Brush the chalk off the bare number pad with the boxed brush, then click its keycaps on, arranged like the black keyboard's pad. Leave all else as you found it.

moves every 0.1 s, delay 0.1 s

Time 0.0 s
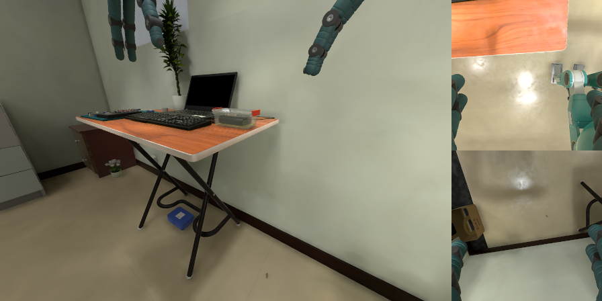C521 R548489299500600499426500568126t500425646i512574647m488574647e599441246 L461480327500600499573500432126t500575645i512426647m488426647e392442309 E543521

hold
R500498500 L500498500
R500493500e500503502 L500493500e502505506
R500486500e499503503 L500487500e503505510
R500481500e498498503 L500481500e504501511
R500478500e497493502 L500479500500500500500e504495509
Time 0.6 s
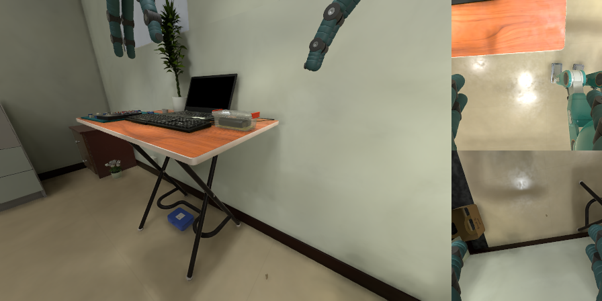C521 R547488299500600500426500568126t500425646i512574647m488574647e599444247 L461478327500600499573500432126t500575645i512426647m488426647e393446311 E543521

R499479500501500499500e497490501 L500479499e503491506
R499483500e497489500 L500483500501500500500e501489503
R500484500e498488500 L500484500e501489503
R500482500e497487499 L500482500e501487503
R500480500e497485499 L500480500e501484502
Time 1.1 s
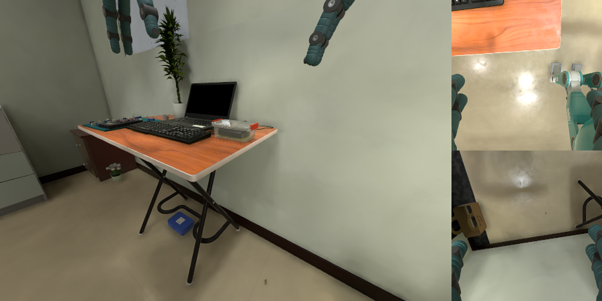C521 R547486298500600500427500568126t500425646i512574647m488574647e596448246 L461477326500600500573500432126t500575645i512426647m488426647e394451314 E543521

R500481500e497484498 L500481500e500484501
R500482500e497485498 L500482500e500485501
R500482500e497486498 L500482500e500485501
R500483500e497486498 L500484500500500499500e499485499
R500484499e497486497 L500484500e499485499
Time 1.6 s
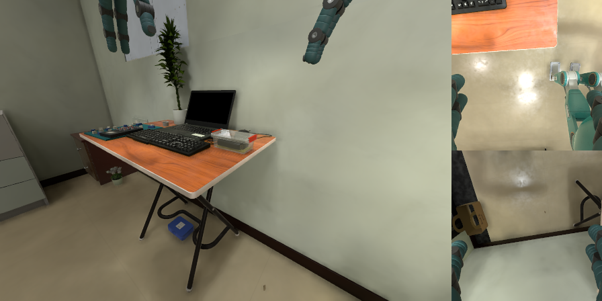C521 R546486297500600500427500568126t500425646i512574647m488574647e594450245 L460477325500600500573500432126t500575645i512426647m488426647e394453314 E543521

R500484499e496485497 L499484499e499483499
R500482500e495483496 L500481499e499479499
R500480500e493481496 L500479500e499476498
R500479500e492481495 L500479500e499475498
R500483500e492484494 L500483500500500501500e498474496
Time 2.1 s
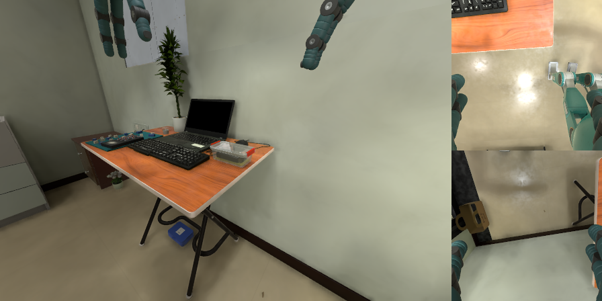C521 R545488296501600500426500568126t500425646i512574647m488574647e590454241 L458479323501600500573499432126t500575645i512426647m488426647e392455312 E543521

R500488501e492487493 L500487501e497474495
R500497501499500501500e493496495 L501495501499500501500e497482496
R500502501e496503498 L501500501e500493500
R501504500e499506501 Le501502502
hold
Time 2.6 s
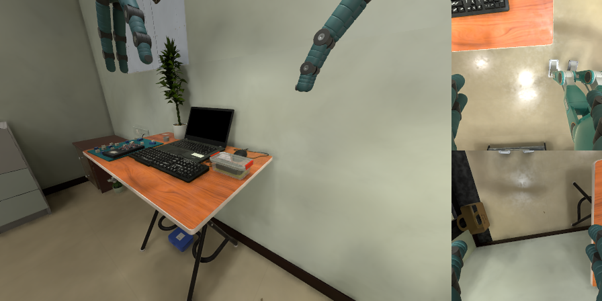C521 R544496296499600499426500568126t500425646i512574647m488574647e585460238 L458486323499600499573500432126t500575645i512426647m488426647e390455310 E543521

hold
R500497500
hold
B501502501
B501506502
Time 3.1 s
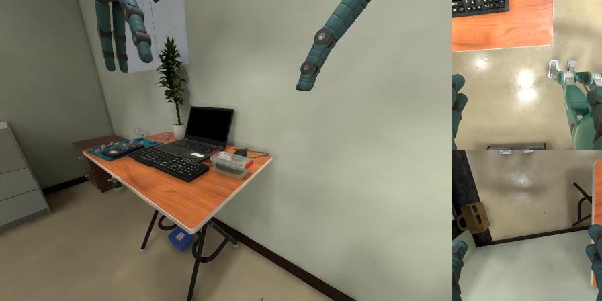C521 R544495296499600499426500568126t500425646i512574647m488574647e585460238 L458486323500600499573500432126t500575645i512426647m488426647e390455310 E543521

B502510502
B503513503
B504516504
B505519505
B506522506
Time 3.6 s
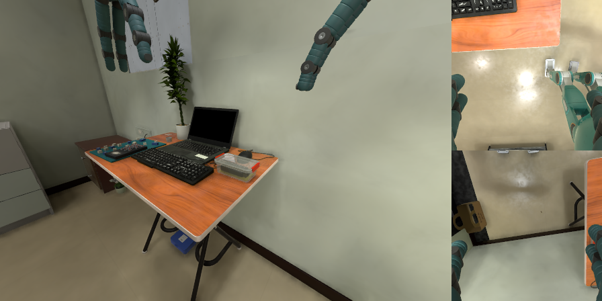C521 R544495296499600500427500568126t500425646i512574647m488574647e586460237 L458486323500600500573500432126t500575645i512426647m488426647e391455309 E543521

B506526507
B507528508
B508530508
B508532509
B508534509
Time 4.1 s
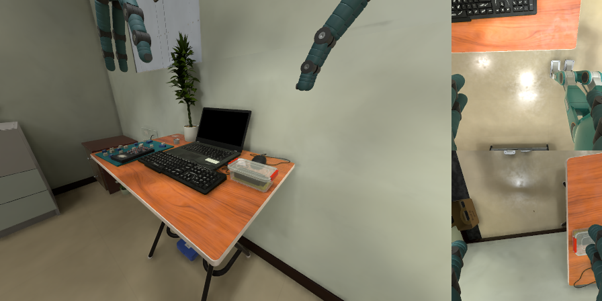C521 R544495296500600500426500568126t500425646i512574647m488574647e586460236 L458486323500600500573500432126t500575645i512426647m488426647e392455309 E543521

B508535510
B509537510
B509538510
B510539510
B510539510
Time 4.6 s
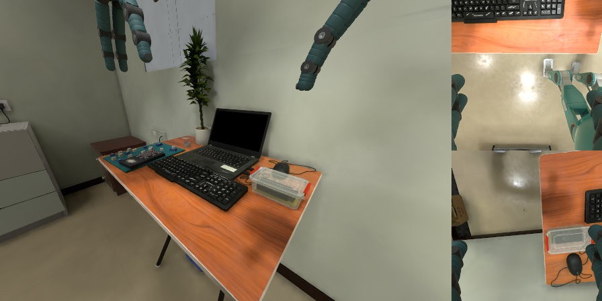C521 R544495296500600499426500568126t500425646i512574647m488574647e587460236 L458486323500600499573500432126t500575645i512426647m488426647e392455308 E543521

B509538511
B509538511
B509537510
B509536509
B508534509
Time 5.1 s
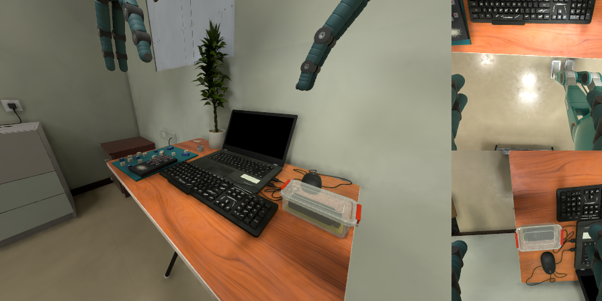C521 R544495296500600500426500568126t500425646i512574647m488574647e587460236 L458485323500600500573500432126t500575645i512426647m488426647e392455308 E543521

B508532509
B508531508
B507529508
B506526507
B506523506
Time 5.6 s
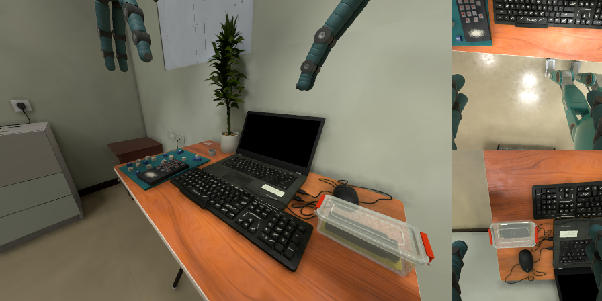C521 R544495296500600499426500568126t500425646i512574647m488574647e586460236 L458486323500600499573500432126t500575645i512426647m488426647e392455309 E543521

B505520505
B504516505
B503513504
B503510503
B502507502
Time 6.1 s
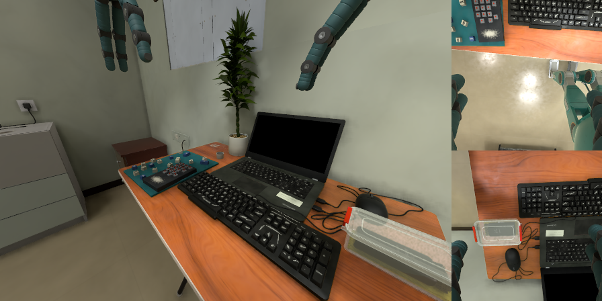C521 R544495296500600499427500568126t500425646i512574647m488574647e586460237 L458486323500600499573500432126t500575645i512426647m488426647e391455309 E543521

hold
hold
hold
E496502
E477510
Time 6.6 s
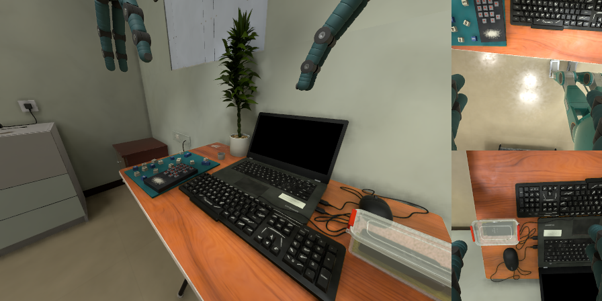C521 R544495296500600500426500568126t500425646i512574647m488574647e585460238 L458485323500600500573500432126t500575645i512426647m488426647e390455310 E543521

E449522
E427532
E425533
E445524
hold
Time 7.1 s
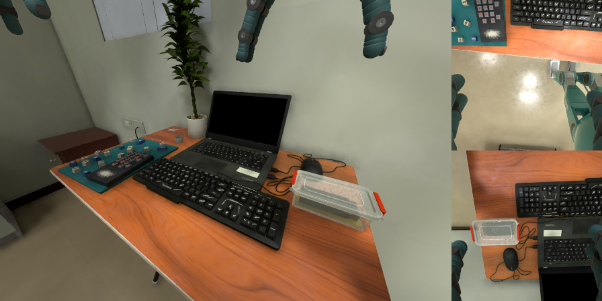C529 R519491306500600499409500541126t500425646i512574647m488574647e577456265 L429482305500600499591500459126t500575645i512426647m488426647e369452271 E524529

hold
hold
hold
hold
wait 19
R507507500t500502500i500498500m500498500e508499497
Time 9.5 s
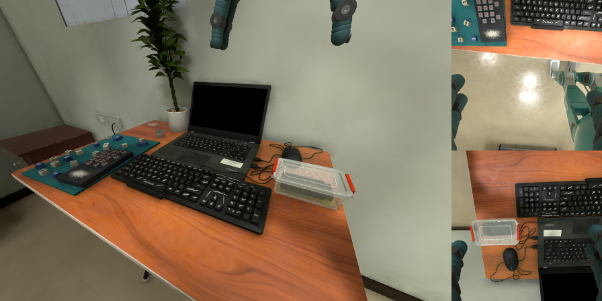C530 R516491307500600499407500537126t500425646i512574647m488574647e575456268 L426481302500600499593500463126t500575645i512426647m488426647e367451266 E522530

R515515500t500511500i500489500m500489500e517497494
R521520499500501500500t500512500i500488500m500488500e523496491
R525523499t500510499i500489499m500489499e525501490
R526524500500501500500t500507499i500490499m500490499e524508490
R526526500t500506500i500489500m500489500
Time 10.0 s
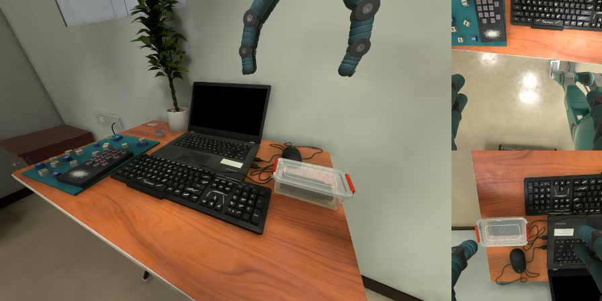C530 R526500307500600500408500538105t500438646i512560647m488560647e584455265 L426481302500600499593500463126t500575645i512426647m488426647e367451266 E522530

R527525500500501500500t500506500i500488500m500488500
R527525499500502500500t500506500i500487498m500487498
R525525499t500507500i500488494m500488494
R526525500500501500500t500508500i500487488m500487488
R526525500500501500500t500509500i500488486m500488486
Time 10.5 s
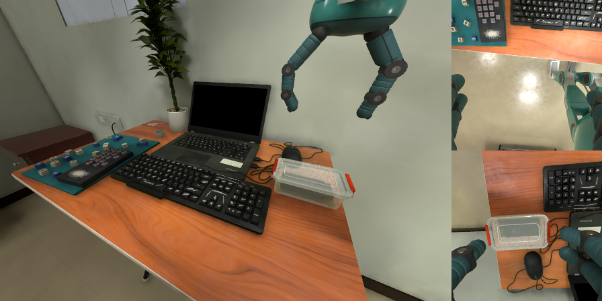C530 R541516307500600500409500541073t500448646i512539641m488539641e597465257 L426481302500600499593500463126t500575645i512426647m488426647e367451266 E522530

R526525499t500509496i500496493m500496493
R526524499500501500500t500510492i500497495m500497495
R527524500t500510489i500498498m500498498
R526525500500501500500t500511489i500501500m500501500
R525525500t500509497i500497498m500497498
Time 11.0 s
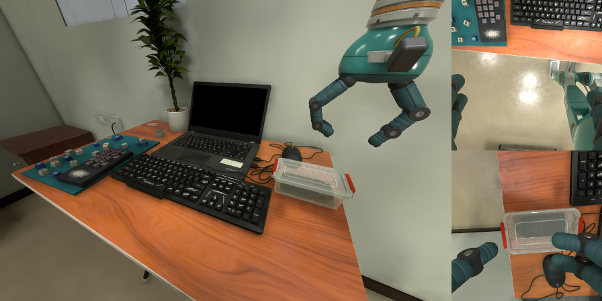C530 R555528306500600499409500542051t500463637i512531631m488531631e604470252 L426481302500600499593500463126t500575645i512426647m488426647e367451266 E522530

R525525500501501500500t500497502i500499499m500499499
R526524500501502499500t500498499
R523521499t500501496i500499500m500499500
R517517500500501500500t500508496i500494499m500494499
R509509500t500501498i500501500m500501500
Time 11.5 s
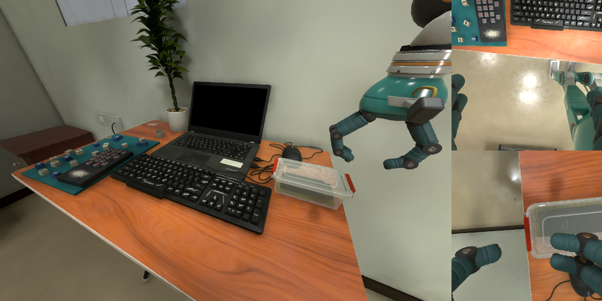C530 R568541306500600500410500544046t500467632i512530630m488530630e610476245 L426481302500600499593500463126t500575645i512426647m488426647e367451266 E522530

Rt500500498i500501500m500501500
hold
R500500500
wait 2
L500502502500498499500
L500503503499496498500
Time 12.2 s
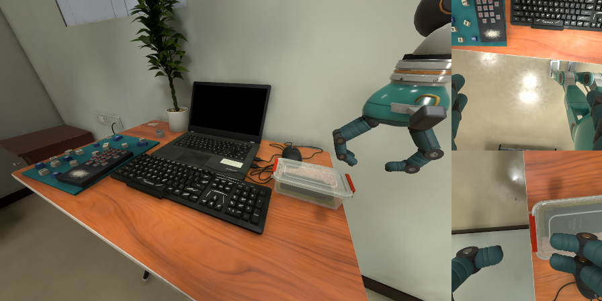C530 R569542306500600500410500545044t500468630i512530630m488530630e610478244 L426482302500600500593499464126t500575645i512426647m488426647e367452266 E522530

L500505505499494497500
L500506507499492496500e498512502
L501508508498489494500e499517504
L502510510498488493500e499517503
L502513512497487493500e499518503
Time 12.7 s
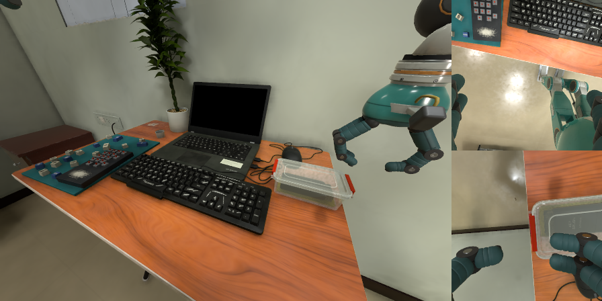C530 R569542306500600500410500545044t500468630i512530630m488530630e610477244 L426485305508600497597491478126t500575645i512426647m488426647e366456266 E522530

R500499500 L504514513496485493500e500519506
L507517514495484492500e503521506
L510519516494484491500e505524510
L513521517493483492500e506525511
L517524518491483492500e509528514
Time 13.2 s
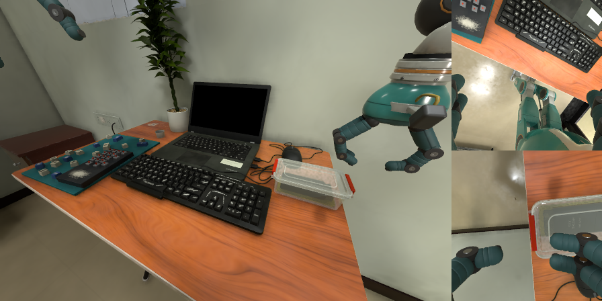C530 R569542306500600500410500545044t500468630i512530630m488530630e611478244 L431495314526596491596475512126t500575645i512426647m488426647e368470271 E522530

L522523518491483492500e512526516
L527527517489483493500e515527518
L531527517489484494500e518527519
L537526516488485495500e522525521
L543528513487486497500e526524524
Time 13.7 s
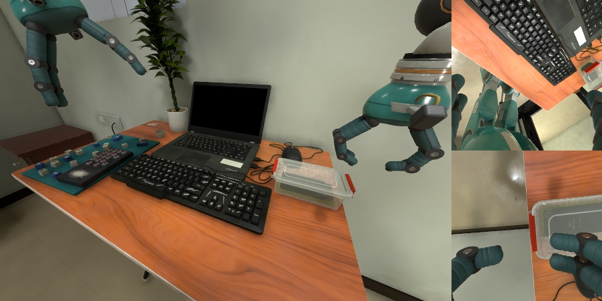C530 R569542306500600500410500545044t500468630i512530630m488530630e610478244 L445508322540590483585470543126t500575645i512426647m488426647e375482279 E522530

L548527511488488498500e529521525
L552526509488489500500e533517526
L555524506488489502500e536512527
L556523502490491504500e538509526
L556522498491492506500e541506525
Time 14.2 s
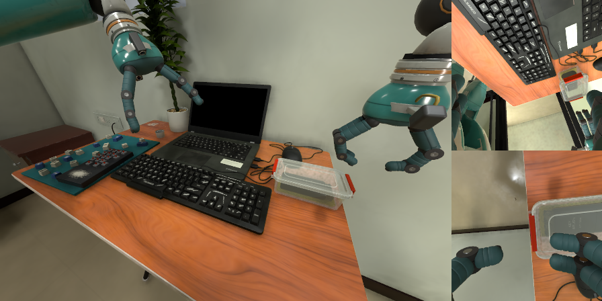C530 R569542306500600500410500545044t500468630i512530630m488530630e610477244 L473522327544585471573484566126t500575645i512426647m488426647e392492294 E522530

L556518496493493508500e542500524
L554518494495493509500e544496522
L552517492496494510500e544494520
L548515491499494511500e543490518
L544515491501494512500e543488515
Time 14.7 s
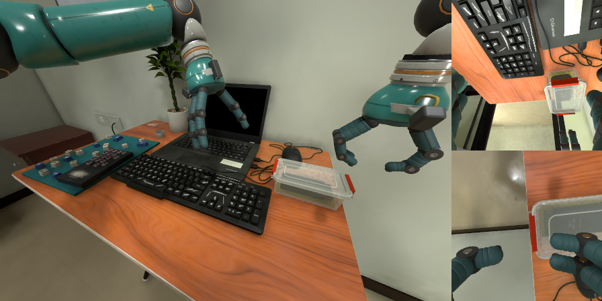C530 R569542306500600500410500545044t500468630i512530630m488530630e610477244 L503533324533588466565504576126t500575645i512426647m488426647e416492307 E522530

L539512492503495511500e541484512
L535511493505495511500e539483510
L529510495506495510500e536483508
L526508497507495510500e534482505
L522506500508495509500e532481503
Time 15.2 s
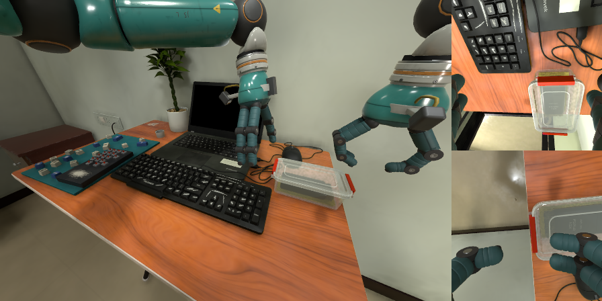C530 R569542306500600500410500545044t500468630i512530630m488530630e610478244 L522539320516596476556511582126t500575645i512426647m488426647e439483313 E522530

L519506501508495508500e528482502
L515504502508496507500e524484500
L512502503508496506500e521485499
L510501504508497504500e517486499
L507502504507497503500e514490499
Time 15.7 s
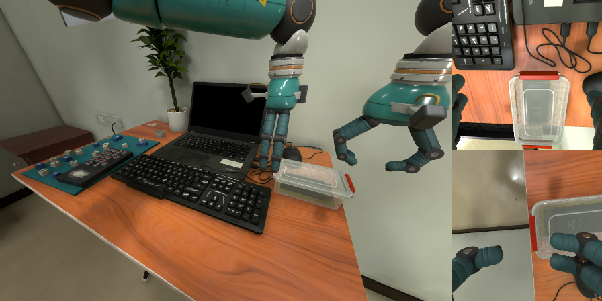C530 R569542306500600500410500545044t500468630i512530630m488530630e610478244 L531542322503600493547504588126t500575645i512426647m488426647e456473314 E522530

L506500503505498503500e511491498
L504499503504499502500e509493498
L503500501502499501500e505496499
L501500501501499500500
hold
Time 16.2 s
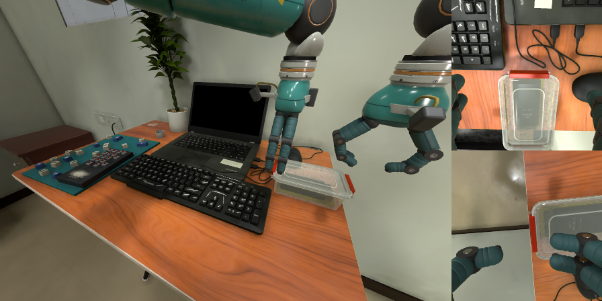C530 R569543306500600500410500545044t500468630i512530630m488530630e610478244 L533542323500600500544500590126t500575645i512426647m488426647e460470313 E522530

hold
hold
R501503500500499500500 L505505497t500498500i500502500m500502500
R502507501 L511510495500499500500t500490500i500510500m500510500
R503509501500499500500 L519516492500498501500t500488500i500512500m500512500
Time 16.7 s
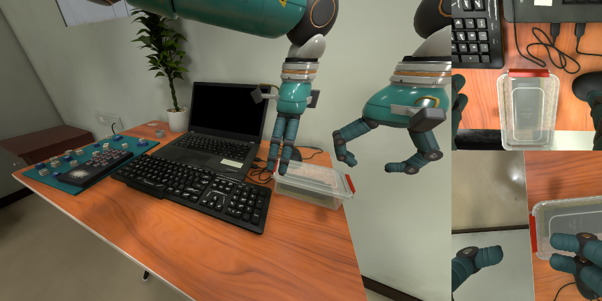C530 R569543306500600500410500544044t500468630i512530630m488530630e610478244 L534544323500600500544500590126t500574646i512427647m488427647e461470313 E522530

R503508501500499500500 L523520491500497500500t500489500i500511500m500511500
R502508501500499500500 L518523492500498500500t500492500i500511500m500511500
R502508501500499500500 L510523495t500494500i500511500m500511500
R502508501500499500500 L504521498t500495500i500511500m500511500
R502507501500499500500 L501517500t500494500i500511500m500511500
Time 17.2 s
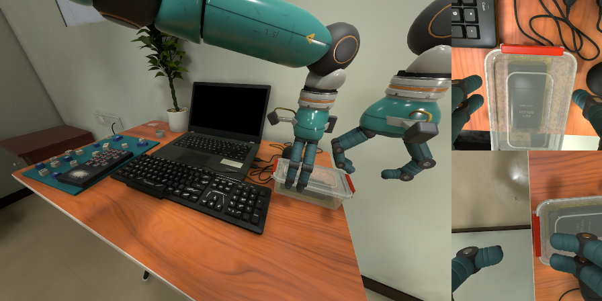C530 R571548307500600500409500542044t500468630i512530630m488530630e610480244 L543556319499600500541500591093t500558646i512448647m488448647e472478308 E522530

R502507501500499500500 L500510500t500493500i500504500m500504500
R503508501500499500500 Lt500499501
R503508501500499500500 Lt500489501i500508500m500508500
R502508501500499500500 Lt500478500i500517499m500517499
R502508501500499500500 Lt500475499i500518499m500519499
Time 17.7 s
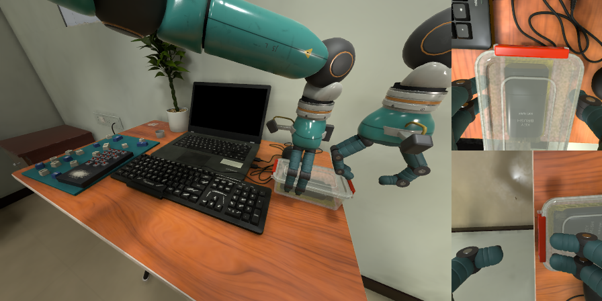C530 R572552307500600500409500541044t500468630i512530630m488530630e610482244 L543558319500600500541500591085t500555646i512452647m488453647e472480308 E522530

R502508500500499500500 Lt500472497i500524497m500524497
R501509500 Lt500470496i500524497m500524497
R500510500
Lt500472498i500522498m500523498
Ri500502501m500501501 Lt500474498i500521498m500521498
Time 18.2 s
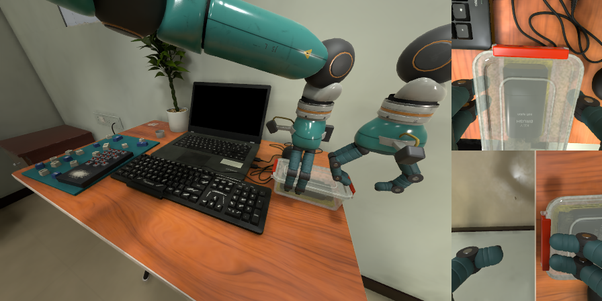C530 R572556307500600500408500539044t500468630i512529629m488529629e609484244 L543559319500600500541500591082t500553645i512454646m488454646e472480308 E522530

R501503500i500502502m500502502 Lt500476499i500520499m500520499
Lt500477499i500518499m500519499
Ri500503502 Lt500478499i500517499m500518499
Ri500503502m500503502 Lt500479500m500517499
L500499501
Lt500480500i500516499
Ri500503503m500503502
hold
Rm500503503
Ri500504503
R502503499
R505503497m500504502 L500501501
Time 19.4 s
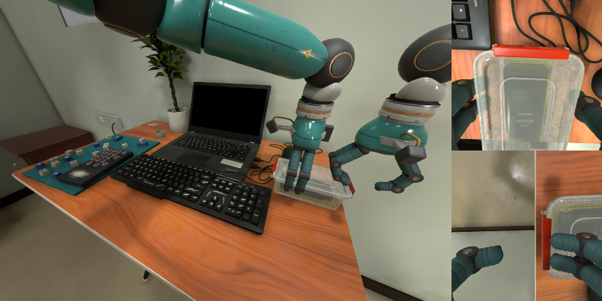C530 R573556308499600500408499539044t500468630i512530631m488530631e609484243 L543559319500600500541500591082t500554645i512454646m488454646e472480308 E522530

R508503496
R511503494
R513504494m500499500
R514505493i500497500 L499501501
R515505493i500494499m500494499
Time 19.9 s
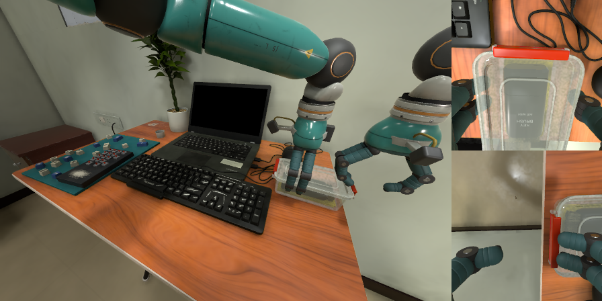C530 R576555306498600501408498539053t500469630i512539633m488539632e612484240 L544558319501600500542500591082t500554645i512454646m488454646e472480308 E522530

R516505492i500491499m500491499
R517505492i500488498m500488498
R512501495m500493498
R506491498i500498499m500499499
R501482499i500501500
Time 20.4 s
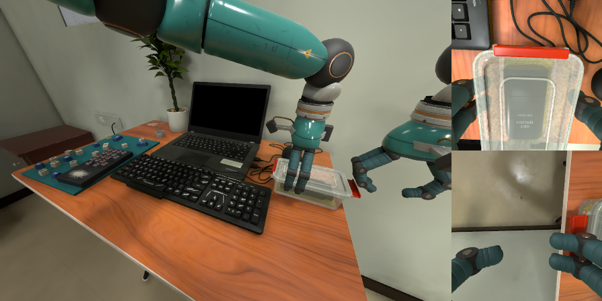C530 R583555303500600500408500540043t500468629i512529631m488529630e615483237 L543559320500600500541500591082t500554645i512454646m488454646e472480308 E522530

R495477502
R489479505i500501500
R488486505
hold
hold
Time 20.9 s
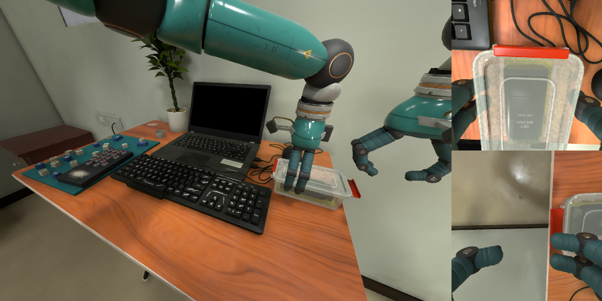C530 R579546304500600500408500539045t500468629i512530631m488530630e614479239 L543559320500600500541500591082t500554645i512454646m488454646e472480308 E522530

R500501500
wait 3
L500501499
hold
hold
L499501500
hold
R500500500500499500500t500498501i500504502m500504502 Lt500485501i500512500m500512500
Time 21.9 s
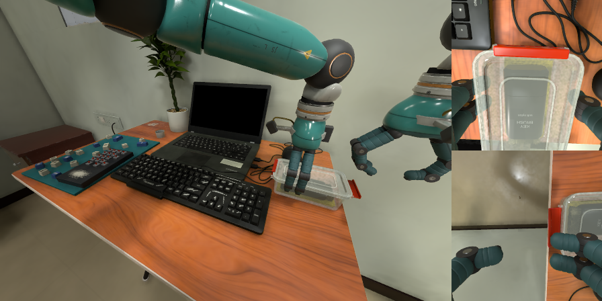C530 R579546305500600500408500540045t500468629i512530631m488530630e614479239 L543559319500600500541500591082t500554645i512454646m488454646e472480308 E522530

R499500500500497500500t500494508i500512514m500512514 Lt500495500i500504500m500504500
R498500501500495500500t500481516i500515515m500515515 Lt500501500i500499500m500499500
R496500502500492500500t500474514i500524512m500524512 Lt500502500i500498500m500498500
R495500502500489500500t500474508i500522505m500522505 Lt500502500i500497500m500497500
R494501502500486500500t500478502i500520502m500520502 L500500500t500503500i500496500m500496500
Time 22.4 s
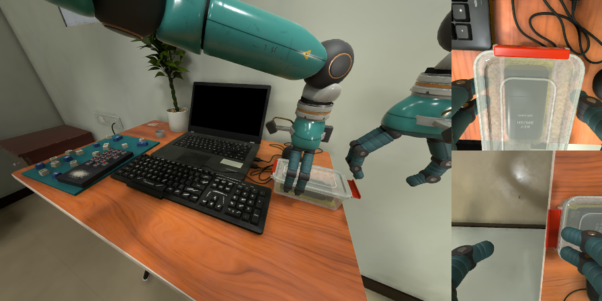C530 R578546305500600500405500532079t500451644i512548646m488547645e614479240 L543559319500600500541500591087t500556645i512452646m488452646e472480308 E522530

R493501503500485500500t500485499i500514500m500513500 L500498500t500510500i500488500m500488500
R493500503500485500500i500509499m500509499 L501491500t500506500i500490500m500490500
R493500503500485500500 L500484500t500501500
R494500503500485500500 L499479500
R494500503500485500500 L498478500500501500500
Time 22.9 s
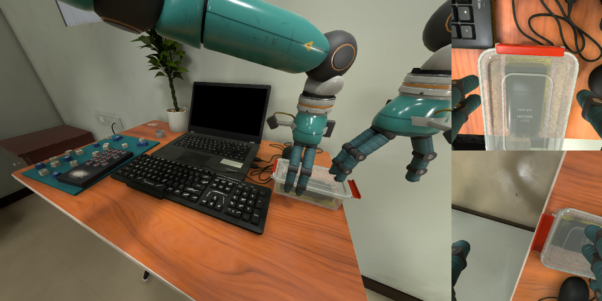C530 R574546306500600500400500505125t500428645i512570647m488570647e612479242 L543555319500600500541500591105t500563645i512441646m488441647e471478309 E522530

R493500502500485500500 L497483502500506500500
R493501502500485500500e497496505 L496491502500513500500
R493501502500485500500 L495495503500518500500
R494500503500485500500 L494497503500521500500
R493500502500485500500 L493498503500523500500
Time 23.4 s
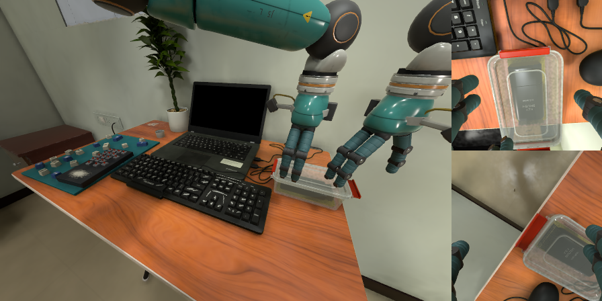C530 R571546308500600500403500476126t500427645i512571647m488571646e610478245 L541547320500600500556500583103t500561645i512441646m488441646e468473310 E522530

R493500502500485500500 L492499504500523500500
R493500503500485500500 L492499504500522501500
R494501503500485500500 L492498503500522501500
R494501502500485500500 L492498504500522500500
R493500502500485500500 L492498504500522500500
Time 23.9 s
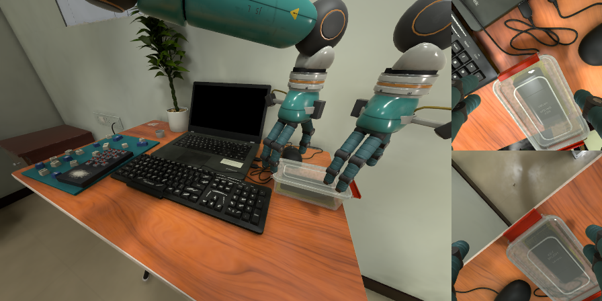C530 R567547309500600500414500449126t500427645i512571647m488571646e608478247 L536546322500600500586500551103t500561645i512441646m488441646e464472312 E522530

R493500503500485500500 L492498504500522500500
R493500503500485500500 L492498504500523500500
R493500503500485500500 L492499504500523500500
R493500502500485500500 L493499503500522500500
R494500502500485500500 L492498504500522500500
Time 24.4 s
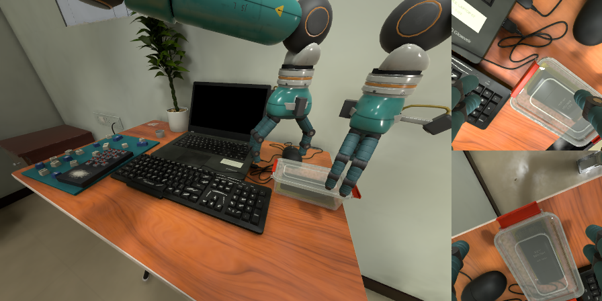C530 R563547311500600500434500425126t500427645i512571647m488571646e605478250 L532545324500600500600500507103t500561645i512441646m488441646e459471313 E522530

R494501503500485500500 L492498504500522500500
R494501503500486500500 L493498504500522500500
R494500502500488500500 L493499504500521500500
R496500501500491500500 L494499502500517500500
R497500501500494500500 L496499501500512501500
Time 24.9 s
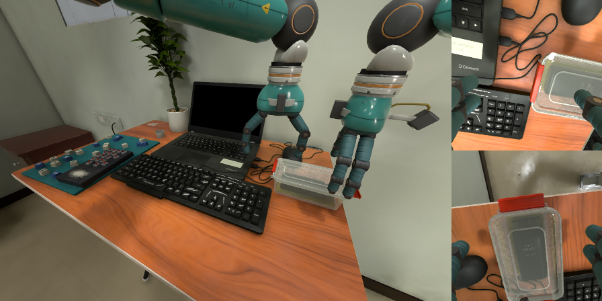C530 R560547312500600500456499410126t500427645i512571647m488571646e602478252 L528544327500600500594500467103t500561645i512441646m488441646e455470314 E522530

R499500501501497500500 L498499501500506501500
R500500500 L499500501500502500500
R500500500500500500500
R500500500
R499501500t500505500i500496500m500495500 Lt500495500i500505500m500505500
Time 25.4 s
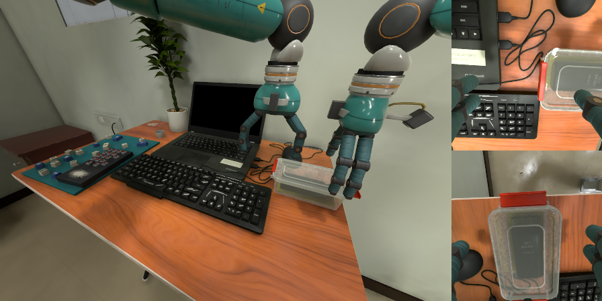C530 R559547312500600500459500409126t500427645i512571647m488571646e602478252 L527544327500600500591500459103t500561645i512441646m488441646e455470314 E522530

R497506501t500513500i500488500m500487500 L500501500t500487500i500513500m500512500
R494511502500499500500t500513500i500488500 L500502500m500512500
R494517502t500510500i500489500m500488500 L500504500t500491500i500513497m500512497
R496520501t500506500i500489500m500488500e494507503 L500503500i500513490m500512491
R499519500t500504500i500489500m500488500 L500503499t500496500i500514485m500513486
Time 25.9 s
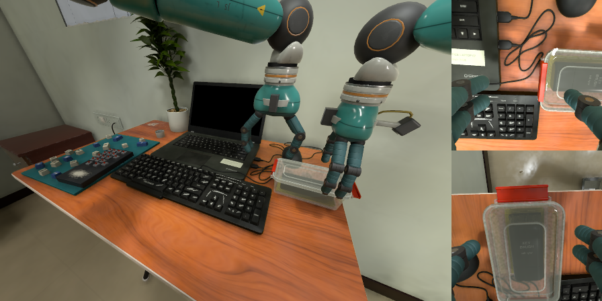C530 R557551313500600500460500408100t500441645i512558647m488557646e600481253 L527545327500600500591500459078t500549645i512454646m488453646e455470314 E522530

R499515500t500499500i500489500m500495500 L501503499t500495497i500511488m500512488
R500510500t500499501i500499500m500497500 L500504500t500492492i500504493m500504493
Rt500512502i500494501m500490501 L500503501t500491489i500502498m500503497
R500500500t500526500i500481499m500477499 L500502500t500489489i500499500m500499500
Rt500530498i500477498m500476498 L500503499t500491497i500503498m500504498
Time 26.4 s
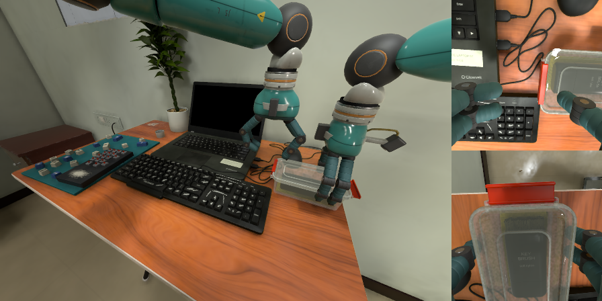C530 R557558313500600500460500408088t500443646i512549647m488548647e599484253 L527547327500600500591500459053t500539638i512469631m488468632e455471314 E522530

Rt500529497i500477497m500475497 L500503499t500503502i500501499m500501499
L500503500t500501499
L500503500t500499496m500501500
Rt500528498i500479498m500477497 L500503499t500493496i500504499m500505498
Rt500526498i500481498m500478497 L500503499t500500498i500499500m500499500
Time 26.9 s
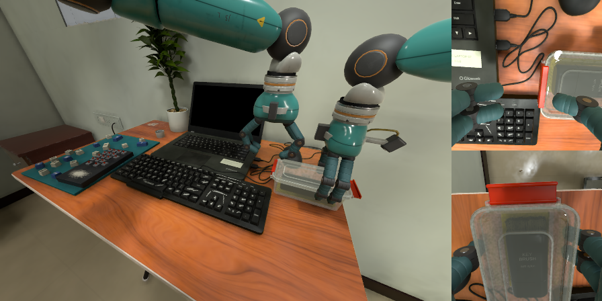C530 R557558313500600500460500408082t500446646i512545647m488545646e599484253 L527548327500600500591500459047t500534633i512470630m488470630e455472314 E522530

Rt500524499i500482499m500479498 L500503500t500499498i500501500m500501500
Rt500523499i500483499m500481498 L500503500t500501498i500498501m500497501
Rt500522499i500484499m500482498 L500503499
Ri500485499 L500503499
Rt500521500m500483499 L500503500
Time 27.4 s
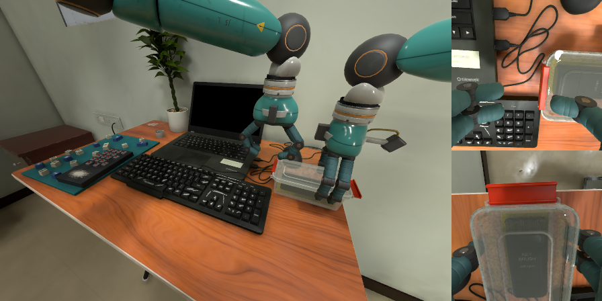C530 R557558313500600500460500408082t500446645i512545647m488545646e599484253 L527550326500600500591500459044t500531629i512471630m488470630e455473314 E522530

Rt500520500i500486499 L500504500
Rm500484499 L500506500
L500508500
L500510500
L500511500
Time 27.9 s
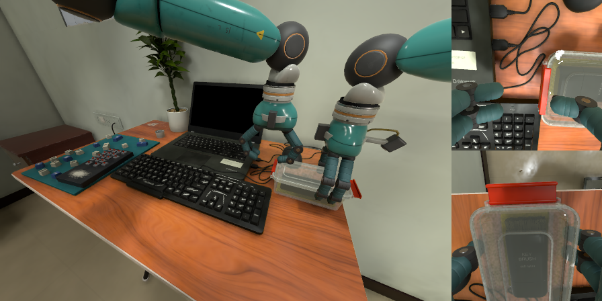C530 R557558313500600500460500408083t500446645i512545646m488545646e599484253 L527553326500600500591500459045t500532629i512470630m488470630e456475313 E522530

L500510501
L500506500
hold
Lt500501501
Lt500501502
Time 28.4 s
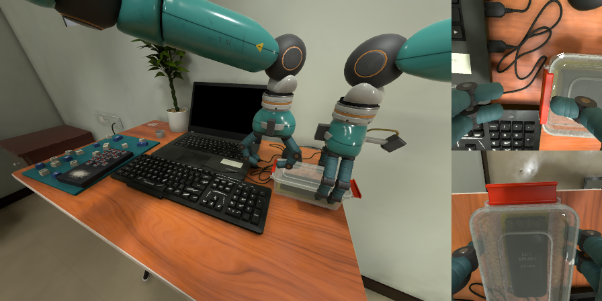C530 R557558313500600500460500408083t500446645i512545646m488545646e599484253 L527556326500600500591500459044t500531628i512470630m488470630e456477313 E522530

L498502500
R500500500 L495502502
R500501500 L492503503t500501502
L489503504
L487504505
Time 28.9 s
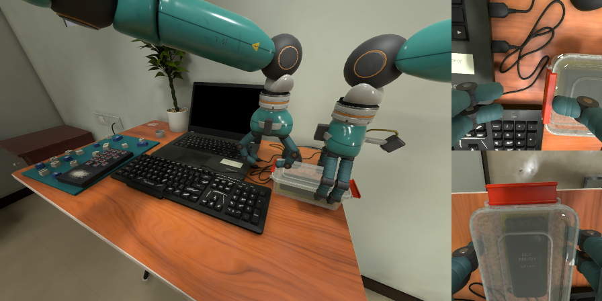C530 R556558313499600501460500408083t500446645i512545646m488545646e599484253 L525556327501600500591499459047t500535630i512470630m488470630e454476314 E522530

R502501500 L486504506t500497501
L485505507
L484505508501500502500t500492500
L488503506t500494500
L490499505
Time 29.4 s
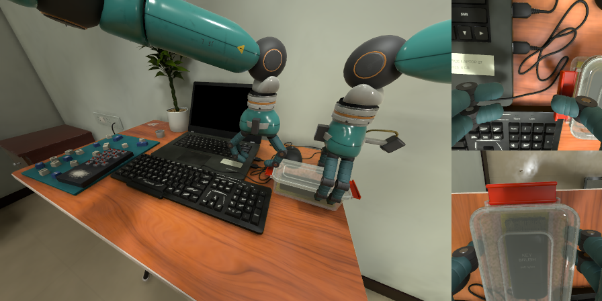C530 R557558313500600500460500408083t500446645i512545646m488545646e599484253 L519557330500600500591500459044t500531631i512470630m488470630e450476314 E522530

L492495503t500500499
L496486501t500502499
L502478499
L509478496
L512483494
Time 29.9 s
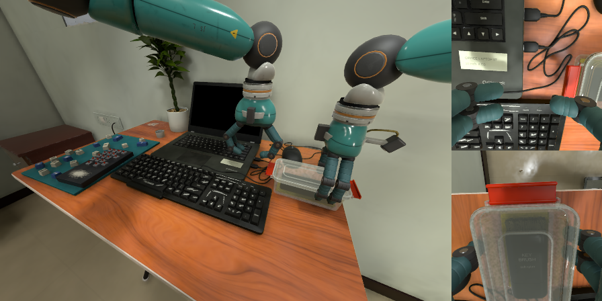C530 R557558313500600500460500408083t500446645i512545646m488545646e599484253 L518550330500600501591500459044t500531630i512470630m488470630e447473315 E522530

L508491496
hold
L500500500
hold
Rt500514501i500490500m500488500 Lt500503502i500496503m500496503
Rt500505500i500497500m500496500 L499500501t500506508i500488514m500488514
Rt500499500i500501500m500501500 L497499501t500519515i500485514m500485514
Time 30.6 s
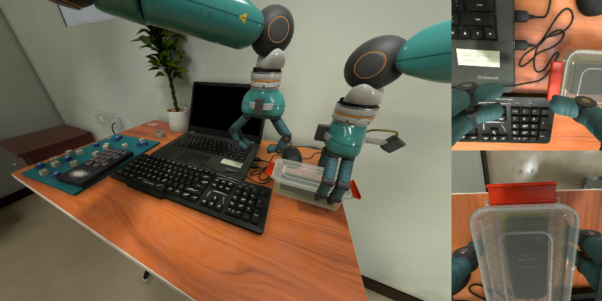C530 R557558313500600500460500408083t500445645i512546647m488545646e599484253 L520547329500600501591500459048t500533631i512468632m488468632e449471315 E522530

Rt500498500i500502500m500502500 L495498502t500522513i500482511m500482511
Rt500498500i500503500m500503500 L494498503m500489504
Rt500497500i500504500m500504500 L493497503i500490502m500490502
R500499500t500490500i500514500m500514500 L492496504m500495501
R498494501t500494500i500512500m500512500 L491496504t500501499
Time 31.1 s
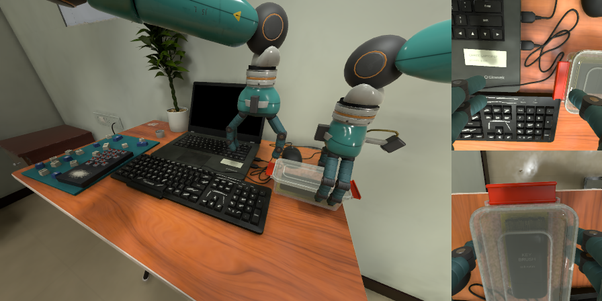C530 R557558313500600500460500408092t500441645i512550647m488550647e599484253 L517545330500600501591500459093t500556646i512446647m488446646e446470315 E522530

R495490502t500499500i500508500m500508500 L491496504t500501500
R491491504 L492496503
R488494505t500503500 L494497503
R487496506 L495498502
R488498505 L496499502
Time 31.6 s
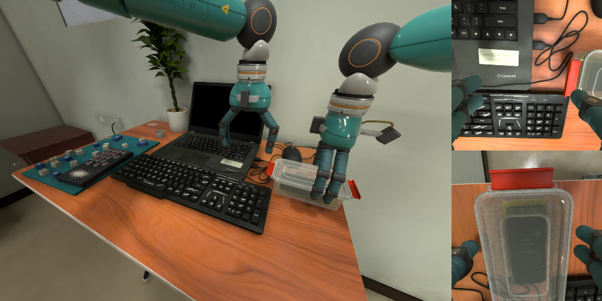C530 R553555314500600500460500408105t500438645i512560647m488560647e597482255 L514544332500600501591500459096t500557645i512444647m488444647e442468315 E522530

R493499503
hold
hold
hold
Rt500505500i500496500m500495500
hold
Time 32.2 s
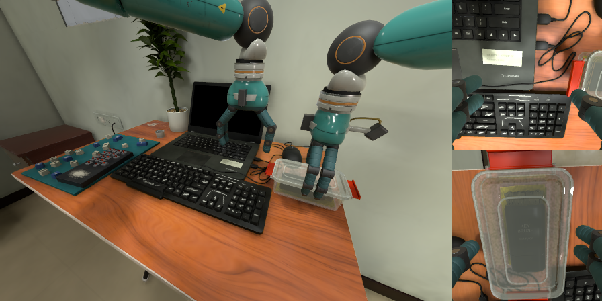C530 R550554316500600500460500408104t500439645i512560647m488560647e594482257 L512543333500600500591500459096t500557645i512444647m488444647e441468315 E522530

Ri500495500m500495500
R500500500t500502500i500495500m500495500
Rt500502500i500495500
Rt500503500m500497500
Rt500499500i500499500m500499500
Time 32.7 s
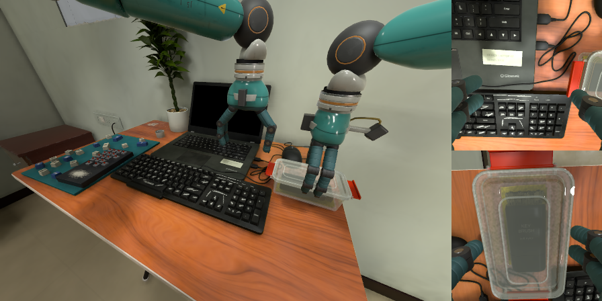C530 R550554316500600500460500408092t500444645i512553647m488553647e594482257 L513543333500600500591500459096t500557645i512444647m488444647e442468315 E522530

Rt500502501i500498500m500497500
hold
Rt500504500i500496500m500496500
Rt500504500
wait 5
R500497500 L503500499
R500492500 L509500496
R499486496 L518499492
R497483488 L526500488
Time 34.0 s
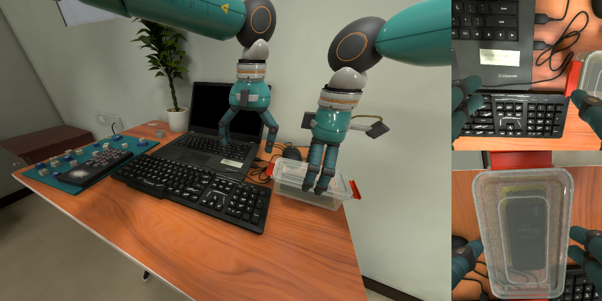C530 R550552315500600500460500408091t500444645i512552646m488552646e595481256 L515543331500600500591500459096t500557645i512444647m488444647e445469315 E522530

R493487475 L532500485
R489497461 L535500483
R487505452 L536500483500501500500e534499494
R486506448 L536500483
R485506448e512503488 L535499484
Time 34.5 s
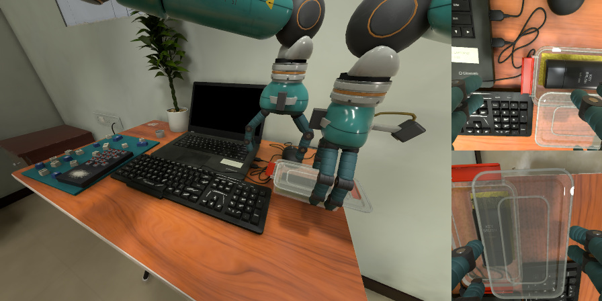C530 R545548300500600501460501408091t500444645i512552646m488552646e602480251 L531543324500600500591500458096t500557645i512444647m488444647e459469313 E522530

R485506450 L533500484
R487505456499500500500 L528500487
R490504465 L521501490
R494502479 L512500494
R497502491 L505500498
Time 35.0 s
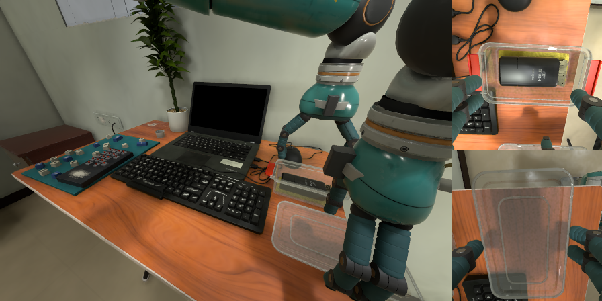C530 R538551275500600501460501408091t500444645i512552646m488552646e607483246 L548543316500600500591501458096t500557645i512444647m488444647e475470308 E522530

hold
R500500500
hold
L499505500t500501500i500498500m500498500
L497514501501500502500
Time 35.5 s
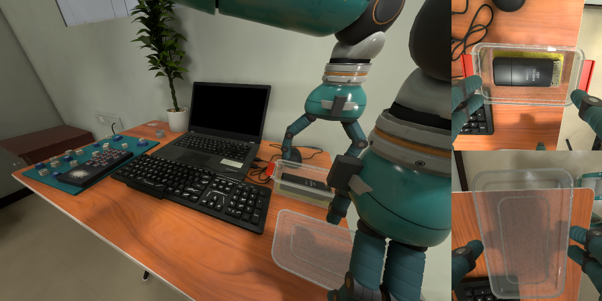C530 R538551272500600500460500408091t500444645i512552646m488552646e607484246 L549543316500600500591500458096t500557645i512444647m488444647e476470307 E522530

L496522501501500503500m500499500
L496526501501500503500
L497523501502500503500
L500517500502500503500
L502516499501500503500
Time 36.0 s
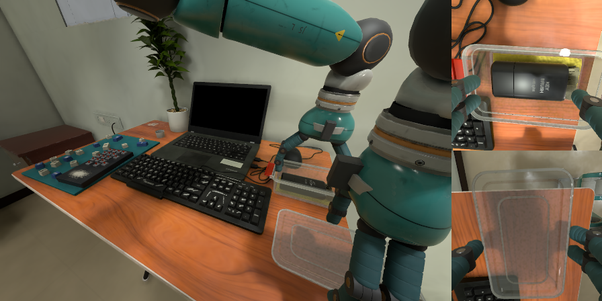C530 R538551272500600500460500408091t500444645i512552646m488552646e607484246 L547554316494600503590507458100t500558646i512443647m488440646e478476306 E522530

L502519499501500502500
L501519499m500509503
L499517500498500496500t500502500m500511504
L498514501496500491500t500504500m500513505
L498511501494500486500t500505499m500515505
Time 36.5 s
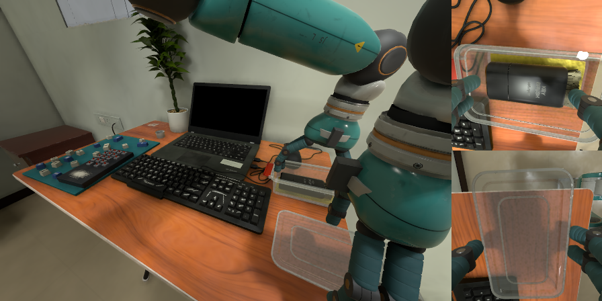C530 R538552272500600500460500408091t500444645i512552646m488552646e607484246 L548556316488599505590513458099t500555646i512443647m488434643e485477302 E522530

L499510500492500483500t500506499m500517506
L500509500491501481500t500508498m500519506
L501509499491501480500t500509498m500522506
L501510499492500481500t500510498m500525507
L502512499493500483500t500503499i500502500m500515505
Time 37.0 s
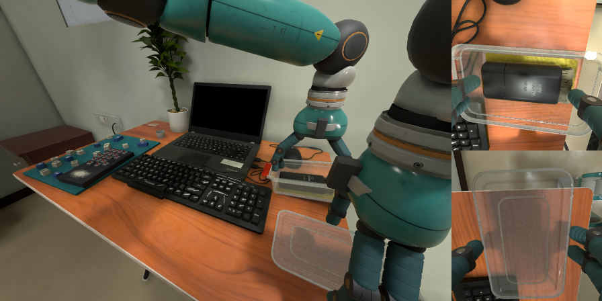C530 R538551272500600500460500408091t500444645i512552646m488552646e607484246 L548553317507600497591492458101t500555646i512443647m488431643e473477308 E522530

Lt500498500i500505500
L505517497497500493500t500494501i500507501m500518505
L505520497500500499500i500506501m500519505
L504521497502499502500t500498500m500519505
L503520498502499503500i500501500
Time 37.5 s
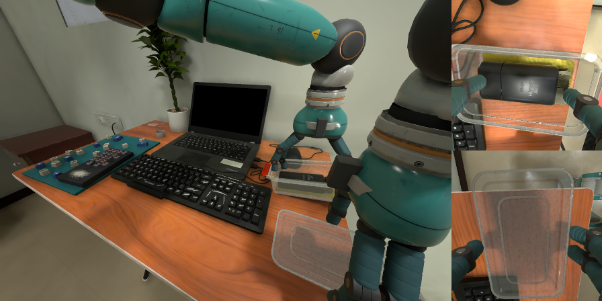C530 R538551272500600500460500408091t500444645i512552646m488552646e607484246 L549553317506600497591494459093t500549647i512449647m488428642e472477309 E522530

L501520498501499502500t500502500i500499500m500518505
L501519498500499499500t500504500i500497500
L500520498499499497500t500505500i500496500m500516505
L499523499t500506499m500515504
L500500501499500499500i500498499
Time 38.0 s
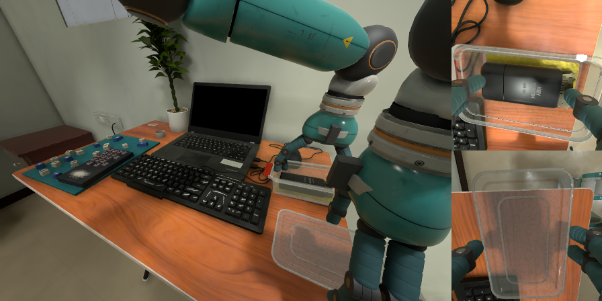C530 R538551272500600500460500408091t500444645i512552646m488552646e607484246 L549555316494600503592507461095t500550647i512447648m488429642e481477304 E522530

Lm500515505
Lt500502500
hold
hold
Lt500504500i500497500m500499500
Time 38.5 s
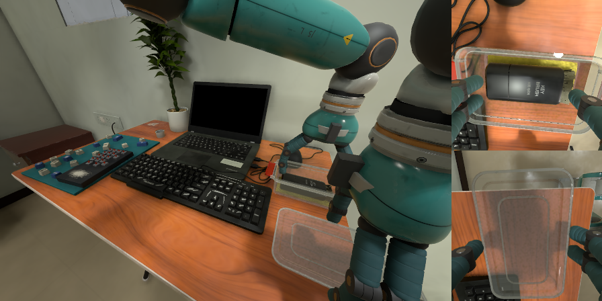C530 R538551272500600500460500408091t500444645i512552646m488552646e607484246 L549555316494600502592506460093t500555646i512446647m488444647e481476304 E522530

hold
Lt500498500i500504500m500504500
Lt500495500i500504500m500505500
Lt500494500i500504500m500505500
Lt500498500i500501500m500501500
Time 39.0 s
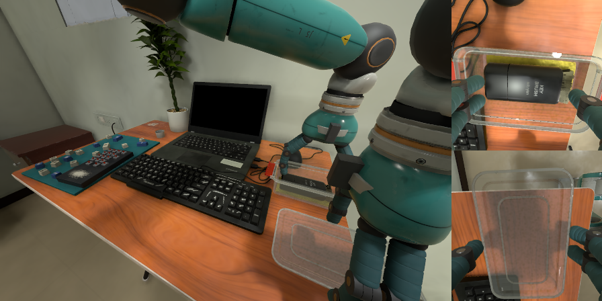C530 R538551272500600500460500408091t500444645i512552646m488552646e607484246 L549555316495600502592505460090t500554646i512447647m488447647e481477304 E522530

Lt500495500i500504500m500503500
Lt500503500i500501500m500501500
Lt500498500i500504500m500505500
Lt500500499i500500499m500501500
Lt500497500i500503500m500503500
Lt500500499i500499500m500498500
Lt500501500
Lm500498500
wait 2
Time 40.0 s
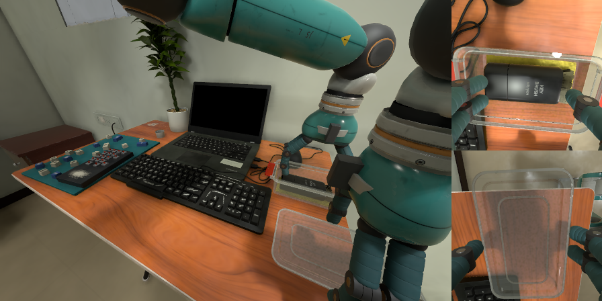C530 R538551272500600500460500408091t500444645i512552646m488552646e607484246 L549555316495600502592505460085t500552645i512450647m488450647e481477304 E522530

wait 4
L498503499500501499500t500507500i500493500m500493500
L495505498500502498500
L496507499500502500500i500494500
L499508500501501502500t500502500
L501509499501500503500
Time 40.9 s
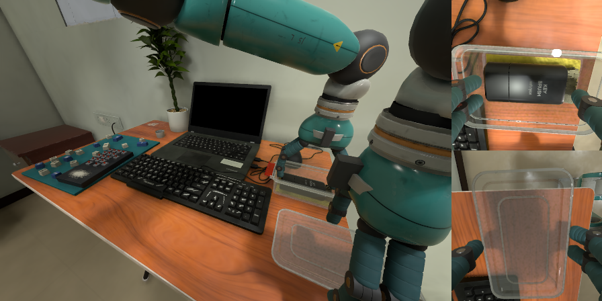C530 R538551272500600500460500408091t500444645i512552646m488552646e607484246 L548557316496600502591505458098t500558646i512444647m488444647e479477305 E522530

L501508499501500503500
L500505500
L500502500501500500500
L500502500
hold
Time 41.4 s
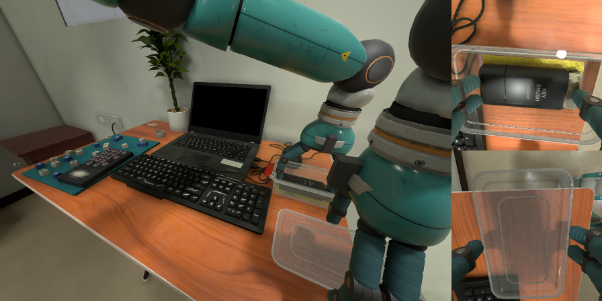C530 R538551272500600500460500408091t500444645i512552646m488552646e607484246 L548559316493600504591508458099t500559646i512443647m488443646e482479303 E522530

hold
L499501500499500498500
L499500500498500496500
L499500500497500494500
L500499500496500492500
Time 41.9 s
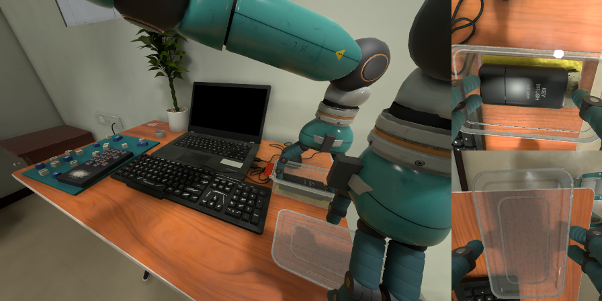C530 R538551272500600500460500408091t500444645i512552646m488552646e607484246 L548559316496600503591505458099t500558646i512442646m488442646e480479304 E522530

L500498500495500491500
L500498500495500491500
L500498500496500491500
L499498500496500491500
L499498501495500491500m500501501
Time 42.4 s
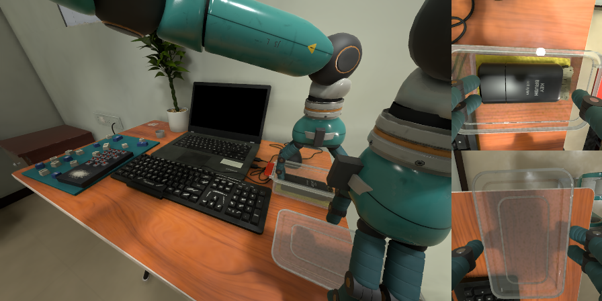C530 R538551272500600500460500408091t500444645i512552646m488552646e607484246 L549557315511599496590489459099t500558646i512442646m488442646e472479308 E522530

L499498501495500491500
L499499500496500492500
L499500500498500494500i500501500m500501500
L500501500
L500502500499500498500
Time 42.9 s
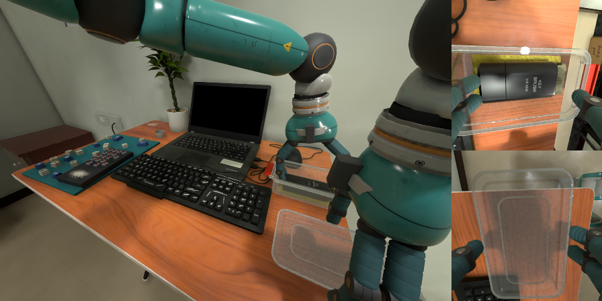C530 R538551272500600500460500408091t500444645i512552646m488552646e607484246 L549555315522597491588476460099t500559646i512443647m488443647e464481310 E522530

hold
hold
L500503500500500501500
L500504500501499503500
L501504500502499506500
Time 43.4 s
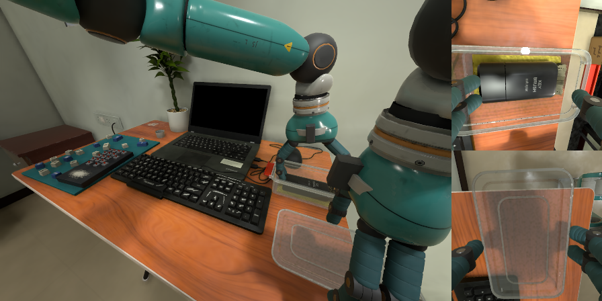C530 R538551272500600500460500408091t500444645i512552646m488552646e607484246 L549555315521597491589478460099t500559646i512443646m488443647e464481310 E522530

L501505500503499509500
L501505500504499509500i500500501
L501505499504500509500
L501503499503500507500
L501503500502500504500
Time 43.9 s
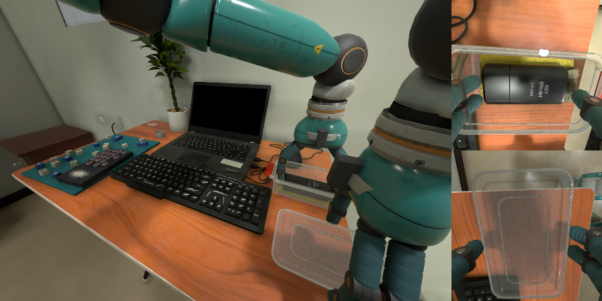C530 R538551272500600500460500408091t500444645i512552646m488552646e607484246 L549558315505600498591495460098t500558646i512443647m488443647e474479307 E522530

L501504501i500500499m500499500
L501505500501500501500
L500506500i500499499
L500507500
hold
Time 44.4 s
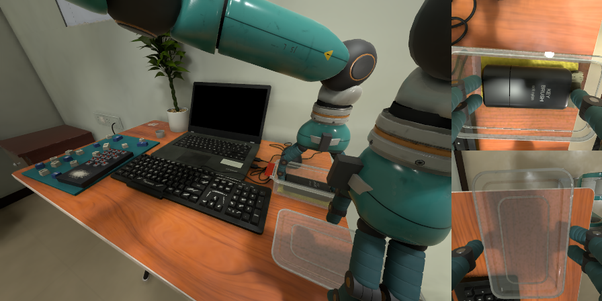C530 R538551272500600500460500408091t500444645i512552646m488552646e607484246 L549560316502600500592498460096t500557646i512444647m488443647e477480305 E522530

Li500498500
Lt500503499
hold
Lt500504499i500497500m500499499
hold
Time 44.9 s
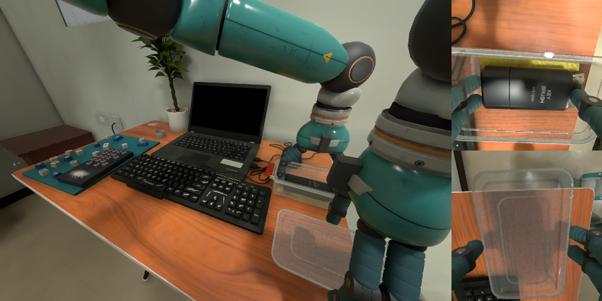C530 R538551272500600500460500408091t500444645i512552646m488552646e607484246 L549560316502600500592498460096t500556646i512444647m488443647e477480305 E522530

Lt500502500i500498500
Lt500495500i500503500m500502500
Lt500490501i500507500m500506501
Lt500487500i500509500m500509501
hold
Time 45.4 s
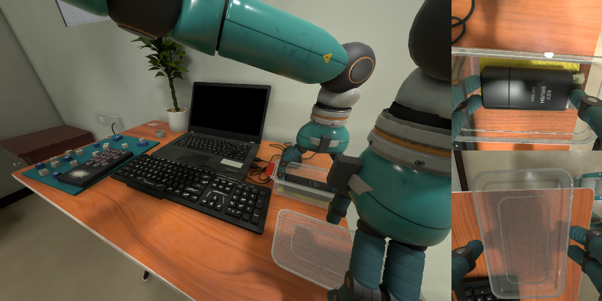C530 R538551272500600500460500408091t500444645i512552646m488552646e607484246 L549560316502600500592498460094t500555646i512444647m488444647e477480305 E522530

Li500510501m500509501
hold
hold
L499495499
L499487500
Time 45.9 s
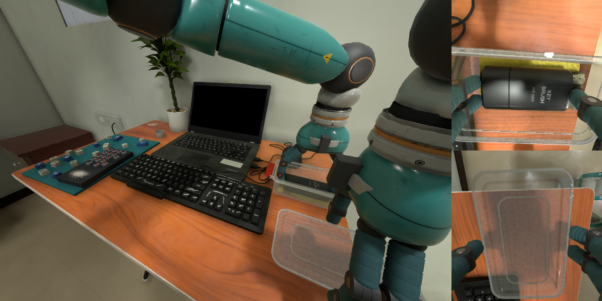C530 R538551272500600500460500408091t500444645i512552646m488552646e607484246 L549559315502600500591498460093t500555645i512445647m488445647e477480305 E522530

L499480501
L498476501
L493476503
L487478505
L484488506
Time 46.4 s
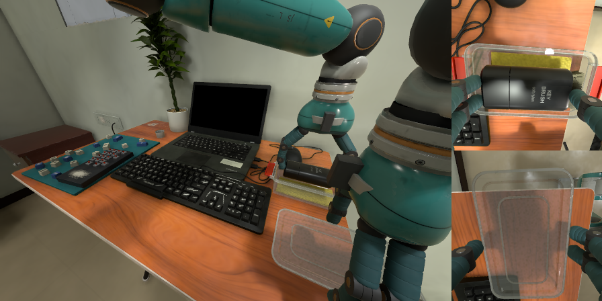C530 R538551272500600500460500408091t500444645i512552646m488552646e607484246 L547549316502600500592498460093t500555645i512445647m488445647e474474308 E522530

L484499507
L491508504
L498511502
L502512499
L502514498
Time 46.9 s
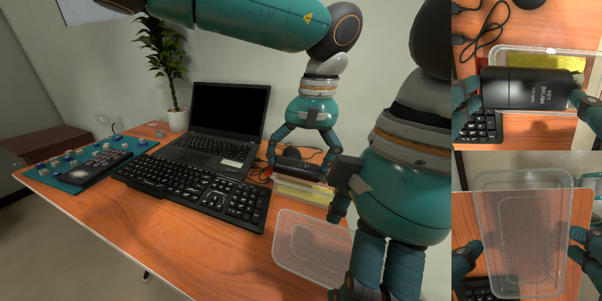C530 R538551272500600500460500408091t500444645i512552646m488552646e607484246 L542549319502600500592499460093t500555645i512445647m488445647e469473310 E522530

L501512499
L501508499499500499500
hold
L500506500
L500504500t500486501i500512501m500512501
L500496499t500483500i500515501m500515501
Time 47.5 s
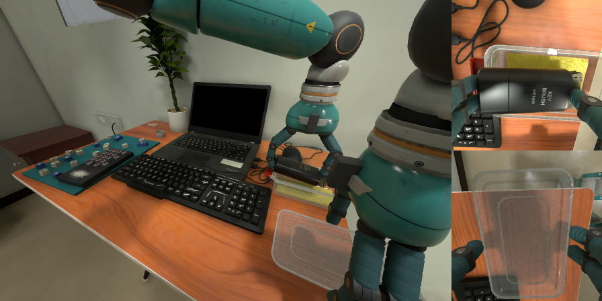C530 R538551272500600500460500408091t500444645i512552646m488552646e607484246 L543551319501600501592500460094t500555645i512444647m488444646e470474310 E522530

L500486499t500482500
L499470500
L495460501
L479465503
L463475506500499500500
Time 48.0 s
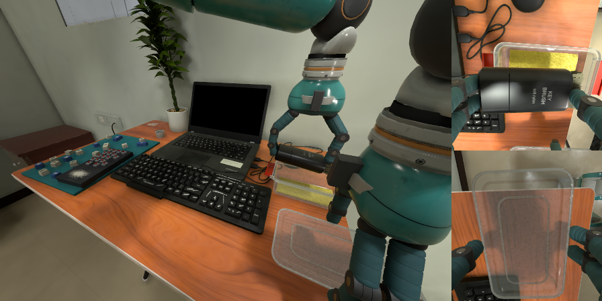C530 R538551272500600500460500408091t500444645i512552646m488552646e607484246 L540537318502600500592498460093t500555645i512445647m488445647e463466313 E522530

L452488507499498500500
L448496507499498500500
L447499508
L448499508500499500500
L447500508500498501500
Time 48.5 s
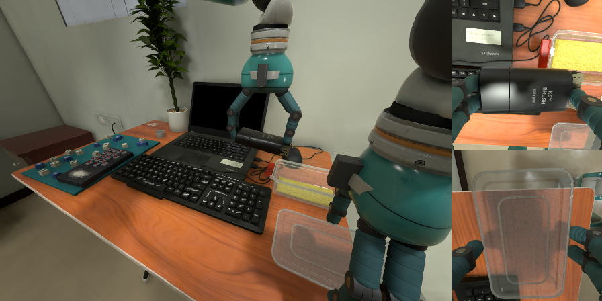C530 R538551272500600500460500408091t500444645i512552646m488552646e607484246 L513532323503600500593498462093t500555645i512445647m488445647e435462315 E522530

L447500508500498501500
L447499508499498500500e452491489
L446499508e453489486
L446499508500499501500
L447499508500498501500
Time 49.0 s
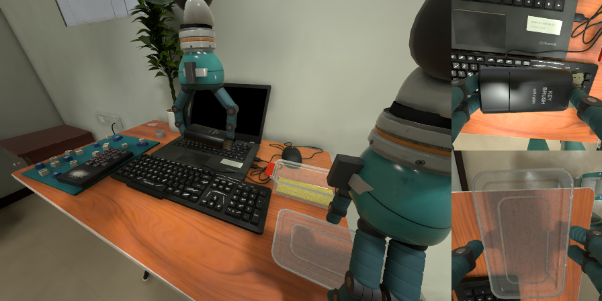C530 R538551272500600500460500408091t500444645i512552646m488552646e607484246 L487532326503600500594497465093t500555645i512445647m488445647e414458310 E522530

L448498508
L447500507500499500500
L447500507500498500500
L448499508
L448498508500499501500
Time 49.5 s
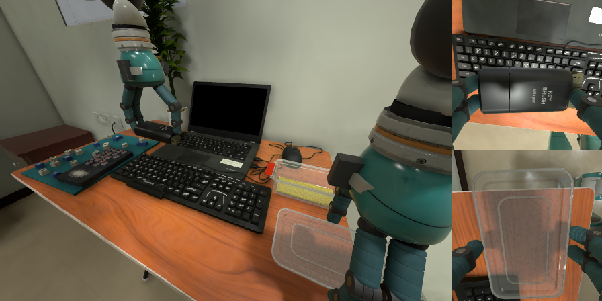C530 R538551272500600500460500408091t500444645i512552646m488552646e607484246 L458531330503600500595497468093t500555645i512445647m488445647e391453298 E522530

L447498508500498501500
L447499508
L448499508500498500500
L448499508
L451499507500499501500
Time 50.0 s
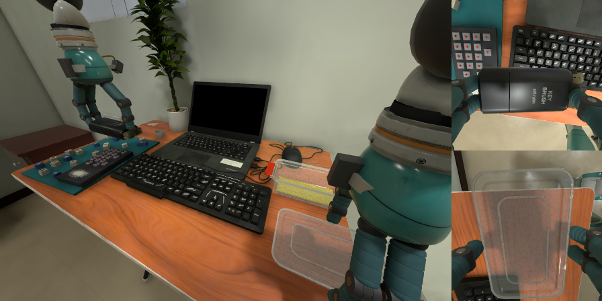C530 R538551272500600500460500408091t500444645i512552646m488552646e607484246 L428530335503600500596498471093t500555645i512445647m488445647e378448283 E522530

L460499506500499501500
L472500504
L486500502500499500500
L496500501
hold
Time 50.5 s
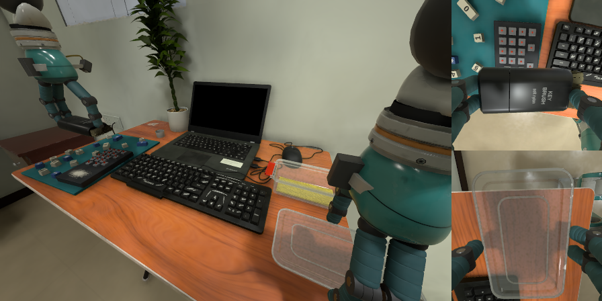C530 R538551272500600500460500408091t500444645i512552646m488552646e607484246 L410530337502600500596498473093t500555645i512445647m488445647e375445276 E522530

hold
hold
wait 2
L501499500
hold
hold
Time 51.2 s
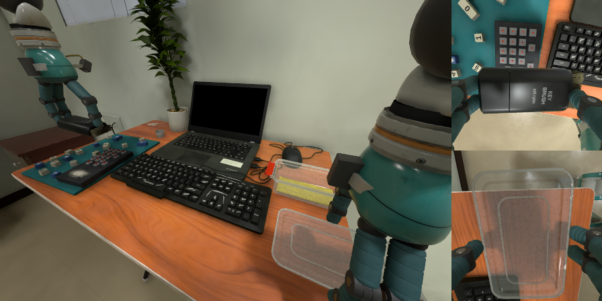C530 R538551272500600500460500408091t500444645i512552646m488552646e607484246 L410530338502600500596498473093t500555645i512445647m488445647e375445276 E522530

hold
L494504498501500505500
L486509495503500511500
L478515492505501518500
L471519490507500523500
L468522489508500526500
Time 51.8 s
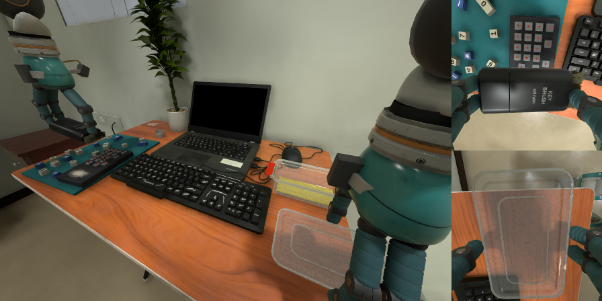C530 R538551272500600500460500408091t500444645i512552646m488552646e607484246 L402535335482598506594519473093t500555645i512445647m488445647e374446276 E522530

L469521490508500526500
L473519492507501523500e506510512
L480516494505501518500e505512512
L488513497503500511500e504511509
L493513497501500505500e503508506
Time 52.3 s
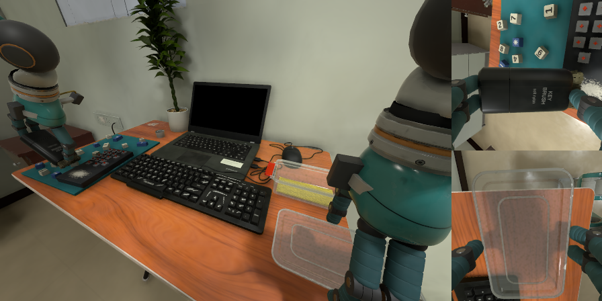C530 R538551272500600500460500408091t500444645i512552646m488552646e607484246 L388544331446583517579556477093t500555645i512445647m488445647e376451280 E522530

L498511499
L500509500
L500506500
hold
hold
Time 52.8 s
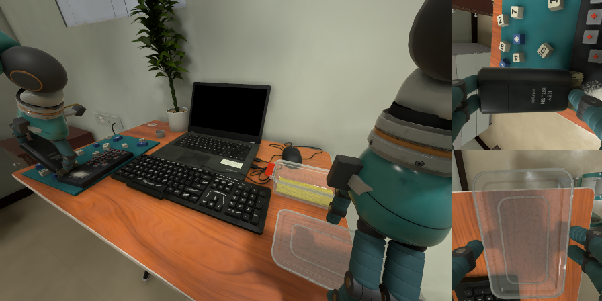C530 R538551272500600500460500408091t500444645i512552646m488552646e607484246 L386549331443580518577560477093t500554645i512444647m488444647e377454283 E522530

hold
L509503497
L520502494
L528502492t500484500i500517501m500517501
L530502491
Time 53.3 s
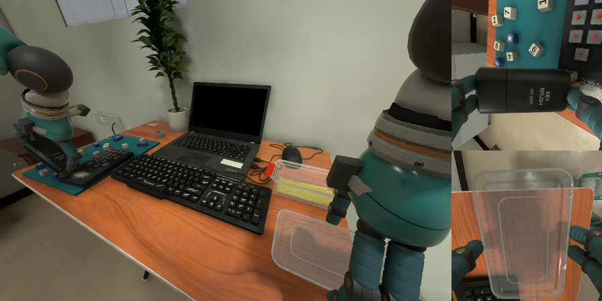C530 R538551272500600500460500408091t500444645i512552646m488552646e607484246 L391549329443580518577560477093t500553645i512442646m488442646e378454284 E522530

L531499491
L528496492t500486500i500519501m500520501
L506493498
L481491506t500483500i500516501m500516501
L463494512i500514500m500514501
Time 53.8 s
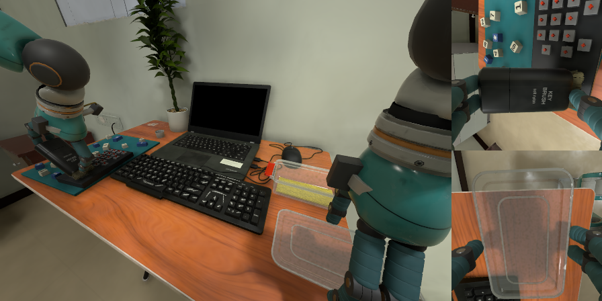C530 R538551272500600500460500408091t500444645i512552646m488552646e607484246 L400547326443580518577560477093t500555645i512445647m488445647e380457288 E522530

L459500514
L474507509
L494512503
L513509497
L525503492
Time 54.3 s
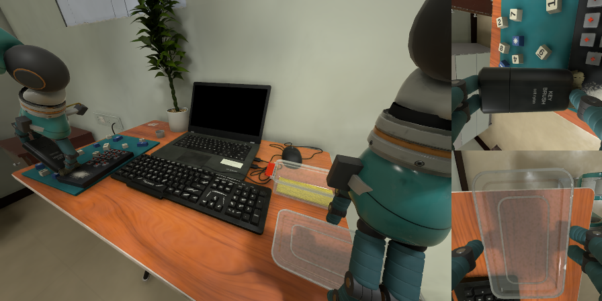C530 R538551272500600500460500408091t500444645i512552646m488552646e607484246 L387549331442580518577560477093t500555646i512444646m488444647e377454283 E522530

L532503490i500517501m500517501
L531502491e511507514
L528496491
L520490493t500486500i500519501m500520501
L492490501t500484500i500517501m500517501
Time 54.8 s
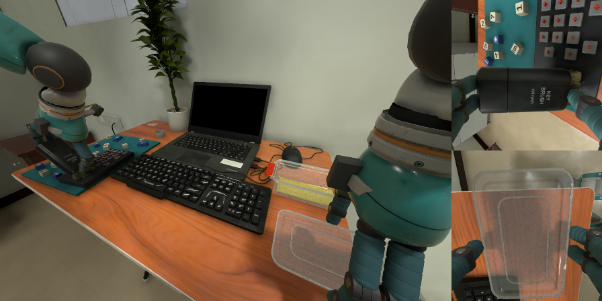C530 R538551272500600500460500408091t500444645i512552646m488552646e607484246 L402547326443580518577560477093t500554646i512444646m488444647e381457288 E522530

L465496507
L455501509t500481500i500514501m500514501
L461503508
L486507503
L510510497
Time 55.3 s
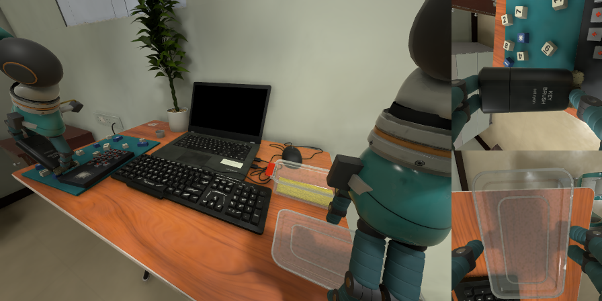C530 R538551272500600500460500408091t500444645i512552646m488552646e607484246 L386547330443580518577560477093t500555646i512445647m488445647e376453281 E522530

L524508493
L529503491
L531503490
L530502491t500485500i500518501m500518501
L517495496
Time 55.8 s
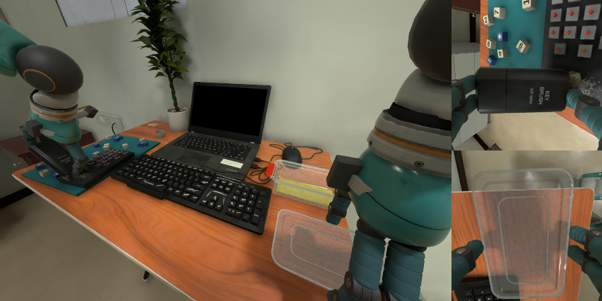C530 R538551272500600500460500408091t500444645i512552646m488552646e607484246 L398549326443580518577560477093t500552646i512442647m488442647e379457286 E522530

L499489501
L476490508
L460497513t500482500i500514501m500514501
L464505512
L479508507
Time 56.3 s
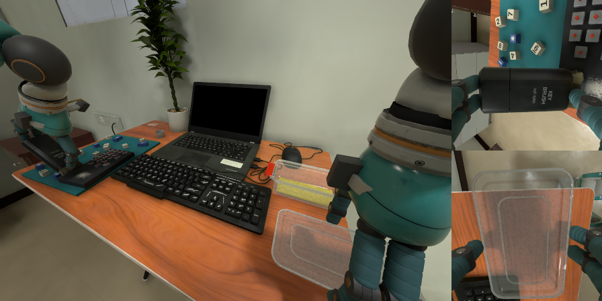C530 R538551272500600500460500408091t500444645i512552646m488552646e607484246 L389546329443580517577560477093t500555646i512445647m488445647e377454283 E522530

L501508500
L519506495e508506511
L528504492
L531502491
L530499491
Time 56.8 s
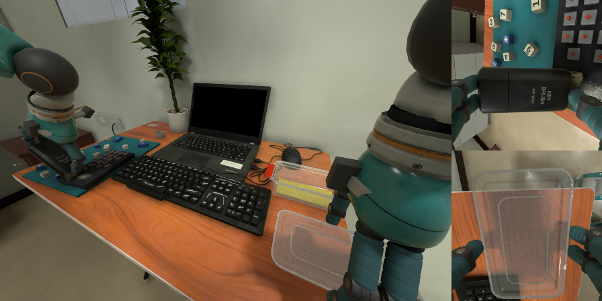C530 R538552272500600500460500408091t500444645i512552646m488552646e607484245 L394550328443580518577560477093t500554646i512444647m488444647e378456285 E522530

L529493493500500499500i500517500m500517500
L521484501499499496500
L514479512497499491500
L512486529494500482500i500514501m500514501
L512497544492501474500
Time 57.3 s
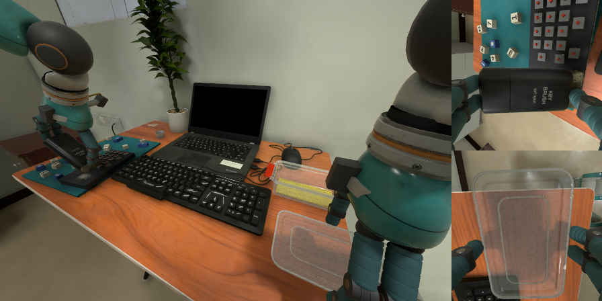C530 R538552272500600500460500408091t500444645i512552646m488552646e607484245 L407544329451586515583551476093t500556646i512446647m488445647e381455287 E522530

L512502551491500471500
L513502550492500471500
L511501541494501476500
L507501528496501484500
L504501515498500491500
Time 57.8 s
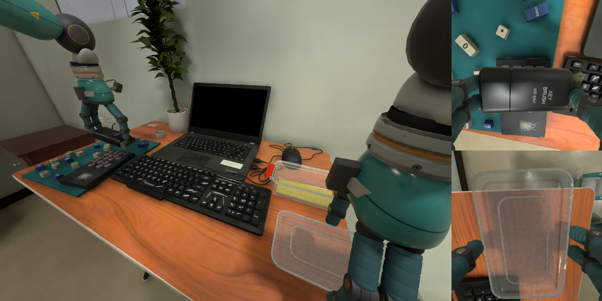C530 R538552272500600500460500408091t500444645i512552646m488552646e607484245 L414544354497600501596503472093t500555646i512445647m488445647e383457290 E522530

hold
hold
hold
hold
hold
L499500500
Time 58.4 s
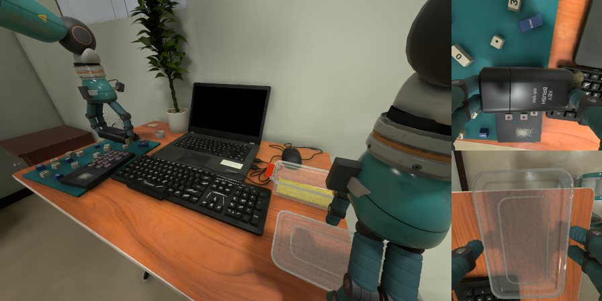C530 R538552272500600500460500408091t500444645i512552646m488552646e607484245 L415545356502600500596498472093t500555646i512445647m488445647e385459292 E522530

hold
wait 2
L494500492502500505500
L487500484503499510500
L480500475504499516500
L475500467505499521500
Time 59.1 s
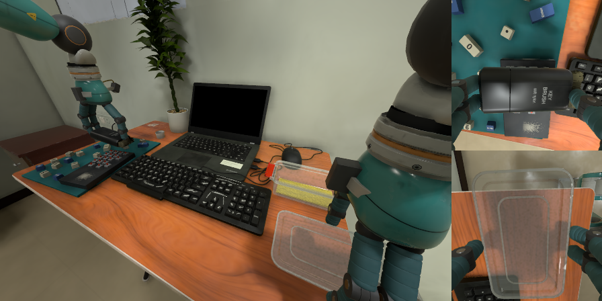C530 R538552272500600500460500408091t500444645i512552646m488552646e607484245 L410545351492600503596509473093t500555646i512445647m488445647e383457290 E522530

L473500464506498524500
L472501464506498524500
L473502465506498523500
L476502470506499520500
L484505480504499514500e500501502
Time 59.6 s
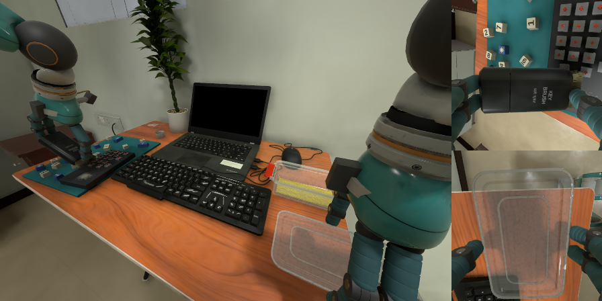C530 R538552272500600500460500408091t500444645i512552646m488552646e607484245 L395545332451586513583551478093t500555646i512445647m488445647e377453283 E522530

L493509489502499507500
L500511496500500503500
L502510498
L502508499
L501503500
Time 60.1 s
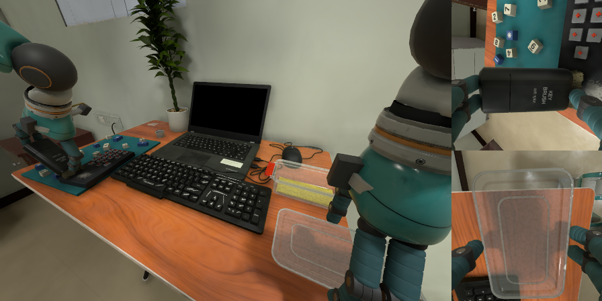C530 R538551272500600500460500408091t500444645i512552646m488552646e607484246 L392549328442580515578560480093t500555646i512445647m488445647e379455285 E522530

hold
hold
L513502497
L525502494
L531502493
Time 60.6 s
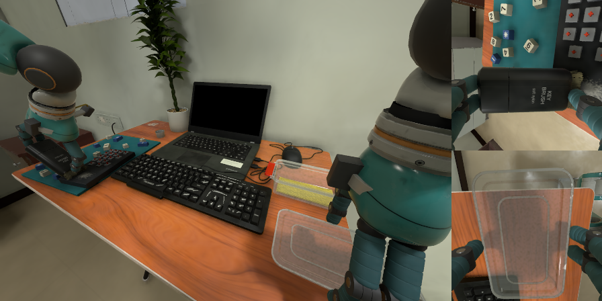C530 R538551272500600500460500408091t500444645i512552646m488552646e607484246 L396549327442580515578560481093t500554646i512444647m488444647e379455286 E522530

L529501493
L522497494
L511492497
L491491504
L472494509
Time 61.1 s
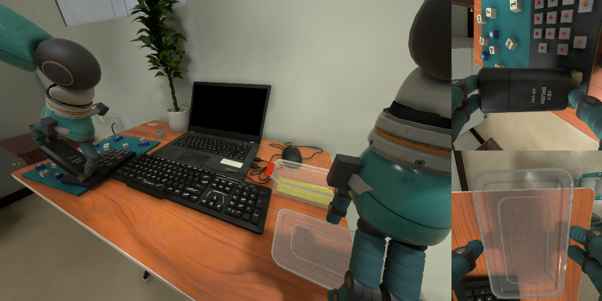C530 R538551272500600500460500408091t500444645i512552646m488552646e607484246 L405547324442580515578560480093t500554646i512444647m488444647e383458290 E522530

L463499510
L465504509
L482508505
L502509500
L518506496
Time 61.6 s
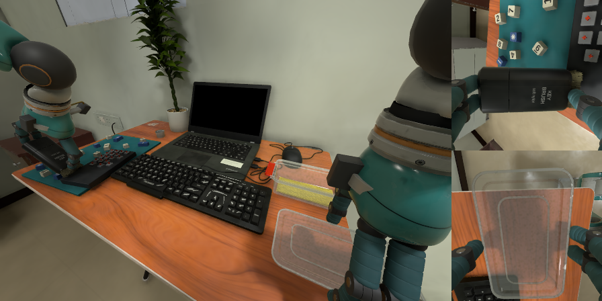C530 R538551272500600500460500408091t500444645i512552646m488552646e607484246 L392549328442580515578560480093t500554646i512444647m488444647e378455285 E522530

L526502493
L530502492
L530501492e512507514
L523497494i500516500m500517500
L512492497
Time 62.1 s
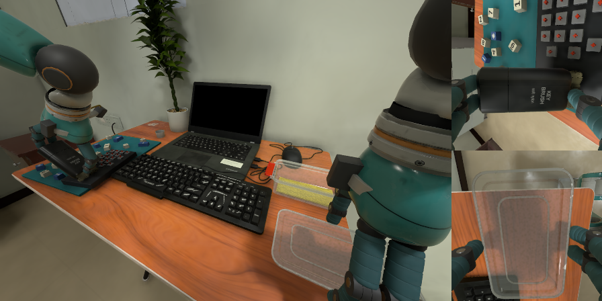C530 R538551272500600500460500408091t500444645i512552646m488552646e607484246 L405549325442580515578560480093t500554646i512444647m488444647e382459290 E522530

L490491501
L470494504i500514500m500514501
L461499506
L464504508
L482508505
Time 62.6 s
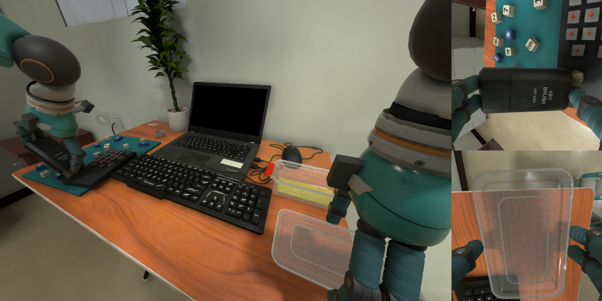C530 R538551272500600500460500408091t500444645i512552646m488552646e607484246 L394546327442580515578560480093t500555646i512445647m488445647e379455285 E522530

L503509500
L518506496
L526502493
L530502492i500516501m500516501
L530501492
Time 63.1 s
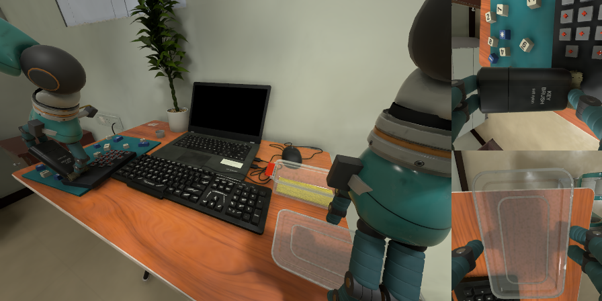C530 R538551272500600500460500408091t500444645i512552646m488552646e607484246 L398549326442580515578560480093t500554646i512444646m488444647e380457287 E522530

L523497494
L514491497
L507485500
L503483504500499498500
L505489518497499489500
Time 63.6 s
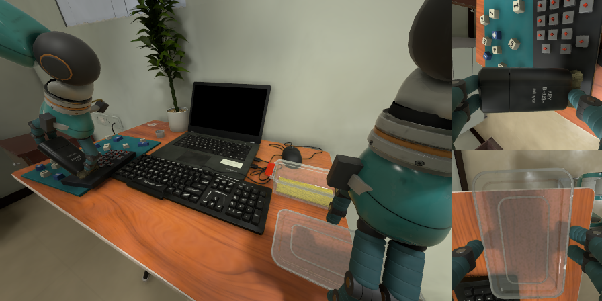C530 R538551272500600500460500408091t500444645i512552646m488552646e607484246 L407544324443581515578559481093t500555646i512445647m488445647e382457289 E522530

L508495533495500481500
L509499540494501477500e498490496
L510501542494501475500e502495501
L510501543494500475500
L509501541495500477500
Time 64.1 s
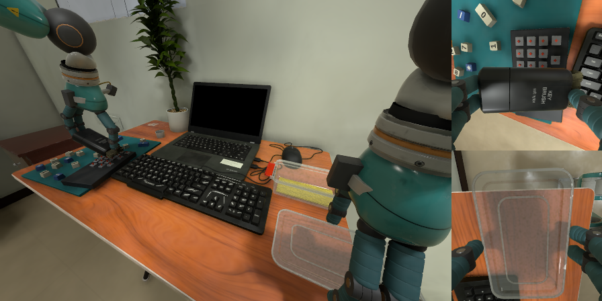C530 R538551272500600500460500408091t500444645i512552646m488552646e607484246 L412543343477597506594524476093t500555646i512445647m488445647e381454288 E522530

L507502532496500482500
L505501522498500487500
L503500511499501493500
hold
L500500500
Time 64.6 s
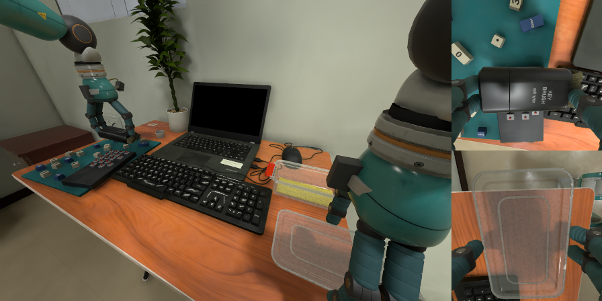C530 R538551272500600500460500408091t500444645i512552646m488552646e607484246 L416544356503600500597498475093t500555646i512445647m488445647e385458292 E522530

hold
L501500499
L511499496
L523498493
L537497489500501500500
L548496486500502500500
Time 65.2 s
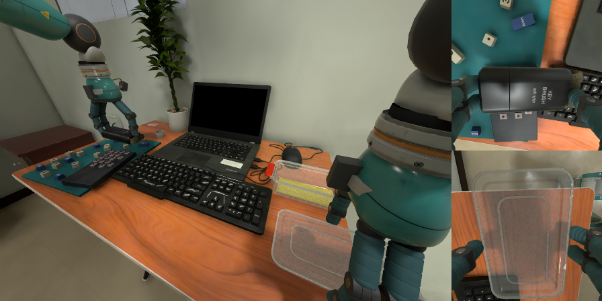C530 R538551272500600500460500408091t500444645i512552646m488552646e607484246 L421544354502600500597498475093t500555646i512445647m488445647e386458293 E522530

L553496484500502500500
L553496483500502500500e517501514
L554496483500502499500e520501516
L554496484500502499500
L554496483499502500500
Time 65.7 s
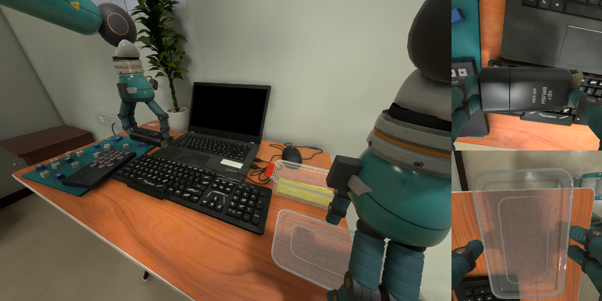C530 R538551272500600500460500408091t500444645i512552646m488552646e607484246 L452541345502600500596498471093t500555646i512445647m488445647e396459302 E522530

L553494484500502500500
L554496484500502500500
L553497484500502500500
L553496484499502499500e538503515
L554495484500502499500
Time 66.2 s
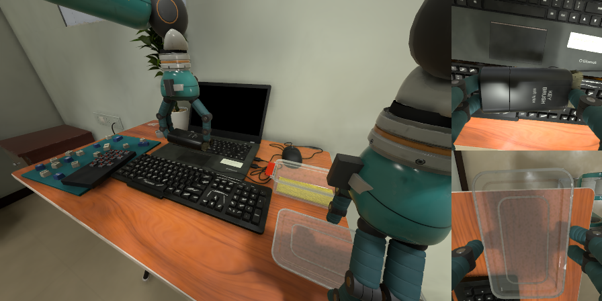C530 R538551272500600500460500408091t500444645i512552646m488552646e607484246 L481539336502600500595498468093t500555646i512445647m488445647e414463311 E522530

L554495483500502500500
L552497483500502500500
L554496484500502499500
L553496484500502500500
L553495484500502500500
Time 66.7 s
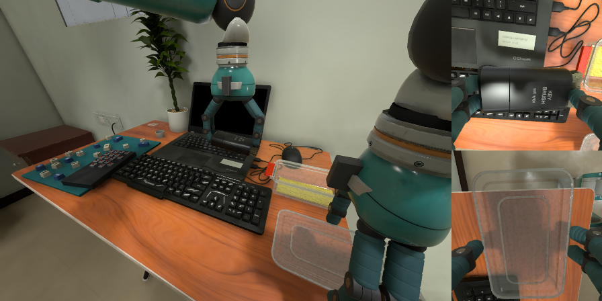C530 R538551272500600500460500408091t500444645i512552646m488552646e607484246 L508537328502600500594498465093t500555646i512445647m488445647e434465315 E522530

L554496483500502500500
L553496483500502499500
L552497484500502499500
L548502486
L540509488501501500500
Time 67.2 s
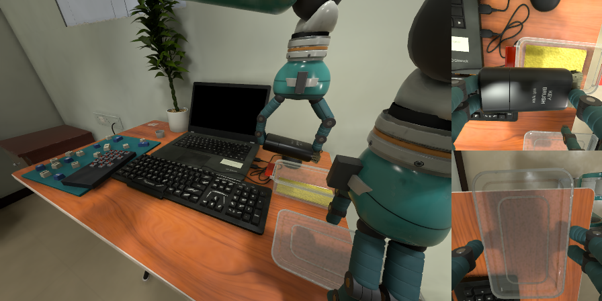C530 R538551272500600500460500408091t500444645i512552646m488552646e607484246 L537535319502600499592498461093t500555646i512445647m488445647e462467313 E522530

L524517492
L510520497
L502514500
L500505500
hold
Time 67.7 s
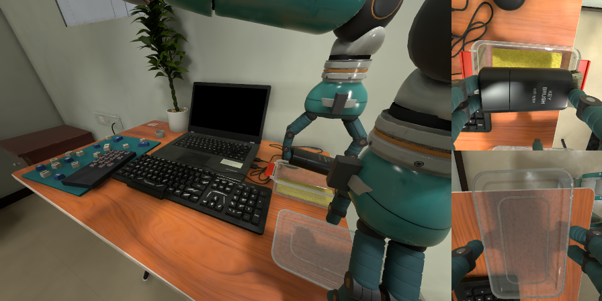C530 R538551272500600500460500408091t500444645i512552646m488552646e607484246 L549543315502600500592498460093t500555646i512445647m488445647e475471308 E522530

hold
L499509500501501502500
L499519500502502505500
L500524500502501505500
L500524500501500503500
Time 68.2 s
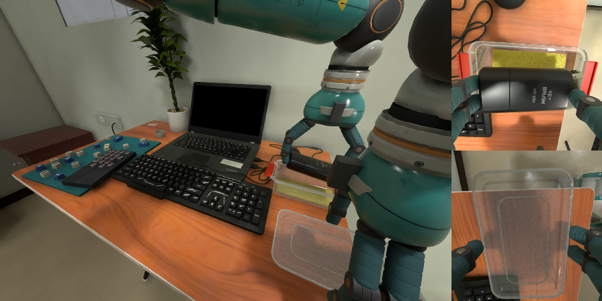C530 R538551272500600500460500408091t500444645i512552646m488552646e607484246 L549547315499600501591502459093t500555646i512445647m488445647e476473307 E522530

L499522500
L499518500
L501514500
L501512500
L500507500
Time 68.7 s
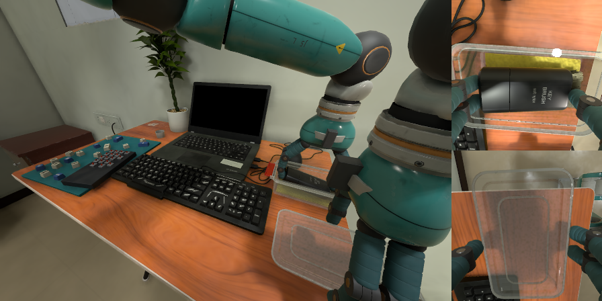C530 R538551272500600500460500408091t500444645i512552646m488552646e607484246 L549558315496600502591504459093t500555646i512445647m488445647e479479304 E522530

hold
hold
hold
Lt500491500i500508501m500507501
Lt500500501i500500501m500500501
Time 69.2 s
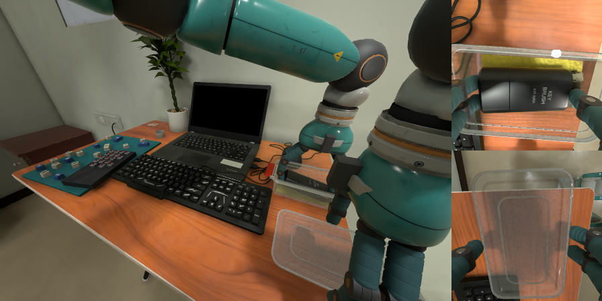C530 R538551272500600500460500408091t500444645i512552646m488552646e607484246 L549559315497600502591504459093t500555646i512445647m488445647e479480304 E522530

Lt500501500i500498500m500498500
Lt500503500i500498500m500498500
Li500498500m500498500
hold
hold
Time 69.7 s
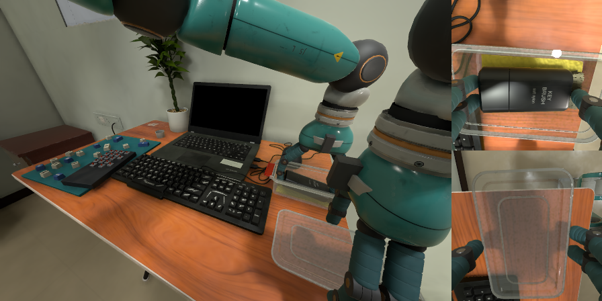C530 R538551272500600500460500408091t500444645i512552646m488552646e607484246 L549559315496600502591504459098t500558646i512443647m488442648e480480304 E522530

Lm500498500
L500497500i500498499
L500492500t500502500m500498499
L500487500
L500485501i500501500m500501499
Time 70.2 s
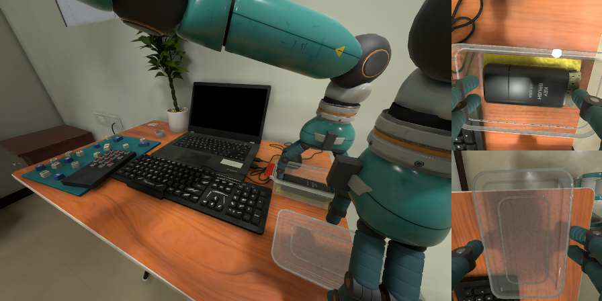C530 R538551272500600500460500408091t500444645i512552646m488552646e607484246 L549557315496600502591504459101t500559646i512441647m488441647e479479304 E522530

L500482500499501498500i500501500
L500477500498501497500
L500475501498501496500
L500478500499501497500
L500486500499501498500
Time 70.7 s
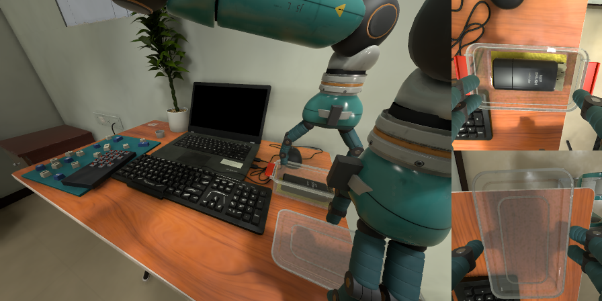C530 R538551272500600500460500408091t500444645i512552646m488552646e607484246 L549546316501600501591499458101t500560646i512442646m488442647e476474307 E522530

L500494500
hold
hold
hold
R502499509 L491500504500507500500
R505497520 L480499509500515500500
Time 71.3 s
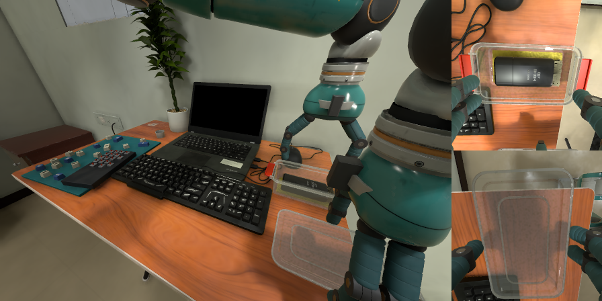C530 R538551273500600500460500408091t500444645i512552646m488552646e607484246 L548543316502600500590498456101t500560646i512442646m488442647e474472308 E522530

R508495531 L468498516500524501500
R510495537 L461497519500530501500
R510495539 L457497521501533501500
R510494539 L458497521501534501500
R511494540 L461498521502533500500
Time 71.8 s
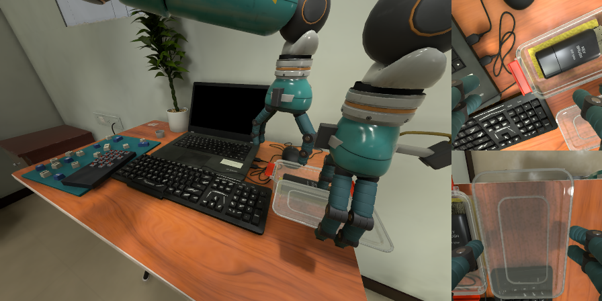C530 R543549291500600499460499408091t500444645i512552646m488552646e604481249 L529542325501600500556499417101t500560646i512442646m488442647e458470313 E522530

R511495540 L466500521503531496500
R511496539501501500500 L477501521507526488500
R510497537 L488502519509521479500
R507504528 L494504518509519474500
R505511518 L496504519508518472500e451514491
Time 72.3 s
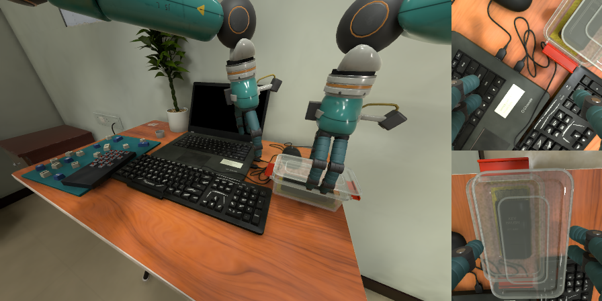C530 R548548313499600500459500409091t500444645i512552646m488552646e596479256 L516542337530595508507506400101t500560646i512442646m488442647e428472314 E522530

R503514508 L497504518506517473500
R501513503 L497504518505516474500
R500511501 L498504517504514478500
R500509500 L498504513502511483500
R500505500 L499502508501507489500
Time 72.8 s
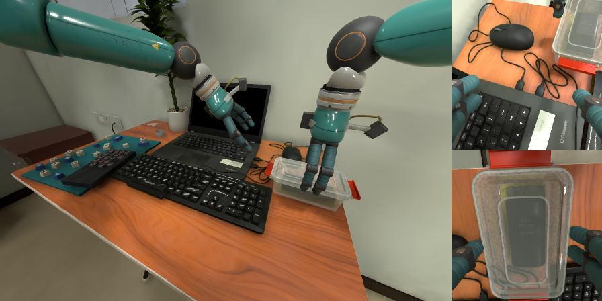C530 R549553315500600500459500409091t500444645i512552646m488552646e594482257 L516543345567574502486515402101t500560646i512442646m488442647e414481309 E522530

hold
R500501499
hold
Lt500502500i500498500m500498500
Rt500502500i500499500m500499500
Rt500499500i500501500m500501500 Lm500498500
Rt500498500i500502500m500502500
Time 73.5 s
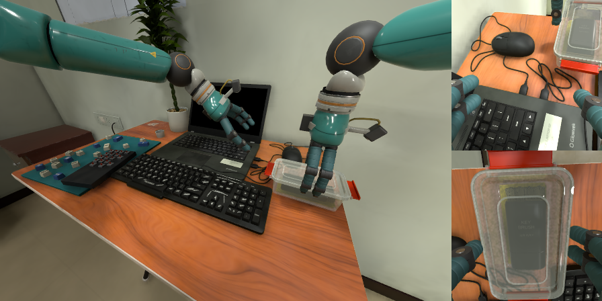C530 R549554315500600500459500409093t500443645i512552646m488552646e594483257 L516544347572570499483517403104t500561646i512440646m488440647e413486307 E522530

Rt500497500i500504500m500504500
Rt500496500i500505500m500505500
Rt500495500i500507500m500507500
Rt500497500
Rt500499500
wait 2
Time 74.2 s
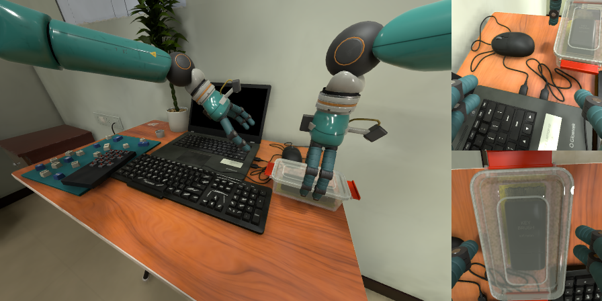C530 R549554315500600500459500409105t500438645i512560646m488560646e594483257 L516544347572570499483517403104t500561646i512440646m488440647e413486307 E522530

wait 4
R500493500 L501500499
R500485500 L502501499
R502481498500501501500 L503501499
R504482495501501503500e512489494 L503502498
R509488489503504510500 L505502498
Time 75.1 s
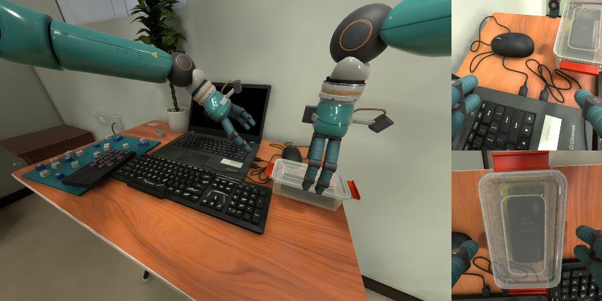C530 R550548315499600501459500409105t500438645i512560646m488560646e597479255 L517544346572570499483517403104t500561646i512440646m488440647e414486308 E522530

R515495483505507517500 L506502497
R520500477507508521500 L506502497
R521500475508508521500 L507501497
R521501475507509522500 L507502497
R520502476507509522500 L506503497
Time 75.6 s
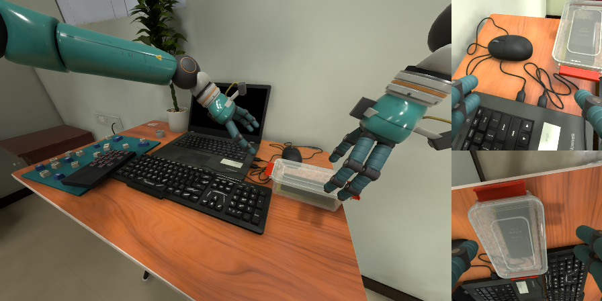C530 R557546306471595513449496414105t500438645i512560646m488560646e615483236 L520545345572570499483517403104t500561646i512440646m488440647e415487308 E522530

R520502476508509522500 L505502498
R520502475508508521500 L504501498
R517501480506507517500 L503501498
R511501486504505513500 L502502499
R506501493503503508500 L501501500
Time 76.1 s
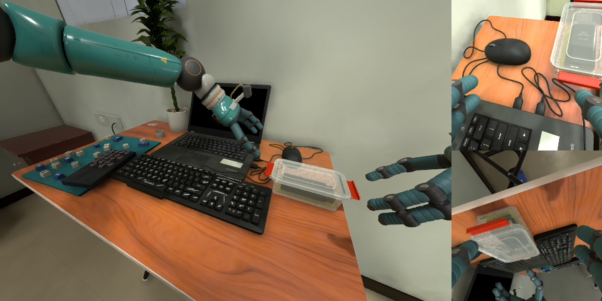C530 R567546293441575532439485422105t500438645i512560646m488560646e627489206 L522546344572570499483517403104t500561646i512440646m488440647e417487309 E522530

hold
hold
hold
R498510500e499502503 L501510499
R497520501 L502519499
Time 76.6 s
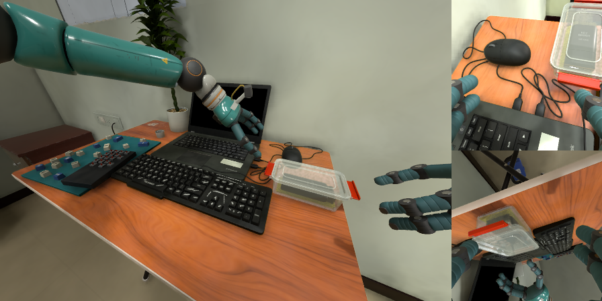C530 R568546292437569535438483423105t500438645i512560646m488560646e628491202 L523546343572570499483517403104t500561646i512440646m488440647e418488308 E522530

R497526502 L503526498
R497527502 L504525499
R493522503 L506522497
R490514504 L509515496
R490507504499500499500 L510509495
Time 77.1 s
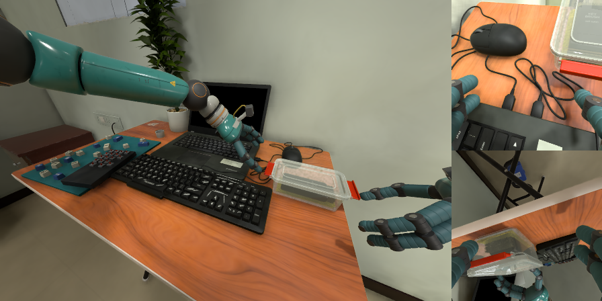C530 R566558292437569535438482423105t500438645i512560646m488560646e625497204 L525558342572570499483517403104t500561646i512440646m488440647e421494307 E522530

R492501503499499498500 L510502496500500501500
R497494502498498497500 L505494498501500504500
R501489500496497495500 L501489500501501506500
R503489499493495492500 L501488501502502510500
R502491499492493489500 L503491499503502513500
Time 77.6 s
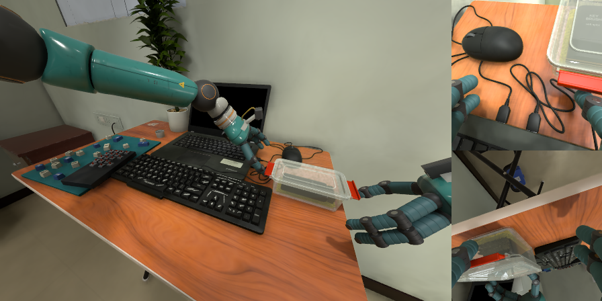C530 R563557294439573531440483422105t500438645i512560646m488560646e624496208 L528558341568573500481517403104t500561646i512440646m488440647e425492309 E522530

R501493500491492488500e498482526 L505492499504502515500
R500494500491492487500 L505494499504502516500
R500494501491492486500 L505494499505503517500
R500496500491492486500 L505496498505503517500
R501496501491491486500 L506496498505502517500
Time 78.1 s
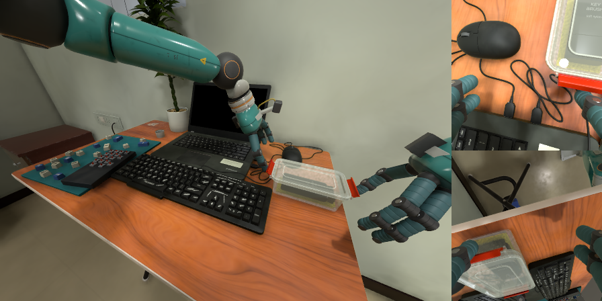C530 R564554293455589510447483417105t500438645i512560646m488560646e623488221 L530555341545589503472517406104t500561646i512440646m488440647e436481314 E522530

R500497500492492486500 L506497498505502516500e533483502
R500497501493492486500 L506496497506503516500
R499497500493492486500 L506497497507503515500
R499498500493493487500 L505498498506502513500
R499498501494494489500 L504498499504501510500
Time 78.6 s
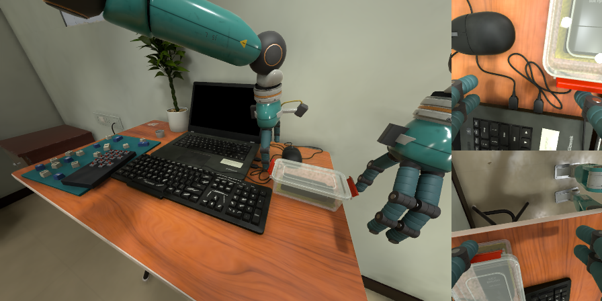C530 R565552293480598491456483412105t500438645i512560646m488560646e616483236 L532553340517598512462518409104t500561646i512440646m488440647e453473314 E522530

R498499501496496493500 L504499498502501506500
R496499501499498497500 L505500497
R495500502500499499500t500501500 L505500497
R494500503 L506500497
R492500503t500501501 L508500496t500500499
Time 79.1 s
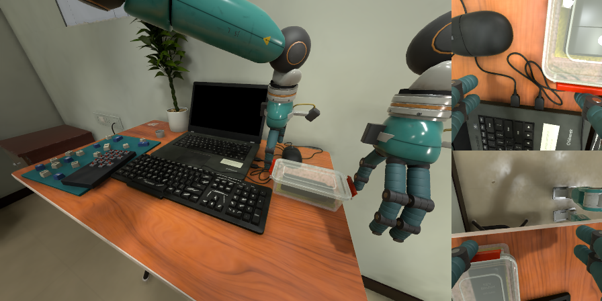C530 R564552293493598484459483410105t500438645i512560646m488560646e611481243 L534552339507599516458517411104t500561646i512440646m488440647e461471313 E522530

R492501503 L509501496
R492501503 L509501496
R490501504 L510500495
L510500494
Rt500499500
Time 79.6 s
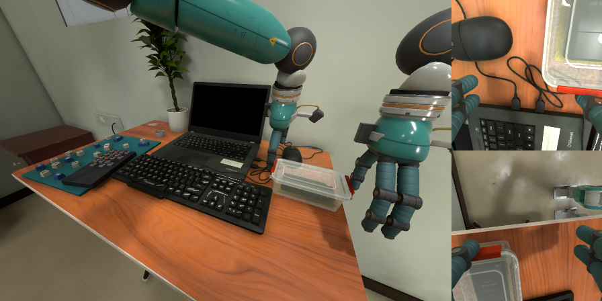C530 R563552294494599484457483411104t500439646i512560646m488560646e610481244 L535553339506599516457517411105t500562645i512440646m488440647e463472312 E522530

hold
R491500502 Lt500499501
R492500502 L508499495
R497500500 L503499498
R503499497 L497498501
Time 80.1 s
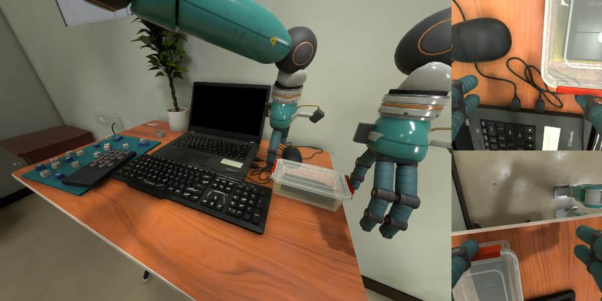C530 R563552294494599484456483412105t500438646i512560646m488560646e610481244 L535553338506599515456516412105t500562645i512440646m488440647e463472312 E522530

R508497495 L492496504
R512493494 L488493506
R510485495 L490485505
R505477498 L495477502
R502476500e503484500 L498476501t500501500
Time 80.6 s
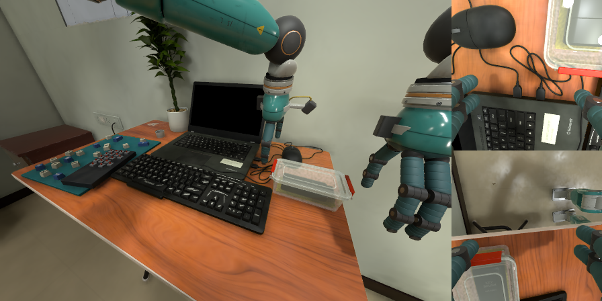C530 R567547292493598484460483410105t500438646i512560646m488560646e613479240 L531547340508599515458517411104t500561646i512440646m488440647e457469314 E522530

R501482499 L499482500
R500490499 L500490500
R500497500
hold
L500500500
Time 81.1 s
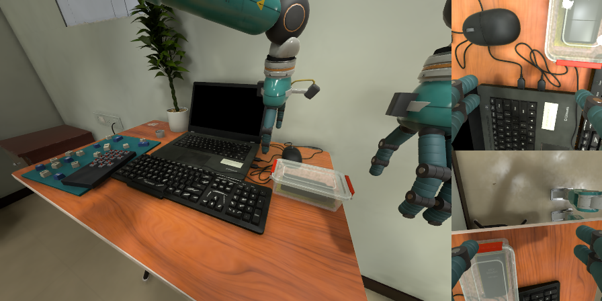C530 R567540292493598484460483410105t500438646i512560646m488560646e614474240 L531541340507599515459517411105t500562646i512440646m488440647e456465314 E522530

hold
Lt500502500i500497500m500497500
Lt500506501i500493501m500493501
Lt500510500i500490500m500490500
Lt500510500i500491501m500489500
Lt500507499i500493499
Li500496500
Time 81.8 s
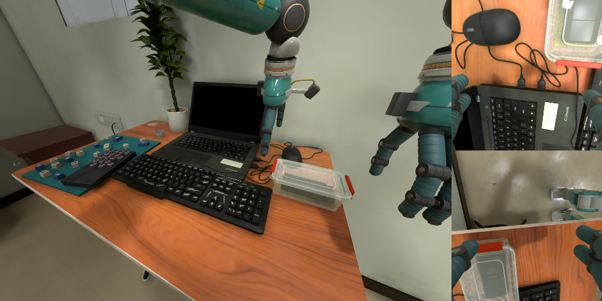C530 R567540292493598484460483410105t500438646i512560646m488560646e614474240 L531541340507599515459517411126t500573646i512428647m488428647e456465314 E522530

hold
Lt500501500
R500500499 L498500500500499500500t500495500i500505500m500504500
R502499497500502499500 L492499502500494500500t500487500i500512500m500512500
R504498494501504499500 L483499503499487499500i500511500
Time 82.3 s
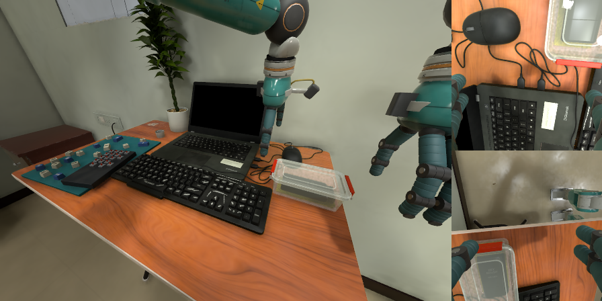C530 R568540291493599484459483411105t500438646i512560646m488560646e615474240 L529541341507599516462517409121t500569646i512432647m488431647e455464314 E522530

R506497490501506499500 L473498504498479499500t500490499i500510499m500510499
R508496486501509499500 L465497506497473499500t500493500i500511500m500510500
R510494482502511498500 L462496507497471498500t500495500i500511500m500511500
R512493480502513498500 L460496507497470498500t500495500i500505500m500505500
R513493478502514498500 L460496506497469498500t500495500i500504500m500504500
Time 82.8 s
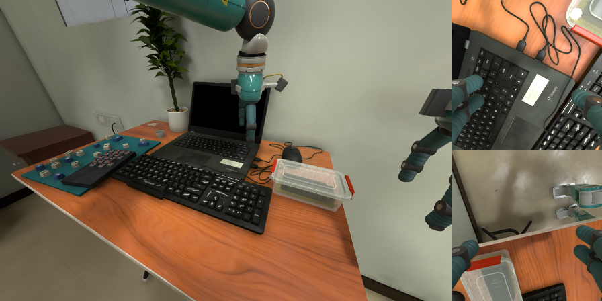C530 R572538284494599488445487417105t500438646i512560646m488560646e619472233 L513539343503599514504514401094t500557646i512447647m488446647e443463315 E522530

R513494477502514498500 L462497506496470499500t500502501
R513493478502514498500 L462497507496470499500t500493501i500510500m500510500
R513493478502514498500 L461496507497470498500t500497500i500501500m500502500
R513493478502514498500 L460496507497470498500t500495500i500503500m500503500
R513493478502514498500 L460497507497470499500t500500499i500496500m500497500e473492493
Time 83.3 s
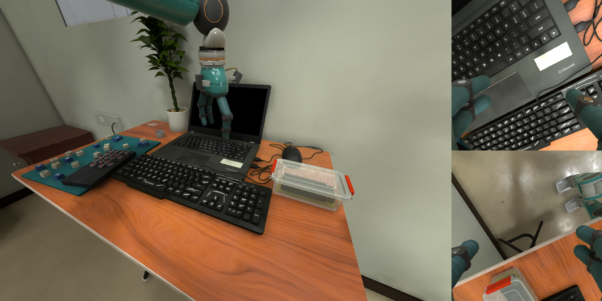C530 R579534272495600494425493435105t500438646i512560646m488560646e627467219 L491537347500600509558507419082t500552646i512452647m488452647e426461314 E522530

R513493478502514497500 L460497507497469499500
R513494479502513497500 L462496507497470498500
R511495482502511498500 L462497506497471498500
R509495485501510499500 L462497506497472499500
R506496489501507499500 L469497505497477499500
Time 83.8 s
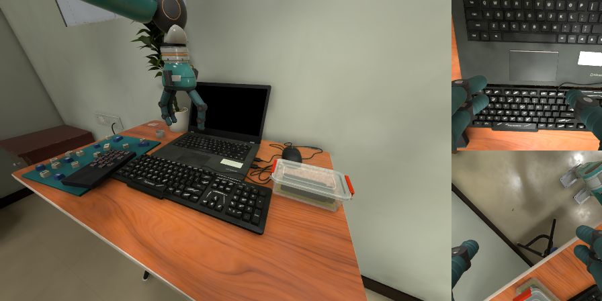C530 R586531261499600499411499455105t500438646i512560646m488560646e631461204 L470535350500600503593501464085t500552645i512449647m488450647e411458309 E522530

R504498492501505499500 L478498504498483499500
R503499496 L489499503499492500500
hold
R500500500 L501500500500500500500
hold
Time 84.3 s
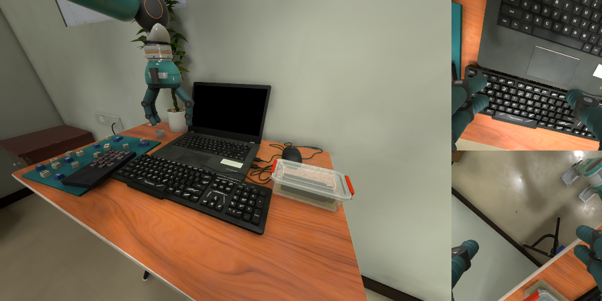C530 R588530258500600500408500460105t500438646i512560646m488560646e632459199 L462535351500600500599500484085t500552645i512449647m488450647e405457307 E522530

L500500500
B500502500
B500506500
B500510500
B500514500
B500517500
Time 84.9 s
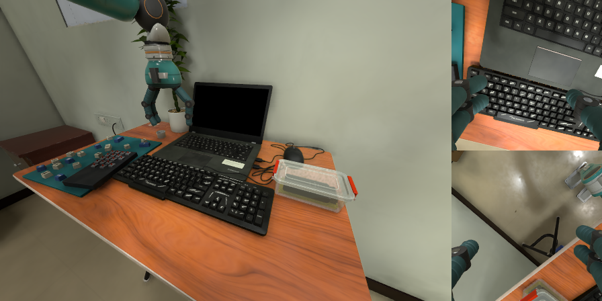C530 R587530258500600500408500460105t500438646i512560646m488560646e631459200 L462535351500600500599500484085t500552645i512449647m488450647e404457307 E522530

B500521500
B500524500
B500527500
B500530500
B500533500
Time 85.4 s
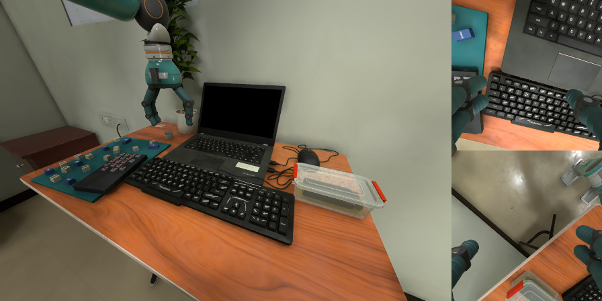C530 R587530258500600500408500460105t500438646i512560646m488560646e630459200 L462535351500600500599500484085t500552645i512449647m488450647e403457307 E522530

B500534500
B500536500
B500537500
B500537500
B500538500
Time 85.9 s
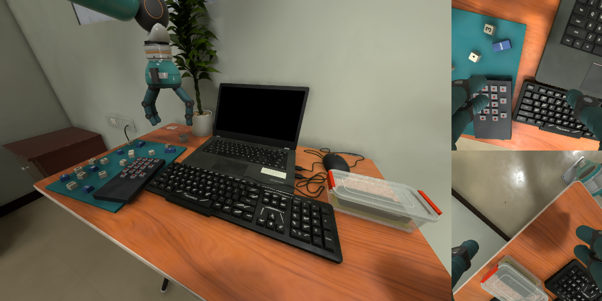C530 R587530258500600500408500460105t500438646i512560646m488560646e632459199 L462535351500600500599500484085t500552645i512449647m488450647e405457307 E522530

B500538500
B500537501
B500536501
B500534500
B500533500
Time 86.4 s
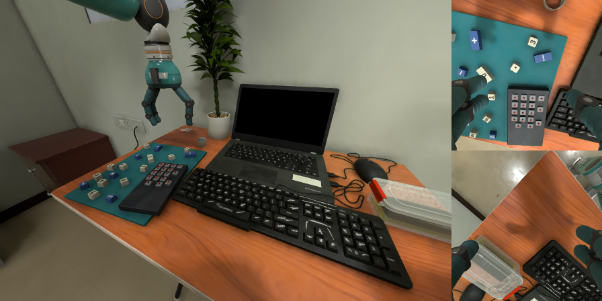C530 R587530258500600500408500460105t500438646i512560646m488560646e632459199 L462535351500600500599500484085t500552645i512449647m488450647e405457306 E522530

B500531500
B500528500
B500525500
B500522500
B500518500
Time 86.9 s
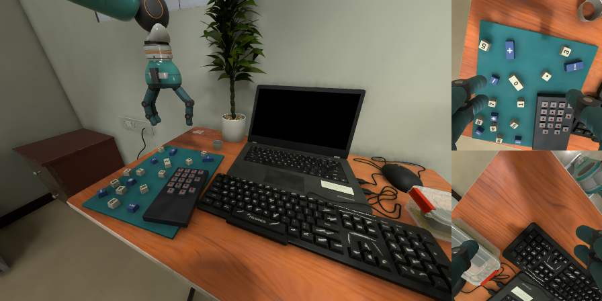C530 R587530258500600500408500460105t500438646i512560646m488560646e632459199 L462535351500600500599500484085t500552645i512449647m488450647e405457306 E522530

B500514500
B500511500
B500507500
hold
hold
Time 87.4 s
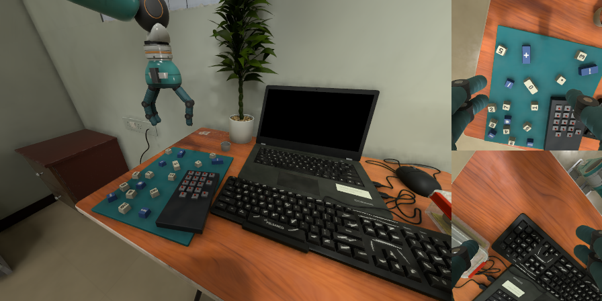C530 R587530258500600500408500460105t500438646i512560646m488560646e632459199 L462535351500600500599500484085t500552645i512449647m488450647e405457306 E522530

hold
L499502491500495500500t500491500i500507500m500507500
L497506480501488500500t500487500i500511500m500511500
L495510469502481501500t500488500i500511500m500511500
L495512459502476501500i500512500m500512500
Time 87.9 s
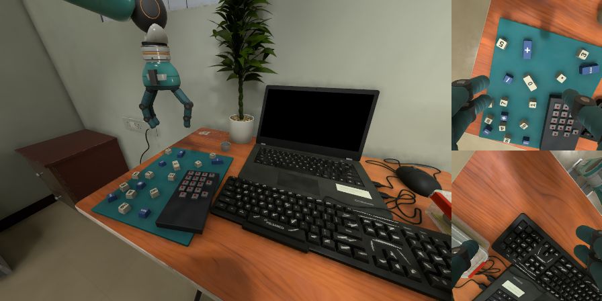C530 R587530258500600500408500460105t500438646i512560646m488560646e632459199 L461536347500600501600500492073t500545646i512455647m488455647e403456305 E522530

L495513455502474501500t500496500i500512500m500512500
L495513454502473501500t500489500i500512500m500512500
L495513454501473502500t500489500i500512500m500512500
L495514454501472502500t500488500i500513500m500513500
L495514454501472502500t500488500i500506500m500506500e497502498
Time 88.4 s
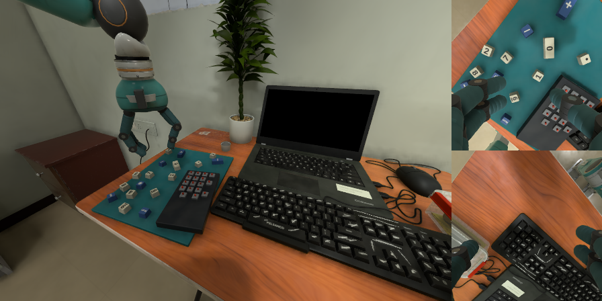C530 R587530258500600500408500460105t500438646i512560646m488560646e632459199 L458543321495600504590502544039t500530646i512473647m488474647e394457300 E522530

L495514454501472502500t500495500i500506500m500506500
L496517462500475502500t500495500i500504500
L497522469500480502500t500498499i500504499m500504499
L498523481500488501500t500493498i500506498m500506498
L499520492t500498500i500501500m500501500
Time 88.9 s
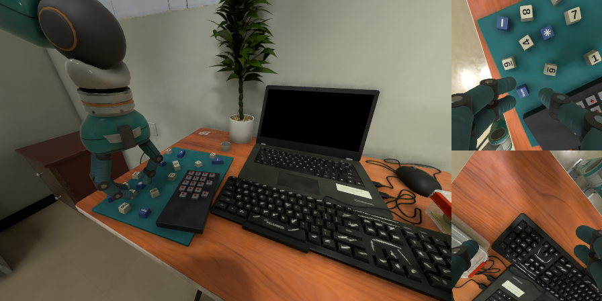C530 R587530258500600500408500460105t500438646i512560646m488560646e632459199 L456552301490599503564504577023t500521645i512481647m488481647e394461300 E522530

L499512498m500499500
L500504500
hold
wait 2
L500500500
L502503500
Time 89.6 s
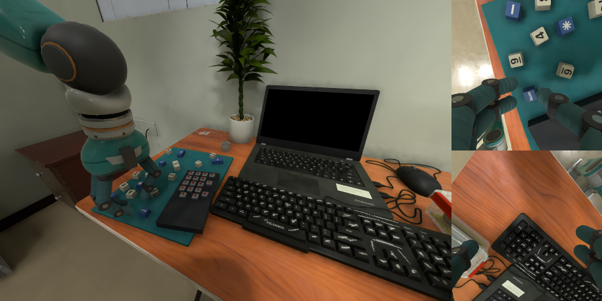C530 R587530258500600500408500460105t500438646i512560646m488560646e632459199 L456557299490599502561504579020t500519645i512482647m488482646e395465301 E522530

L506509499
L507514499500499500500
L504515500
L501511500
L500505500
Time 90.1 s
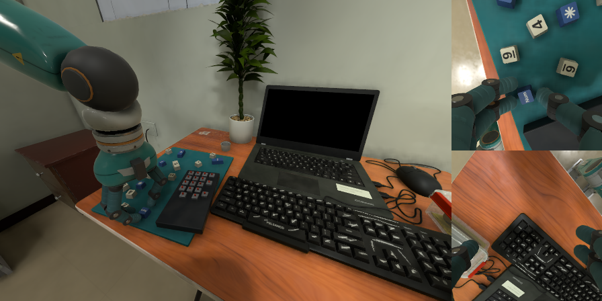C530 R587530258500600500408500460105t500438646i512560646m488560646e632459199 L458563298490599502560504580020t500519645i512482647m488482646e398469303 E522530

hold
L499501500
hold
Lt500496500i500505500m500504500
hold
Lt500496500i500505500m500504500
Lt500499500i500501500m500500501
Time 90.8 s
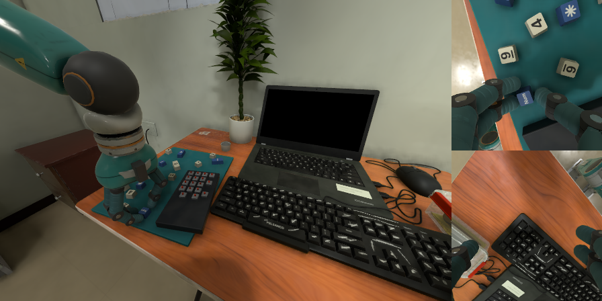C530 R587530258500600500408500460105t500438646i512560646m488560646e632459199 L458563299490599503561504580015t500517646i512486647m488485646e398470303 E522530

Lt500496499i500503499m500502500
Lm500502499
hold
Lt500497499i500502499m500502499
hold
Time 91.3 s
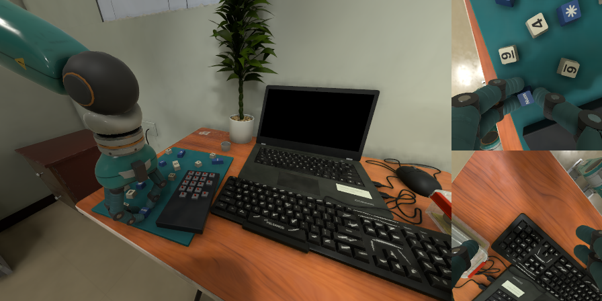C530 R587530258500600500408500460105t500438646i512560646m488560646e632459199 L458563299490599503560504580010t500515645i512489646m488486646e398470303 E522530

Li500501500
hold
hold
L500495500
L500484500
L502475502500506500500
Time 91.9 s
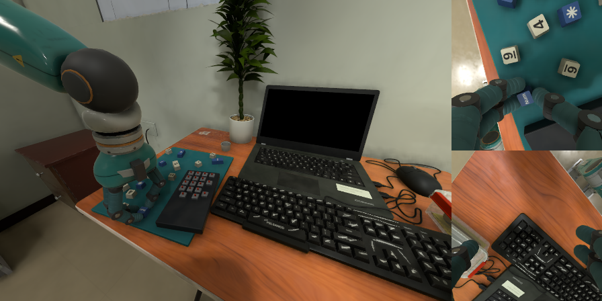C530 R587530258500600500408500460105t500438646i512560646m488560646e632459199 L458560299490599502560504580009t500514645i512490646m488486646e397468302 E522530

L504472505500516500500e500479500
L507478508500529501500
L510489512500542501500
L511498514500549500500
L512500515500551500500e506495503
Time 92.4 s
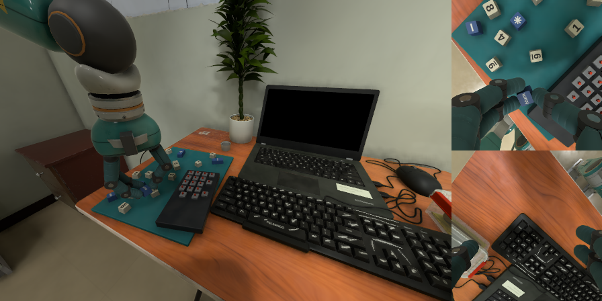C530 R587529258500600500408500460105t500438646i512560646m488560646e632459199 L461551303492599507592504539009t500514645i512490646m488486646e398461303 E522530

L512500515500551501500e505494503
L512499516500552500500e505493502
L511500515500552500500
L511500515501552500500
L512500516501552500500
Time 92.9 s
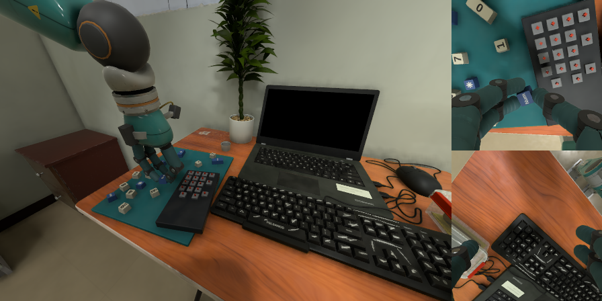C530 R587530258500600500408500460105t500438646i512560646m488560646e632459199 L468551311501599510584504446009t500514645i512490646m488486646e401458304 E522530

L512500515500552501500
L511499515500551501500e508494504
L512499516500552500500e509494504
L512500516500552500500e510498505
L512500515501552500500e512500506
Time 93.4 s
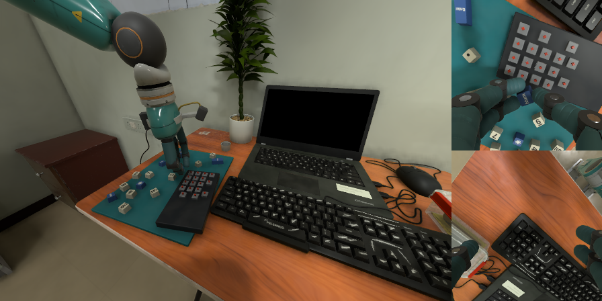C530 R587530258500600500408500460105t500438646i512560646m488560646e632459199 L475551321510599503493504400009t500514645i512490646m488486646e405456307 E522530

L509503512501543500500
L507505510500530500500
L504507505500517500500
hold
L500501500
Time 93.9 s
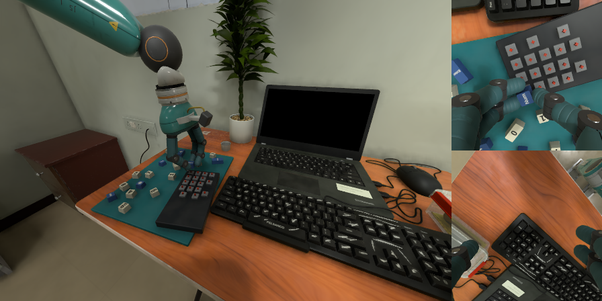C530 R587529258500600500408500460105t500438646i512560646m488560646e632459199 L479553325511599498447504415009t500514645i512490646m488486646e409458309 E522530

hold
hold
L499503501
L498507502500501500500
L498509501
L499508501
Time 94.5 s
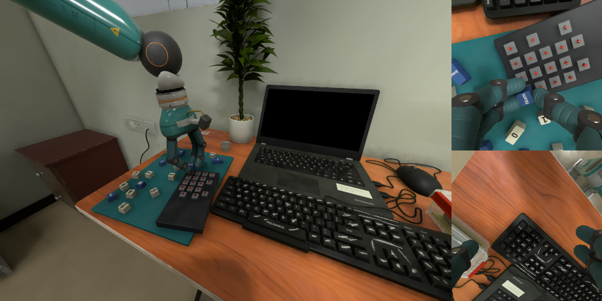C530 R587529258500600500408500460105t500438646i512560646m488560646e632459199 L478556325511599499446505416009t500514645i512490646m488486646e410459309 E522530

hold
hold
L500500499
hold
hold
Lt500499500m500501500
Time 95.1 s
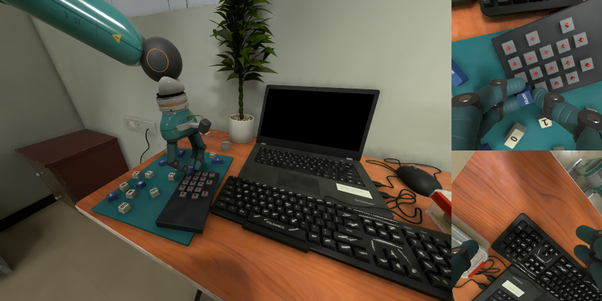C530 R587529258500600500408500460105t500438646i512560646m488560646e632459199 L478557325511599499446505416009t500514645i512490646m488486646e410460309 E522530

Lt500501500i500499500m500499500
Lt500502500i500497500m500498500
Lt500504500i500496500m500496500
hold
Li500495500m500498500
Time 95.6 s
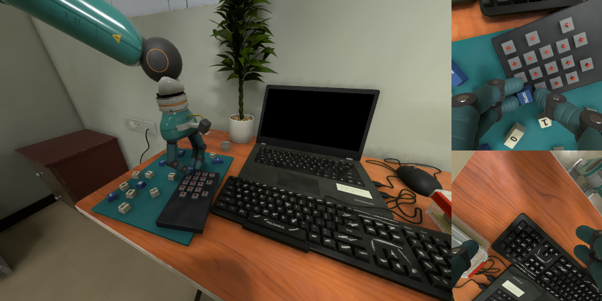C530 R587529258500600500408500460105t500438646i512560646m488560646e632459199 L478557325511599499446505416014t500517645i512488646m488484646e410460309 E522530

Li500495500
L501499501t500501500
L502493502502500501500
L503487505504499502500
L504490509506499503500
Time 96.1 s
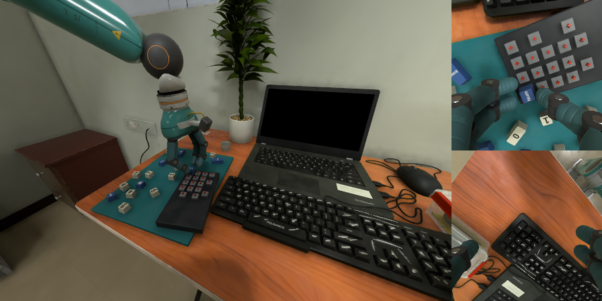C530 R587529258500600500408500460105t500438646i512560646m488560646e632459199 L478555326510600501446506416019t500519645i512482646m488482646e410459309 E522530

L506498512508499504500
L504506508
L501510502502500501500
L499511499
L499513499t500501501i500500501
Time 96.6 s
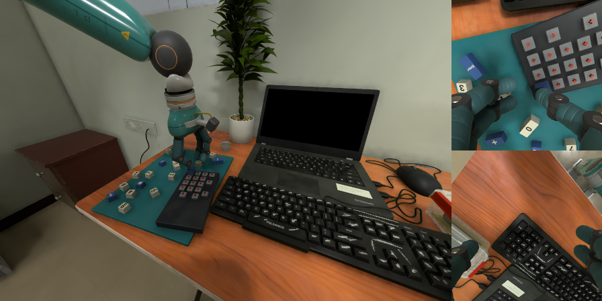C530 R587529258500600500408500460105t500438646i512560646m488560646e632459199 L480555330505599509447511416018t500518644i512482646m488482646e414459311 E522530

L499513500
Lt500504503
Lt500505504
Lt500506504
L500510501t500507505
L500501501t500508505
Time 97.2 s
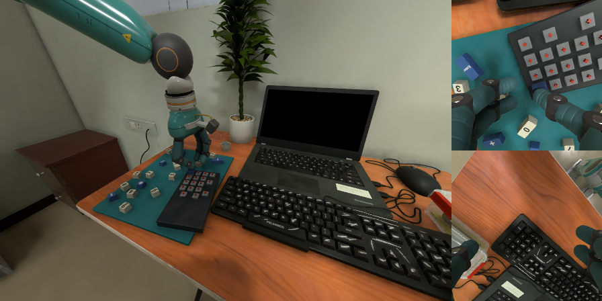C530 R587530258500600500408500460105t500438646i512560646m488560646e632459200 L480556330505600508447510416016t500515643i512482647m488482646e414460311 E522530

L498491502t500508505
L487485506501495501500t500508504e490487495
L475483511501489502500t500502500e485485492
L463491515500485503500t500497498e483490491
L456500519499482505500
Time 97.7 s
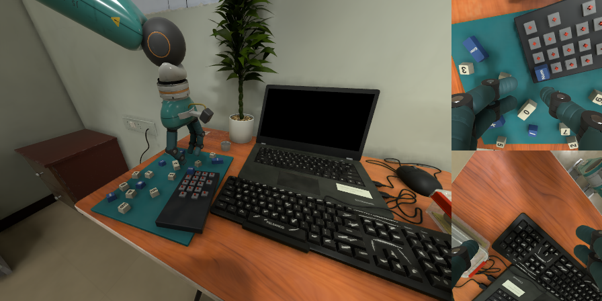C530 R587529258500600500408500460105t500438646i512560646m488560646e632459199 L474550332502600509453510412024t500523648i512482647m488482646e410455309 E522530

L455506521498481506500t500497498
L460509519498482505500
L474515511499489503500
L490519504
L498514501
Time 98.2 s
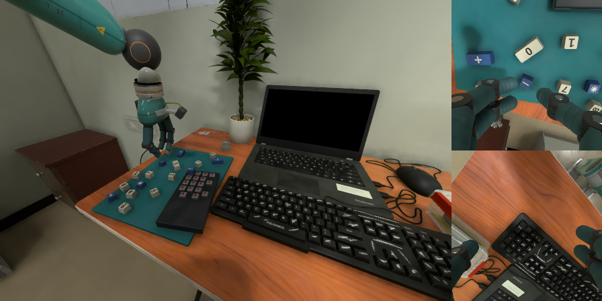C530 R587529258500600500408500460105t500438646i512560646m488560646e632459199 L453554341492599506481504402020t500519645i512482647m488482646e403456305 E522530

hold
L500500500
hold
L499501500
L496506502500498500500
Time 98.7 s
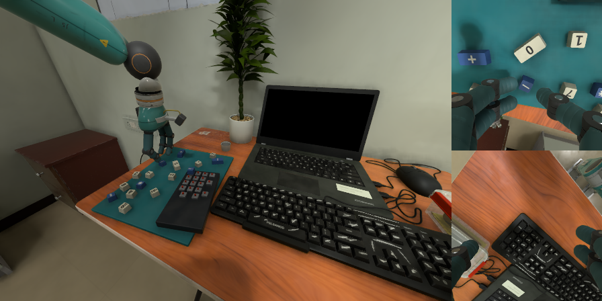C530 R587529258500600500408500460105t500438646i512560646m488560646e632459199 L453557341491599506481505402020t500519645i512482647m488482646e404458306 E522530

L492511503
L494514502500499500500
L498514501
L500509500
L500503500
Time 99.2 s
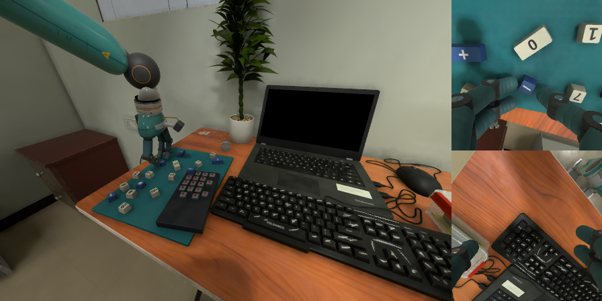C530 R587530258500600500408500460105t500438646i512560646m488560646e632459199 L450563342491599506483505402020t500519645i512482647m488482646e404461306 E522530

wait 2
Lt500495500i500506500m500504500
hold
Lm500504500
Lt500499500i500502499m500501500
Lt500497499i500503499m500501500
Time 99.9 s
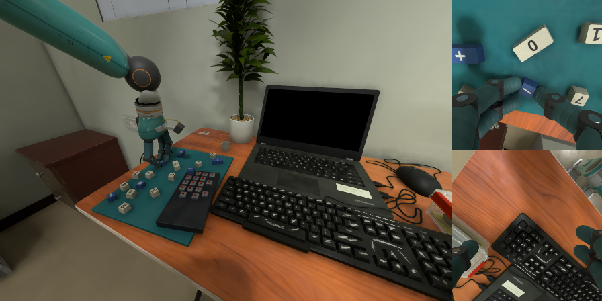C530 R587530258500600500408500460105t500438646i512560646m488560646e632459199 L450563342491599506483505402012t500515645i512487647m488486646e404461306 E522530

hold
Li500503499m500502500
hold
Li500504499
Lt500497499
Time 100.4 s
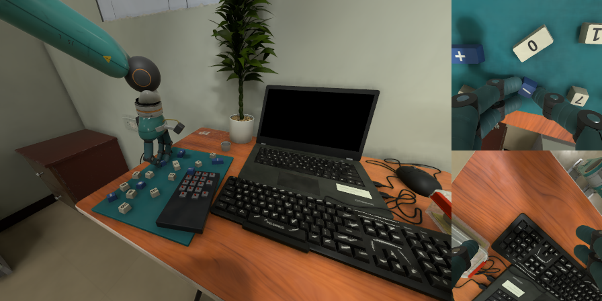C530 R587530258500600500408500460105t500438646i512560646m488560646e632459199 L450563342491599506483505402010t500514645i512487647m488488646e404461306 E522530

L500494500
L500483500
L502475499500493500500
L506473497500482500500
L511479495499469500500e506489502
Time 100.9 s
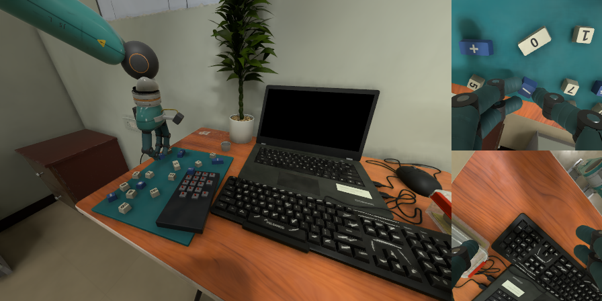C530 R587530258500600500408500460105t500438646i512560646m488560646e632459199 L451555342491599506491505401009t500514645i512487647m488488646e403458305 E522530

L514490493499457500500e511495505
L516498492500450500500e514501507
L517501492500448500500e512503506
L517500492500447499500e510503505
L517500492500448499500e509502504
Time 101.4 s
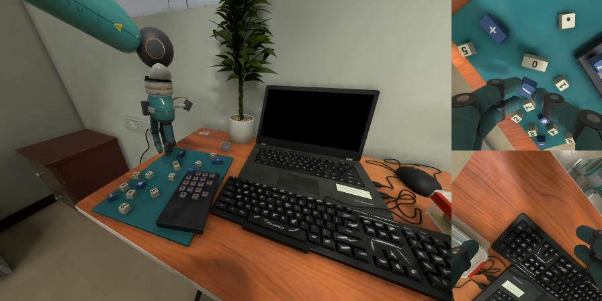C530 R587530258500600500408500460105t500438646i512560646m488560646e632459199 L459551338490599497570505429009t500514645i512487647m488488646e408456308 E522530

L517500492500448500500e509501504
L517500492500447500500e506501503
L516501491499447499500e504501502
L516500492500447499500
L516499492500447500500
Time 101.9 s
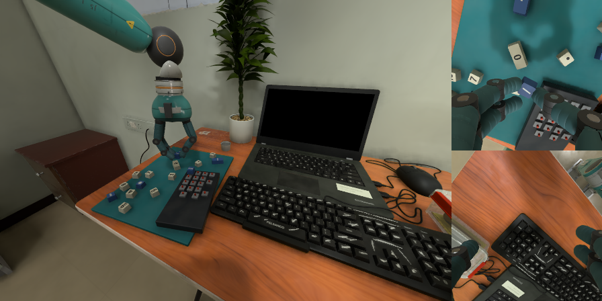C530 R587529258500600500408500460105t500438646i512560646m488560646e632459199 L469551333498599490598504520009t500514645i512487647m488488646e412457310 E522530

L517500491500448499500
L517500491500448499500
L516500492499448500500e504496501
L516500492499448500500e505495501
L517500491500447499500e505496501
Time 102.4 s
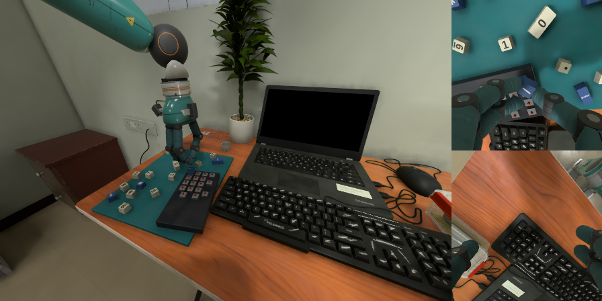C530 R587530258500600500408500460105t500438646i512560646m488560646e632459199 L478551329507599492537505593009t500514645i512487647m488488646e413456310 E522530

L514503492500456499500e506499502
L509507494499469500500
L505507497500482500500
hold
hold
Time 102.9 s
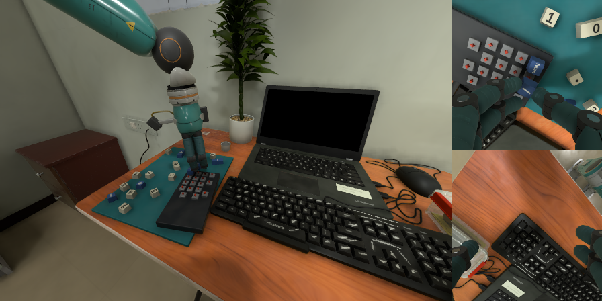C530 R587530258500600500408500460105t500438646i512560646m488560646e632459199 L484554326510599498478504597009t500514645i512487647m488488646e416456311 E522530

L500500500
hold
L500501500500499500500
L499504501500497500500
L499507501
L499509500
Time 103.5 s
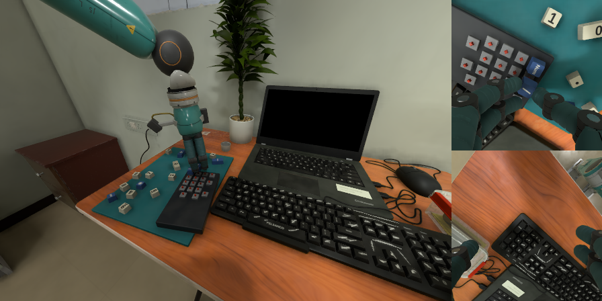C530 R587530258500600500408500460105t500438646i512560646m488560646e632459199 L483555326511599498475504597009t500514645i512487647m488488646e416456311 E522530

L499508500
hold
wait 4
L500499501
hold
hold
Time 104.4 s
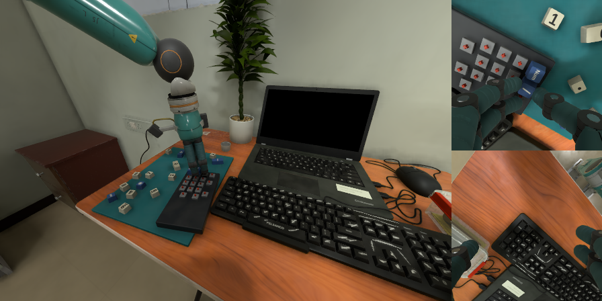C530 R587530258500600500408500460105t500438646i512560646m488560646e632459199 L483557326510599498475504597009t500514645i512487647m488488646e416458311 E522530

hold
Lt500499500i500502499
Lt500501500i500501500
Lt500502500i500498500m500498500
Lt500503500i500497500m500497500
Lt500504500i500496500m500495500
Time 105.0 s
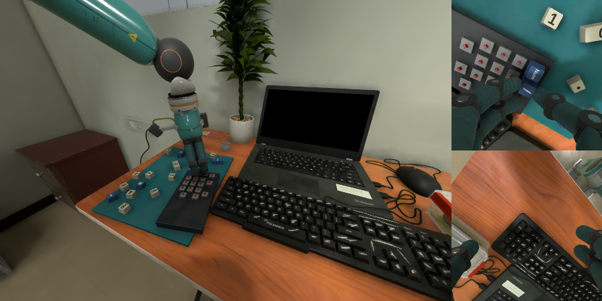C530 R587530258500600500408500460105t500438646i512560646m488560646e632459199 L483557326511599498475504597012t500516645i512486647m488487646e416458311 E522530

Lt500502500i500496500
Lt500502500m500497500
Lm500498500
L500496498499500501500
L500489496498500502500
L501488493496500503500
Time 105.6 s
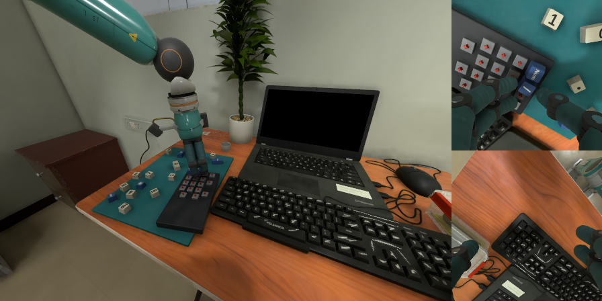C530 R587530258500600500408500460105t500438646i512560646m488560646e632459199 L483557326510599498475505597020t500519645i512482647m488483646e416458311 E522530

L501495488494500505500
L501503489494500506500
L501508495
L500511499
L499512501
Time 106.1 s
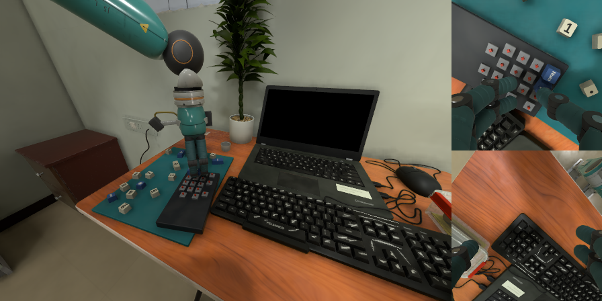C530 R587530258500600500408500460105t500438646i512560646m488560646e631459199 L483555322503599490475510596019t500518645i512482647m488482646e420458312 E522530

L499513500
Lt500504502
hold
Lt500507504
Lt500508505
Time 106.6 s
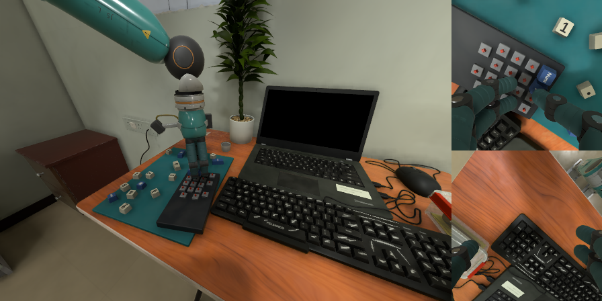C530 R587530258500600500408500460105t500438646i512560646m488560646e632459199 L483556323502600492474509596015t500514642i512482647m488482646e420458313 E522530

L500504496t500509505
L500494496t500510505
L497487498498507500500t500509504
L491482500499518500500e493487497
L485485499500531501500t500498499e492488496
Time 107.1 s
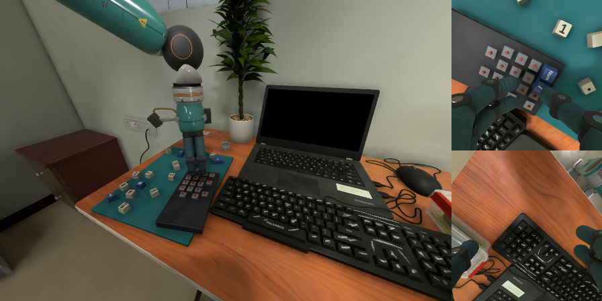C530 R587530258500600500408500460105t500438646i512560646m488560646e632459199 L482552322501599490482510598025t500524648i512482647m488482646e419456312 E522530

L480494499501542502500t500495498e491494496
L477500500502548502500e490496496
L476503499502550502500e489497496
L476501499502550501500e485496494
L476501499502550501500e482495492
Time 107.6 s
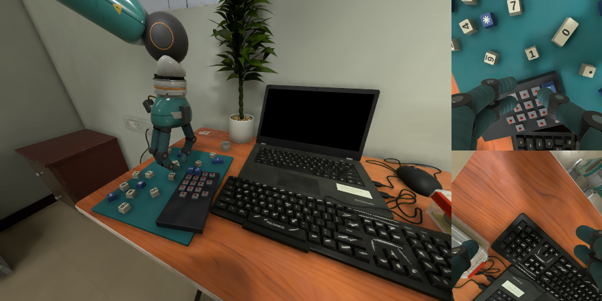C530 R587529258500600500408500460105t500438646i512560646m488560646e632459199 L470549321492600496561508579021t500520646i512482647m488482646e413452310 E522530

L476502499503551501500e480495490
L476502498503551500500e477495488
L476502498502550500500e475495486
L475503499502550500500e473495484
L477502500502548499500e473495482
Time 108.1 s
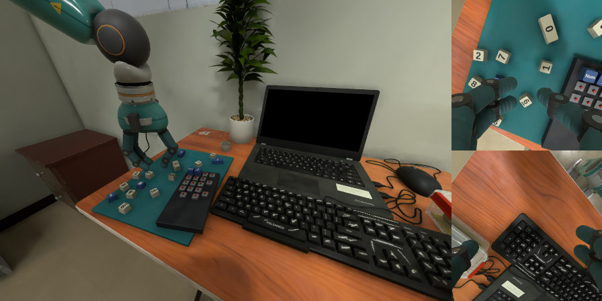C530 R587530258500600500408500460105t500438646i512560646m488560646e632459199 L457550321494600508600506496021t500520646i512482647m488482646e402450304 E522530

L479505499501546499500e476497483
L484510499501535499500e486500489
L491518500500518500500
L496517501
hold
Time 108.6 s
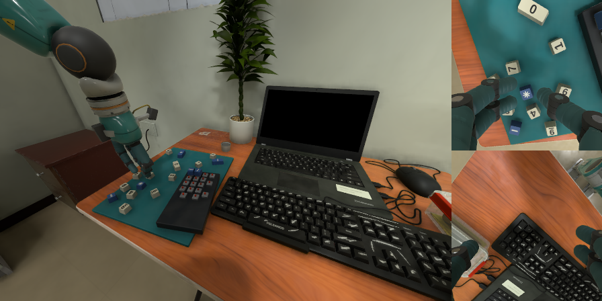C530 R587530258500600500408500460105t500438646i512560646m488560646e632459199 L449556321502599510580505440021t500520646i512482647m488482646e392450297 E522530

L500501500
hold
hold
L498506497
L496512495
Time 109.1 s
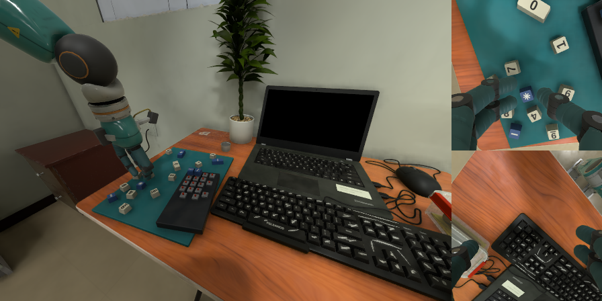C530 R587530258500600500408500460105t500438646i512560646m488560646e632459199 L449557321502599510580505440021t500520646i512482647m488482646e393451298 E522530

L497515496
L499513499
L500508500
hold
hold
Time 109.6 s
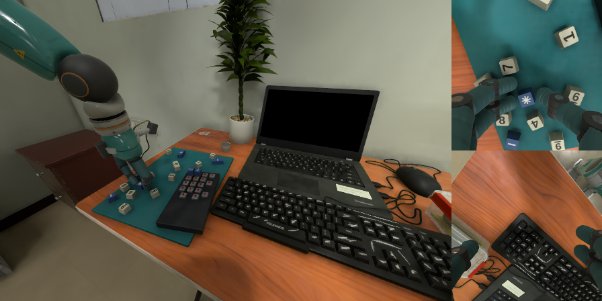C530 R587530258500600500408500460105t500438646i512560646m488560646e631459199 L447563319502599510580505440021t500520646i512482647m488482646e394454299 E522530

hold
Lt500494499i500506499m500504500
hold
Lt500495500i500506500m500504501
Lt500499500i500501500m500501500
Lt500497499i500502499m500502499
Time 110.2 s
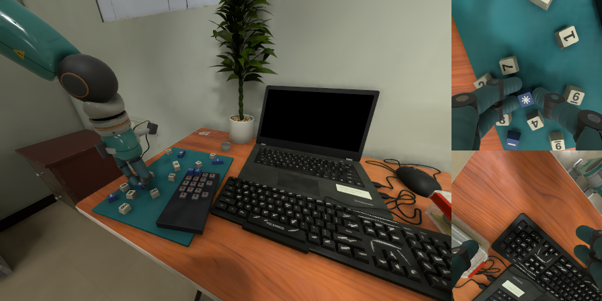C530 R587530258500600500408500460105t500438646i512560646m488560646e632459199 L447563319502599510580505440011t500514645i512487647m488486647e394454299 E522530

hold
Lt500497499i500503499m500503499
Li500502500
hold
hold
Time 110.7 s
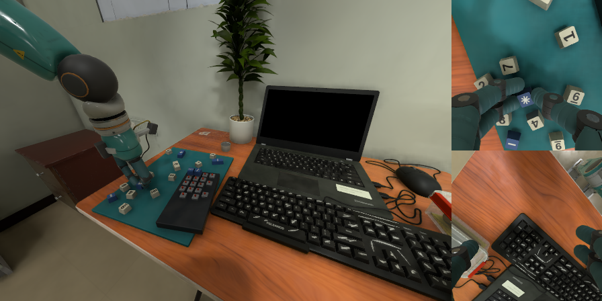C530 R587530258500600500408500460105t500438646i512560646m488560646e632459199 L447563319502599510580505440008t500513645i512490646m488486646e394454299 E522530

L500494500
L500484500
L506476500500506500500
L516473501500516500500
L528478503500529500500
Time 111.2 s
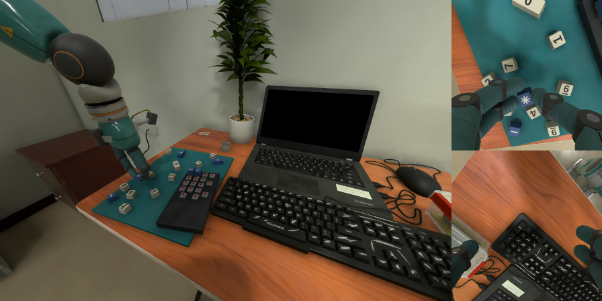C530 R587530258500600500408500460105t500438646i512560646m488560646e632459199 L449556319503599510576505435008t500513645i512490646m488486646e392451297 E522530

L539489505500542500500e524495516
L546498506500549500500e535498522
L549500506500552501500
L548500506500552500500
L548500506500552500500
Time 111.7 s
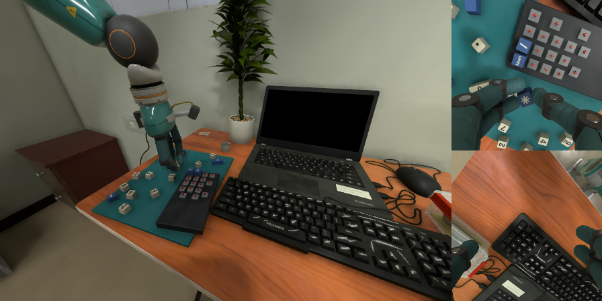C530 R587530258500600500408500460105t500438646i512560646m488560646e631459199 L475552322509599503493504400008t500513645i512490646m488486646e410450308 E522530

L540502505501544500500
L528506503501530500500e526506510
L514508502500516500500e516505506
L505504501500507500500
hold
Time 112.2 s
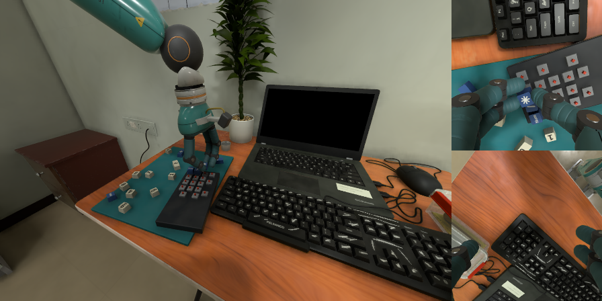C530 R587529258500600500408500460105t500438646i512560646m488560646e632459199 L488553324510600499447504416008t500513645i512490646m488486646e422452312 E522530

hold
hold
hold
L500503500500499500500
L499507500
L499509500
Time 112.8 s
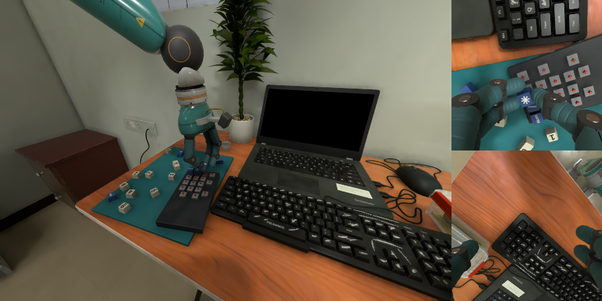C530 R587529258500600500408500460105t500438646i512560646m488560646e632459199 L488554324510599499447504415008t500513645i512490646m488486646e422453313 E522530

L500508500
hold
L500501500
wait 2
Lt500499500m500502500
Lt500499500m500501500
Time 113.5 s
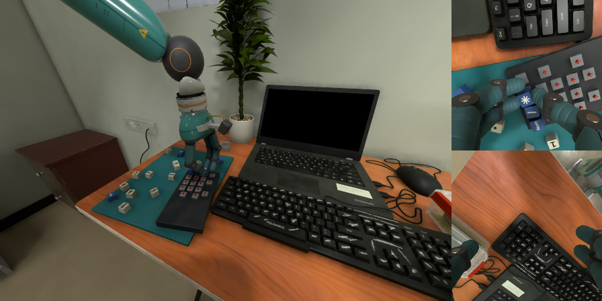C530 R587529258500600500408500460105t500438646i512560646m488560646e632459199 L488557324510599499447504415008t500513645i512490646m488486646e423454313 E522530

Lt500502500i500498500m500498500
Lt500503500i500497500m500497500
Lt500504500i500495500m500496500
Li500494500m500498500
Lt500503500
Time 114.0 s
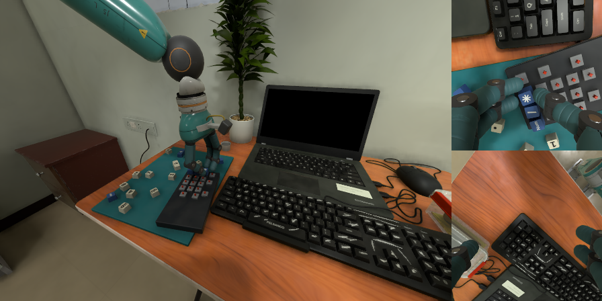C530 R587529258500600500408500460105t500438646i512560646m488560646e632459199 L488557324510599499447504415014t500516645i512487646m488483647e423454313 E522530

Li500497501
L500496501501500500500i500498501
L501489503502500501500
L503488507505499502500
L505495511507499503500
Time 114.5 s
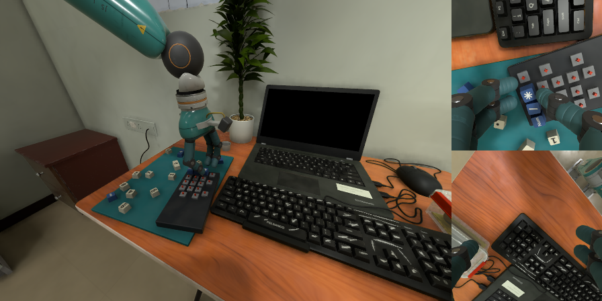C530 R587529258500600500408500460105t500438646i512560646m488560646e632459199 L488554325509600501447506415019t500519645i512482647m488482647e423452313 E522530

L504503510507500503500
L502509505
L500511501
L499511499
L499512500
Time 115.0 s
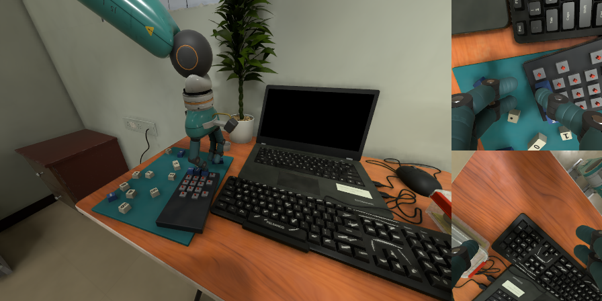C530 R587529258500600500408500460105t500438646i512560646m488560646e632459199 L489555329506599509447511416018t500518644i512482647m488482647e426453314 E522530

L499512501t500504503
hold
Lt500506505
Lt500508505
L500505502t500509505
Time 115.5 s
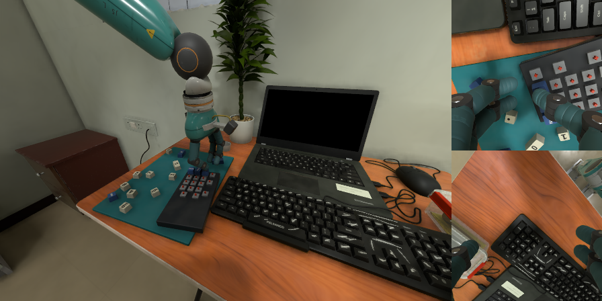C530 R587530258500600500408500460105t500438646i512560646m488560646e632459200 L489556328505599508447510416015t500515643i512482647m488482647e426454314 E522530

L500495502t500510505
L495487500500493500500e494488497
L486482496500482499500t500506503e486484494
L476485492500469498500t500498499e478487492
L466495489499458498500t500495498e473495491
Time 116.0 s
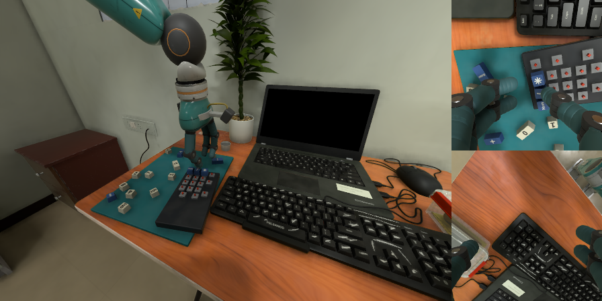C530 R587529258500600500408500460105t500438646i512560646m488560646e632459199 L485550327505599509464510407025t500525648i512482647m488482647e423449312 E522530

L462500489498452498500t500495497e470497489
L461501489498450498500
L461502488499450498500
L461503487499449497500
L462502488500449497500e470499483
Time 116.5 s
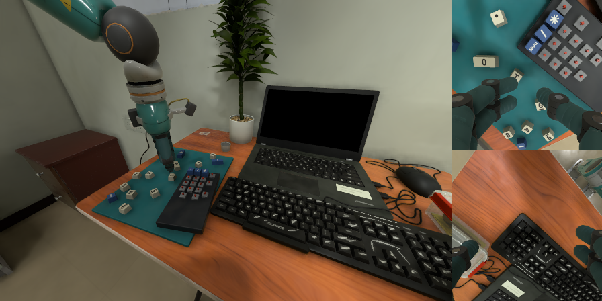C530 R587530258500600500408500460105t500438646i512560646m488560646e632459199 L464550321499600509552508415020t500519645i512482647m488482647e406448306 E522530

L461502489500450498500e470498481
L461502489501450498500e471499479
L461501489501449498500e472499477
L463503488501451498500e475499478
L466506489501454499500e480500481
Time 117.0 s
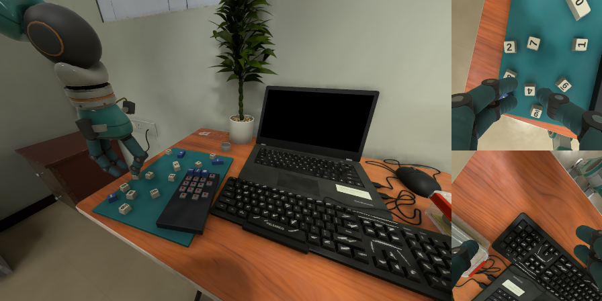C530 R587530258500600500408500460105t500438646i512560646m488560646e632459199 L441551314495600508600505503020t500519645i512482647m488482647e387447292 E522530

L475510492501465500500
L487516497501483500500
L496517499
L499509500
hold
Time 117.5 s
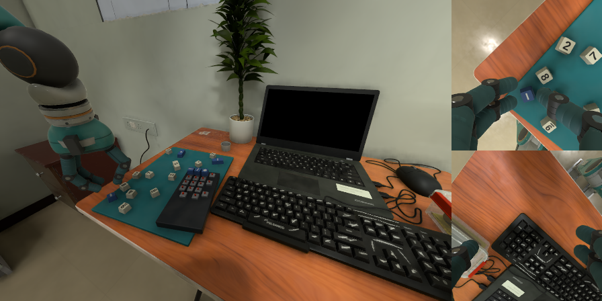C530 R587530258500600500408500460105t500438646i512560646m488560646e632459199 L433557311493599507594504535020t500519645i512482647m488482647e384449290 E522530

hold
L503506496
L504512494
L503514495
L501513498
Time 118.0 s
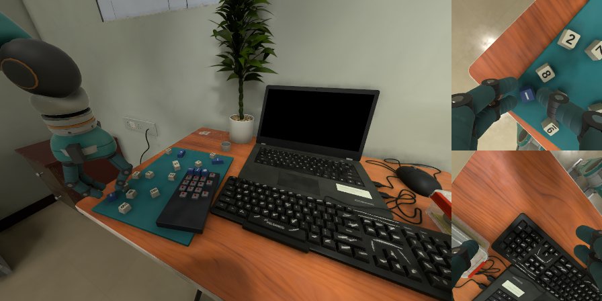C530 R587530258500600500408500460105t500438646i512560646m488560646e632459199 L434561309492599507594505534020t500519645i512482647m488482647e386451292 E522530

L500508500
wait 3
Lt500495500i500505500m500505500
hold
Lt500495500i500505500m500505500
Lt500498499i500502499m500502499
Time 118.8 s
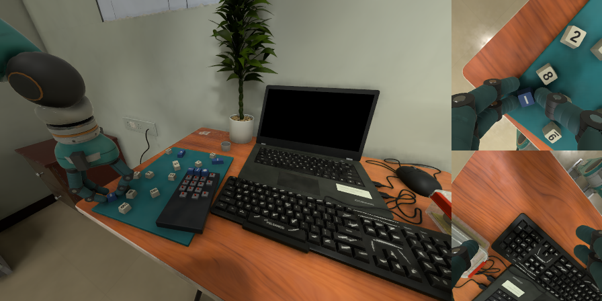C530 R587530258500600500408500460105t500438646i512560646m488560646e632459199 L434563309493599507594504534014t500516645i512485647m488485647e386453293 E522530

Lt500497499i500503499m500503499
Lt500497499m500504499
hold
hold
hold
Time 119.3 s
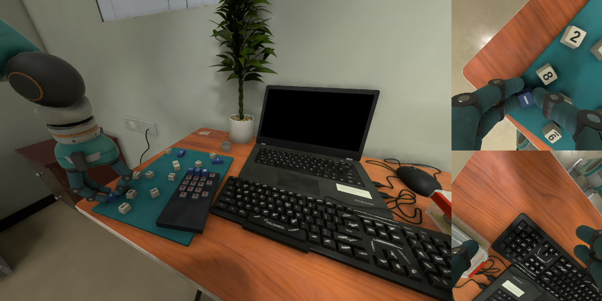C530 R587530258500600500408500460105t500438646i512560646m488560646e632459199 L434563310493599507594504534009t500514645i512489646m488487647e386453293 E522530

Li500501500
L500495500
L500486500
L504477500500505500500
L511472501500513500500
L520477505500525500500
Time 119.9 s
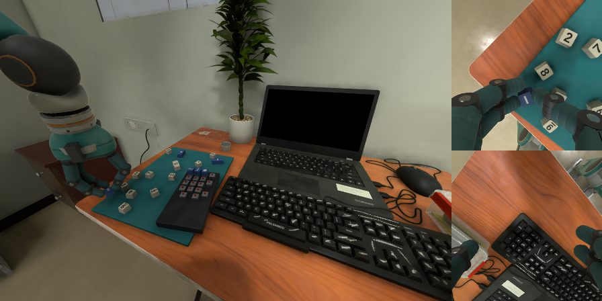C530 R587530258500600500408500460105t500438646i512560646m488560646e632459199 L435557310493599508595504531008t500514645i512490646m488487647e385450291 E522530

L531488508500538501500e517495515
L538497509500546501500e524498522
L539500509500548500500e525500521
L540501509500549500500e528501521
L539500509500549500500e528500519
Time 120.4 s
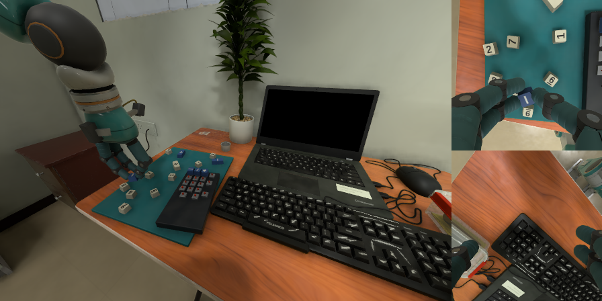C530 R587530258500600500408500460105t500438646i512560646m488560646e632459199 L452551314499599510592505462008t500514645i512490646m488487647e393448297 E522530

L540499510500549500500e530500518
L539500509500549500500e529501516
L539500509500549500500e531501515
L539500510501549500500e532501514
L540500510501549500500e533503513
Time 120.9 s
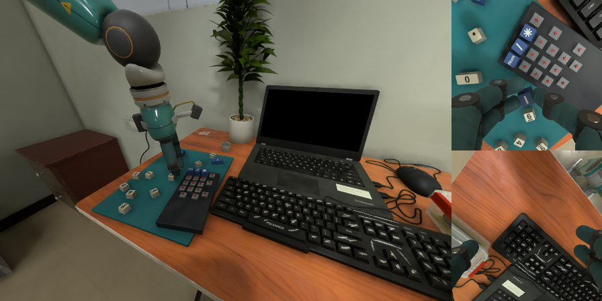C530 R587530258500600500408500460105t500438646i512560646m488560646e632459199 L473551319508600506526504403008t500514645i512490646m488487647e410448307 E522530

L539499510500548500500e532505511
L532502508500541500500
L521508504500527500500
L510507502500514500500
L504503501501506500500
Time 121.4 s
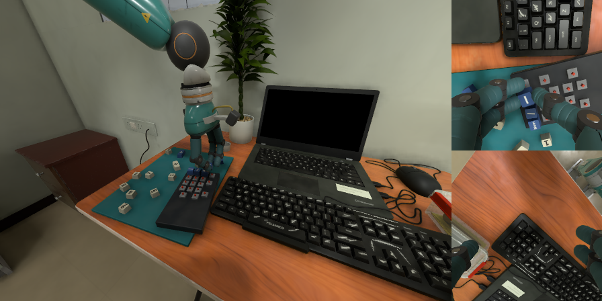C530 R587530258500600500408500460105t500438646i512560646m488560646e631459199 L492553323510599499451504413008t500514645i512490646m488487647e425451313 E522530

hold
hold
L499503501
L499507501
L499509500
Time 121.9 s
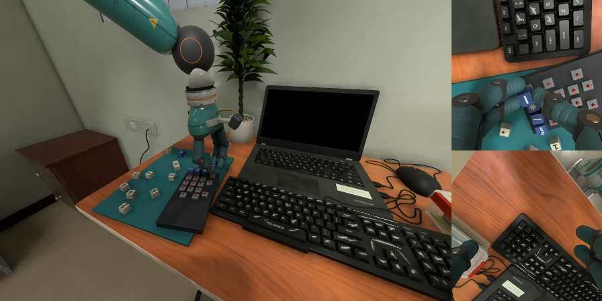C530 R587530258500600500408500460105t500438646i512560646m488560646e632459199 L493554323510599499447505416008t500514645i512490646m488487647e427452313 E522530

L500508500
L500504500
hold
hold
Lt500499500m500502499
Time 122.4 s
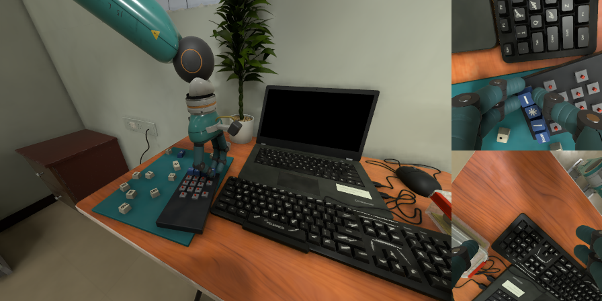C530 R587530258500600500408500460105t500438646i512560646m488560646e632459199 L493557323510599499447505416008t500514645i512490646m488487647e427454314 E522530

Lt500499500m500501500
Lt500502500i500498500m500498500
Lt500503500i500497500m500497500
Lt500504500i500495500m500496500
Li500494500m500496500
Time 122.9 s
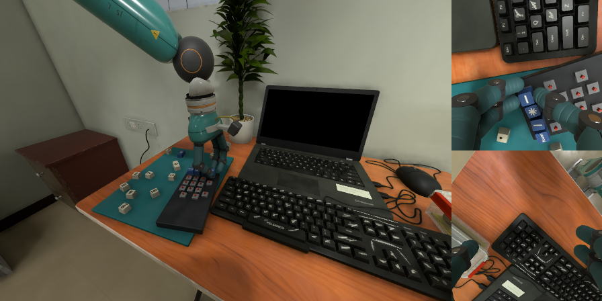C530 R587530258500600500408500460105t500438646i512560646m488560646e632459199 L493557323510599499447505416013t500516645i512488646m488485647e427454314 E522530

hold
Lt500501500
L500496501i500498501
L501489503502500501500
L503488507505499502500
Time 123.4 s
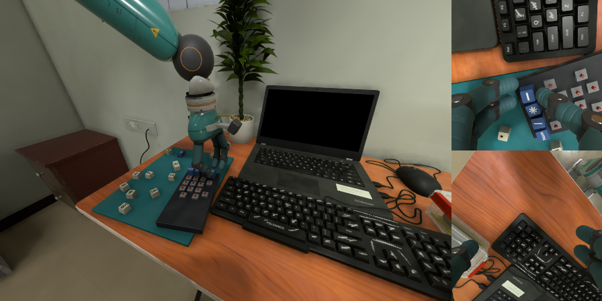C530 R587530258500600500408500460105t500438646i512560646m488560646e632459199 L493555324509600500447505416020t500519646i512482647m488481647e427453313 E522530

L505495511508499503500m500501499
L504503509507500503500
L502508505
L500511500
L498512499t500501500e505504501
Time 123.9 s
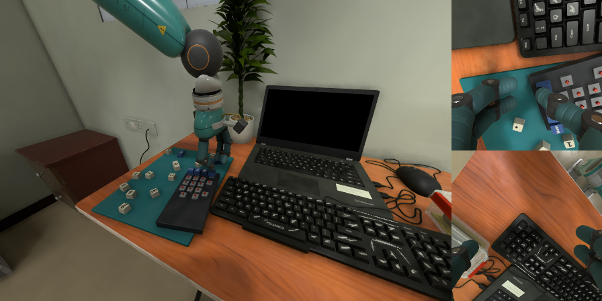C530 R587530258500600500408500460105t500438646i512560646m488560646e632459199 L494555328506599509447511416019t500518645i512482647m488482646e431452314 E522530

L498512499t500502501
Lt500504502
L500511501t500506503
Lt500507504
Lt500508505
L500504502t500509505
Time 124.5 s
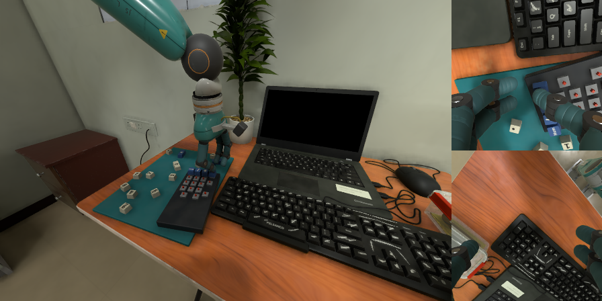C530 R587530258500600500408500460105t500438646i512560646m488560646e632459200 L494556327505599509447510416016t500515642i512482647m488482646e432453314 E522530

L500494501
L496486501501492500500t500509505
L491481500501480500500t500505502
L486485500500467500500t500498499
L481495500499456501500t500495498
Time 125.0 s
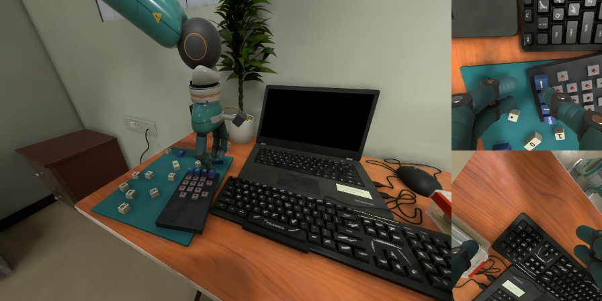C530 R587530258500600500408500460105t500438646i512560646m488560646e632459199 L491550328503599510465511407025t500524648i512482647m488482646e428448313 E522530

L479501501499450501500t500496498e494496498
L478502501498448501500e493496498
L478500501498448501500t500499499e491499498
L478501501498448501500e489501498
L478501501499448500500e487500497
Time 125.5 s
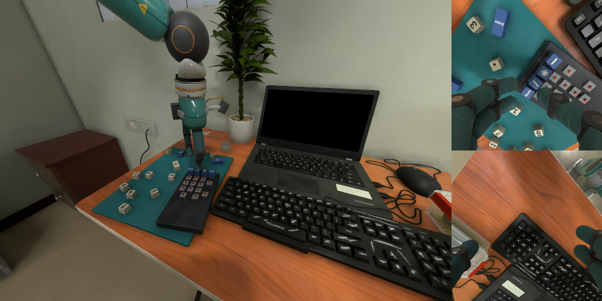C530 R587530258500600500408500460105t500438646i512560646m488560646e632459199 L480550328493600506547509412020t500520646i512482647m488482646e424447312 E522530

L477502501498448500500e485500496
L477501501498448500500e483500495
L478501501498448499500e482500494
L478502501499449499500e480500493
L477501501499449499500e479499492
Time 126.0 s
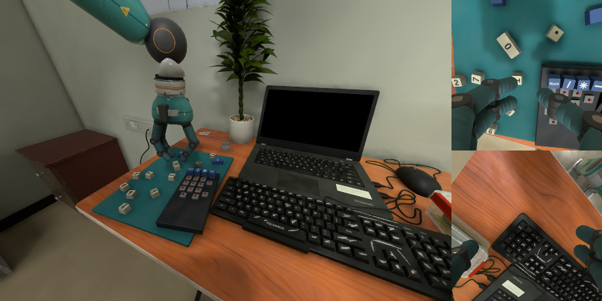C530 R587530258500600500408500460105t500438646i512560646m488560646e632459199 L468550328493600495599507491020t500519645i512482647m488482646e416447310 E522530

L476502500498449499500e477498490
L477501501499448498500e475498488
L477500501500448498500e476497487
L476502500499448498500e476497486
L479501501500449498500
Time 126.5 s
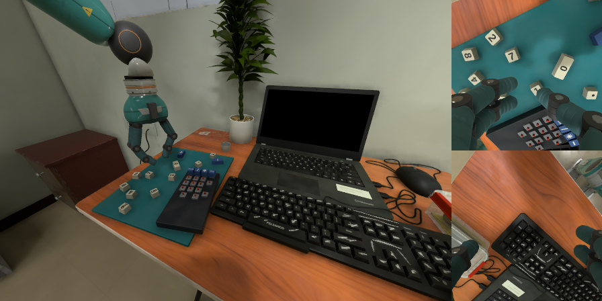C530 R587530258500600500408500460105t500438646i512560646m488560646e632459199 L455550328502600491563506578020t500519645i512482647m488482646e403446304 E522530

L481504500500451499500
L486510499500463499500
L491518500500482499500
L496517501
L499509500
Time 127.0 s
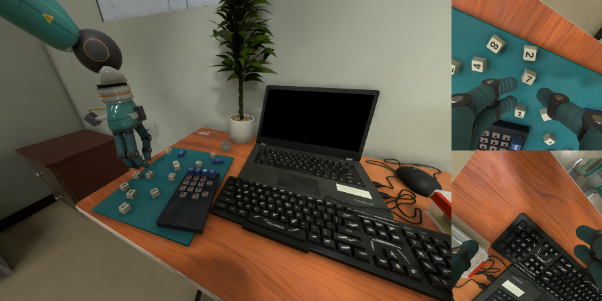C530 R587530258500600500408500460105t500438646i512560646m488560646e632459199 L447555329510599496495505600020t500519645i512482647m488482646e395447299 E522530

hold
hold
hold
hold
L505506500
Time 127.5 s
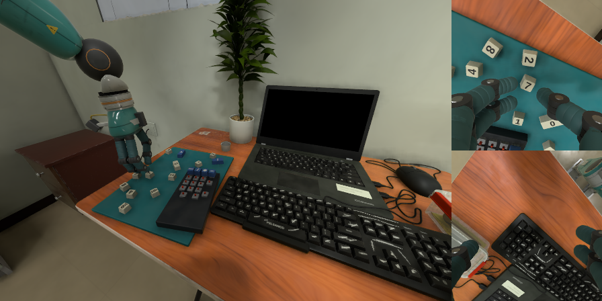C530 R587530258500600500408500460105t500438646i512560646m488560646e632459199 L446557328510599496495505600020t500519645i512482647m488482646e395448299 E522530

L509511500
L507514501
L503513501
L500509500
hold
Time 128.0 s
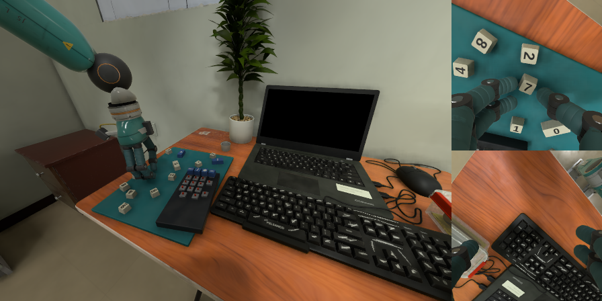C530 R587530258500600500408500460105t500438646i512560646m488560646e632459199 L449563328510599496496505600020t500519645i512482647m488482646e399451302 E522530

L500500500
hold
Lt500496500i500505500m500503500
Lt500495500m500504500
Lt500495500i500505500
Lt500496500i500503500m500504500
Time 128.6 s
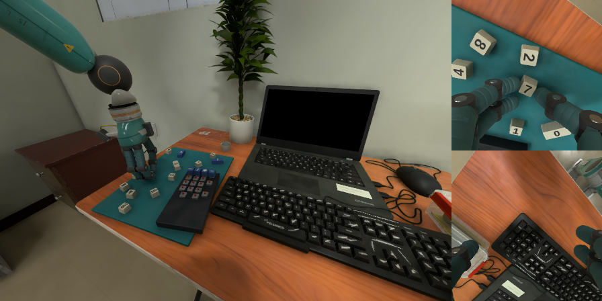C530 R587530258500600500408500460105t500438646i512560646m488560646e632459199 L449563329510599496496505600013t500516645i512486647m488485646e399451302 E522530

Lt500497499i500503499m500502500
hold
Lt500497499i500505499m500502500
hold
hold
Lt500497499
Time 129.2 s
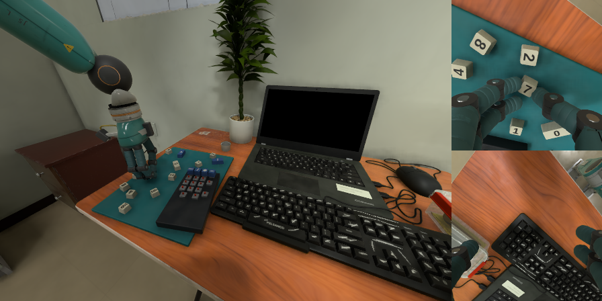C530 R587530258500600500408500460105t500438646i512560646m488560646e632459199 L449563329510599496496505600009t500514645i512487647m488489646e399451302 E522530

L500499500i500504498
L500490500e499492498
L501480499500502500500
L506473498500509500500
L513473496500519501500
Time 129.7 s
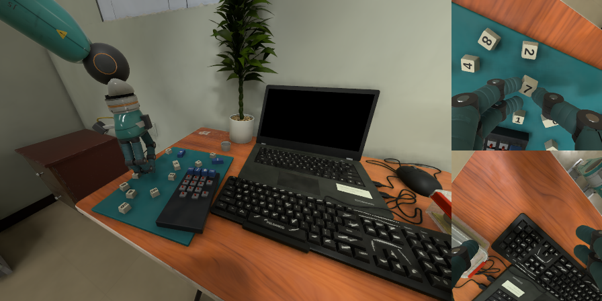C530 R587530258500600500408500460105t500438646i512560646m488560646e632459199 L449557328510599496498505600009t500514645i512487647m488489646e398448301 E522530

L523483493500532501500
L532494492500544500500
L535500491500548500500e530503517
L535501490500549500500e534502517
L534500490500548500500
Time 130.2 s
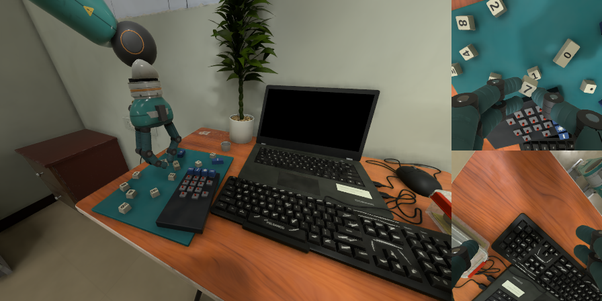C530 R587530258500600500408500460105t500438646i512560646m488560646e632459199 L464551324504599490565504576009t500514645i512487647m488489646e406447305 E522530

L533501490500546500500
L524504493500534500500
L514508496500520500500
L506506498501510500500
hold
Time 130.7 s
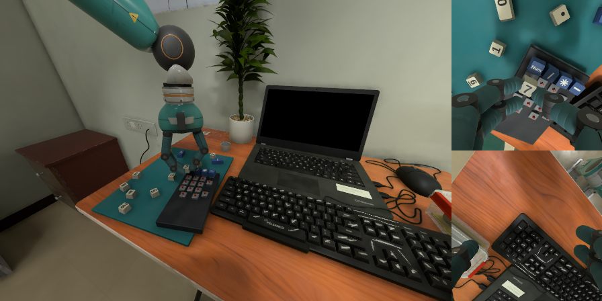C530 R587530258500600500408500460105t500438646i512560646m488560646e632459199 L477553320498599489597505523009t500514645i512487647m488489646e420450311 E522530

L500500500
hold
hold
L500501500500498500500
L500502500500496500500
L500503500500496500500
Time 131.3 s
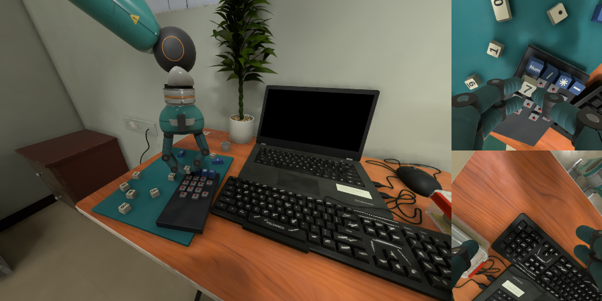C530 R587530258500600500408500460105t500438646i512560646m488560646e632459199 L477554320498599490597505524009t500514645i512487647m488489646e421450312 E522530

L500505500
L500507500
L500507500
L500505500
hold
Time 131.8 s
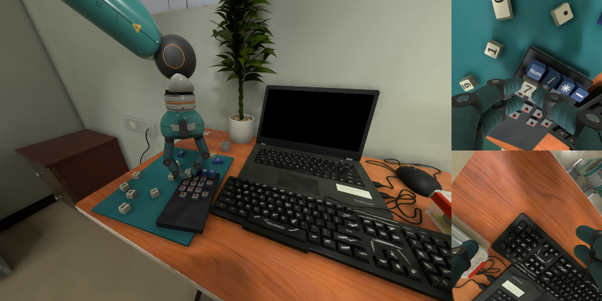C530 R587530258500600500408500460105t500438646i512560646m488560646e632459199 L477556320498599490596505527009t500514645i512487647m488489646e421452312 E522530

hold
hold
Lt500498500i500502500
Lt500499500i500501500
Lt500502500i500499500m500498500
Lt500503500i500497500m500497500
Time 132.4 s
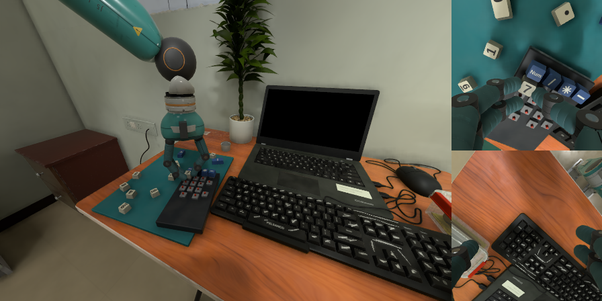C530 R587530258500600500408500460105t500438646i512560646m488560646e632459199 L477557320498599490596505527009t500514646i512486647m488489646e421452312 E522530

Lt500504499i500496499m500495500
Lt500504500i500496500m500495500
Li500497500m500496500
hold
L498496500m500498500
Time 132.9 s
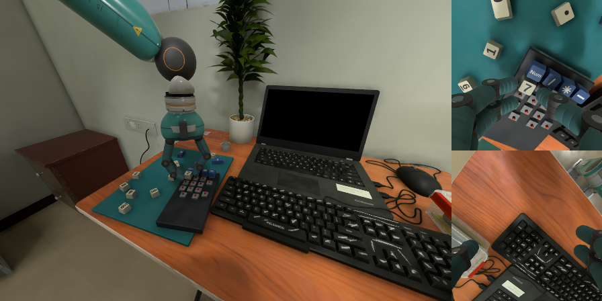C530 R587530258500600500408500460105t500438646i512560646m488560646e632459199 L477557320498599490596505527019t500519646i512482647m488483646e421452312 E522530

L496489500501500502500
L493488500503500504500
L489495500506500506500
L489503500505500506500e505493500
L495508500
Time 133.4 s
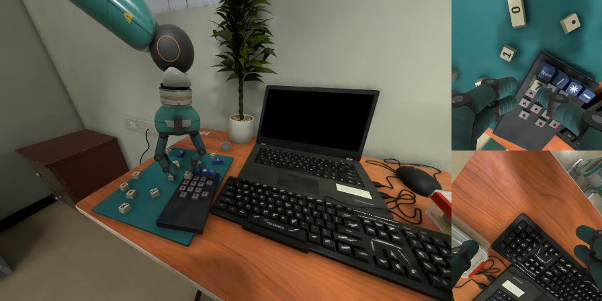C530 R587530258500600500408500460105t500438646i512560646m488560646e632459199 L473554320491599496596510527020t500519646i512482647m488482646e421448311 E522530

L500510501501501501500
L500512500
L499512500
hold
L496511499t500507503
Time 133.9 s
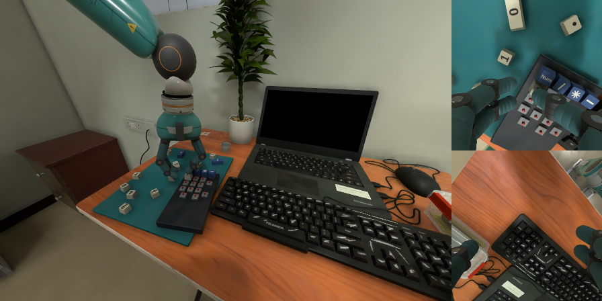C530 R587530258500600500408500460105t500438646i512560646m488560646e631459199 L474556321491600498596509526015t500514642i512482647m488482646e423449312 E522530

L495510499t500509504
Lt500510505
L495504499t500511505
L495494499t500512506
L494486497500493502500t500511505
L492481494503482502500
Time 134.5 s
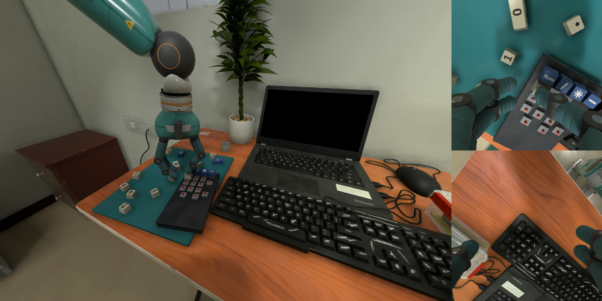C530 R587530258500600500408500460105t500438646i512560646m488560646e632459199 L473555321490599497596510527021t500520646i512482647m488482646e422448312 E522530

L486486489505469504500t500497499
L481495485506458506500t500494497e494490496
L478501483505452508500e498495498
L478502484504450509500e497498499
L477502484502450510500e495501499
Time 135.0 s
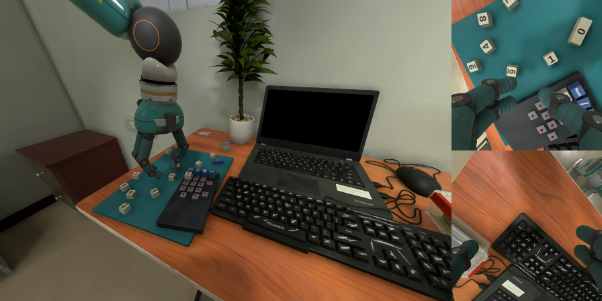C530 R587530258500600500408500460105t500438646i512560646m488560646e632459199 L464549315483598498561513578022t500520646i512482647m488482646e418443309 E522530

L477501484500450510500e493502498
L477501484499450510500e488501496
L476503484497450510500e485504495
L478504486495451509500e481505494
L480505488493453507500e478507492
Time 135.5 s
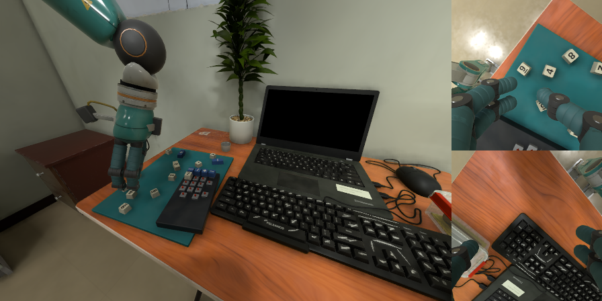C530 R587530258500600500408500460105t500438646i512560646m488560646e631459199 L451550305475594476470516594021t500520645i512482647m488482646e412444307 E522530

L484510490494466505500
L491517495498485502500
L496518497
L500509499500500500500
hold
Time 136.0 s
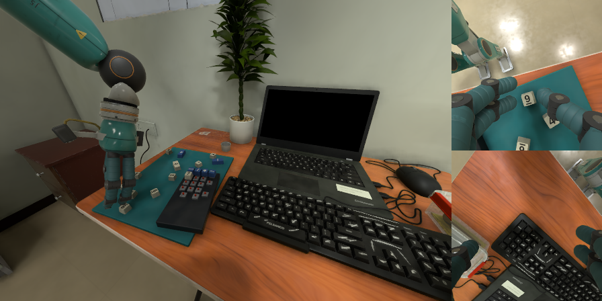C530 R587530258500600500408500460105t500438646i512560646m488560646e632459199 L445557300484590459427517566021t500520645i512482647m488482646e406449306 E522530

hold
hold
L502506501
L504512501
L503514501500499500500
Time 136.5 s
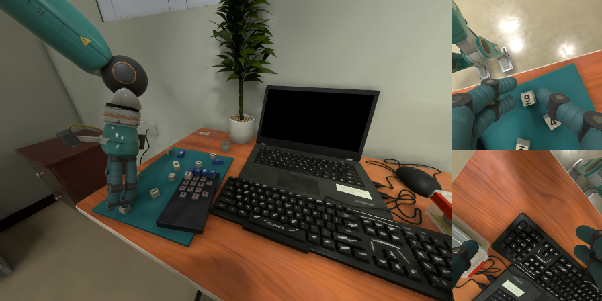C530 R587530258500600500408500460105t500438646i512560646m488560646e632459199 L445559300484590459427517566021t500520645i512482647m488482646e407450306 E522530

L501513500
L500508500
hold
L500501500
hold
Lt500497500i500505499m500503500
Lt500496500i500506499m500504500
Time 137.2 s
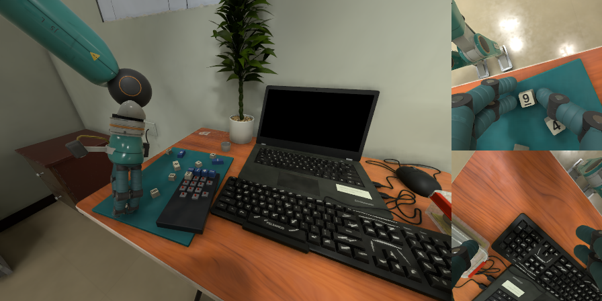C530 R587530258500600500408500460105t500438646i512560646m488560646e632459199 L446563301484590459427517566020t500519645i512482647m488482646e409453308 E522530

Lm500504500
Lt500496500i500504500m500504500
Lt500499500i500501500m500501500
Lt500497499i500502499m500502499
hold
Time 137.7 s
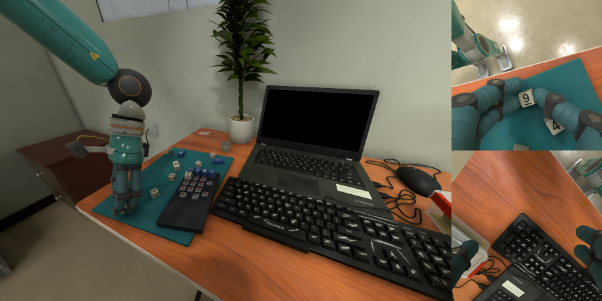C530 R587530258500600500408500460105t500438646i512560646m488560646e632459199 L446563301484590459427517566011t500515645i512488646m488486646e409453308 E522530

hold
Li500501500m500502500
hold
L500498500
L500489500
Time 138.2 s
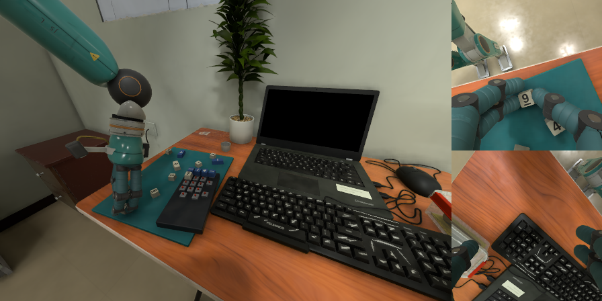C530 R587530258500600500408500460105t500438646i512560646m488560646e632459199 L446563300484590459427517566009t500514645i512489646m488486646e409453308 E522530

L501480500500502500500
L505474502500510500500
L510473504500520500500
L518483507500533500500e530489510
L524494509500544501500
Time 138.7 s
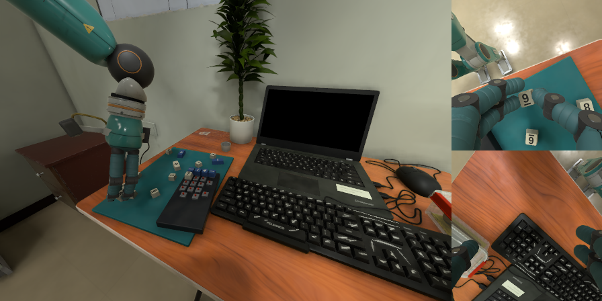C530 R587530258500600500408500460105t500438646i512560646m488560646e632459199 L448552301478590462438517577009t500514645i512490646m488486647e409447307 E522530

L526499511500549501500
L525500510500549500500
L525500509500549500500t500499500
L525500509501549500500e536495503
L525500510501550500500e532493501
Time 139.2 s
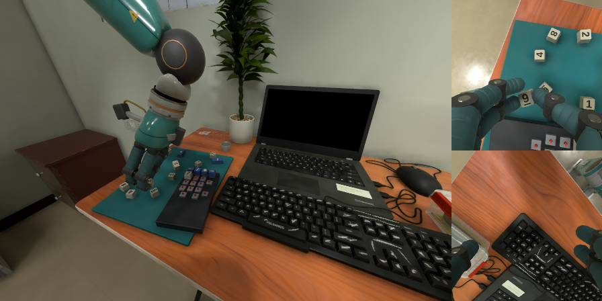C530 R587529258500600500408500460105t500438646i512560646m488560646e632459199 L460550308457590493521518596009t500514645i512490646m488486647e432446313 E522530

L523500510500549500500m500503499e525494499
L522501510500549500500
L522499510501549500500t500498500
L522500510500549500500
L523500511500549500500e492499500
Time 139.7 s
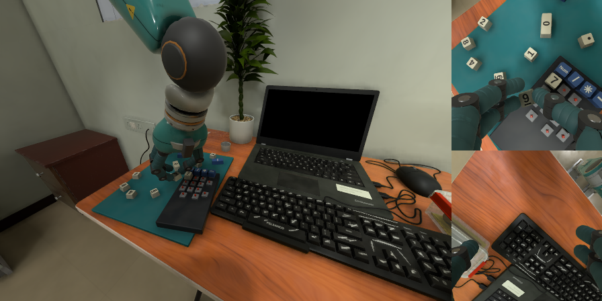C530 R587530258500600500408500460105t500438646i512560646m488560646e632459199 L474551314469590531590517540009t500514645i512490646m488487646e444443313 E522530

L522500511501549500500i500501500e483502501
L519501511501546500500t500498499m500503499e476505501
L514504508500535500500e481507500
L509507505500521500500e486509501
L504505503500510500500
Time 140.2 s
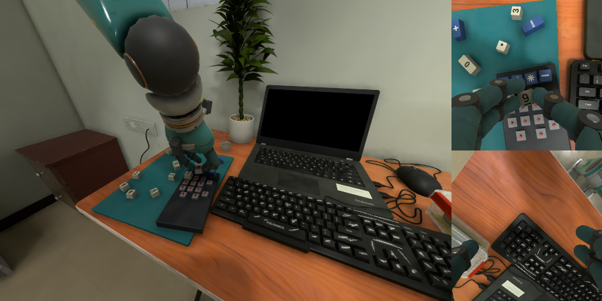C530 R587530258500600500408500460105t500438646i512560646m488560646e632459199 L485552320503590544590517459008t500514645i512490646m488487646e436444313 E522530

hold
hold
L500500500
L500501500
L500504500
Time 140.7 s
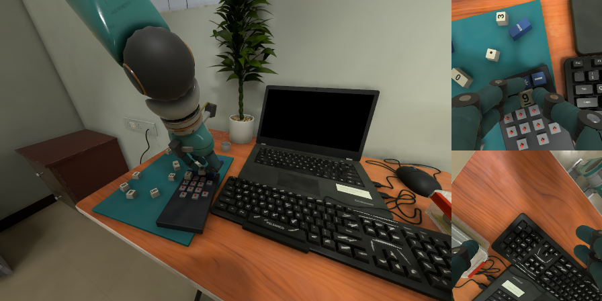C530 R587530258500600500408500460105t500438646i512560646m488560646e632459199 L487553321507590543586517451008t500514645i512491646m488487646e434446313 E522530

L499506499500499500500
L499508499
L500508500
L501505500
hold
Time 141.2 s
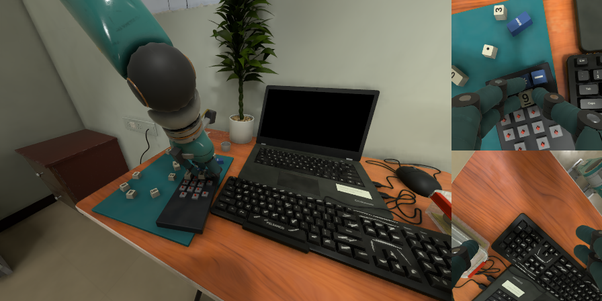C530 R587530258500600500408500460105t500438646i512560646m488560646e632459199 L486556320506590543586517452008t500514645i512491646m488487646e435449314 E522530

L500500500
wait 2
Lt500499500m500501500
Lt500501500i500499500m500499500
Lt500502500i500497500m500498500
Lt500504500i500496500m500496500
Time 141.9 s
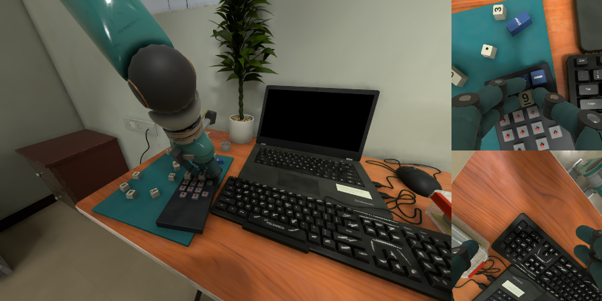C530 R587530258500600500408500460105t500438646i512560646m488560646e632459199 L486557320506590543586517452010t500515645i512490646m488486647e435449314 E522530

Lt500504500i500496500
Li500495501
Li500495501
L500499500
L499493500499500500500
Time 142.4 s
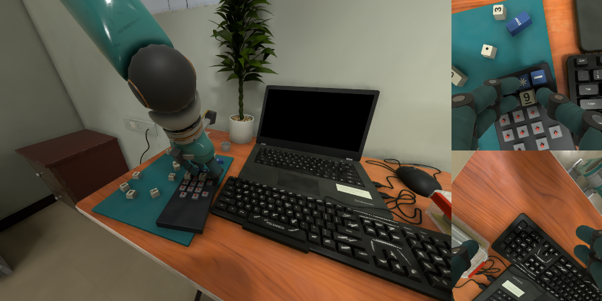C530 R587530258500600500408500460105t500438646i512560646m488560646e632459199 L486557320506590543586517452019t500519645i512484646m488482647e435449314 E522530

L498487501497499501500
L496490503490498504500
L494496505482497507500e494489497
L493499506479497508500e495495498
L493501505479497508500
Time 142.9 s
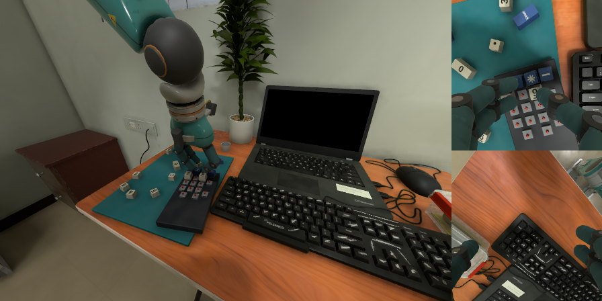C530 R587530258500600500408500460105t500438646i512560646m488560646e632459199 L484553322498597525586514452019t500519645i512483646m488482647e433443313 E522530

L496501504484498505500
L498504501490499503500
L499507500
L500510499499500501500
L500510499
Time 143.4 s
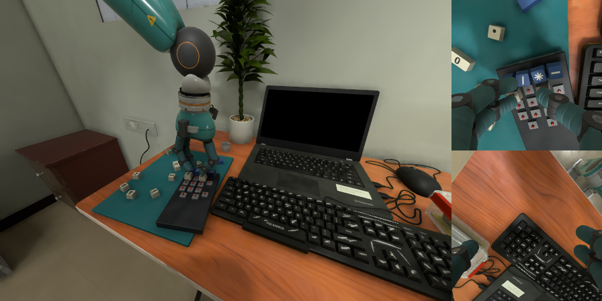C530 R587530258500600500408500460105t500438646i512560646m488560646e632459199 L482555322491599505587510452019t500518645i512483646m488482647e433445313 E522530

L500512499
Lt500504502
L496510501
Lt500508504
Lt500509505
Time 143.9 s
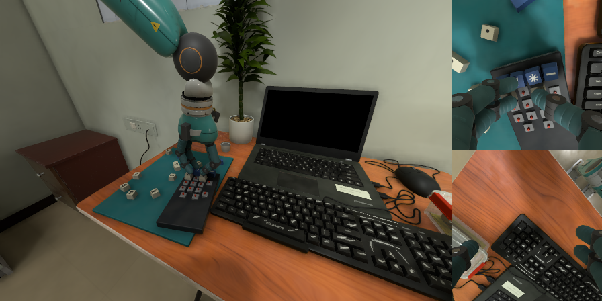C530 R587530258500600500408500460105t500438646i512560646m488560646e631459199 L483556322492600505587510451014t500514642i512483646m488482647e434447314 E522530

L496508501t500510505
L496500501t500511506
L494491500t500512505
L487485497501500500500t500511504
L478482494502500498500t500503500
L465489491502500497500t500496498
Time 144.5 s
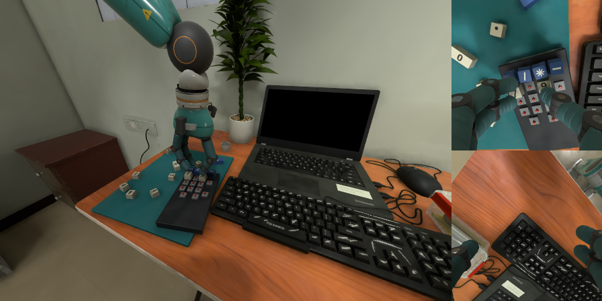C530 R587530258500600500408500460105t500438646i512560646m488560646e631459199 L480552322491599505587510451025t500525648i512483646m488482647e430443312 E522530

L456498489502500497500t500494498e451500486
L452503488502499497500t500495498e443505481
L452504488501499497500e442510476
L455504490502500497500
L461510490502500497500
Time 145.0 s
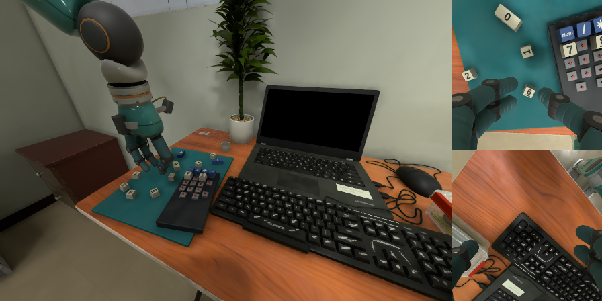C530 R588529258500600501408500460105t500438646i512560646m488560646e632459199 L458550316498600509588506453020t500520646i512483646m488482647e403443303 E522530

L477514495e475510485
L490519498
L498513500
hold
hold
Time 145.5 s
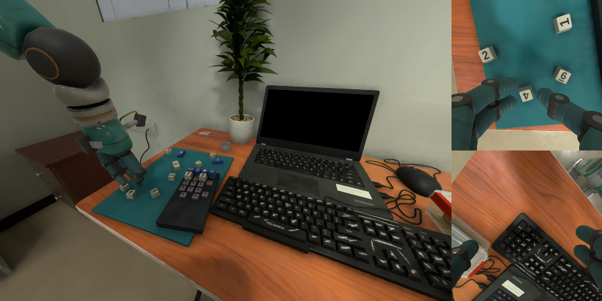C530 R587530258500600500408500460105t500438646i512560646m488560646e632459199 L446557313500599510588505453020t500519645i512483646m488482647e392448297 E522530

hold
L498506497
L496512495
L497515496
L499514498
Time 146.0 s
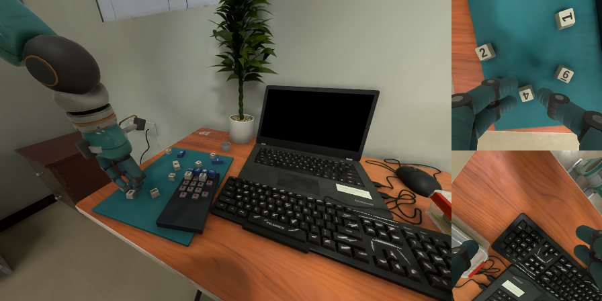C530 R587530258500600500408500460105t500438646i512560646m488560646e632459199 L446559312500599511588505453020t500519645i512483646m488482647e392449297 E522530

L500508500
hold
L500500500
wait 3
Lt500495500i500505500m500505500
hold
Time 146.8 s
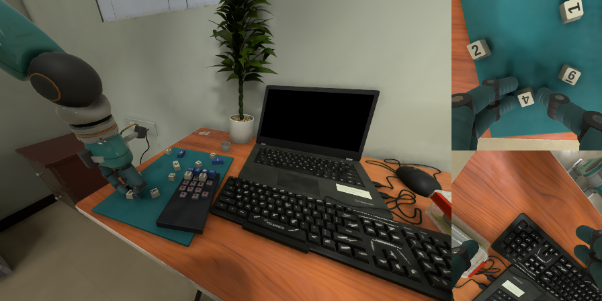C530 R587530258500600500408500460105t500438646i512560646m488560646e632459199 L445563312500599511588505453020t500519645i512483646m488482647e393451298 E522530

Lt500495500m500505500
Lt500499500i500501500m500502500
Lt500497499i500502499m500503499
hold
Lt500497499m500503499
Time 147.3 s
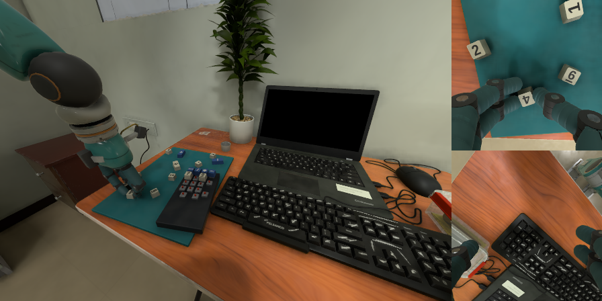C530 R587530258500600500408500460105t500438646i512560646m488560646e632459199 L445563312500599511588505453010t500514645i512488646m488487647e393451298 E522530

hold
Li500501500
Lm500503499
L500494500
L500484500
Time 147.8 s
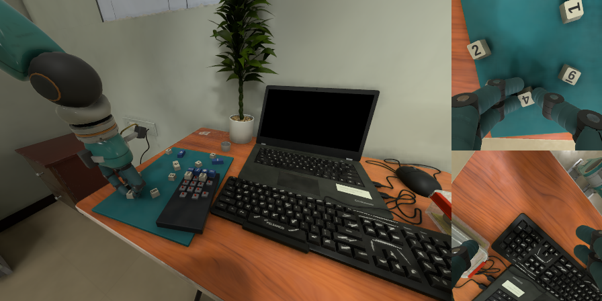C530 R587530258500600500408500460105t500438646i512560646m488560646e632459199 L445563312500599510588505453009t500514645i512489646m488487647e393451298 E522530

L502476500500495500500
L506473500500484500500
L511478501500470500500
L515489502499458499500e516498511
L517498503499451499500e521501516
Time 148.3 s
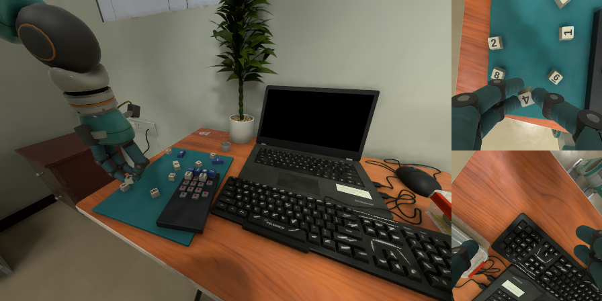C530 R587530258500600500408500460105t500438646i512560646m488560646e632459199 L449551312497599510599505484009t500514645i512489646m488487647e391447296 E522530

L517500503500449500500e521505516
L518500503500448500500e521506515
L518500503500448500500e519505513
L517501503500448500500e517506511
L517500503500448499500e516505509
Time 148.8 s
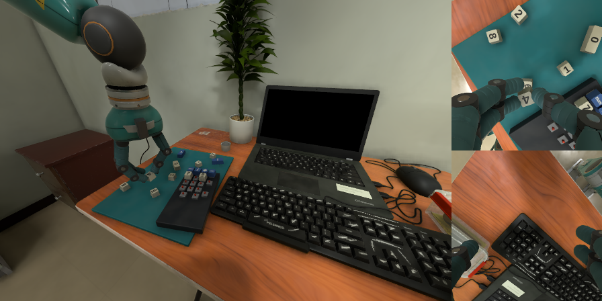C530 R587530258500600500408500460105t500438646i512560646m488560646e632459199 L458551314490599503569505572009t500514645i512489646m488487647e402449304 E522530

L517500503500448499500e515504508
L517500503500448499500e511505506
L517500503500448499500e511505505
L517500503500449500500e510504505
L517500503500449500500e508504504
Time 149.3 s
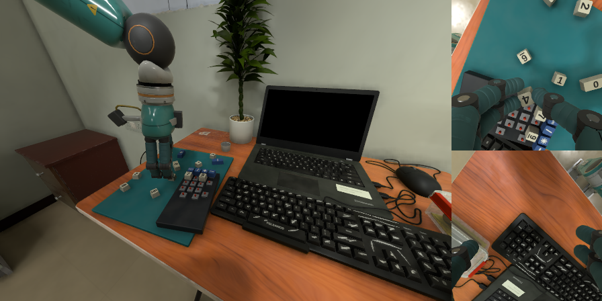C530 R587530258500600500408500460105t500438646i512560646m488560646e632459199 L468551315492599494478504597009t500514645i512489646m488487647e410452308 E522530

L516500503500449499500e506503503
L513502502500457499500e505502502
L509507501499471500500
L505506502500484499500
L502504500500493499500
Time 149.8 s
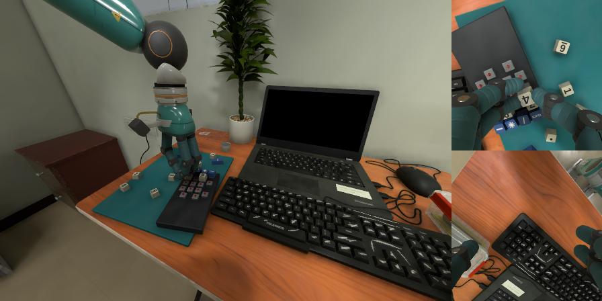C530 R587530258500600500408500460105t500438646i512560646m488560646e632459199 L475553316498599489418505557009t500514645i512489646m488487647e414454310 E522530

L500501500
hold
hold
L500503500
L501507500
L501509500500500501500
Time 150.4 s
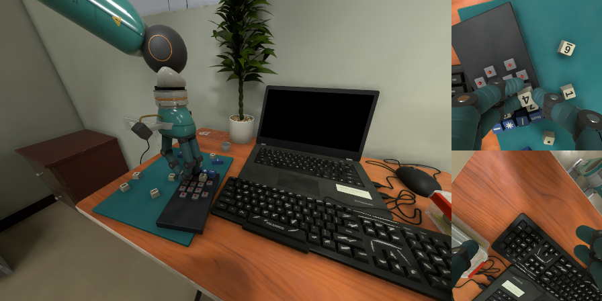C530 R587530258500600500408500460105t500438646i512560646m488560646e632459199 L475554316499599490416505554009t500514645i512489646m488487647e414455310 E522530

L500507500
L500504500
hold
hold
hold
Lt500499500m500502499
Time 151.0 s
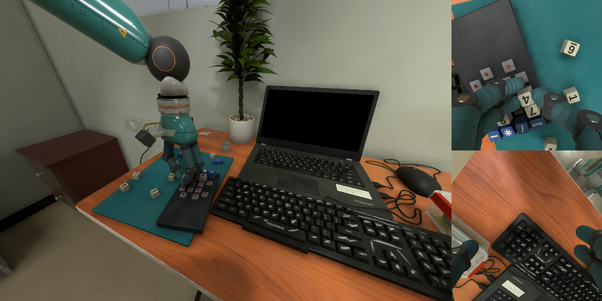C530 R587530258500600500408500460105t500438646i512560646m488560646e632459199 L475557316499599490416504554009t500514645i512489646m488487647e415457311 E522530

Lt500501500m500501500
Lt500502500i500498500m500498500
Lt500503500i500497500m500497500
Lt500503500i500496500m500496500
Li500496500m500496500
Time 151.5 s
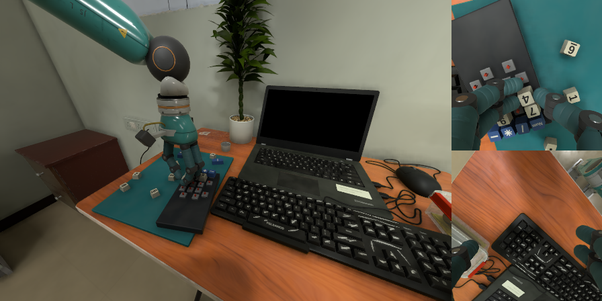C530 R587530258500600500408500460105t500438646i512560646m488560646e632459199 L475557316499599490416504554013t500516645i512487646m488485647e415457311 E522530

Lt500502500i500496501
Lm500499500
L501496499501500499500i500498501
L503489498501500497500
L507488498502499495500i500499500
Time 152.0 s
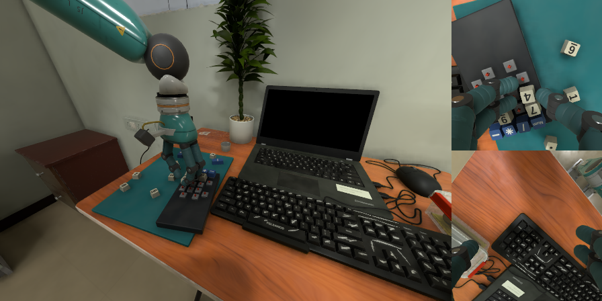C530 R587530258500600500408500460105t500438646i512560646m488560646e632459199 L476556316500600490416505554019t500519645i512483647m488482647e415456310 E522530

L511495496503499492500
L510503496503500493500
L504508499
L500511501
L499512501
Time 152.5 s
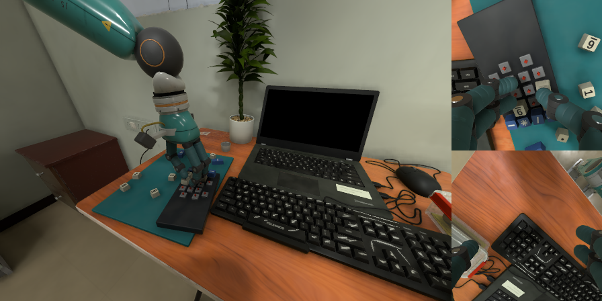C530 R587530258500600500408500460105t500438646i512560646m488560646e632459199 L480555315509599494416511553019t500518645i512482647m488482647e412456310 E522530

L499512500t500502501
L500512499t500504502
L501511499499500499500t500506504
hold
Lt500508505
L501505498t500509505
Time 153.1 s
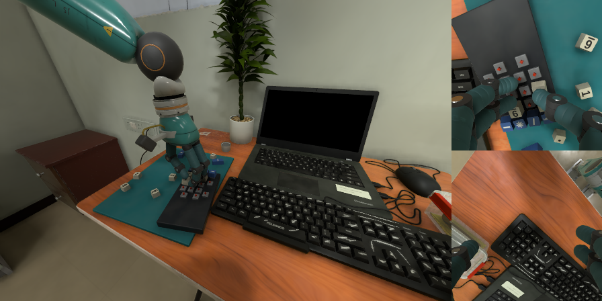C530 R587530258500600500408500460105t500438646i512560646m488560646e632459200 L479556316508600495416509553016t500515643i512482647m488482647e412457310 E522530

L501495498t500510506
L496487505498496500500t500509505e494490497
L489481517495488501500t500507503e491487495
L481485528492479501500t500498498
L475494538490473501500t500495497
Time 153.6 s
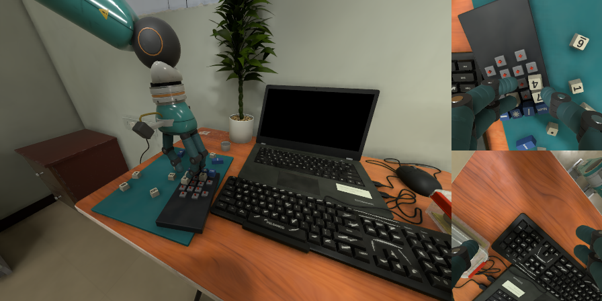C530 R587529258500600500408500460105t500438646i512560646m488560646e632459199 L477550318508599492412511545025t500525649i512482647m488482647e410453309 E522530

L471501543488470501500
L471502545487468499500
L471502544488468497500
L470502544489468496500
L470503543489468495500
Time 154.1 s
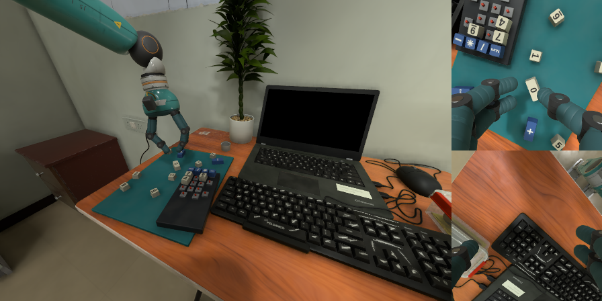C530 R587530258500600500408500460105t500438646i512560646m488560646e632459199 L462549340518596477402515488021t500520646i512482647m488482647e406458307 E522530

L472506540490469494500
L478511531493476495500
L488518516497488498500
L497517506
hold
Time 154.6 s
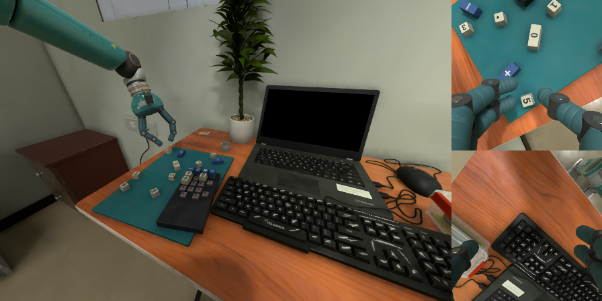C530 R587530258500600500408500460105t500438646i512560646m488560646e632459199 L450554358537590475420517443021t500520646i512482647m488482647e409469308 E522530

L499502500
hold
hold
hold
L501506503
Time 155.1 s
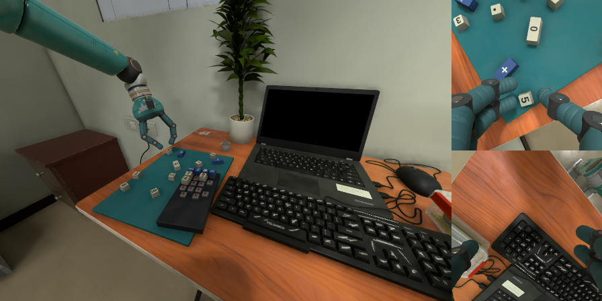C530 R587530258500600500408500460105t500438646i512560646m488560646e632459199 L450557358537590476420517443021t500520646i512482647m488482647e409470309 E522530

L502512505
L502515503
L500513501
L500508500
hold
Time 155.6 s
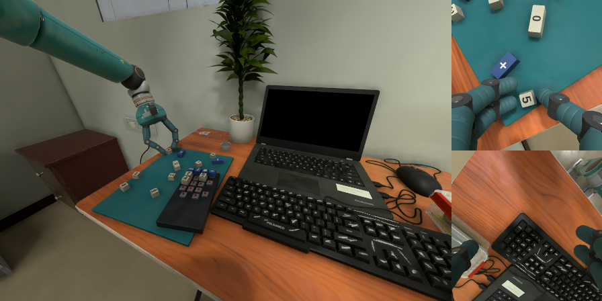C530 R587530258500600500408500460105t500438646i512560646m488560646e632459199 L450562360536590475420517443021t500520646i512482647m488482647e413476309 E522530

L500501500
hold
L500500500
hold
Lt500494500i500505500m500505500
hold
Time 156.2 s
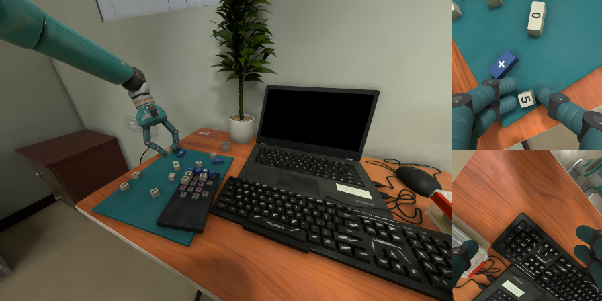C530 R587530258500600500408500460105t500438646i512560646m488560646e632459199 L451563360536590476420517443020t500520646i512482647m488482647e413476309 E522530

Li500505500m500505500
Lt500497499i500502499m500503499
Lt500496499i500503499m500503499
Lm500503499
Lt500497499m500503499
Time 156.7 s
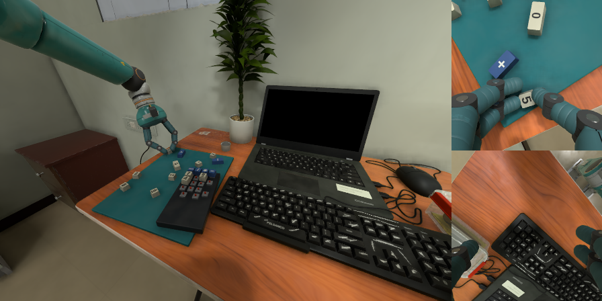C530 R587530258500600500408500460105t500438646i512560646m488560646e632459199 L451563360536590476420517443009t500513645i512489646m488487647e413476309 E522530

Lm500504499
hold
hold
L500494500
L500483500
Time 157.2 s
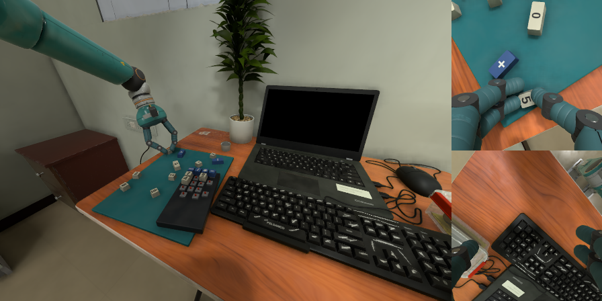C530 R587530258500600500408500460105t500438646i512560646m488560646e632459199 L451562360536590476420517443008t500513645i512489646m488487647e413475309 E522530

L502475497500506500500
L506473491500517500500
L513479484500531500500
L518490478500543500500
L522498473500550501500
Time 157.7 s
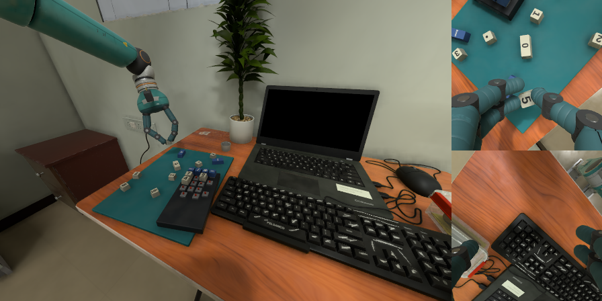C530 R587530258500600500408500460105t500438646i512560646m488560646e632459199 L454551354526590465405518474008t500513645i512489646m488487647e413469310 E522530

L522500472500551501500e527494508
L521500472500551500500e525492507
L521500472500551500500
L522501471500552501500
L522500471500551501500
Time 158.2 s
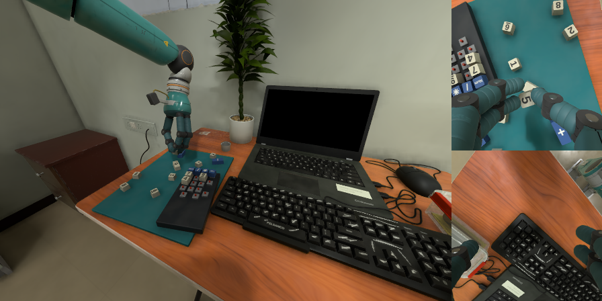C530 R587530258500600500408500460105t500438646i512560646m488560646e632459199 L465551339485590459425517564008t500513645i512489646m488487647e426465314 E522530

L522500470500552500500
L521500469500552500500
L521500469500551500500
L520500470500550501500e520490501
L516503474500543501500e519492500
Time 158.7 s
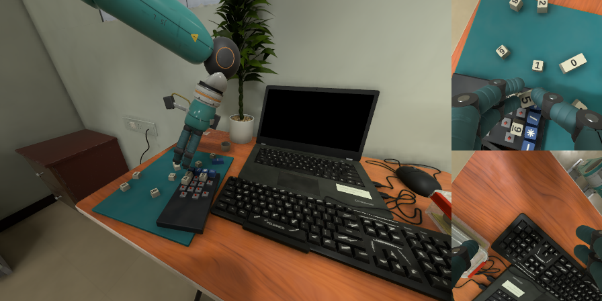C530 R587530258500600500408500460105t500438646i512560646m488560646e632459199 L476551323458590490513517598008t500513645i512489646m488487647e436461315 E522530

L511507482500529500500
L506507490499516500500
L502504496499506500500
hold
hold
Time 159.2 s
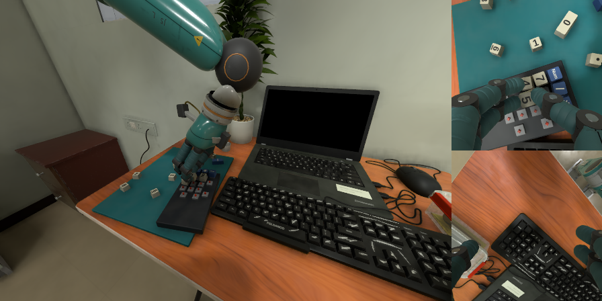C530 R587530258500600500408500460105t500438646i512560646m488560646e632459199 L480553317457590507550517585008t500513645i512489646m488487647e443460315 E522530

L500503501500498500500
L500506501
L500509501500499500500
L500509501
hold
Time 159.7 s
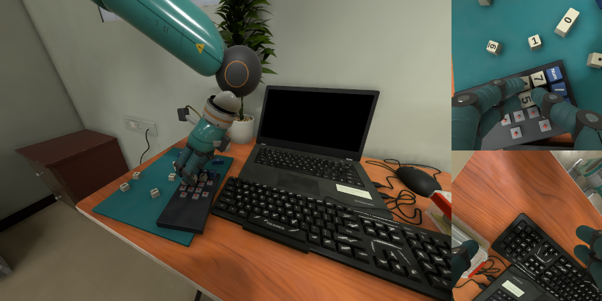C530 R587530258500600500408500460105t500438646i512560646m488560646e632459199 L480556317457590506548517586008t500513645i512489646m488487647e443462315 E522530

L500501499
hold
L500500500
Lm500503499
Lt500499500m500501500
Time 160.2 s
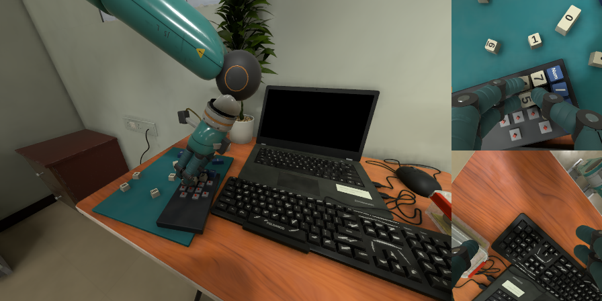C530 R587530258500600500408500460105t500438646i512560646m488560646e632459199 L480557317457590506548517586008t500513645i512489646m488487647e443462315 E522530

Lt500501500i500499500m500499500
Lt500502500i500497500m500498500
Lt500504500i500496500m500496500
Lt500504500i500496500m500496500
Li500496501
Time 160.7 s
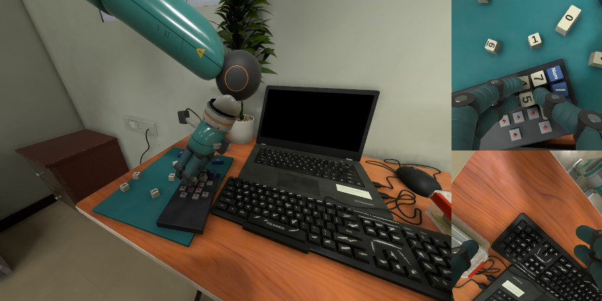C530 R587530258500600500408500460105t500438646i512560646m488560646e632459199 L480557317457590506548517586014t500516646i512487646m488484647e443462315 E522530

Lt500502500i500497501
L500499500t500502500
L500493499500500499500t500502500
L499487498499499496500t500501500i500499500
L497490496496498489500
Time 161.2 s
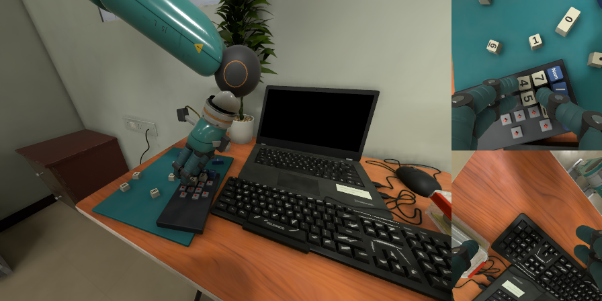C530 R587530258500600500408500460105t500438646i512560646m488560646e631459199 L480555317458590506548517586019t500519645i512484646m488482647e443461315 E522530

L495496494493497482500i500499500
L494500493492497479500i500499500
L495500493492497479500
L497502495494498485500
L498504498497499491500
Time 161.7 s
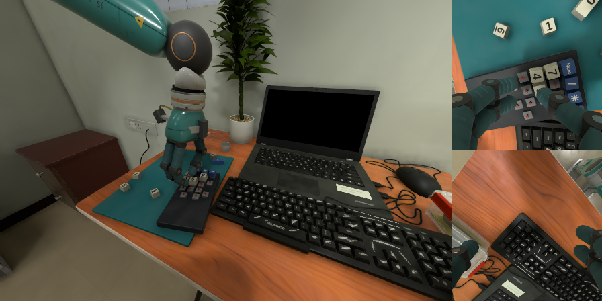C530 R587530258500600500408500460105t500438646i512560646m488560646e632459199 L479553313489599493548512587020t500519645i512482646m488482647e421459313 E522530

L500507499
L500510500499500499500
L501511501
L500513500
L499512498
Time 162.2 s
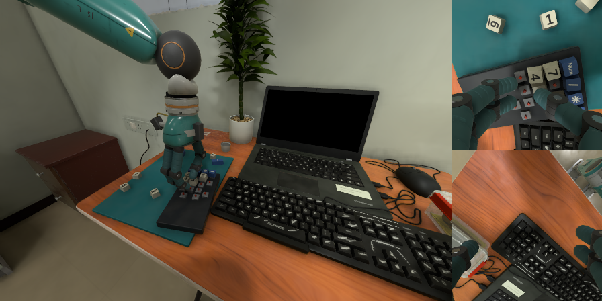C530 R587530258500600500408500460105t500438646i512560646m488560646e632459199 L479556314496600492548509587016t500515643i512482646m488482647e417461312 E522530

Lt500506503
Lt500508504
Lt500509505
L497508496t500510505
L497501496t500512506e502497501
L497492497498499501500t500512506
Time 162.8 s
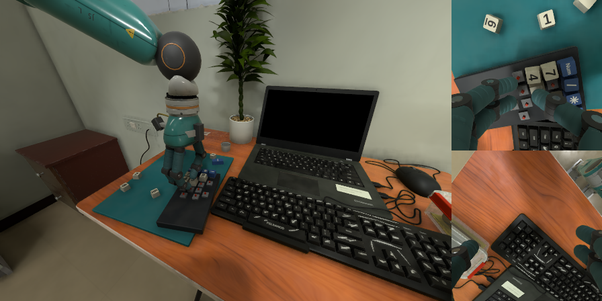C530 R587530258500600500408500460105t500438646i512560646m488560646e632459199 L479556314496600492548509587015t500515643i512482646m488482647e417461312 E522530

L493485504499492500500
L487481512500483498500t500503501
L477489518501470496500t500496498
L470500524502461494500t500494497
L470507524502460494500
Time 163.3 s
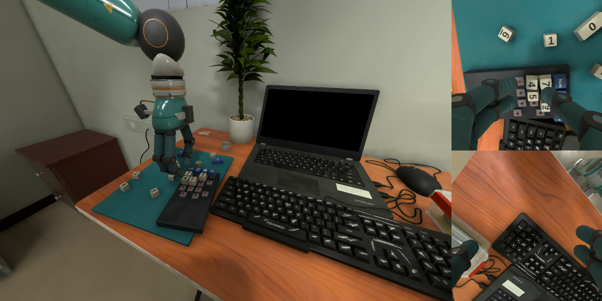C530 R587529258500600500408500460105t500438646i512560646m488560646e632459199 L473549318501600491524508597025t500524648i512482646m488482647e408456308 E522530

L475510521503465495500e478499487
L485515512502480498500
L495517504
L499513501500499500500
hold
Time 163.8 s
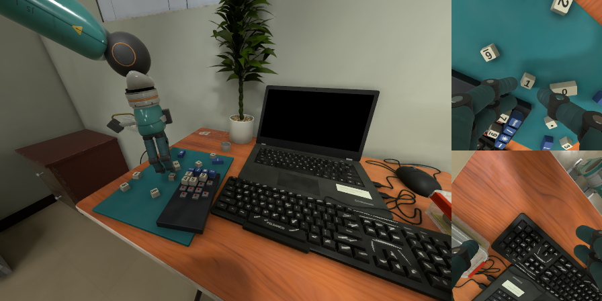C530 R587530258500600500408500460105t500438646i512560646m488560646e632459199 L463556326510599498476505597021t500520646i512482646m488482647e399457303 E522530

hold
hold
L505505500
L509511501
L507515501
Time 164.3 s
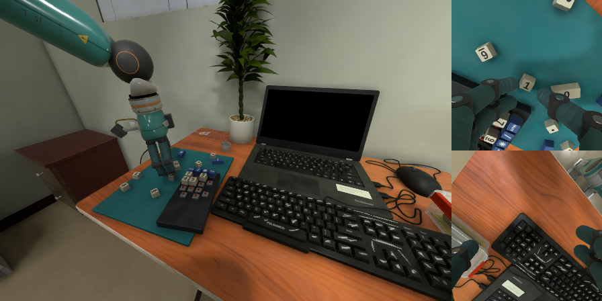C530 R587530258500600500408500460105t500438646i512560646m488560646e632459199 L465559327511599498475505597021t500520646i512482646m488482647e401459304 E522530

L503514501
L500509500
L500503500
hold
hold
Lt500496500i500504500m500505499
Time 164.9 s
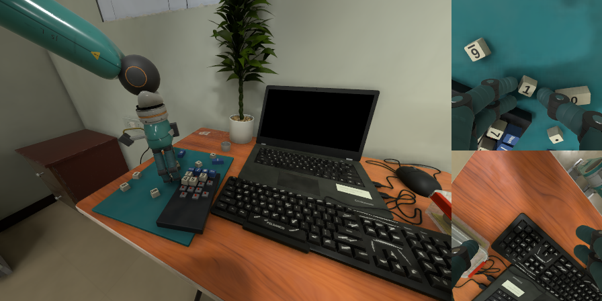C530 R587530258500600500408500460105t500438646i512560646m488560646e632459199 L465563327511599498475505597021t500520646i512482646m488482647e402462305 E522530

Lt500495500i500505500m500506499
Lt500495500
Lt500499500i500501500m500501500
Lt500497498i500502499m500502499
Li500503499
Lt500497499
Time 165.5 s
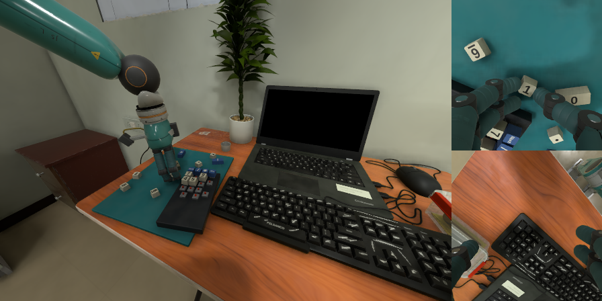C530 R587530258500600500408500460105t500438646i512560646m488560646e632459199 L465563327511599498475505597011t500515645i512486646m488487646e402462305 E522530

Lm500502500
Lm500501500
hold
L500498500
L500491500
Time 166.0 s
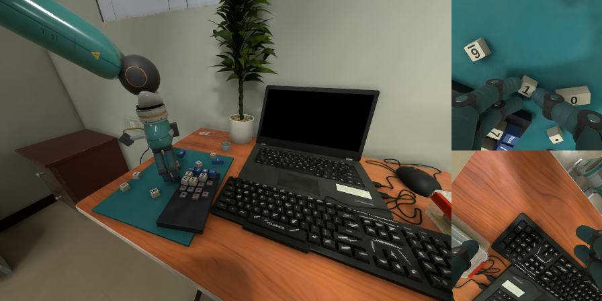C530 R587530258500600500408500460105t500438646i512560646m488560646e632459199 L465563327511599498475505597009t500514645i512487646m488489646e402462305 E522530

L500482500500502500500
L502475497500507500500
L504472494500514500500
L507481491500527500500e502489500
L508494487500539501500e508496504
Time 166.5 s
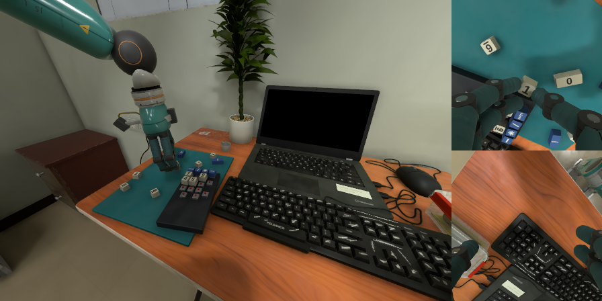C530 R587530258500600500408500460105t500438646i512560646m488560646e632459199 L467552325510599497491504600009t500514645i512487646m488489646e400456304 E522530

L510499485500546501500e511501506
L511500485500546500500e512502507
L511500485500546500500
L510501484500546501500
L510500485500545500500
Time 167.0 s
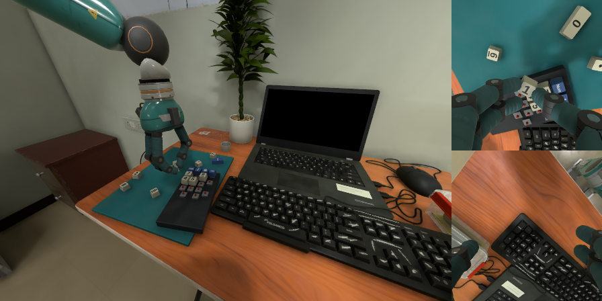C530 R587530258500600500408500460105t500438646i512560646m488560646e632459199 L471551318505599490563505578009t500514645i512487646m488489646e405456307 E522530

L510502486500542500500
L507505490500531500500e513501505
L504507494500518500500
L502505497500508500500
hold
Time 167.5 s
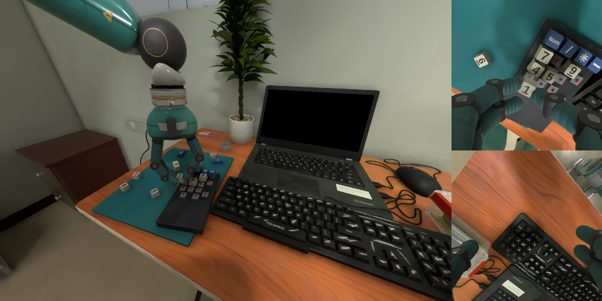C530 R587530258500600500408500460105t500438646i512560646m488560646e631459199 L475553311498599490597504524009t500514645i512487646m488489646e412458309 E522530

hold
hold
L501501500500498500500
L501502500500496500500
L500504500
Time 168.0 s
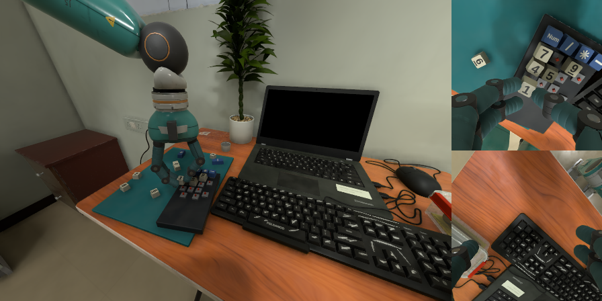C530 R587530258500600500408500460105t500438646i512560646m488560646e632459199 L476554311498599489597505524009t500514645i512487646m488489646e412458310 E522530

L500505500500498500500
L500507500
L500507500
L500505499
hold
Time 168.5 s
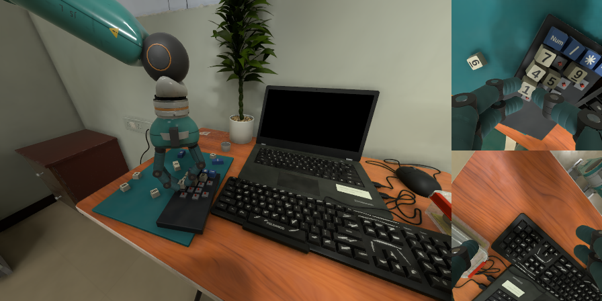C530 R587530258500600500408500460105t500438646i512560646m488560646e632459199 L476557311498599489596505526009t500514645i512487646m488489646e413460310 E522530

L500500500
hold
Lt500499500
Li500501500
Lt500501500i500499500m500499500
Lt500502500i500498500m500497500
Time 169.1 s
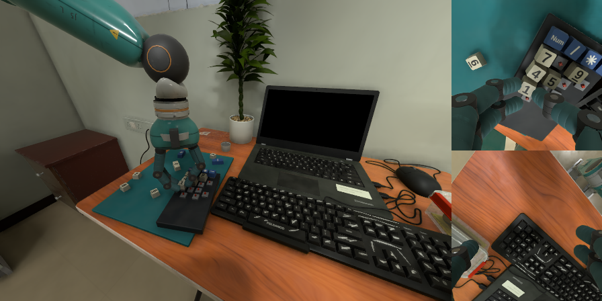C530 R587530258500600500408500460105t500438646i512560646m488560646e632459199 L476557311498599489596505526010t500514645i512486647m488489646e413460310 E522530

Lt500504500i500496500m500496500
Li500497500
Lm500497501
Li500499500m500497501
L500499500t500501500i500499500
L498492500502500501500m500498500
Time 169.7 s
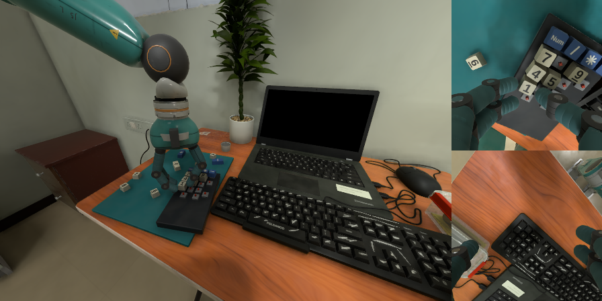C530 R587530258500600500408500460105t500438646i512560646m488560646e632459199 L476557311498599489596505526018t500518645i512482647m488484646e413460310 E522530

L494487500503500503500
L490491500505500505500m500499500
L488500500505501507500
L493506500503501505500
L498510500
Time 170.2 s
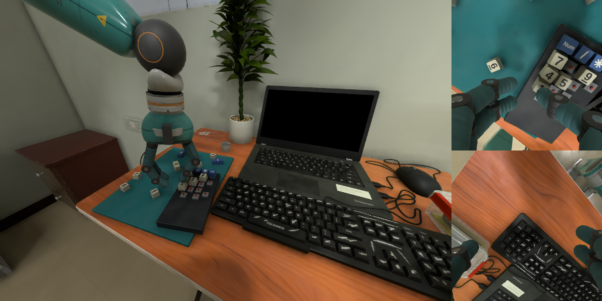C530 R587530258500600500408500460105t500438646i512560646m488560646e632459199 L471554311490599496596510526019t500519645i512482647m488482646e412458310 E522530

L501511500
L500513500t500502501
Lt500504502
L496510499t500507504
Lt500509505
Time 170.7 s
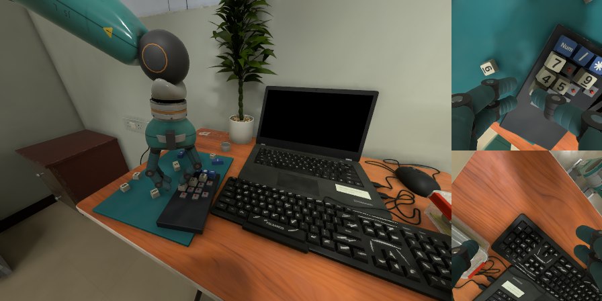C530 R587530258500600500408500460105t500438646i512560646m488560646e631459199 L472556312491600498596509526014t500513642i512482647m488482646e413460311 E522530

Lt500510505
L496508499t500517505i500495500m500495500
L496501499t500525505i500490500m500489500
L496492500500501501500t500528505m500490500
L498484507500508500500t500526504
L497481515499516500500t500509500
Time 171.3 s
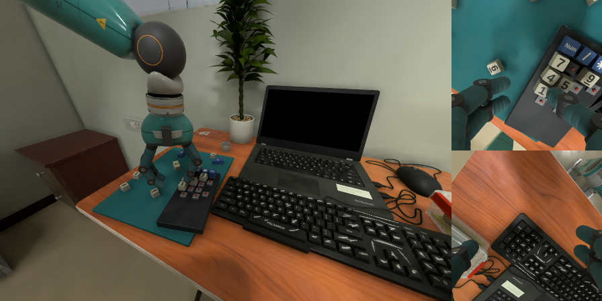C530 R587530258500600500408500460105t500438646i512560646m488560646e632459199 L471553312490600498597510524045t500535647i512474647m488473646e412458310 E522530

L493488527497529499500t500493498e495490497
L491498537496540498500t500489498e496496498
L490502540495544498500t500491499e499501500
L490503539495544499500
L491506536495541499500t500498500
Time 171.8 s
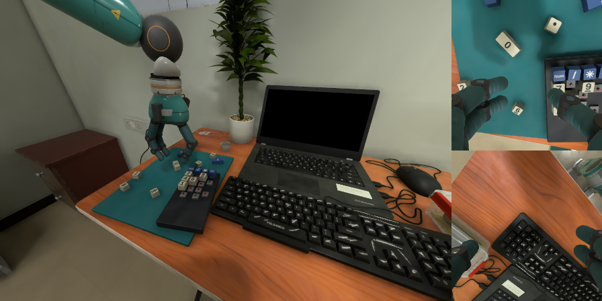C530 R587529258500600500408500460105t500438646i512560646m488560646e632459199 L467550329492600496592506460042t500531646i512472647m488472646e410454309 E522530

L493508530496536500500
L496514519498523500500
L498518508500509500500
L499513502
hold
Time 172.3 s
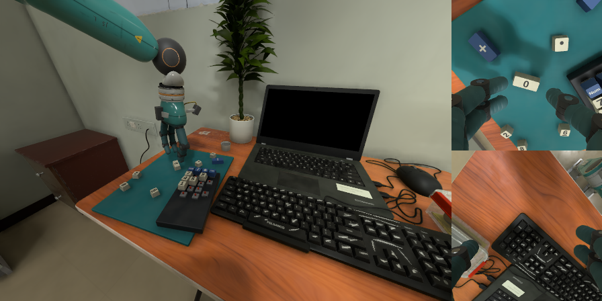C530 R587529258500600500408500460105t500438646i512560646m488560646e632459199 L464556340490599495566503425041t500530646i512472647m488472646e413460311 E522530

hold
L497505497
L494511495
L494515496
L498514499
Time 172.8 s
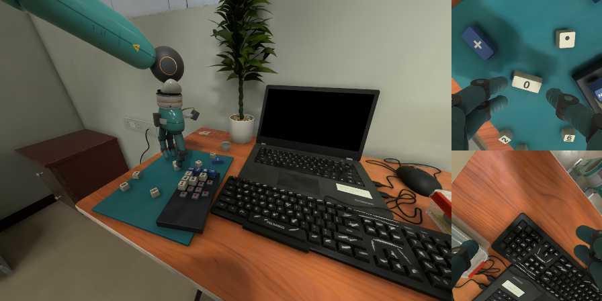C530 R587529258500600500408500460105t500438646i512560646m488560646e632459199 L463560339490599496566503425041t500530646i512472647m488472646e413461310 E522530

L500509500
hold
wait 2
Lt500495500i500505500m500505500
hold
Lt500495500i500505500
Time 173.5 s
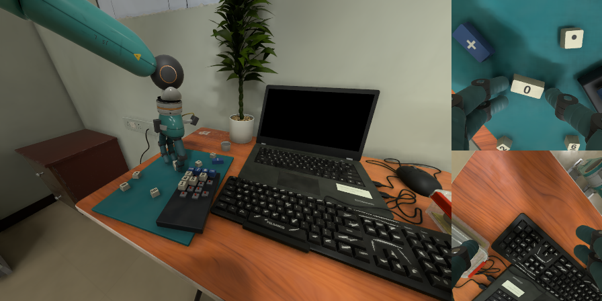C530 R587529258500600500408500460105t500438646i512560646m488560646e632459199 L462563339491599496566503425037t500528646i512474647m488474646e413464310 E522530

Lt500498500i500501500m500501500
Lt500496499i500503499m500502500
hold
Lm500502500
hold
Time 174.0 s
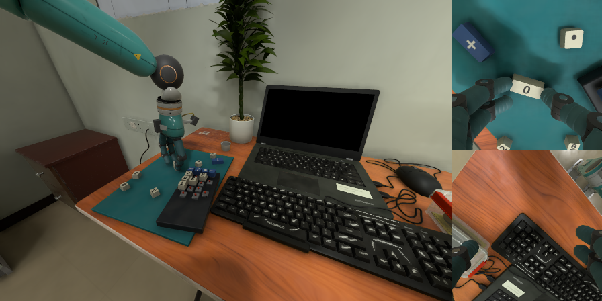C530 R587529258500600500408500460105t500438646i512560646m488560646e632459199 L462563339491599496566503425029t500524645i512477646m488478646e413464310 E522530

Li500503499
Lm500501500
L500496500
L500487500
L502478497500498500500
L504470491500493500500e495480497
L508475480500485500500
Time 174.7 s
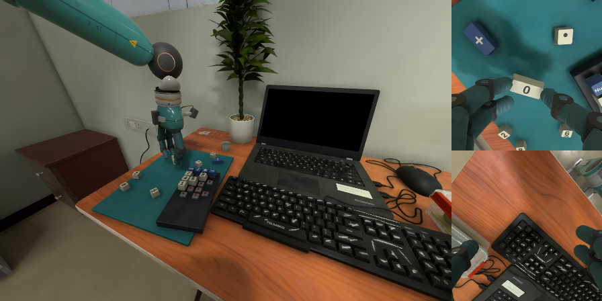C530 R587529258500600500408500460105t500438646i512560646m488560646e632459199 L463556338491599495568503427029t500524645i512477646m488479646e412461310 E522530

L514487469500475500500
L517498460499468500500
L518500458499466500500
L518501459499466499500
L519501460500467499500
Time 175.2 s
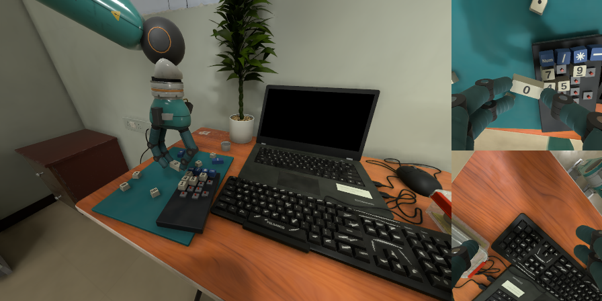C530 R587530258500600500408500460105t500438646i512560646m488560646e632459199 L471550319494599491595503470029t500524645i512477646m488479646e411456309 E522530

L515502467500473500500e506500502
L510506477499481500500e508502503
L505507488499490500500
L501505496499496500500
hold
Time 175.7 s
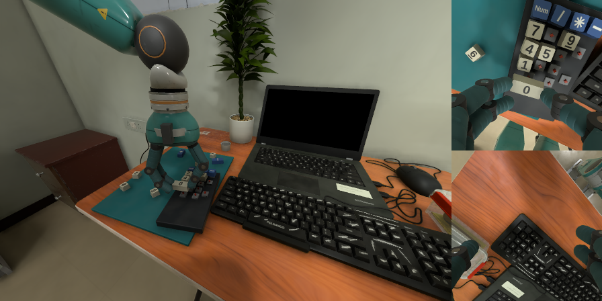C530 R587530258500600500408500460105t500438646i512560646m488560646e632459199 L477553306497599489600503506029t500524645i512477646m488479646e413457310 E522530

hold
hold
L500504499
L500507499
L500508499
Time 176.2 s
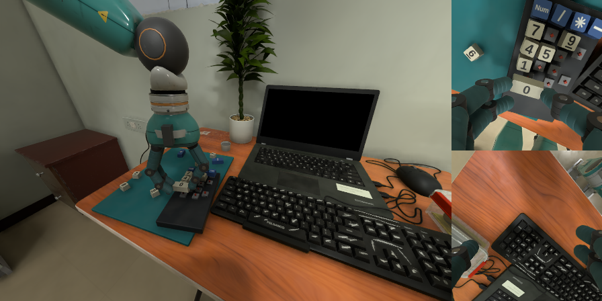C530 R587529258500600500408500460105t500438646i512560646m488560646e632459199 L477554306498599489600503507029t500524645i512477646m488479646e413458310 E522530

L500508500
hold
hold
hold
L500500500t500498500i500502500
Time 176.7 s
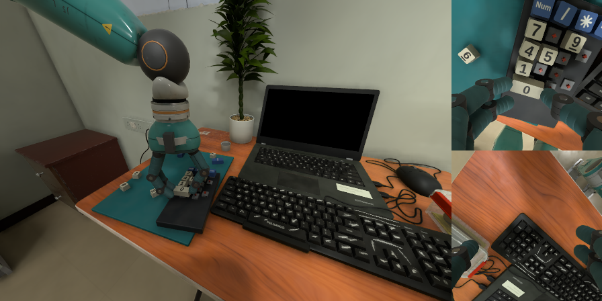C530 R587529258500600500408500460105t500438646i512560646m488560646e632459199 L477556306498599489600503507029t500524645i512477646m488479646e414459311 E522530

Lt500499500i500501500
Lt500502500i500498500m500498500
Lt500503500i500497500m500497500
Lt500505500i500496500m500495500
Li500497500m500495500
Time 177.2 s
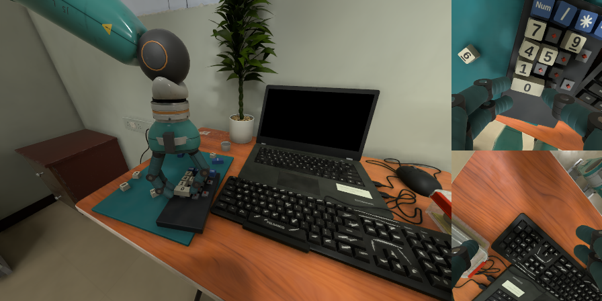C530 R587529258500600500408500460105t500438646i512560646m488560646e632459199 L477556306498599489600503507033t500526645i512475647m488477646e414459311 E522530

Lm500496500
hold
L499496500
L498489500501500501500m500499500
L493487501503500504500
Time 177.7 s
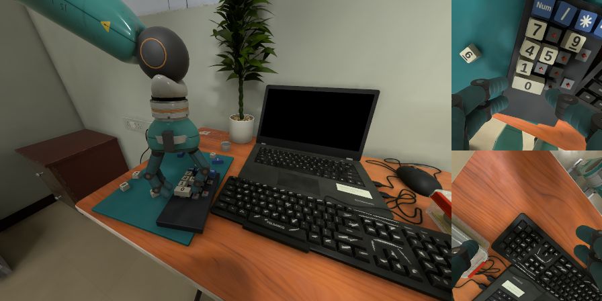C530 R587529258500600500408500460105t500438646i512560646m488560646e632459199 L477555306498599489600503507039t500529646i512472647m488472646e414459311 E522530

L485492502506500508500
L483499502507500509500
L489503502505501506500
L495506501
L499509500
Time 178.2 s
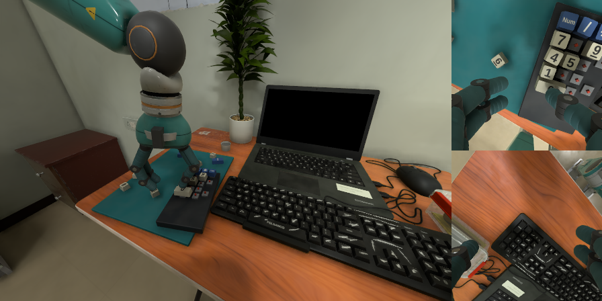C530 R587530258500600500408500460105t500438646i512560646m488560646e632459199 L470553307486599499599514507040t500529646i512472647m488472646e414457310 E522530

L501510500
L500511500
L499511500500499501500t500503501
L497511500t500506502
Lt500508503
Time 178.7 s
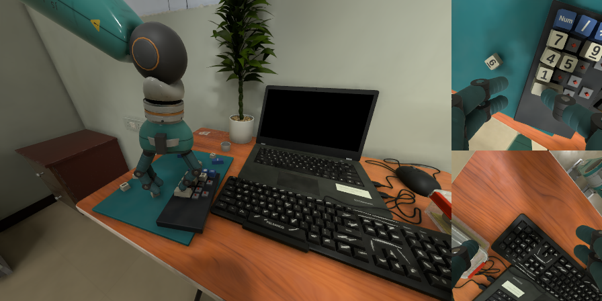C530 R587530258500600500408500460105t500438646i512560646m488560646e632459199 L471555307488599499599512507034t500523643i512472647m488472646e414458311 E522530

Lt500510504
Lt500511504
L496504500t500502503i500505500m500508500
L496495500t500501503m500510500
L499487507500498502500t500499502i500505500m500505500e502489499
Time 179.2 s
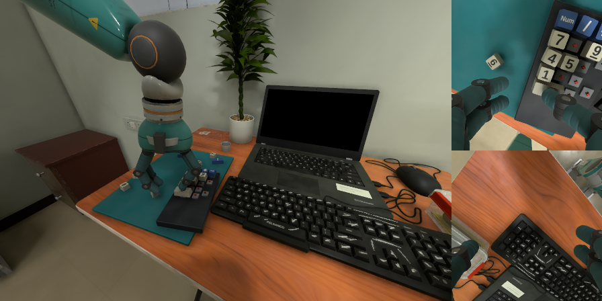C530 R587530258500600500408500460105t500438646i512560646m488560646e632459199 L471554307487599499599513507032t500526645i512475647m488477647e414457311 E522530

L504482519502495500500t500496500i500505500m500505500
L507486532503491499500t500495500i500505500
L508496541503488498500t500497500i500502500m500502500
L510500548504486497500t500491497i500506498m500507498
L510502549504486498500t500498500i500502500m500502500
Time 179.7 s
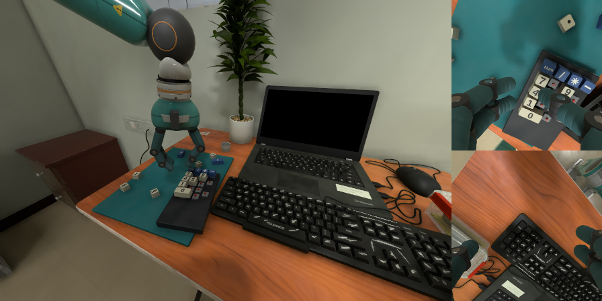C530 R587530258500600500408500460105t500438646i512560646m488560646e632459199 L474550322489599501597510523023t500521645i512480647m488482646e415455310 E522530

L510503547504486498500t500494498i500506499m500505499e516505506
L509506544505486498500t500502501i500499501m500497501
L507511533504490498500t500502501
L504517517502496499500
L501517505501499500500
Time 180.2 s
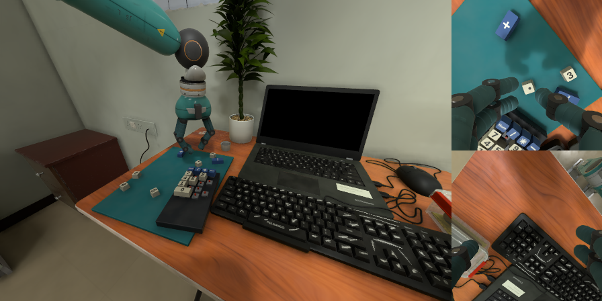C530 R587529258500600500408500460105t500438646i512560646m488560646e632459199 L478553345492600506589505545018t500518645i512483646m488483646e422459313 E522530

hold
hold
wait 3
L500501499
hold
hold
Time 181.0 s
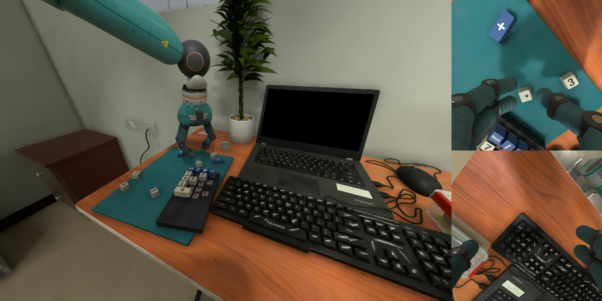C530 R587529258500600500408500460105t500438646i512560646m488560646e632459199 L478556345492599506589505545020t500519645i512482647m488482646e424462314 E522530

hold
L501506497
L502512494
L501515495
L500513498
L500508500
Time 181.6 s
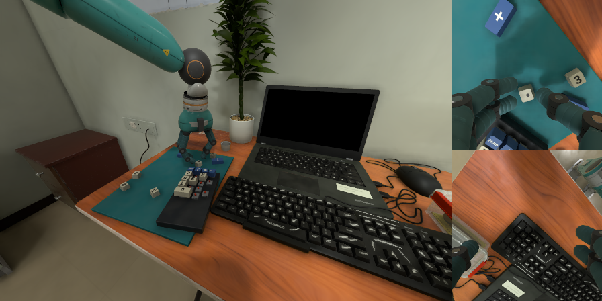C530 R587529258500600500408500460105t500438646i512560646m488560646e632459199 L479561343492599506589505545020t500519645i512482647m488482646e425465314 E522530

L500503500
hold
hold
Lt500495500i500505500m500505500
hold
Lt500495500i500505500m500505500
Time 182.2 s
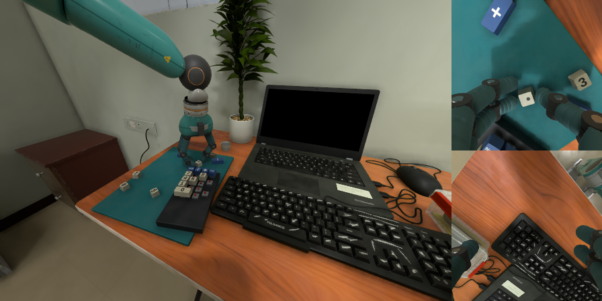C530 R587529258500600500408500460105t500438646i512560646m488560646e632459199 L479563343492599506589505545016t500517645i512484647m488484647e425465314 E522530

Lt500498499i500502499m500502499
Lt500497499i500502499m500502499
Lt500497499i500502499m500503499
hold
hold
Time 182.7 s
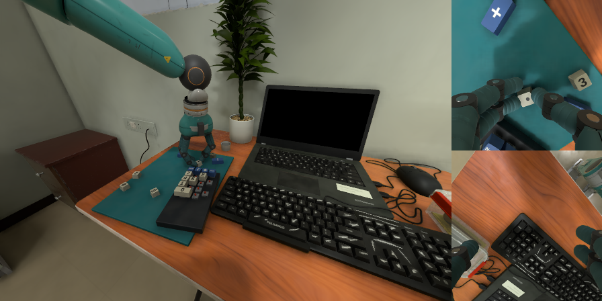C530 R587529258500600500408500460105t500438646i512560646m488560646e632459199 L479563343492599506589505545009t500513645i512488646m488486646e425465314 E522530

hold
hold
L500494500
L500484500
L501476497500506500500
L501472492500515500500
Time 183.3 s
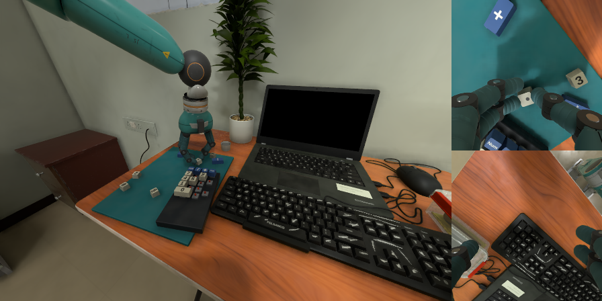C530 R587529258500600500408500460105t500438646i512560646m488560646e632459199 L479559343492599506589505545009t500513645i512489646m488486646e424463314 E522530

L502477485500528500500e490482496
L503490479500541501500e490488496
L503498476500548501500e490493497
L503502474499550500500e490496497
L504500475500550500500e490496497
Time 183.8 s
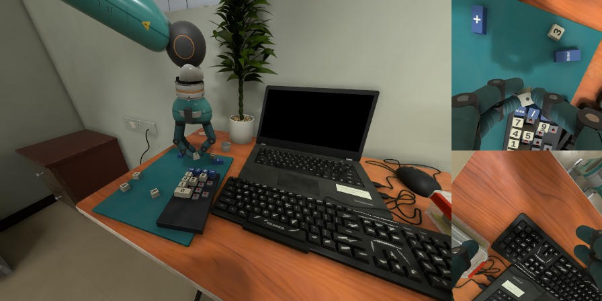C530 R587530258500600500408500460105t500438646i512560646m488560646e632459199 L480551334496599510599505487009t500513645i512489646m488486646e419456312 E522530

L504499475500551500500e492496497
L503501474500550501500e495497498
L504500475500550500500e495496497
L504501475500551500500e496497498
L503500476500550500500e498497499
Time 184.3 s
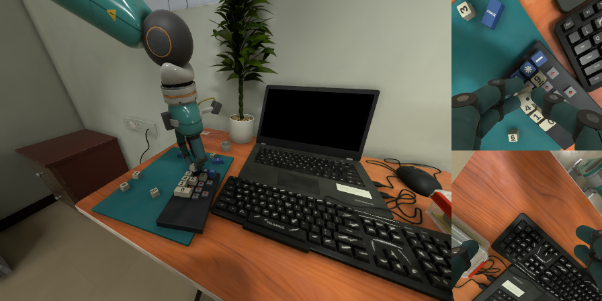C530 R587530258500600500408500460105t500438646i512560646m488560646e631459199 L483551319507599508538505408009t500513645i512489646m488486646e414454310 E522530

L503501474500550501500e501498500
L505499475500550500500e503496500
L504502479500543500500
L502508486500529501500
L501508493500516501500
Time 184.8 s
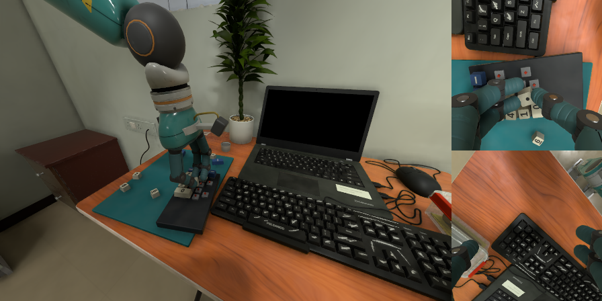C530 R587530258500600500408500460105t500438646i512560646m488560646e631459199 L485552307511599500459505409009t500513645i512489646m488486646e415453310 E522530

hold
hold
hold
hold
L499503501
L499507501
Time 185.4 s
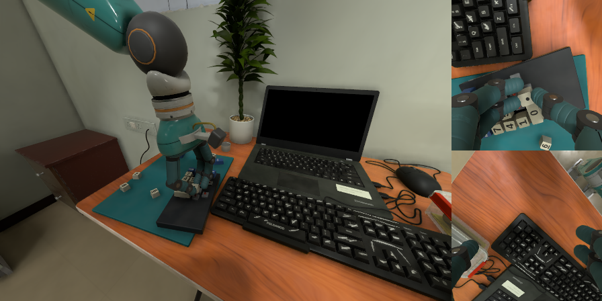C530 R587530258500600500408500460105t500438646i512560646m488560646e632459199 L485554305510599499446505416009t500513645i512489646m488486646e417454311 E522530

L499508501
L500507500
L500505500
hold
hold
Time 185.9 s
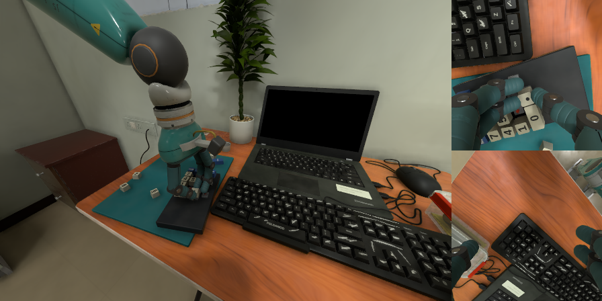C530 R587530258500600500408500460105t500438646i512560646m488560646e632459199 L485557305510599499447504416008t500513645i512489646m488486646e417456311 E522530

hold
Lt500499500m500501500
Lt500499500m500499500
Lt500502500i500498500m500498500
Lt500503500i500497500m500497500
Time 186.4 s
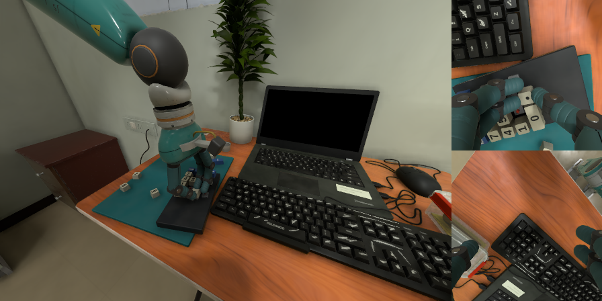C530 R587530258500600500408500460105t500438646i512560646m488560646e632459199 L485557305510599499447504416010t500514645i512488646m488486647e417456311 E522530

Lt500504500i500496500m500496500
Lm500497500
Lt500503500i500497501
Li500497501
L500496501501500500500
L501489503502500501500
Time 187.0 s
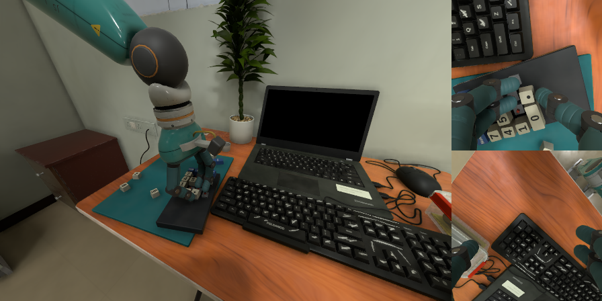C530 R587530258500600500408500460105t500438646i512560646m488560646e632459199 L485557305510599499447504416018t500518645i512484646m488482647e417456311 E522530

L503488507505500502500
L505495510508499503500i500499500
L505503509507499503500
L502508504503500502500
L499511500
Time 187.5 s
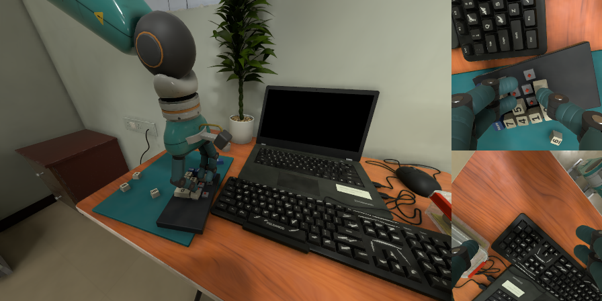C530 R587530258500600500408500460105t500438646i512560646m488560646e631459199 L486554310506599509447511416020t500519645i512482646m488482647e421455312 E522530

L499512499
L499512500t500502501
Lt500504503
Lt500506504
L500510502t500507505
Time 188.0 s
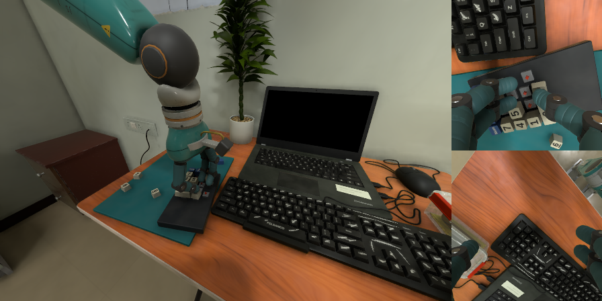C530 R587530258500600500408500460105t500438646i512560646m488560646e632459200 L486556309505599508447510416016t500515642i512482646m488482647e421456313 E522530

Lt500508505
L500504502t500509505
L500494502t500510505e499493499
L501486509501497500500t500510505
L503482522501493501500t500505502
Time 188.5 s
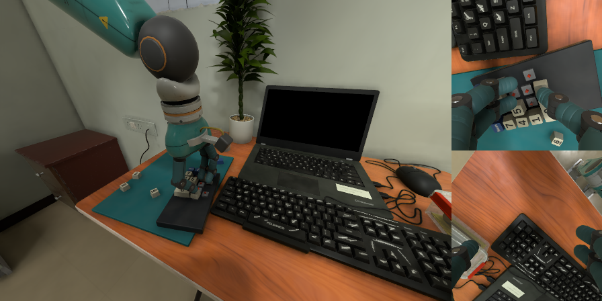C530 R587530258500600500408500460105t500438646i512560646m488560646e631459199 L486554310505600508447510416023t500522647i512482646m488482647e421455312 E522530

L504486536500488502500t500498499
L506495547499485503500t500495497
L507501553499483504500
L506502555499482504500
L506503553499483504500
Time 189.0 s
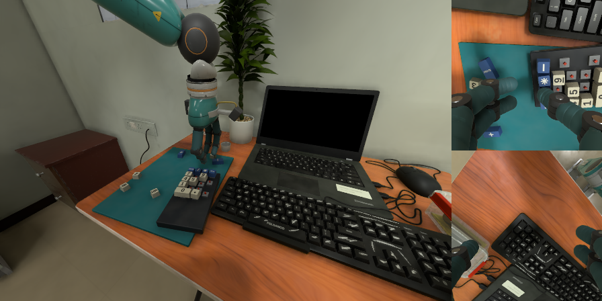C530 R587530258500600500408500460105t500438646i512560646m488560646e631459199 L489550333497600508470507405021t500520646i512482646m488482647e426453313 E522530

L506505550499483504500e530513505
L505510539500487503500e527514503
L502517522501494501500e517515501
L500516508501498500500e507511500
L499510501
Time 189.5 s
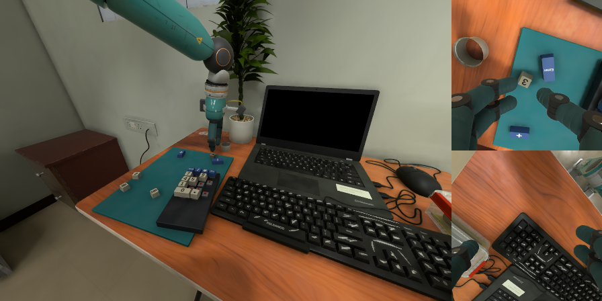C530 R587530258500600500408500460105t500438646i512560646m488560646e631459199 L491555353491599505491504400020t500519645i512482646m488482647e439461315 E522530

hold
hold
hold
L496507501
L493512503
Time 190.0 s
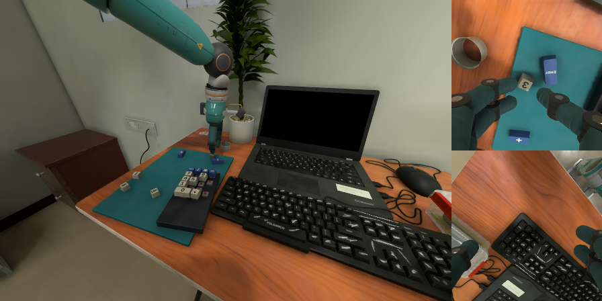C530 R587530258500600500408500460105t500438646i512560646m488560646e632459199 L491557353491599505492505400020t500519645i512482646m488482647e440462315 E522530

L494515502
L498513501
L500509500
L500503500
hold
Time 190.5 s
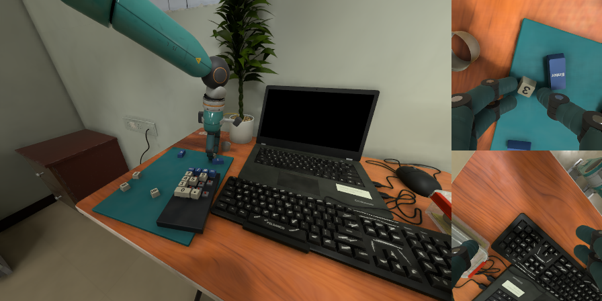C530 R587530258500600500408500460105t500438646i512560646m488560646e632459199 L489563353491599505492505400020t500519645i512482646m488482647e440466315 E522530

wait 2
Lt500496500i500504500m500504500
Lt500495500i500505500m500505500
Lt500495500m500505500
Lt500499500i500501500m500501500
Lt500497499i500502499m500503499
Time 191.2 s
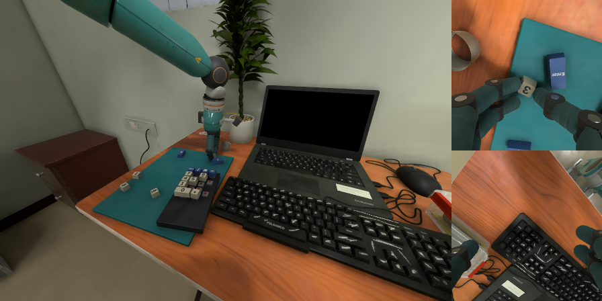C530 R587530258500600500408500460105t500438646i512560646m488560646e632459199 L489563353491599505492505400012t500515645i512486647m488486647e440466315 E522530

Lt500497499i500503499
hold
hold
hold
hold
L500499500
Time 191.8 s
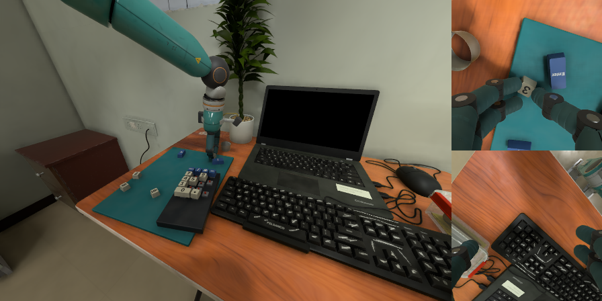C530 R587530258500600500408500460105t500438646i512560646m488560646e632459199 L489563353491599505492505400009t500513645i512487646m488489646e440466315 E522530

L500490500
L500480498500502500500
L499473490500509500500
L498473479500518500500
L496482466500530500500
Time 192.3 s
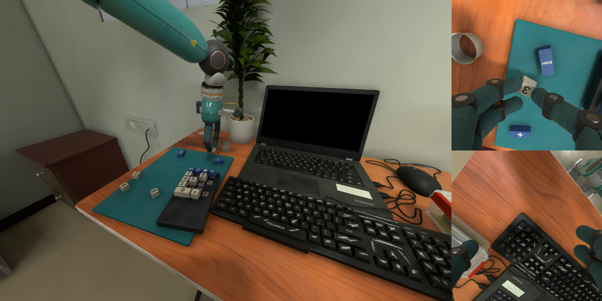C530 R587530258500600500408500460105t500438646i512560646m488560646e632459199 L488554350491599506482505402009t500513645i512487646m488489646e437461315 E522530

L495495455500539501500
L494501450500543501500e480487496
L495500449500544500500e482488495
L495500450499543500500e485492496
L495501453499541501500e489494497
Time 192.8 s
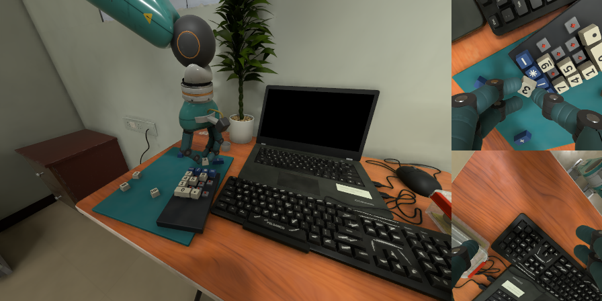C530 R587530258500600500408500460105t500438646i512560646m488560646e632459199 L486551326498599511419505441009t500513645i512487646m488489646e425452313 E522530

L495507464499531501500
L498506480500518500500
L499507490499508500500
hold
hold
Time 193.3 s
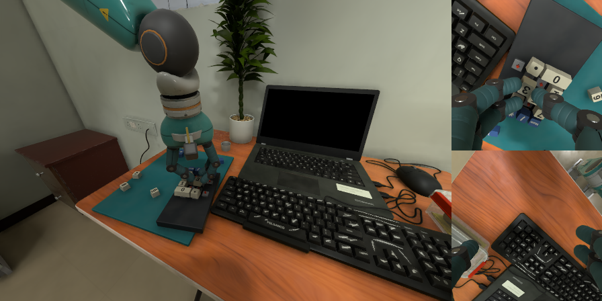C530 R587530258500600500408500460105t500438646i512560646m488560646e632459199 L484553312503599510402505479009t500513645i512487646m488489646e422452312 E522530

hold
hold
L500501501500498500500
L499502501500496500500
L499504501
L500505501500498500500
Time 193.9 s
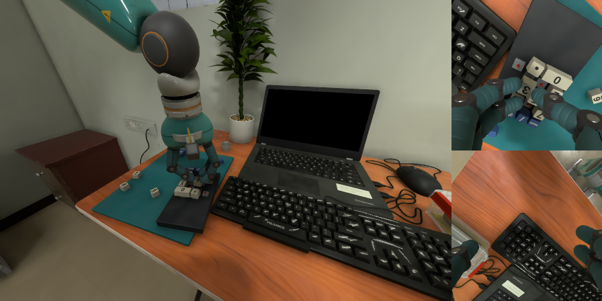C530 R587530258500600500408500460105t500438646i512560646m488560646e632459199 L484554312502599510403505475009t500513645i512487646m488489646e422453312 E522530

L500507500
L500507500
L499505500
hold
L500500500
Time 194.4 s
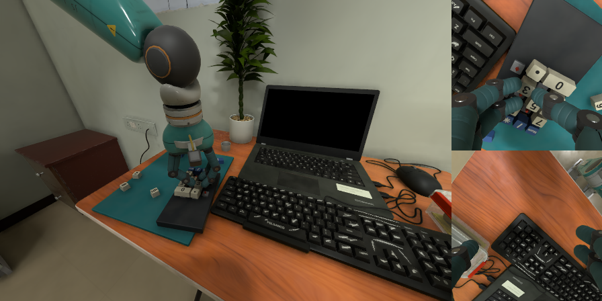C530 R587530258500600500408500460105t500438646i512560646m488560646e632459199 L484557312502599510404505474009t500513645i512487646m488489646e423454313 E522530

hold
hold
hold
hold
L500499501
hold
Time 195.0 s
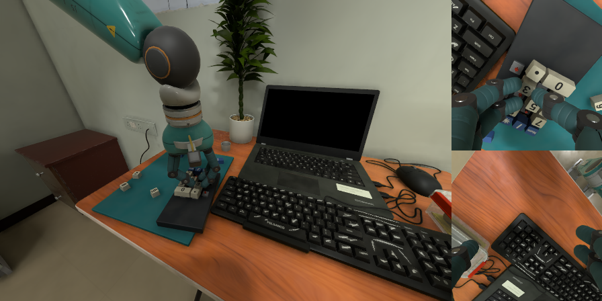C530 R587530258500600500408500460105t500438646i512560646m488560646e632459199 L484557312502599510404505474009t500513645i512487646m488489646e423454313 E522530

hold
hold
hold
Lt500499500i500501500
Lt500500501i500501500
Lt500502500i500498500m500498500
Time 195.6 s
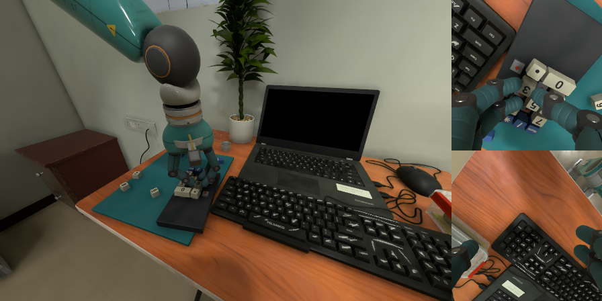C530 R587530258500600500408500460105t500438646i512560646m488560646e632459199 L484556312502599510404505474009t500514645i512487646m488489646e422454313 E522530

Lt500503500i500497500m500497500
Lt500504499i500496500m500496500
Lt500503500m500496500
Lt500502500m500496501
hold
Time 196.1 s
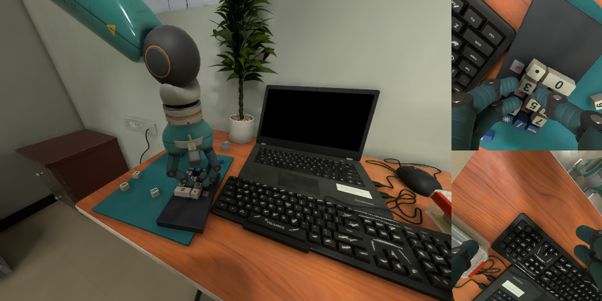C530 R587530258500600500408500460105t500438646i512560646m488560646e632459199 L484556312502599510404505474017t500518645i512483647m488485646e422454313 E522530

L502496500t500501500
L504489500498500498500
L508488499496500496500
L512495499495501494500
L511503500495501494500
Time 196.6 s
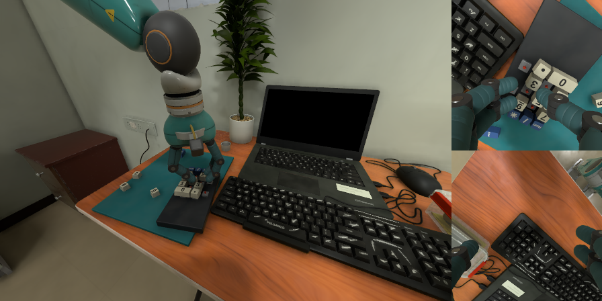C530 R587530258500600500408500460105t500438646i512560646m488560646e632459199 L487553312506600506404508474019t500519645i512482647m488483647e421453312 E522530

L505509500
L500511500
L499511499
L499512499t500502501
Lt500503502
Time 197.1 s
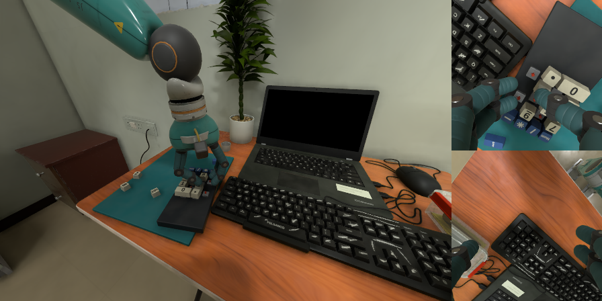C530 R587530258500600500408500460105t500438646i512560646m488560646e632459200 L489556312510599503404510474016t500516643i512482647m488483647e421455313 E522530

L500510500t500505503
Lt500506504
hold
L500505500t500517504i500490500m500490500
L500495500t500521504m500489500
L500487502500494499500t500522504i500491500e497490498
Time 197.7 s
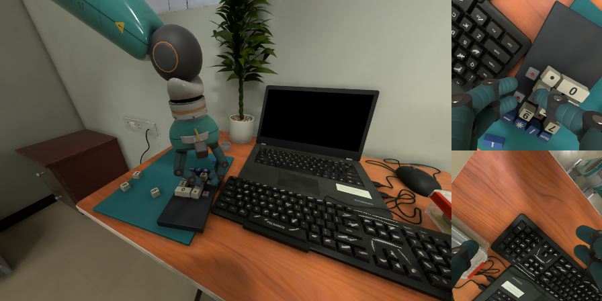C530 R587530258500600500408500460105t500438646i512560646m488560646e632459200 L489555312509600503404510474019t500517644i512481647m488481647e421455313 E522530

L501482507500484499500t500515501e497487497
L502485513499471499500t500499499e500492498
L504493519498460500500t500493498
L505500522497454500500t500492499
L504501523498452499500
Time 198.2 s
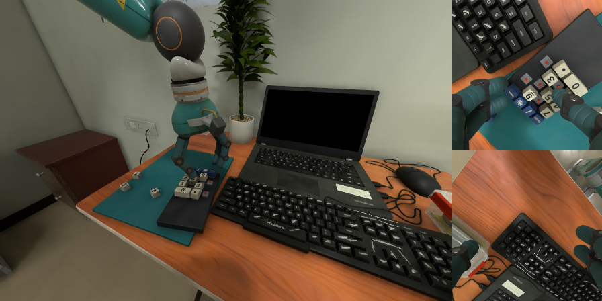C530 R587530258500600500408500460105t500438646i512560646m488560646e632459199 L490549317508600505423509437045t500534646i512472647m488472647e421452312 E522530

L504501522498451498500e508504502
L504502522498451498500e509503502
L504501523498451498500e510504503
L504502522498452498500e509505503
L504501523499452498500e510504502
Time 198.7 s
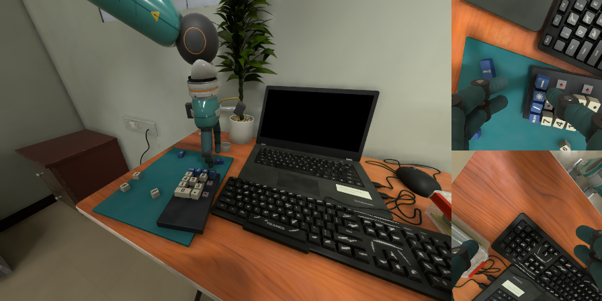C530 R587530258500600500408500460105t500438646i512560646m488560646e632459199 L492550331504600507513506401041t500530646i512472647m488472647e427455314 E522530

L505500523500452497500
L505501522500451497500
L504503522500452498500
L503503521501453498500
L503505518501456498500
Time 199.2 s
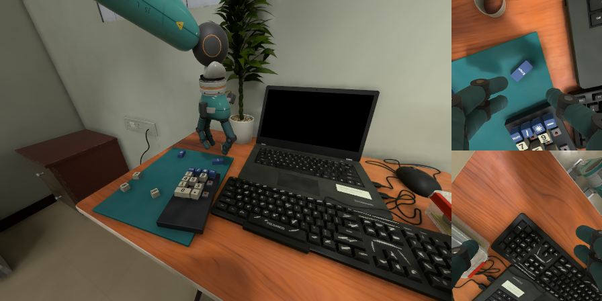C530 R587530258500600500408500460105t500438646i512560646m488560646e632459199 L494551343501600509582504443041t500530646i512472647m488472647e431457314 E522530

L503510514501467498500e513506502
L502517508501485499500
L501516503
hold
hold
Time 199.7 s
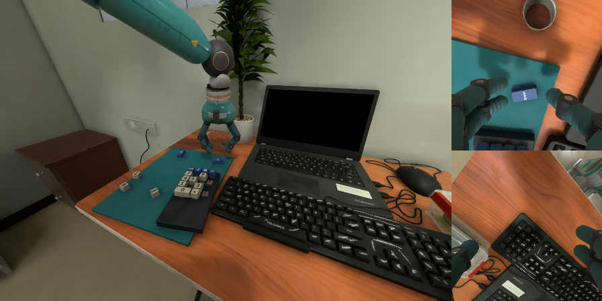C530 R587530258500600500408500460105t500438646i512560646m488560646e632459199 L495556349499599510599503487041t500530646i512472647m488472647e437461315 E522530

hold
hold
L498507497500499500500
L497513494500498500500
L498515495
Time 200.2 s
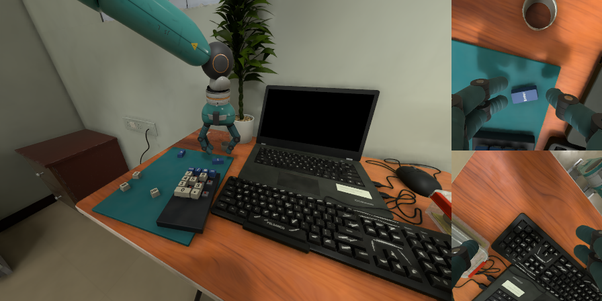C530 R587530258500600500408500460105t500438646i512560646m488560646e632459199 L495558348499599510599503488041t500530646i512472647m488472647e437462315 E522530

L499513498
L499509499
L500504500
hold
hold
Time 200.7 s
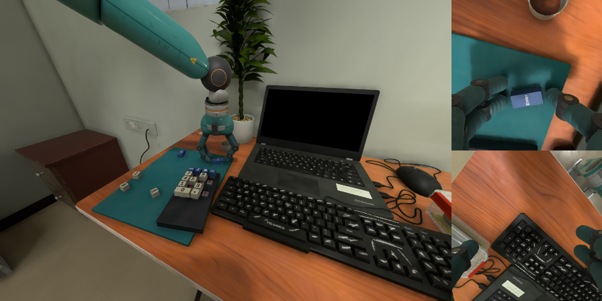C530 R587530258500600500408500460105t500438646i512560646m488560646e632459199 L494563347499599510599503489041t500530646i512472647m488472647e437465315 E522530

Lt500495500i500504500m500504500
Lt500494500i500505500m500505500
Lt500494500i500505500m500505500
Lt500498500i500502500m500502500
Lt500496499i500503499m500503499
hold
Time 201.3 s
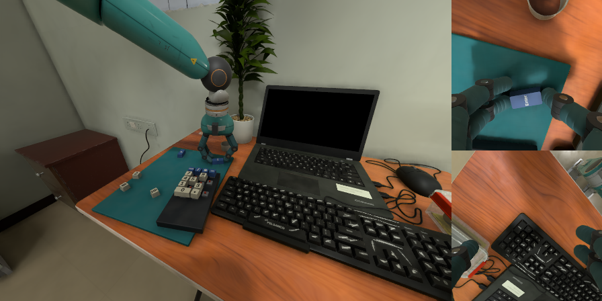C530 R587530258500600500408500460105t500438646i512560646m488560646e632459199 L494563347499599510599503489031t500524646i512477647m488476647e437465315 E522530

Lm500504499
Lt500497499
Li500501500
hold
L500498500
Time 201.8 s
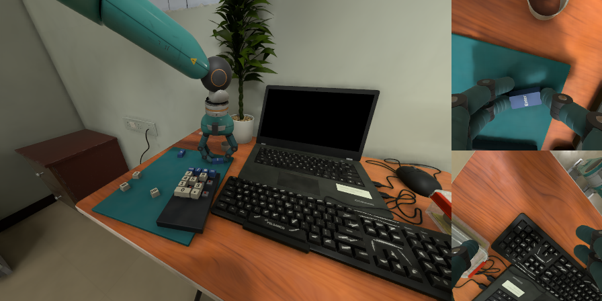C530 R587530258500600500408500460105t500438646i512560646m488560646e632459199 L494563347499599510599503489028t500523645i512479646m488476647e437465315 E522530

L500489500
L500479499500502500500
L499473491500511500500
L498473483500522501500
L497484474500535501500
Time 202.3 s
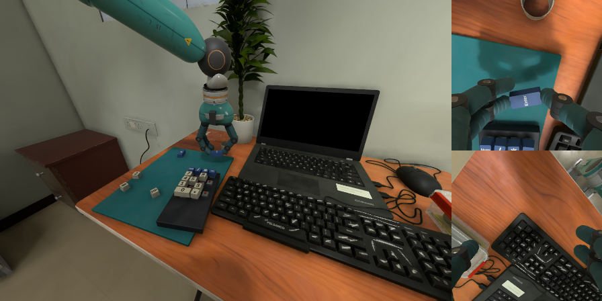C530 R587530258500600500408500460105t500438646i512560646m488560646e632459199 L494554344500599511597503477028t500523645i512479646m488476647e434460315 E522530

L496496466500546500500e482490497
L495501463500550500500e483492496
L496500463500551501500e485494496
L496500463500551501500e488495497
L495502462499551501500e490497498
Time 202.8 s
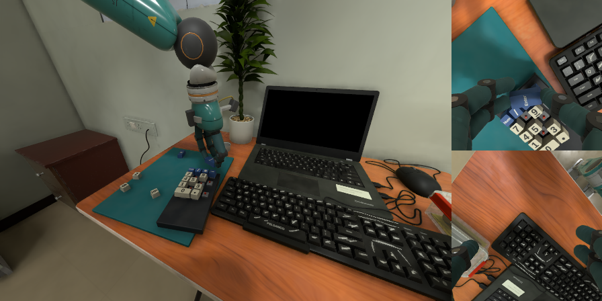C530 R587530258500600500408500460105t500438646i512560646m488560646e632459199 L492552323508599507535503406028t500523645i512479646m488476647e424454313 E522530

L496499464499550500500e492496498
L496500466500548500500e495496498
L497505473500537501500
L499508484500523500500
L499507493499510500500
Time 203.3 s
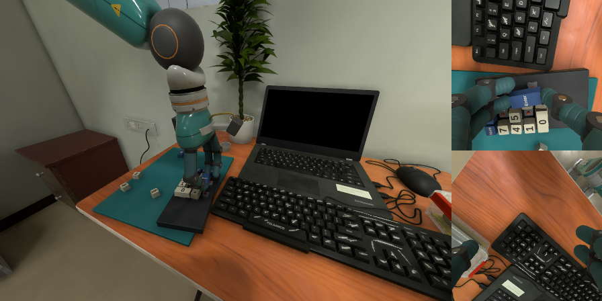C530 R587530258500600500408500460105t500438646i512560646m488560646e632459199 L490553308510599500464503407028t500523645i512479646m488476647e422453312 E522530

hold
hold
hold
L501503499500500500500
L501507499
L500509499
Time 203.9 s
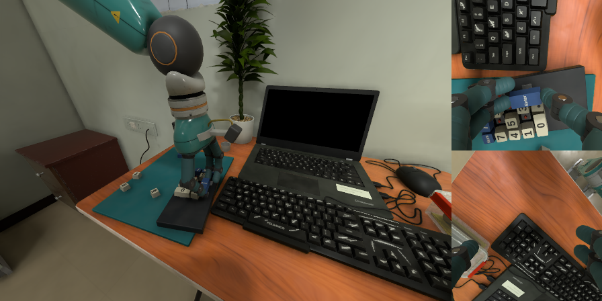C530 R587530258500600500408500460105t500438646i512560646m488560646e632459199 L490554307510599498459503409028t500523645i512479646m488476647e422454313 E522530

L499508500
hold
L500501500
hold
hold
Lt500498499m500503499
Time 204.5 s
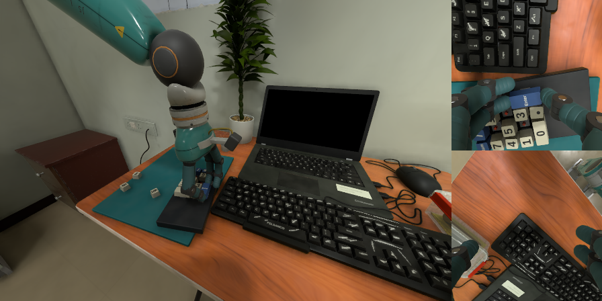C530 R587530258500600500408500460105t500438646i512560646m488560646e632459199 L490557307510599498460503409028t500523645i512479646m488476647e423456313 E522530

Lt500499500m500501500
Lt500501500i500499500m500499500
Lt500502500i500497500m500498500
Lt500504500i500496500m500496500
Lt500504500i500495500m500496500
Lt500504500m500498500
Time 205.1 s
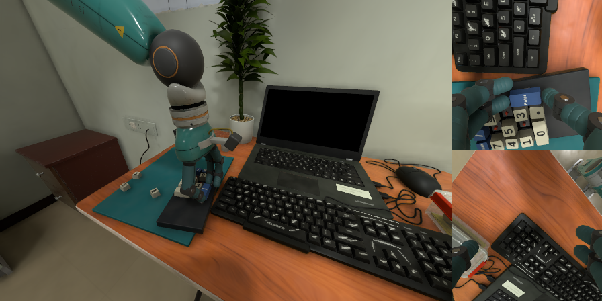C530 R587530258500600500408500460105t500438646i512560646m488560646e632459199 L490557307510599498460503409035t500527645i512476646m488472647e423456313 E522530

Li500497501
L500499501i500498501
L500493502501500500500
L501487504503500501500i500499500
L503489511507500503500
L505495517511499504500
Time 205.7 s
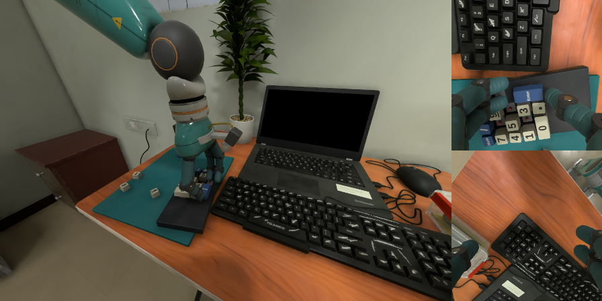C530 R587530258500600500408500460105t500438646i512560646m488560646e632459199 L490554308510600500459504409040t500529645i512473647m488471647e423454313 E522530

L504501515509499503500
L502505508505500501500
L500507503502500500500
L500509500
L500511499
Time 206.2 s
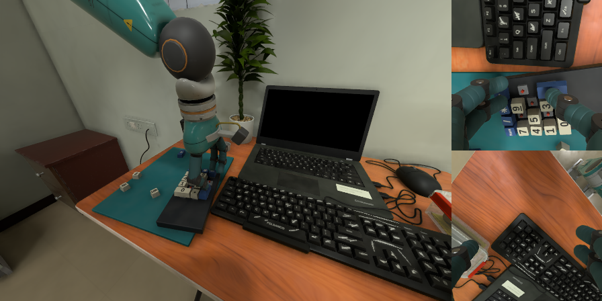C530 R587530258500600500408500460105t500438646i512560646m488560646e632459199 L492555314506599513460514410040t500528645i512472647m488471647e427455314 E522530

L499513500
L500513501t500503502
hold
L500512502t500506504
Lt500507504
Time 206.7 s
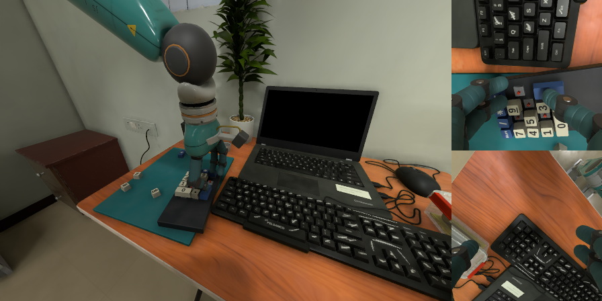C530 R587530258500600500408500460105t500438646i512560646m488560646e632459200 L492556313505599511459513409036t500525643i512472647m488471647e428455314 E522530

L500510502t500502504i500504500m500504500
L500501502t500494503i500505500m500510500e501498500
L499491505502498499500t500499502i500505500m500505500
L493486516501488496500t500496500i500505500m500505500
L485484526500477492500t500497500i500505500m500504500
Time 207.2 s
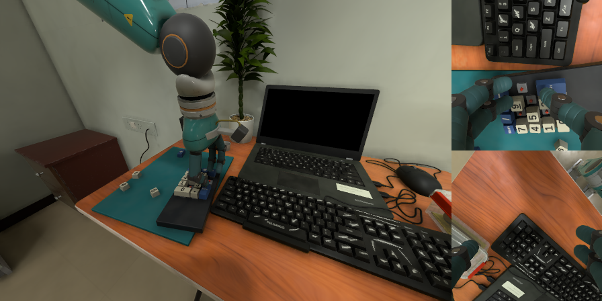C530 R587530258500600500408500460105t500438646i512560646m488560646e631459199 L491552315505599512463513408028t500523646i512477647m488478647e427453313 E522530

L477491535500467490500t500499500i500501500m500501500
L474498542501461488500t500494499i500503499m500504499
L473502545502459488500t500499500i500502500m500502500e472503490
L473502545504459489500t500496498i500503499m500504499
L473502544506459489500t500501500i500501500m500501500
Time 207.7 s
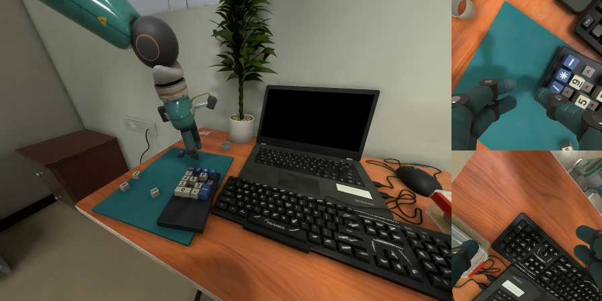C530 R587530258500600500408500460105t500438646i512560646m488560646e632459199 L478550336514597521531516406020t500518645i512481646m488482646e410452308 E522530

L474502543507459490500m500499500
L476504542509459492500i500500501
L479507537509463494500
L486514524506477496500e506512504
L494519510
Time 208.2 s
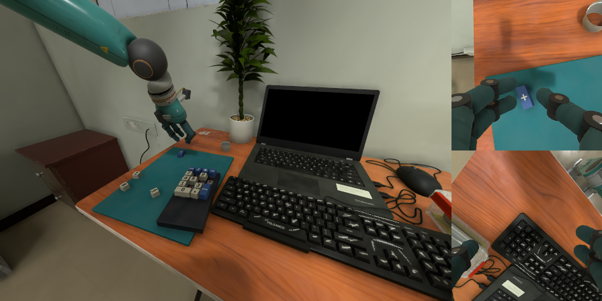C530 R587530258500600500408500460105t500438646i512560646m488560646e632459199 L465553359505590543588517455020t500519645i512482647m488482646e406459307 E522530

L499514502501499500500
hold
L501500499500500500500
L500500499
L499501499
L498507499
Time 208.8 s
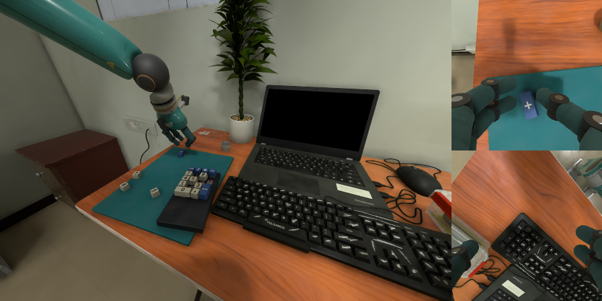C530 R587529258500600500408500460105t500438646i512560646m488560646e632459199 L464557360504590544588517456020t500519645i512482647m488482646e407461308 E522530

L497512499
L497515499
L499513499
L500508500
hold
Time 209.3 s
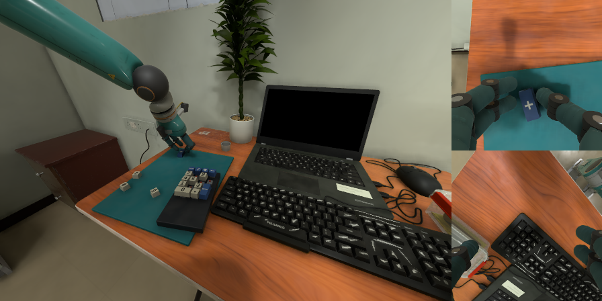C530 R587529258500600500408500460105t500438646i512560646m488560646e632459199 L463562359504590544588517456020t500519645i512482647m488482646e407464308 E522530

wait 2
Lt500496500i500506499m500504500
Li500506499
Lt500496500i500505500m500505500
Li500501500m500502500
Lt500497499i500502499m500502499
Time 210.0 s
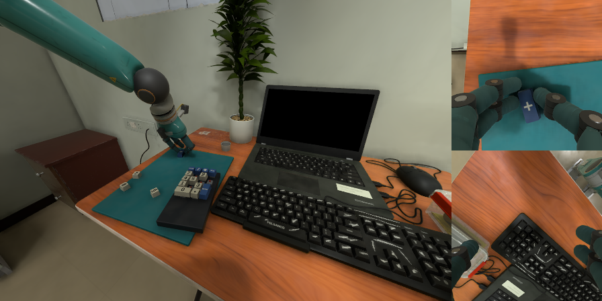C530 R587530258500600500408500460105t500438646i512560646m488560646e632459199 L463563359504590544588517456012t500515645i512487646m488485646e407465308 E522530

Li500502499m500502499
hold
hold
hold
hold
L500494500
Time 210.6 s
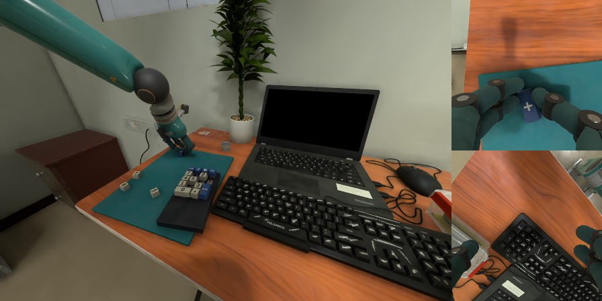C530 R587530258500600500408500460105t500438646i512560646m488560646e632459199 L463563359504590544588517456009t500514645i512489646m488486646e407465308 E522530

L500483500
L502475497500494500500
L505473491500483500500
L511479485499470500500e518493507
L515491479499458500500e533502513
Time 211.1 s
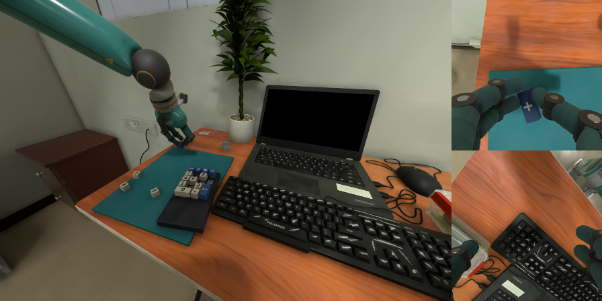C530 R587530258500600500408500460105t500438646i512560646m488560646e632459199 L465552357496590544595517473009t500514645i512489646m488486646e409460309 E522530

L517498476500451500500e541510515
L517502475500449500500e542515513
L517499476500448500500e541514509
L516500475500448500500
L516501475500448500500
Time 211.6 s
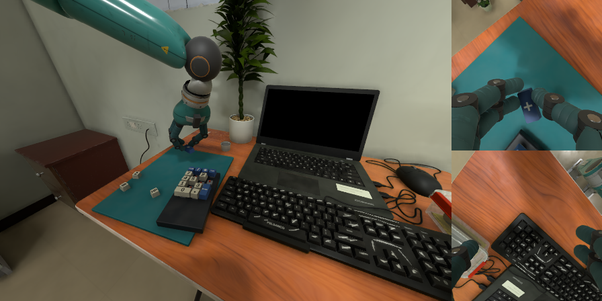C530 R587530258500600500408500460105t500438646i512560646m488560646e632459199 L473551343463590523579517560009t500514645i512489646m488486646e431467315 E522530

L516501476499448500500
L515500476500448500500
L514501476500448500500
L514500476500448499500
L513500477500449499500e493505499
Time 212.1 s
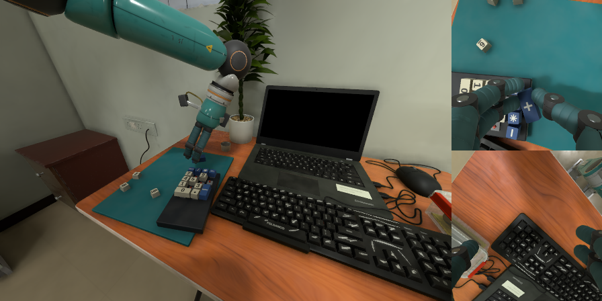C530 R587530258500600500408500460105t500438646i512560646m488560646e632459199 L481551330459590485503517598009t500514645i512489646m488486646e439473315 E522530

L513500477500449500500
L513501476500449500500
L510503479500457500500
L506506485499470500500
L504507492499483499500
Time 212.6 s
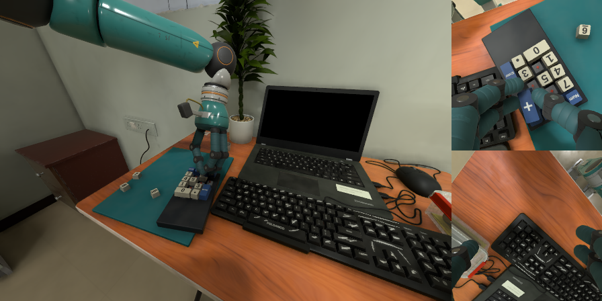C530 R587530258500600500408500460105t500438646i512560646m488560646e632459199 L489552316489590458420517558009t500514645i512489646m488486646e429477313 E522530

L502504497500493499500
hold
hold
hold
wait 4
L500503501500502500500
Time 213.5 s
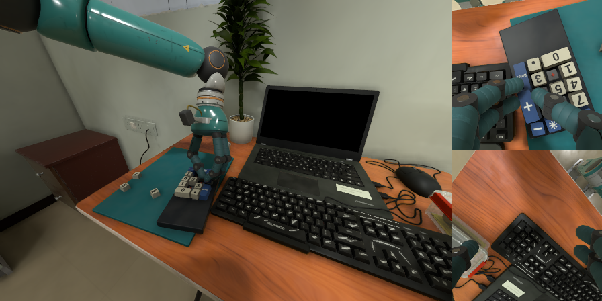C530 R587530258500600500408500460105t500438646i512560646m488560646e632459199 L490554314494590457415518549009t500514645i512489646m488486646e428477313 E522530

L500506502500503500500
L500508501
L500509500t500499500
L500506500
hold
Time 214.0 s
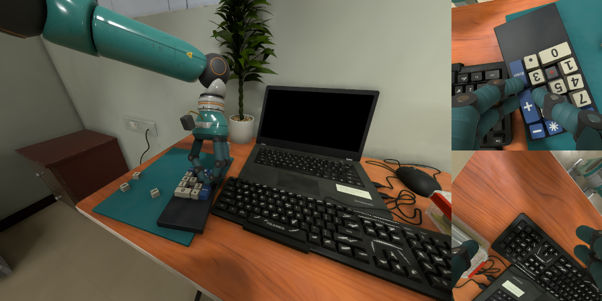C530 R587530258500600500408500460105t500438646i512560646m488560646e631459199 L490557315492590457416518551009t500514645i512489646m488486646e429479313 E522530

hold
hold
Lm500501500
Lt500501500i500499500m500499500
Lt500502500i500497500m500498500
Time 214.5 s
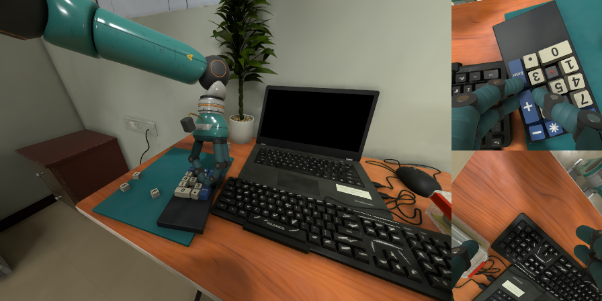C530 R587530258500600500408500460105t500438646i512560646m488560646e632459199 L490557315492590457416518551009t500514645i512489646m488486646e429479313 E522530

Lt500504500i500496500m500497500
Lt500503500i500497500m500497500
Lt500503500m500499500
hold
L500499500t500503501
L500493500501500500500t500503501
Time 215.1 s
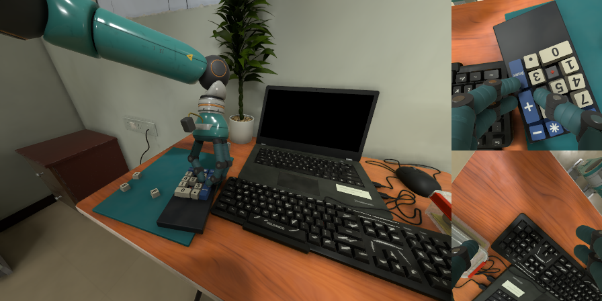C530 R587530258500600500408500460105t500438646i512560646m488560646e632459199 L490557315492590457416518551015t500517644i512485646m488483646e429479313 E522530

L501487500504500499500t500503501
L505490499511498496500t500501500i500498500
L507496498518497493500i500498501m500499500
L507499497521497491500i500498501
L508500497520497491500i500498501
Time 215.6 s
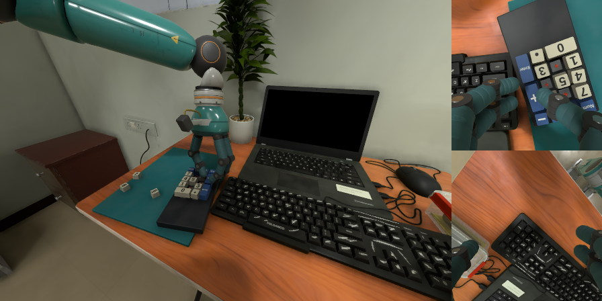C530 R587530258500600500408500460105t500438646i512560646m488560646e632459199 L492554315502598480416512552019t500519645i512483646m488483646e421474312 E522530

L506502498514498493500
L504505499508499496500
L501508500
L499509500
L499511501t500501501
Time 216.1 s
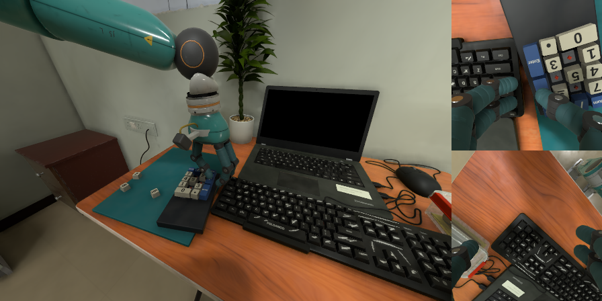C530 R587530258500600500408500460105t500438646i512560646m488560646e632459199 L494555315509599495415510552018t500518644i512482647m488482646e418474311 E522530

L499514500t500502502
L500514500t500504503
L501513499t500506504
hold
Lt500509505
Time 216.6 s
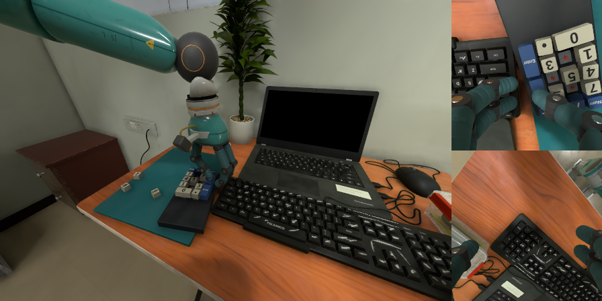C530 R587530258500600500408500460105t500438646i512560646m488560646e632459200 L494556316508600496415509552015t500514643i512482647m488482646e418474312 E522530

L502511499
L502503499t500510506
L499493499499502499500t500511506
L489486501499511499500
L478483502498522500500t500505501
L465489502498534502500t500497498e479483494
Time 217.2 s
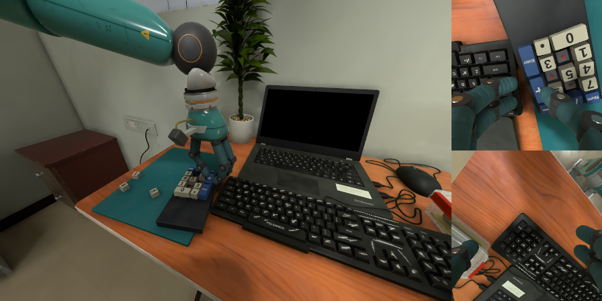C530 R587530258500600500408500460105t500438646i512560646m488560646e631459199 L492553315508600494419510558025t500524648i512482647m488482646e416472311 E522530

L456497504498544504500t500494497e477485492
L452501504499548505500e477488490
L452501504500549504500e477489489
L451503503500549505500e476490488
L451503503501549505500e475490486
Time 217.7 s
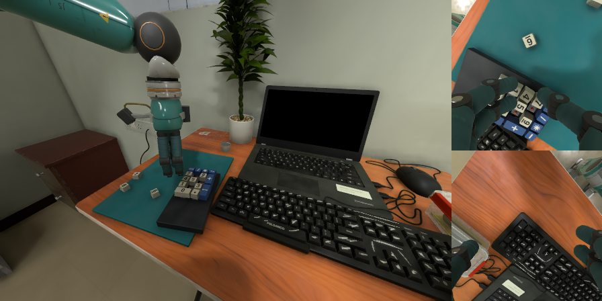C530 R587530258500600500408500460105t500438646i512560646m488560646e632459199 L469550317495599490483509598020t500520646i512482647m488482646e404464306 E522530

L451502503502549504500e473487482
L451503502502549504500
L456504502503546504500
L462508502503540503500
L476514502501524501500
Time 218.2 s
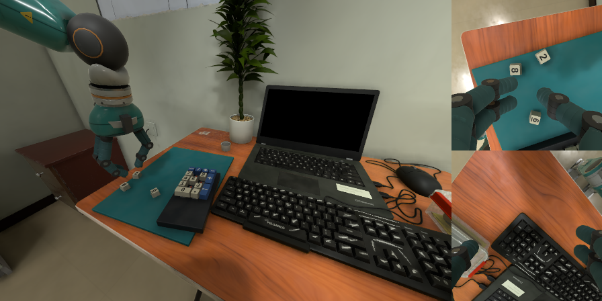C530 R587529258500600500408500460105t500438646i512560646m488560646e632459199 L442551318485599504567507574020t500520646i512482647m488482646e388458296 E522530

L491518501
L498513501500502501500
L500505500
hold
hold
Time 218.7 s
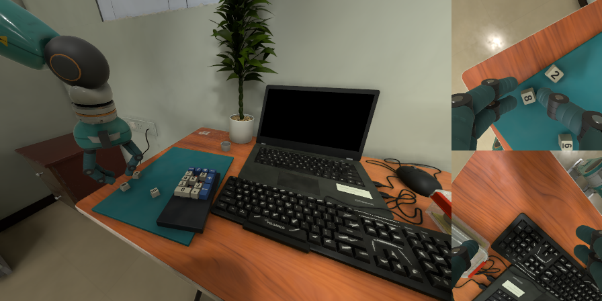C530 R587530258500600500408500460105t500438646i512560646m488560646e632459199 L435557319485598508582508557020t500520646i512482647m488482646e385459293 E522530

hold
hold
L501500500
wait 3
L502506498
L504511496500499500500
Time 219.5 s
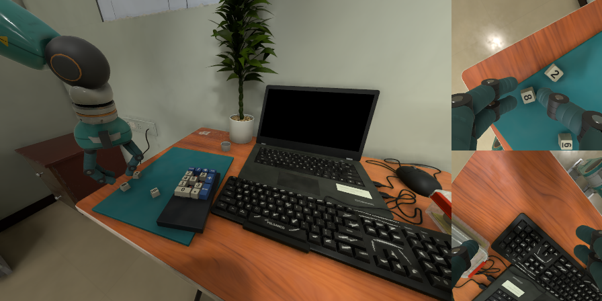C530 R587530258500600500408500460105t500438646i512560646m488560646e632459199 L436557319485598508582508557020t500520646i512482647m488482646e386459293 E522530

L503514497
L500513499
L499508499
hold
L500501500
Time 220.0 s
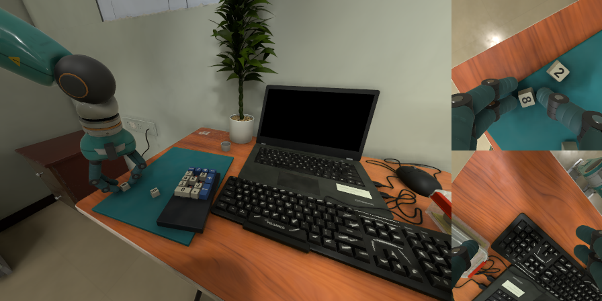C530 R587530258500600500408500460105t500438646i512560646m488560646e632459199 L437563318485598508581508558020t500519646i512482647m488482646e387462295 E522530

L500501500
Lt500496500i500504500m500503500
Lt500495500i500505500m500504500
Lt500495500i500505500m500504500
L499501499500500500500t500496500i500504500m500504500
Lt500496498i500503499m500502499
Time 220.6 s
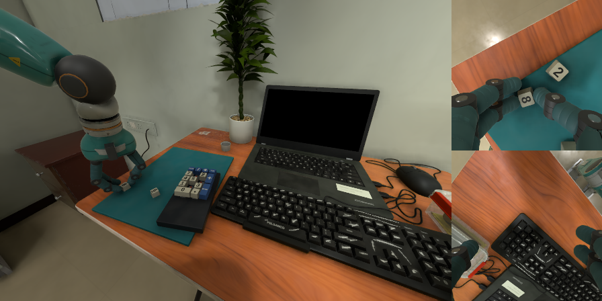C530 R587530258500600500408500460105t500438646i512560646m488560646e632459199 L437563318485599509581507558012t500515646i512487647m488486646e387462295 E522530

Lt500496498m500502499
Li500502499m500502499
Lt500498500m500503500
hold
hold
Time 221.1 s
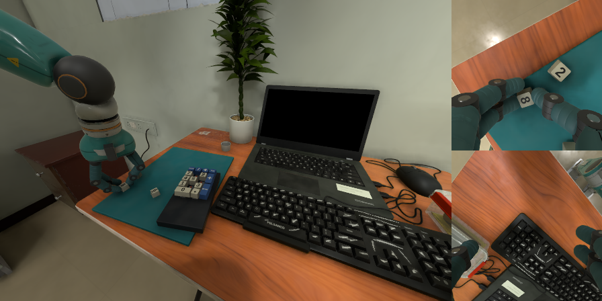C530 R587530258500600500408500460105t500438646i512560646m488560646e632459199 L437563318485598508581507558009t500513645i512490646m488486646e387462295 E522530

L500498501m500504499
L500490501
L502480500
L512473501500497500500e502488501
L524473502500494500500e513491510
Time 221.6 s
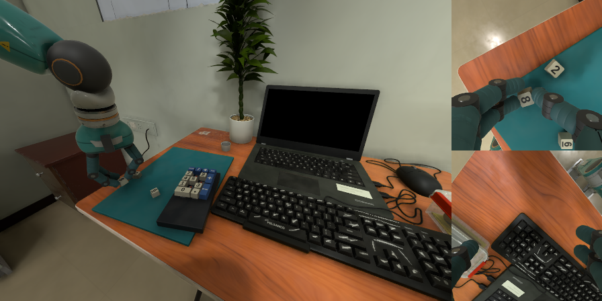C530 R587530258500600500408500460105t500438646i512560646m488560646e632459199 L438557318485598509581507559009t500514645i512490646m488486647e386460294 E522530

L538484503500491500500
L547495504500488500500
L552500505500487500500
L553500505500487500500
L552500505500487500500
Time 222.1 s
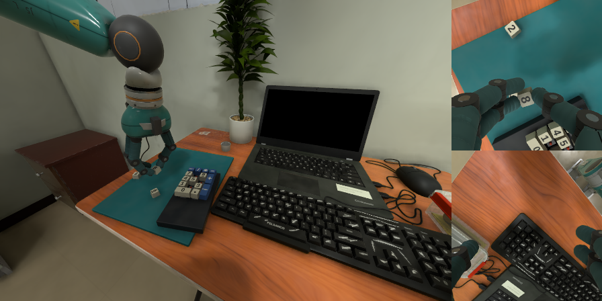C530 R587530258500600500408500460105t500438646i512560646m488560646e632459199 L461552320483598506567507573009t500514645i512490646m488486647e400463304 E522530

L549500505500487499500
L537504503500490499500e534508511
L523507502500494500500
L511506501
hold
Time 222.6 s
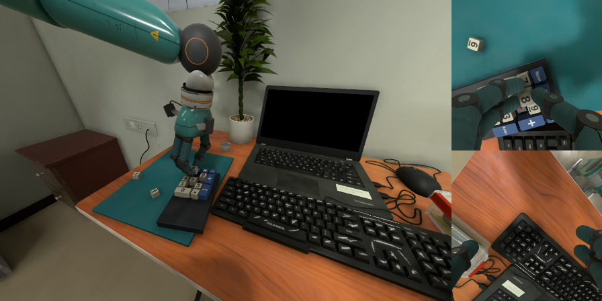C530 R587530258500600500408500460105t500438646i512560646m488560646e631459199 L481554322482598502553508584009t500514645i512490646m488486647e422470313 E522530

hold
hold
hold
L500501500500502500500
L500502500500503500500
L500504500500503500500
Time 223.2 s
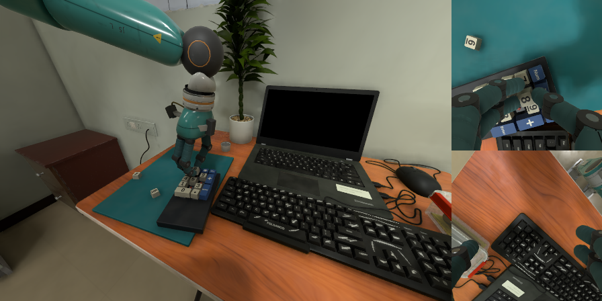C530 R587530258500600500408500460105t500438646i512560646m488560646e632459199 L481554322483598503554507584009t500514645i512490646m488486647e421470313 E522530

L500505500
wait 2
Lm500503499
Lt500499500m500501500
Lt500501500i500499500m500499500
Lt500503500i500497500m500498500
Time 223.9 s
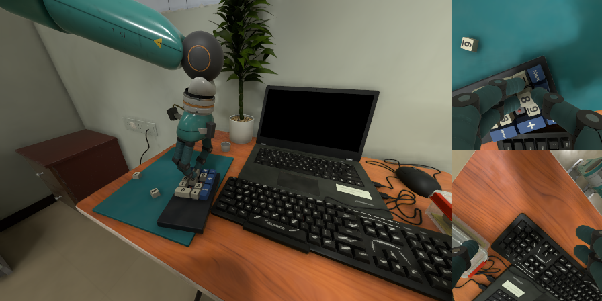C530 R587530258500600500408500460105t500438646i512560646m488560646e632459199 L481555322483598503556507582008t500514645i512490646m488486647e422471313 E522530

Lt500504500i500496500m500496500
Lt500505500i500495500m500495500
Li500497500
Lt500504500m500496500
Lt500504501m500499500
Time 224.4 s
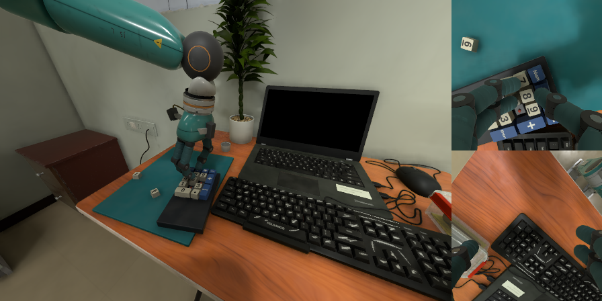C530 R587530258500600500408500460105t500438646i512560646m488560646e632459199 L481555322483598503556507582016t500517645i512485646m488482647e422471313 E522530

hold
hold
L498497497497500497500t500503501m500501500
L496494493494500494500
L495496490492499493500t500501500i500499500
L496500491492499493500t500499500i500498501
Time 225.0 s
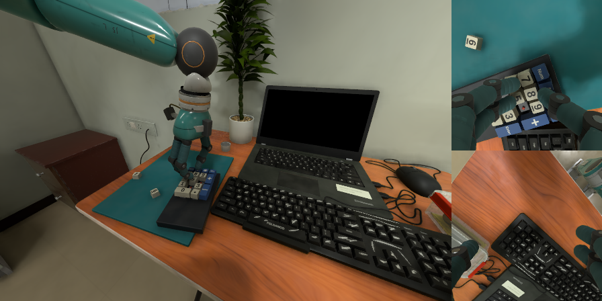C530 R587530258500600500408500460105t500438646i512560646m488560646e631459199 L480554320487599499557508582020t500521646i512485646m488481647e418470312 E522530

L497506495495499495500
L499510499498500498500i500498501
L500512500t500499500
L500514499
L499513498t500503502
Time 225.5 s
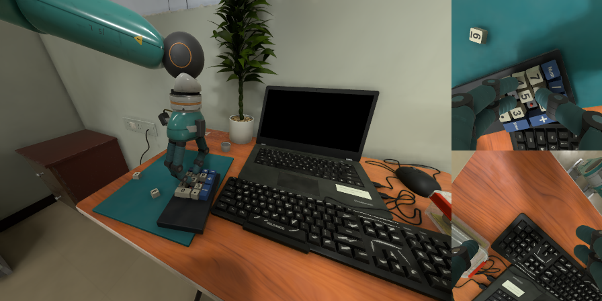C530 R587530258500600500408500460105t500438646i512560646m488560646e631459199 L480556318495600492557509582017t500517644i512483647m488482647e414471310 E522530

Lt500505503
Lt500507504
Lt500508504
L497511496t500509505
L497503496t500510505
L496495496498501502500t500511505
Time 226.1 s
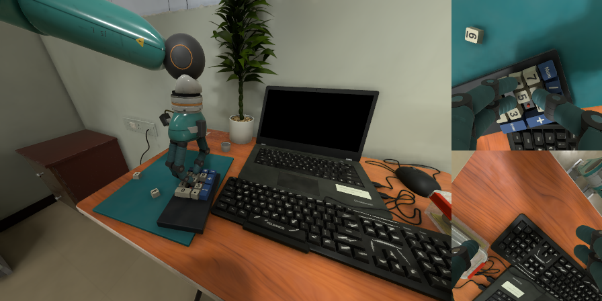C530 R587530258500600500408500460105t500438646i512560646m488560646e632459199 L480556319495600493556509582016t500515644i512482647m488482647e414471310 E522530

L491487496500506502500t500510504
L484482497503514503500
L471488495505525504500t500497499
L461499494507534504500t500494498
L460507493508535504500t500494497e471489486
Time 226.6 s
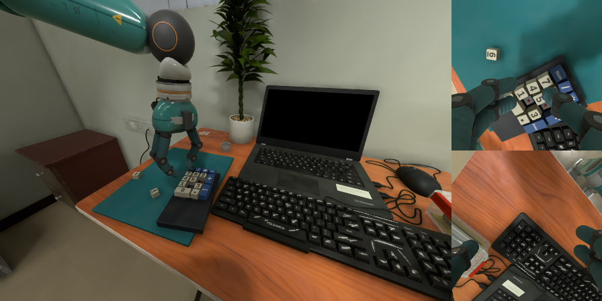C530 R587530258500600500408500460105t500438646i512560646m488560646e631459199 L472550317490599498573509568026t500525648i512482647m488482646e408466308 E522530

L467511494507530503500
L480515496504518502500
L492517499
L499512500500501500500
hold
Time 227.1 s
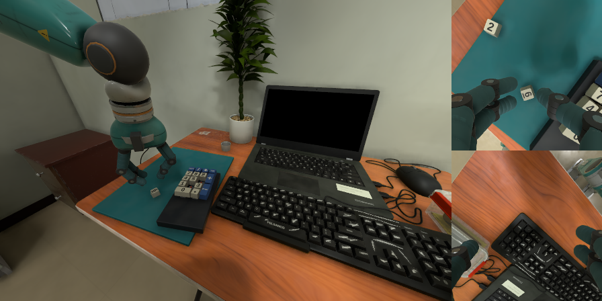C530 R587529258500600500408500460105t500438646i512560646m488560646e632459199 L458556315488598513594507532020t500519645i512482647m488482647e398464303 E522530

hold
hold
L500507497
L501513495500499500500
L500515496
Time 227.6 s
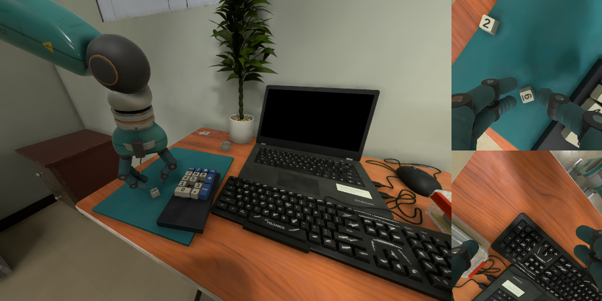C530 R587530258500600500408500460105t500438646i512560646m488560646e632459199 L458560313488599512594507533020t500519645i512482647m488482647e399467303 E522530

L500513499
L500508499
L500503500
L500501500
hold
Lt500497500i500505500m500504500
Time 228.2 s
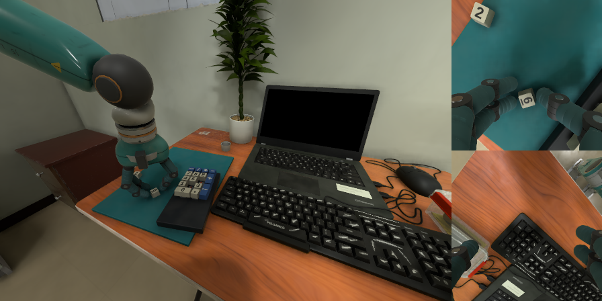C530 R587530258500600500408500460105t500438646i512560646m488560646e632459199 L458563313488599512594507533020t500519645i512482647m488482647e399469304 E522530

Lt500496500m500505500
Li500506500m500505500
Lt500496500m500504500
Lt500498499i500502499m500502499
Lt500497499i500503499m500503499
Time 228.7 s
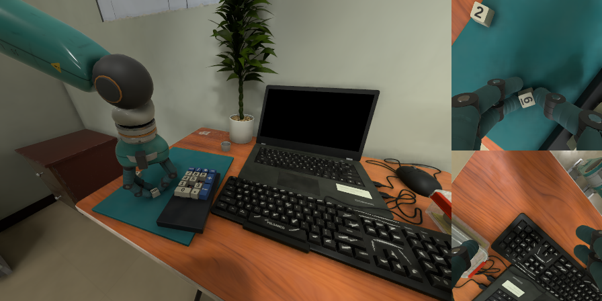C530 R587530258500600500408500460105t500438646i512560646m488560646e632459199 L458563313488599512594507533011t500515645i512488647m488486647e399469304 E522530

Lt500497499
hold
hold
hold
L500498500m500503499
L500491500
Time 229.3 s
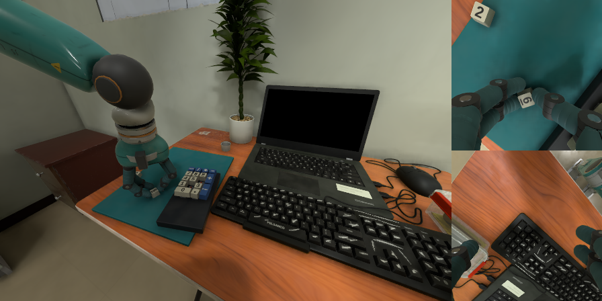C530 R587530258500600500408500460105t500438646i512560646m488560646e632459199 L458563313488599512594507533008t500514645i512490646m488487646e399469304 E522530

L501482500500499500500
L507474501500495500500
L516471502500489500500e511487506
L529481503500479500500e527497514
L541494505500471500500
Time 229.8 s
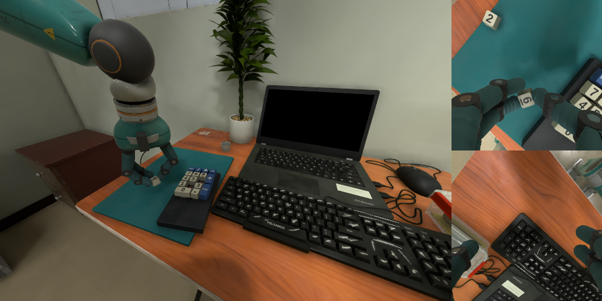C530 R587530258500600500408500460105t500438646i512560646m488560646e632459199 L461553313487599512591507541008t500514645i512491646m488487646e400465304 E522530

L546501506499468500500
L544500506500469500500
L532504504500477500500
L518508502500487499500
L508506501500494499500
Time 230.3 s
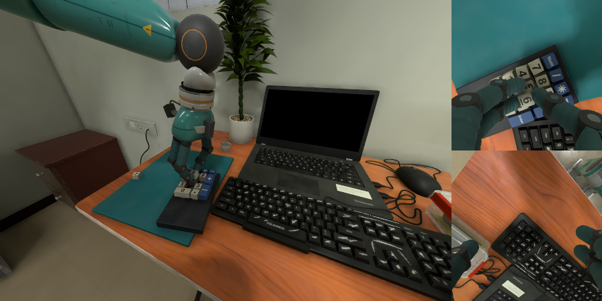C530 R587530258500600500408500460105t500438646i512560646m488560646e631459199 L482552316482598503558508581008t500514645i512491646m488487646e421471312 E522530

hold
hold
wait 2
L499500500
hold
L499500500
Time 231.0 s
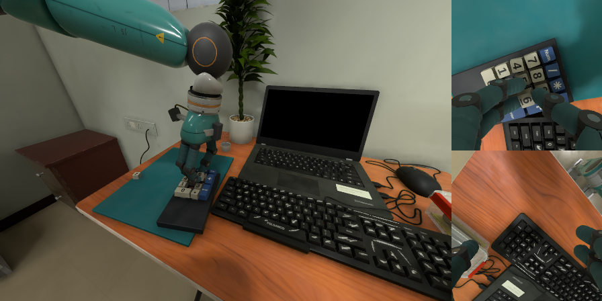C530 R587530258500600500408500460105t500438646i512560646m488560646e632459199 L484554316483599502554507584008t500514645i512491646m488487646e423473313 E522530

hold
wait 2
L500501500500502500500
L501501500500504500500
L501501500500506500500
L501501500500508500500
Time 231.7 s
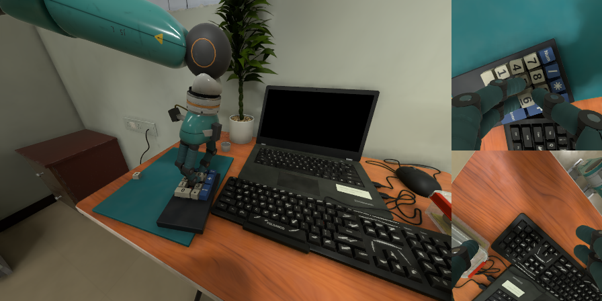C530 R587530258500600500408500460105t500438646i512560646m488560646e632459199 L484554316483599503556507582008t500514645i512491646m488487646e423473313 E522530

L500503500500506500500
L500504500
L500503501
hold
hold
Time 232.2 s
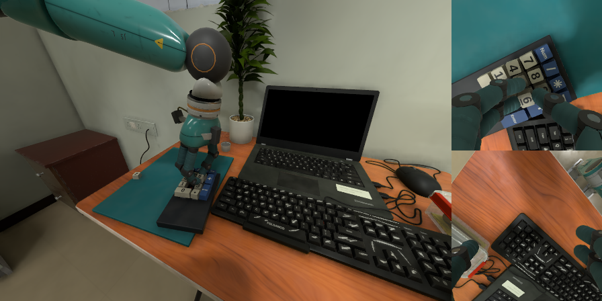C530 R587530258500600500408500460105t500438646i512560646m488560646e632459199 L484555316483599504563507578008t500514645i512491646m488486646e423473313 E522530

hold
Lt500499500m500502500
Lt500501500m500501500
Lt500502500i500498500m500498500
Lt500503500i500497500m500497500
Lt500504500i500496500m500496500
Lt500503500
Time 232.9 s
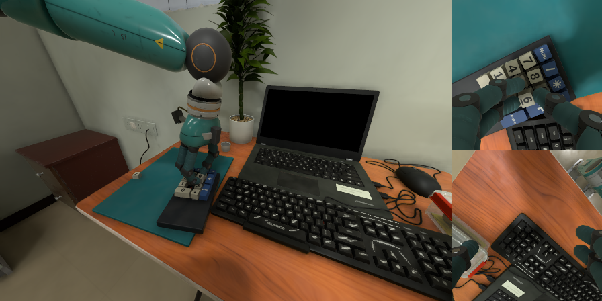C530 R587530258500600500408500460105t500438646i512560646m488560646e632459199 L484555317484599504563507578011t500516645i512489646m488485646e423473313 E522530

Lt500503500m500497500
hold
Li500499500m500499500
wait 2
L498496496497500498500
L496494492494500495500
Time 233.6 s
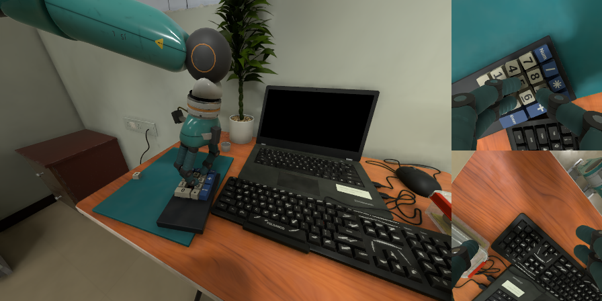C530 R587530258500600500408500460105t500438646i512560646m488560646e632459199 L484555316484599503563508578018t500519645i512486646m488482646e423473313 E522530

L495496490492499493500i500497500
L494501491492499493500
L497506495495499496500t500500501i500497501
L500510499498500499500
L500512501
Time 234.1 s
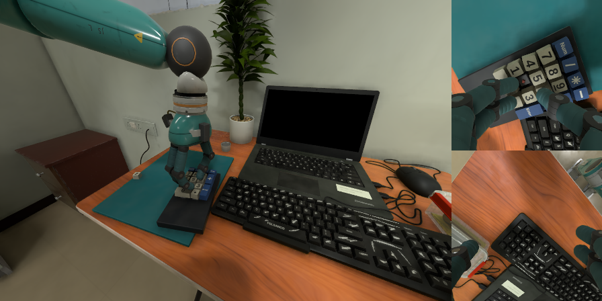C530 R587530258500600500408500460105t500438646i512560646m488560646e632459199 L483555312494599492562510578019t500518645i512483646m488482646e416473311 E522530

L499514500t500502501
L498513498t500504502
Lt500507503
Lt500508504
L497512497t500509505i500499500
L497510497t500510506
L497502497t500512506e501497501
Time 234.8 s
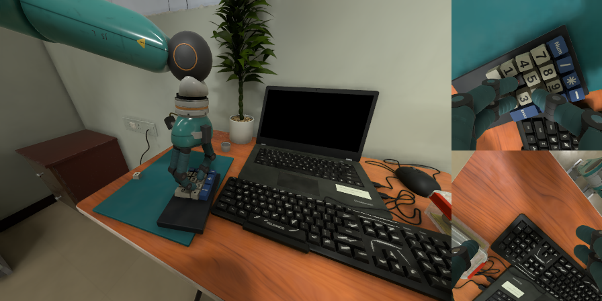C530 R587530258500600500408500460105t500438646i512560646m488560646e631459199 L483556313495600493563509577015t500514642i512483647m488482646e416474311 E522530

L496494497498501502500t500513506
L490487502500508502500t500511504
L481482509501517502500t500508502
L469488513503528502500t500497498
L460498516504537502500t500493497
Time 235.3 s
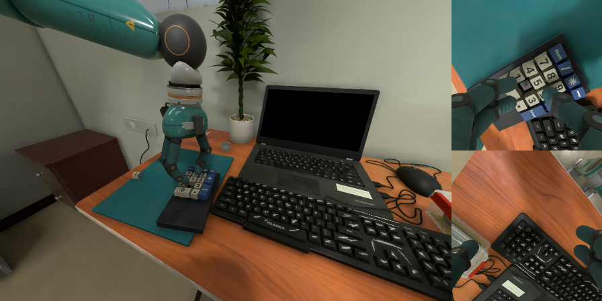C530 R587530258500600500408500460105t500438646i512560646m488560646e631459199 L478551314492599494572510569028t500526649i512482647m488482646e412469310 E522530

L456502517504540502500
L456502518505540501500
L455502519505541500500
L455503518505541500500e464481474
L459505516505538499500
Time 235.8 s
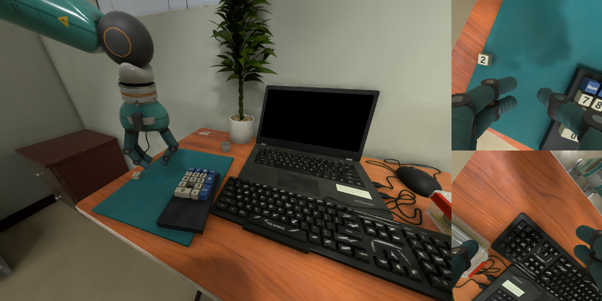C530 R587530258500600500408500460105t500438646i512560646m488560646e631459199 L455551324492599510600508503021t500520646i512482647m488482646e394462300 E522530

L465508514504533499500
L479514509502520499500
L492518504501508500500
L499512501
L500504500
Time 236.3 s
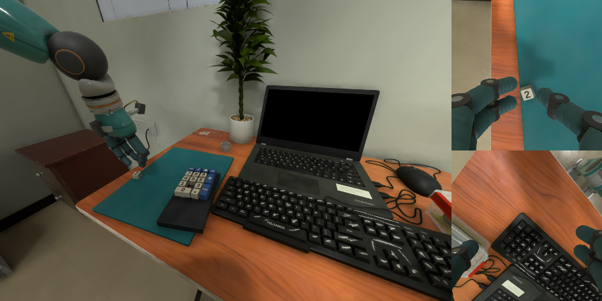C530 R587530258500600500408500460105t500438646i512560646m488560646e632459199 L440556330500598517590507458021t500520646i512482647m488482646e384458292 E522530

hold
hold
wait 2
L501500500
hold
hold
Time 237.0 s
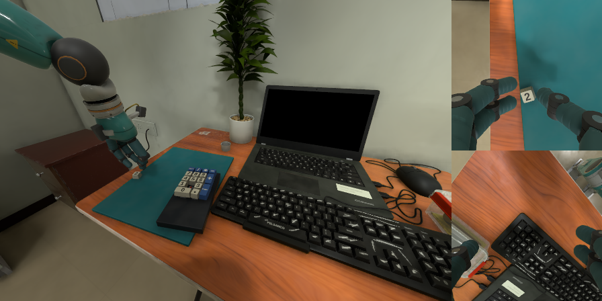C530 R587530258500600500408500460105t500438646i512560646m488560646e632459199 L440557330500598517590508458021t500520646i512482647m488482646e384459292 E522530

hold
L498506498
L497512496
L498515496
L499513498
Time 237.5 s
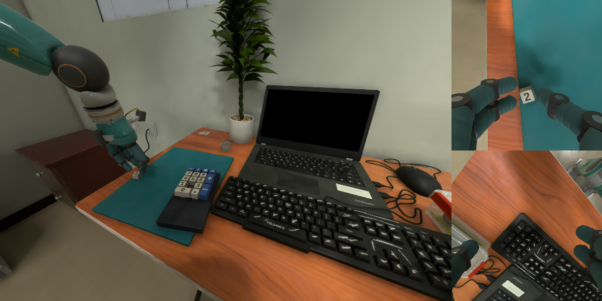C530 R587530258500600500408500460105t500438646i512560646m488560646e632459199 L440560329500598517590508458021t500520646i512482647m488482646e384460292 E522530

L500508500
hold
hold
Lt500496500i500505500m500504500
Lt500495500i500506500
Lt500495500m500505500
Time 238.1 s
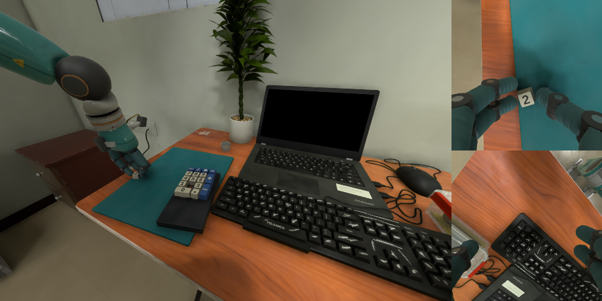C530 R587530258500600500408500460105t500438646i512560646m488560646e632459199 L440563329500598517590507458018t500518646i512483647m488483646e385462293 E522530

Lt500499500i500501500m500501500
Lt500496499i500503499m500503500
Li500503499m500503499
hold
Lt500497499
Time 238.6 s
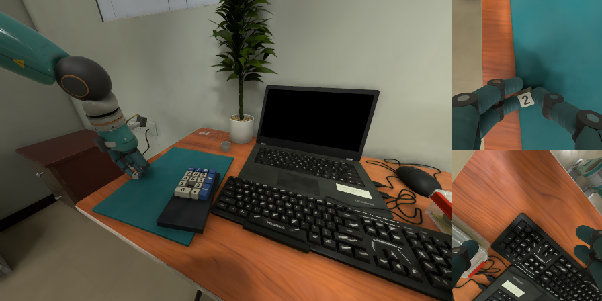C530 R587530258500600500408500460105t500438646i512560646m488560646e632459199 L440563329500598517590508458009t500514645i512489646m488486647e385462293 E522530

hold
Li500501500m500503499
L500499500
L500490500
L502479499
L511473496500501500500
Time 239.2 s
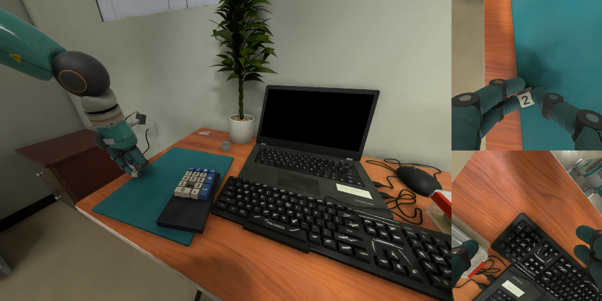C530 R587530258500600500408500460105t500438646i512560646m488560646e632459199 L440560329500598517590507458008t500513645i512490646m488486646e385461292 E522530

L521473491500502500500
L534483486500503500500e513499512
L544495482499504500500e523508521
L548500481499504500500e529514524
L549500481500504500500e532515524
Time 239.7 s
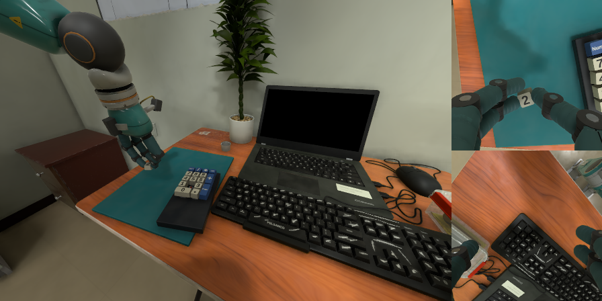C530 R587530258500600500408500460105t500438646i512560646m488560646e632459199 L457551322501599517588507453008t500513645i512490646m488486646e389459296 E522530

L548501481500504500500e534517523
L545502482500504500500e536516521
L534504486500503499500
L522507491500502499500
L510506496
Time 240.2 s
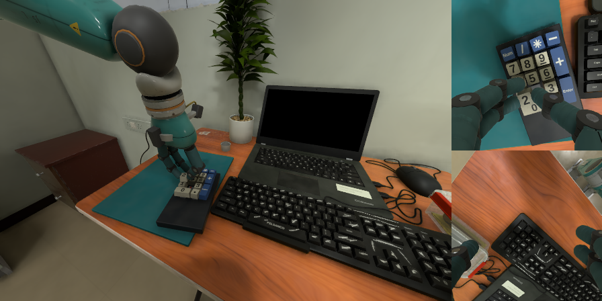C530 R587530258500600500408500460105t500438646i512560646m488560646e631459199 L479553313502598517585507447008t500513645i512490646m488486646e407467308 E522530

hold
hold
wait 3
L499500500
hold
hold
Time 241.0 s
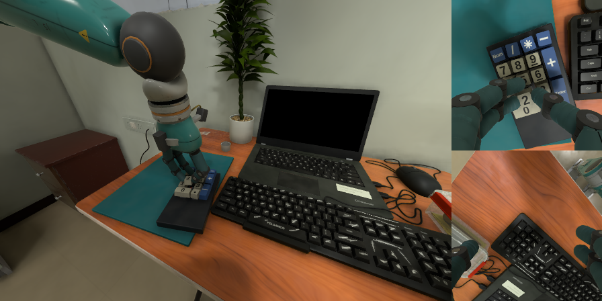C530 R587530258500600500408500460105t500438646i512560646m488560646e632459199 L480554313503598517584507447008t500513645i512490646m488486646e409469309 E522530

hold
L500501500500502501500
L501502499500503501500
L501504499500502500500
L500505500
L500503500
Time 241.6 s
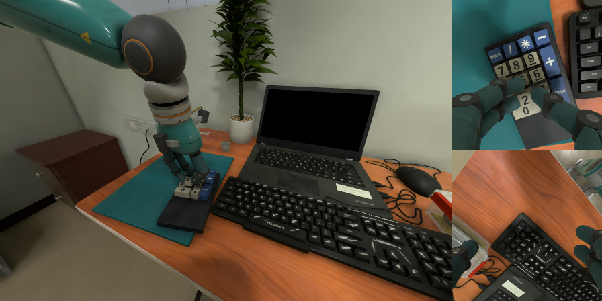C530 R587530258500600500408500460105t500438646i512560646m488560646e632459199 L481555312503599517583507445008t500513645i512490646m488486646e410470309 E522530

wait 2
Lt500499500m500502500
Lt500501500m500501500
Lt500502500i500498500m500498500
Lt500503500i500497500m500497500
Lt500504500i500495500m500495500
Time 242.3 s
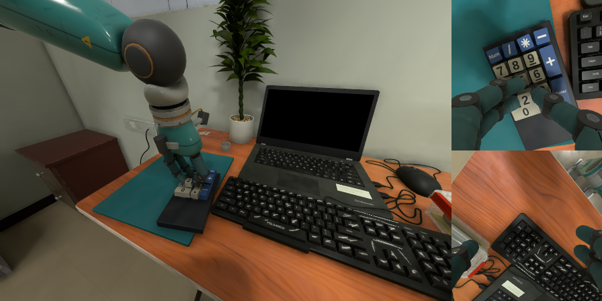C530 R587530258500600500408500460105t500438646i512560646m488560646e632459199 L481555312503599517583507444009t500514645i512490646m488486647e410470309 E522530

Lt500504500
Lt500505500m500496500
Lt500504501m500497500
Lt500504501
Lm500499500
Lm500502500
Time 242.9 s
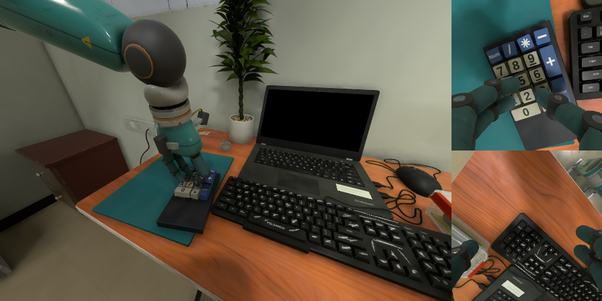C530 R587530258500600500408500460105t500438646i512560646m488560646e632459199 L481555312503599517583507444018t500518644i512485646m488481646e410470309 E522530

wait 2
L497497502497500503500
L493493504494499506500t500503502
L491495505493499508500t500500501i500498500
L490501504493499508500t500499500i500497500
L494507502
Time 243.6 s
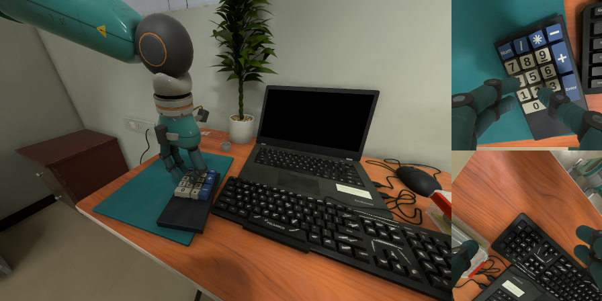C530 R587530258500600500408500460105t500438646i512560646m488560646e632459199 L477554314494599508583510444020t500520646i512484646m488482646e411468309 E522530

L498510501499500502500
L500511500
L499514500
L498514501
L496512502500500501500t500505503
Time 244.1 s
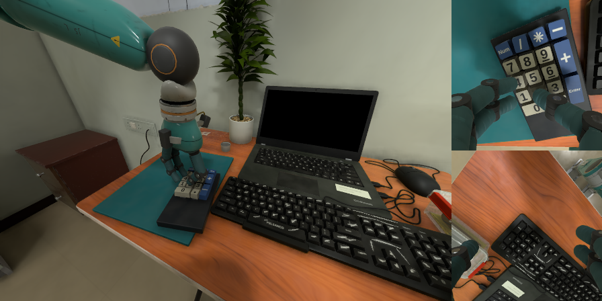C530 R587530258500600500408500460105t500438646i512560646m488560646e631459200 L478556314492600506582510444015t500514642i512482646m488482646e413470310 E522530

Lt500507504
Lt500509505
L495510502t500516505i500494500m500494500
L495500502t500527505i500486500m500486500
L497489503t500540503i500478500m500478500
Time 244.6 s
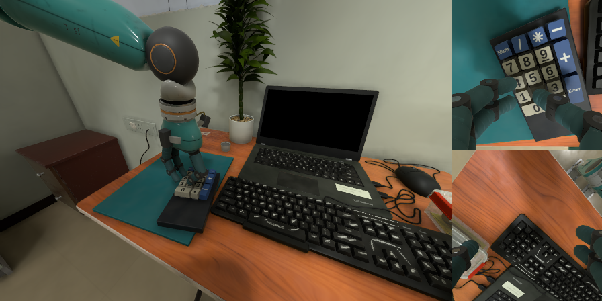C530 R587530258500600500408500460105t500438646i512560646m488560646e632459200 L477556314492600505582509444020t500517643i512480646m488480646e412470310 E522530

L505482504500500500500t500543500i500480500m500480500
L511479509500500499500t500520498
L516484514499500498500t500498499e511490504
L519490517498500498500t500488500
L519493518498500498500
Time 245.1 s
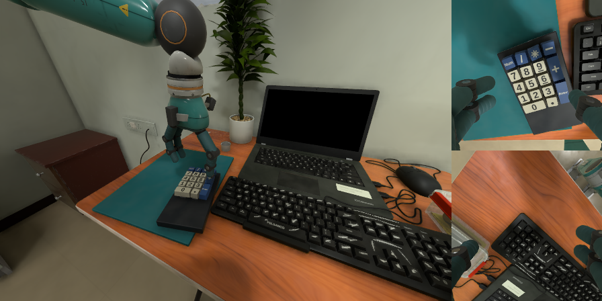C530 R587530258500600500408500460105t500438646i512560646m488560646e632459199 L482547319494600504582508444077t500552645i512458646m488458646e414465311 E522530

L519493518499500497500
L519494517499500497500t500498500
L519494517498500497500
L518494517
L515495514499500498500
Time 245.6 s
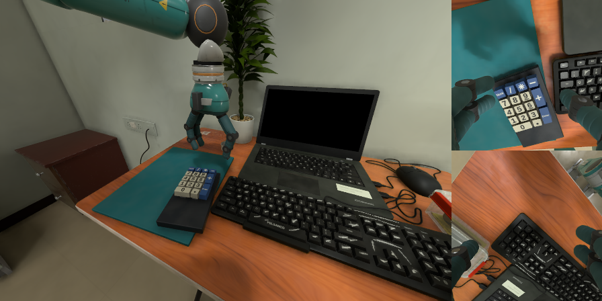C530 R587529258500600500408500460105t500438646i512560646m488560646e632459199 L493544329498600501583502444070t500545645i512458646m488457646e422465313 E522530

L509497507
L503499503
hold
hold
hold
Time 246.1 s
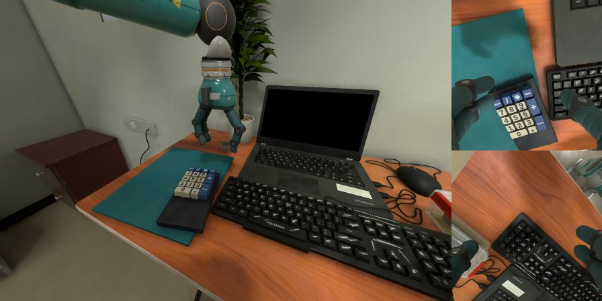C530 R587530258500600500408500460105t500438646i512560646m488560646e632459199 L496542331500600500583500444070t500545645i512458646m488457646e426466314 E522530

hold
hold
hold
hold
hold
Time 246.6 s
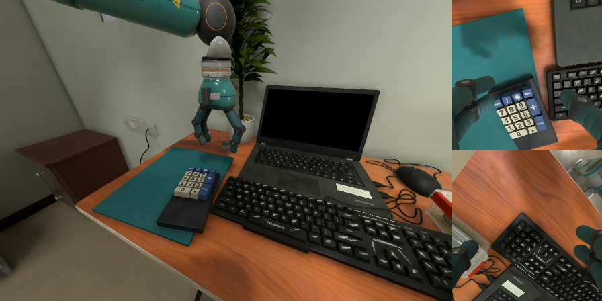C530 R587530258500600500408500460105t500438646i512560646m488560646e632459199 L496542331500600500583500444070t500545645i512458646m488457646e426466314 E522530

done
